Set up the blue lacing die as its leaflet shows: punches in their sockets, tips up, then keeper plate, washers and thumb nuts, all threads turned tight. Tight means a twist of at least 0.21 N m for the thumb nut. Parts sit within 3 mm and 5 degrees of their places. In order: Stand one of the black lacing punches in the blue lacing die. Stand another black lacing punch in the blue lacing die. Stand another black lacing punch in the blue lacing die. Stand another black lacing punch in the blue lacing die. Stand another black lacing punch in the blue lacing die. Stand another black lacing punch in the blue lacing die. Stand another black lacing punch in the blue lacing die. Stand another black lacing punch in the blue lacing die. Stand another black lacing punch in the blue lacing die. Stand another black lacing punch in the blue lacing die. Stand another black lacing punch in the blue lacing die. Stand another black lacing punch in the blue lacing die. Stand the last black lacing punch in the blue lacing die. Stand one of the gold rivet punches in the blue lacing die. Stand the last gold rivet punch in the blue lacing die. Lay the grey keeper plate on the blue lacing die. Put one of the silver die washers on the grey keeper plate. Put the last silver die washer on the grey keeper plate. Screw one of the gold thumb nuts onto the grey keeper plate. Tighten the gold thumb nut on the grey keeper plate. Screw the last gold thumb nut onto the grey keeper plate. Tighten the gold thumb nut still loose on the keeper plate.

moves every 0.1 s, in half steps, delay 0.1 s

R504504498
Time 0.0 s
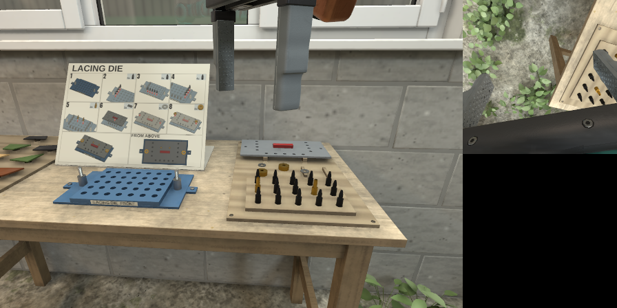C522 R505514316500600500457500590110

R503508510500502500500
R504514529500504500500
R505524552500508500500
R508536571500510500500
R508544584501512502500
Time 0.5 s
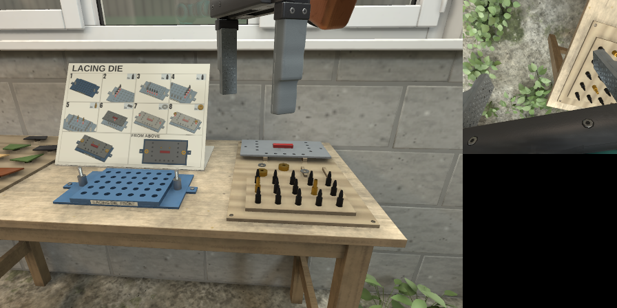C522 R505517324501600500461500592110

R508548593501514502500
R508548593501514502500
R506546585500512500500
R506540567500510500500
R506532551502508499500
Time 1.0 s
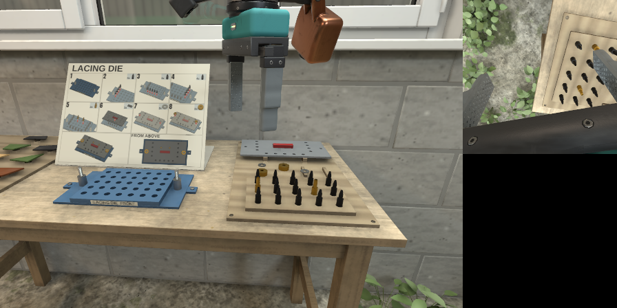C522 R506527344500600499470501595110

R505522531
hold
hold
hold
hold
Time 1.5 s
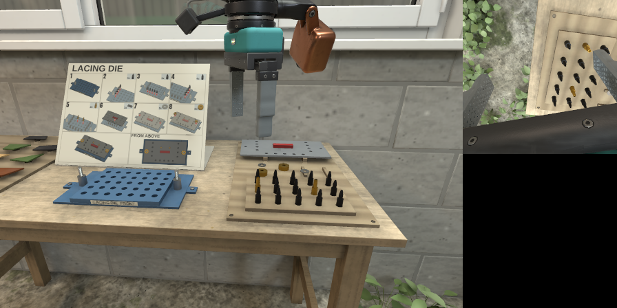C522 R507529348500600500472500596110

hold
R504506500
R506506499
R506506499
hold
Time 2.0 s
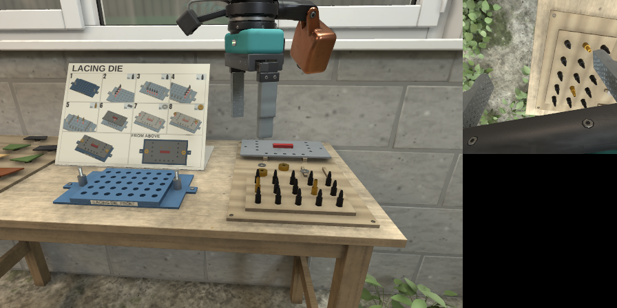C522 R507530348500600500472500596110

hold
R505512506500516500460
R507524512500534500460
R509536522499556503460
R510544528499568503460
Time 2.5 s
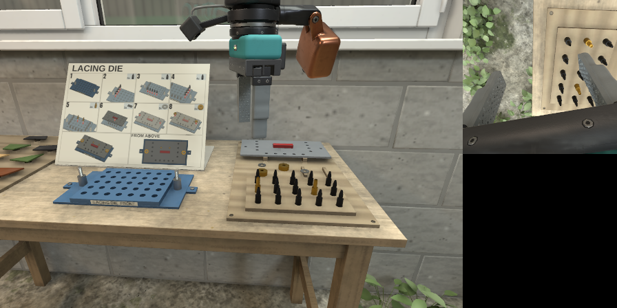C522 R508533350500600500490500600064

R512546532500576500460
R512550532500580500478
R511548530500582500500
R513548529500582500500
R512550527500580500500
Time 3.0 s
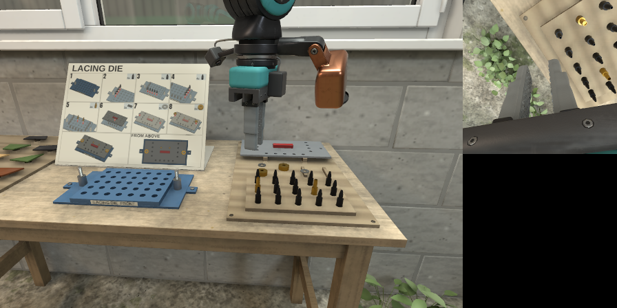C522 R510542357500600500546500589020

R511552526500578500500
R509560522500566500500
R508568520500552500500
R507568514500530500500
R505560509
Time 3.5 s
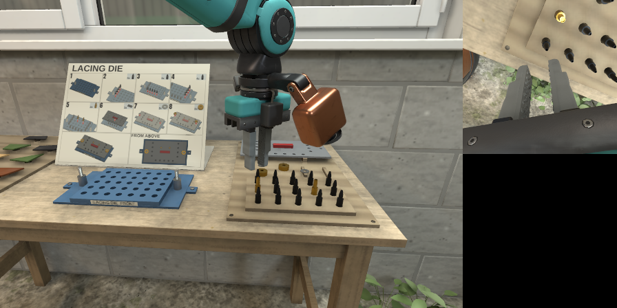C522 R512557362500600500585500552020

R503540501
hold
hold
hold
hold
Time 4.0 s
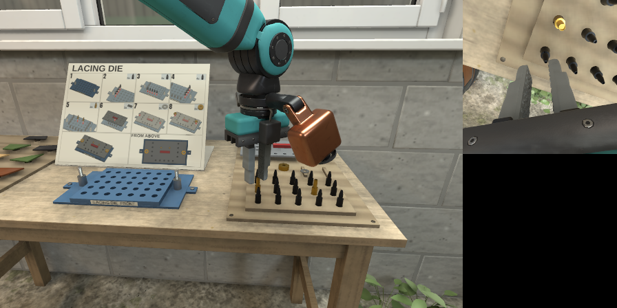C522 R512561363500600500586500551020

R509518504
R514530506
R514546506
R508552503
R502550499
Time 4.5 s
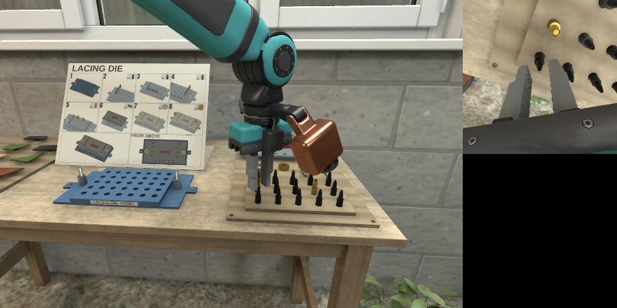C522 R514568364500600500586500551020

R501540497
R501526497
hold
hold
hold
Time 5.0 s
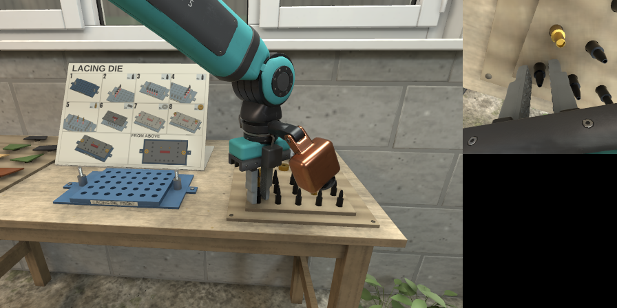C522 R513573363500600500586500551020

hold
hold
R502504499501500502480
hold
hold
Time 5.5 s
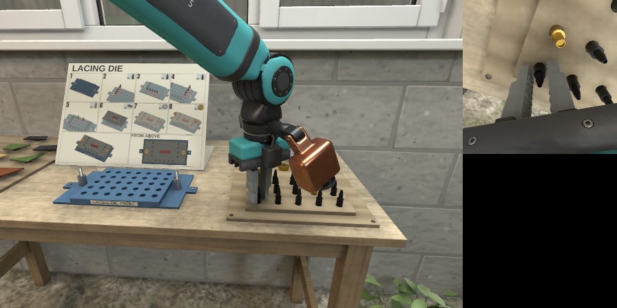C522 R513573363500600500586500551011

hold
R503490501
R503464501
R498440501
R492426502
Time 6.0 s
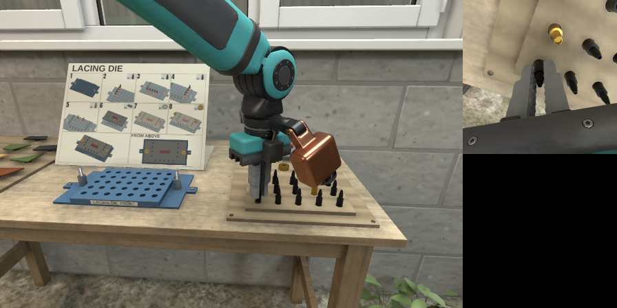C522 R513567364500600500586500551010

R472430510
R440444523498500501500
R409466534
R389482543
R381494545
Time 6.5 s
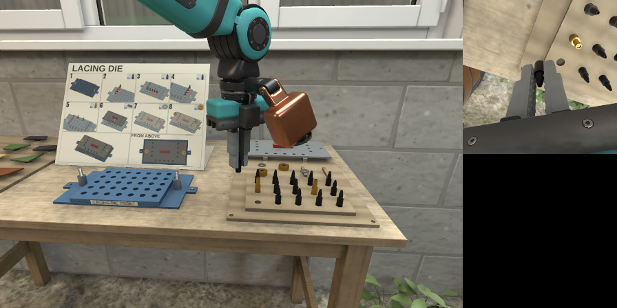C522 R498555369500600499586500551010

R379500546
R378502546
R378502546
R378502546
R377502545
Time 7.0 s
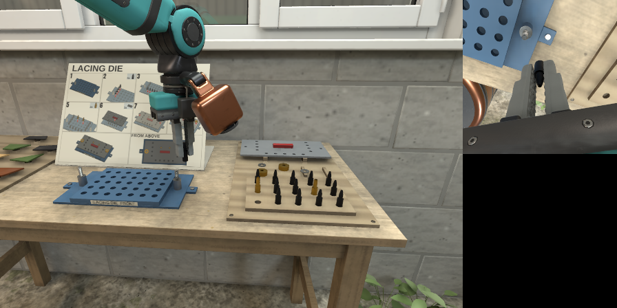C522 R470554380500600499586500551010

R377504545
R378502546
R378504546
R378506546
R381514545
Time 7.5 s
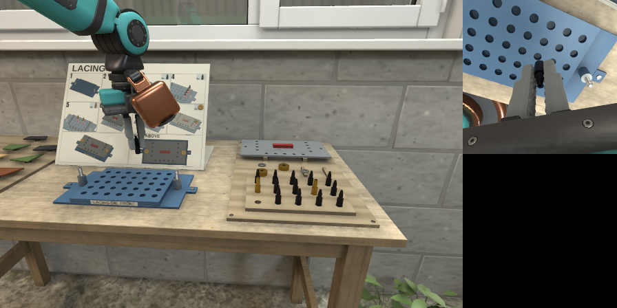C522 R444554390501600499586500551010

R387524544
R408538535
R438556524
R468562512
R489558506
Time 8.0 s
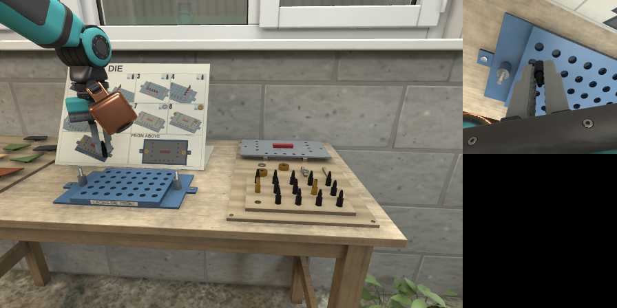C522 R422563398500600499586500551010

R499540503
R502522499
hold
hold
hold
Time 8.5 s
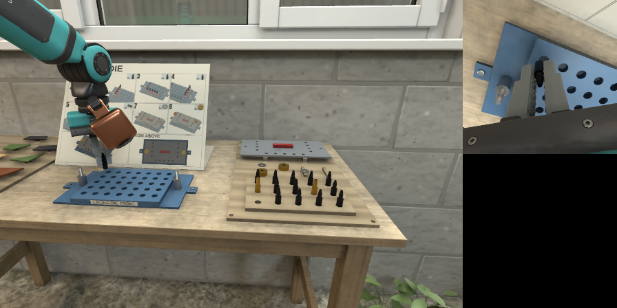C522 R421568398500600500586500551010

hold
R504506500
R507508501
R509512500
R510514502
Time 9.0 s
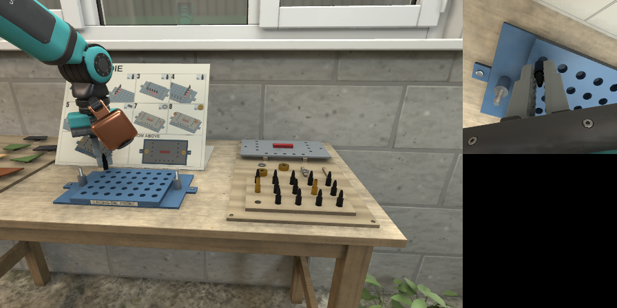C522 R422569398500600500586500551010

R507514501
R504514500
R502514499
R502516499
R503516501
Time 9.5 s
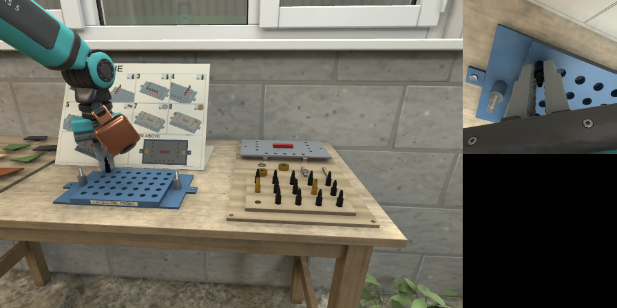C522 R422572399500600500586500551010

R504512500
hold
hold
hold
hold
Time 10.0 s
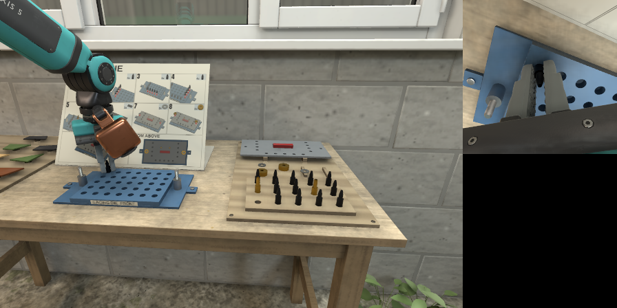C522 R423573399500600500586500551010

hold
R501502497
hold
hold
hold
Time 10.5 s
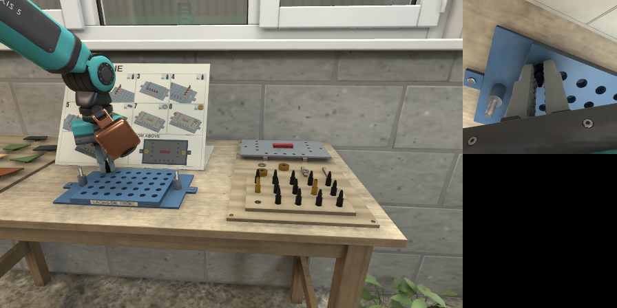C522 R422573399500600500586500551010

R502502499500500500510
hold
hold
hold
R504492500
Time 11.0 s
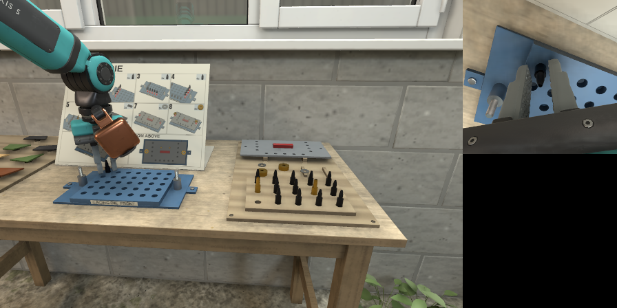C522 R422573398500600500586500551020

R504468500
R506442499
R510424497
R529424494
R561438491
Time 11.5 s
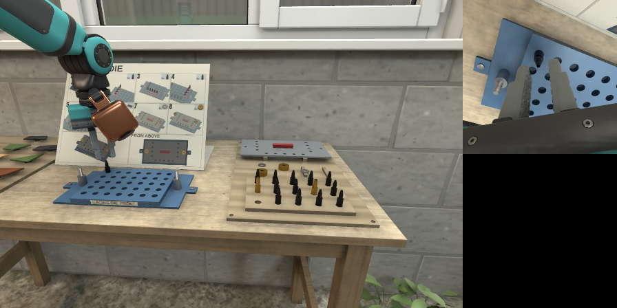C522 R424560398500600500586500551020

R595458488
R619480485
R630494481
R634502479
R636502478
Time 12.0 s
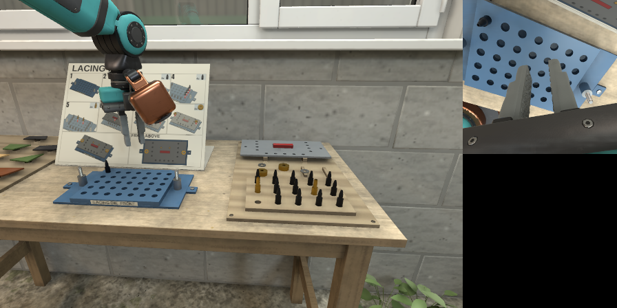C522 R446554395499600500586501551020

R635504477
R636504478
R634506479
R634504479
R634504479
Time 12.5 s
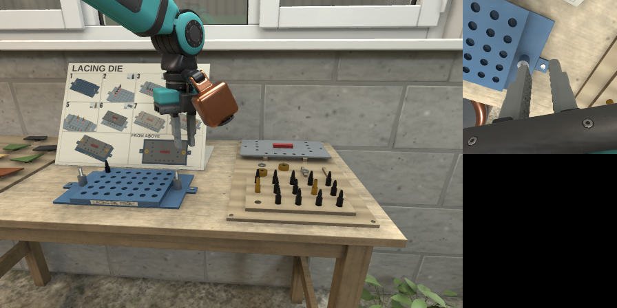C522 R479554390499600500586501551020

R636506478
R636510480
R628518482
R613534483
R587552486
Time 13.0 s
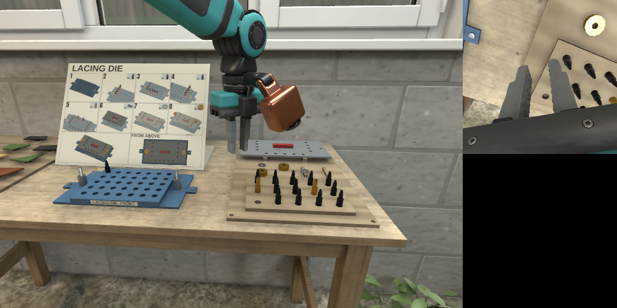C522 R506556386499600500586501551020

R552568491
R523576497
R506572499
R504558498
R502534499
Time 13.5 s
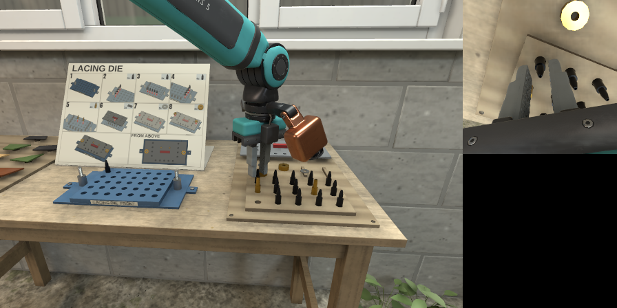C522 R515571384500600500586500551020

R502514499500502500500
hold
hold
hold
hold
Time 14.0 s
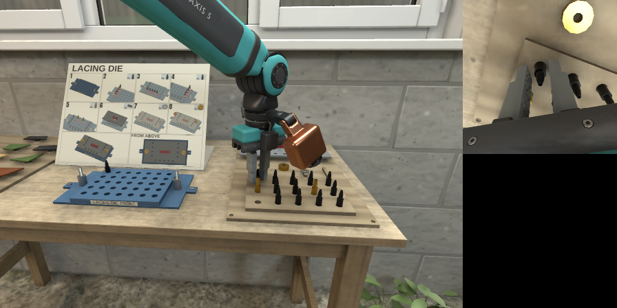C522 R515573384500600500586500550020

R502504499500500500479
R502504499
hold
hold
R502502499
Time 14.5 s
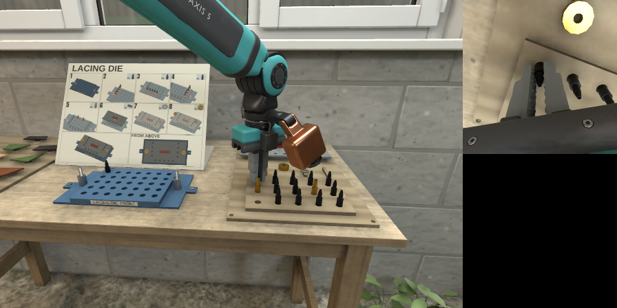C522 R515573384500600500586500550010

R502484499
R502458499
R497434499
R490426498
R462436502
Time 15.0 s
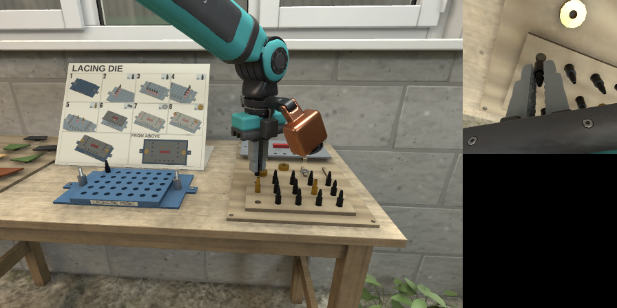C522 R514562384500600500586500550010

R429452506
R396470509
R383484510
R376494509
R374500510
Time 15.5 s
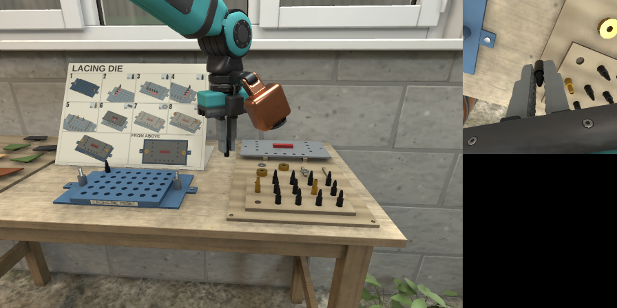C522 R492555386501600500586500550010

R372502511
R372504511
R371504509
R371504509
R371504509
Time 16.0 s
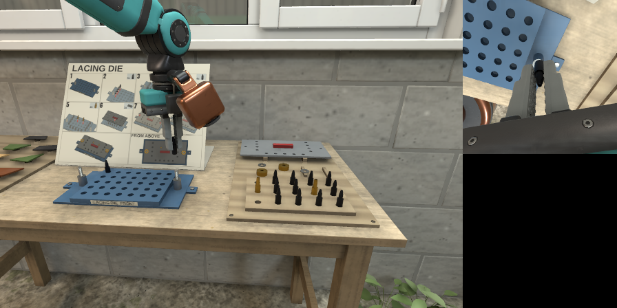C522 R462555389501600500586500550010

R372502511
R374506510
R374510510
R383522510
R394534509
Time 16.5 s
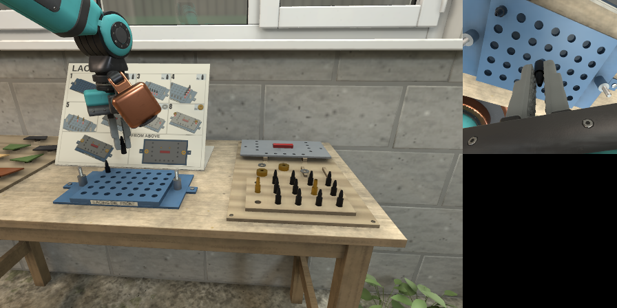C522 R432556391501600500586499550010

R427554507
R460566505
R488566502
R500556500
R501534497
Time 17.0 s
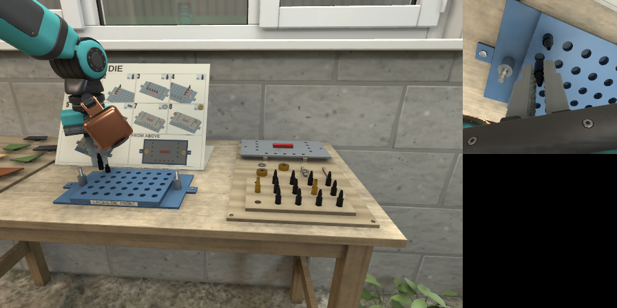C522 R422568392500600500586500551010

hold
hold
hold
R504504500
hold
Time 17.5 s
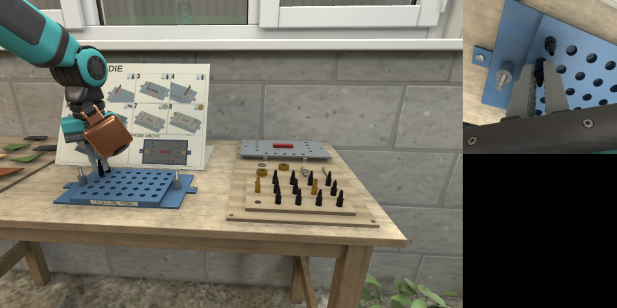C522 R422570392500600500586500551010

hold
hold
R504504500
R504506500
R504510500
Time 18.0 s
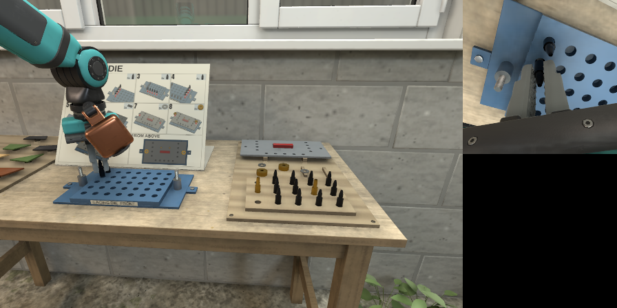C522 R422570392500600500586500550010

R502514499
R502516499
R502516499
R504512498
R504508498
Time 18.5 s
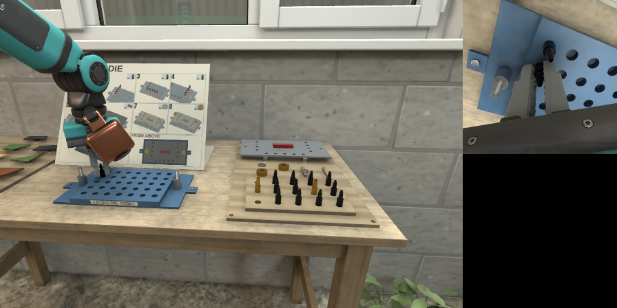C522 R422573392500600500586500550010

hold
hold
R503504501500500500510
hold
hold
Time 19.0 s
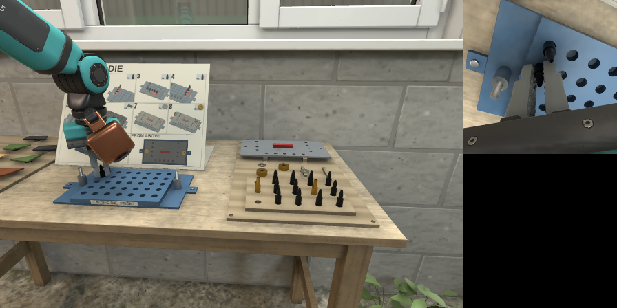C522 R422573392500600500586500550020

hold
R504488498
R504462498
R505438497
R511424494
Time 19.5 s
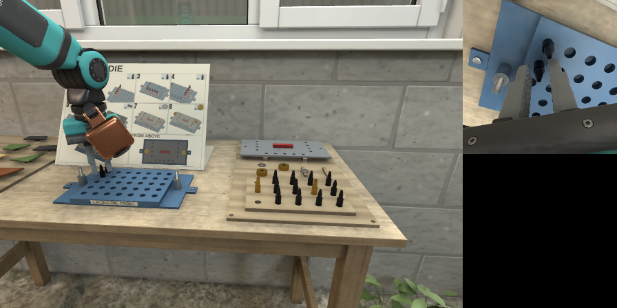C522 R422569392500600500586500550020

R533428489
R566442483
R598464476
R619482469
R628494464
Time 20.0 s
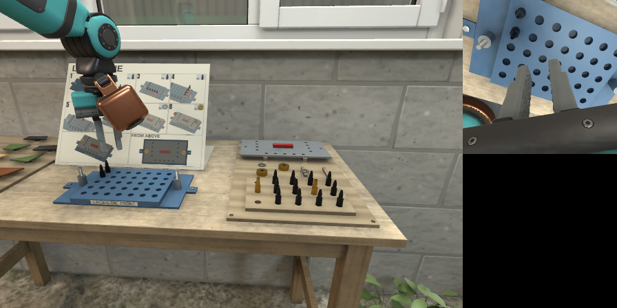C522 R437555388500600500586500551020

R629500461
R629502461
R631504461
R632504462
R632506462
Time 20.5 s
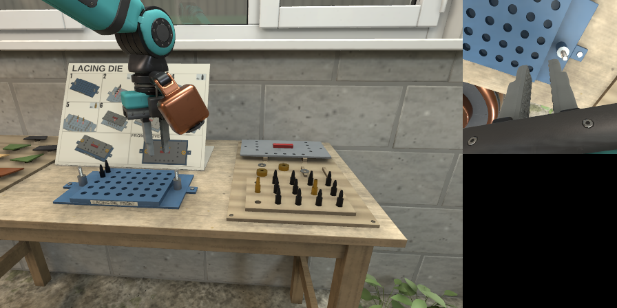C522 R467554379499600500586500551020

R632506462
R632504462
R630504463
R630504463
R630508463
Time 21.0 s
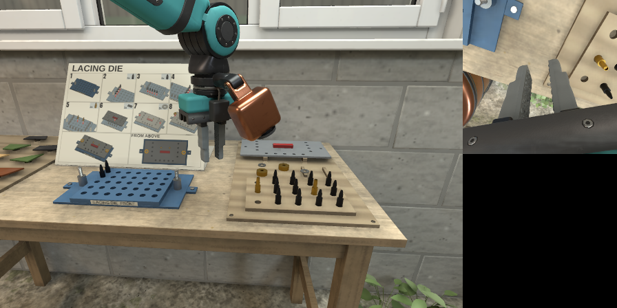C522 R496554371499600500586500551020

R632512462
R622524465
R609538470
R579556479
R545570487
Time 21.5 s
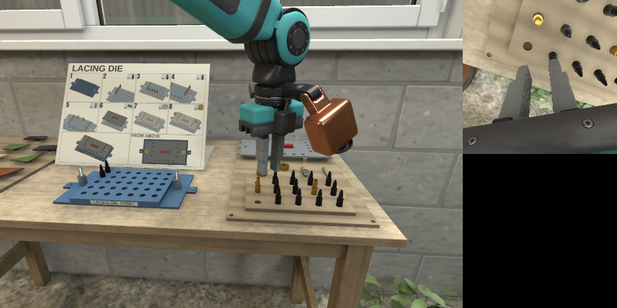C522 R521560363499600500586500551020

R518576495
R504570498
R502552499
R502530499
hold
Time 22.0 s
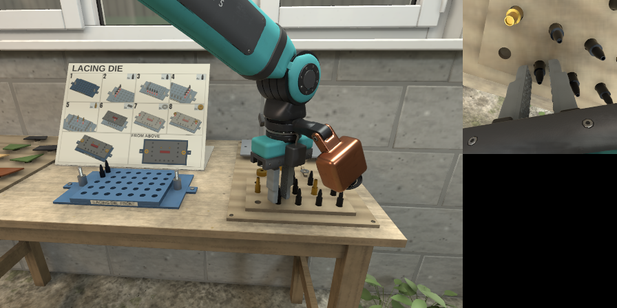C522 R523573363500600500586500551020

hold
hold
R503504501500500500479
hold
hold
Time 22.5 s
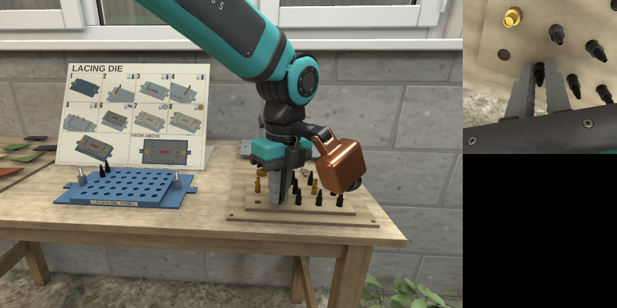C522 R523573363500600500586500550011

hold
R502490499
R502466499
R499442498
R494428501
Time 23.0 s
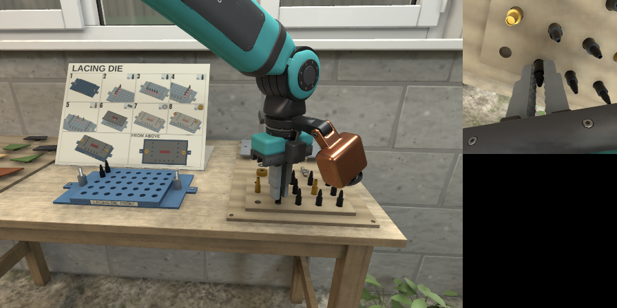C522 R523567363500600500586500550010

R473432505
R442444515
R411464520
R390480524
R380492525
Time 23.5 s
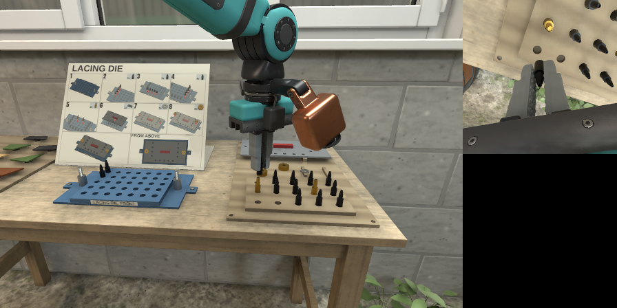C522 R511555366501600500586499550010

R376500527
R374502528
R374504528
R375504529
R377502529
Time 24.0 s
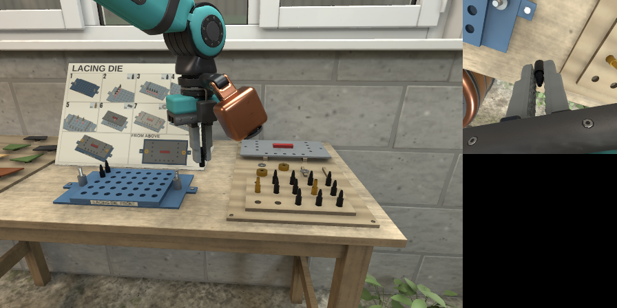C522 R482554372501600500586499550010

R377504529
R376502527
R374504528
R374502528
R374504528
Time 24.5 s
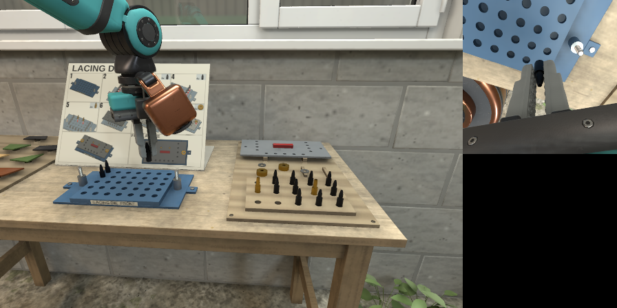C522 R453555378501600500586499550010

R375508529
R382518526
R393532525
R419548518
R452564512
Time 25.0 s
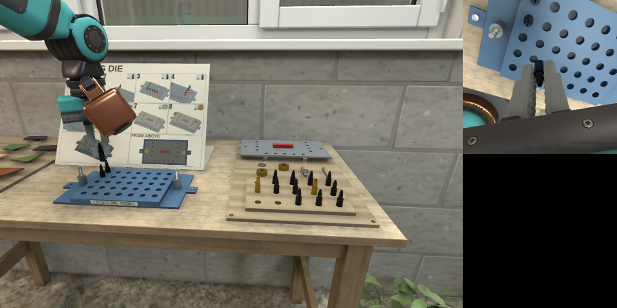C522 R424559385501600500586499551010

R480566506
R496560502
R503540501
hold
hold
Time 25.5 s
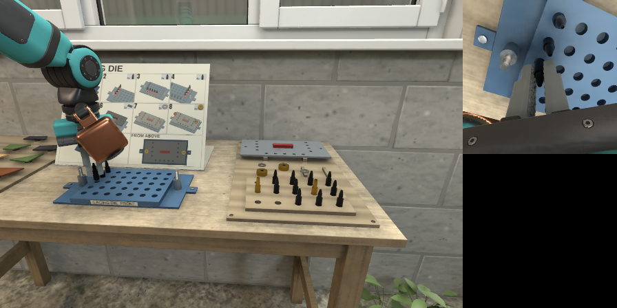C522 R422570386500600500586500550010

R502502499
hold
hold
hold
R504504498
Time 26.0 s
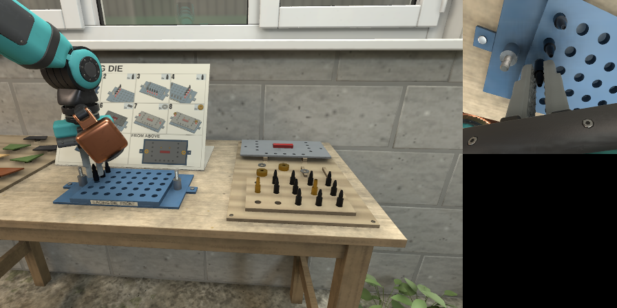C522 R422570386500600500586500550010

R504506498
R504512498
R504514498
R504516498
R503516501
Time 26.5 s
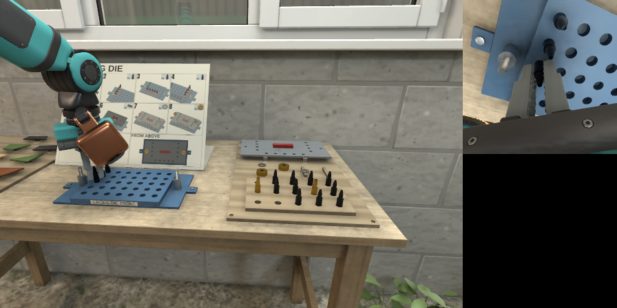C522 R422572385500600500586500550010

R503512501
hold
hold
R504502498501500502510
hold
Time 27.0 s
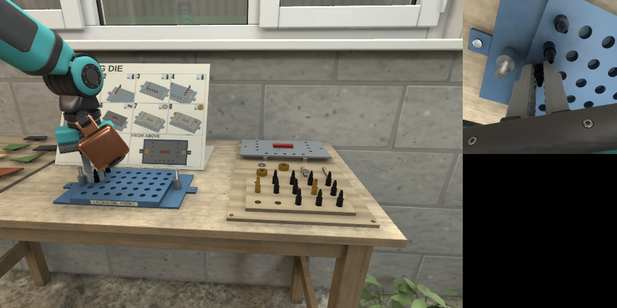C522 R422573386500600500586500550010

hold
hold
R502502499
R502482499
R502458499
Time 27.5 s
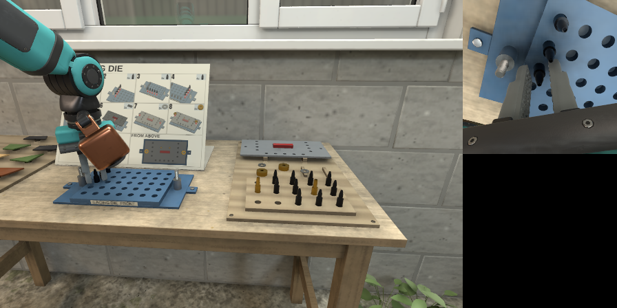C522 R422573385500600500586500551020

R506432499
R514422497
R542430494
R575448492
R607470489
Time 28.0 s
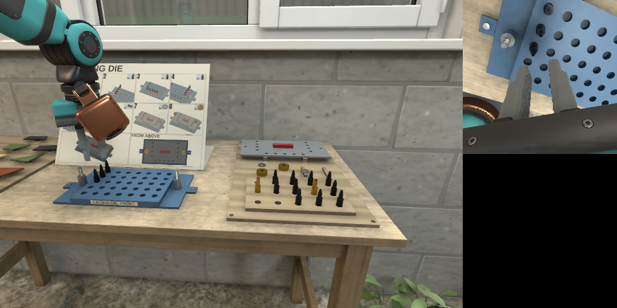C522 R426558385500600500586500551020

R625486488
R632496485
R634502484
R633504482
R633504482
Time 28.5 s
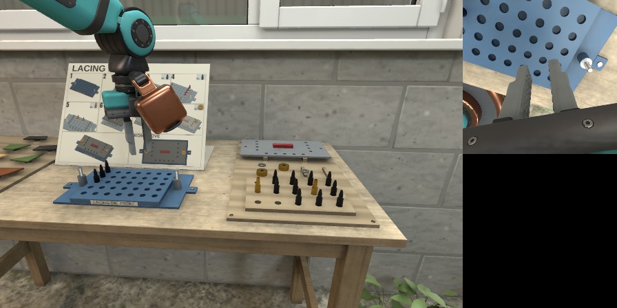C522 R454554382499600500586501551020

R634504484
R634504484
R634504484
R634506484499500498500
R634504484
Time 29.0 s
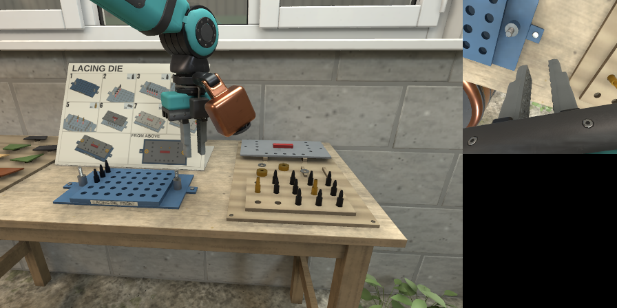C522 R483554378499600500586501551020

R634506484
R634508484
R632514485
R619528485
R600544488
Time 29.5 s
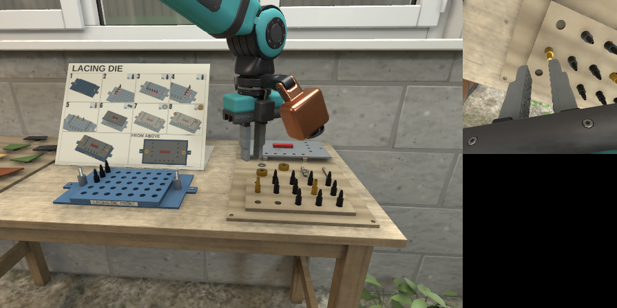C522 R516556374499600500586501551020

R568562491
R537572497
R512574498
R504566498
R502544499
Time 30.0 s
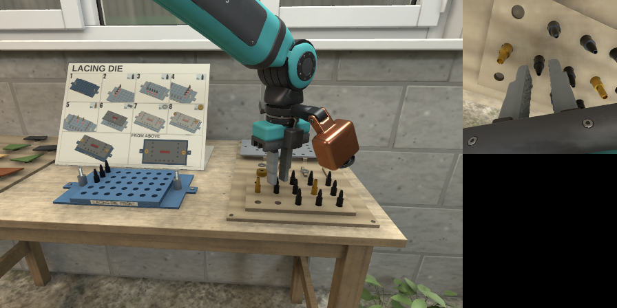C522 R524569373499600500586501551020

hold
R502508499
hold
hold
R503504501500500500479
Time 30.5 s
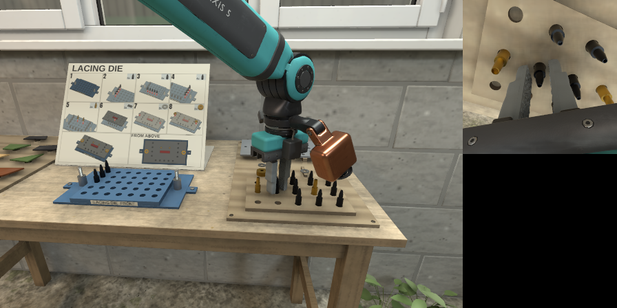C522 R524573373500600500586500551020

hold
hold
hold
R504502498
R504482498
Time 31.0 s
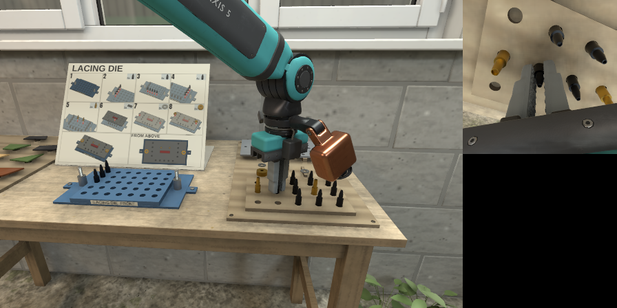C522 R524573373500600500586500551010

R502458499
R497436499
R490428498
R464436501
R432450504
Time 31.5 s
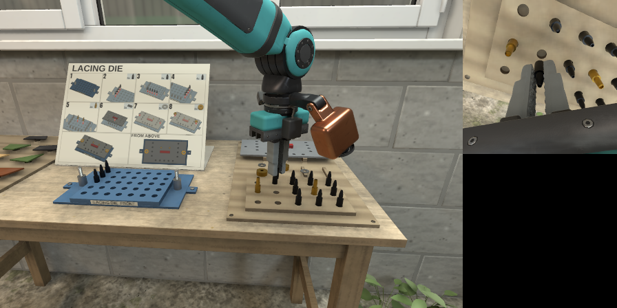C522 R522560373500600500586500551010

R399468506
R383482505
R376494504
R375500507
R375504507
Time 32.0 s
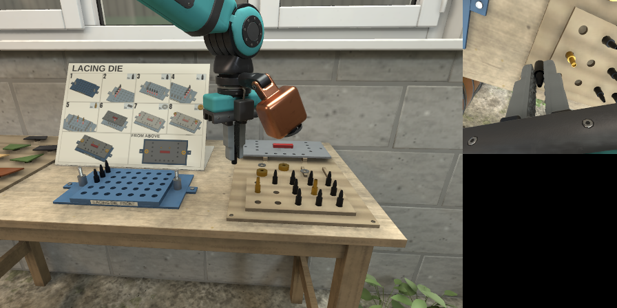C522 R498554375501600500586499551010

R375504507
R374504505
R372502506
R372502506
R373502508
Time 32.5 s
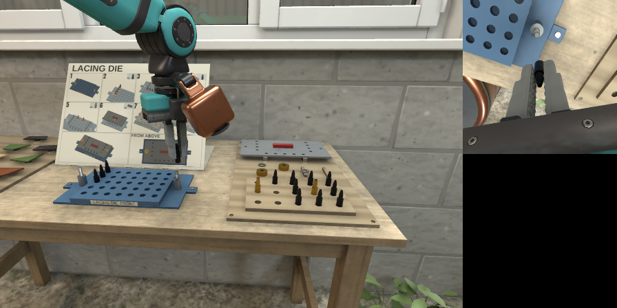C522 R466554376501600500586499550010

R375504507
R375504507
R375506507
R375510507
R384522507
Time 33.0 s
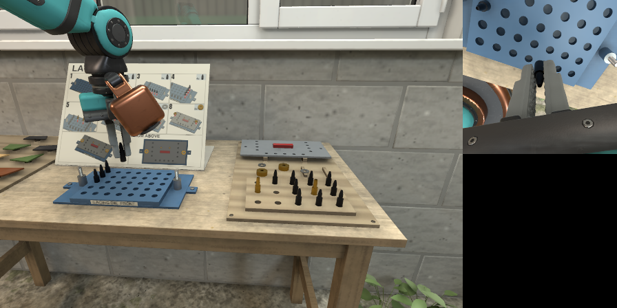C522 R437555378501600500586499550010

R397536507
R428554504
R462566504
R488566502
R500554500
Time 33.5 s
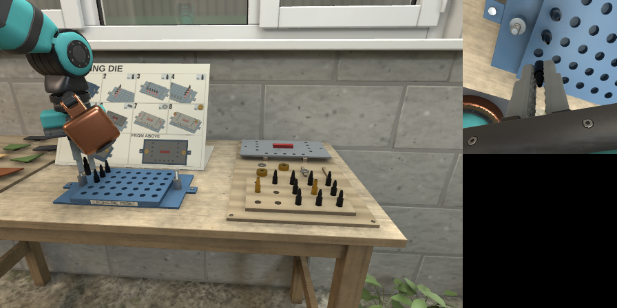C522 R421565379500600500586500551010

R502534499
hold
hold
hold
hold
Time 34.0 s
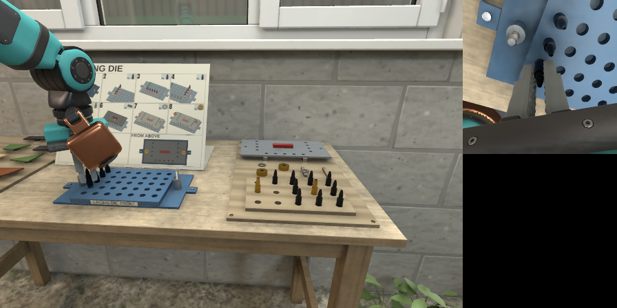C522 R421570379500600500586500551010

hold
R504506498
R504510498
R504514498
R503516501
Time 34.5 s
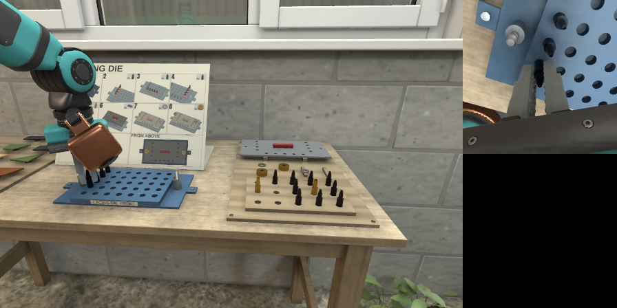C522 R421571379500600500586500551010

R503516501
R502514499
hold
hold
hold
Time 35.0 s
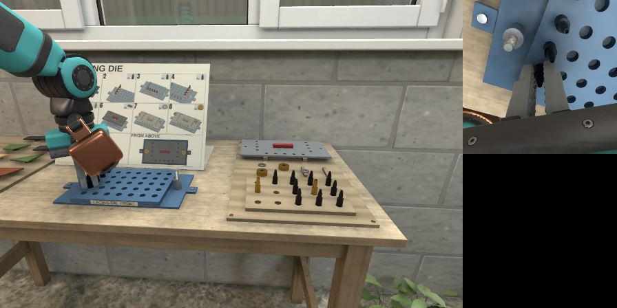C522 R421573379500600500586500551010

R504502500500500500510
hold
hold
R502502499
R502496499
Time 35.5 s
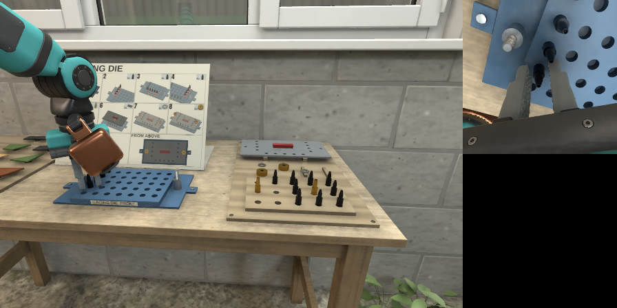C522 R421573379500600500586500551020

R502474499
R504450500
R508430498
R521424498
R553436502500496500500
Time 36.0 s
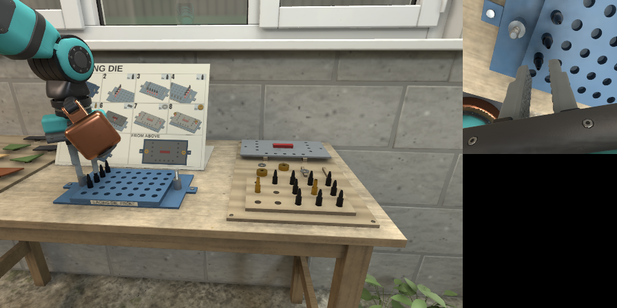C522 R422562379500600500586500551020

R586452504500492500500
R615476507498488501500
R628488507498486501500
R634498506500486500500
R635502503500488500500
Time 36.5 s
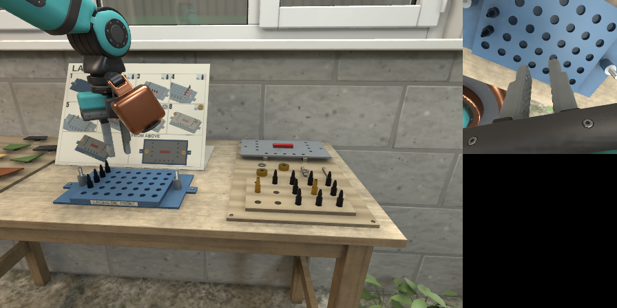C522 R446554381499600500581501558020

R635504503500488500500
R635504503499488498500
R634504506501488497500
R634506506501488497500
R633504504500488500500
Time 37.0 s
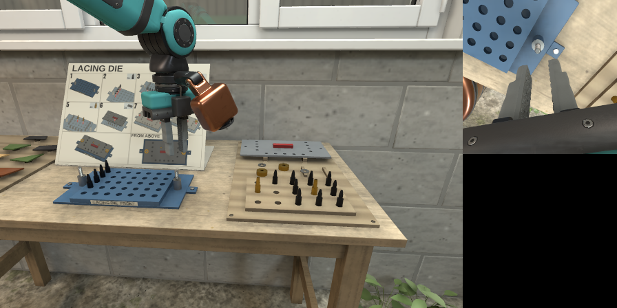C522 R473554382499600500576500565020

R635504503500486500500
R636504505500486500500
R636506505501486497500
R634510506501486497500
R629518504499486498500
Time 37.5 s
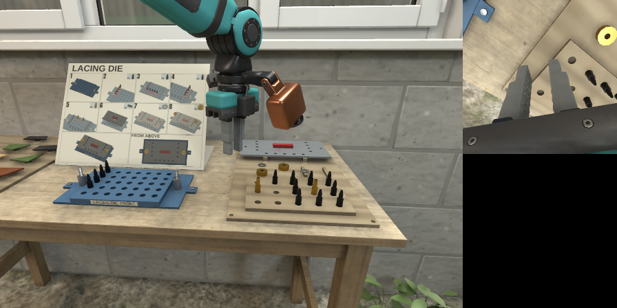C522 R504555383499600500568500573020

R616532505500488500500
R593548505
R558566503
R527574499
R508572498
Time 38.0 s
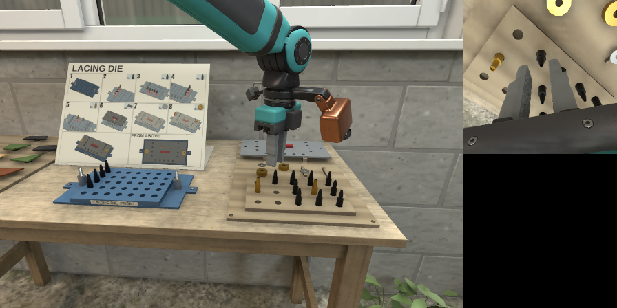C522 R525565384499600500564501577020

R504558498
R502538499
hold
hold
hold
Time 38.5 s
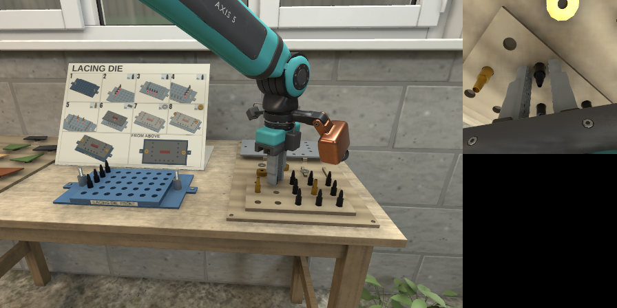C522 R525573384500600500564500577020

R502504499500500500479
hold
hold
hold
R503498501
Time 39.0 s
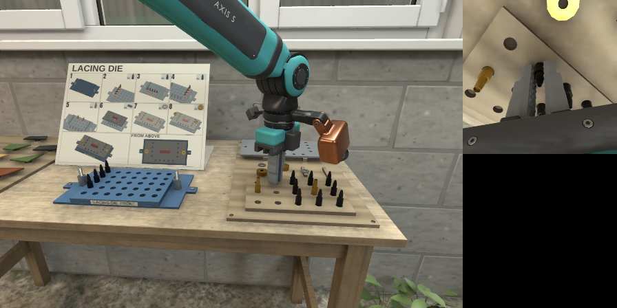C522 R525573384500600500564500577010

R503478501
R502454499
R498434496
R488428495
R461436494
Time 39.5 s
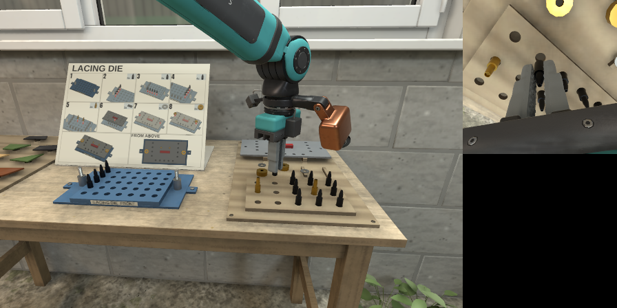C522 R524562383500600500564500577010

R430452492
R401472489
R386486485
R381496484
R379500485
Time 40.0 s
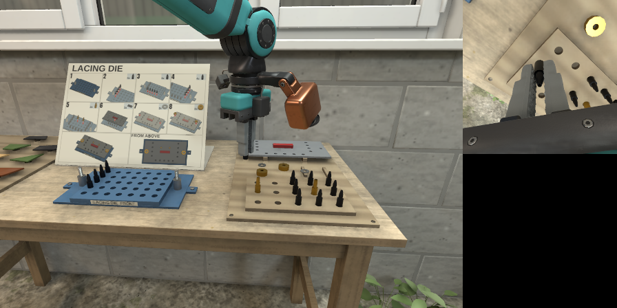C522 R502555381500600500564500577010

R379502485
R379504485
R379504485
R379504485
R379502485
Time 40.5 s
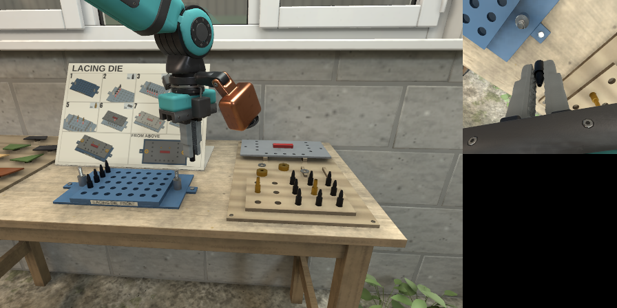C522 R474555378501600500564500577010

R379502485
R379502485
R379504485
R379508485
R383514487
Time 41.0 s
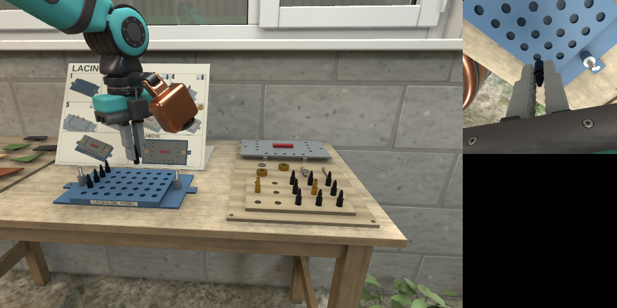C522 R445555374501600500564499577010

R394528488
R416542490
R447558494
R477566499
R496562500
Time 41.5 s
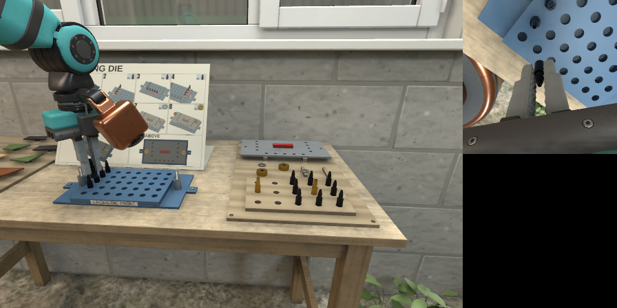C522 R427564372500600500564500577010

R500546500
R501526497
hold
hold
hold
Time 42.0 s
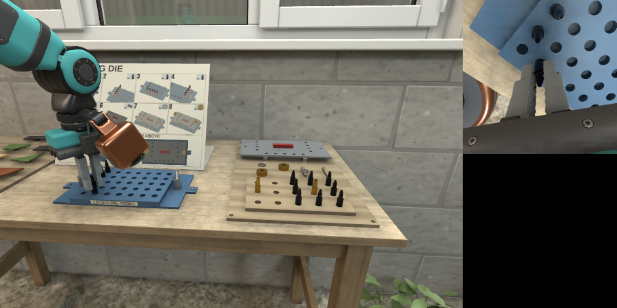C522 R427570372500600500564500577010

hold
hold
R504504500
R504504500
R504508500
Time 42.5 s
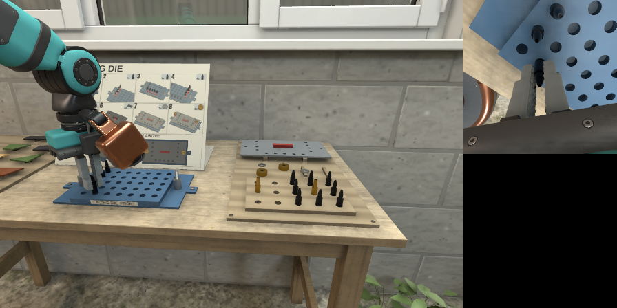C522 R427570372500600500564500577010

R503512501
R502516499
R502518499
R502516499
hold
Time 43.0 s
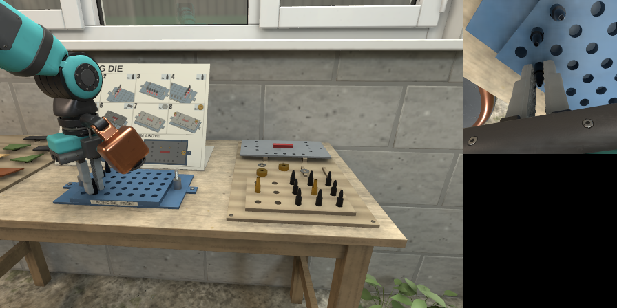C522 R427573372500600500564500577010

hold
hold
R504502500500500500510
hold
hold
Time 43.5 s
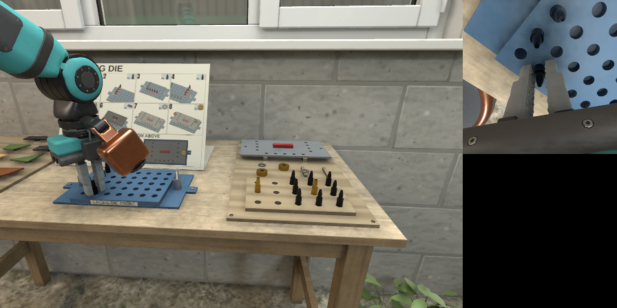C522 R427573372500600500564500577020

hold
R502494499
R502472499
R504448498
R508430498
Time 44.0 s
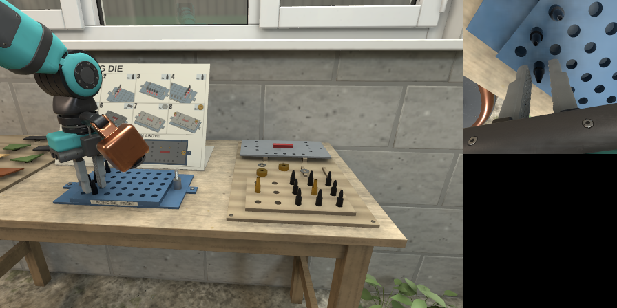C522 R427569372500600500564500577020

R520428496
R549438494
R580456494
R606474491
R620488491
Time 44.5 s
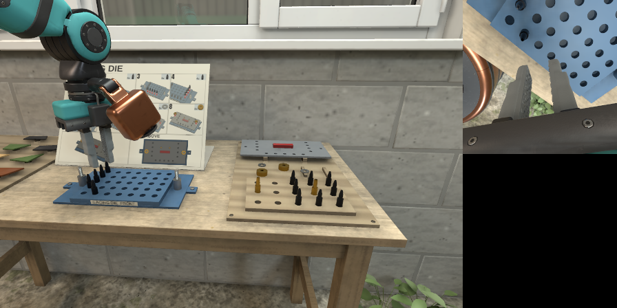C522 R439555371500600500564500577020

R625498488
R627502487
R627502487
R627504487
R627504487
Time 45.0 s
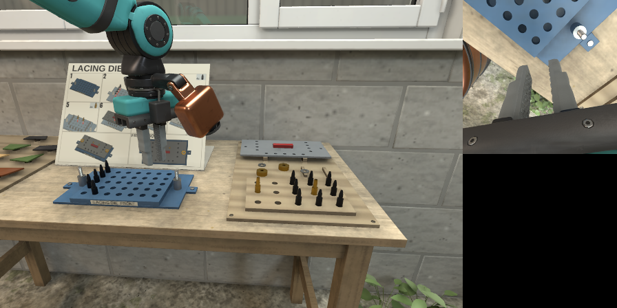C522 R465554369499600500564500577020

R627506487
R627504487
R627504487
R627504487
R627506487
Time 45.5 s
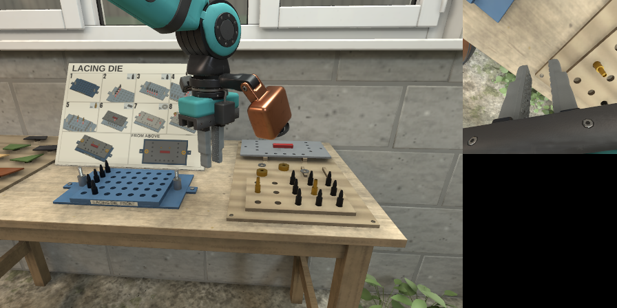C522 R493554366499600500564500577020

R627506487
R625508488
R625512488
R619522489
R599538491
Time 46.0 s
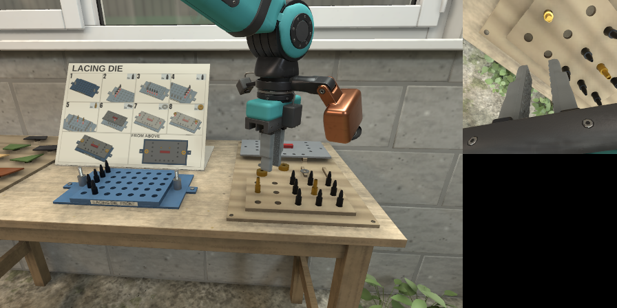C522 R521555363499600500564500577020

R571554494
R540568495
R517572498
R504566498
R502552499
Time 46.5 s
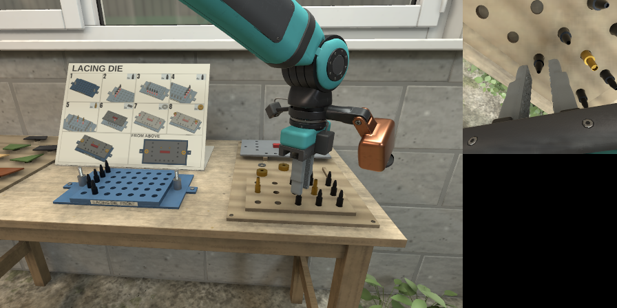C522 R533568362500600500564500577020

R502530499
hold
hold
hold
R503504501500500500479
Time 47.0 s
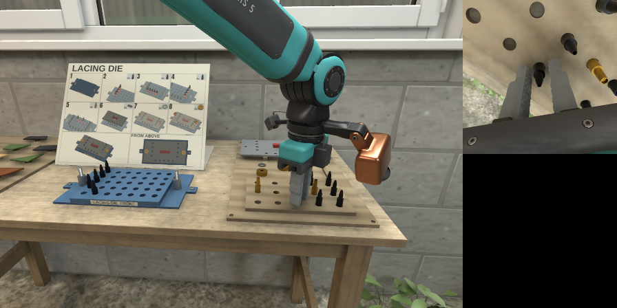C522 R533573362500600500564500577020

hold
hold
R502504499
R502496499
R502474499
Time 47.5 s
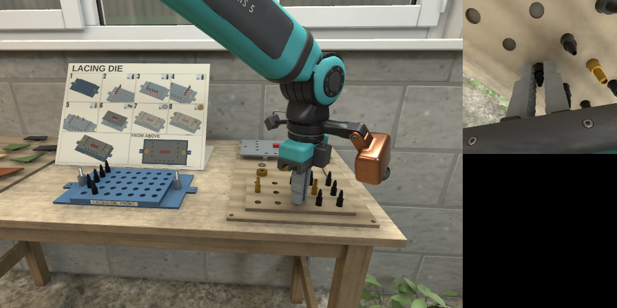C522 R533572362500600500564500577010

R502448499
R496430500
R480430501
R450442504
R420458506
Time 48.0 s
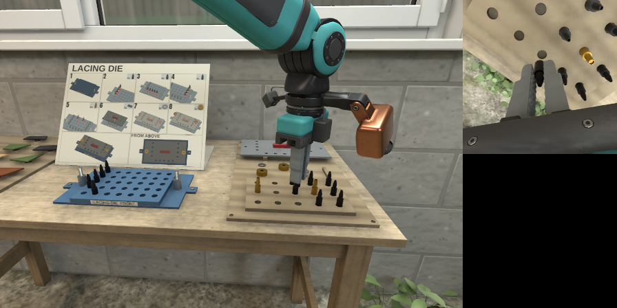C522 R529558363500600500564500577010

R394474509
R383488510
R379498512
R378502512
R378504512
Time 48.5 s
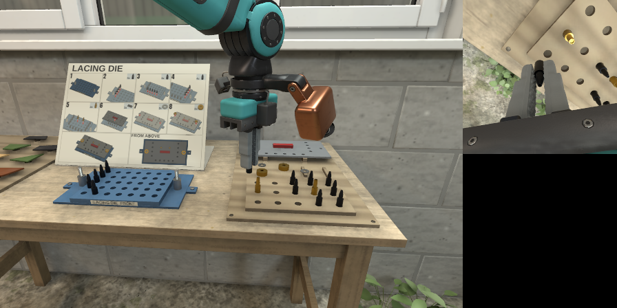C522 R503554365501600500564499577010

R377504511
R377502511
R377502511
R377502511
R377504511
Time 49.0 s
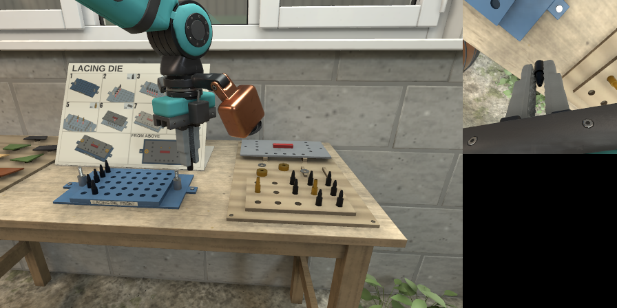C522 R477554367501600500564499577010

R378504512
R378506512
R378508512
R383516510
R395530510
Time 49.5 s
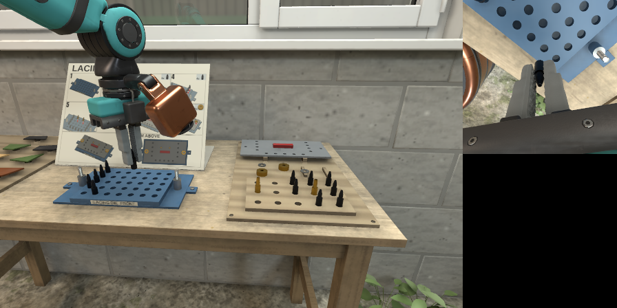C522 R445556370501600500564499577010

R418546507
R451560506
R480566504
R496560502
R501544502
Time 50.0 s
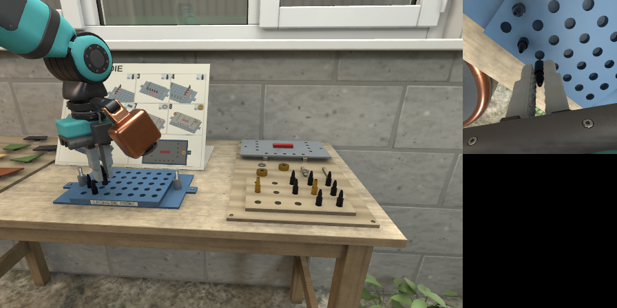C522 R434568372500600500564500577010

hold
hold
R504502498
hold
hold
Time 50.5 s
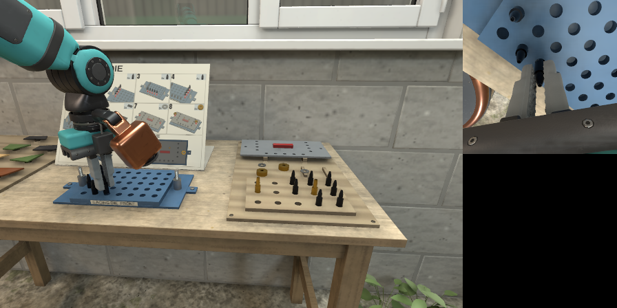C522 R434570372500600500564500577010

hold
hold
R502506499
R502510499
R502516499
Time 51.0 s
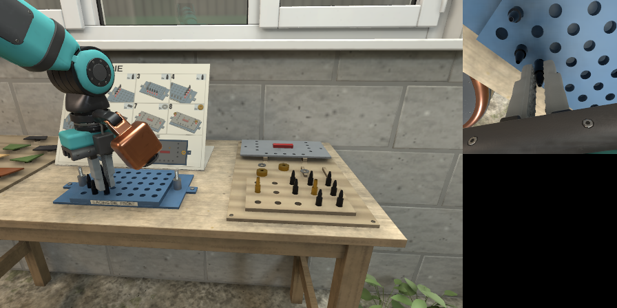C522 R434570372500600500564500577010

R504516498
R504516498
R504512498
hold
hold
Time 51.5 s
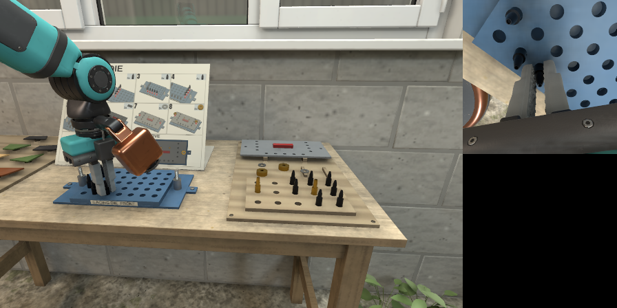C522 R434573372500600500564500577010

R502504499500500500510
hold
hold
hold
R504498498
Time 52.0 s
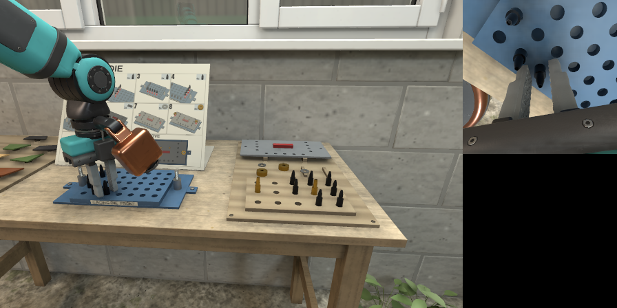C522 R433573372500600500564500577020

R504476498
R504450500
R509430500
R520424499
R549436499
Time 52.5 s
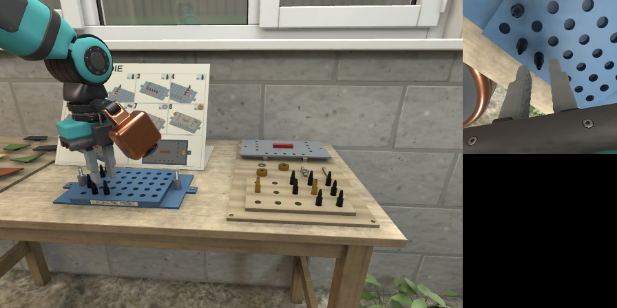C522 R435562371501600500564499577020

R581452503
R610474503
R624488503
R631498499
R632502501
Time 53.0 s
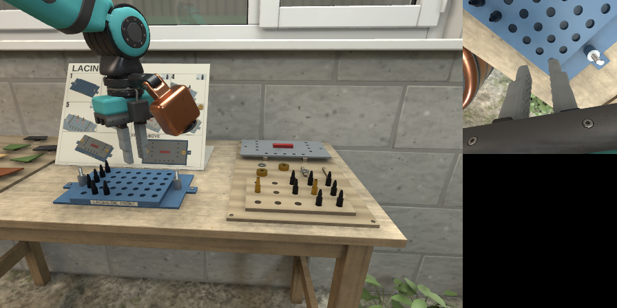C522 R458555372500600500564500577020

R632504501
R632504501
R631504499
R632504501
R632504501
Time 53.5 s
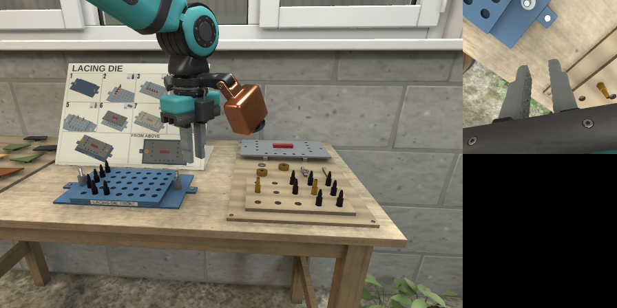C522 R484554372500600500564500577020

R633504500
R633504500
R632506501
R632510501
R627518501
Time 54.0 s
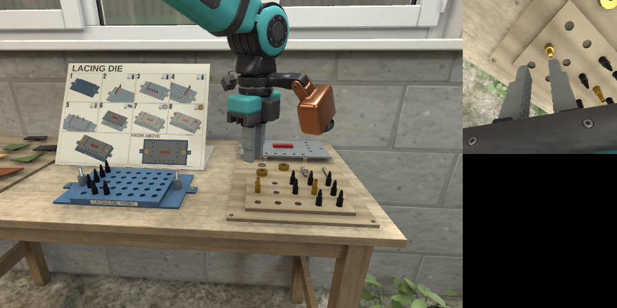C522 R514555372500600500564500577020

R610532499
R586548500
R552564500
R524574499
R508572498
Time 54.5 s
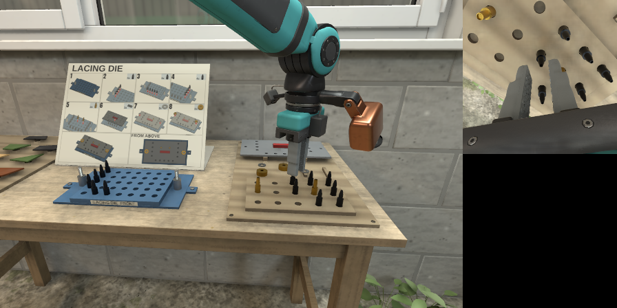C522 R534566373500600500564500577020

R502558499
R502536499
hold
hold
hold
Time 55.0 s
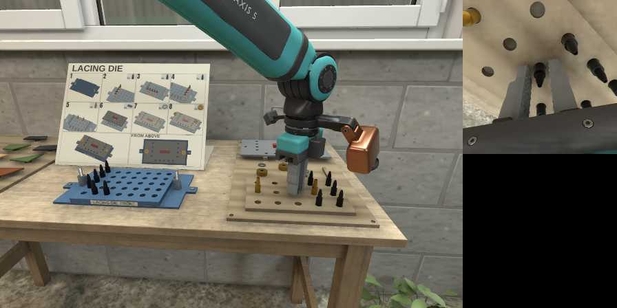C522 R534573372500600500564500577020

R502504499500500500479
hold
hold
hold
R503498501
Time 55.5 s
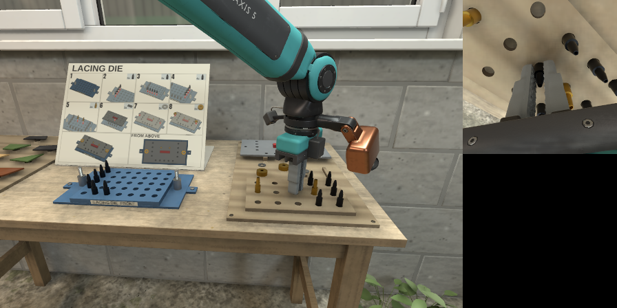C522 R534573372500600500564500577010

R503476501
R502450499
R496430497
R482428496
R450438499
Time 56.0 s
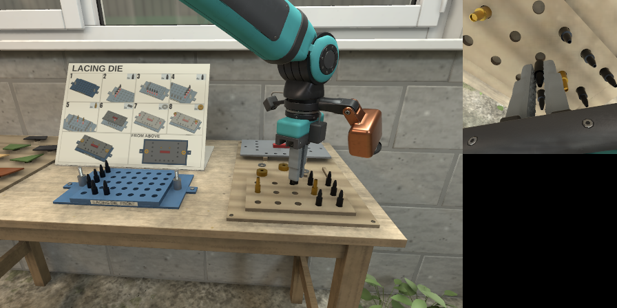C522 R533561372501600500564499577010

R416456499
R391474499
R378488496
R374498496499500503500
R372502497
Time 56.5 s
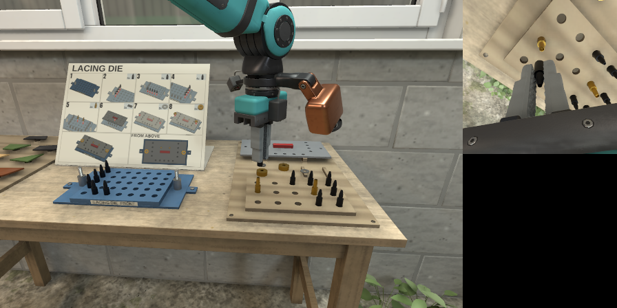C522 R509554372501600500564499577010

R370504498
R370504498
R372504497
R372502497
R372502497
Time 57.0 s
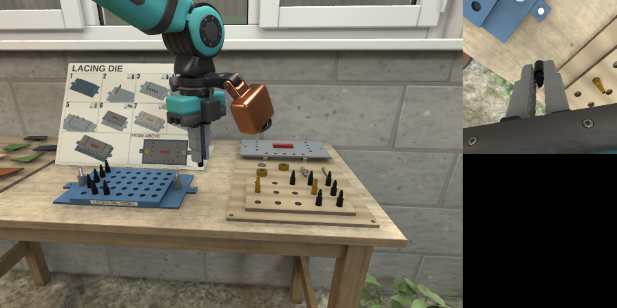C522 R481555372501600500564500577010

R370504498
R372508497
R375514498
R384526498
R402540499
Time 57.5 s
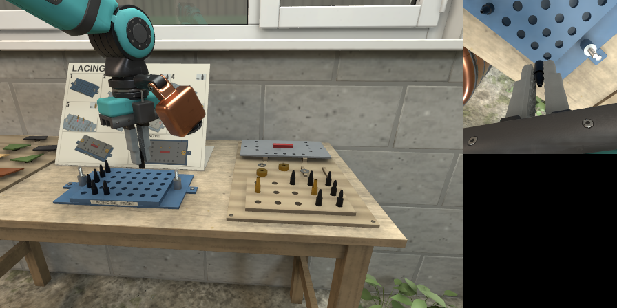C522 R452556371501600500564500577010

R436556500
R469566501
R491564500
R500550500
R502530499
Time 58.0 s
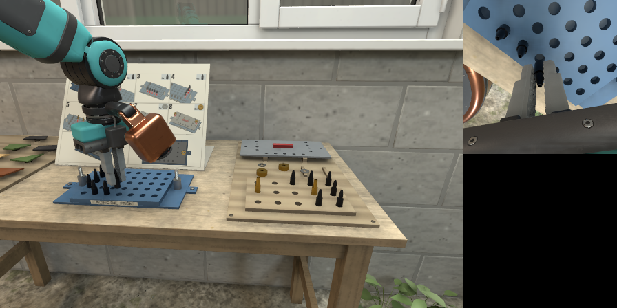C522 R440568371500600500564500577010

hold
hold
hold
hold
hold
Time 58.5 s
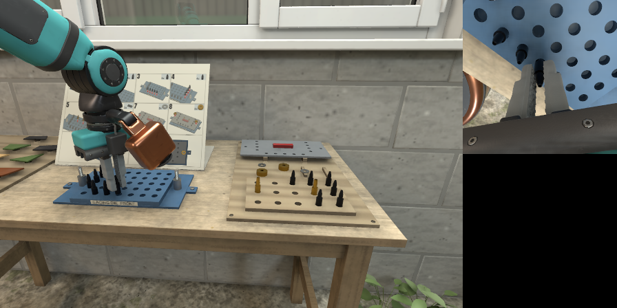C522 R440570371500600500564500577010

R503508501
R503512501
R504516498
R504516498
R504516498
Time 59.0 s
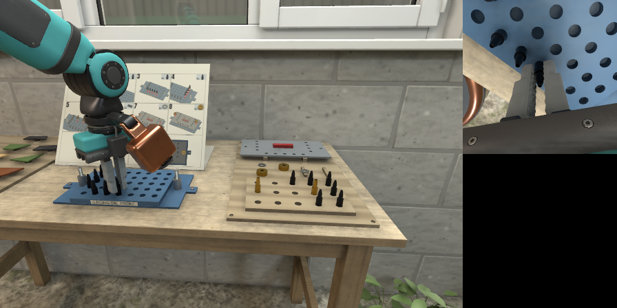C522 R440572371500600500564500577010

hold
R502506499
hold
hold
hold
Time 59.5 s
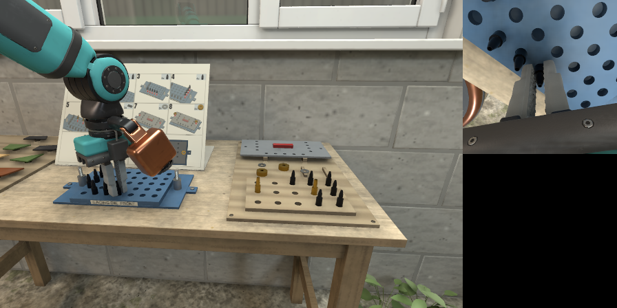C522 R440573371500600500564500577010

R504504500500500500510
hold
hold
hold
R502490499
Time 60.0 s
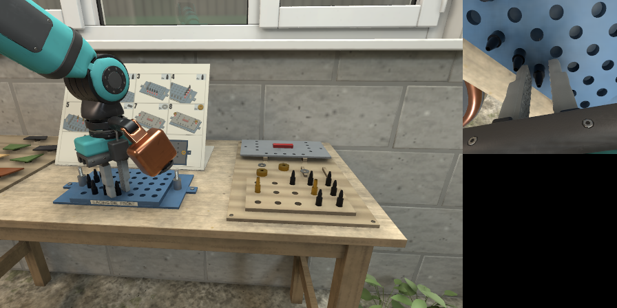C522 R440573371500600500564500577020

R502466499
R504442500
R508426498
R526428502
R556440507
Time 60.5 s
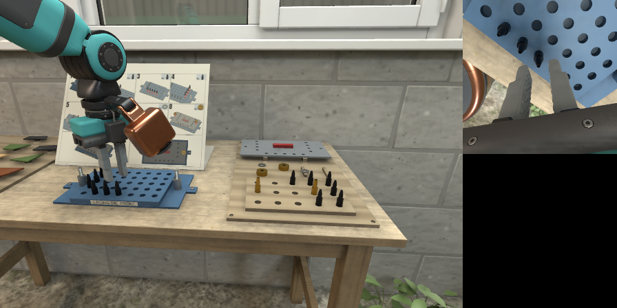C522 R441561371500600500564500577020

R588460512
R609480515
R621494515
R625498513
R626502513
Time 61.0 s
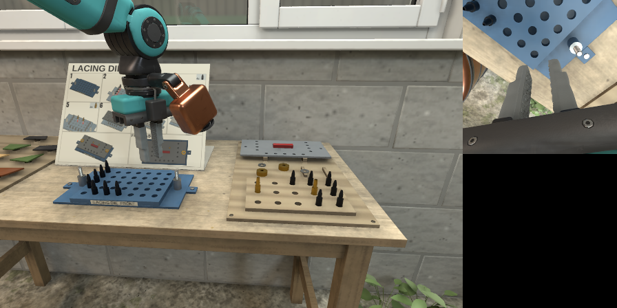C522 R465555375500600500564500577020

R626502513
R627504514
R626504515
R626504515
R626504515
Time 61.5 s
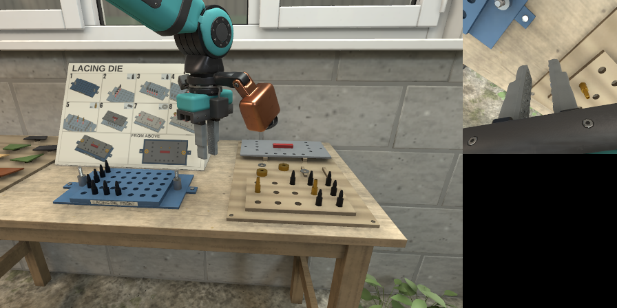C522 R490555378500600500564500577020

R627504514
R627504514
R625506513
R623512514
R613524513
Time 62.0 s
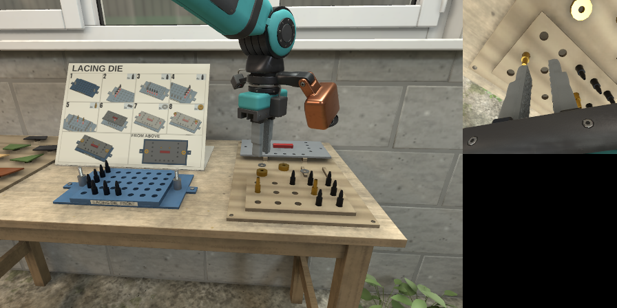C522 R519555381500600500564500577020

R594540511
R565556507
R535568502
R513572500
R504564498
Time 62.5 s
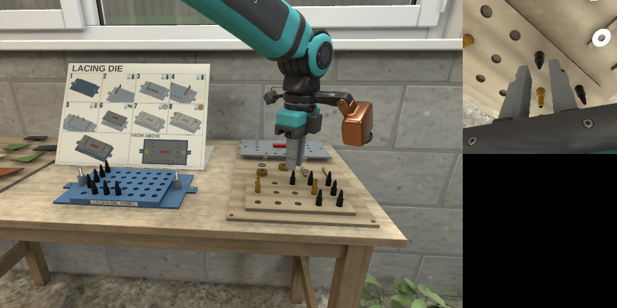C522 R535567383500600500564500577020

R502548499
R502528499
hold
hold
hold
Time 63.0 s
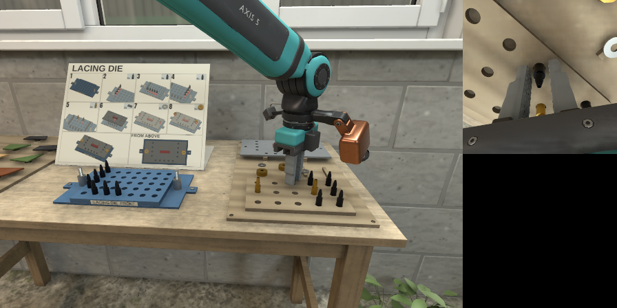C522 R535573383500600500564500577020

R504504498500500500479
hold
hold
hold
R503490501
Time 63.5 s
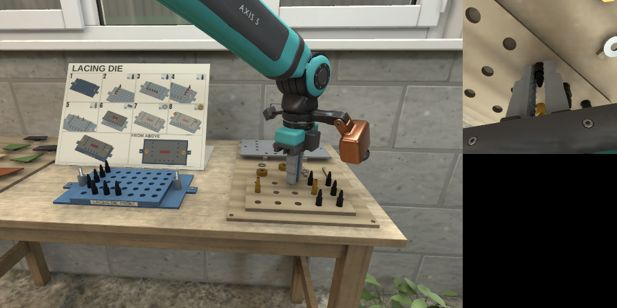C522 R535573383500600500564500577010

R503466501
R499442498
R494428497
R474432493
R444444493
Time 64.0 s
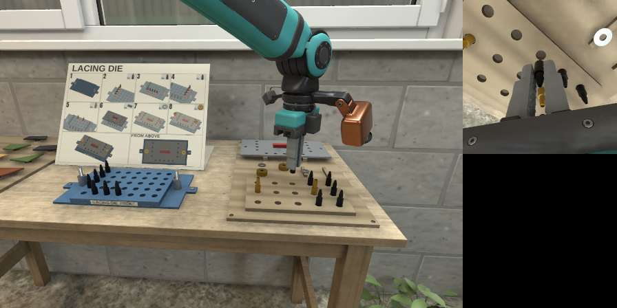C522 R533560383501600500564500577010

R412462488
R392478484
R382492481
R378500483
R378504483
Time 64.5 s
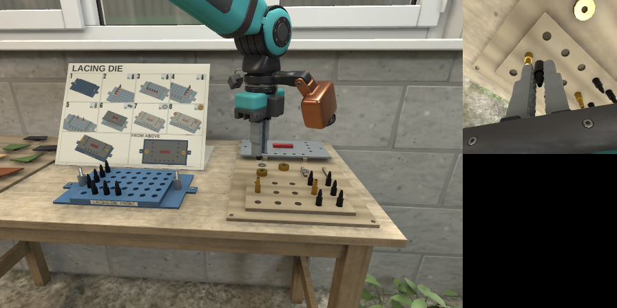C522 R509554379501600500564499577010

R378504483
R377504481
R377502481
R377502481
R378502483
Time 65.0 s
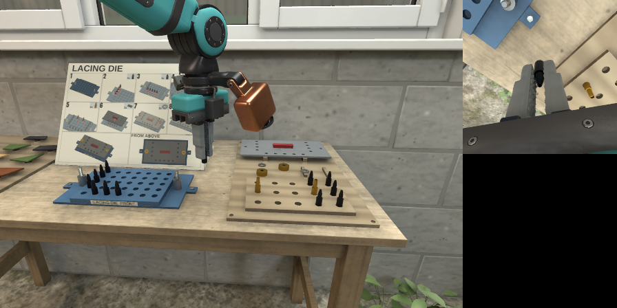C522 R483554376501600500564499577010

R378506483
R378510483
R385520484
R397532484
R424548488
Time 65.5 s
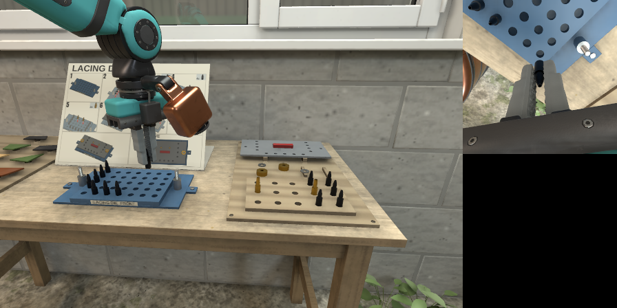C522 R453557371501600500564499577010

R457562496
R484566499
R498558501
R502538499
R501520497
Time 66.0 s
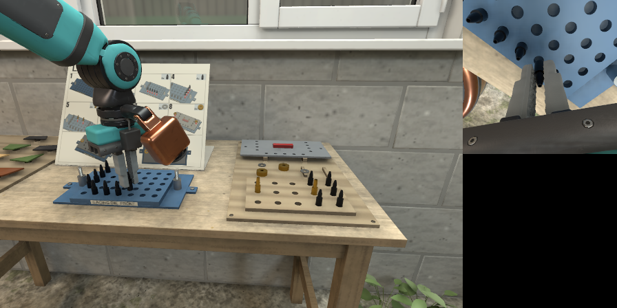C522 R447569371500600500564500577010

hold
hold
hold
hold
hold
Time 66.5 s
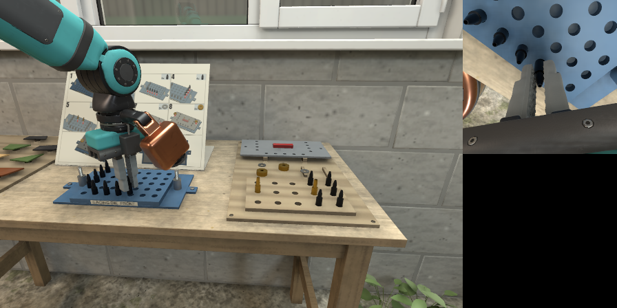C522 R446570371500600500564500577010

hold
R504506498
R504512498
R504516498
R504516498
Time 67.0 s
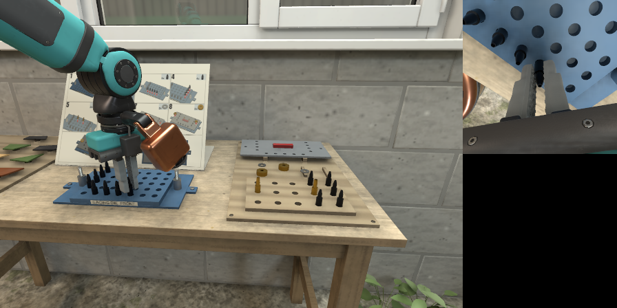C522 R446572371500600500564500577010

R504514500
R502510499
hold
R502504499
hold
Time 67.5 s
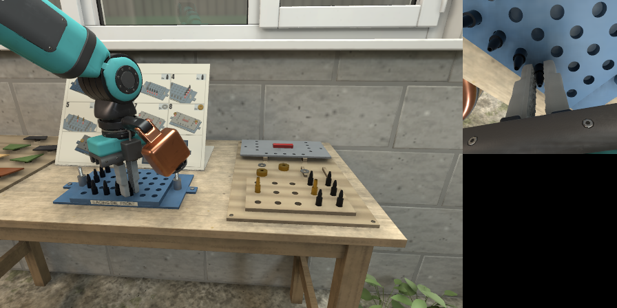C522 R446573371500600500564500577010

hold
R504504500501500502510
hold
hold
R502502499
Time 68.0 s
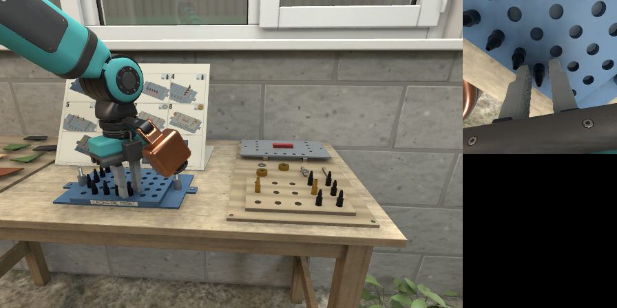C522 R447573371500600500564500577020

R502490499
R502468499
R504444498
R508428498
R525428496
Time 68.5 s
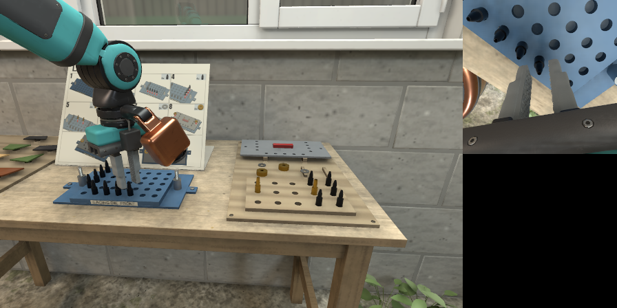C522 R447564370500600500564500577020

R554440496
R587460493
R611478491
R623492489
R627498487
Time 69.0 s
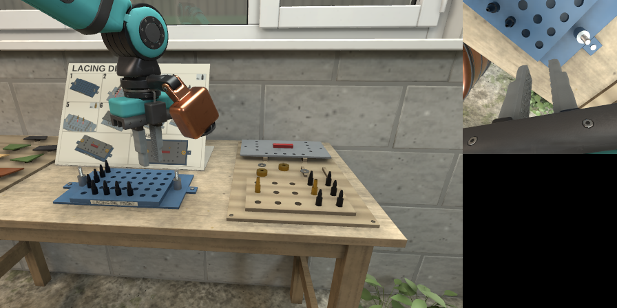C522 R463555369499600500564500577020

R628502485
R628502485499500498500
R629504487
R629504487
R629506487
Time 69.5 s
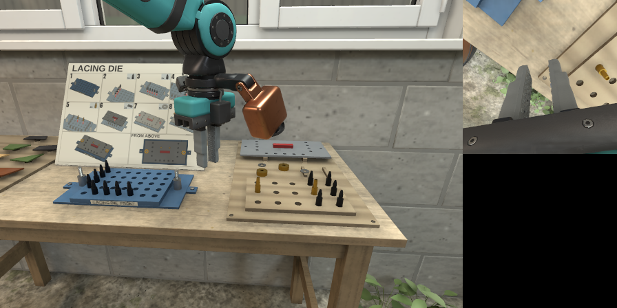C522 R494554366499600500564500577020

R627504487
R627504487
R629504487
R629508487
R627512487
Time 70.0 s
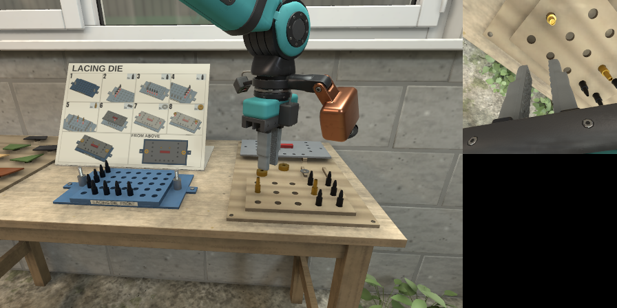C522 R523555363499600500564500577020

R618522488
R598538489
R571554492
R538568496
R517572498
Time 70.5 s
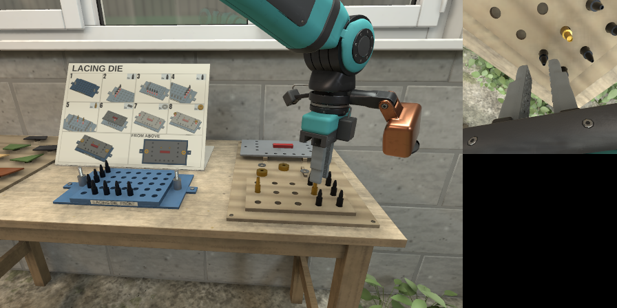C522 R543563361499600500564500577020

R504566500
R502552499
R502530499
hold
hold
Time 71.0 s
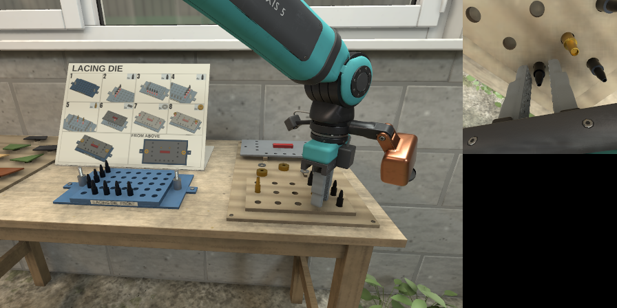C522 R543573361500600500564500577020

hold
R502504499500500500479
hold
hold
hold
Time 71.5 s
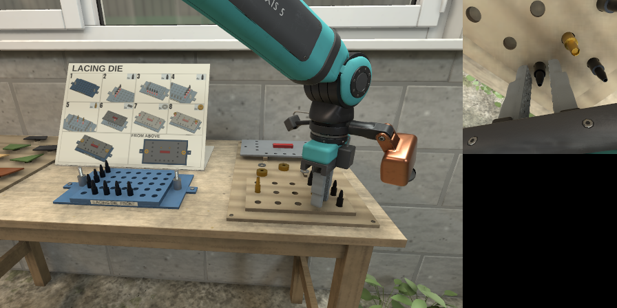C522 R543573361500600500564500577020

hold
hold
hold
hold
R503492501
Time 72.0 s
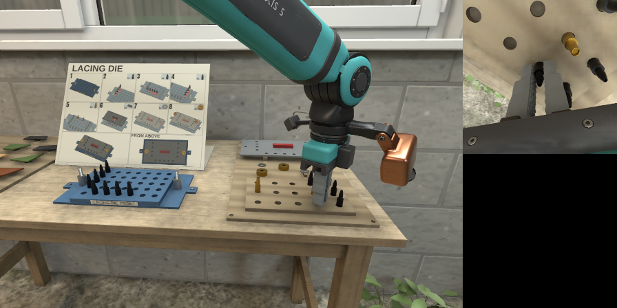C522 R543573361500600500564500577010

R503470501
R500446500
R495430498
R476430501
R446444504
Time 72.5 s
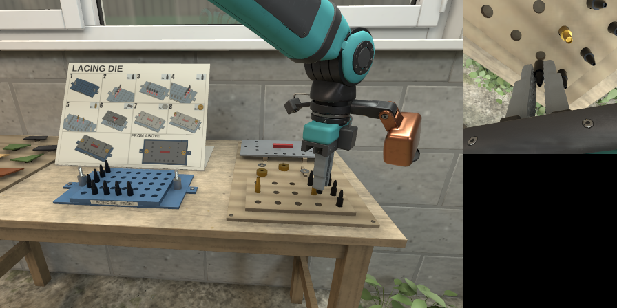C522 R542561361500600500564500577010

R414462509
R390478510
R379490512
R375498512
R375502512
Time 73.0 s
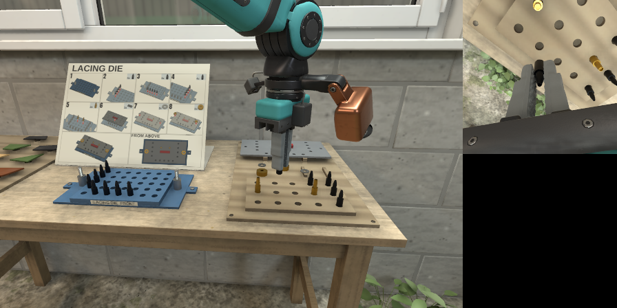C522 R517554364501600500564500577010

R375504512
R375504512
R375504512
R375502512
R375502512
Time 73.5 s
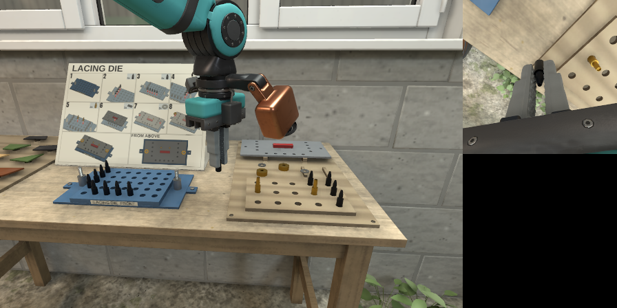C522 R488555367501600500564500577010

R375504512
R376508513
R382518512
R395532510
R418548507
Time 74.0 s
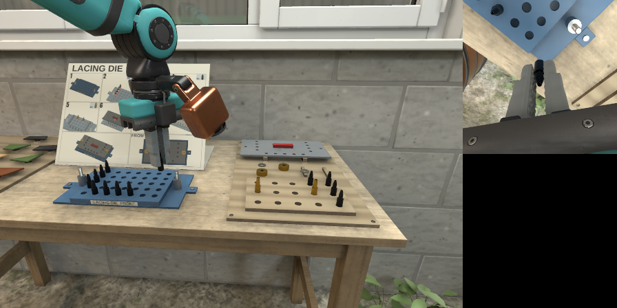C522 R462556369501600500564500577010

R451562506
R480566504
R496560502
R503542501
R502522499
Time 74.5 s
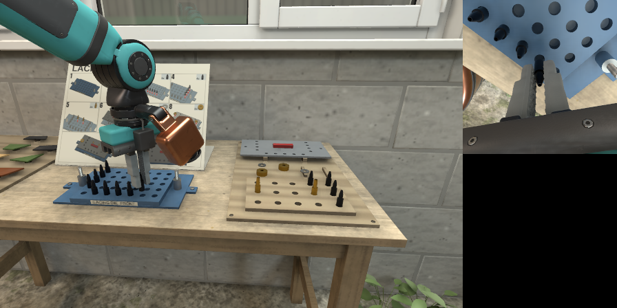C522 R453570370500600500564500577010

hold
hold
hold
hold
hold
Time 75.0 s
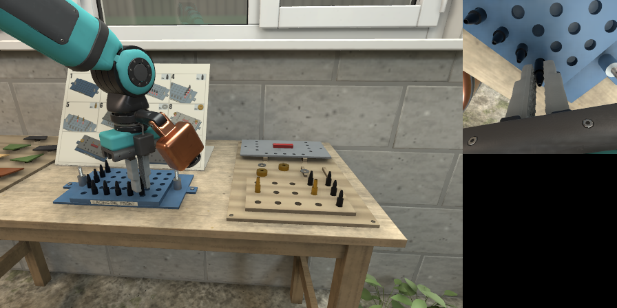C522 R453570370500600500564500577010

R504510498
R504514498
R504516498
R502516499
R502516499
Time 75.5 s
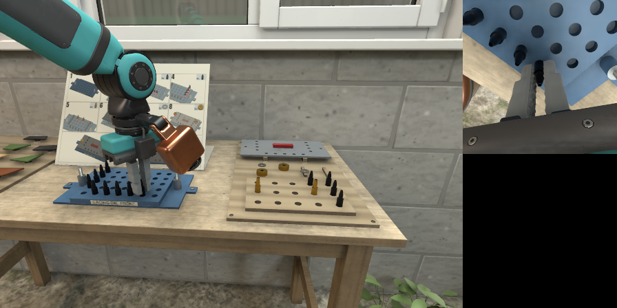C522 R453572370500600500564500577010

hold
hold
hold
hold
R504504500500500500510
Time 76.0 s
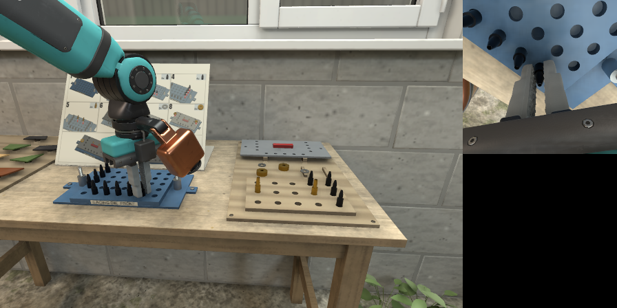C522 R453573370500600500564500577010

hold
hold
R502502499
R502494499
R502472499
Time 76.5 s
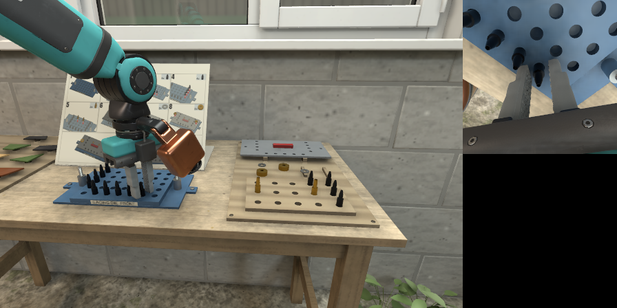C522 R453573370500600500564500577020

R504446500
R509426500
R525422500
R557438506499504503500
R591458513499510503500
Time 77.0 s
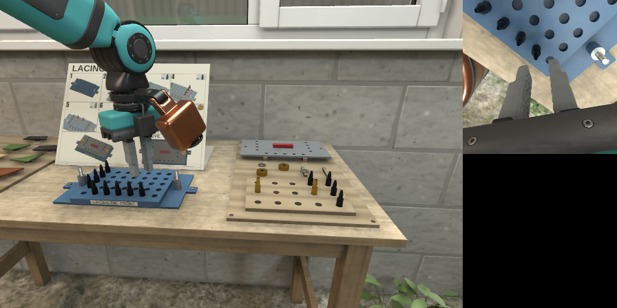C522 R455559370501600500564499577020

R616480518498514501500
R628492516500516500500
R633498516500514500500
R635500515500514500500
R633502516499514498500
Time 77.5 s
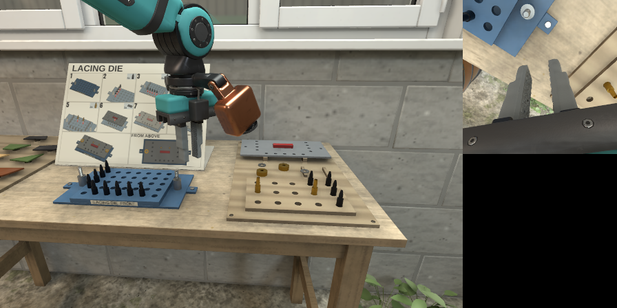C522 R485554374499600500572501569020

R633504516499514498500
R633504516502514499500
R633504516502514499500
R633504516500516500500
R633506516499516498500
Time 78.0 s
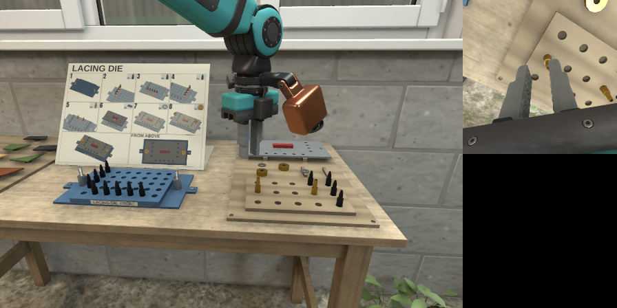C522 R515554378499600500580500560020

R634510518499516498500
R628516516499516498500
R613530513500512500500
R589548510502508499500
R555566505
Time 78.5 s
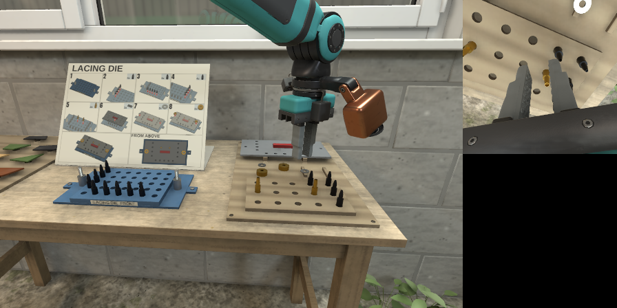C522 R542559382499600500586501551020

R524574503
R508572498
R502560499
R502536499
hold
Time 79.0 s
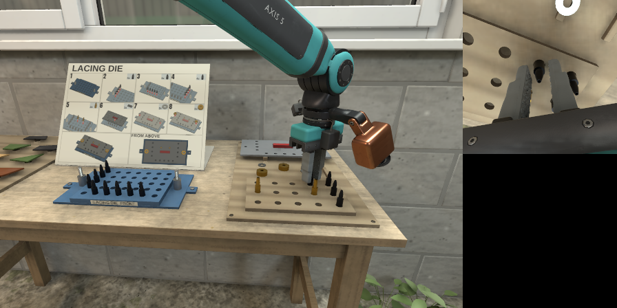C522 R545573382500600500586500551020

hold
hold
R504504498500500500479
hold
hold
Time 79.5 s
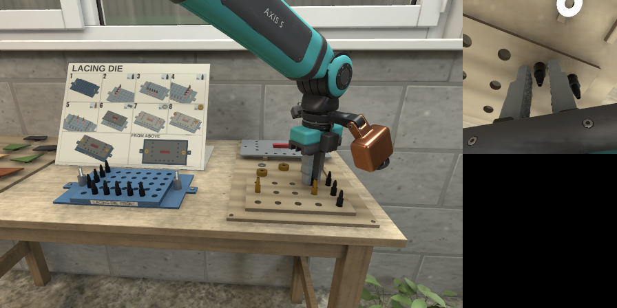C522 R545573382500600500586500551011

hold
R502498499
R502476499
R500452500
R497434499
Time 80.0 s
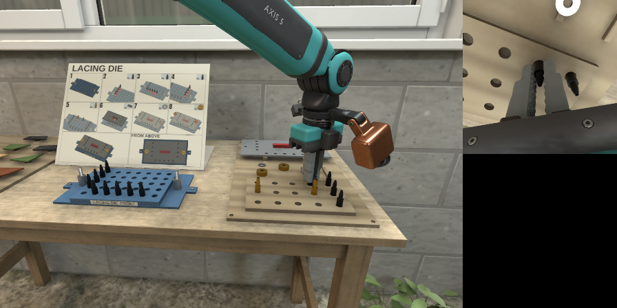C522 R545569382500600500586500551010

R485430497
R457440496
R427456495
R401472493
R389486491
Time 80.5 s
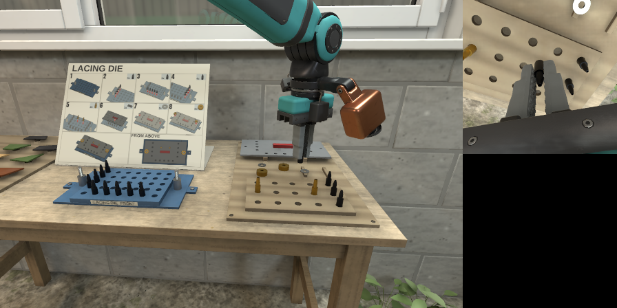C522 R533555381501600500586499551010

R382496490499500503500
R380502491
R380504491
R380504491
R382502490
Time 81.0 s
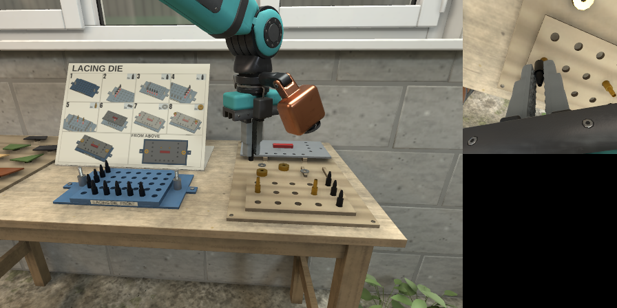C522 R508555379500600500586500551010

R380502491
R380502491
R380504491
R382508490
R387518492
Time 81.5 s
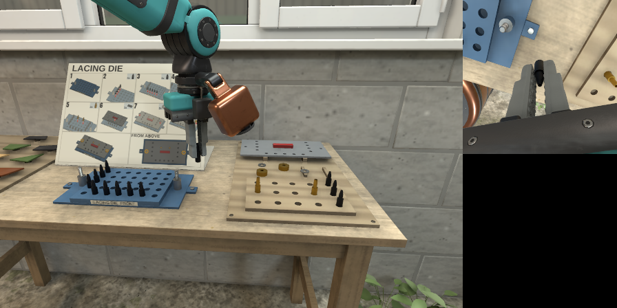C522 R477555377500600500586500551010

R400530494
R420544495
R453560497
R481566499
R496560500
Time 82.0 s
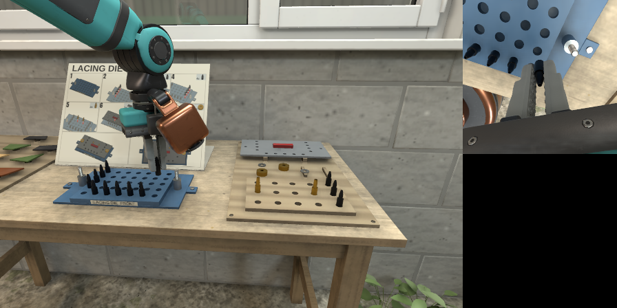C522 R460565376500600500586500551010

R500544500
R502524499
hold
hold
hold
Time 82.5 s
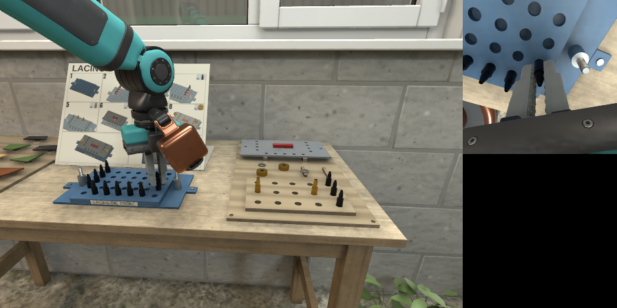C522 R460570376500600500586500551010

hold
R502504499
R502508499
R502512499
R504516498
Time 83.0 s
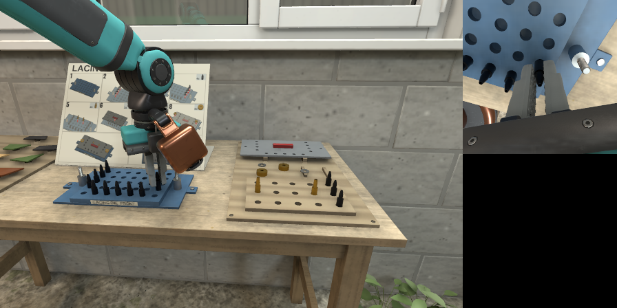C522 R460571376500600500586500551010

R504516498
R504516498
R502512499
hold
hold
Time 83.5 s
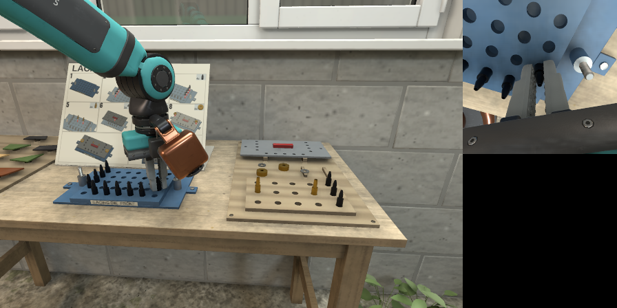C522 R460573376500600500586500551010

R502504499500500500510
hold
hold
hold
R504500498
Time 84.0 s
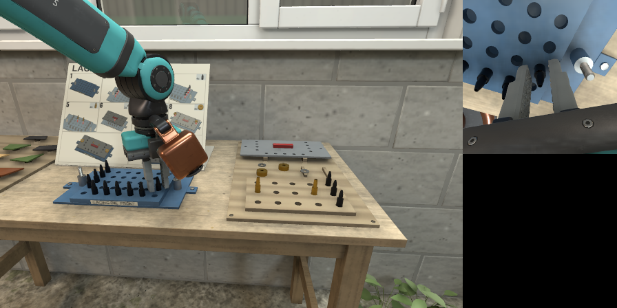C522 R460573376500600500586500551020

R504480498
R504456498
R506432499
R514424497
R539434493
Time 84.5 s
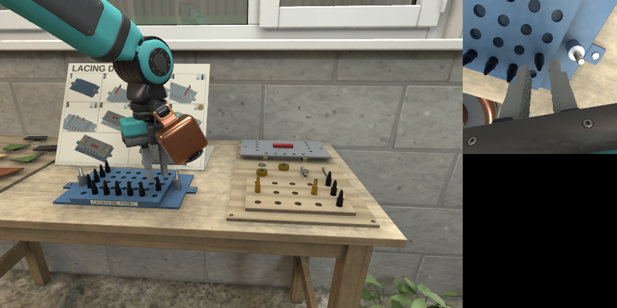C522 R460564376500600500586500551020

R569450489
R598470484
R616486484
R623496480
R625502479
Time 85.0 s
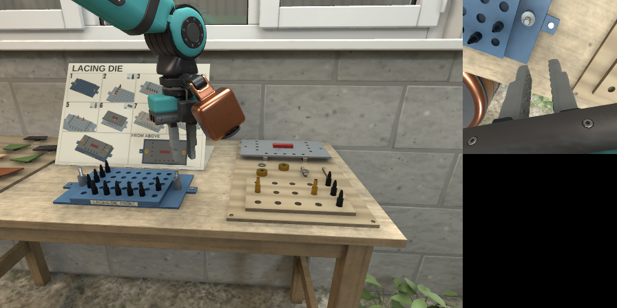C522 R482555373499600500586500551020

R624502478
R624504478
R624504478
R624504478
R625504479
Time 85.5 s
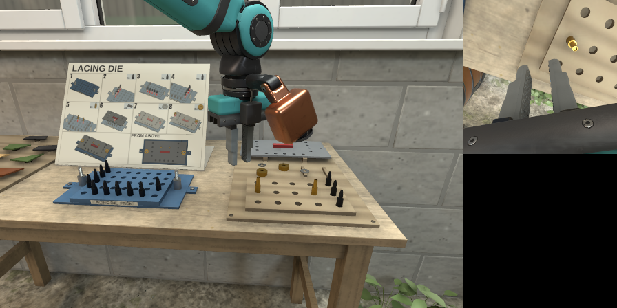C522 R509554368499600500586500551020

R625506479
R625506479
R623506480
R622510479
R620518480
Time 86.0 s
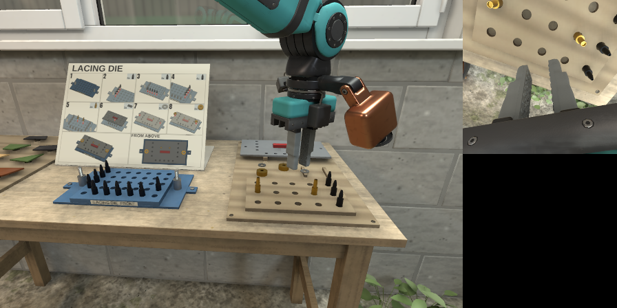C522 R537555363499600500586500551020

R603534482
R578548486
R545564492
R520570496
R506570499
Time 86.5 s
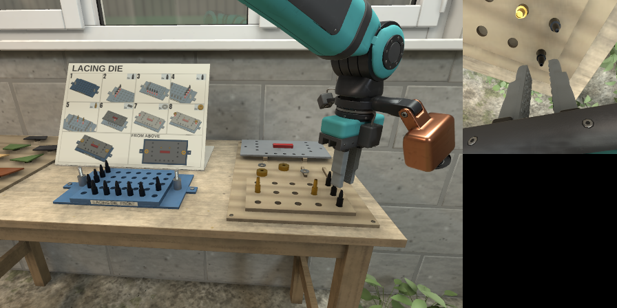C522 R553564361499600500586500551020

R504558498
R502538499
hold
hold
hold
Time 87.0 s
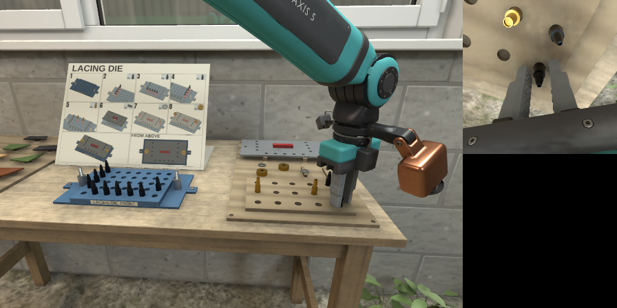C522 R553573360500600500586500551020

R502504499500500500479
hold
hold
hold
R502500499
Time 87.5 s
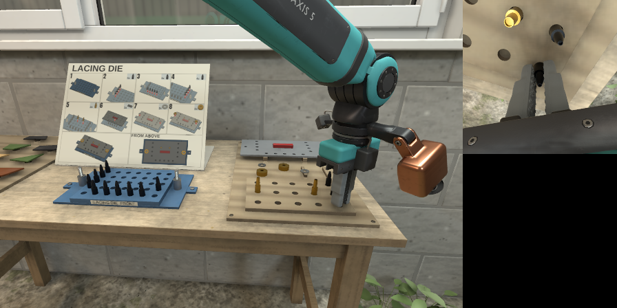C522 R553573360500600500586500551010

R502478499
R502452499
R496432500
R486426503
R454438511
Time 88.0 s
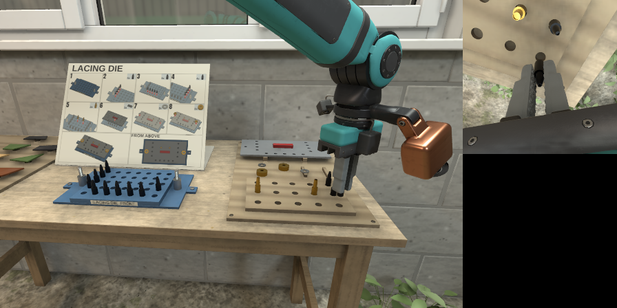C522 R552562361500600500586500551010

R423454520
R394474526
R379488528
R374498528
R374500530
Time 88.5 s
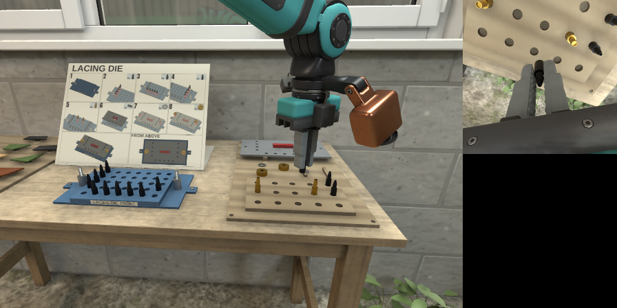C522 R529555366501600500586499551010

R374502530
R374504530
R374504530
R374504530
R373502529
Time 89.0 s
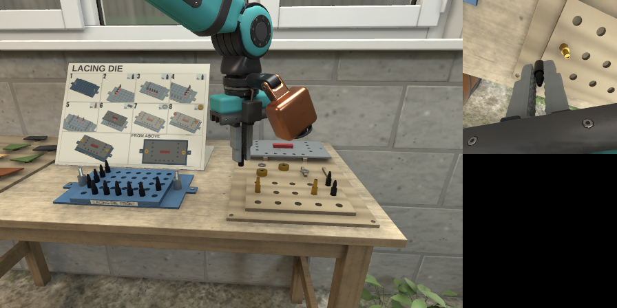C522 R502555373501600500586499551010

R373504529
R374506530
R376510531
R386524528
R399538524
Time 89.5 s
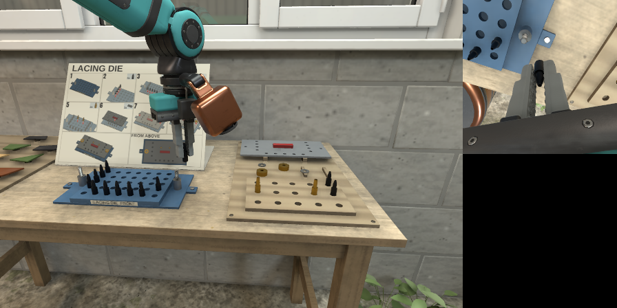C522 R470556380501600500586499551010

R431558516
R464568510
R491564505
R501552502
R502532499
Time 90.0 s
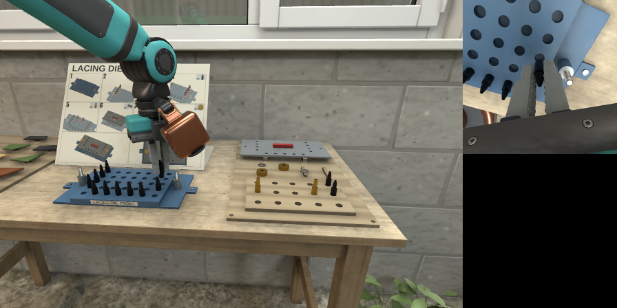C522 R461569383500600500586500551010

hold
hold
hold
hold
hold
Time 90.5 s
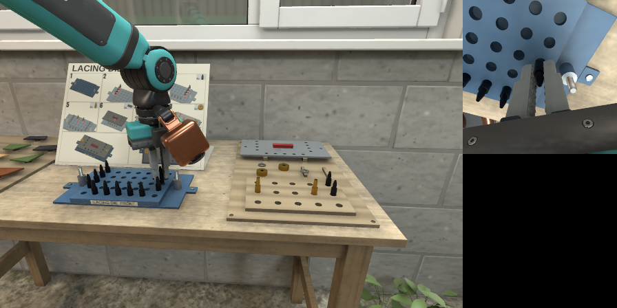C522 R460570382500600500586500551010

hold
R502504499
R504510498
R504514498
R504516500
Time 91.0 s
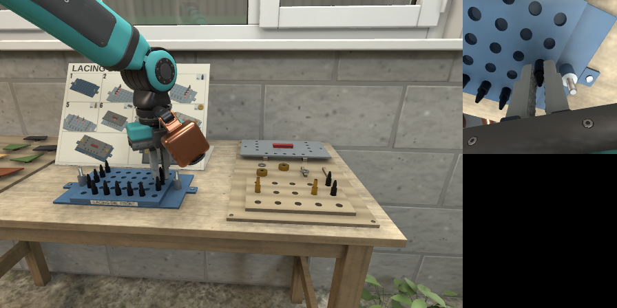C522 R460571382500600500586500551010

R503516501
R502514499
R502510499
hold
hold
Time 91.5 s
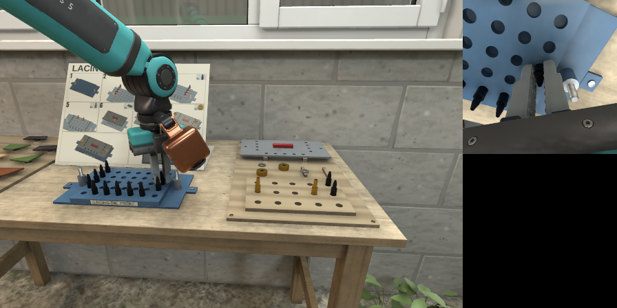C522 R460573383500600500586500551010

R502504499500500500510
hold
R502500499
R504480498
R504458498
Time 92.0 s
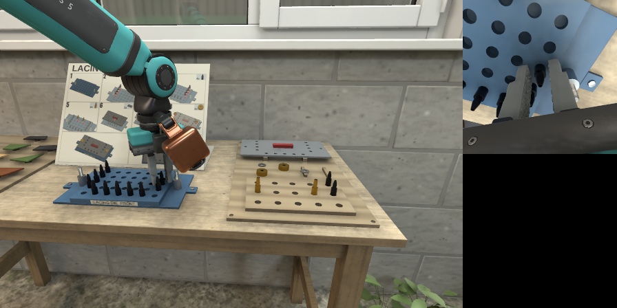C522 R460573383500600500586500551020

R506436499
R512426498
R536432495
R566446492
R596468490
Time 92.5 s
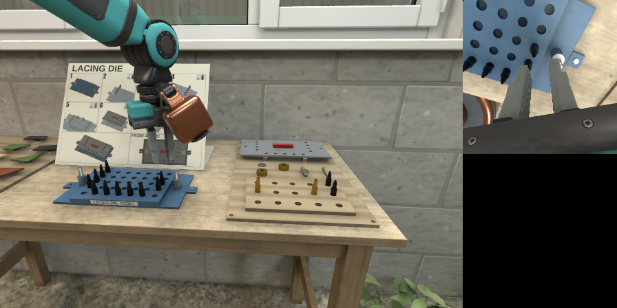C522 R466557382500600500586499551020

R613486488
R623496485
R625500484
R624502482
R624504482
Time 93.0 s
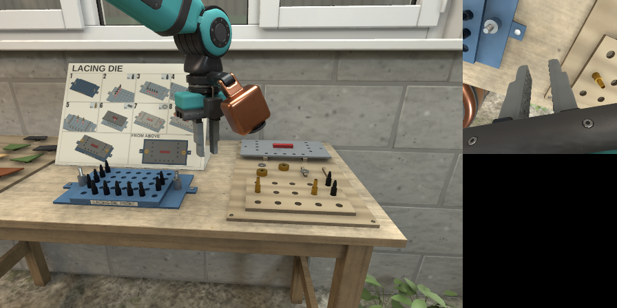C522 R493554379500600500586500551020

R625504484
R628504485
R626504486
R625504484
R624504482
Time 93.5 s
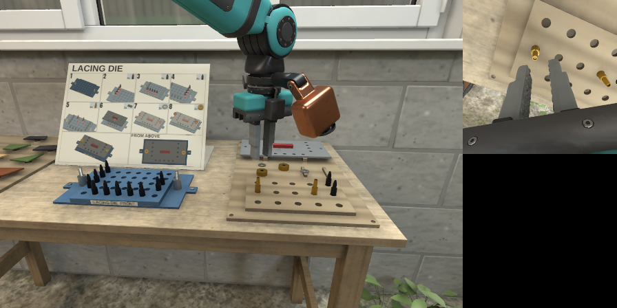C522 R521555375500600500586500551020

R625504484
R625510484
R621518486
R603532486
R582546488
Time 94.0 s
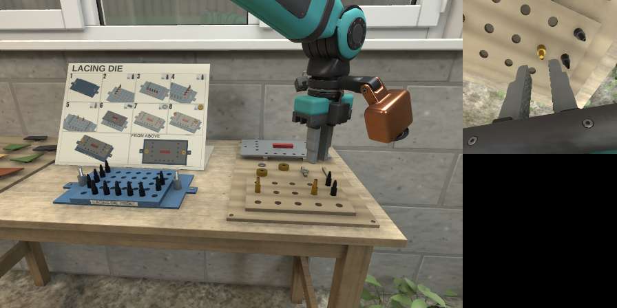C522 R546556372500600500586500551020

R548562493
R525572496
R508570498
R502560499
R502540499
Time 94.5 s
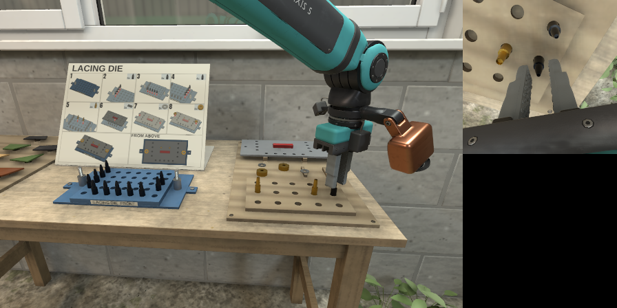C522 R554569371500600500586500551020

hold
R502506499
hold
hold
R503504501500500500479
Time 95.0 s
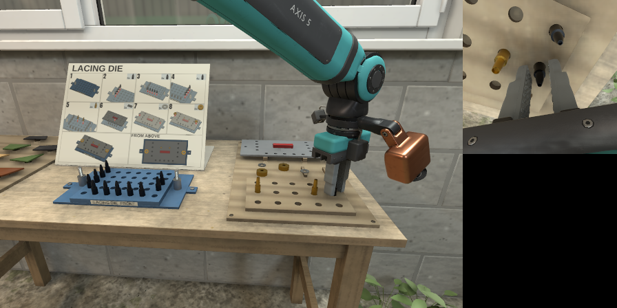C522 R554573371500600500586500551020

hold
hold
hold
R502502499
R502482499
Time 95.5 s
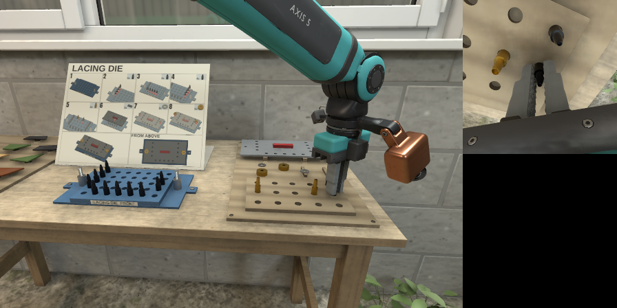C522 R554573371500600500586500551010

R502456499
R497432499
R487426500
R456436507
R424452515
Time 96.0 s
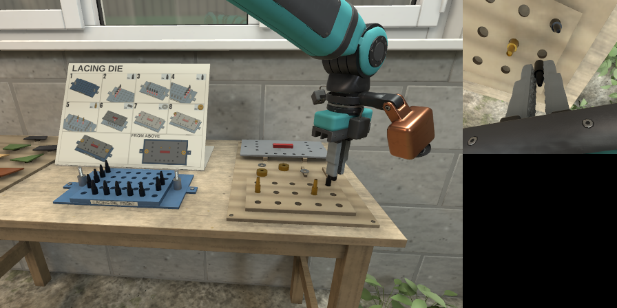C522 R551559371501600500586499551010

R394472522
R379486523499500503500
R374496523
R374502523
R374504526
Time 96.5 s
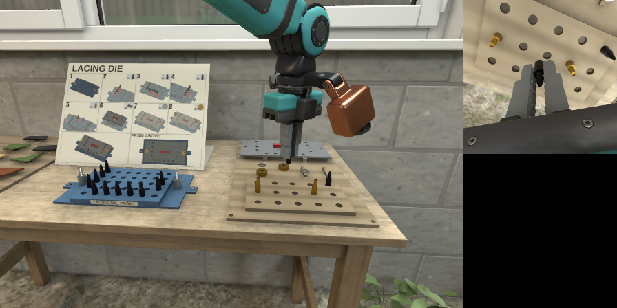C522 R524554377500600500586500551010

R373504524
R373504524
R373504524
R373504524
R373504524
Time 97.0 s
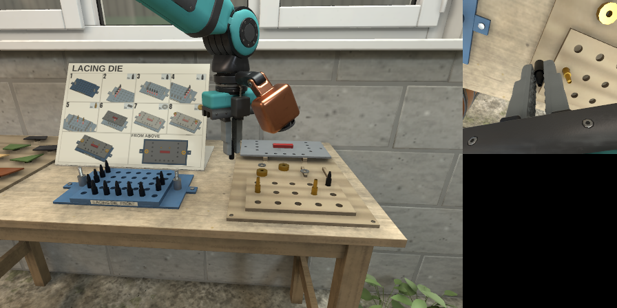C522 R497555382500600500586500551010

R373506524
R375510525
R383522523
R398536520
R431554514
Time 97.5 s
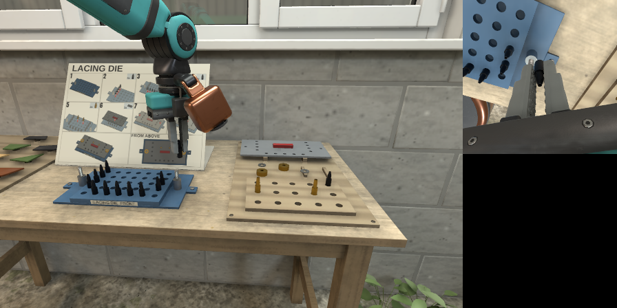C522 R466558388501600500586500551010

R464568510
R488568504
R498556501
R502532499
hold
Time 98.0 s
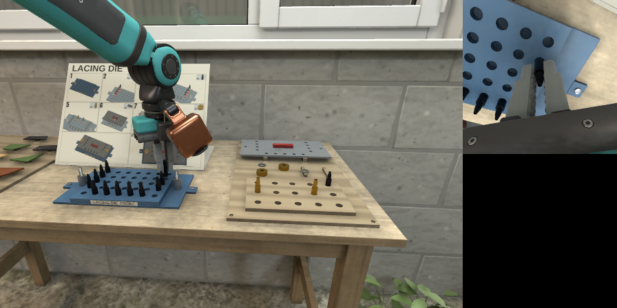C522 R461570389500600500586500551010

hold
hold
hold
hold
R502508499
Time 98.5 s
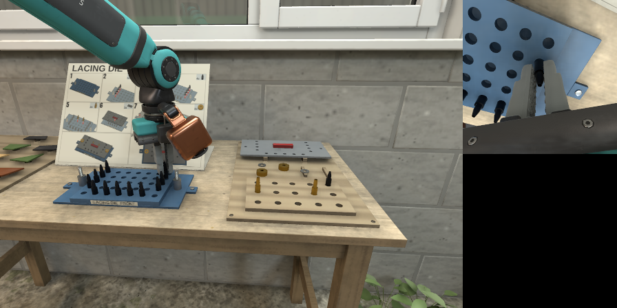C522 R461570389500600500586500551010

R502512499
R504516498
R504516498
R504518498
hold
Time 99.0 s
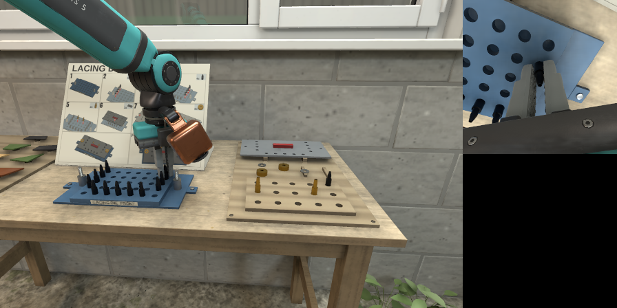C522 R461573389500600500586500551010

R502508499
hold
hold
R502506499500500500510
hold
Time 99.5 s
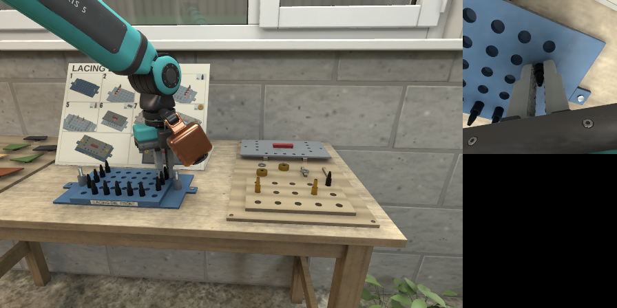C522 R461573389500600500586500551010

hold
hold
R504494498
R504474498
R504450500
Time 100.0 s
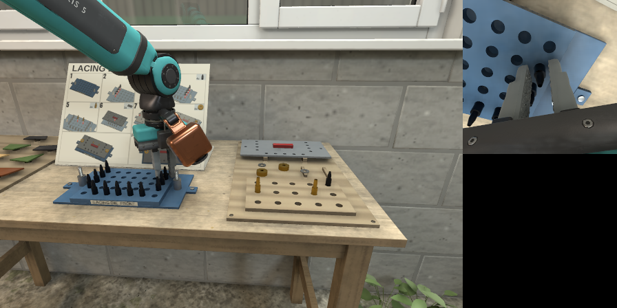C522 R461573389500600500586500551020

R506430499
R517426498
R546436496
R576454494
R603474493
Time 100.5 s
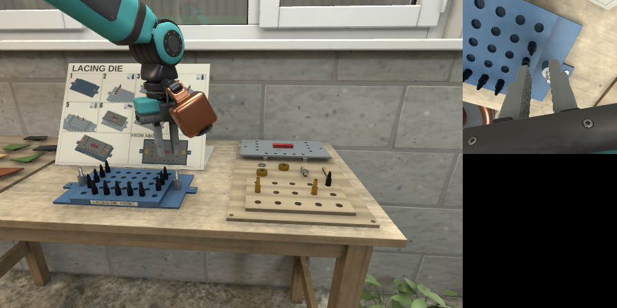C522 R468557388500600500586500551020

R618488492
R624498491
R625502488
R624502487
R624502487
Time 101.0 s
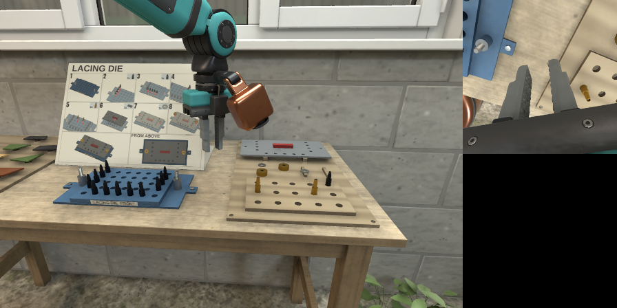C522 R492555387499600500586501551020

R625502488
R626504490
R626506490
R626504490
R625504488
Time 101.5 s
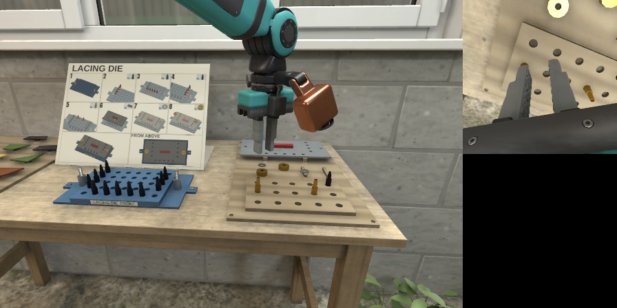C522 R523555384500600500586500551020

R625504488
R625512488
R617520490
R597538492
R573552493
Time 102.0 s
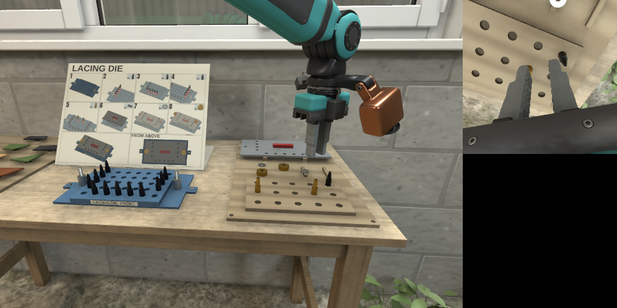C522 R550558382499600500586501551020

R541566496
R517572498
R504566498
R501554497
R504534498
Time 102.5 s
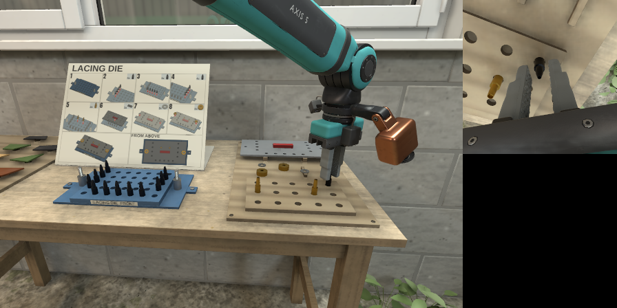C522 R555571381500600500586500551020

hold
hold
R502502499
hold
R502504499500500500479
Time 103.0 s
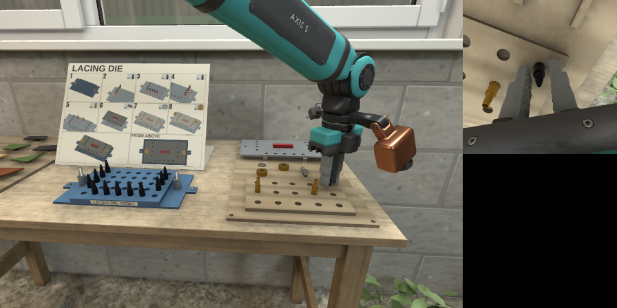C522 R555573381500600500586500551020

hold
hold
hold
R502496499
R502472499
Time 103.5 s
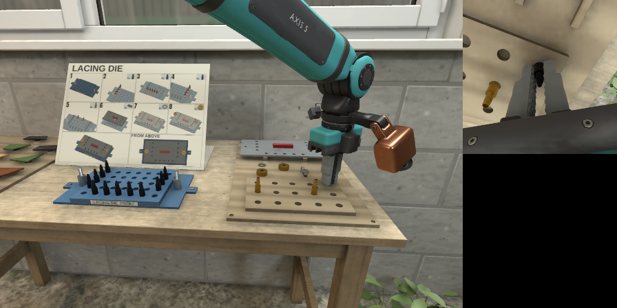C522 R555573381500600500586500551010

R500448500
R496430500
R479430502
R447442507
R414456513
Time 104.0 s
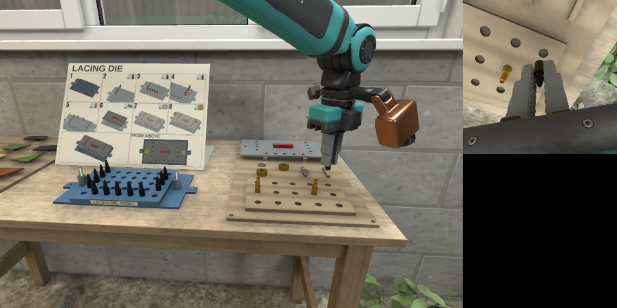C522 R551558382500600500586500551010

R389476518
R378488517
R374498519
R374502519
R372504520
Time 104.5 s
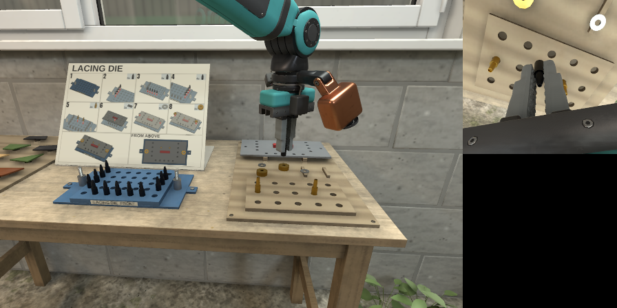C522 R523554386501600500586499551010

R372504518
R372502518
R372502518
R372504520
R372504520
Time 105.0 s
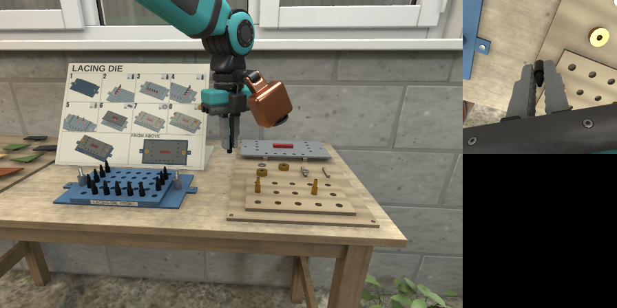C522 R496554390501600500586499551010

R374506519
R377514520
R387526517
R406542515
R439560509
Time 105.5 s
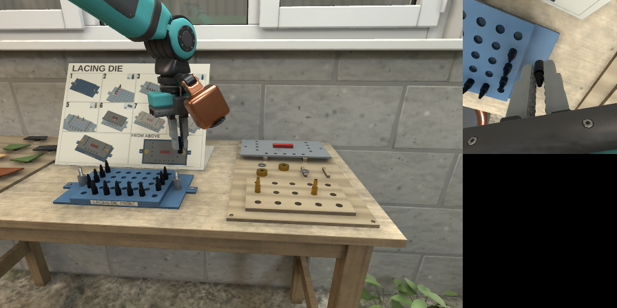C522 R466558395501600500586499551010

R471568506
R492564502
R501548502
R501526497
hold
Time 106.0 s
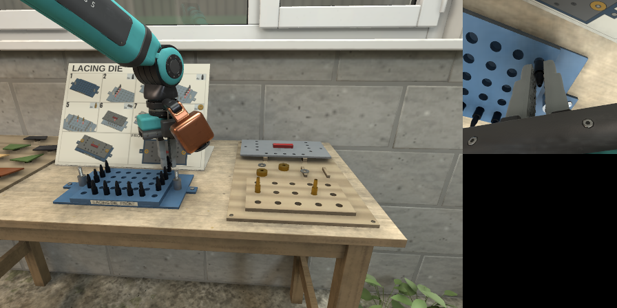C522 R462570396500600500586500551010

hold
hold
hold
hold
hold
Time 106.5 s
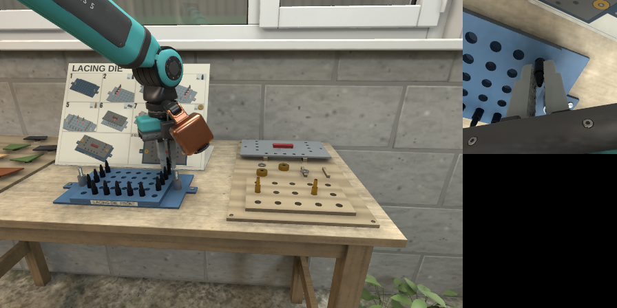C522 R461570395500600500586500551010

R503504501
hold
R503508501
R504512500
R504516498
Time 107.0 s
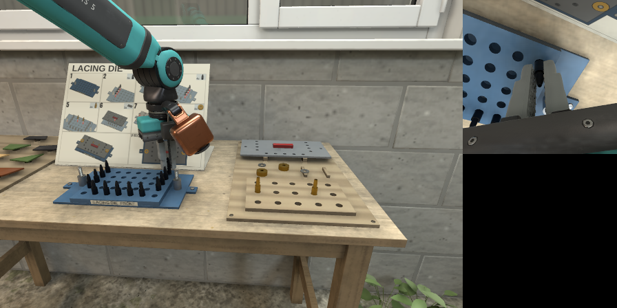C522 R462571396500600500586500551010

R504516498
R502518499
hold
R502508499
hold
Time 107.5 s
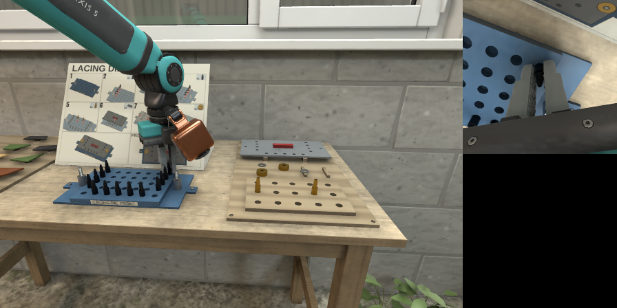C522 R462573396500600500586500551010

hold
hold
R502502499500500500510
hold
hold
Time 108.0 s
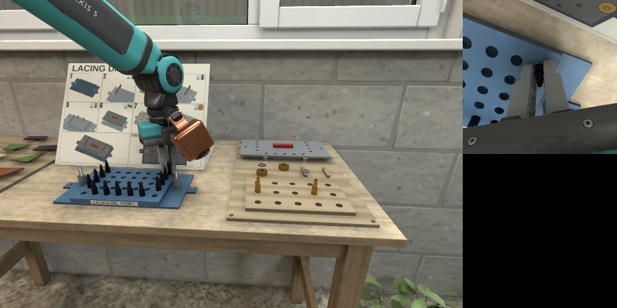C522 R461573396500600500586500551010

hold
hold
hold
hold
hold
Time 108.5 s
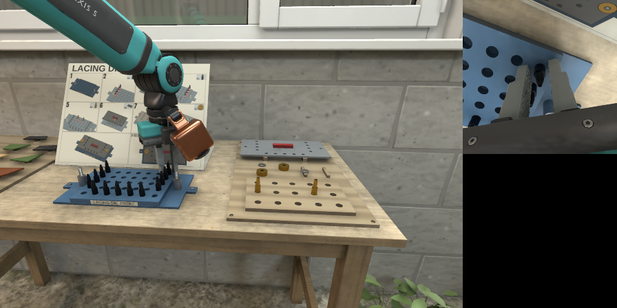C522 R461573396500600500586500551020

R504494500
R504472500
R504446498
R505424497
R520420492
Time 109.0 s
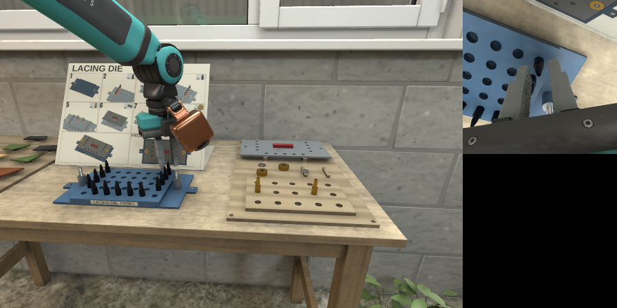C522 R462565396501600500586500551020

R543434482
R569458473
R594480464
R607494459
R614502454
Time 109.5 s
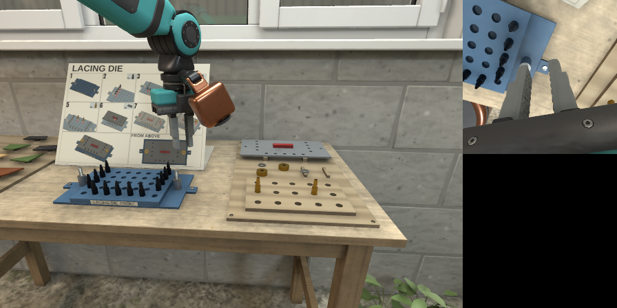C522 R475555390500600500586500551020

R614504454
R615504453500500500500
R614506454
R614510454
R600522459
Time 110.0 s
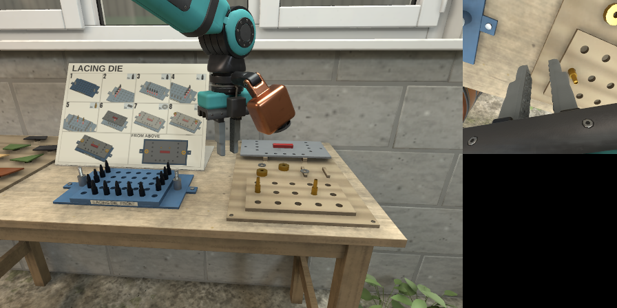C522 R500555380500600500586500551020

R581538469
R552558479
R528572490
R512576496
R504566498
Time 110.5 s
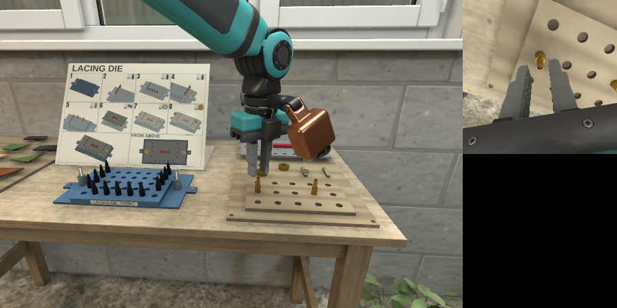C522 R514567374500600500586500551020

R502548499
R501528497
hold
hold
hold
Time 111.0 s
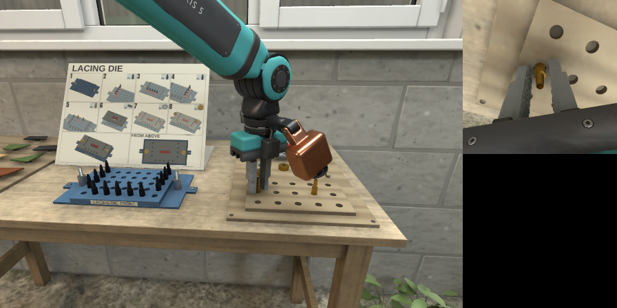C522 R514573374500600500586500551020

hold
R503504501500500500479
hold
hold
hold
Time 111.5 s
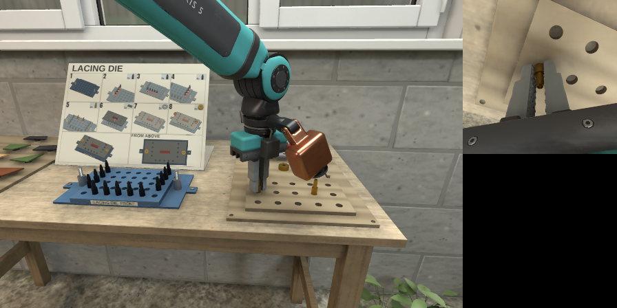C522 R514573374500600500586500551010

R502492499
R502468499
R500444500
R496428500
R475430504
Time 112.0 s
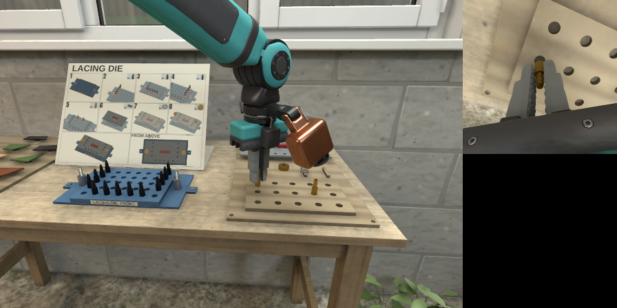C522 R514564374500600500586500551010

R443442512
R411462520
R390480524
R381492527
R376500527
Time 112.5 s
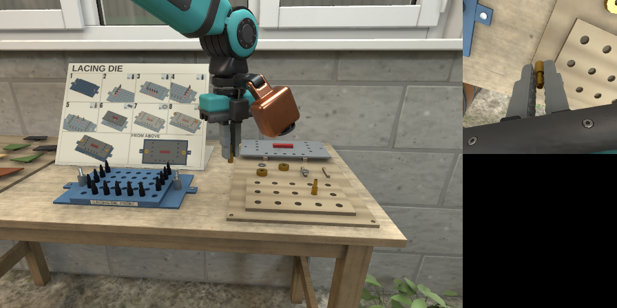C522 R497555378501600500586499551010

R374502526
R375502525
R375502525
R376504527
R374506528
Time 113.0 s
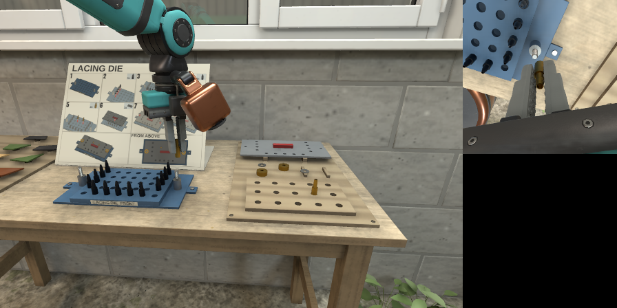C522 R465554385501600500586499551010

R374510528
R381516527
R390530524
R414546518
R447562512
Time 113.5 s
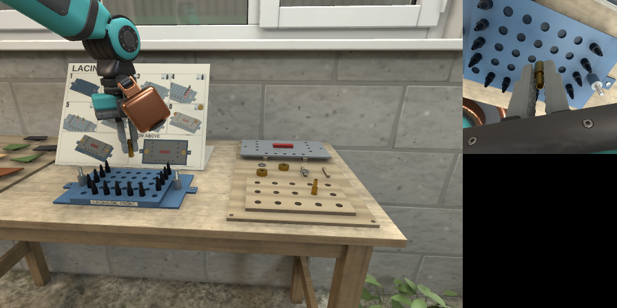C522 R438559390501600500586499551010

R479568507
R496562502
R502544499
hold
hold
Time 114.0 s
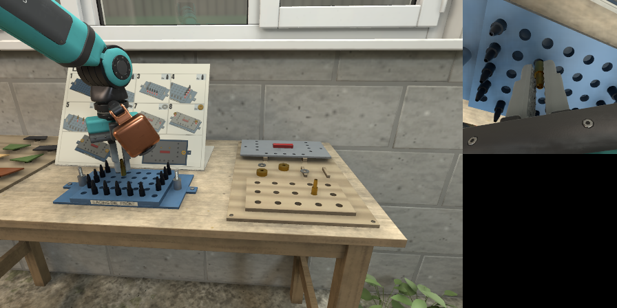C522 R435570391500600500586500551010

R502502499
hold
hold
hold
hold
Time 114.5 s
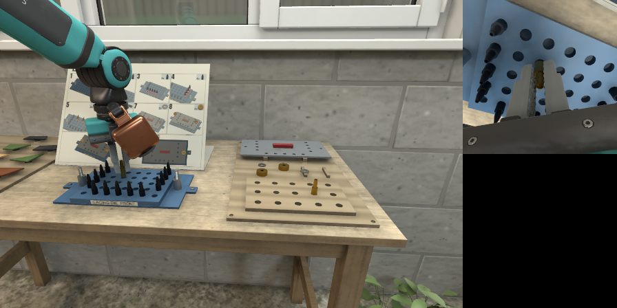C522 R435570391500600500586500551010

R504506498
R504512498
R504516498
R502516499
R502516499
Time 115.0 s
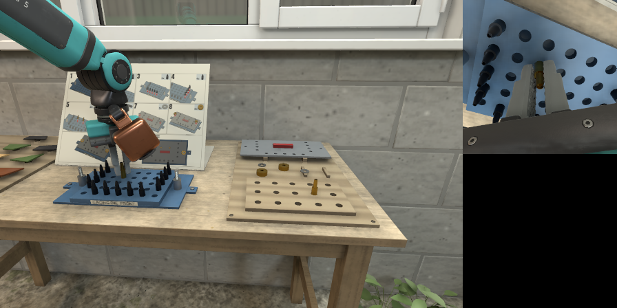C522 R435572391500600500586500551010

hold
hold
hold
R504504498500500500510
hold
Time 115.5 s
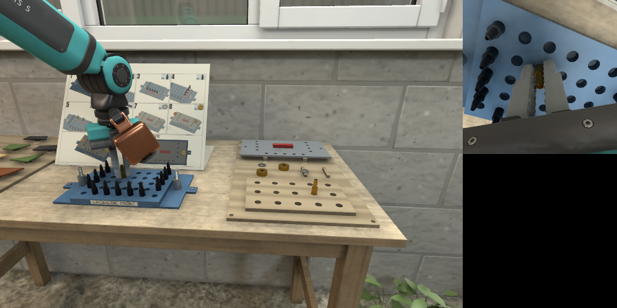C522 R435573391500600500586500551010

hold
hold
R503500501
R503482501
R502458499
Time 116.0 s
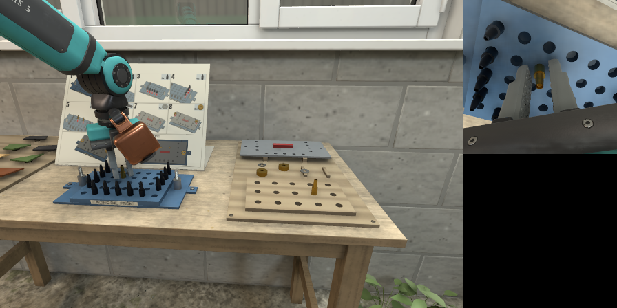C522 R435573391501600500586500551020

R505436497
R512424496
R538432491
R569446489
R600468484499500503500
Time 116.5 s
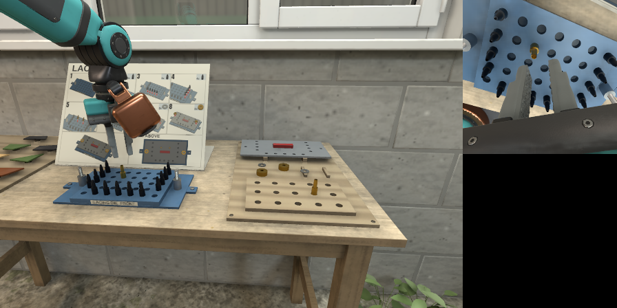C522 R439558390501600500586499551020

R617484481
R627496479
R628500478
R628502478
R627502476
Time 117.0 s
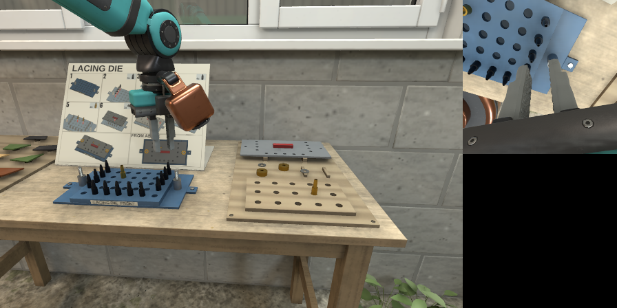C522 R468555385499600500586501551020

R627504476
R627504476
R628504478
R628504478
R628504478
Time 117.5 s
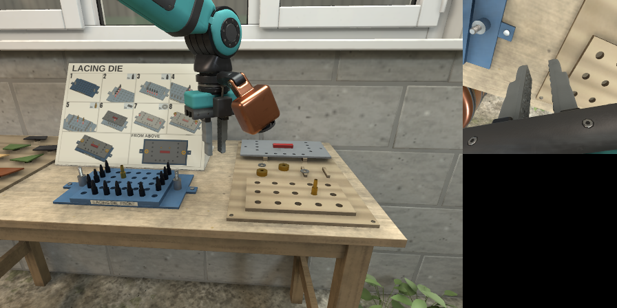C522 R494554381499600500586501551020

R628504478
R628504478
R628506478
R628510478
R627516479
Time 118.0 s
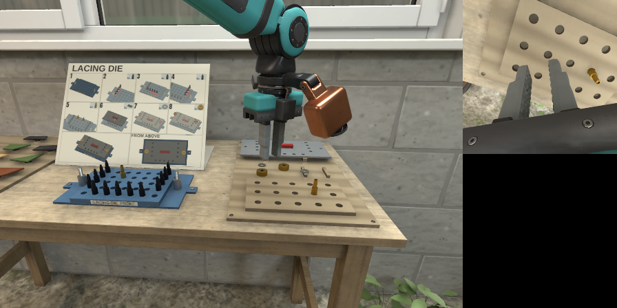C522 R526555375499600500586501551020

R611528480
R591544484
R560560489
R530572493
R510570497
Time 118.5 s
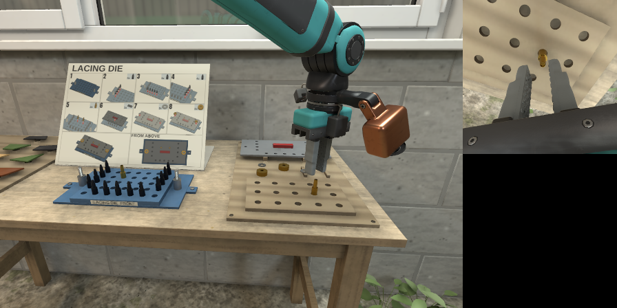C522 R544563372499600500586501551020

R502564499
R502542499
R503522501
hold
R502504499
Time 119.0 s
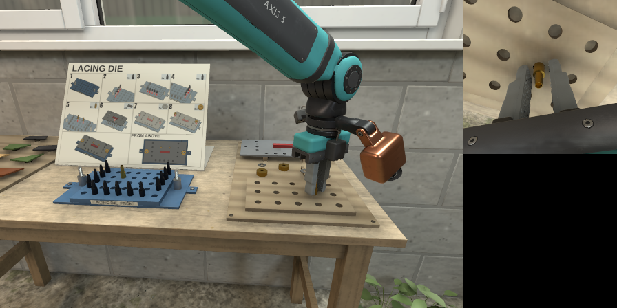C522 R544573372500600500586500551020

hold
hold
hold
hold
R502504499
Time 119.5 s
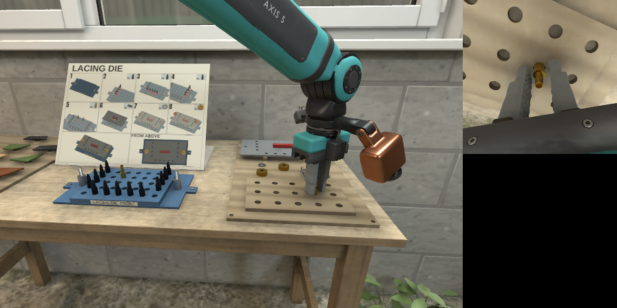C522 R544573372500600500586500551020

hold
hold
R502504499500500500479
hold
hold
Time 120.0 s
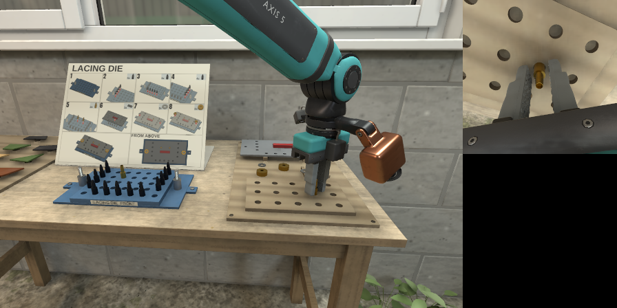C522 R544573372500600500586500551012

hold
R502496499
R502474499
R500450500
R496432500
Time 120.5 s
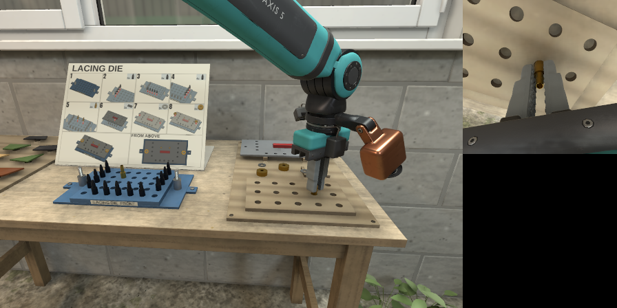C522 R544570372500600500586500551010

R484430504
R455442510
R424458515
R399474519
R387486521
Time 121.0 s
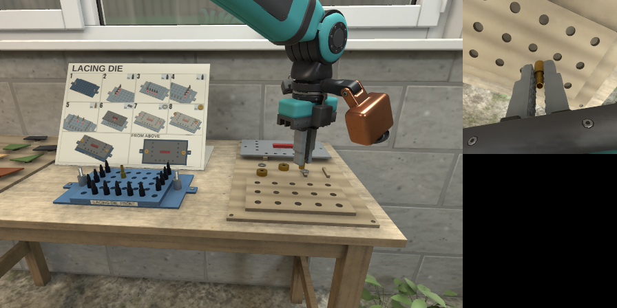C522 R531556374500600500586500551010

R382496521
R381502522
R381504522
R381504522
R381504522
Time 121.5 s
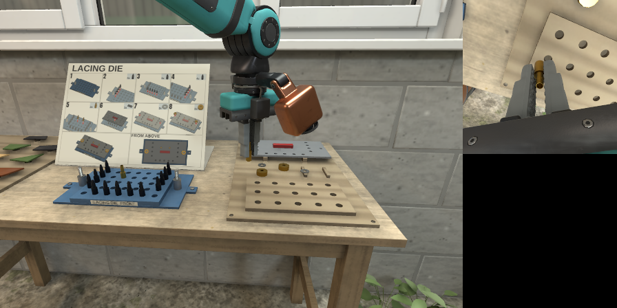C522 R504555380500600500586500551010

R381502522
R381502522
R381502522
R381504522
R381506522
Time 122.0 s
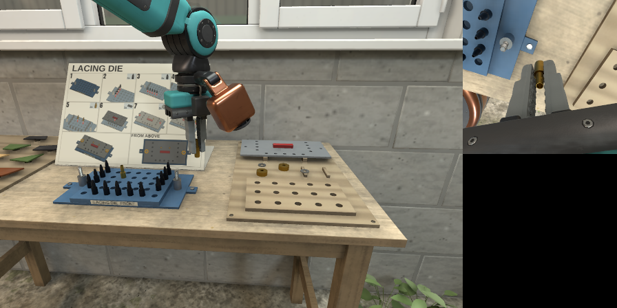C522 R475555385501600500586500551010

R381508522
R387518521
R399530519
R423546516
R455560510
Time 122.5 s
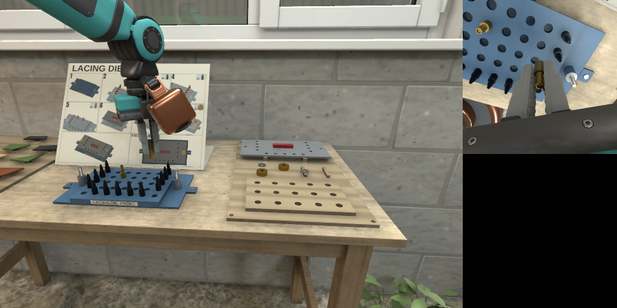C522 R452558389501600500586500551010

R482566505
R498560501
R500542500
R502522499
hold
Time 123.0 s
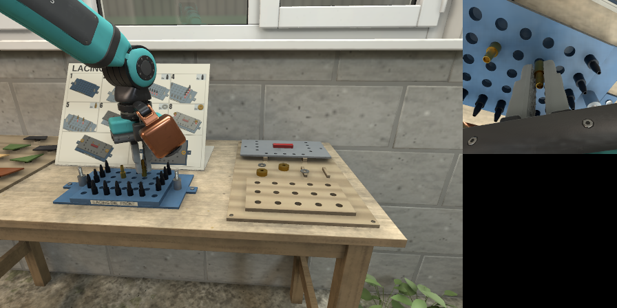C522 R448570390500600500586500551010

hold
hold
hold
hold
hold
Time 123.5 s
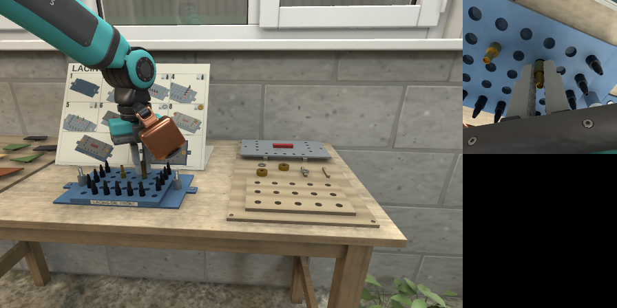C522 R448570390500600500586500551010

R502506499
R502510499
R504514498
R504516500
R502518499
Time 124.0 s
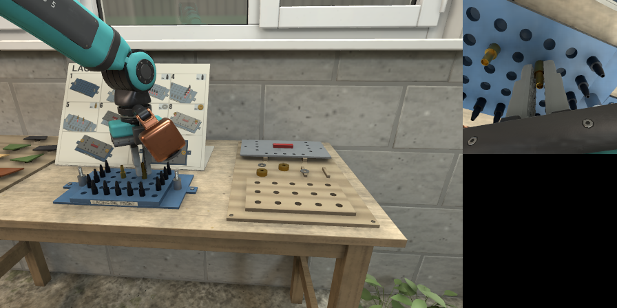C522 R448572390500600500586500551010

R502514499
hold
hold
R504502498500500500513
hold
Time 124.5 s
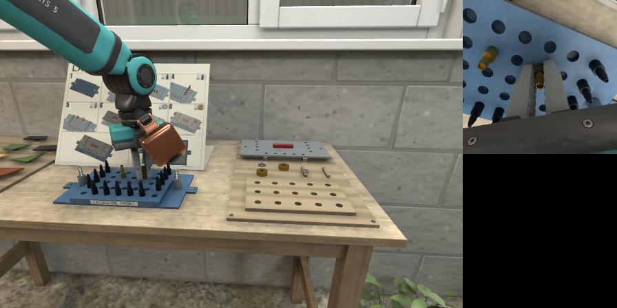C522 R448573390500600500586500551010

hold
hold
R503502501
R503484501
R502460499
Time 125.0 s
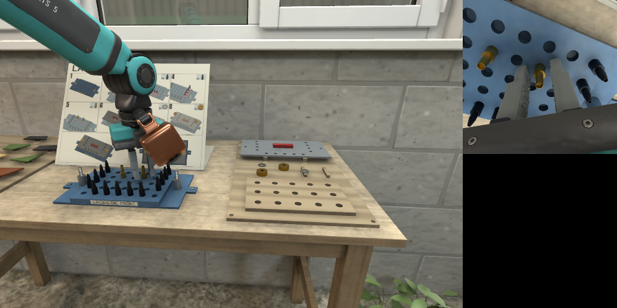C522 R448573390500600500586500551023

R506438499
R511428499
R533436498500496500500
R562450501500492500500
R591470502498482501500
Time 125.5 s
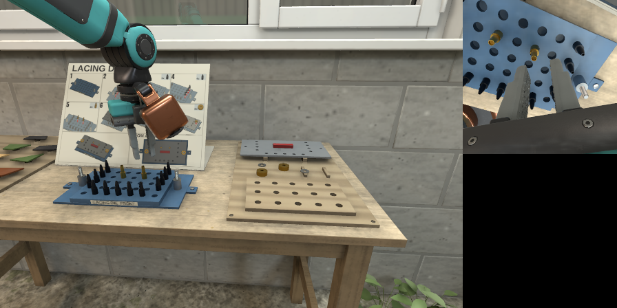C522 R451559390500600500585499552023

R610484503498472501500
R619494503500468500500
R624498503500468500500
R624500503500470500500
R625502506500468500500
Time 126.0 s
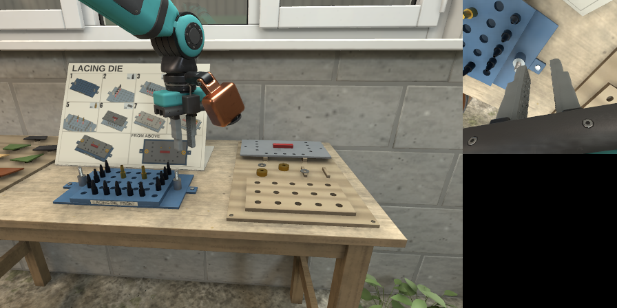C522 R476555391500600500572501569023

R624504516502468499500
R622504526502466499500
R617504538499466498500
R614504549499466498500
R607504561499468498500
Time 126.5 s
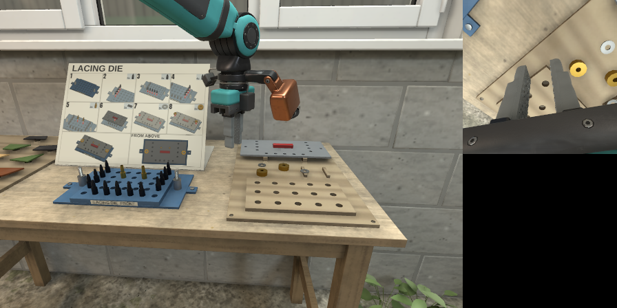C522 R506555398500600499549501587023

R603504570502470499500
R592502580502470499500
R583502589502470499500
R574504597502468499500
R566506599500466500500
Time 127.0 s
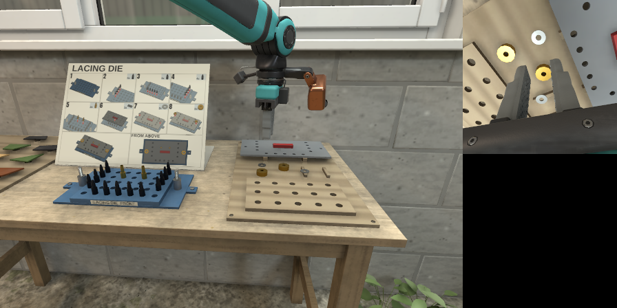C522 R527555417500600500526500597023

R558508594500468500500
R553510583500474500500
R543514564502484499500
R531518547
R518516526
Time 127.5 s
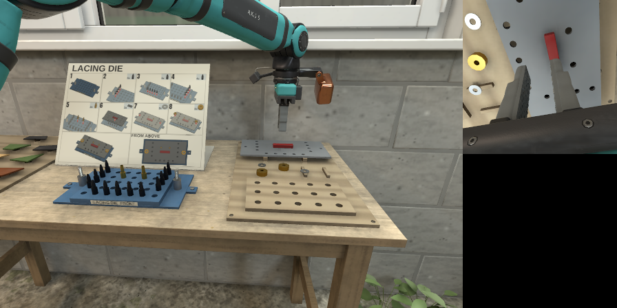C522 R537557434500600499508501600023

hold
hold
hold
R504522500
R505540502
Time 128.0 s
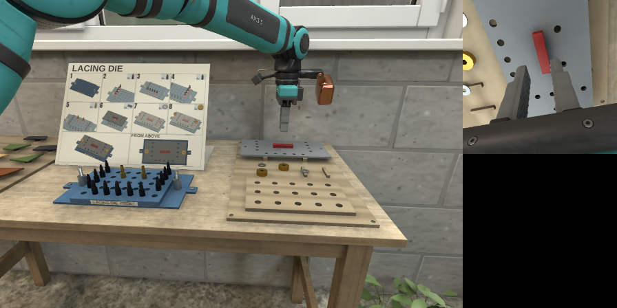C522 R538558436500600500508500600023

R506558503
R506562503
R503556501
R502544499
R502524499
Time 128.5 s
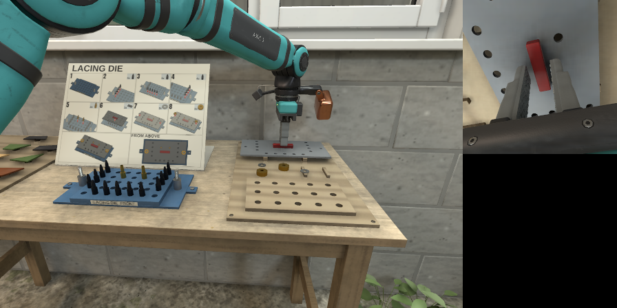C522 R539570437500600500508500600023

hold
hold
hold
R502506499501500502476
hold
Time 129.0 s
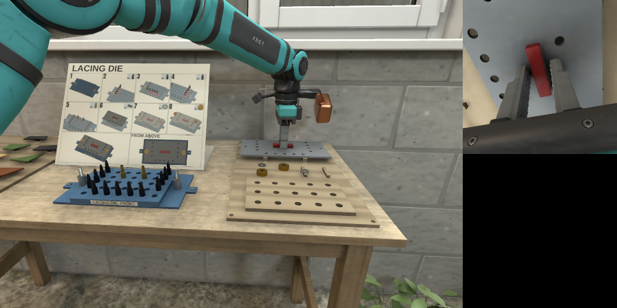C522 R539572437500600500508500600023

hold
hold
R504492498
R504470498
R503444492
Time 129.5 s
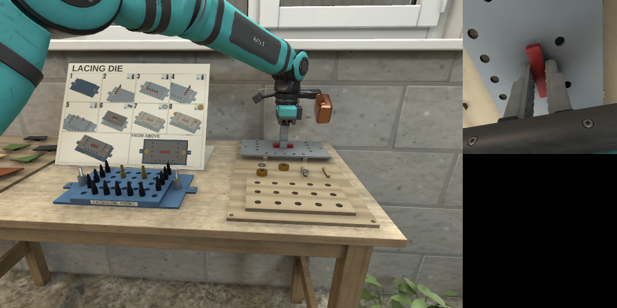C522 R539570437500600500508500600013

R500426482
R496426457
R492446425
R491470396
R490488379
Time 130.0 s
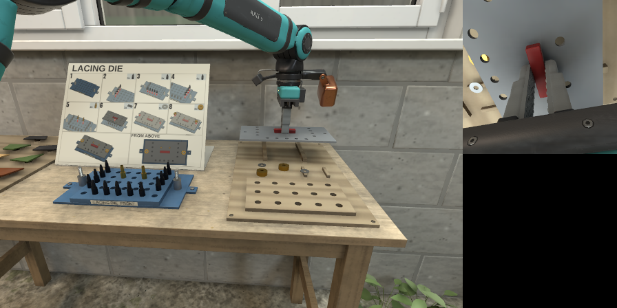C522 R538557428500600500508500600013

R489498372
R488502371
R480502372
R471502375
R448500389
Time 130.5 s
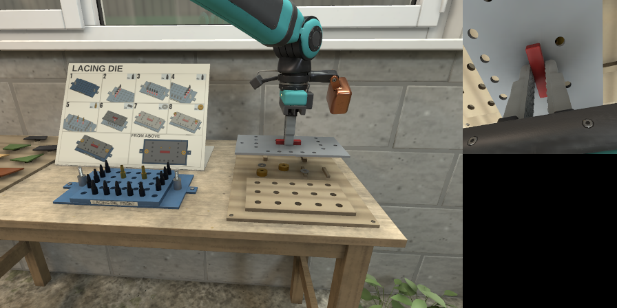C522 R533556396500600501508499600013

R422500408
R398500434
R384502455
R377502472
R373502486
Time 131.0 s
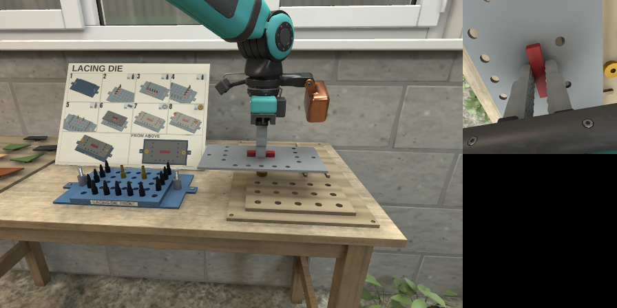C522 R513556381500600500508500600013

R371502496
R370500503
R370500507
R371500509
R372502511
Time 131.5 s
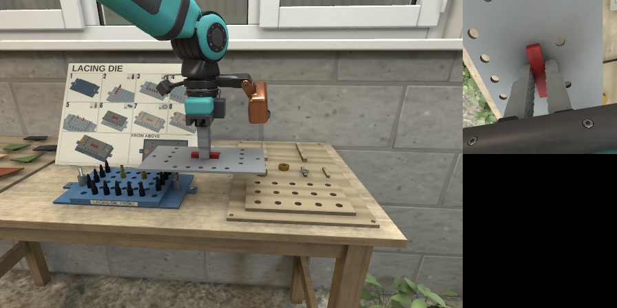C522 R480557381500600500508500600013

R372500511
R377502511
R385504509
R398508508
R412512508
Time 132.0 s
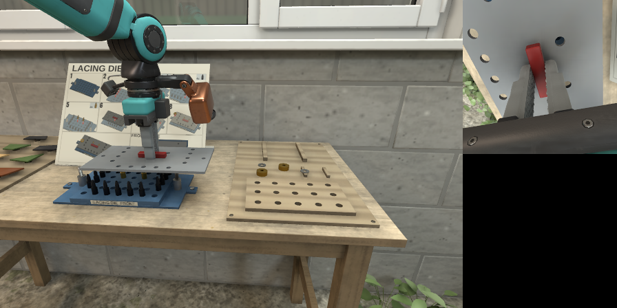C522 R454557383500600500508500600013

R429518508
R453528505
R475528504
hold
hold
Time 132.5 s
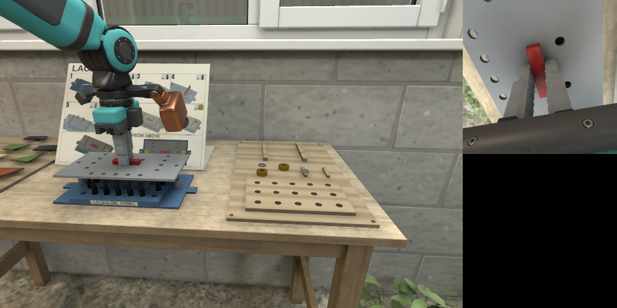C522 R441562384500600500508500600013

R502500499
hold
hold
R502502499
R503508501
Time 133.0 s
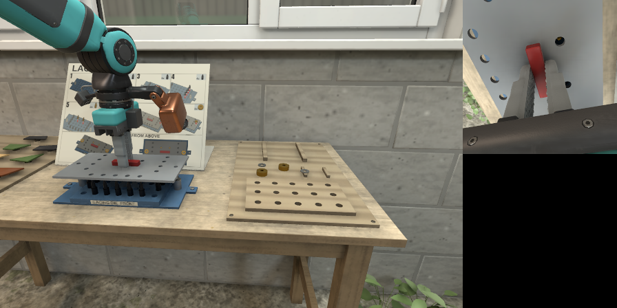C522 R441562384500600500508500600013

R502512499
R502514499
R502512499
R502512499
R503512501
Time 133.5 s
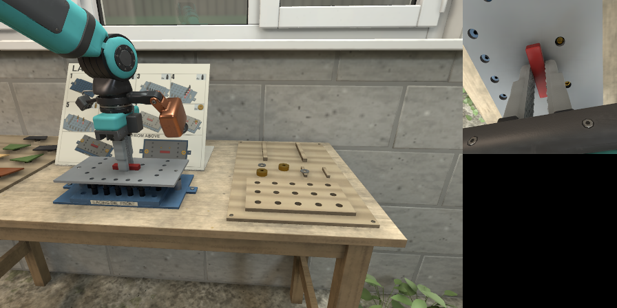C522 R441565384500600500508500600013

R504514500
R504514498
R502512499
R502512499
R502512499
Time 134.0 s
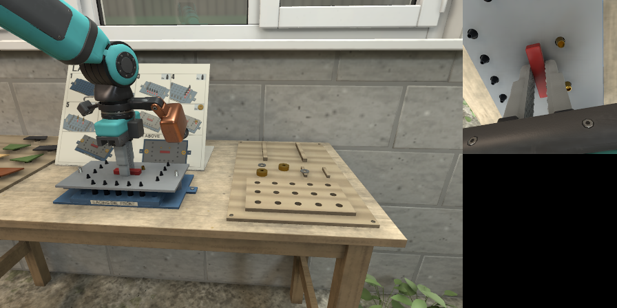C522 R441568384500600500508500600013

hold
hold
hold
R502506499500500500513
hold
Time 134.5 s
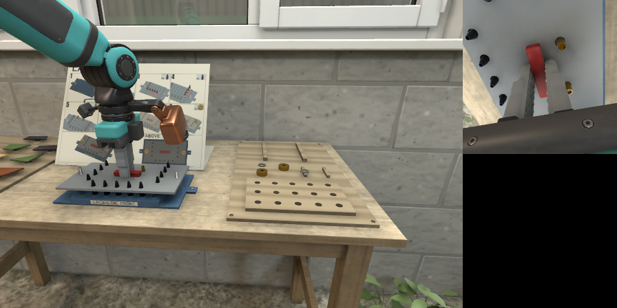C522 R441569384500600500508500600026

hold
hold
R504500500
R504484500
R504464500
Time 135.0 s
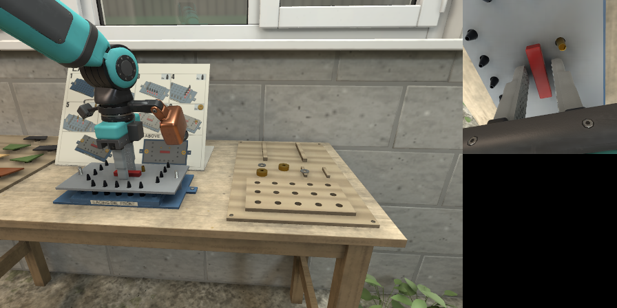C522 R441569384500600500508500600026

R506456499
R514462497
R537476497
R564488498
R594496498498502501500
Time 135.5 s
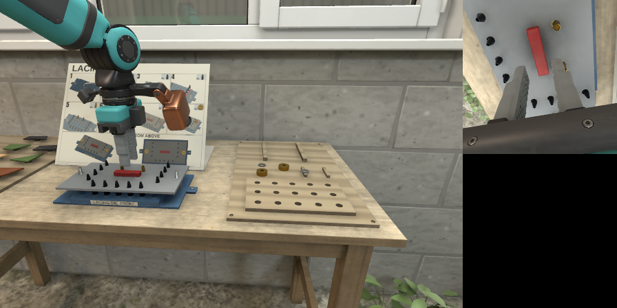C522 R444561384500600500508500600026

R612498498498504501500
R622500495499506498500
R625502493
R627502492499504498500
R627504492500504500500
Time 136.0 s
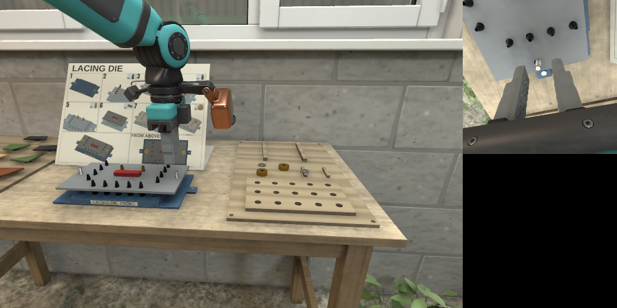C522 R473560383500600500511500599026

R629502495500504500500
R629504500500504500500
R626504508499506498500
R624504516499506498500
R620502534501506497500
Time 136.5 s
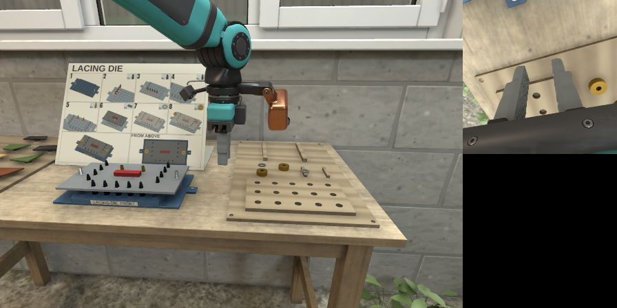C522 R501560384500600500515501599026

R611502552
R588504578500504500500
R562506596500504500500
R536510607500506500500
R519518605
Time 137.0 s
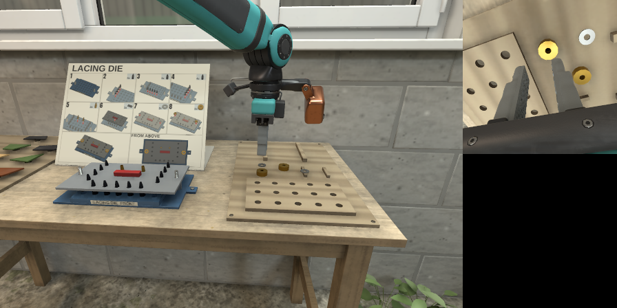C522 R519560399500600500518501598026

R510528579
R505536547
R502528521
hold
hold
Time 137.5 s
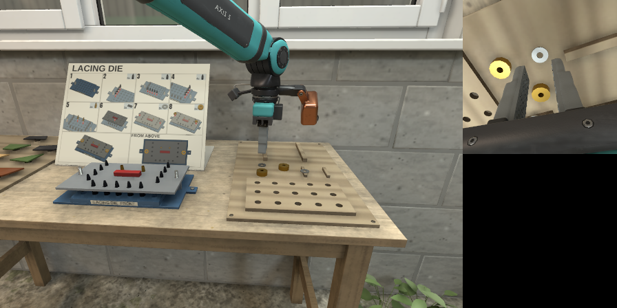C522 R521566413500600500520500598026

hold
hold
hold
hold
R504518498
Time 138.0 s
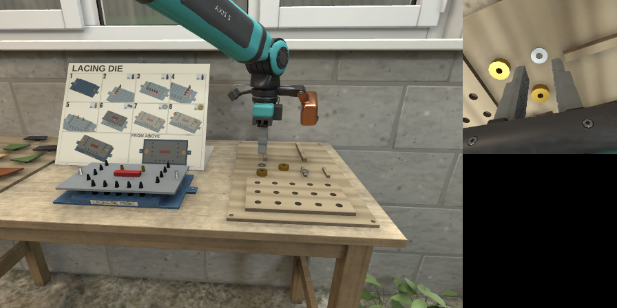C522 R521566413500600500520500598026

R504532498
R504546498
R504548498
R504544498
R503536496
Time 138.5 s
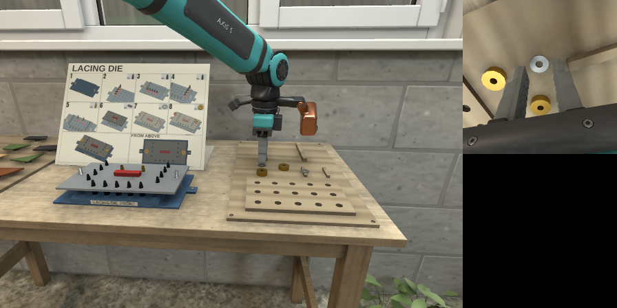C522 R521573413500600500520500598026

R501522497
hold
R502506499
hold
hold
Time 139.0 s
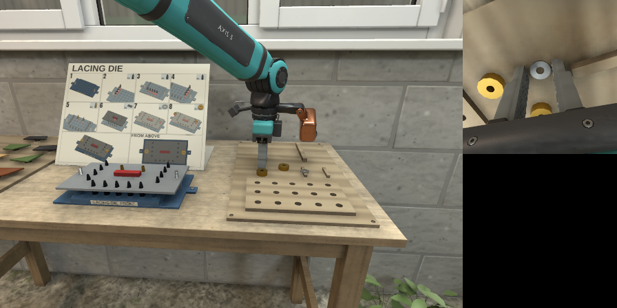C522 R521576413500600500520500598027

R503506501500502500473
hold
hold
R502506499
R502492499
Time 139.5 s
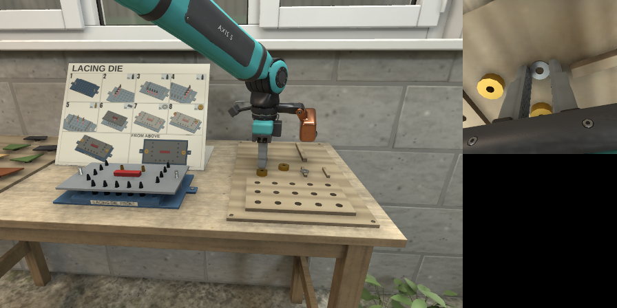C522 R521576413500600500521500598021

R502468499
R501440493
R497422481
R488428456
R476450429
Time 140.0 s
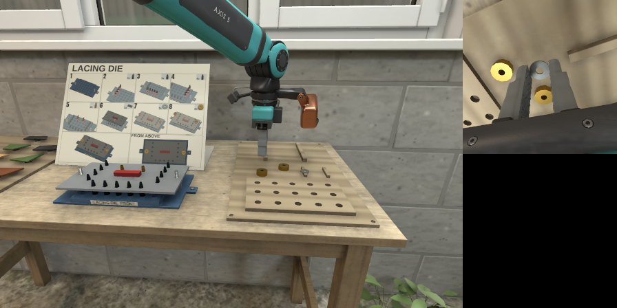C522 R520564410500600500521500598021

R459474409
R435492403
R414500414
R395504433
R384504455
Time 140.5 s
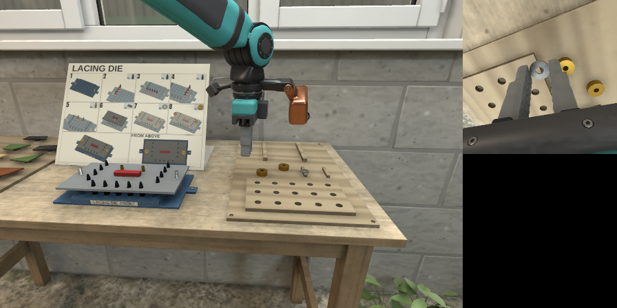C522 R504560390501600500521499598021

R377504472
R375504482
R373504490
R373504495
R373502499
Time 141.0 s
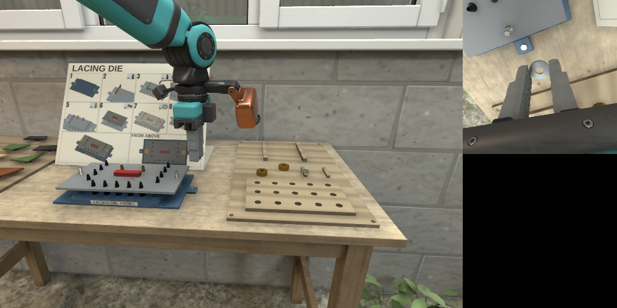C522 R474560386501600500521500598021

R372502502
R372502502
R372502502
R371502500
R371502500
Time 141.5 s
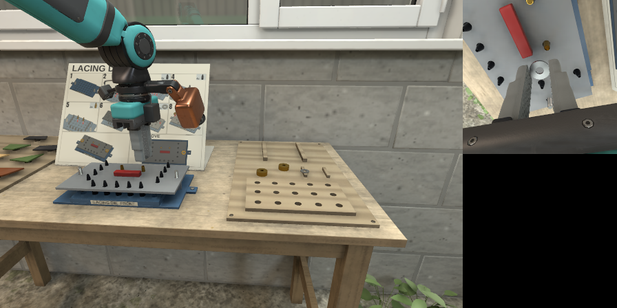C522 R444560386501600500521500598021

R371504500
R377508502
R386512502
R411518502
R442524501
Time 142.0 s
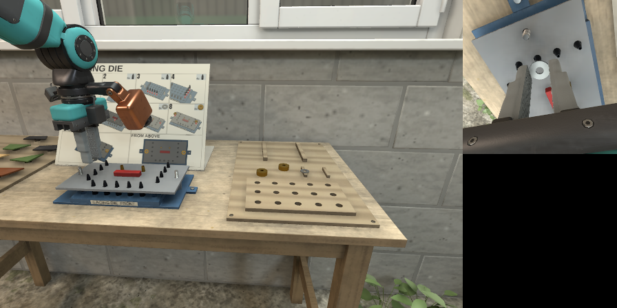C522 R419561386501600500521500598021

R471524502
R489516501
R498508501
hold
hold
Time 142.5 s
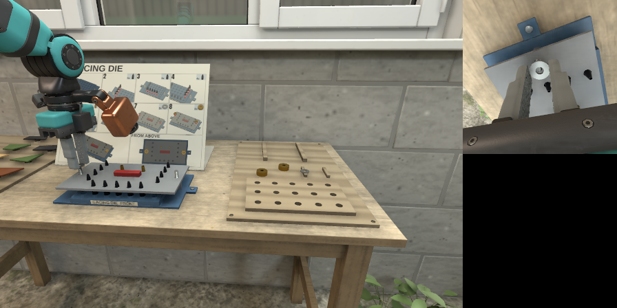C522 R413564387500600500521500598021

hold
hold
R504502500
R504500500
hold
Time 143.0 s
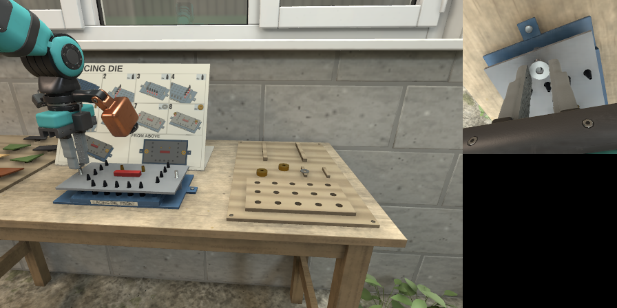C522 R413564387500600500521500598021

hold
hold
hold
R503506496
R503508496
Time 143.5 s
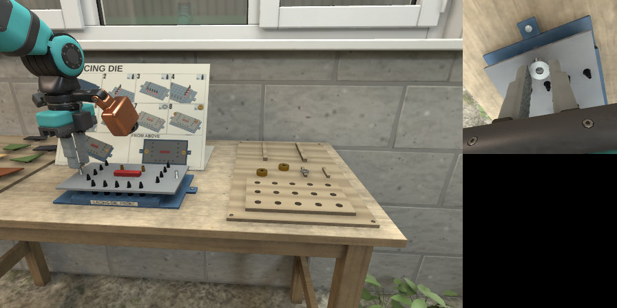C522 R413564387500600500521500598021

R503512496
R504514498
R504516498
R504516498
R502516499
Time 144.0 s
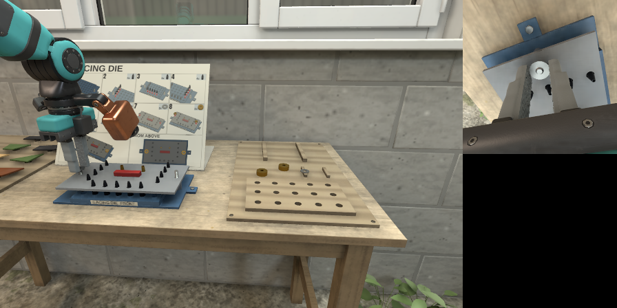C522 R413567386500600500521500598021

R502516499
R502514499
R504510500
hold
hold
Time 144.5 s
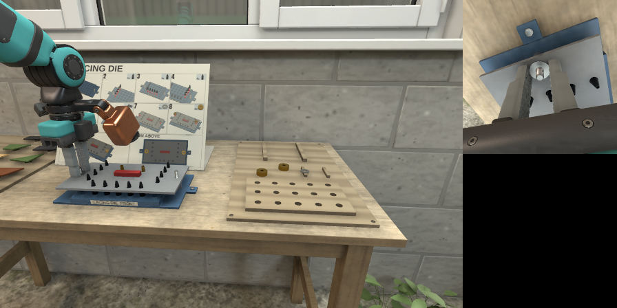C522 R413569386500600500521500598021

R502502499
hold
hold
R504502498500500500510
R504502498500500500506
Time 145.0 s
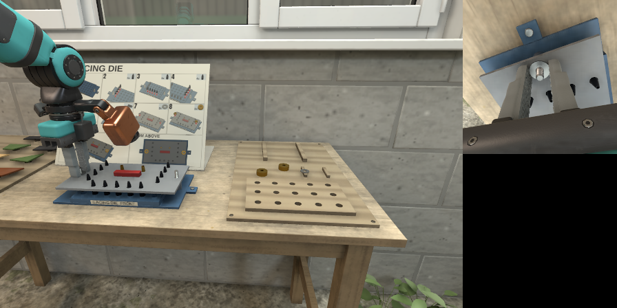C522 R413569386500600500521500598030

hold
R503488501
R503466501
R507454501
R513458500
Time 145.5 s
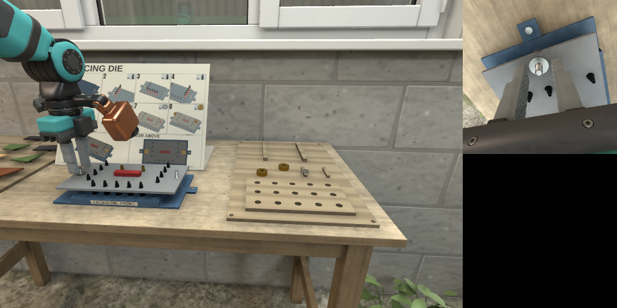C522 R413564386501600500521500598027

R537474501501498502500
R565486507
R595494509
R617498511498496501500
R628500512
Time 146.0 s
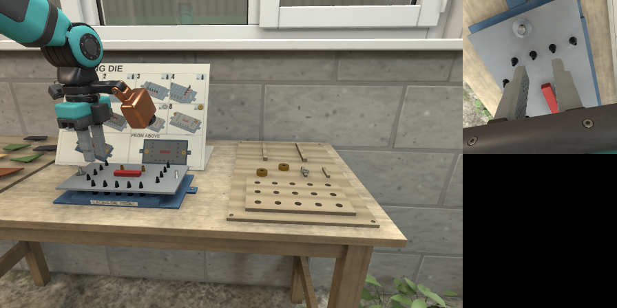C522 R426560387500600500520500598027

R633502511499496498500
R633502511501496497500
R633502511
R633502511500496500500
R634502511
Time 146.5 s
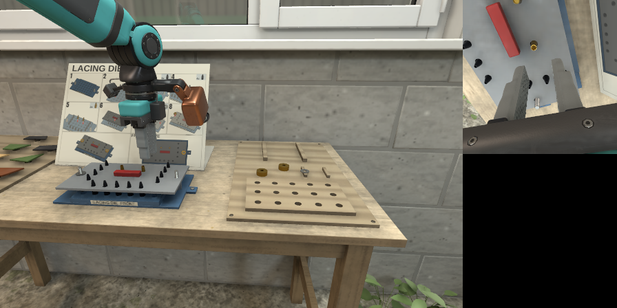C522 R455559390500600500517500599027

R634504511499496498500
R633504511499496498500
R633504511
R633502511500496500500
R633504511
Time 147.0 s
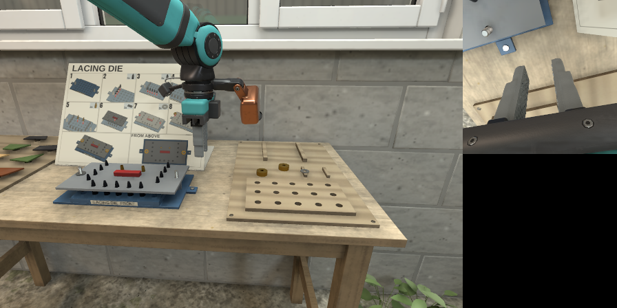C522 R488560394499600500513500599027

R633504511502496499500
R633504511
R634502513499496498500
R634504513499496498500
R633506511
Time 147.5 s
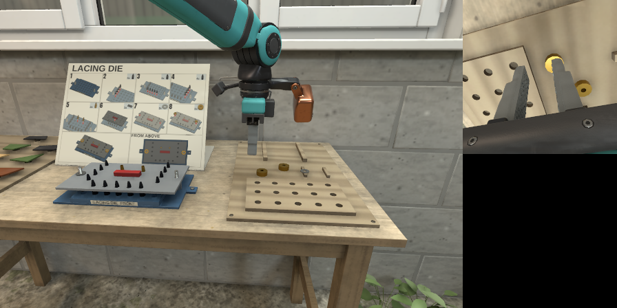C522 R515559396499600500510500599027

R630508511502496499500
R625510509
R604516509500496500500
R578524506
R545524504
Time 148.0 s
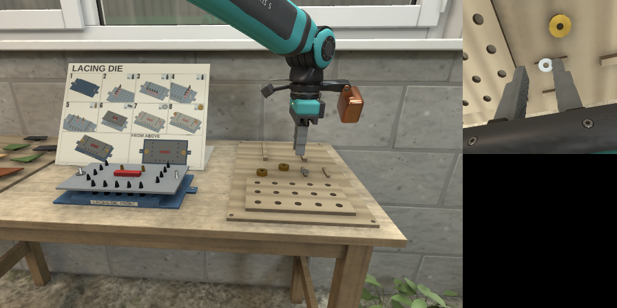C522 R544562399499600500507500600027

hold
R508506498
hold
hold
hold
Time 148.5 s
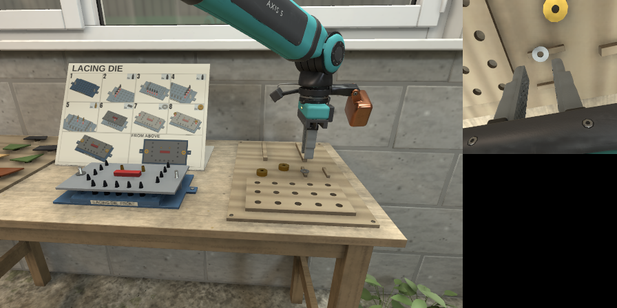C522 R546563399500600500507500600027

hold
hold
R500504500
hold
hold
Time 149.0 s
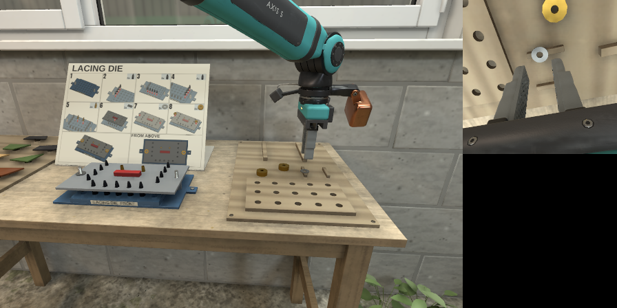C522 R546564399500600500507500600027

hold
R502518499
R502532499
R502546499
R504550498
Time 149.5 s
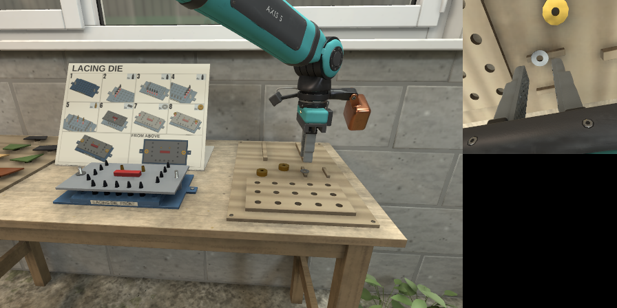C522 R546568399500600500507500600027

R504546498
R501538497
R501524497
hold
hold
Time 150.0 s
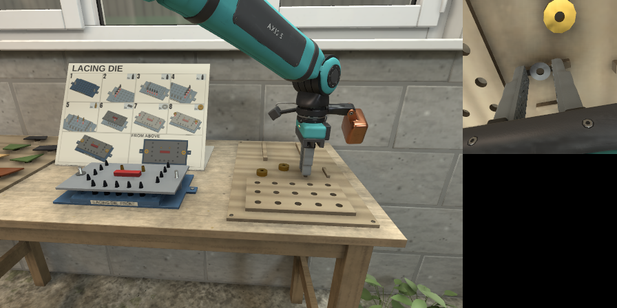C522 R546574399500600500507500600026

R502506499500500500500
hold
R502506499500500500473
hold
hold
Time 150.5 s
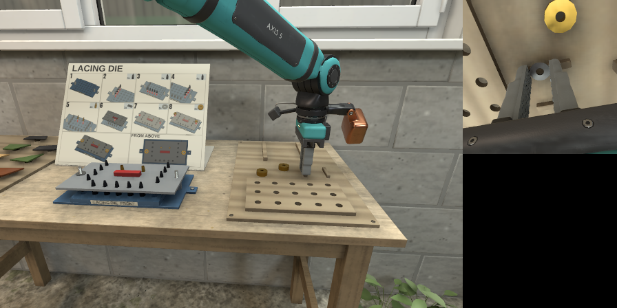C522 R546574399500600500507500600021

hold
R503502501
R503484501
R500460500
R488440495
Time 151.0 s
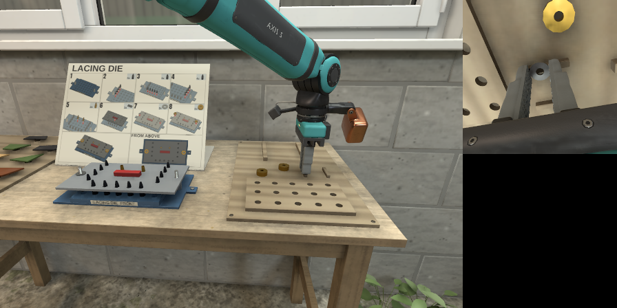C522 R546571399500600500507500600021

R472434490
R442448485
R416464479
R397484475
R388496473
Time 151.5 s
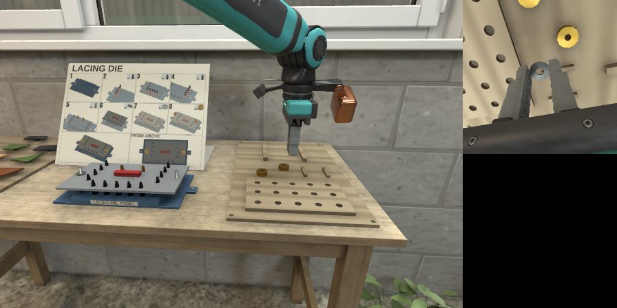C522 R534560396500600500507500600021

R385502475
R385504475
R385504475
R387504474
R386504472
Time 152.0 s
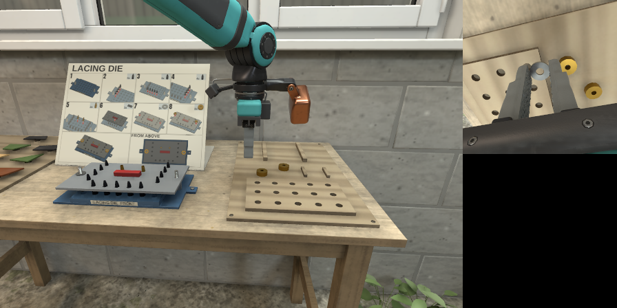C522 R507560391501600500507500600021

R386504472
R387504474
R387504474
R397510475
R410516480
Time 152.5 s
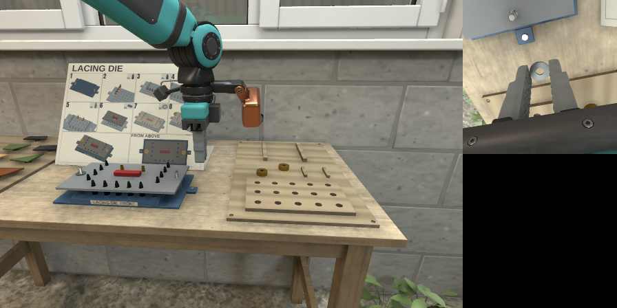C522 R478560384501600500507500600021

R438524485
R464528492
R487524498
R497514499
R502504499
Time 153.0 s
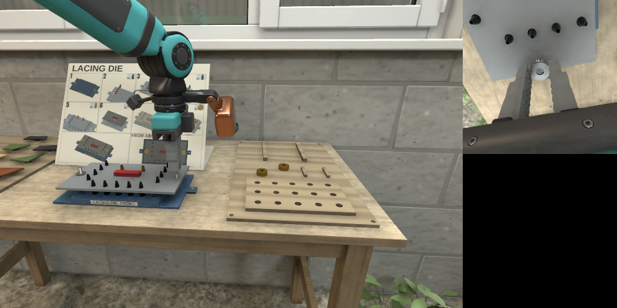C522 R469564382500600500507500600021

hold
hold
hold
hold
hold
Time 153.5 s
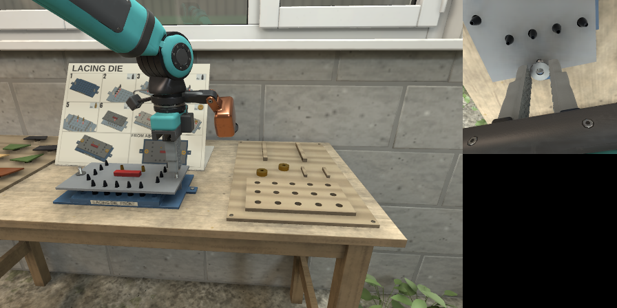C522 R469564382500600500507500600021

R504502500
hold
R504502498
hold
hold
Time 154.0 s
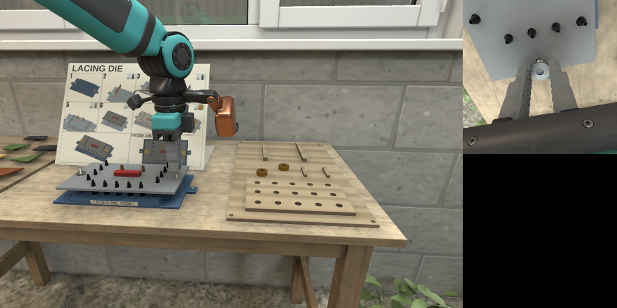C522 R469564382500600500507500600021

R502504499
R502506499
R502510499
R502514499
R502516499
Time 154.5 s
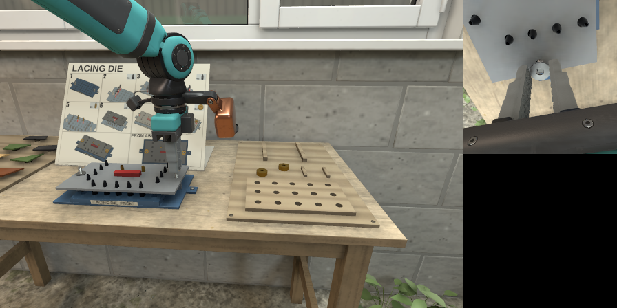C522 R469565382500600500507500600021

R504518498
R504518498
R504516498
R502516499
R502514499
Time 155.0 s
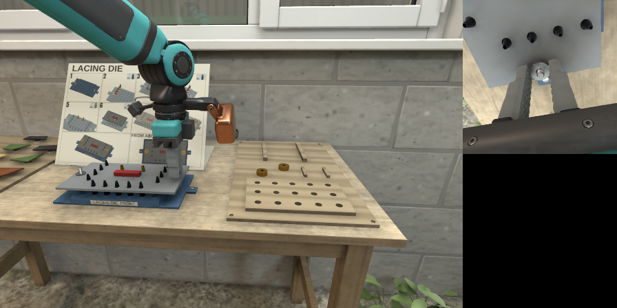C522 R469568382500600500507500600021

hold
hold
hold
hold
hold
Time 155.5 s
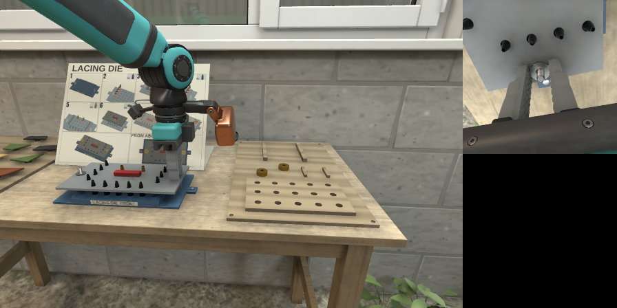C522 R469569382500600500507500600021

R502502499500500500511
hold
hold
R504504500
R504492500
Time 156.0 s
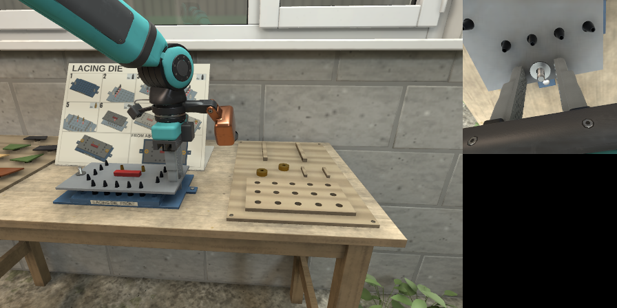C522 R469569382500600500507500600032

R504470500
R504454500
R512456501
R531470508500494500503
R555484519500484500500
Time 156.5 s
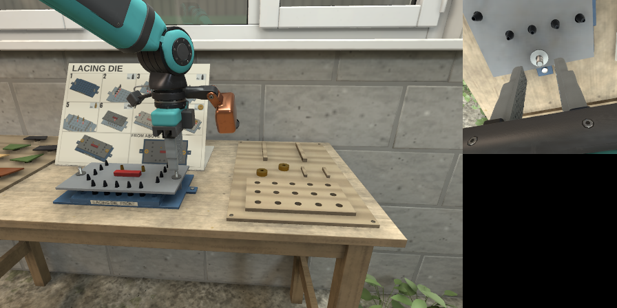C522 R470561382500600500507500600032

R581494530498472501500
R605500535498464501500
R620502539500458500500
R625504540500458500500
R625502540502458499500
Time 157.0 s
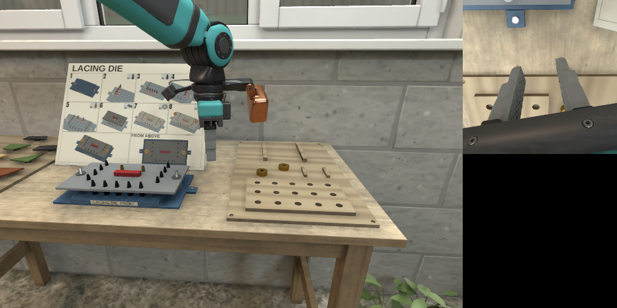C522 R491560390500600499482500598035

R624502539502458499500
R612510536500462500500
R594522528500468500500
R566542522500478500500
R541564513502488499500
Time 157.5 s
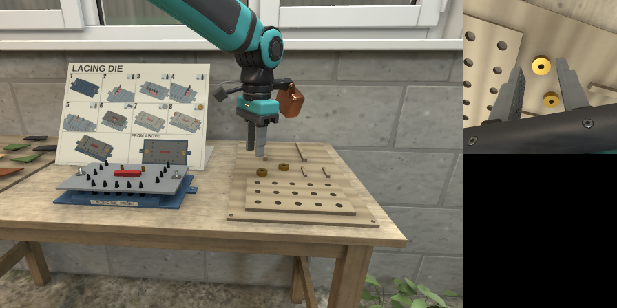C522 R517563398500600500452500588035

R521574505
R509570500
R504550498
R502528499
hold
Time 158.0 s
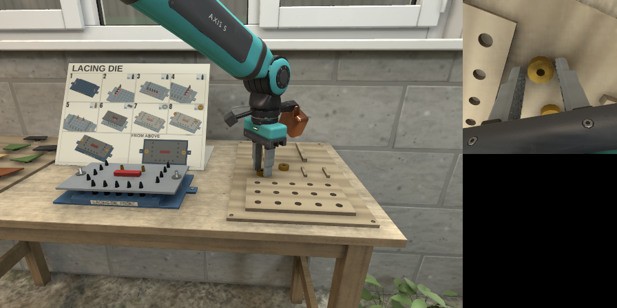C522 R519575399500600500451500587035

hold
hold
R502504499500500500465
hold
hold
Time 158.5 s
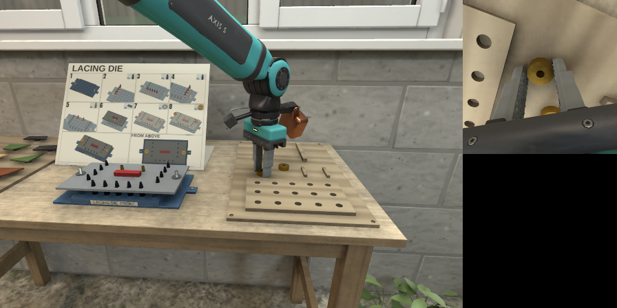C522 R519576399500600500451500587026

hold
R504490498
R504466498
R503440492500498500500
R501424481500496500500
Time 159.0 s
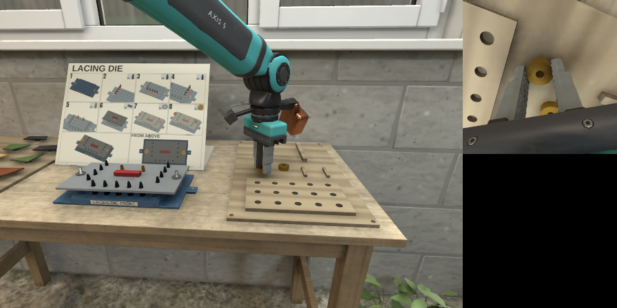C522 R519572399500600500451500587026

R499432464498478501500
R499454446498450501500
R491480432498426501500
R481494424501414502500
R461500430501410502500
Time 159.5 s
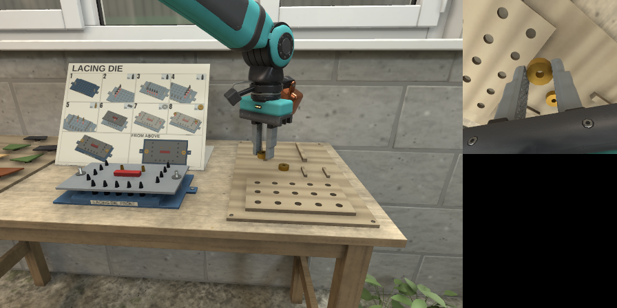C522 R518560388501600500425501566026

R443502447500406500500
R432504466498404501500
R430504483498404501500
R427504494499404503500
R420504499499406503500
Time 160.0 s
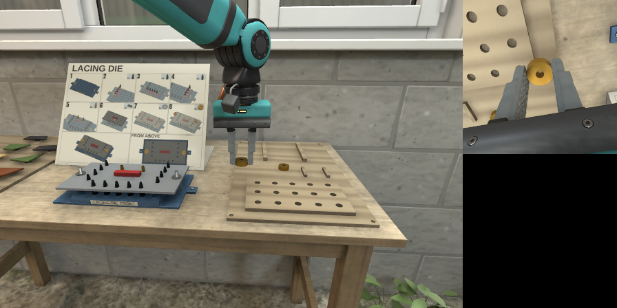C522 R504560379501600500400501496026

R412504501499406503500
R408502506501404502500
R412502508501404502500
R421504510501404502500
R430508510498416501500
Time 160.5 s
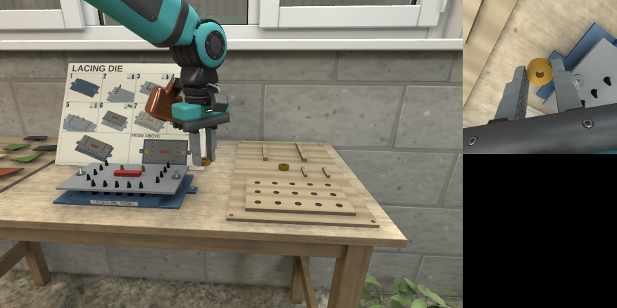C522 R482560380501600500437501422026

R435510509498434501500
R443516507498460501500
R458524506501480502500
R477524503501494502500
hold
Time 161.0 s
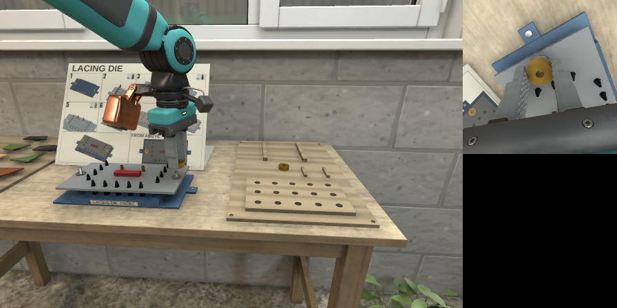C522 R470563382501600500465500406026

hold
hold
hold
hold
hold
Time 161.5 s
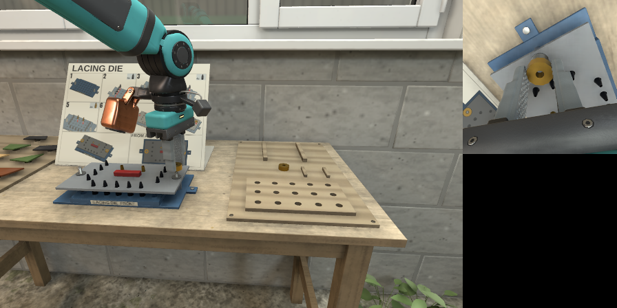C522 R469564382500600500465500406026

R503506501
R502510499
R504512498
R504514498
R504516498
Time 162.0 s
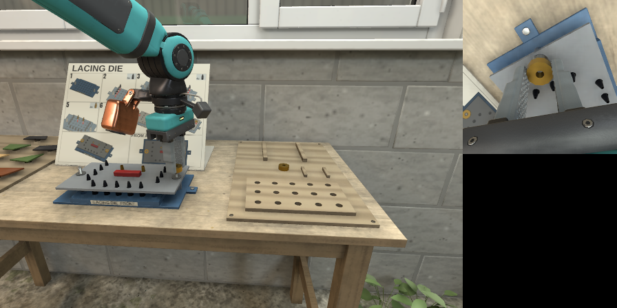C522 R469565382500600500465500407026

R502516499
R502514499
R502510499
hold
hold
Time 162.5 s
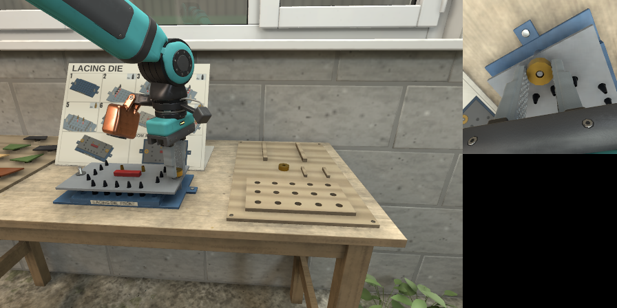C522 R469567382500600500465500406026

R504504498500528500500
R504504498500558500500
R504504498500592500500
R502504499500612500500
R502504499500622500500
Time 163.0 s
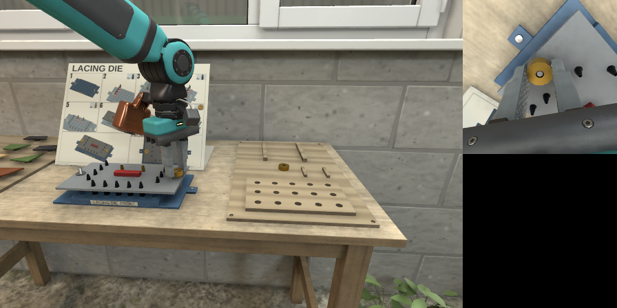C522 R469567382500600500424500435026

R502504499500624500500
R504504498500624500500
R504504498500626500500
R504504498500626500500
R504504498500624500500
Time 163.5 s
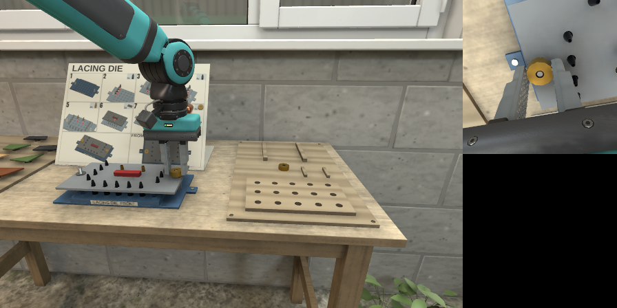C522 R469567382500600500404500529026

R504504498500624500500
R504504498500624500500
R504504498500626500500
R504504498500626500500
R504504498500626500500
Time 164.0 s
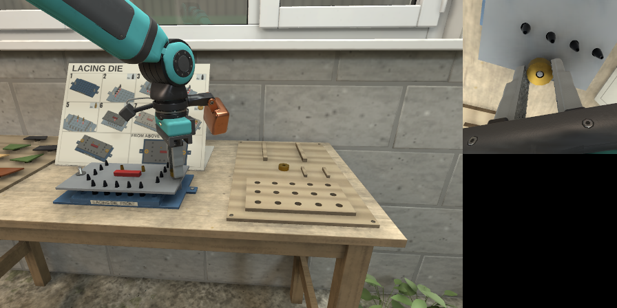C522 R469567382500600500463500593026

R504504498500624500500
R504504498500624500500
R504504498498624501500
R502504499498624501500
R502504499498624501500
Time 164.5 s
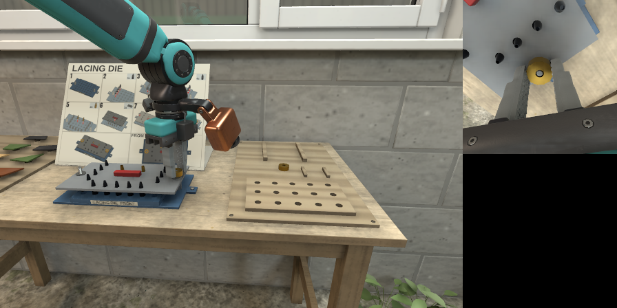C522 R469567382500600501558499581025

R502504499498626501500
R502504499498626501500
R502504499499622503500
R503504501499608503500
R503504501499588503510
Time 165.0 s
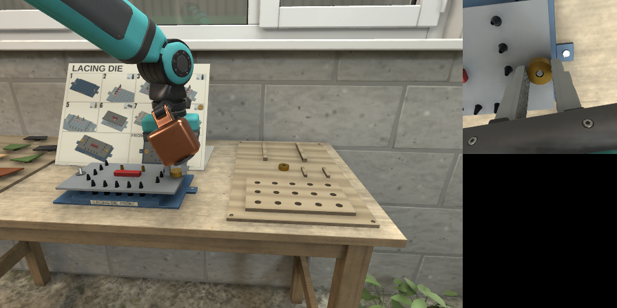C522 R469567382501600500599499488025

R503504501499554503507
R504504500501524502500
R504504498
R503502496500496500500
R501502497500470500500
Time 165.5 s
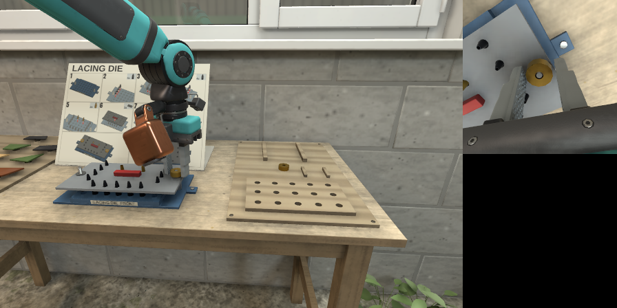C522 R469568382500600500593500464032

R502502499500440500500
R503504501500408500500
R503504501500386500500
R502504499500374500500
R502502499500370500500
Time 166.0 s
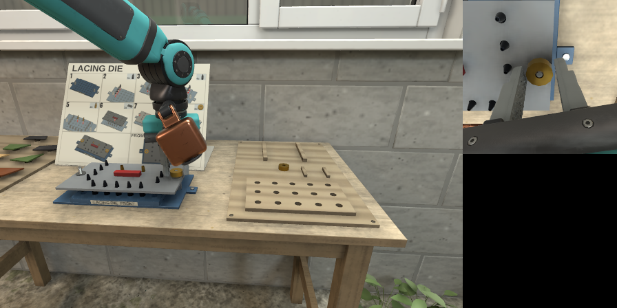C522 R469568382500600500597500525032

R502502499500370500500
R502502499500370500500
R502504499500370500500
R504504498500370500500
R504504498500372500500
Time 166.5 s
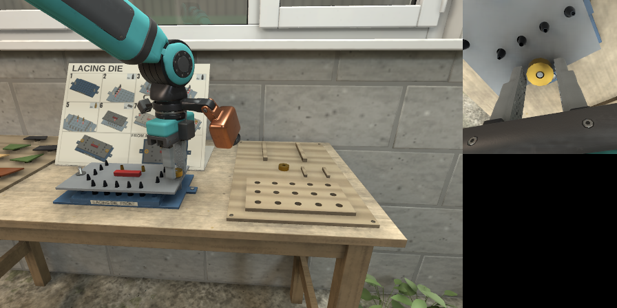C522 R469567382500600500527500596032

R504502498500372500500
R502502499500370500500
R502502499501370502500
R502502499501370502500
R504504500501372502500
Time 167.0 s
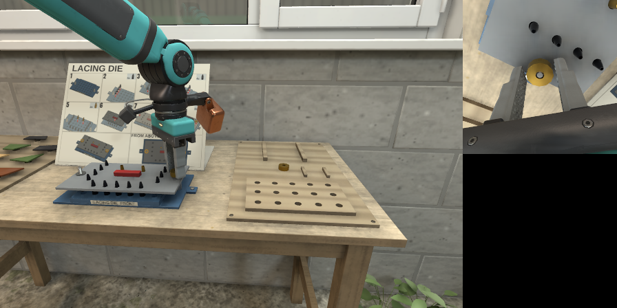C522 R469567382500600499424500565032

R504504500500372500500
R504504498500370500500
R502502499501370502500
R502502499501370502500
R504502498501372502500
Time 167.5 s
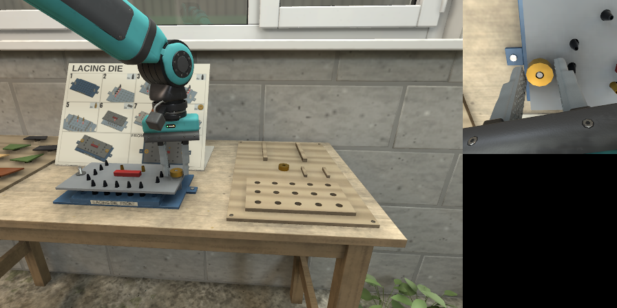C522 R469567382500600500406500467032

R504504498500370500500
R502504499498370501500
R503504501498370501500
R503502501498372501500
R504502500500372500500
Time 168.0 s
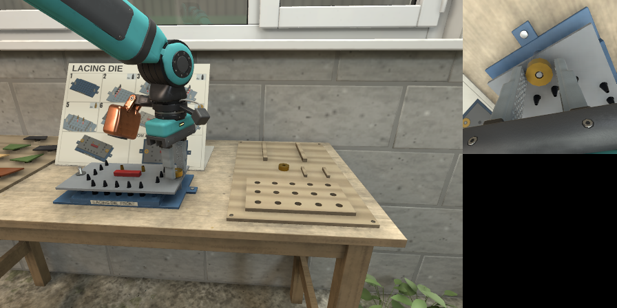C522 R469568382500600500470500404032

R502502499500372500500
R502502499500384500500
R502504499498402501500
R502504499498436501500
hold
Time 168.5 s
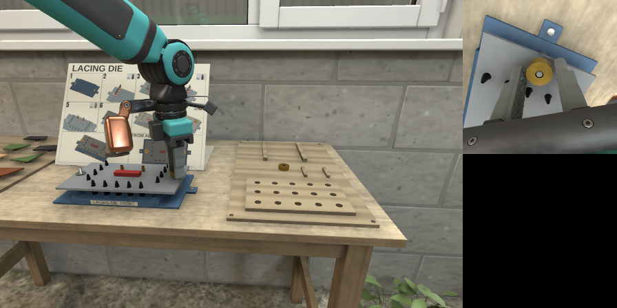C522 R469567382500600500557500418032

hold
hold
hold
hold
R504504500500500500468
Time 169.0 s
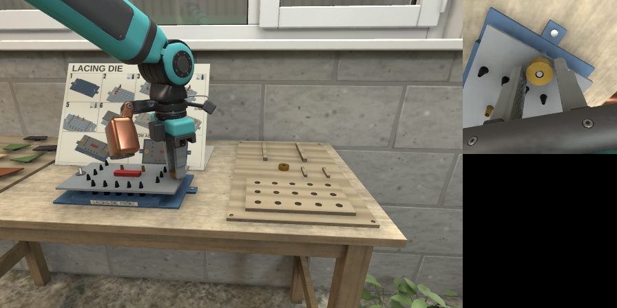C522 R469567382500600500563500422032

hold
hold
R502502499
hold
hold
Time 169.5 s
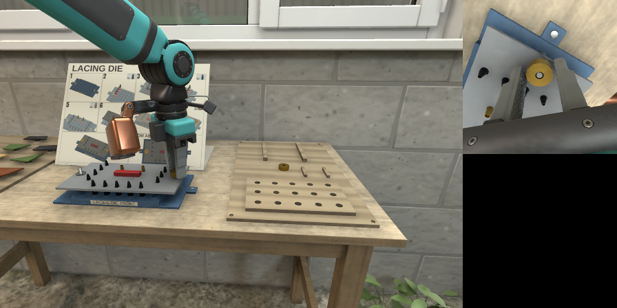C522 R469568382500600500563500422030

hold
hold
R504502498500510500500
R504502498500538500500
R504502498500570500500
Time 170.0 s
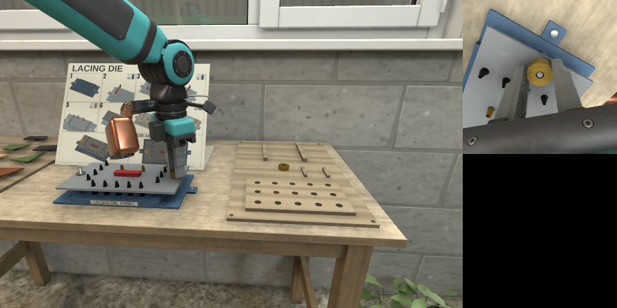C522 R469567382500600500556500417026

R502502499501600502500
R502502499501618502500
R502502499500628500500
R504502498500630500500
R504502498501630502500
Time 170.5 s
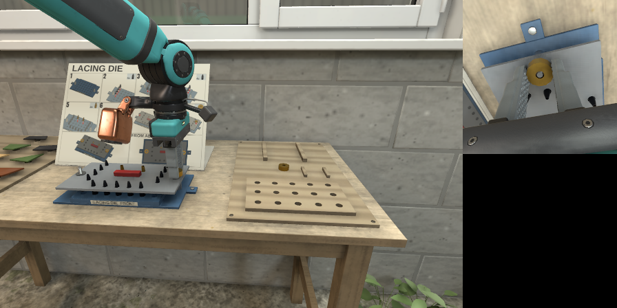C522 R469568382500600499479500402026

R504502498501628502500
R504502498500628500500
R502502499500630500500
R503504501502630499500
R503504501500630500500
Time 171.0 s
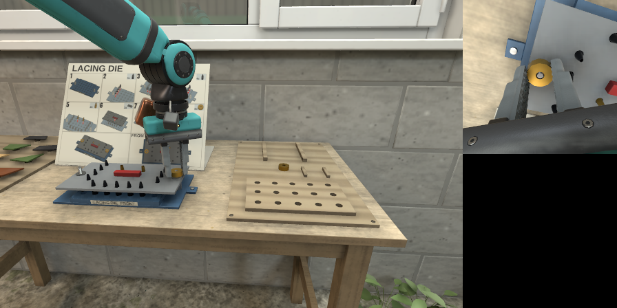C522 R469568382499600500402499478025

R503504501500630500500
R503504501499630498500
R503504501499630498500
R504504500500628500500
R504504500500628500500
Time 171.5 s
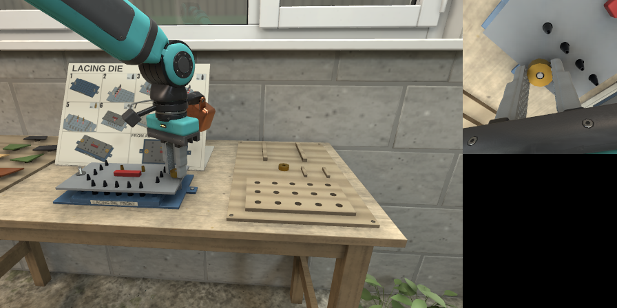C522 R469568382499600500432499573025

R504504500499630498500
R504504500499630498500
R504504500499630498500
R504504500500630500500
R504504500500630500500
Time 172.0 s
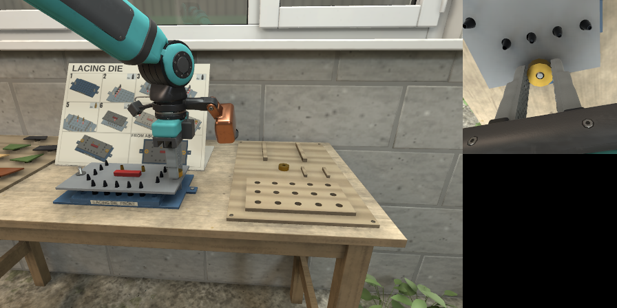C522 R469568382500600500518500598025

R504504498498630501500
R504504498498628501500
R504504498498628501500
R504504498498630501500
R504504498498626501500
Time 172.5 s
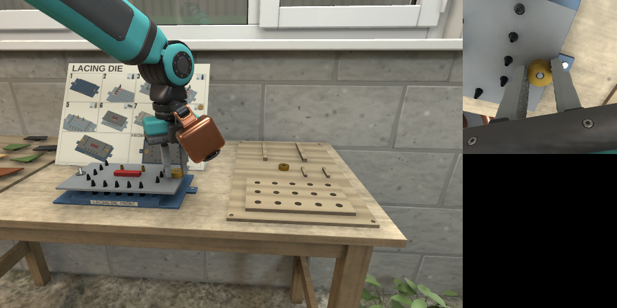C522 R469568382500600500597500525025

R504504498498612501500
R503504496500588500510
R503504496501552502507
R504502498499522503500
hold
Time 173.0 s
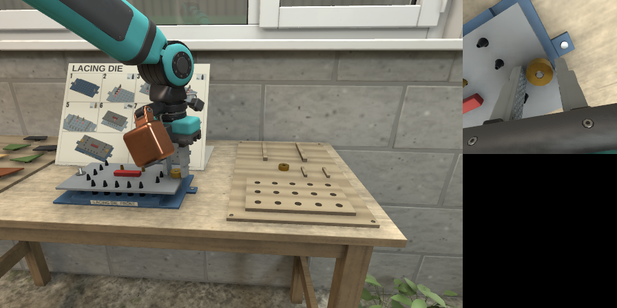C522 R469568382500600500593500464032

R503504501498494501500
R502504499500468500500
R502502499500436500500
R502502499500404500500
R502502499500384500500
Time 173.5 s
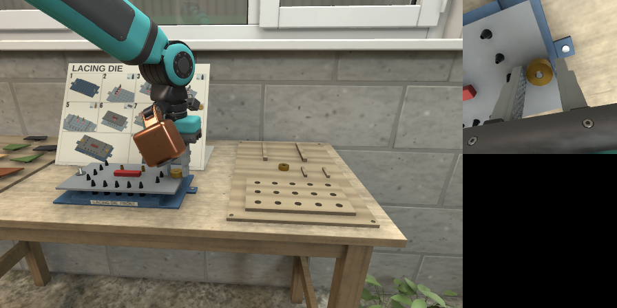C522 R469568382500600500599500489032

R502504499500374500500
R504504498500370500500
R504504498500370500500
R502502499500370500500
R502502499500370500500
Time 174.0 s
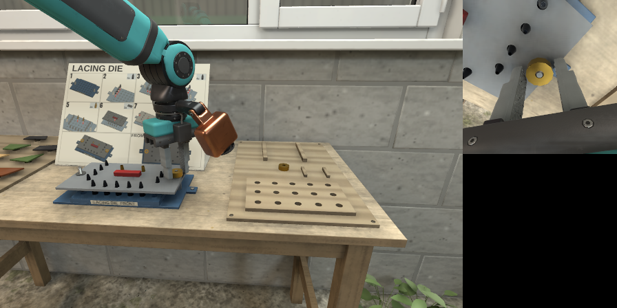C522 R469568382500600499562500578032

R502502499503370501500
R504502498501370502500
R504502498500372500500
R502504499500372500500
R502504499503372501500
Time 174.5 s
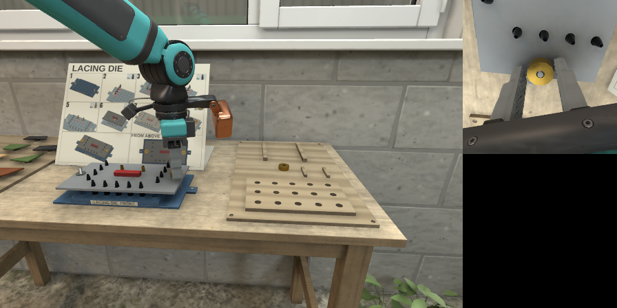C522 R469568382500600499464501593032

R502504499501370502500
R504502498500370500500
R503502501500370500500
R504502500501370502500
R504504498501370502500
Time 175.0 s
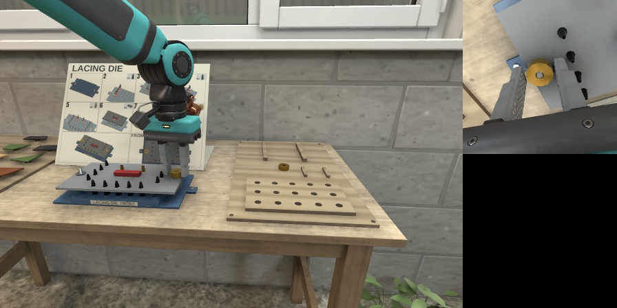C522 R469568382501600500401501516032

R504504498501372502500
R502504499500372500500
R502502499500370500500
R502502499498370501500
R503502501498370501500
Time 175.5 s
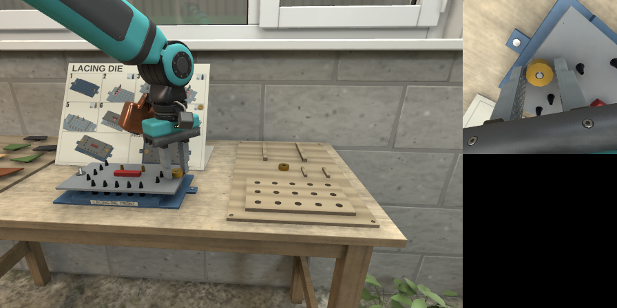C522 R469568382501600501436501423032

R503504501498372501500
R503504501500372500500
R504504498500372500500
R504502498500386500500
R502502499498406501500
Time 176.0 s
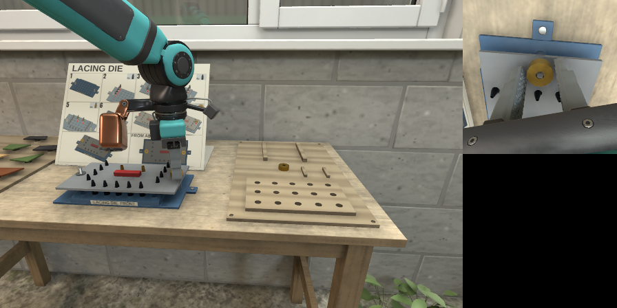C522 R469568382500600501541500409032

R502502499498440501500
hold
hold
R502504499500500500500
hold
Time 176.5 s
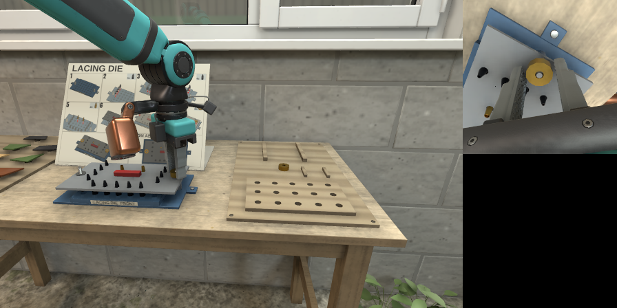C522 R469568382500600500563500423032

R502504499500500500468
hold
hold
hold
R504502500500504500500
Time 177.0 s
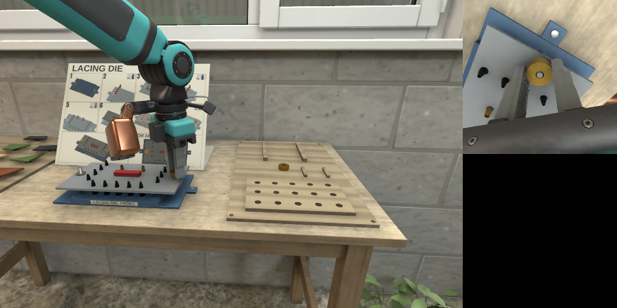C522 R469568382500600500563500423026

R504502500500526500500
R504502500500556500500
R504502498500590500500
R502502499500612500500
R502502499500624500500
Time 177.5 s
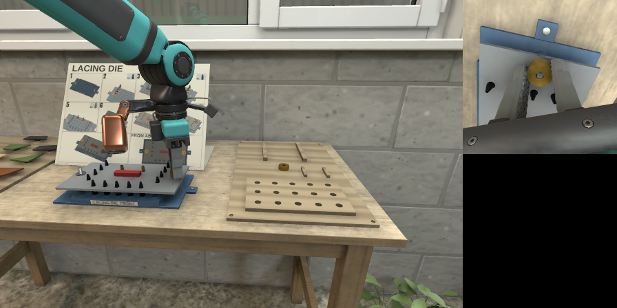C522 R469568382500600500528500404025

R502502499500628500500
R502502499500630500500
R502502499500630500500
R502502499500630500500
R502502499500630500500
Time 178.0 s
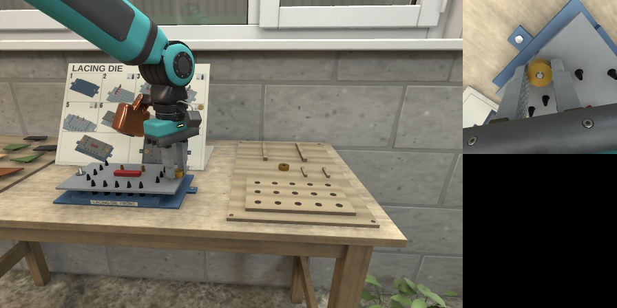C522 R469568382500600500425500434025

R502502499500630500500
R502502499500630500500
R502502499500630500500
R502502499500628500500
R503502501500628500500
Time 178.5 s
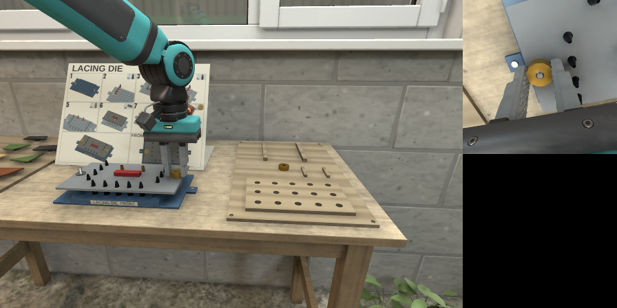C522 R469568382500600500405500531025

R504502500500630500500
R504502500500630500500
R504502500500630500500
R504502500500630500500
R504502498500630500500
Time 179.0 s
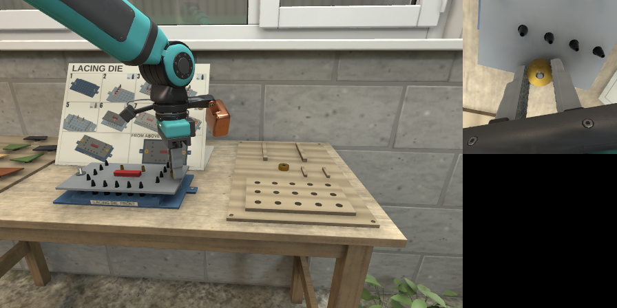C522 R469568382500600500479500598025

R504502498500630500500
R504502498500628500500
R504502498500628500500
R504502498500630500500
R504502498500630500500
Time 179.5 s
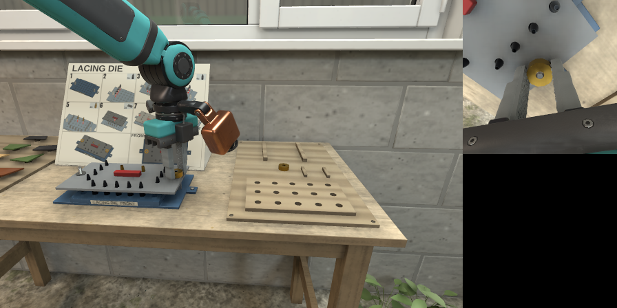C522 R469568382500600500573500568025

R504502498500630500500
R504502498500628500500
R504502498500618500500
R504504498500600500510
R504502498500566500507
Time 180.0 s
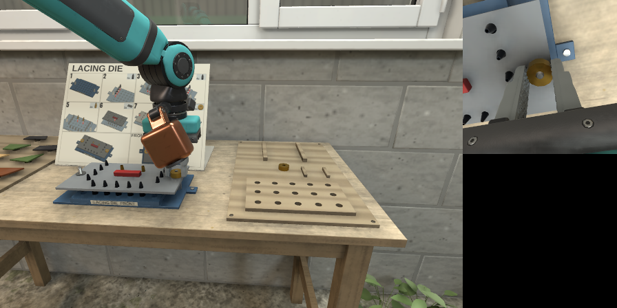C522 R469568382500600500598500478035

R502502499500532500500
R502504499498488501500
R503504501498452501500
R504504500500416500500
R502502499500390500500
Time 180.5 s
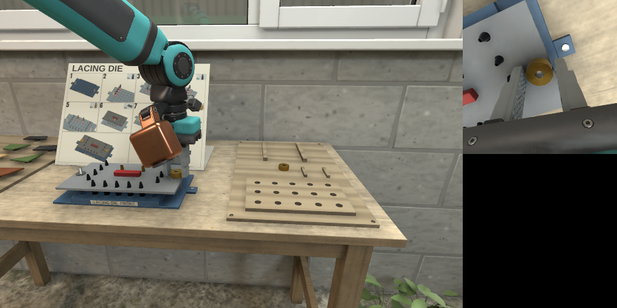C522 R469568382500600500600500490032

R501502497500376500500
R502502499500372500500
R504504500500370500500
R504504500500370500500
R502504499500370500500
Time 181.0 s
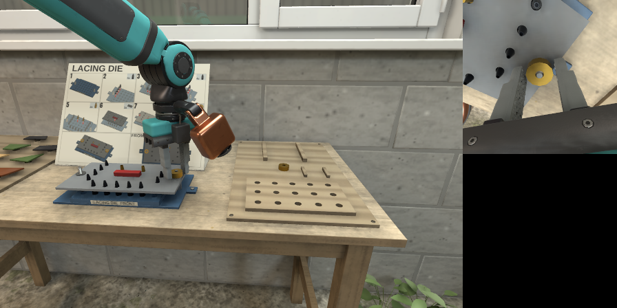C522 R469568382500600500561500580032

R502502499500370500500
R502502499500370500500
R504502498500370500500
R504504498501372502500
R502504499501372502500
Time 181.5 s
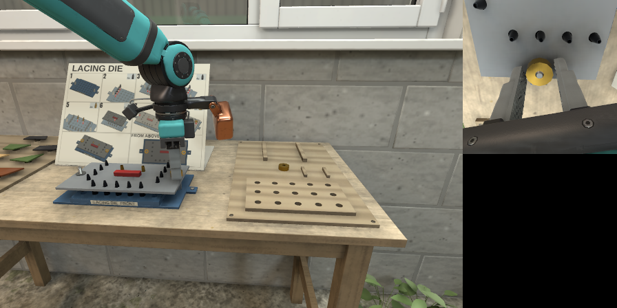C522 R469568382500600499462501593032

R502504499501372502500
R502502499500370500500
R504502498500370500500
R504502498501370502500
R504504498501370502500
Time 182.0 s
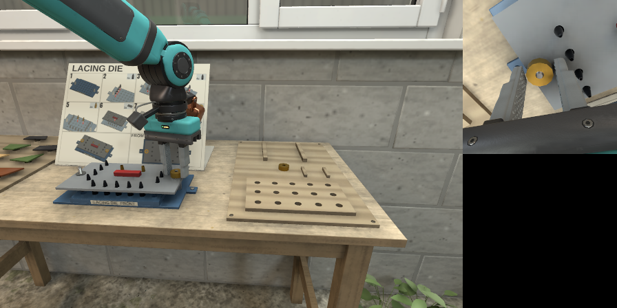C522 R469568382501600500401501514032

R502504499501370502500
R502502499500372500500
R503502501500372500500
R504502500498370501500
R504504500498370501500
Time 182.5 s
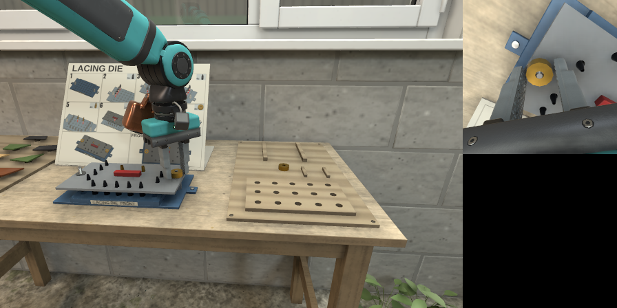C522 R469568382501600500437501422032

R502504499498370501500
R502504499498372501500
R502502499498370501500
R502502499500380500500
R502504499501396502500
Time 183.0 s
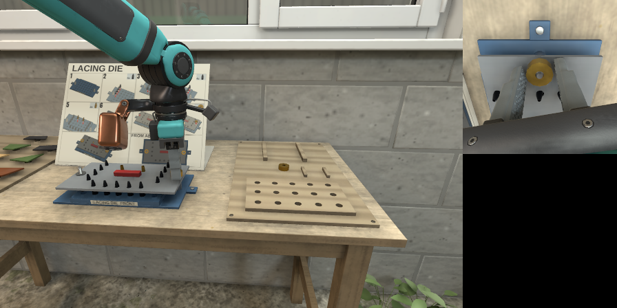C522 R469568382500600500526500403032

R502504499500426500500
R504504498498460501500
R503502501
hold
hold
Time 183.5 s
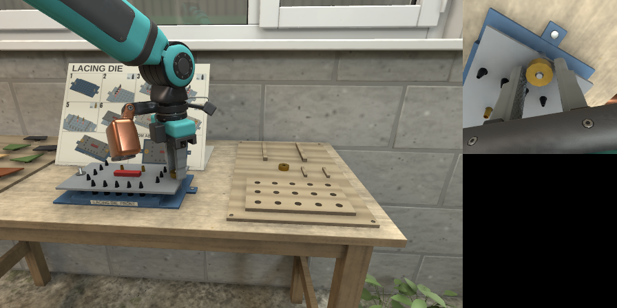C522 R469568382500600500564500423032

hold
hold
R504504498500500500468
hold
hold
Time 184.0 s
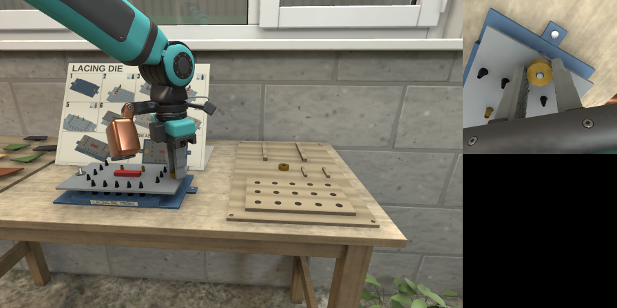C522 R469568382500600500563500423026

hold
R502504499500506500500
R502504499500530500500
R502504499500560500500
R504504498500592500500
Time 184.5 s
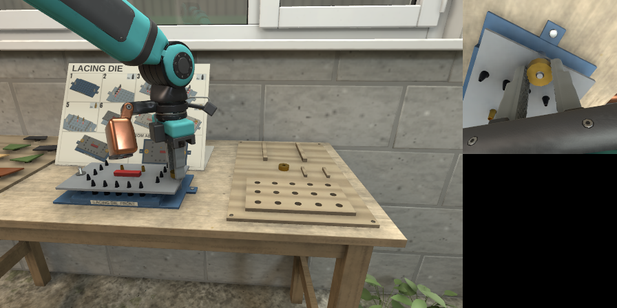C522 R469568382500600500549500413025

R504504498500614500500
R504504498500626500500
R504504498500628500500
R502504499500628500500
R502504499500630500500
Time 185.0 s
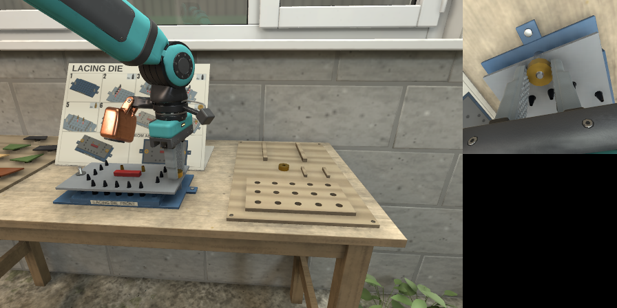C522 R469568382500600500466500406025

R502504499500630500500
R504504498500630500500
R504504498500630500500
R504504498500630500500
R502504499500630500500
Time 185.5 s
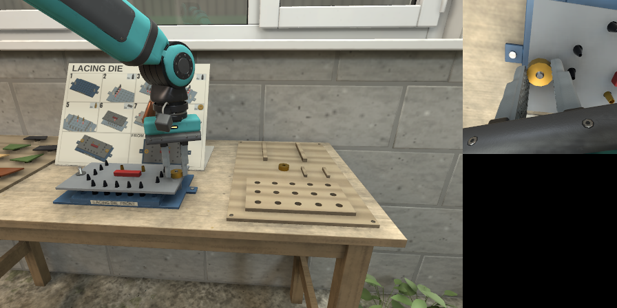C522 R469568382500600500400500493025

R502504499500628500500
R502504499500628500500
R504504498500630500500
R504504498500630500500
R504504498500630500500
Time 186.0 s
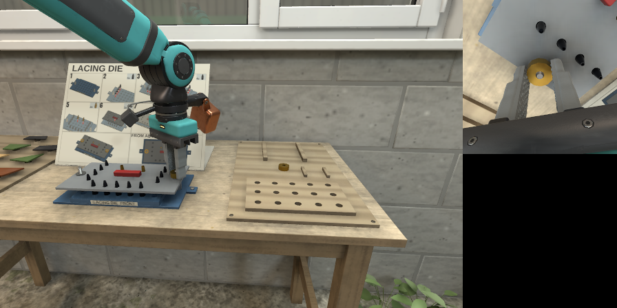C522 R469568382500600500443500582025

R504504498500630500500
R504504498500630500500
R504504498500628500500
R504504498500628500500
R504504498500630500500
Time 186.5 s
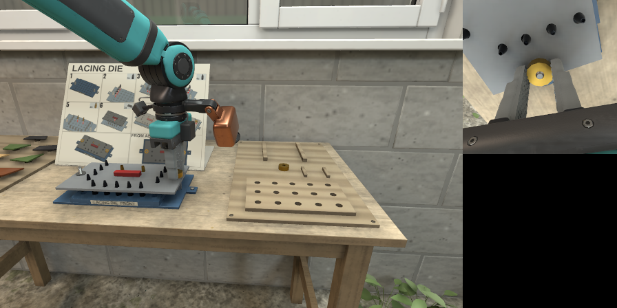C522 R469568382500600500541500591025

R504504498500630500500
R504504498500630500500
R504504498500630500500
R504504498500628500500
R504504498500616500500
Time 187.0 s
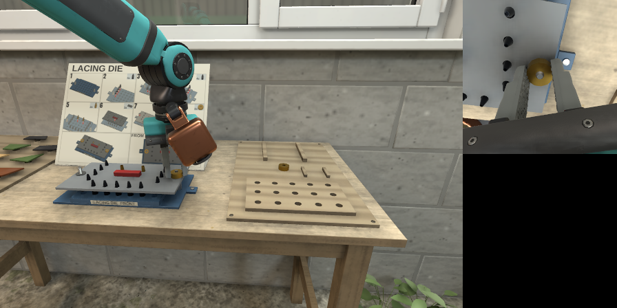C522 R469568382500600500599500510025

R504504498500596500510
R504504498500564500507
R502504499501528502500
R502502499501484502500
R502502499500448500500
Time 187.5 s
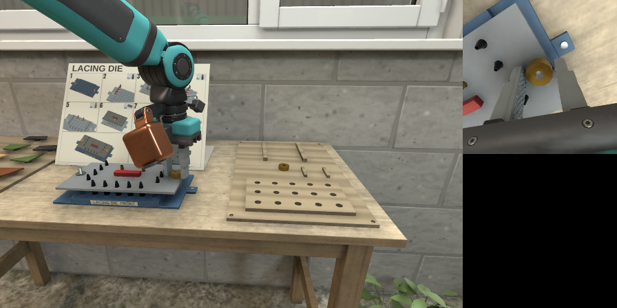C522 R469568382500600500594500465032

R502502499500412500500
R503504501500388500500
R504504500500376500500
R504504500500372500500
R502502499500370500500
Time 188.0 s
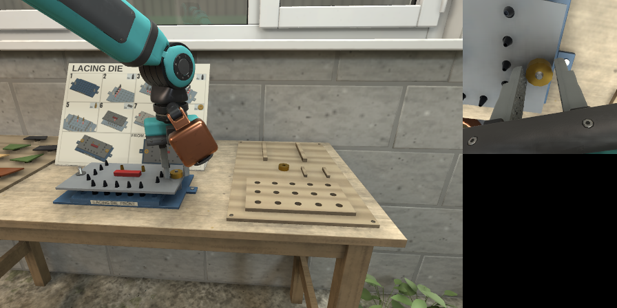C522 R469569382500600500587500550032

R502502499500370500500
R502502499500370500500
R502502499500370500500
R502502499502370499500
R502502499502370499500
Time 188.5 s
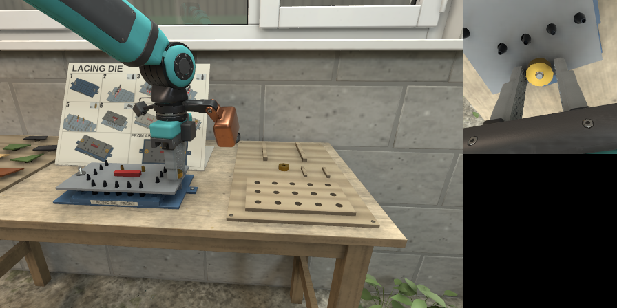C522 R469568382500600500500500600032

R504504498502372499500
R504504498500372500500
R504504498500372500500
R502502499500370500500
R502502499501370502500
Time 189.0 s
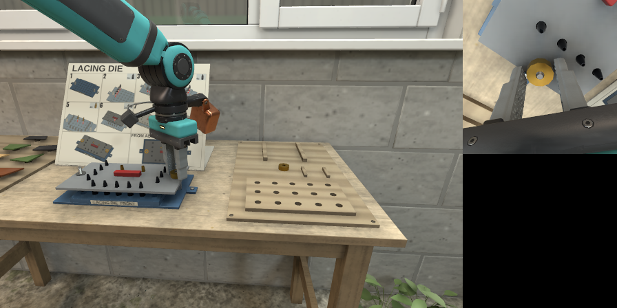C522 R469569382501600500414501552032

R504502498501370502500
R504504498501370502500
R504504498500370500500
R502504499500370500500
R503502501498372501500
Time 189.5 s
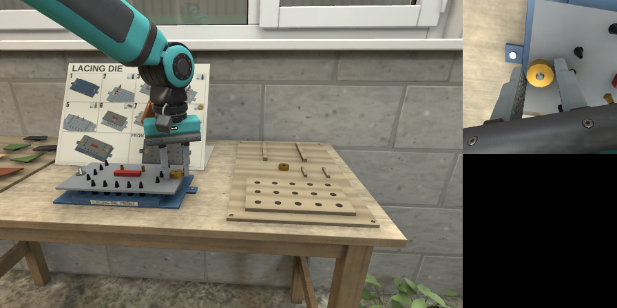C522 R469569382500600500408501461032

R503502501498372501500
R503502501498372501500
R502504499500370500500
R504504498500370500500
R504504498500370500500
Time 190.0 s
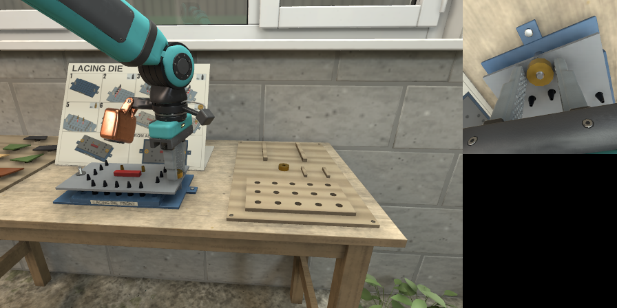C522 R469568382500600501497501400032

R502502499498382501500
R502502499498398501500
R502502499498430501500
R502504499500464500500
hold
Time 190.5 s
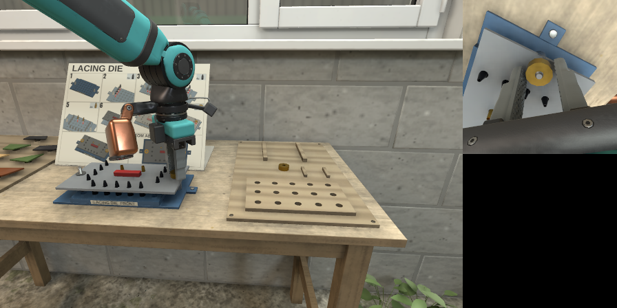C522 R469568382500600500563500422032

hold
hold
R504502500500500500468
hold
hold
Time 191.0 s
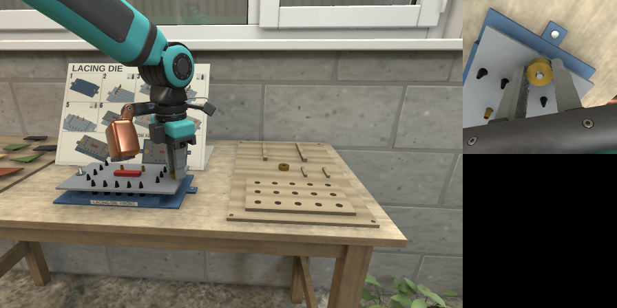C522 R469568382500600500563500423025

hold
R504502498500510500500
R504502498500550500500
R504502498500590500500
R504502498500618500500
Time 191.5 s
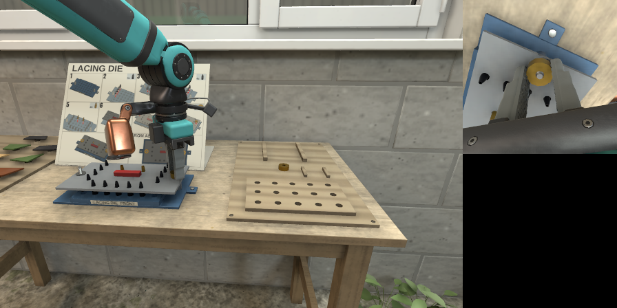C522 R469568382500600500541500409025

R504502498500624500500
R504502498500626500500
R504502498501626502500
R504502498501628502500
R504502498501628502500
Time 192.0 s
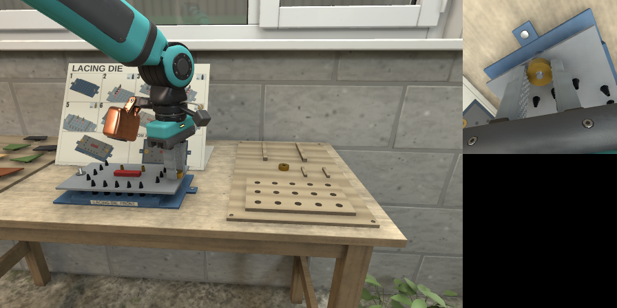C522 R469569382500600500445500416025

R504502498500626500500
R504502498500626500500
R504502498500626500500
R504502498500626500500
R504502498500626500500
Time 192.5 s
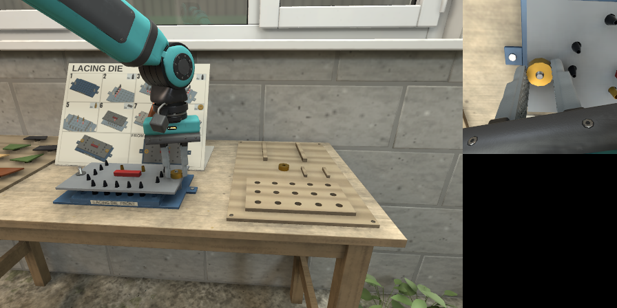C522 R469569382500600500400500491025

R504504498500626500500
R504504498500626500500
R504504498500624500500
R504504498500616500500
R504504498500606500500
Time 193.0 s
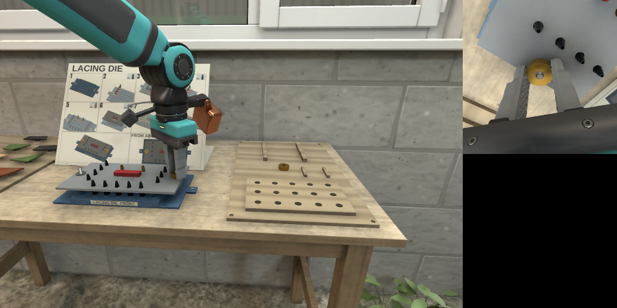C522 R469569382500600500445500584025

R504504498500592500500
R502502499500580500500
R502502499500566500500
R502502499500554500500
R504502498500542500500
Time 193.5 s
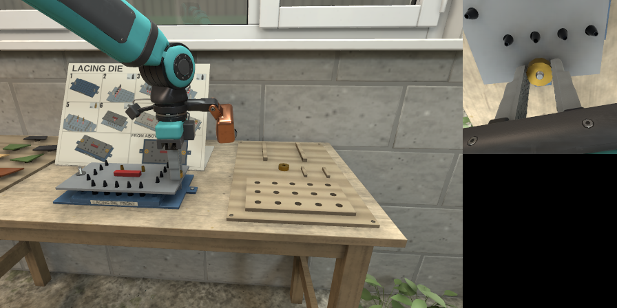C522 R469569382500600500504500600025

R504502498500532500500
R504502498500520500500
hold
hold
hold
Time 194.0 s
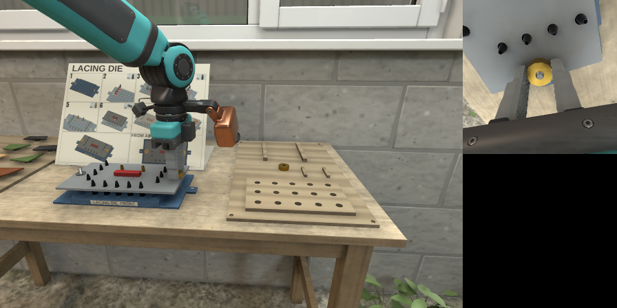C522 R469569382500600500519500598025

R502502499500524500500
R502502499500546500500
R502502499500556500500
R502502499500550500500
R502502499500542500500
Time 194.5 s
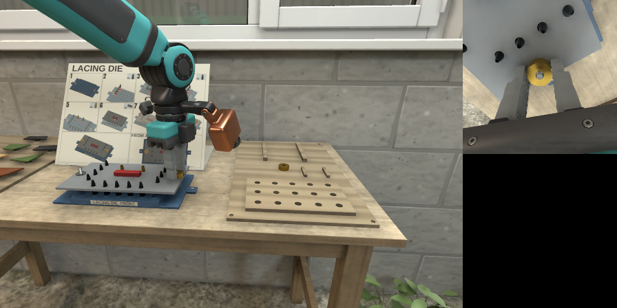C522 R469569382500600500547500588025

R502502499500532500500
R502502499500520500500
hold
hold
hold
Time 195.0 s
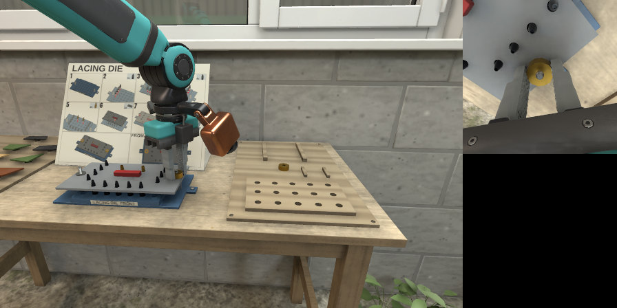C522 R469569382500600500560500580025

R502502499500512500500
R502502499500522500500
R502502499500526500500
R502502499500522500500
R502502499500516500500
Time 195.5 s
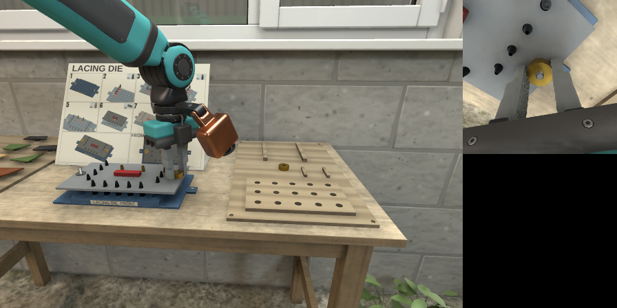C522 R469569382500600500568500573025

hold
hold
hold
R502502499500502500510
R502502499500502500507
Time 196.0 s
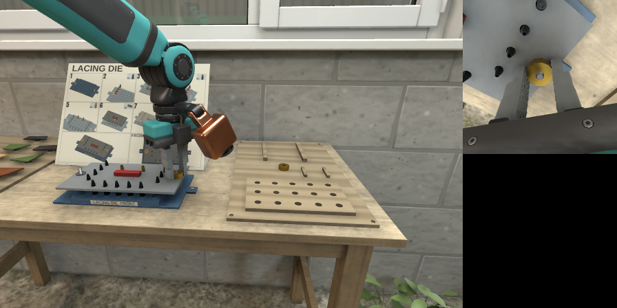C522 R469569382500600500572500570025

hold
hold
R504492500
R504472500
R506460499
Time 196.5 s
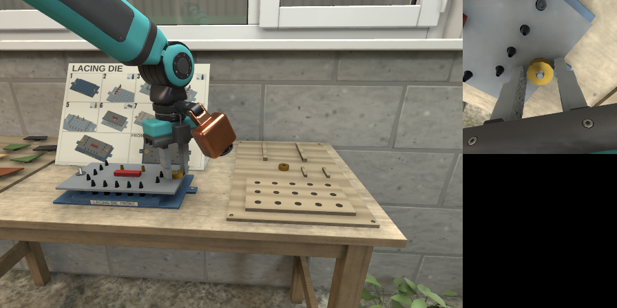C522 R469567382500600500572500569032

R510462502
R524474508500494500503
R545486517500486500500
R569494527498476501500
R593500535498468501500
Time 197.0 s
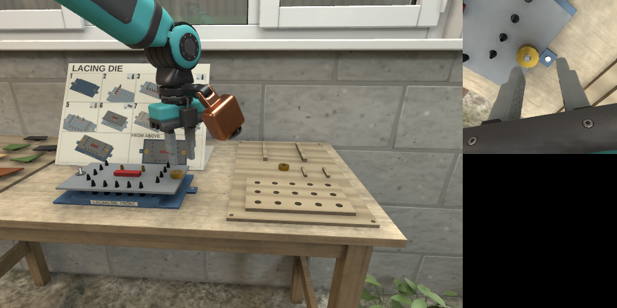C522 R476560385500600500567500575035

R609502540500462500500
R616502540501460502500
R617502542502460499500
R617502542502462499500
R617502542502462499500
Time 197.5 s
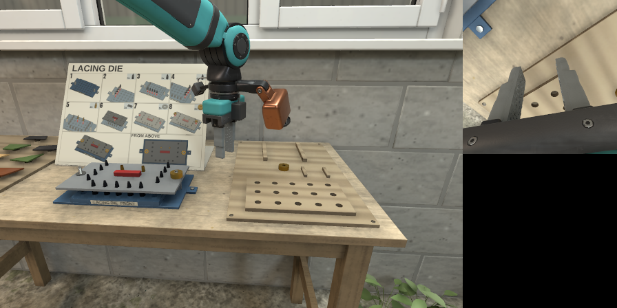C522 R499560393500600500543500590035

R618502544500462500500
R614506541500462500500
R607508541500460500500
R597516535502464499500
R583526529502472499500
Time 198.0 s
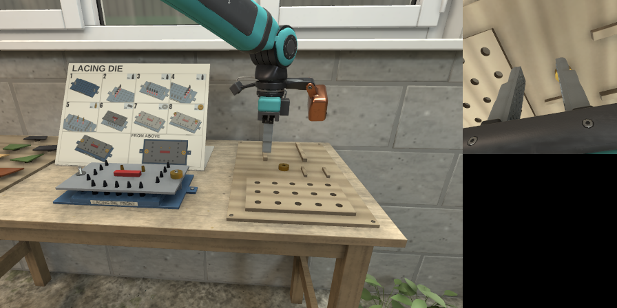C522 R527561404499600499511501599035

R560544520502484499500
R536562513
R518570504
R507566501
R504548498
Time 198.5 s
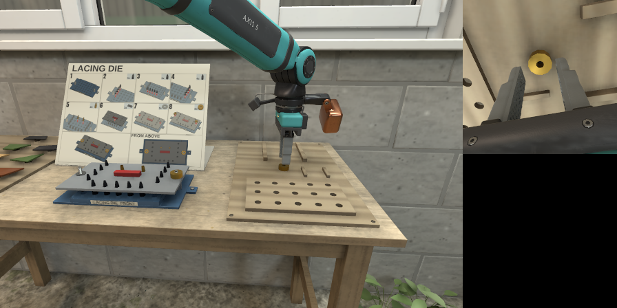C522 R535573407500600500504500600035

R502526499500498500500
R502510499
hold
hold
hold
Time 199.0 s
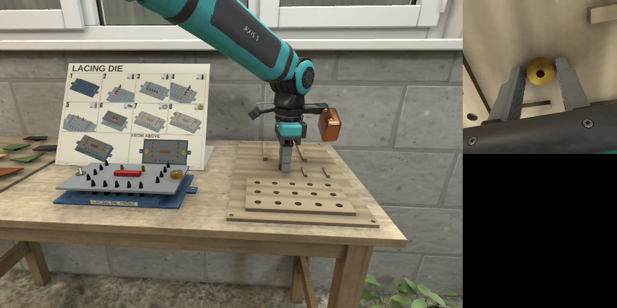C522 R535576407500600500503500600035

R502504499500500500465
hold
hold
hold
R502498499
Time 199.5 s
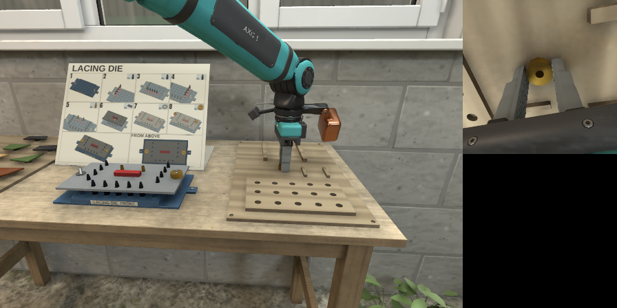C522 R535576407500600500503500600027

R502478499
R501456497
R498436488
R491430475500496500500
R480442454500474500500
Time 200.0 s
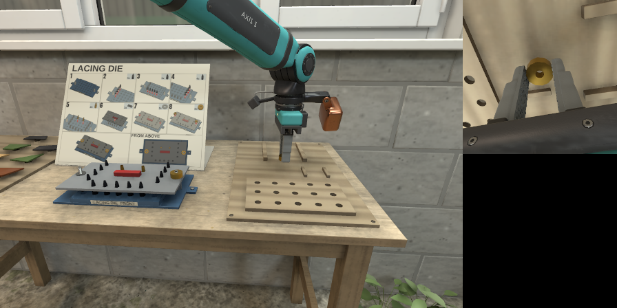C522 R534565405500600500502500600027

R467462434500448500500
R451482415500428500500
R437494407498422501500
R422502412498424501500
R411504425499428503500
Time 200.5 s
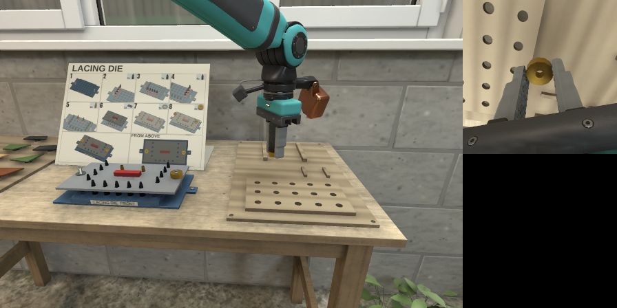C522 R523559389501600500458500591027

R404504447499428503500
R404504464499426503500
R407504479500420500500
R409504489500414500500
R401502496501410502500
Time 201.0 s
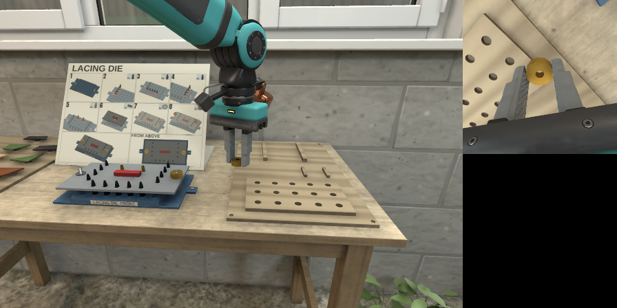C522 R499560379501600500410501544027

R390502501499410503500
R383502505499414503500
R379502510501418502500
R378502512501420502500
R378502512501420502500
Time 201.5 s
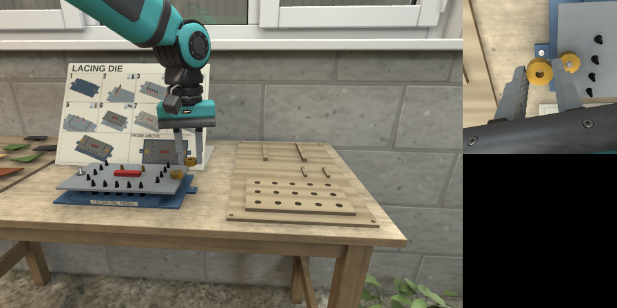C522 R472560380501600500403501476027

R378502512499420503500
R378502512499420503500
R379502514499420503500
R379502514499418503500
R380502513499416503500
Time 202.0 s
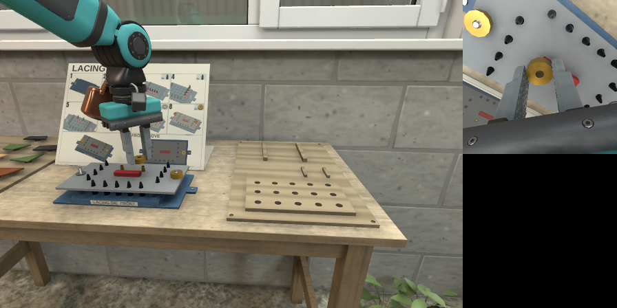C522 R446560383501600500432501427027

R387502512499414503500
R405504509499412503500
R421504510499416503500
R428508509501440502500
R426514510501468502500
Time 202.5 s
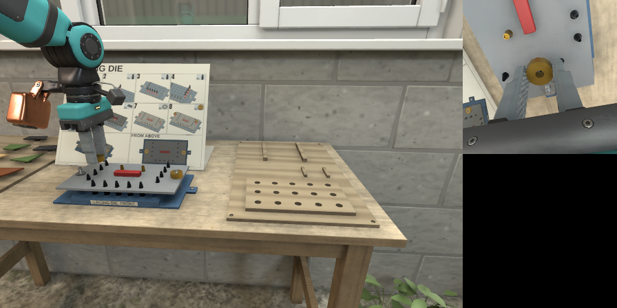C522 R423560385501600500493500400027

R440520507
R463524503
R486518503
hold
R502504499
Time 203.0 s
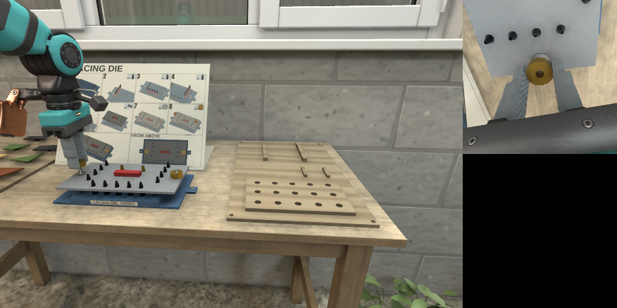C522 R413564387500600500502500400027

hold
hold
hold
hold
hold
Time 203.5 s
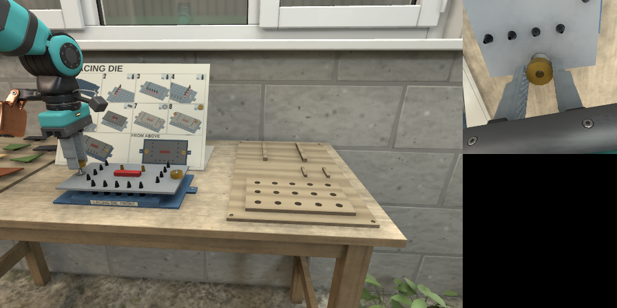C522 R413564386500600500502500400027

R503506501
R502510499
R504514498
R504514498
R504516498
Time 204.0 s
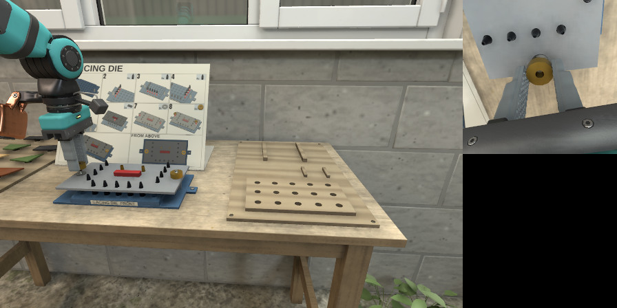C522 R413566386500600500502500400027

R502514499
hold
R503506501
hold
hold
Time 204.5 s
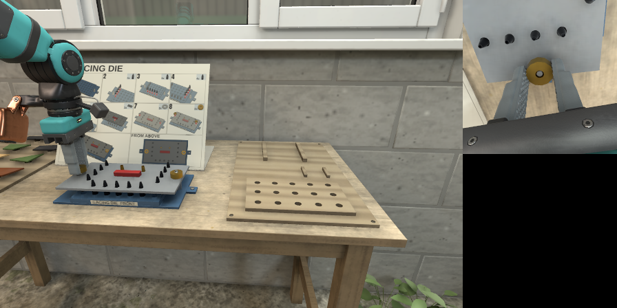C522 R413567386500600500502500400027

R504504500500528500500
R504502500500558500500
R504502500501592502500
R504502500501610502500
R504502500500622500500
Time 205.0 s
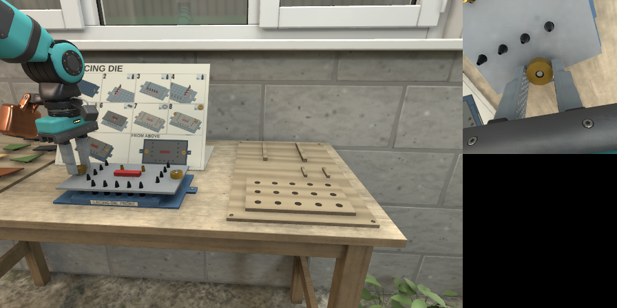C522 R413567386500600500463500407027

R504502500500626500500
R504502500500626500500
R504502498500626500500
R504502498500624500500
R504502498500624500500
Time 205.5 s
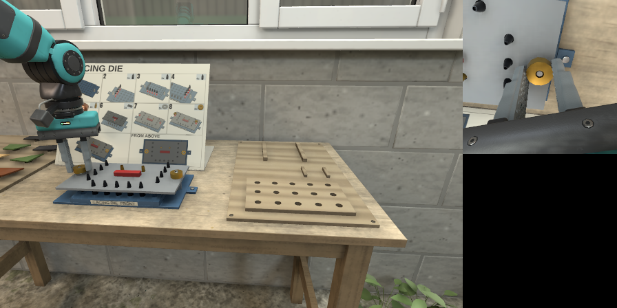C522 R413567387500600500400500491027

R504502498500624500500
R504502498500626500500
R502502499500626500500
R502502499500626500500
R502502499500624500500
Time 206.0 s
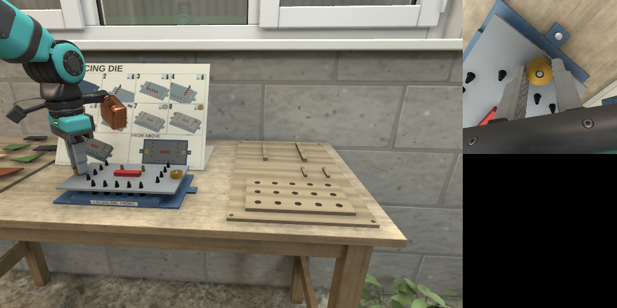C522 R413567386500600500431500573027

R502502499500624500500
R502502499500624500500
R502502499500624500500
R502502499500626500500
R503502501500626500500
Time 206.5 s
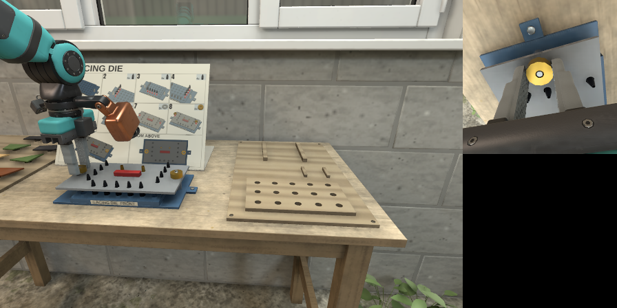C522 R413567386500600500534500594027

R503502501500626500500
R503502501500624500500
R503502501500622500500
R503502501500608500500
R503502501500588500510
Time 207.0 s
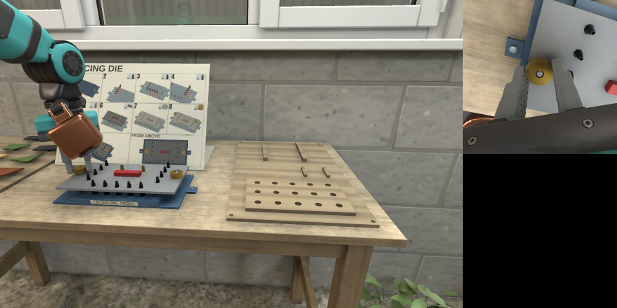C522 R413567386500600500594500533027

R503502501500554500505
hold
hold
R502502499500494500500
R502502499500470500500
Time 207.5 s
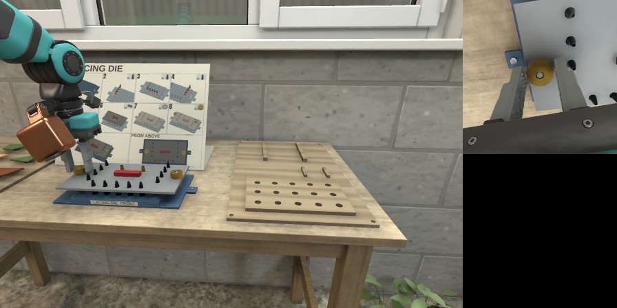C522 R413567386500600500600500502032

R503502501500440500500
R504502500501408502500
R504502500501386502500
R504504498500374500500
R502502499500370500500
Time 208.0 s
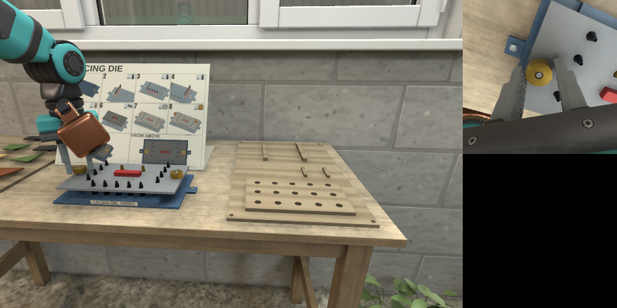C522 R413567387500600500581500559032

R502502499500370500500
R502502499500370500500
R504502498502372499500
R504502498502372499500
R504502498500370500500
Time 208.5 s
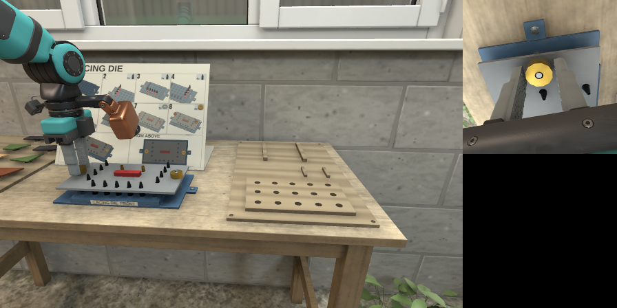C522 R413568386500600500480500598032

R502502499500370500500
R503502501501370502500
R504502500501372502500
R504502498501372502500
R504502498500370500500
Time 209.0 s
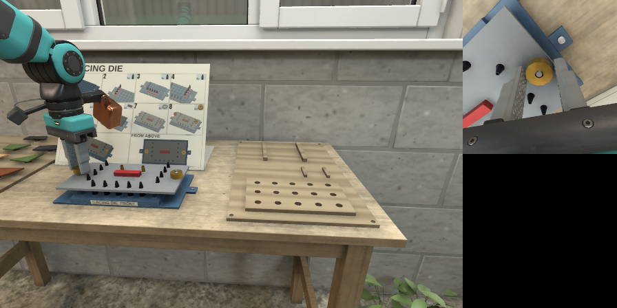C522 R413567387500600500409500542032

R502502499500370500500
R503502501500370500500
R504502500501372502500
R504502500499370503500
R504502498498370501500
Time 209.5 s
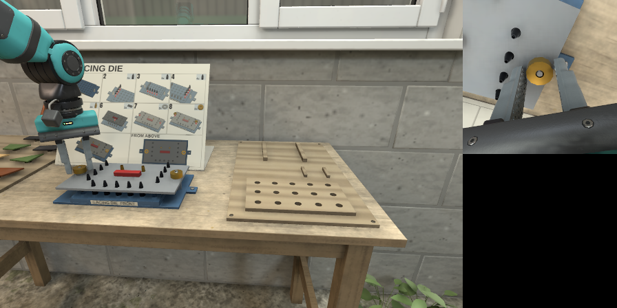C522 R413567386500600500424500435032

R502504499500370500500
R502504499500372500500
R504502498500372500500
R504502500498370501500
R503502501498370501500
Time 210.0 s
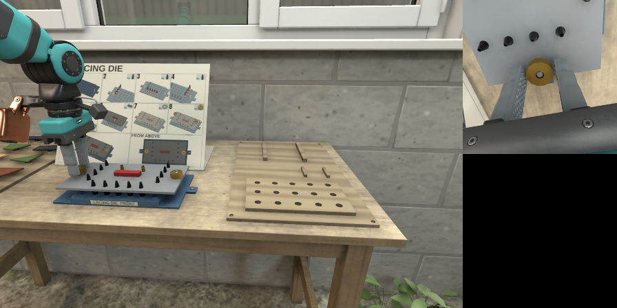C522 R413567386500600500518500402032

R503502501498372501500
R502502499500384500500
R504502498500402500500
R504502498500438500500
R502502499500470500500
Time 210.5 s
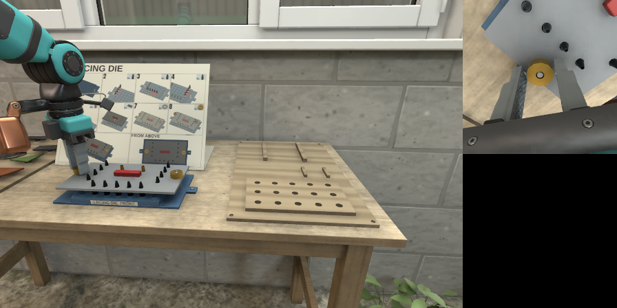C522 R413567386500600500584500445032

hold
hold
hold
R504502500500502500468
hold
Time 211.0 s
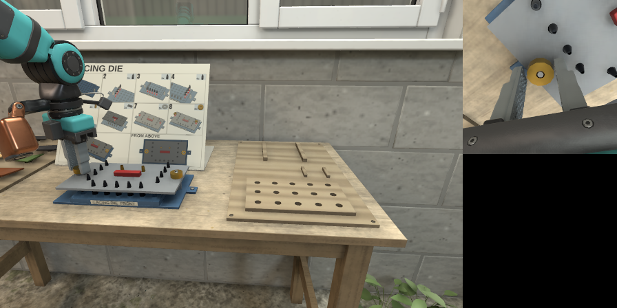C522 R413567386500600500587500451027

hold
hold
hold
R503502501500522500500
R503502501500552500500
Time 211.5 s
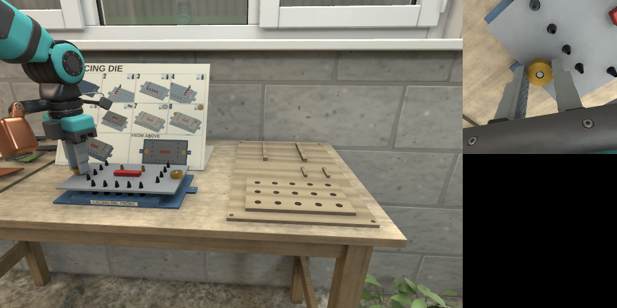C522 R413567386500600500586500448026

R503502501500588500500
R504502500500612500500
R504502500500626500500
R504502500500630500500
R503502501501630502500
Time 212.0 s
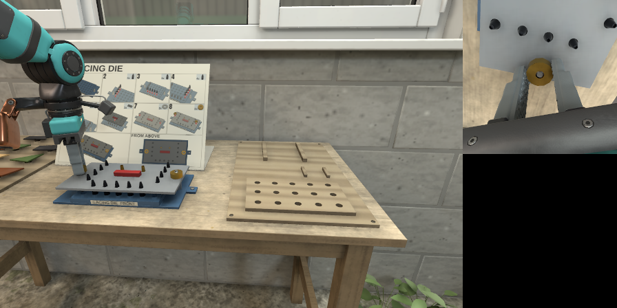C522 R413568386500600500518500402026

R503502501501630502500
R503502501501632502500
R503502501500632500500
R503502501500632500500
R503502501500630500500
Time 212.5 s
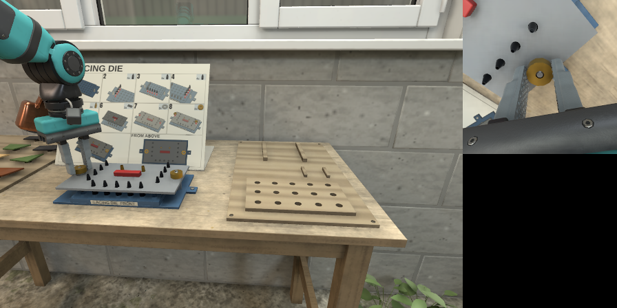C522 R413568386500600499424500435026

R503502501503630501500
R504502500502630499500
R504502500502632499500
R504502500500632500500
R503502501502630499500
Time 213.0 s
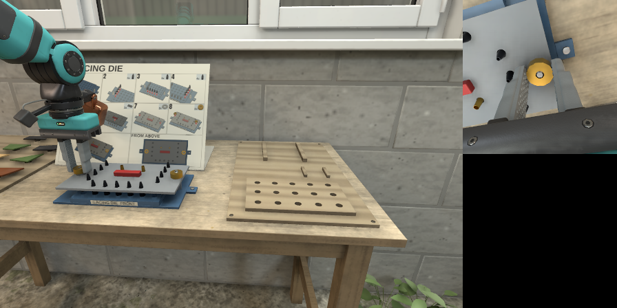C522 R413568386500600500403500522026

R503502501502630499500
R503502501500630500500
R503502501500630500500
R503502501500630500500
R503502501500630500500
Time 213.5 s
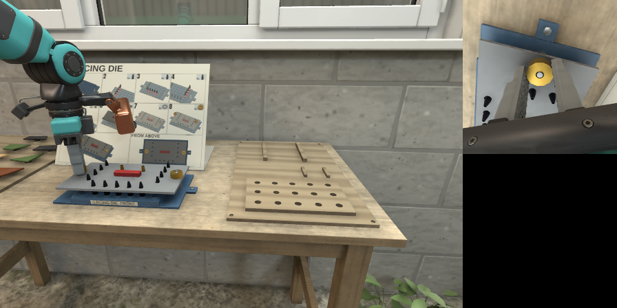C522 R413568386500600500480500598026

R504502500500630500500
R504504500500630500500
R503504501500630500500
R503504501500630500500
R503504501500630500500
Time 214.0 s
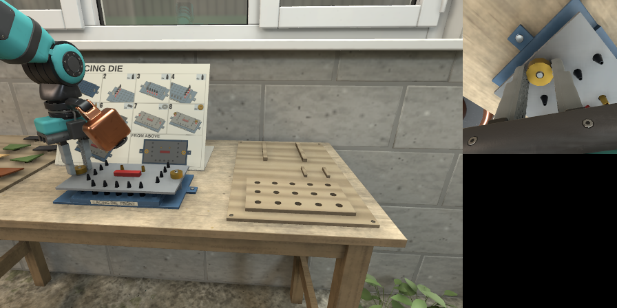C522 R413568386500600500574500567026

R503504501500620500500
R504504500500602500510
R504504500500570500506
R504502498498536501500
hold
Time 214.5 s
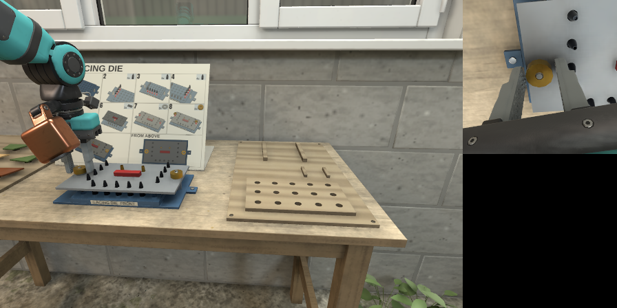C522 R413568387500600500600500504032

hold
R502502499500482500500
R503502501500454500500
R503502501500420500500
R504502498501392502500
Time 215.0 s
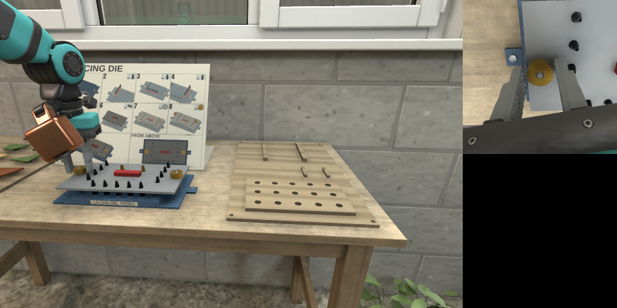C522 R413568387500600500598500519032

R504502498501376502500
R504502498500372500500
R502502499500370500500
R502504499500370500500
R502502499500370500500
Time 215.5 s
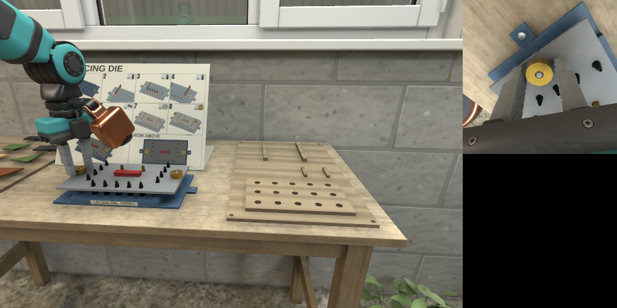C522 R413568386500600499529501596032

R502502499502370499500
R504502498503370501500
R504502498501372502500
R504502500500372500500
R503502501500370500500
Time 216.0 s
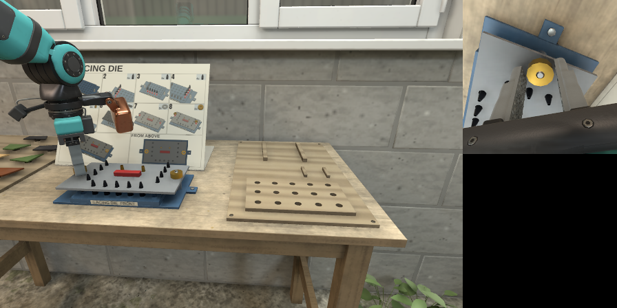C522 R413568386500600500432500574032

R503502501501370502500
R504502498501370502500
R504502498501372502500
R504502498500372500500
R503502501500370500500
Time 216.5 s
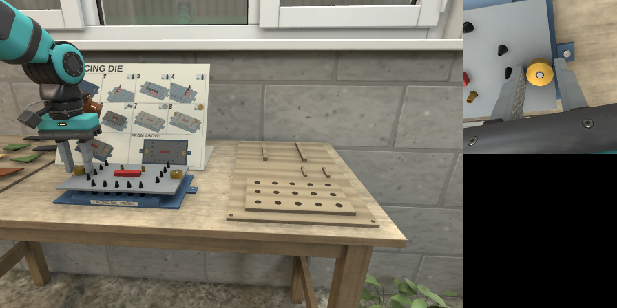C522 R413568386500600500401500489032

R503502501500370500500
R504502500498370501500
R504502498498372501500
R504502498499372503500
R502504499501370502500
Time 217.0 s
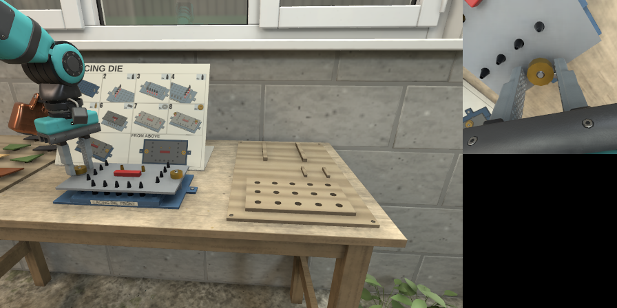C522 R413568386500600500469500405032

R503502501500370500500
R503502501500370500500
R503502501498370501500
R504504498498378501500
R504504498500394500500
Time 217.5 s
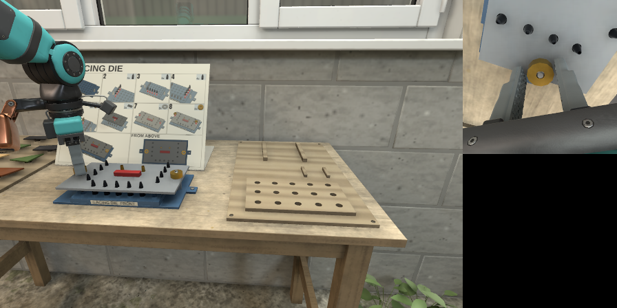C522 R413568387500600500565500424032

R504502498500424500500
R502500499500458500500
hold
hold
hold
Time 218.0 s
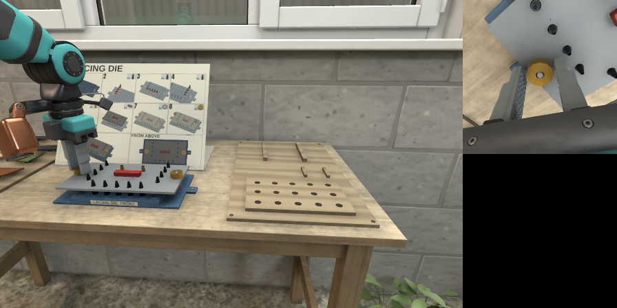C522 R413568387500600500588500452032

R504504498500500500468
hold
hold
hold
R502502499500504500500
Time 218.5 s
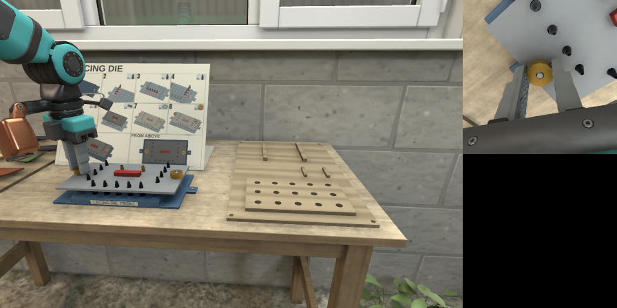C522 R413568386500600500588500452026

R504502498500528500500
R504502498500556500500
R504502498500590500500
R502502499500612500500
R502502499500626500500
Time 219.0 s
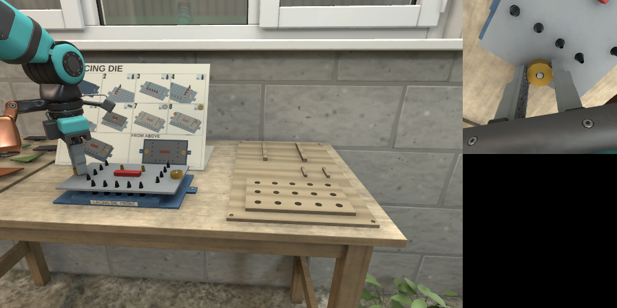C522 R413568386500600500562500421026

R502504499501628502500
R502504499501630502500
R502504499501630502500
R502504499501630502500
R503504501501628502500
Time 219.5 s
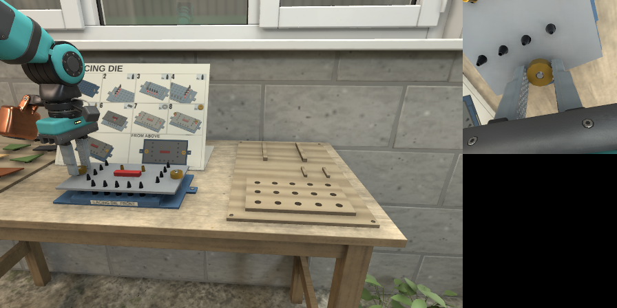C522 R413568386501600500455500411026

R503504501501628502500
R503504501501630502500
R503504501501630502500
R503504501500630500500
R503504501502630499500
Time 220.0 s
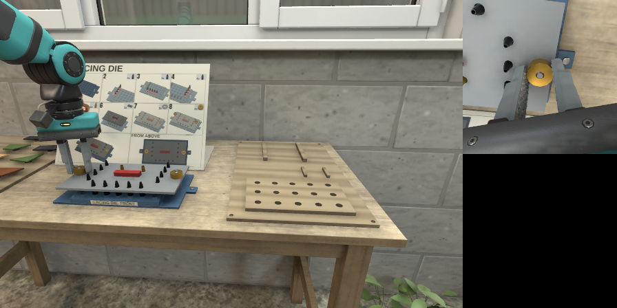C522 R413568386500600499400500494026

R503504501502630499500
R503504501502630499500
R503504501500630500500
R504504500500628500500
R504504500500628500500
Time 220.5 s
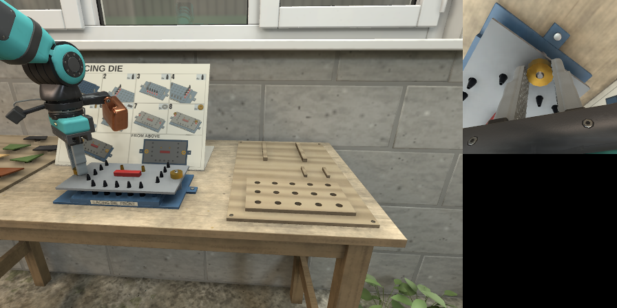C522 R413568386500600500436500577026

R504504500500630500500
R504504500500630500500
R504504500500630500500
R504504500500630500500
R504504500500630500500
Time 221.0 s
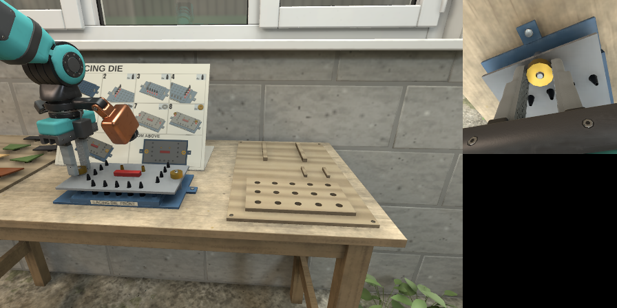C522 R413568386500600500533500594026

R504504500498630501500
R504504500498628501500
R504504500498616501500
R504504498498600501510
R504504498498568501506
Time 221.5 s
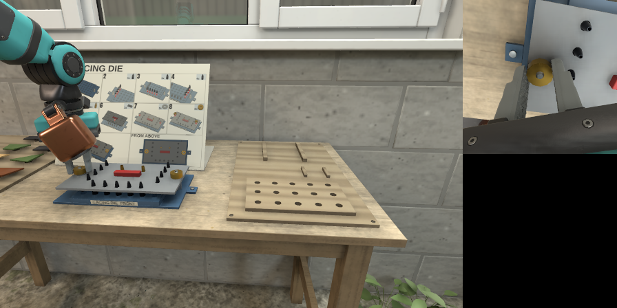C522 R413568386500600500597500524027

hold
R503500501500488500500
R502500499500450500500
R502502499500416500500
R504502498500390500500
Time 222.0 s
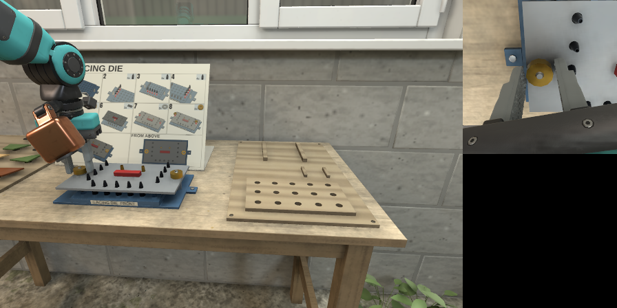C522 R413568386500600500598500521032

R504502500500376500500
R504502500500372500500
R502502499500370500500
R502502499500370500500
R502502499500370500500
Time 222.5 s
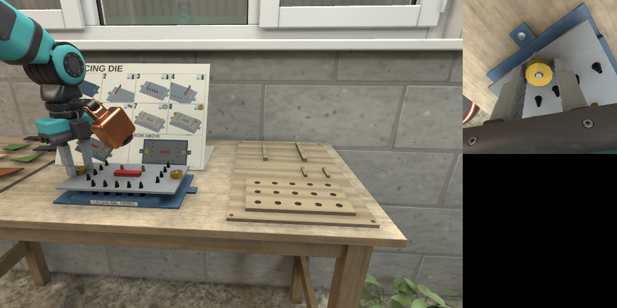C522 R413568387500600500527500596032

R504502498501370502500
R504502498501370502500
R504502498501372502500
R502502499500372500500
R502502499500372500500
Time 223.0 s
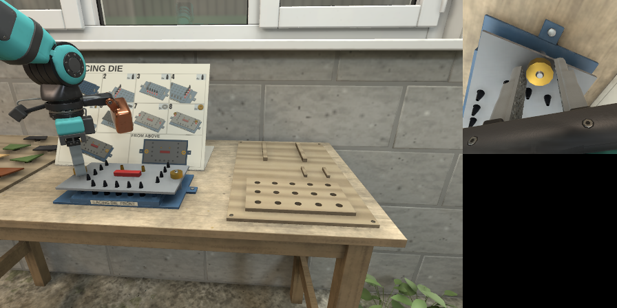C522 R413568386500600499431500572032

R504502500500370500500
R504502500501370502500
R504502498501370502500
R504502498501370502500
R504502498501370502500
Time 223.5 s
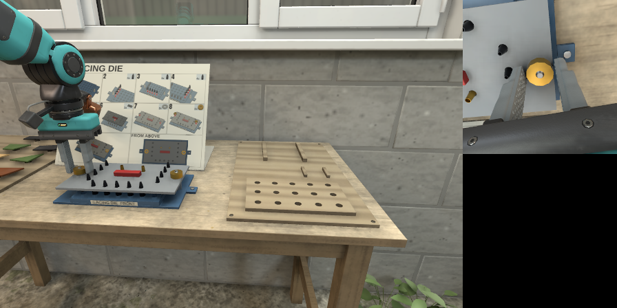C522 R413568386500600500401500487032

R503502501500372500500
R503504501500372500500
R503504501498370501500
R504502498498370501500
R504502500498370501500
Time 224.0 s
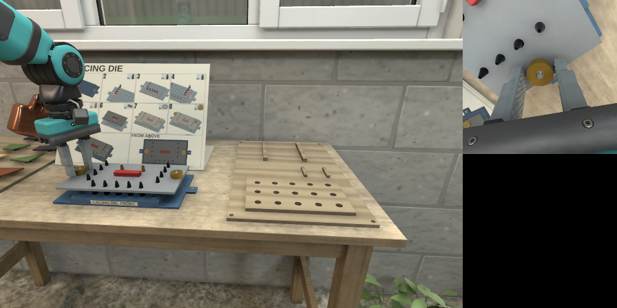C522 R413568386500600500461500408032

R502502499500372500500
R502502499500372500500
R502502499498370501500
R504502500498380501500
R504504500498396501500
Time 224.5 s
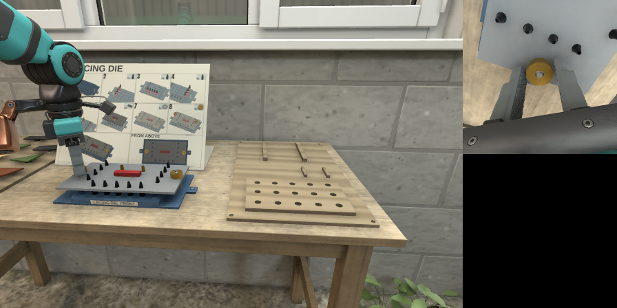C522 R413568386500600500559500420032

R503502501500426500500
R502502499500460500500
hold
hold
hold
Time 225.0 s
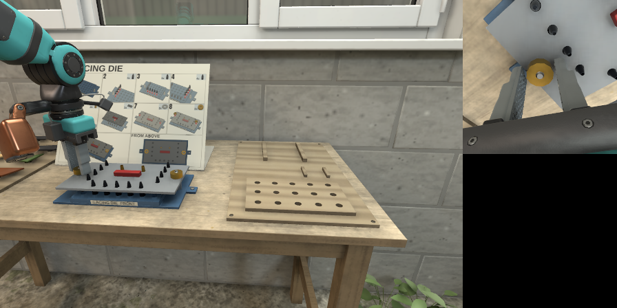C522 R413568386500600500588500452032

R504502498500500500468
hold
R502502499
hold
R504502498500506500500
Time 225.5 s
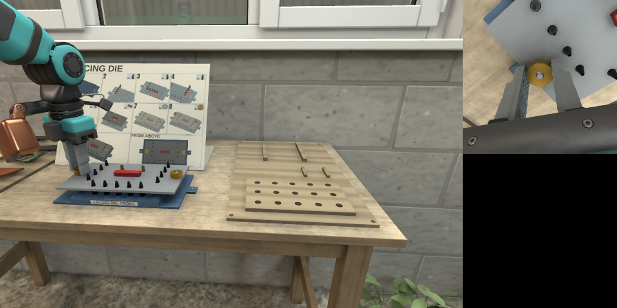C522 R413568386500600500588500452026

R504502498500530500500
R504502498500560500500
R504502498500592500500
R502502499500614500500
R502502499501626502500
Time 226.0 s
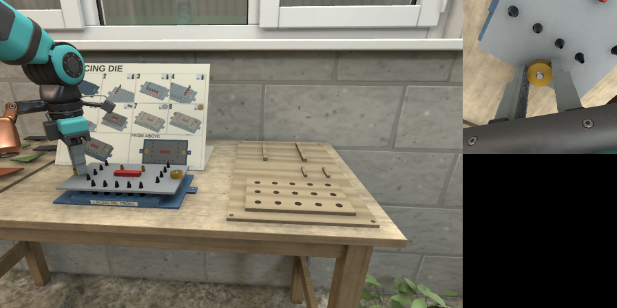C522 R413568386501600500552500415026

R502502499501628502500
R502502499501630502500
R502502499501630502500
R502502499501630502500
R503502501501630502500
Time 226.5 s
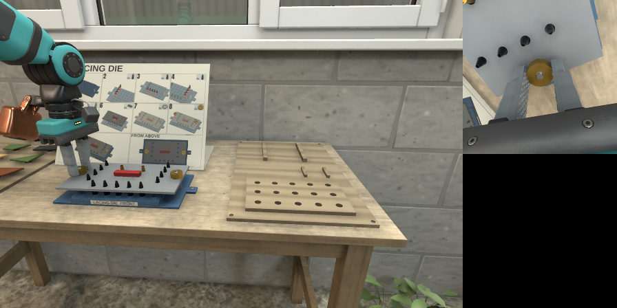C522 R413568386500600500453500412026

R503502501501630502500
R503502501500630500500
R503502501502628499500
R503502501502628499500
R504502498502630499500
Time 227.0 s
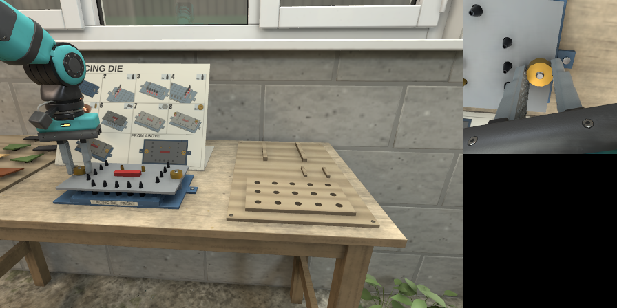C522 R413568386500600500400500496025

R504502498500630500500
R504502498500630500500
R502502499500628500500
R502502499500630500500
R502502499500630500500
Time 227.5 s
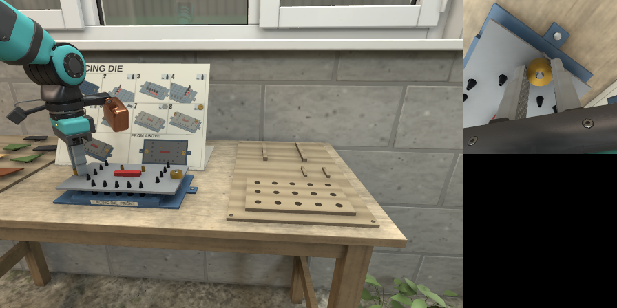C522 R413568386500600500446500584025

R502502499500630500500
R502502499500628500500
R503502501500630500500
R503502501500630500500
R503502501500630500500
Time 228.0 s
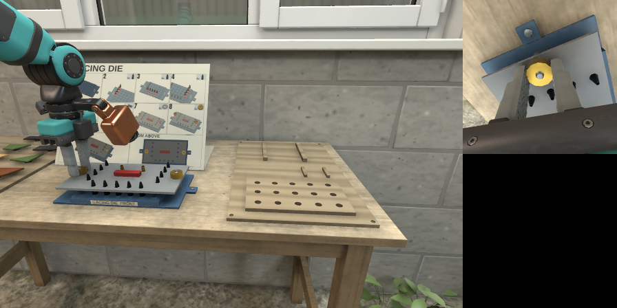C522 R413568386500600500536500593025

R503502501500628500500
R503502501500628500500
R503502501500616500500
R503502501498598501510
R503502501498564501507
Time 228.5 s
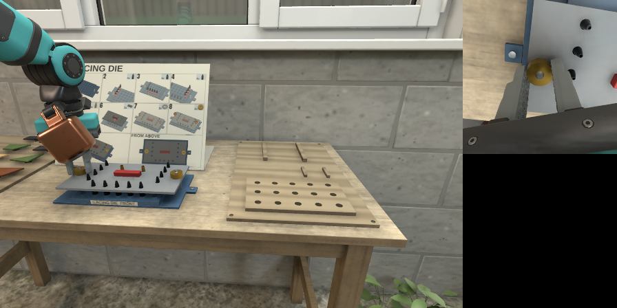C522 R413568386500600500598500522025

R504502500500528500500
R504502498500484500500
R504502498500448500500
R504502498500412500500
R502502499500388500500
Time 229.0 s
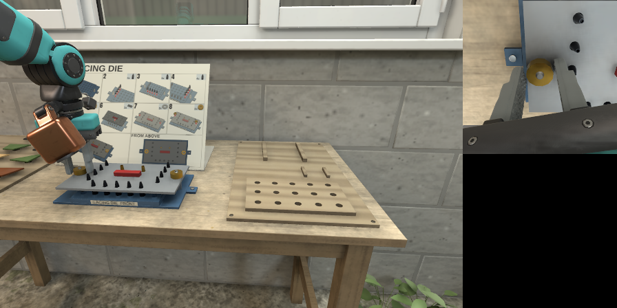C522 R413568386500600500596500530032

R502502499500374500500
R502502499500372500500
R504502498500370500500
R504502498500370500500
R504502498500370500500
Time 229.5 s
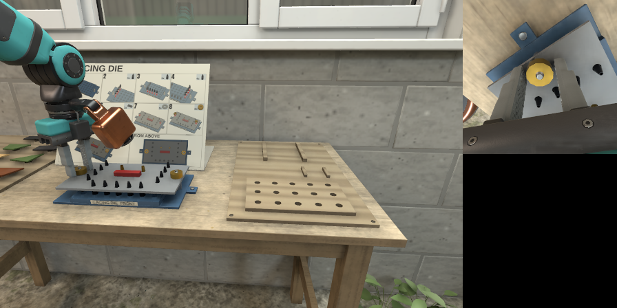C522 R413568386500600500535500594032

R503502501500370500500
R503502501501370502500
R504502500501372502500
R504502498501372502500
R504502498500372500500
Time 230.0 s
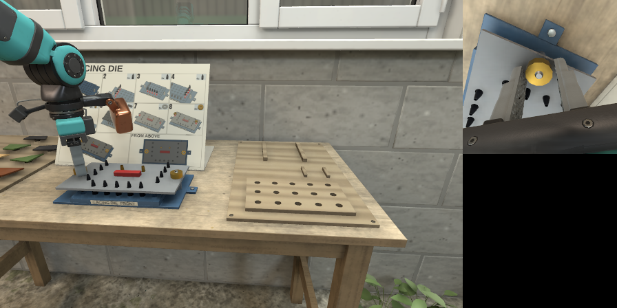C522 R413568387500600500429500571032

R502502499500370500500
R504502498501370502500
R504504498501370502500
R504502498501370502500
R503502501500370500500
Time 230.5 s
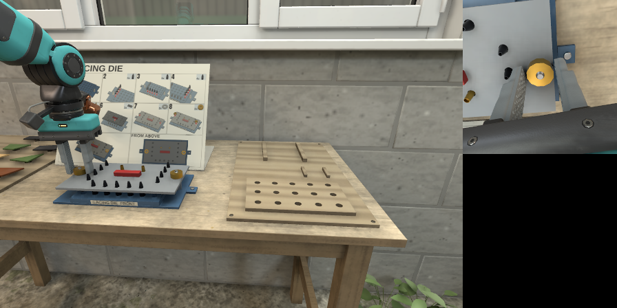C522 R413569386500600500401500485032

R503502501500372500500
R503504501500372500500
R504502498498370501500
R504502498498370501500
R504502498498370501500
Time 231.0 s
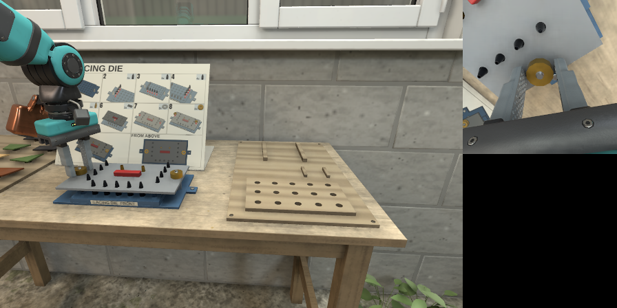C522 R413568386501600500473500404032

R503502501498372501500
R503502501498372501500
R503502501500370500500
R504504498500380500500
R504502498500398500500
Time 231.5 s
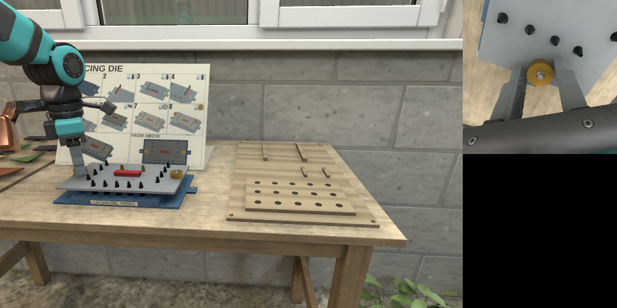C522 R413568386500600500568500427032

R502502499498430501500
R503502501498464501500
hold
hold
hold
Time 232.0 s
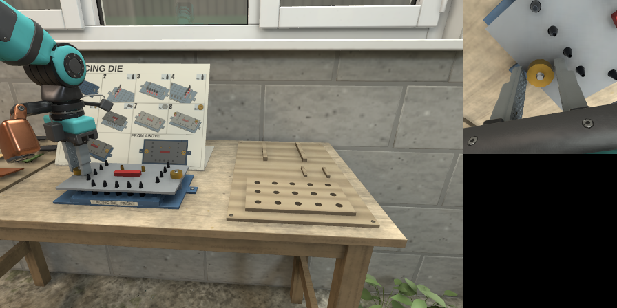C522 R413569387500600500588500452032

hold
hold
R504502498
hold
hold
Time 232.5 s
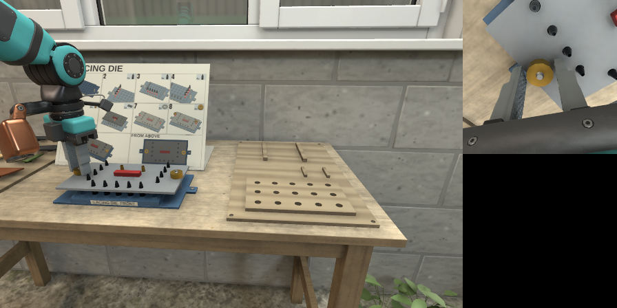C522 R413568386500600500587500451032

R502502499500500500468
hold
R502502499
hold
hold
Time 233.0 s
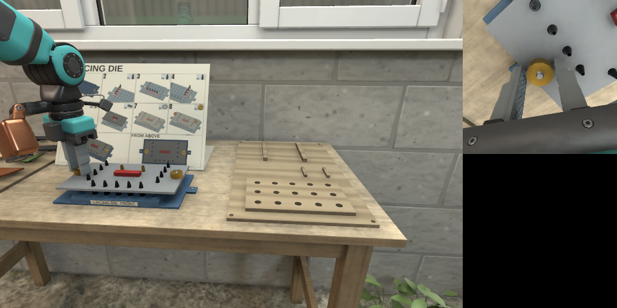C522 R413568386500600500587500451032

hold
hold
hold
hold
R504502498500528500500
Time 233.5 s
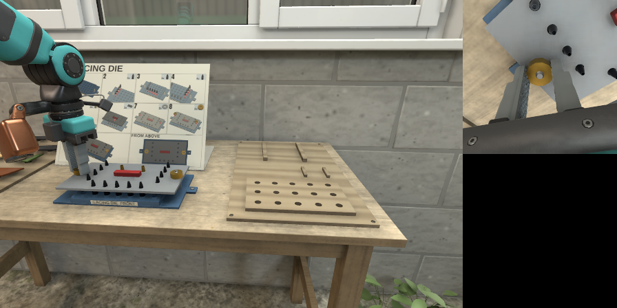C522 R413568386500600500587500451025

R504502498500572500500
R504502498500608500500
R504502498500622500500
R504502498500624500500
R504502498500624500500
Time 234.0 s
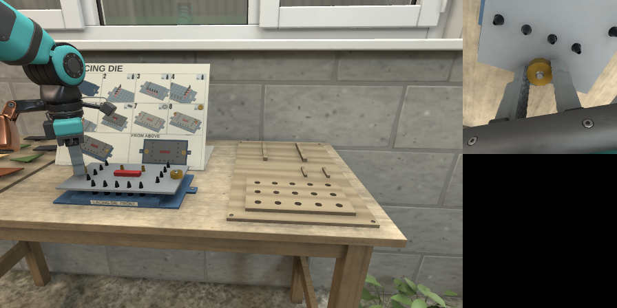C522 R413568386500600500538500408025

R504502498500624500500
R504502498500624500500
R504502498500626500500
R504502498500626500500
R504502498500626500500
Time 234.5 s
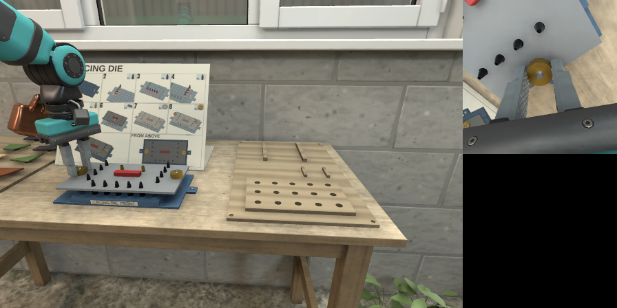C522 R413568386500600500443500418025

R504502498500624500500
R504502498500624500500
R504502498500624500500
R504502498500626500500
R504502498500626500500
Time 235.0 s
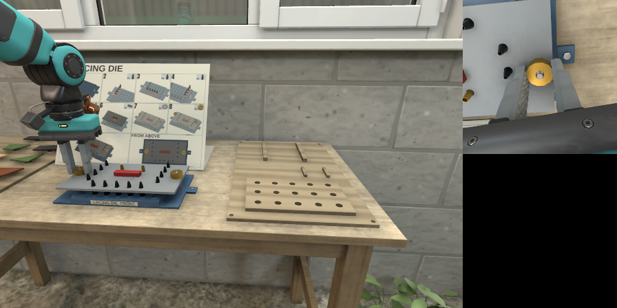C522 R413569386500600500401500514025

R504502498500620500500
R504502498500610500500
R504502498500596500500
R502502499500584500500
R502502499500570500500
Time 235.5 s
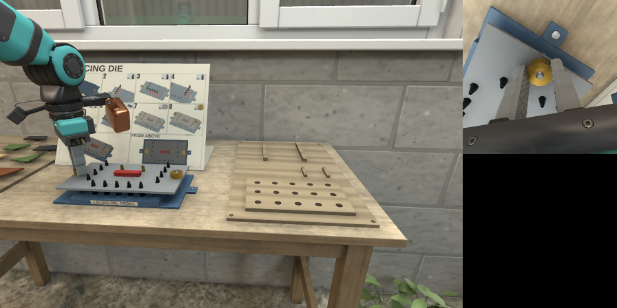C522 R413569386500600500440500580025

R502502499500560500500
R504502498500548500500
R504502498500538500500
R504502498498526501500
hold
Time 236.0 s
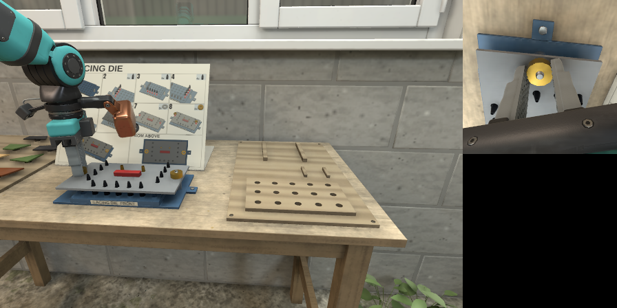C522 R413569386500600500478500598025

hold
R502502499500502500500
hold
hold
R504502498500508500500
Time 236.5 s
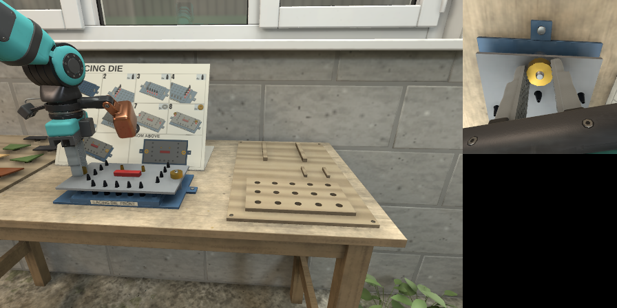C522 R413569386500600500480500598025

R504502498500516500500
R504502498500522500500
R502502499500522500500
R502502499500516500500
hold
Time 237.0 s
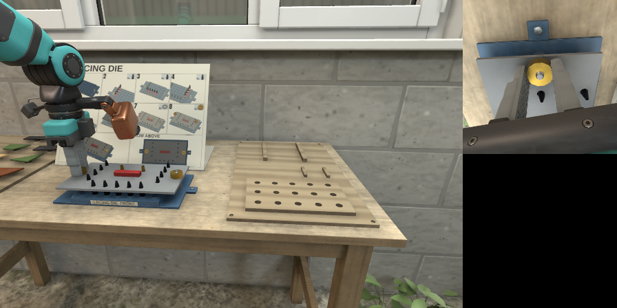C522 R413569386500600500492500600025

hold
R504502498498502501510
R504502498498502501507
hold
R502486499
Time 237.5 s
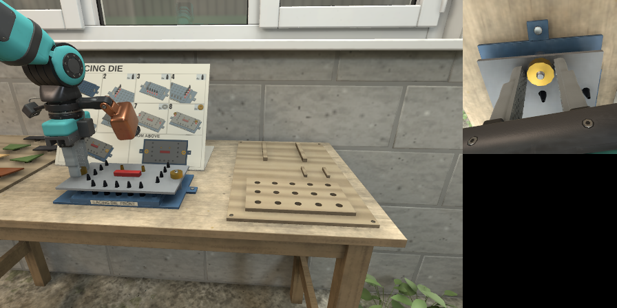C522 R413569386500600500494500600032

R502464499
R501432497
R502406495501500502540
R499388489501504502540
R496382484500512500540
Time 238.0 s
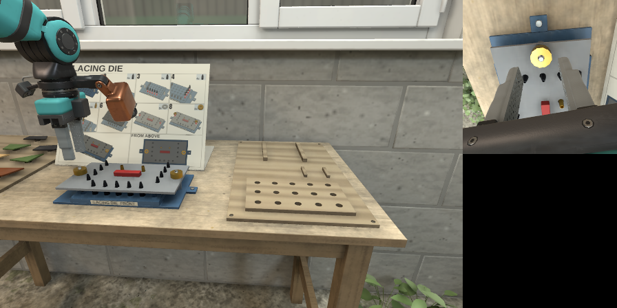C522 R412555386500600500494500600051

R492384480500516500540
R491390478500518500530
R493408479498514501500
R495430482498512501500
R499458489
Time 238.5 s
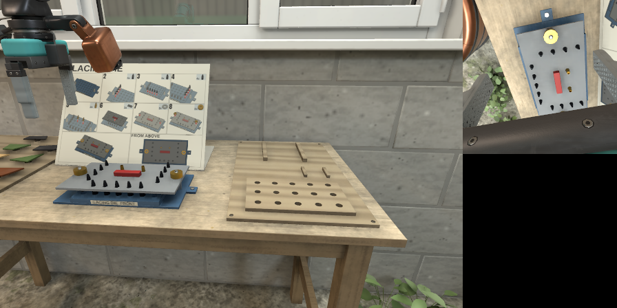C522 R410530381500600500506500600110

R500482496
hold
hold
hold
hold
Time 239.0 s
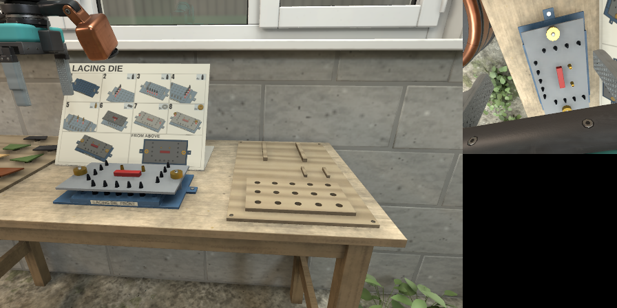C522 R409526380500600500508500600110

hold
hold
hold
hold
hold
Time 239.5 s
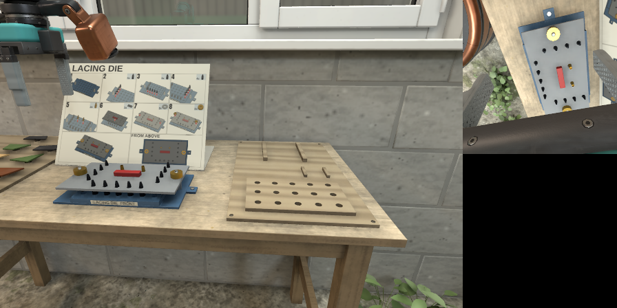C522 R409526380500600500508500600110

hold
hold
hold
hold
hold
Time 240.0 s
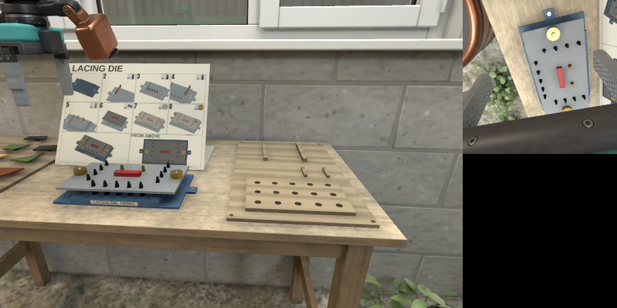C522 R409526380500600500508500600110

hold
hold
hold
hold
hold
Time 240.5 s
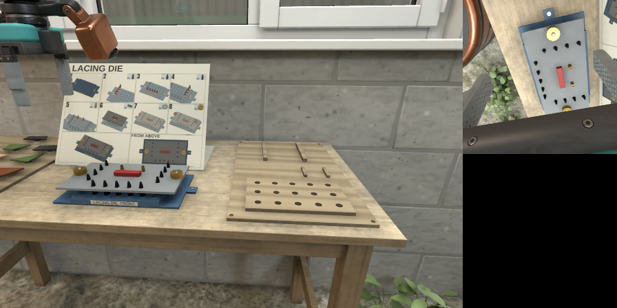C522 R409526380500600500508500600110

done
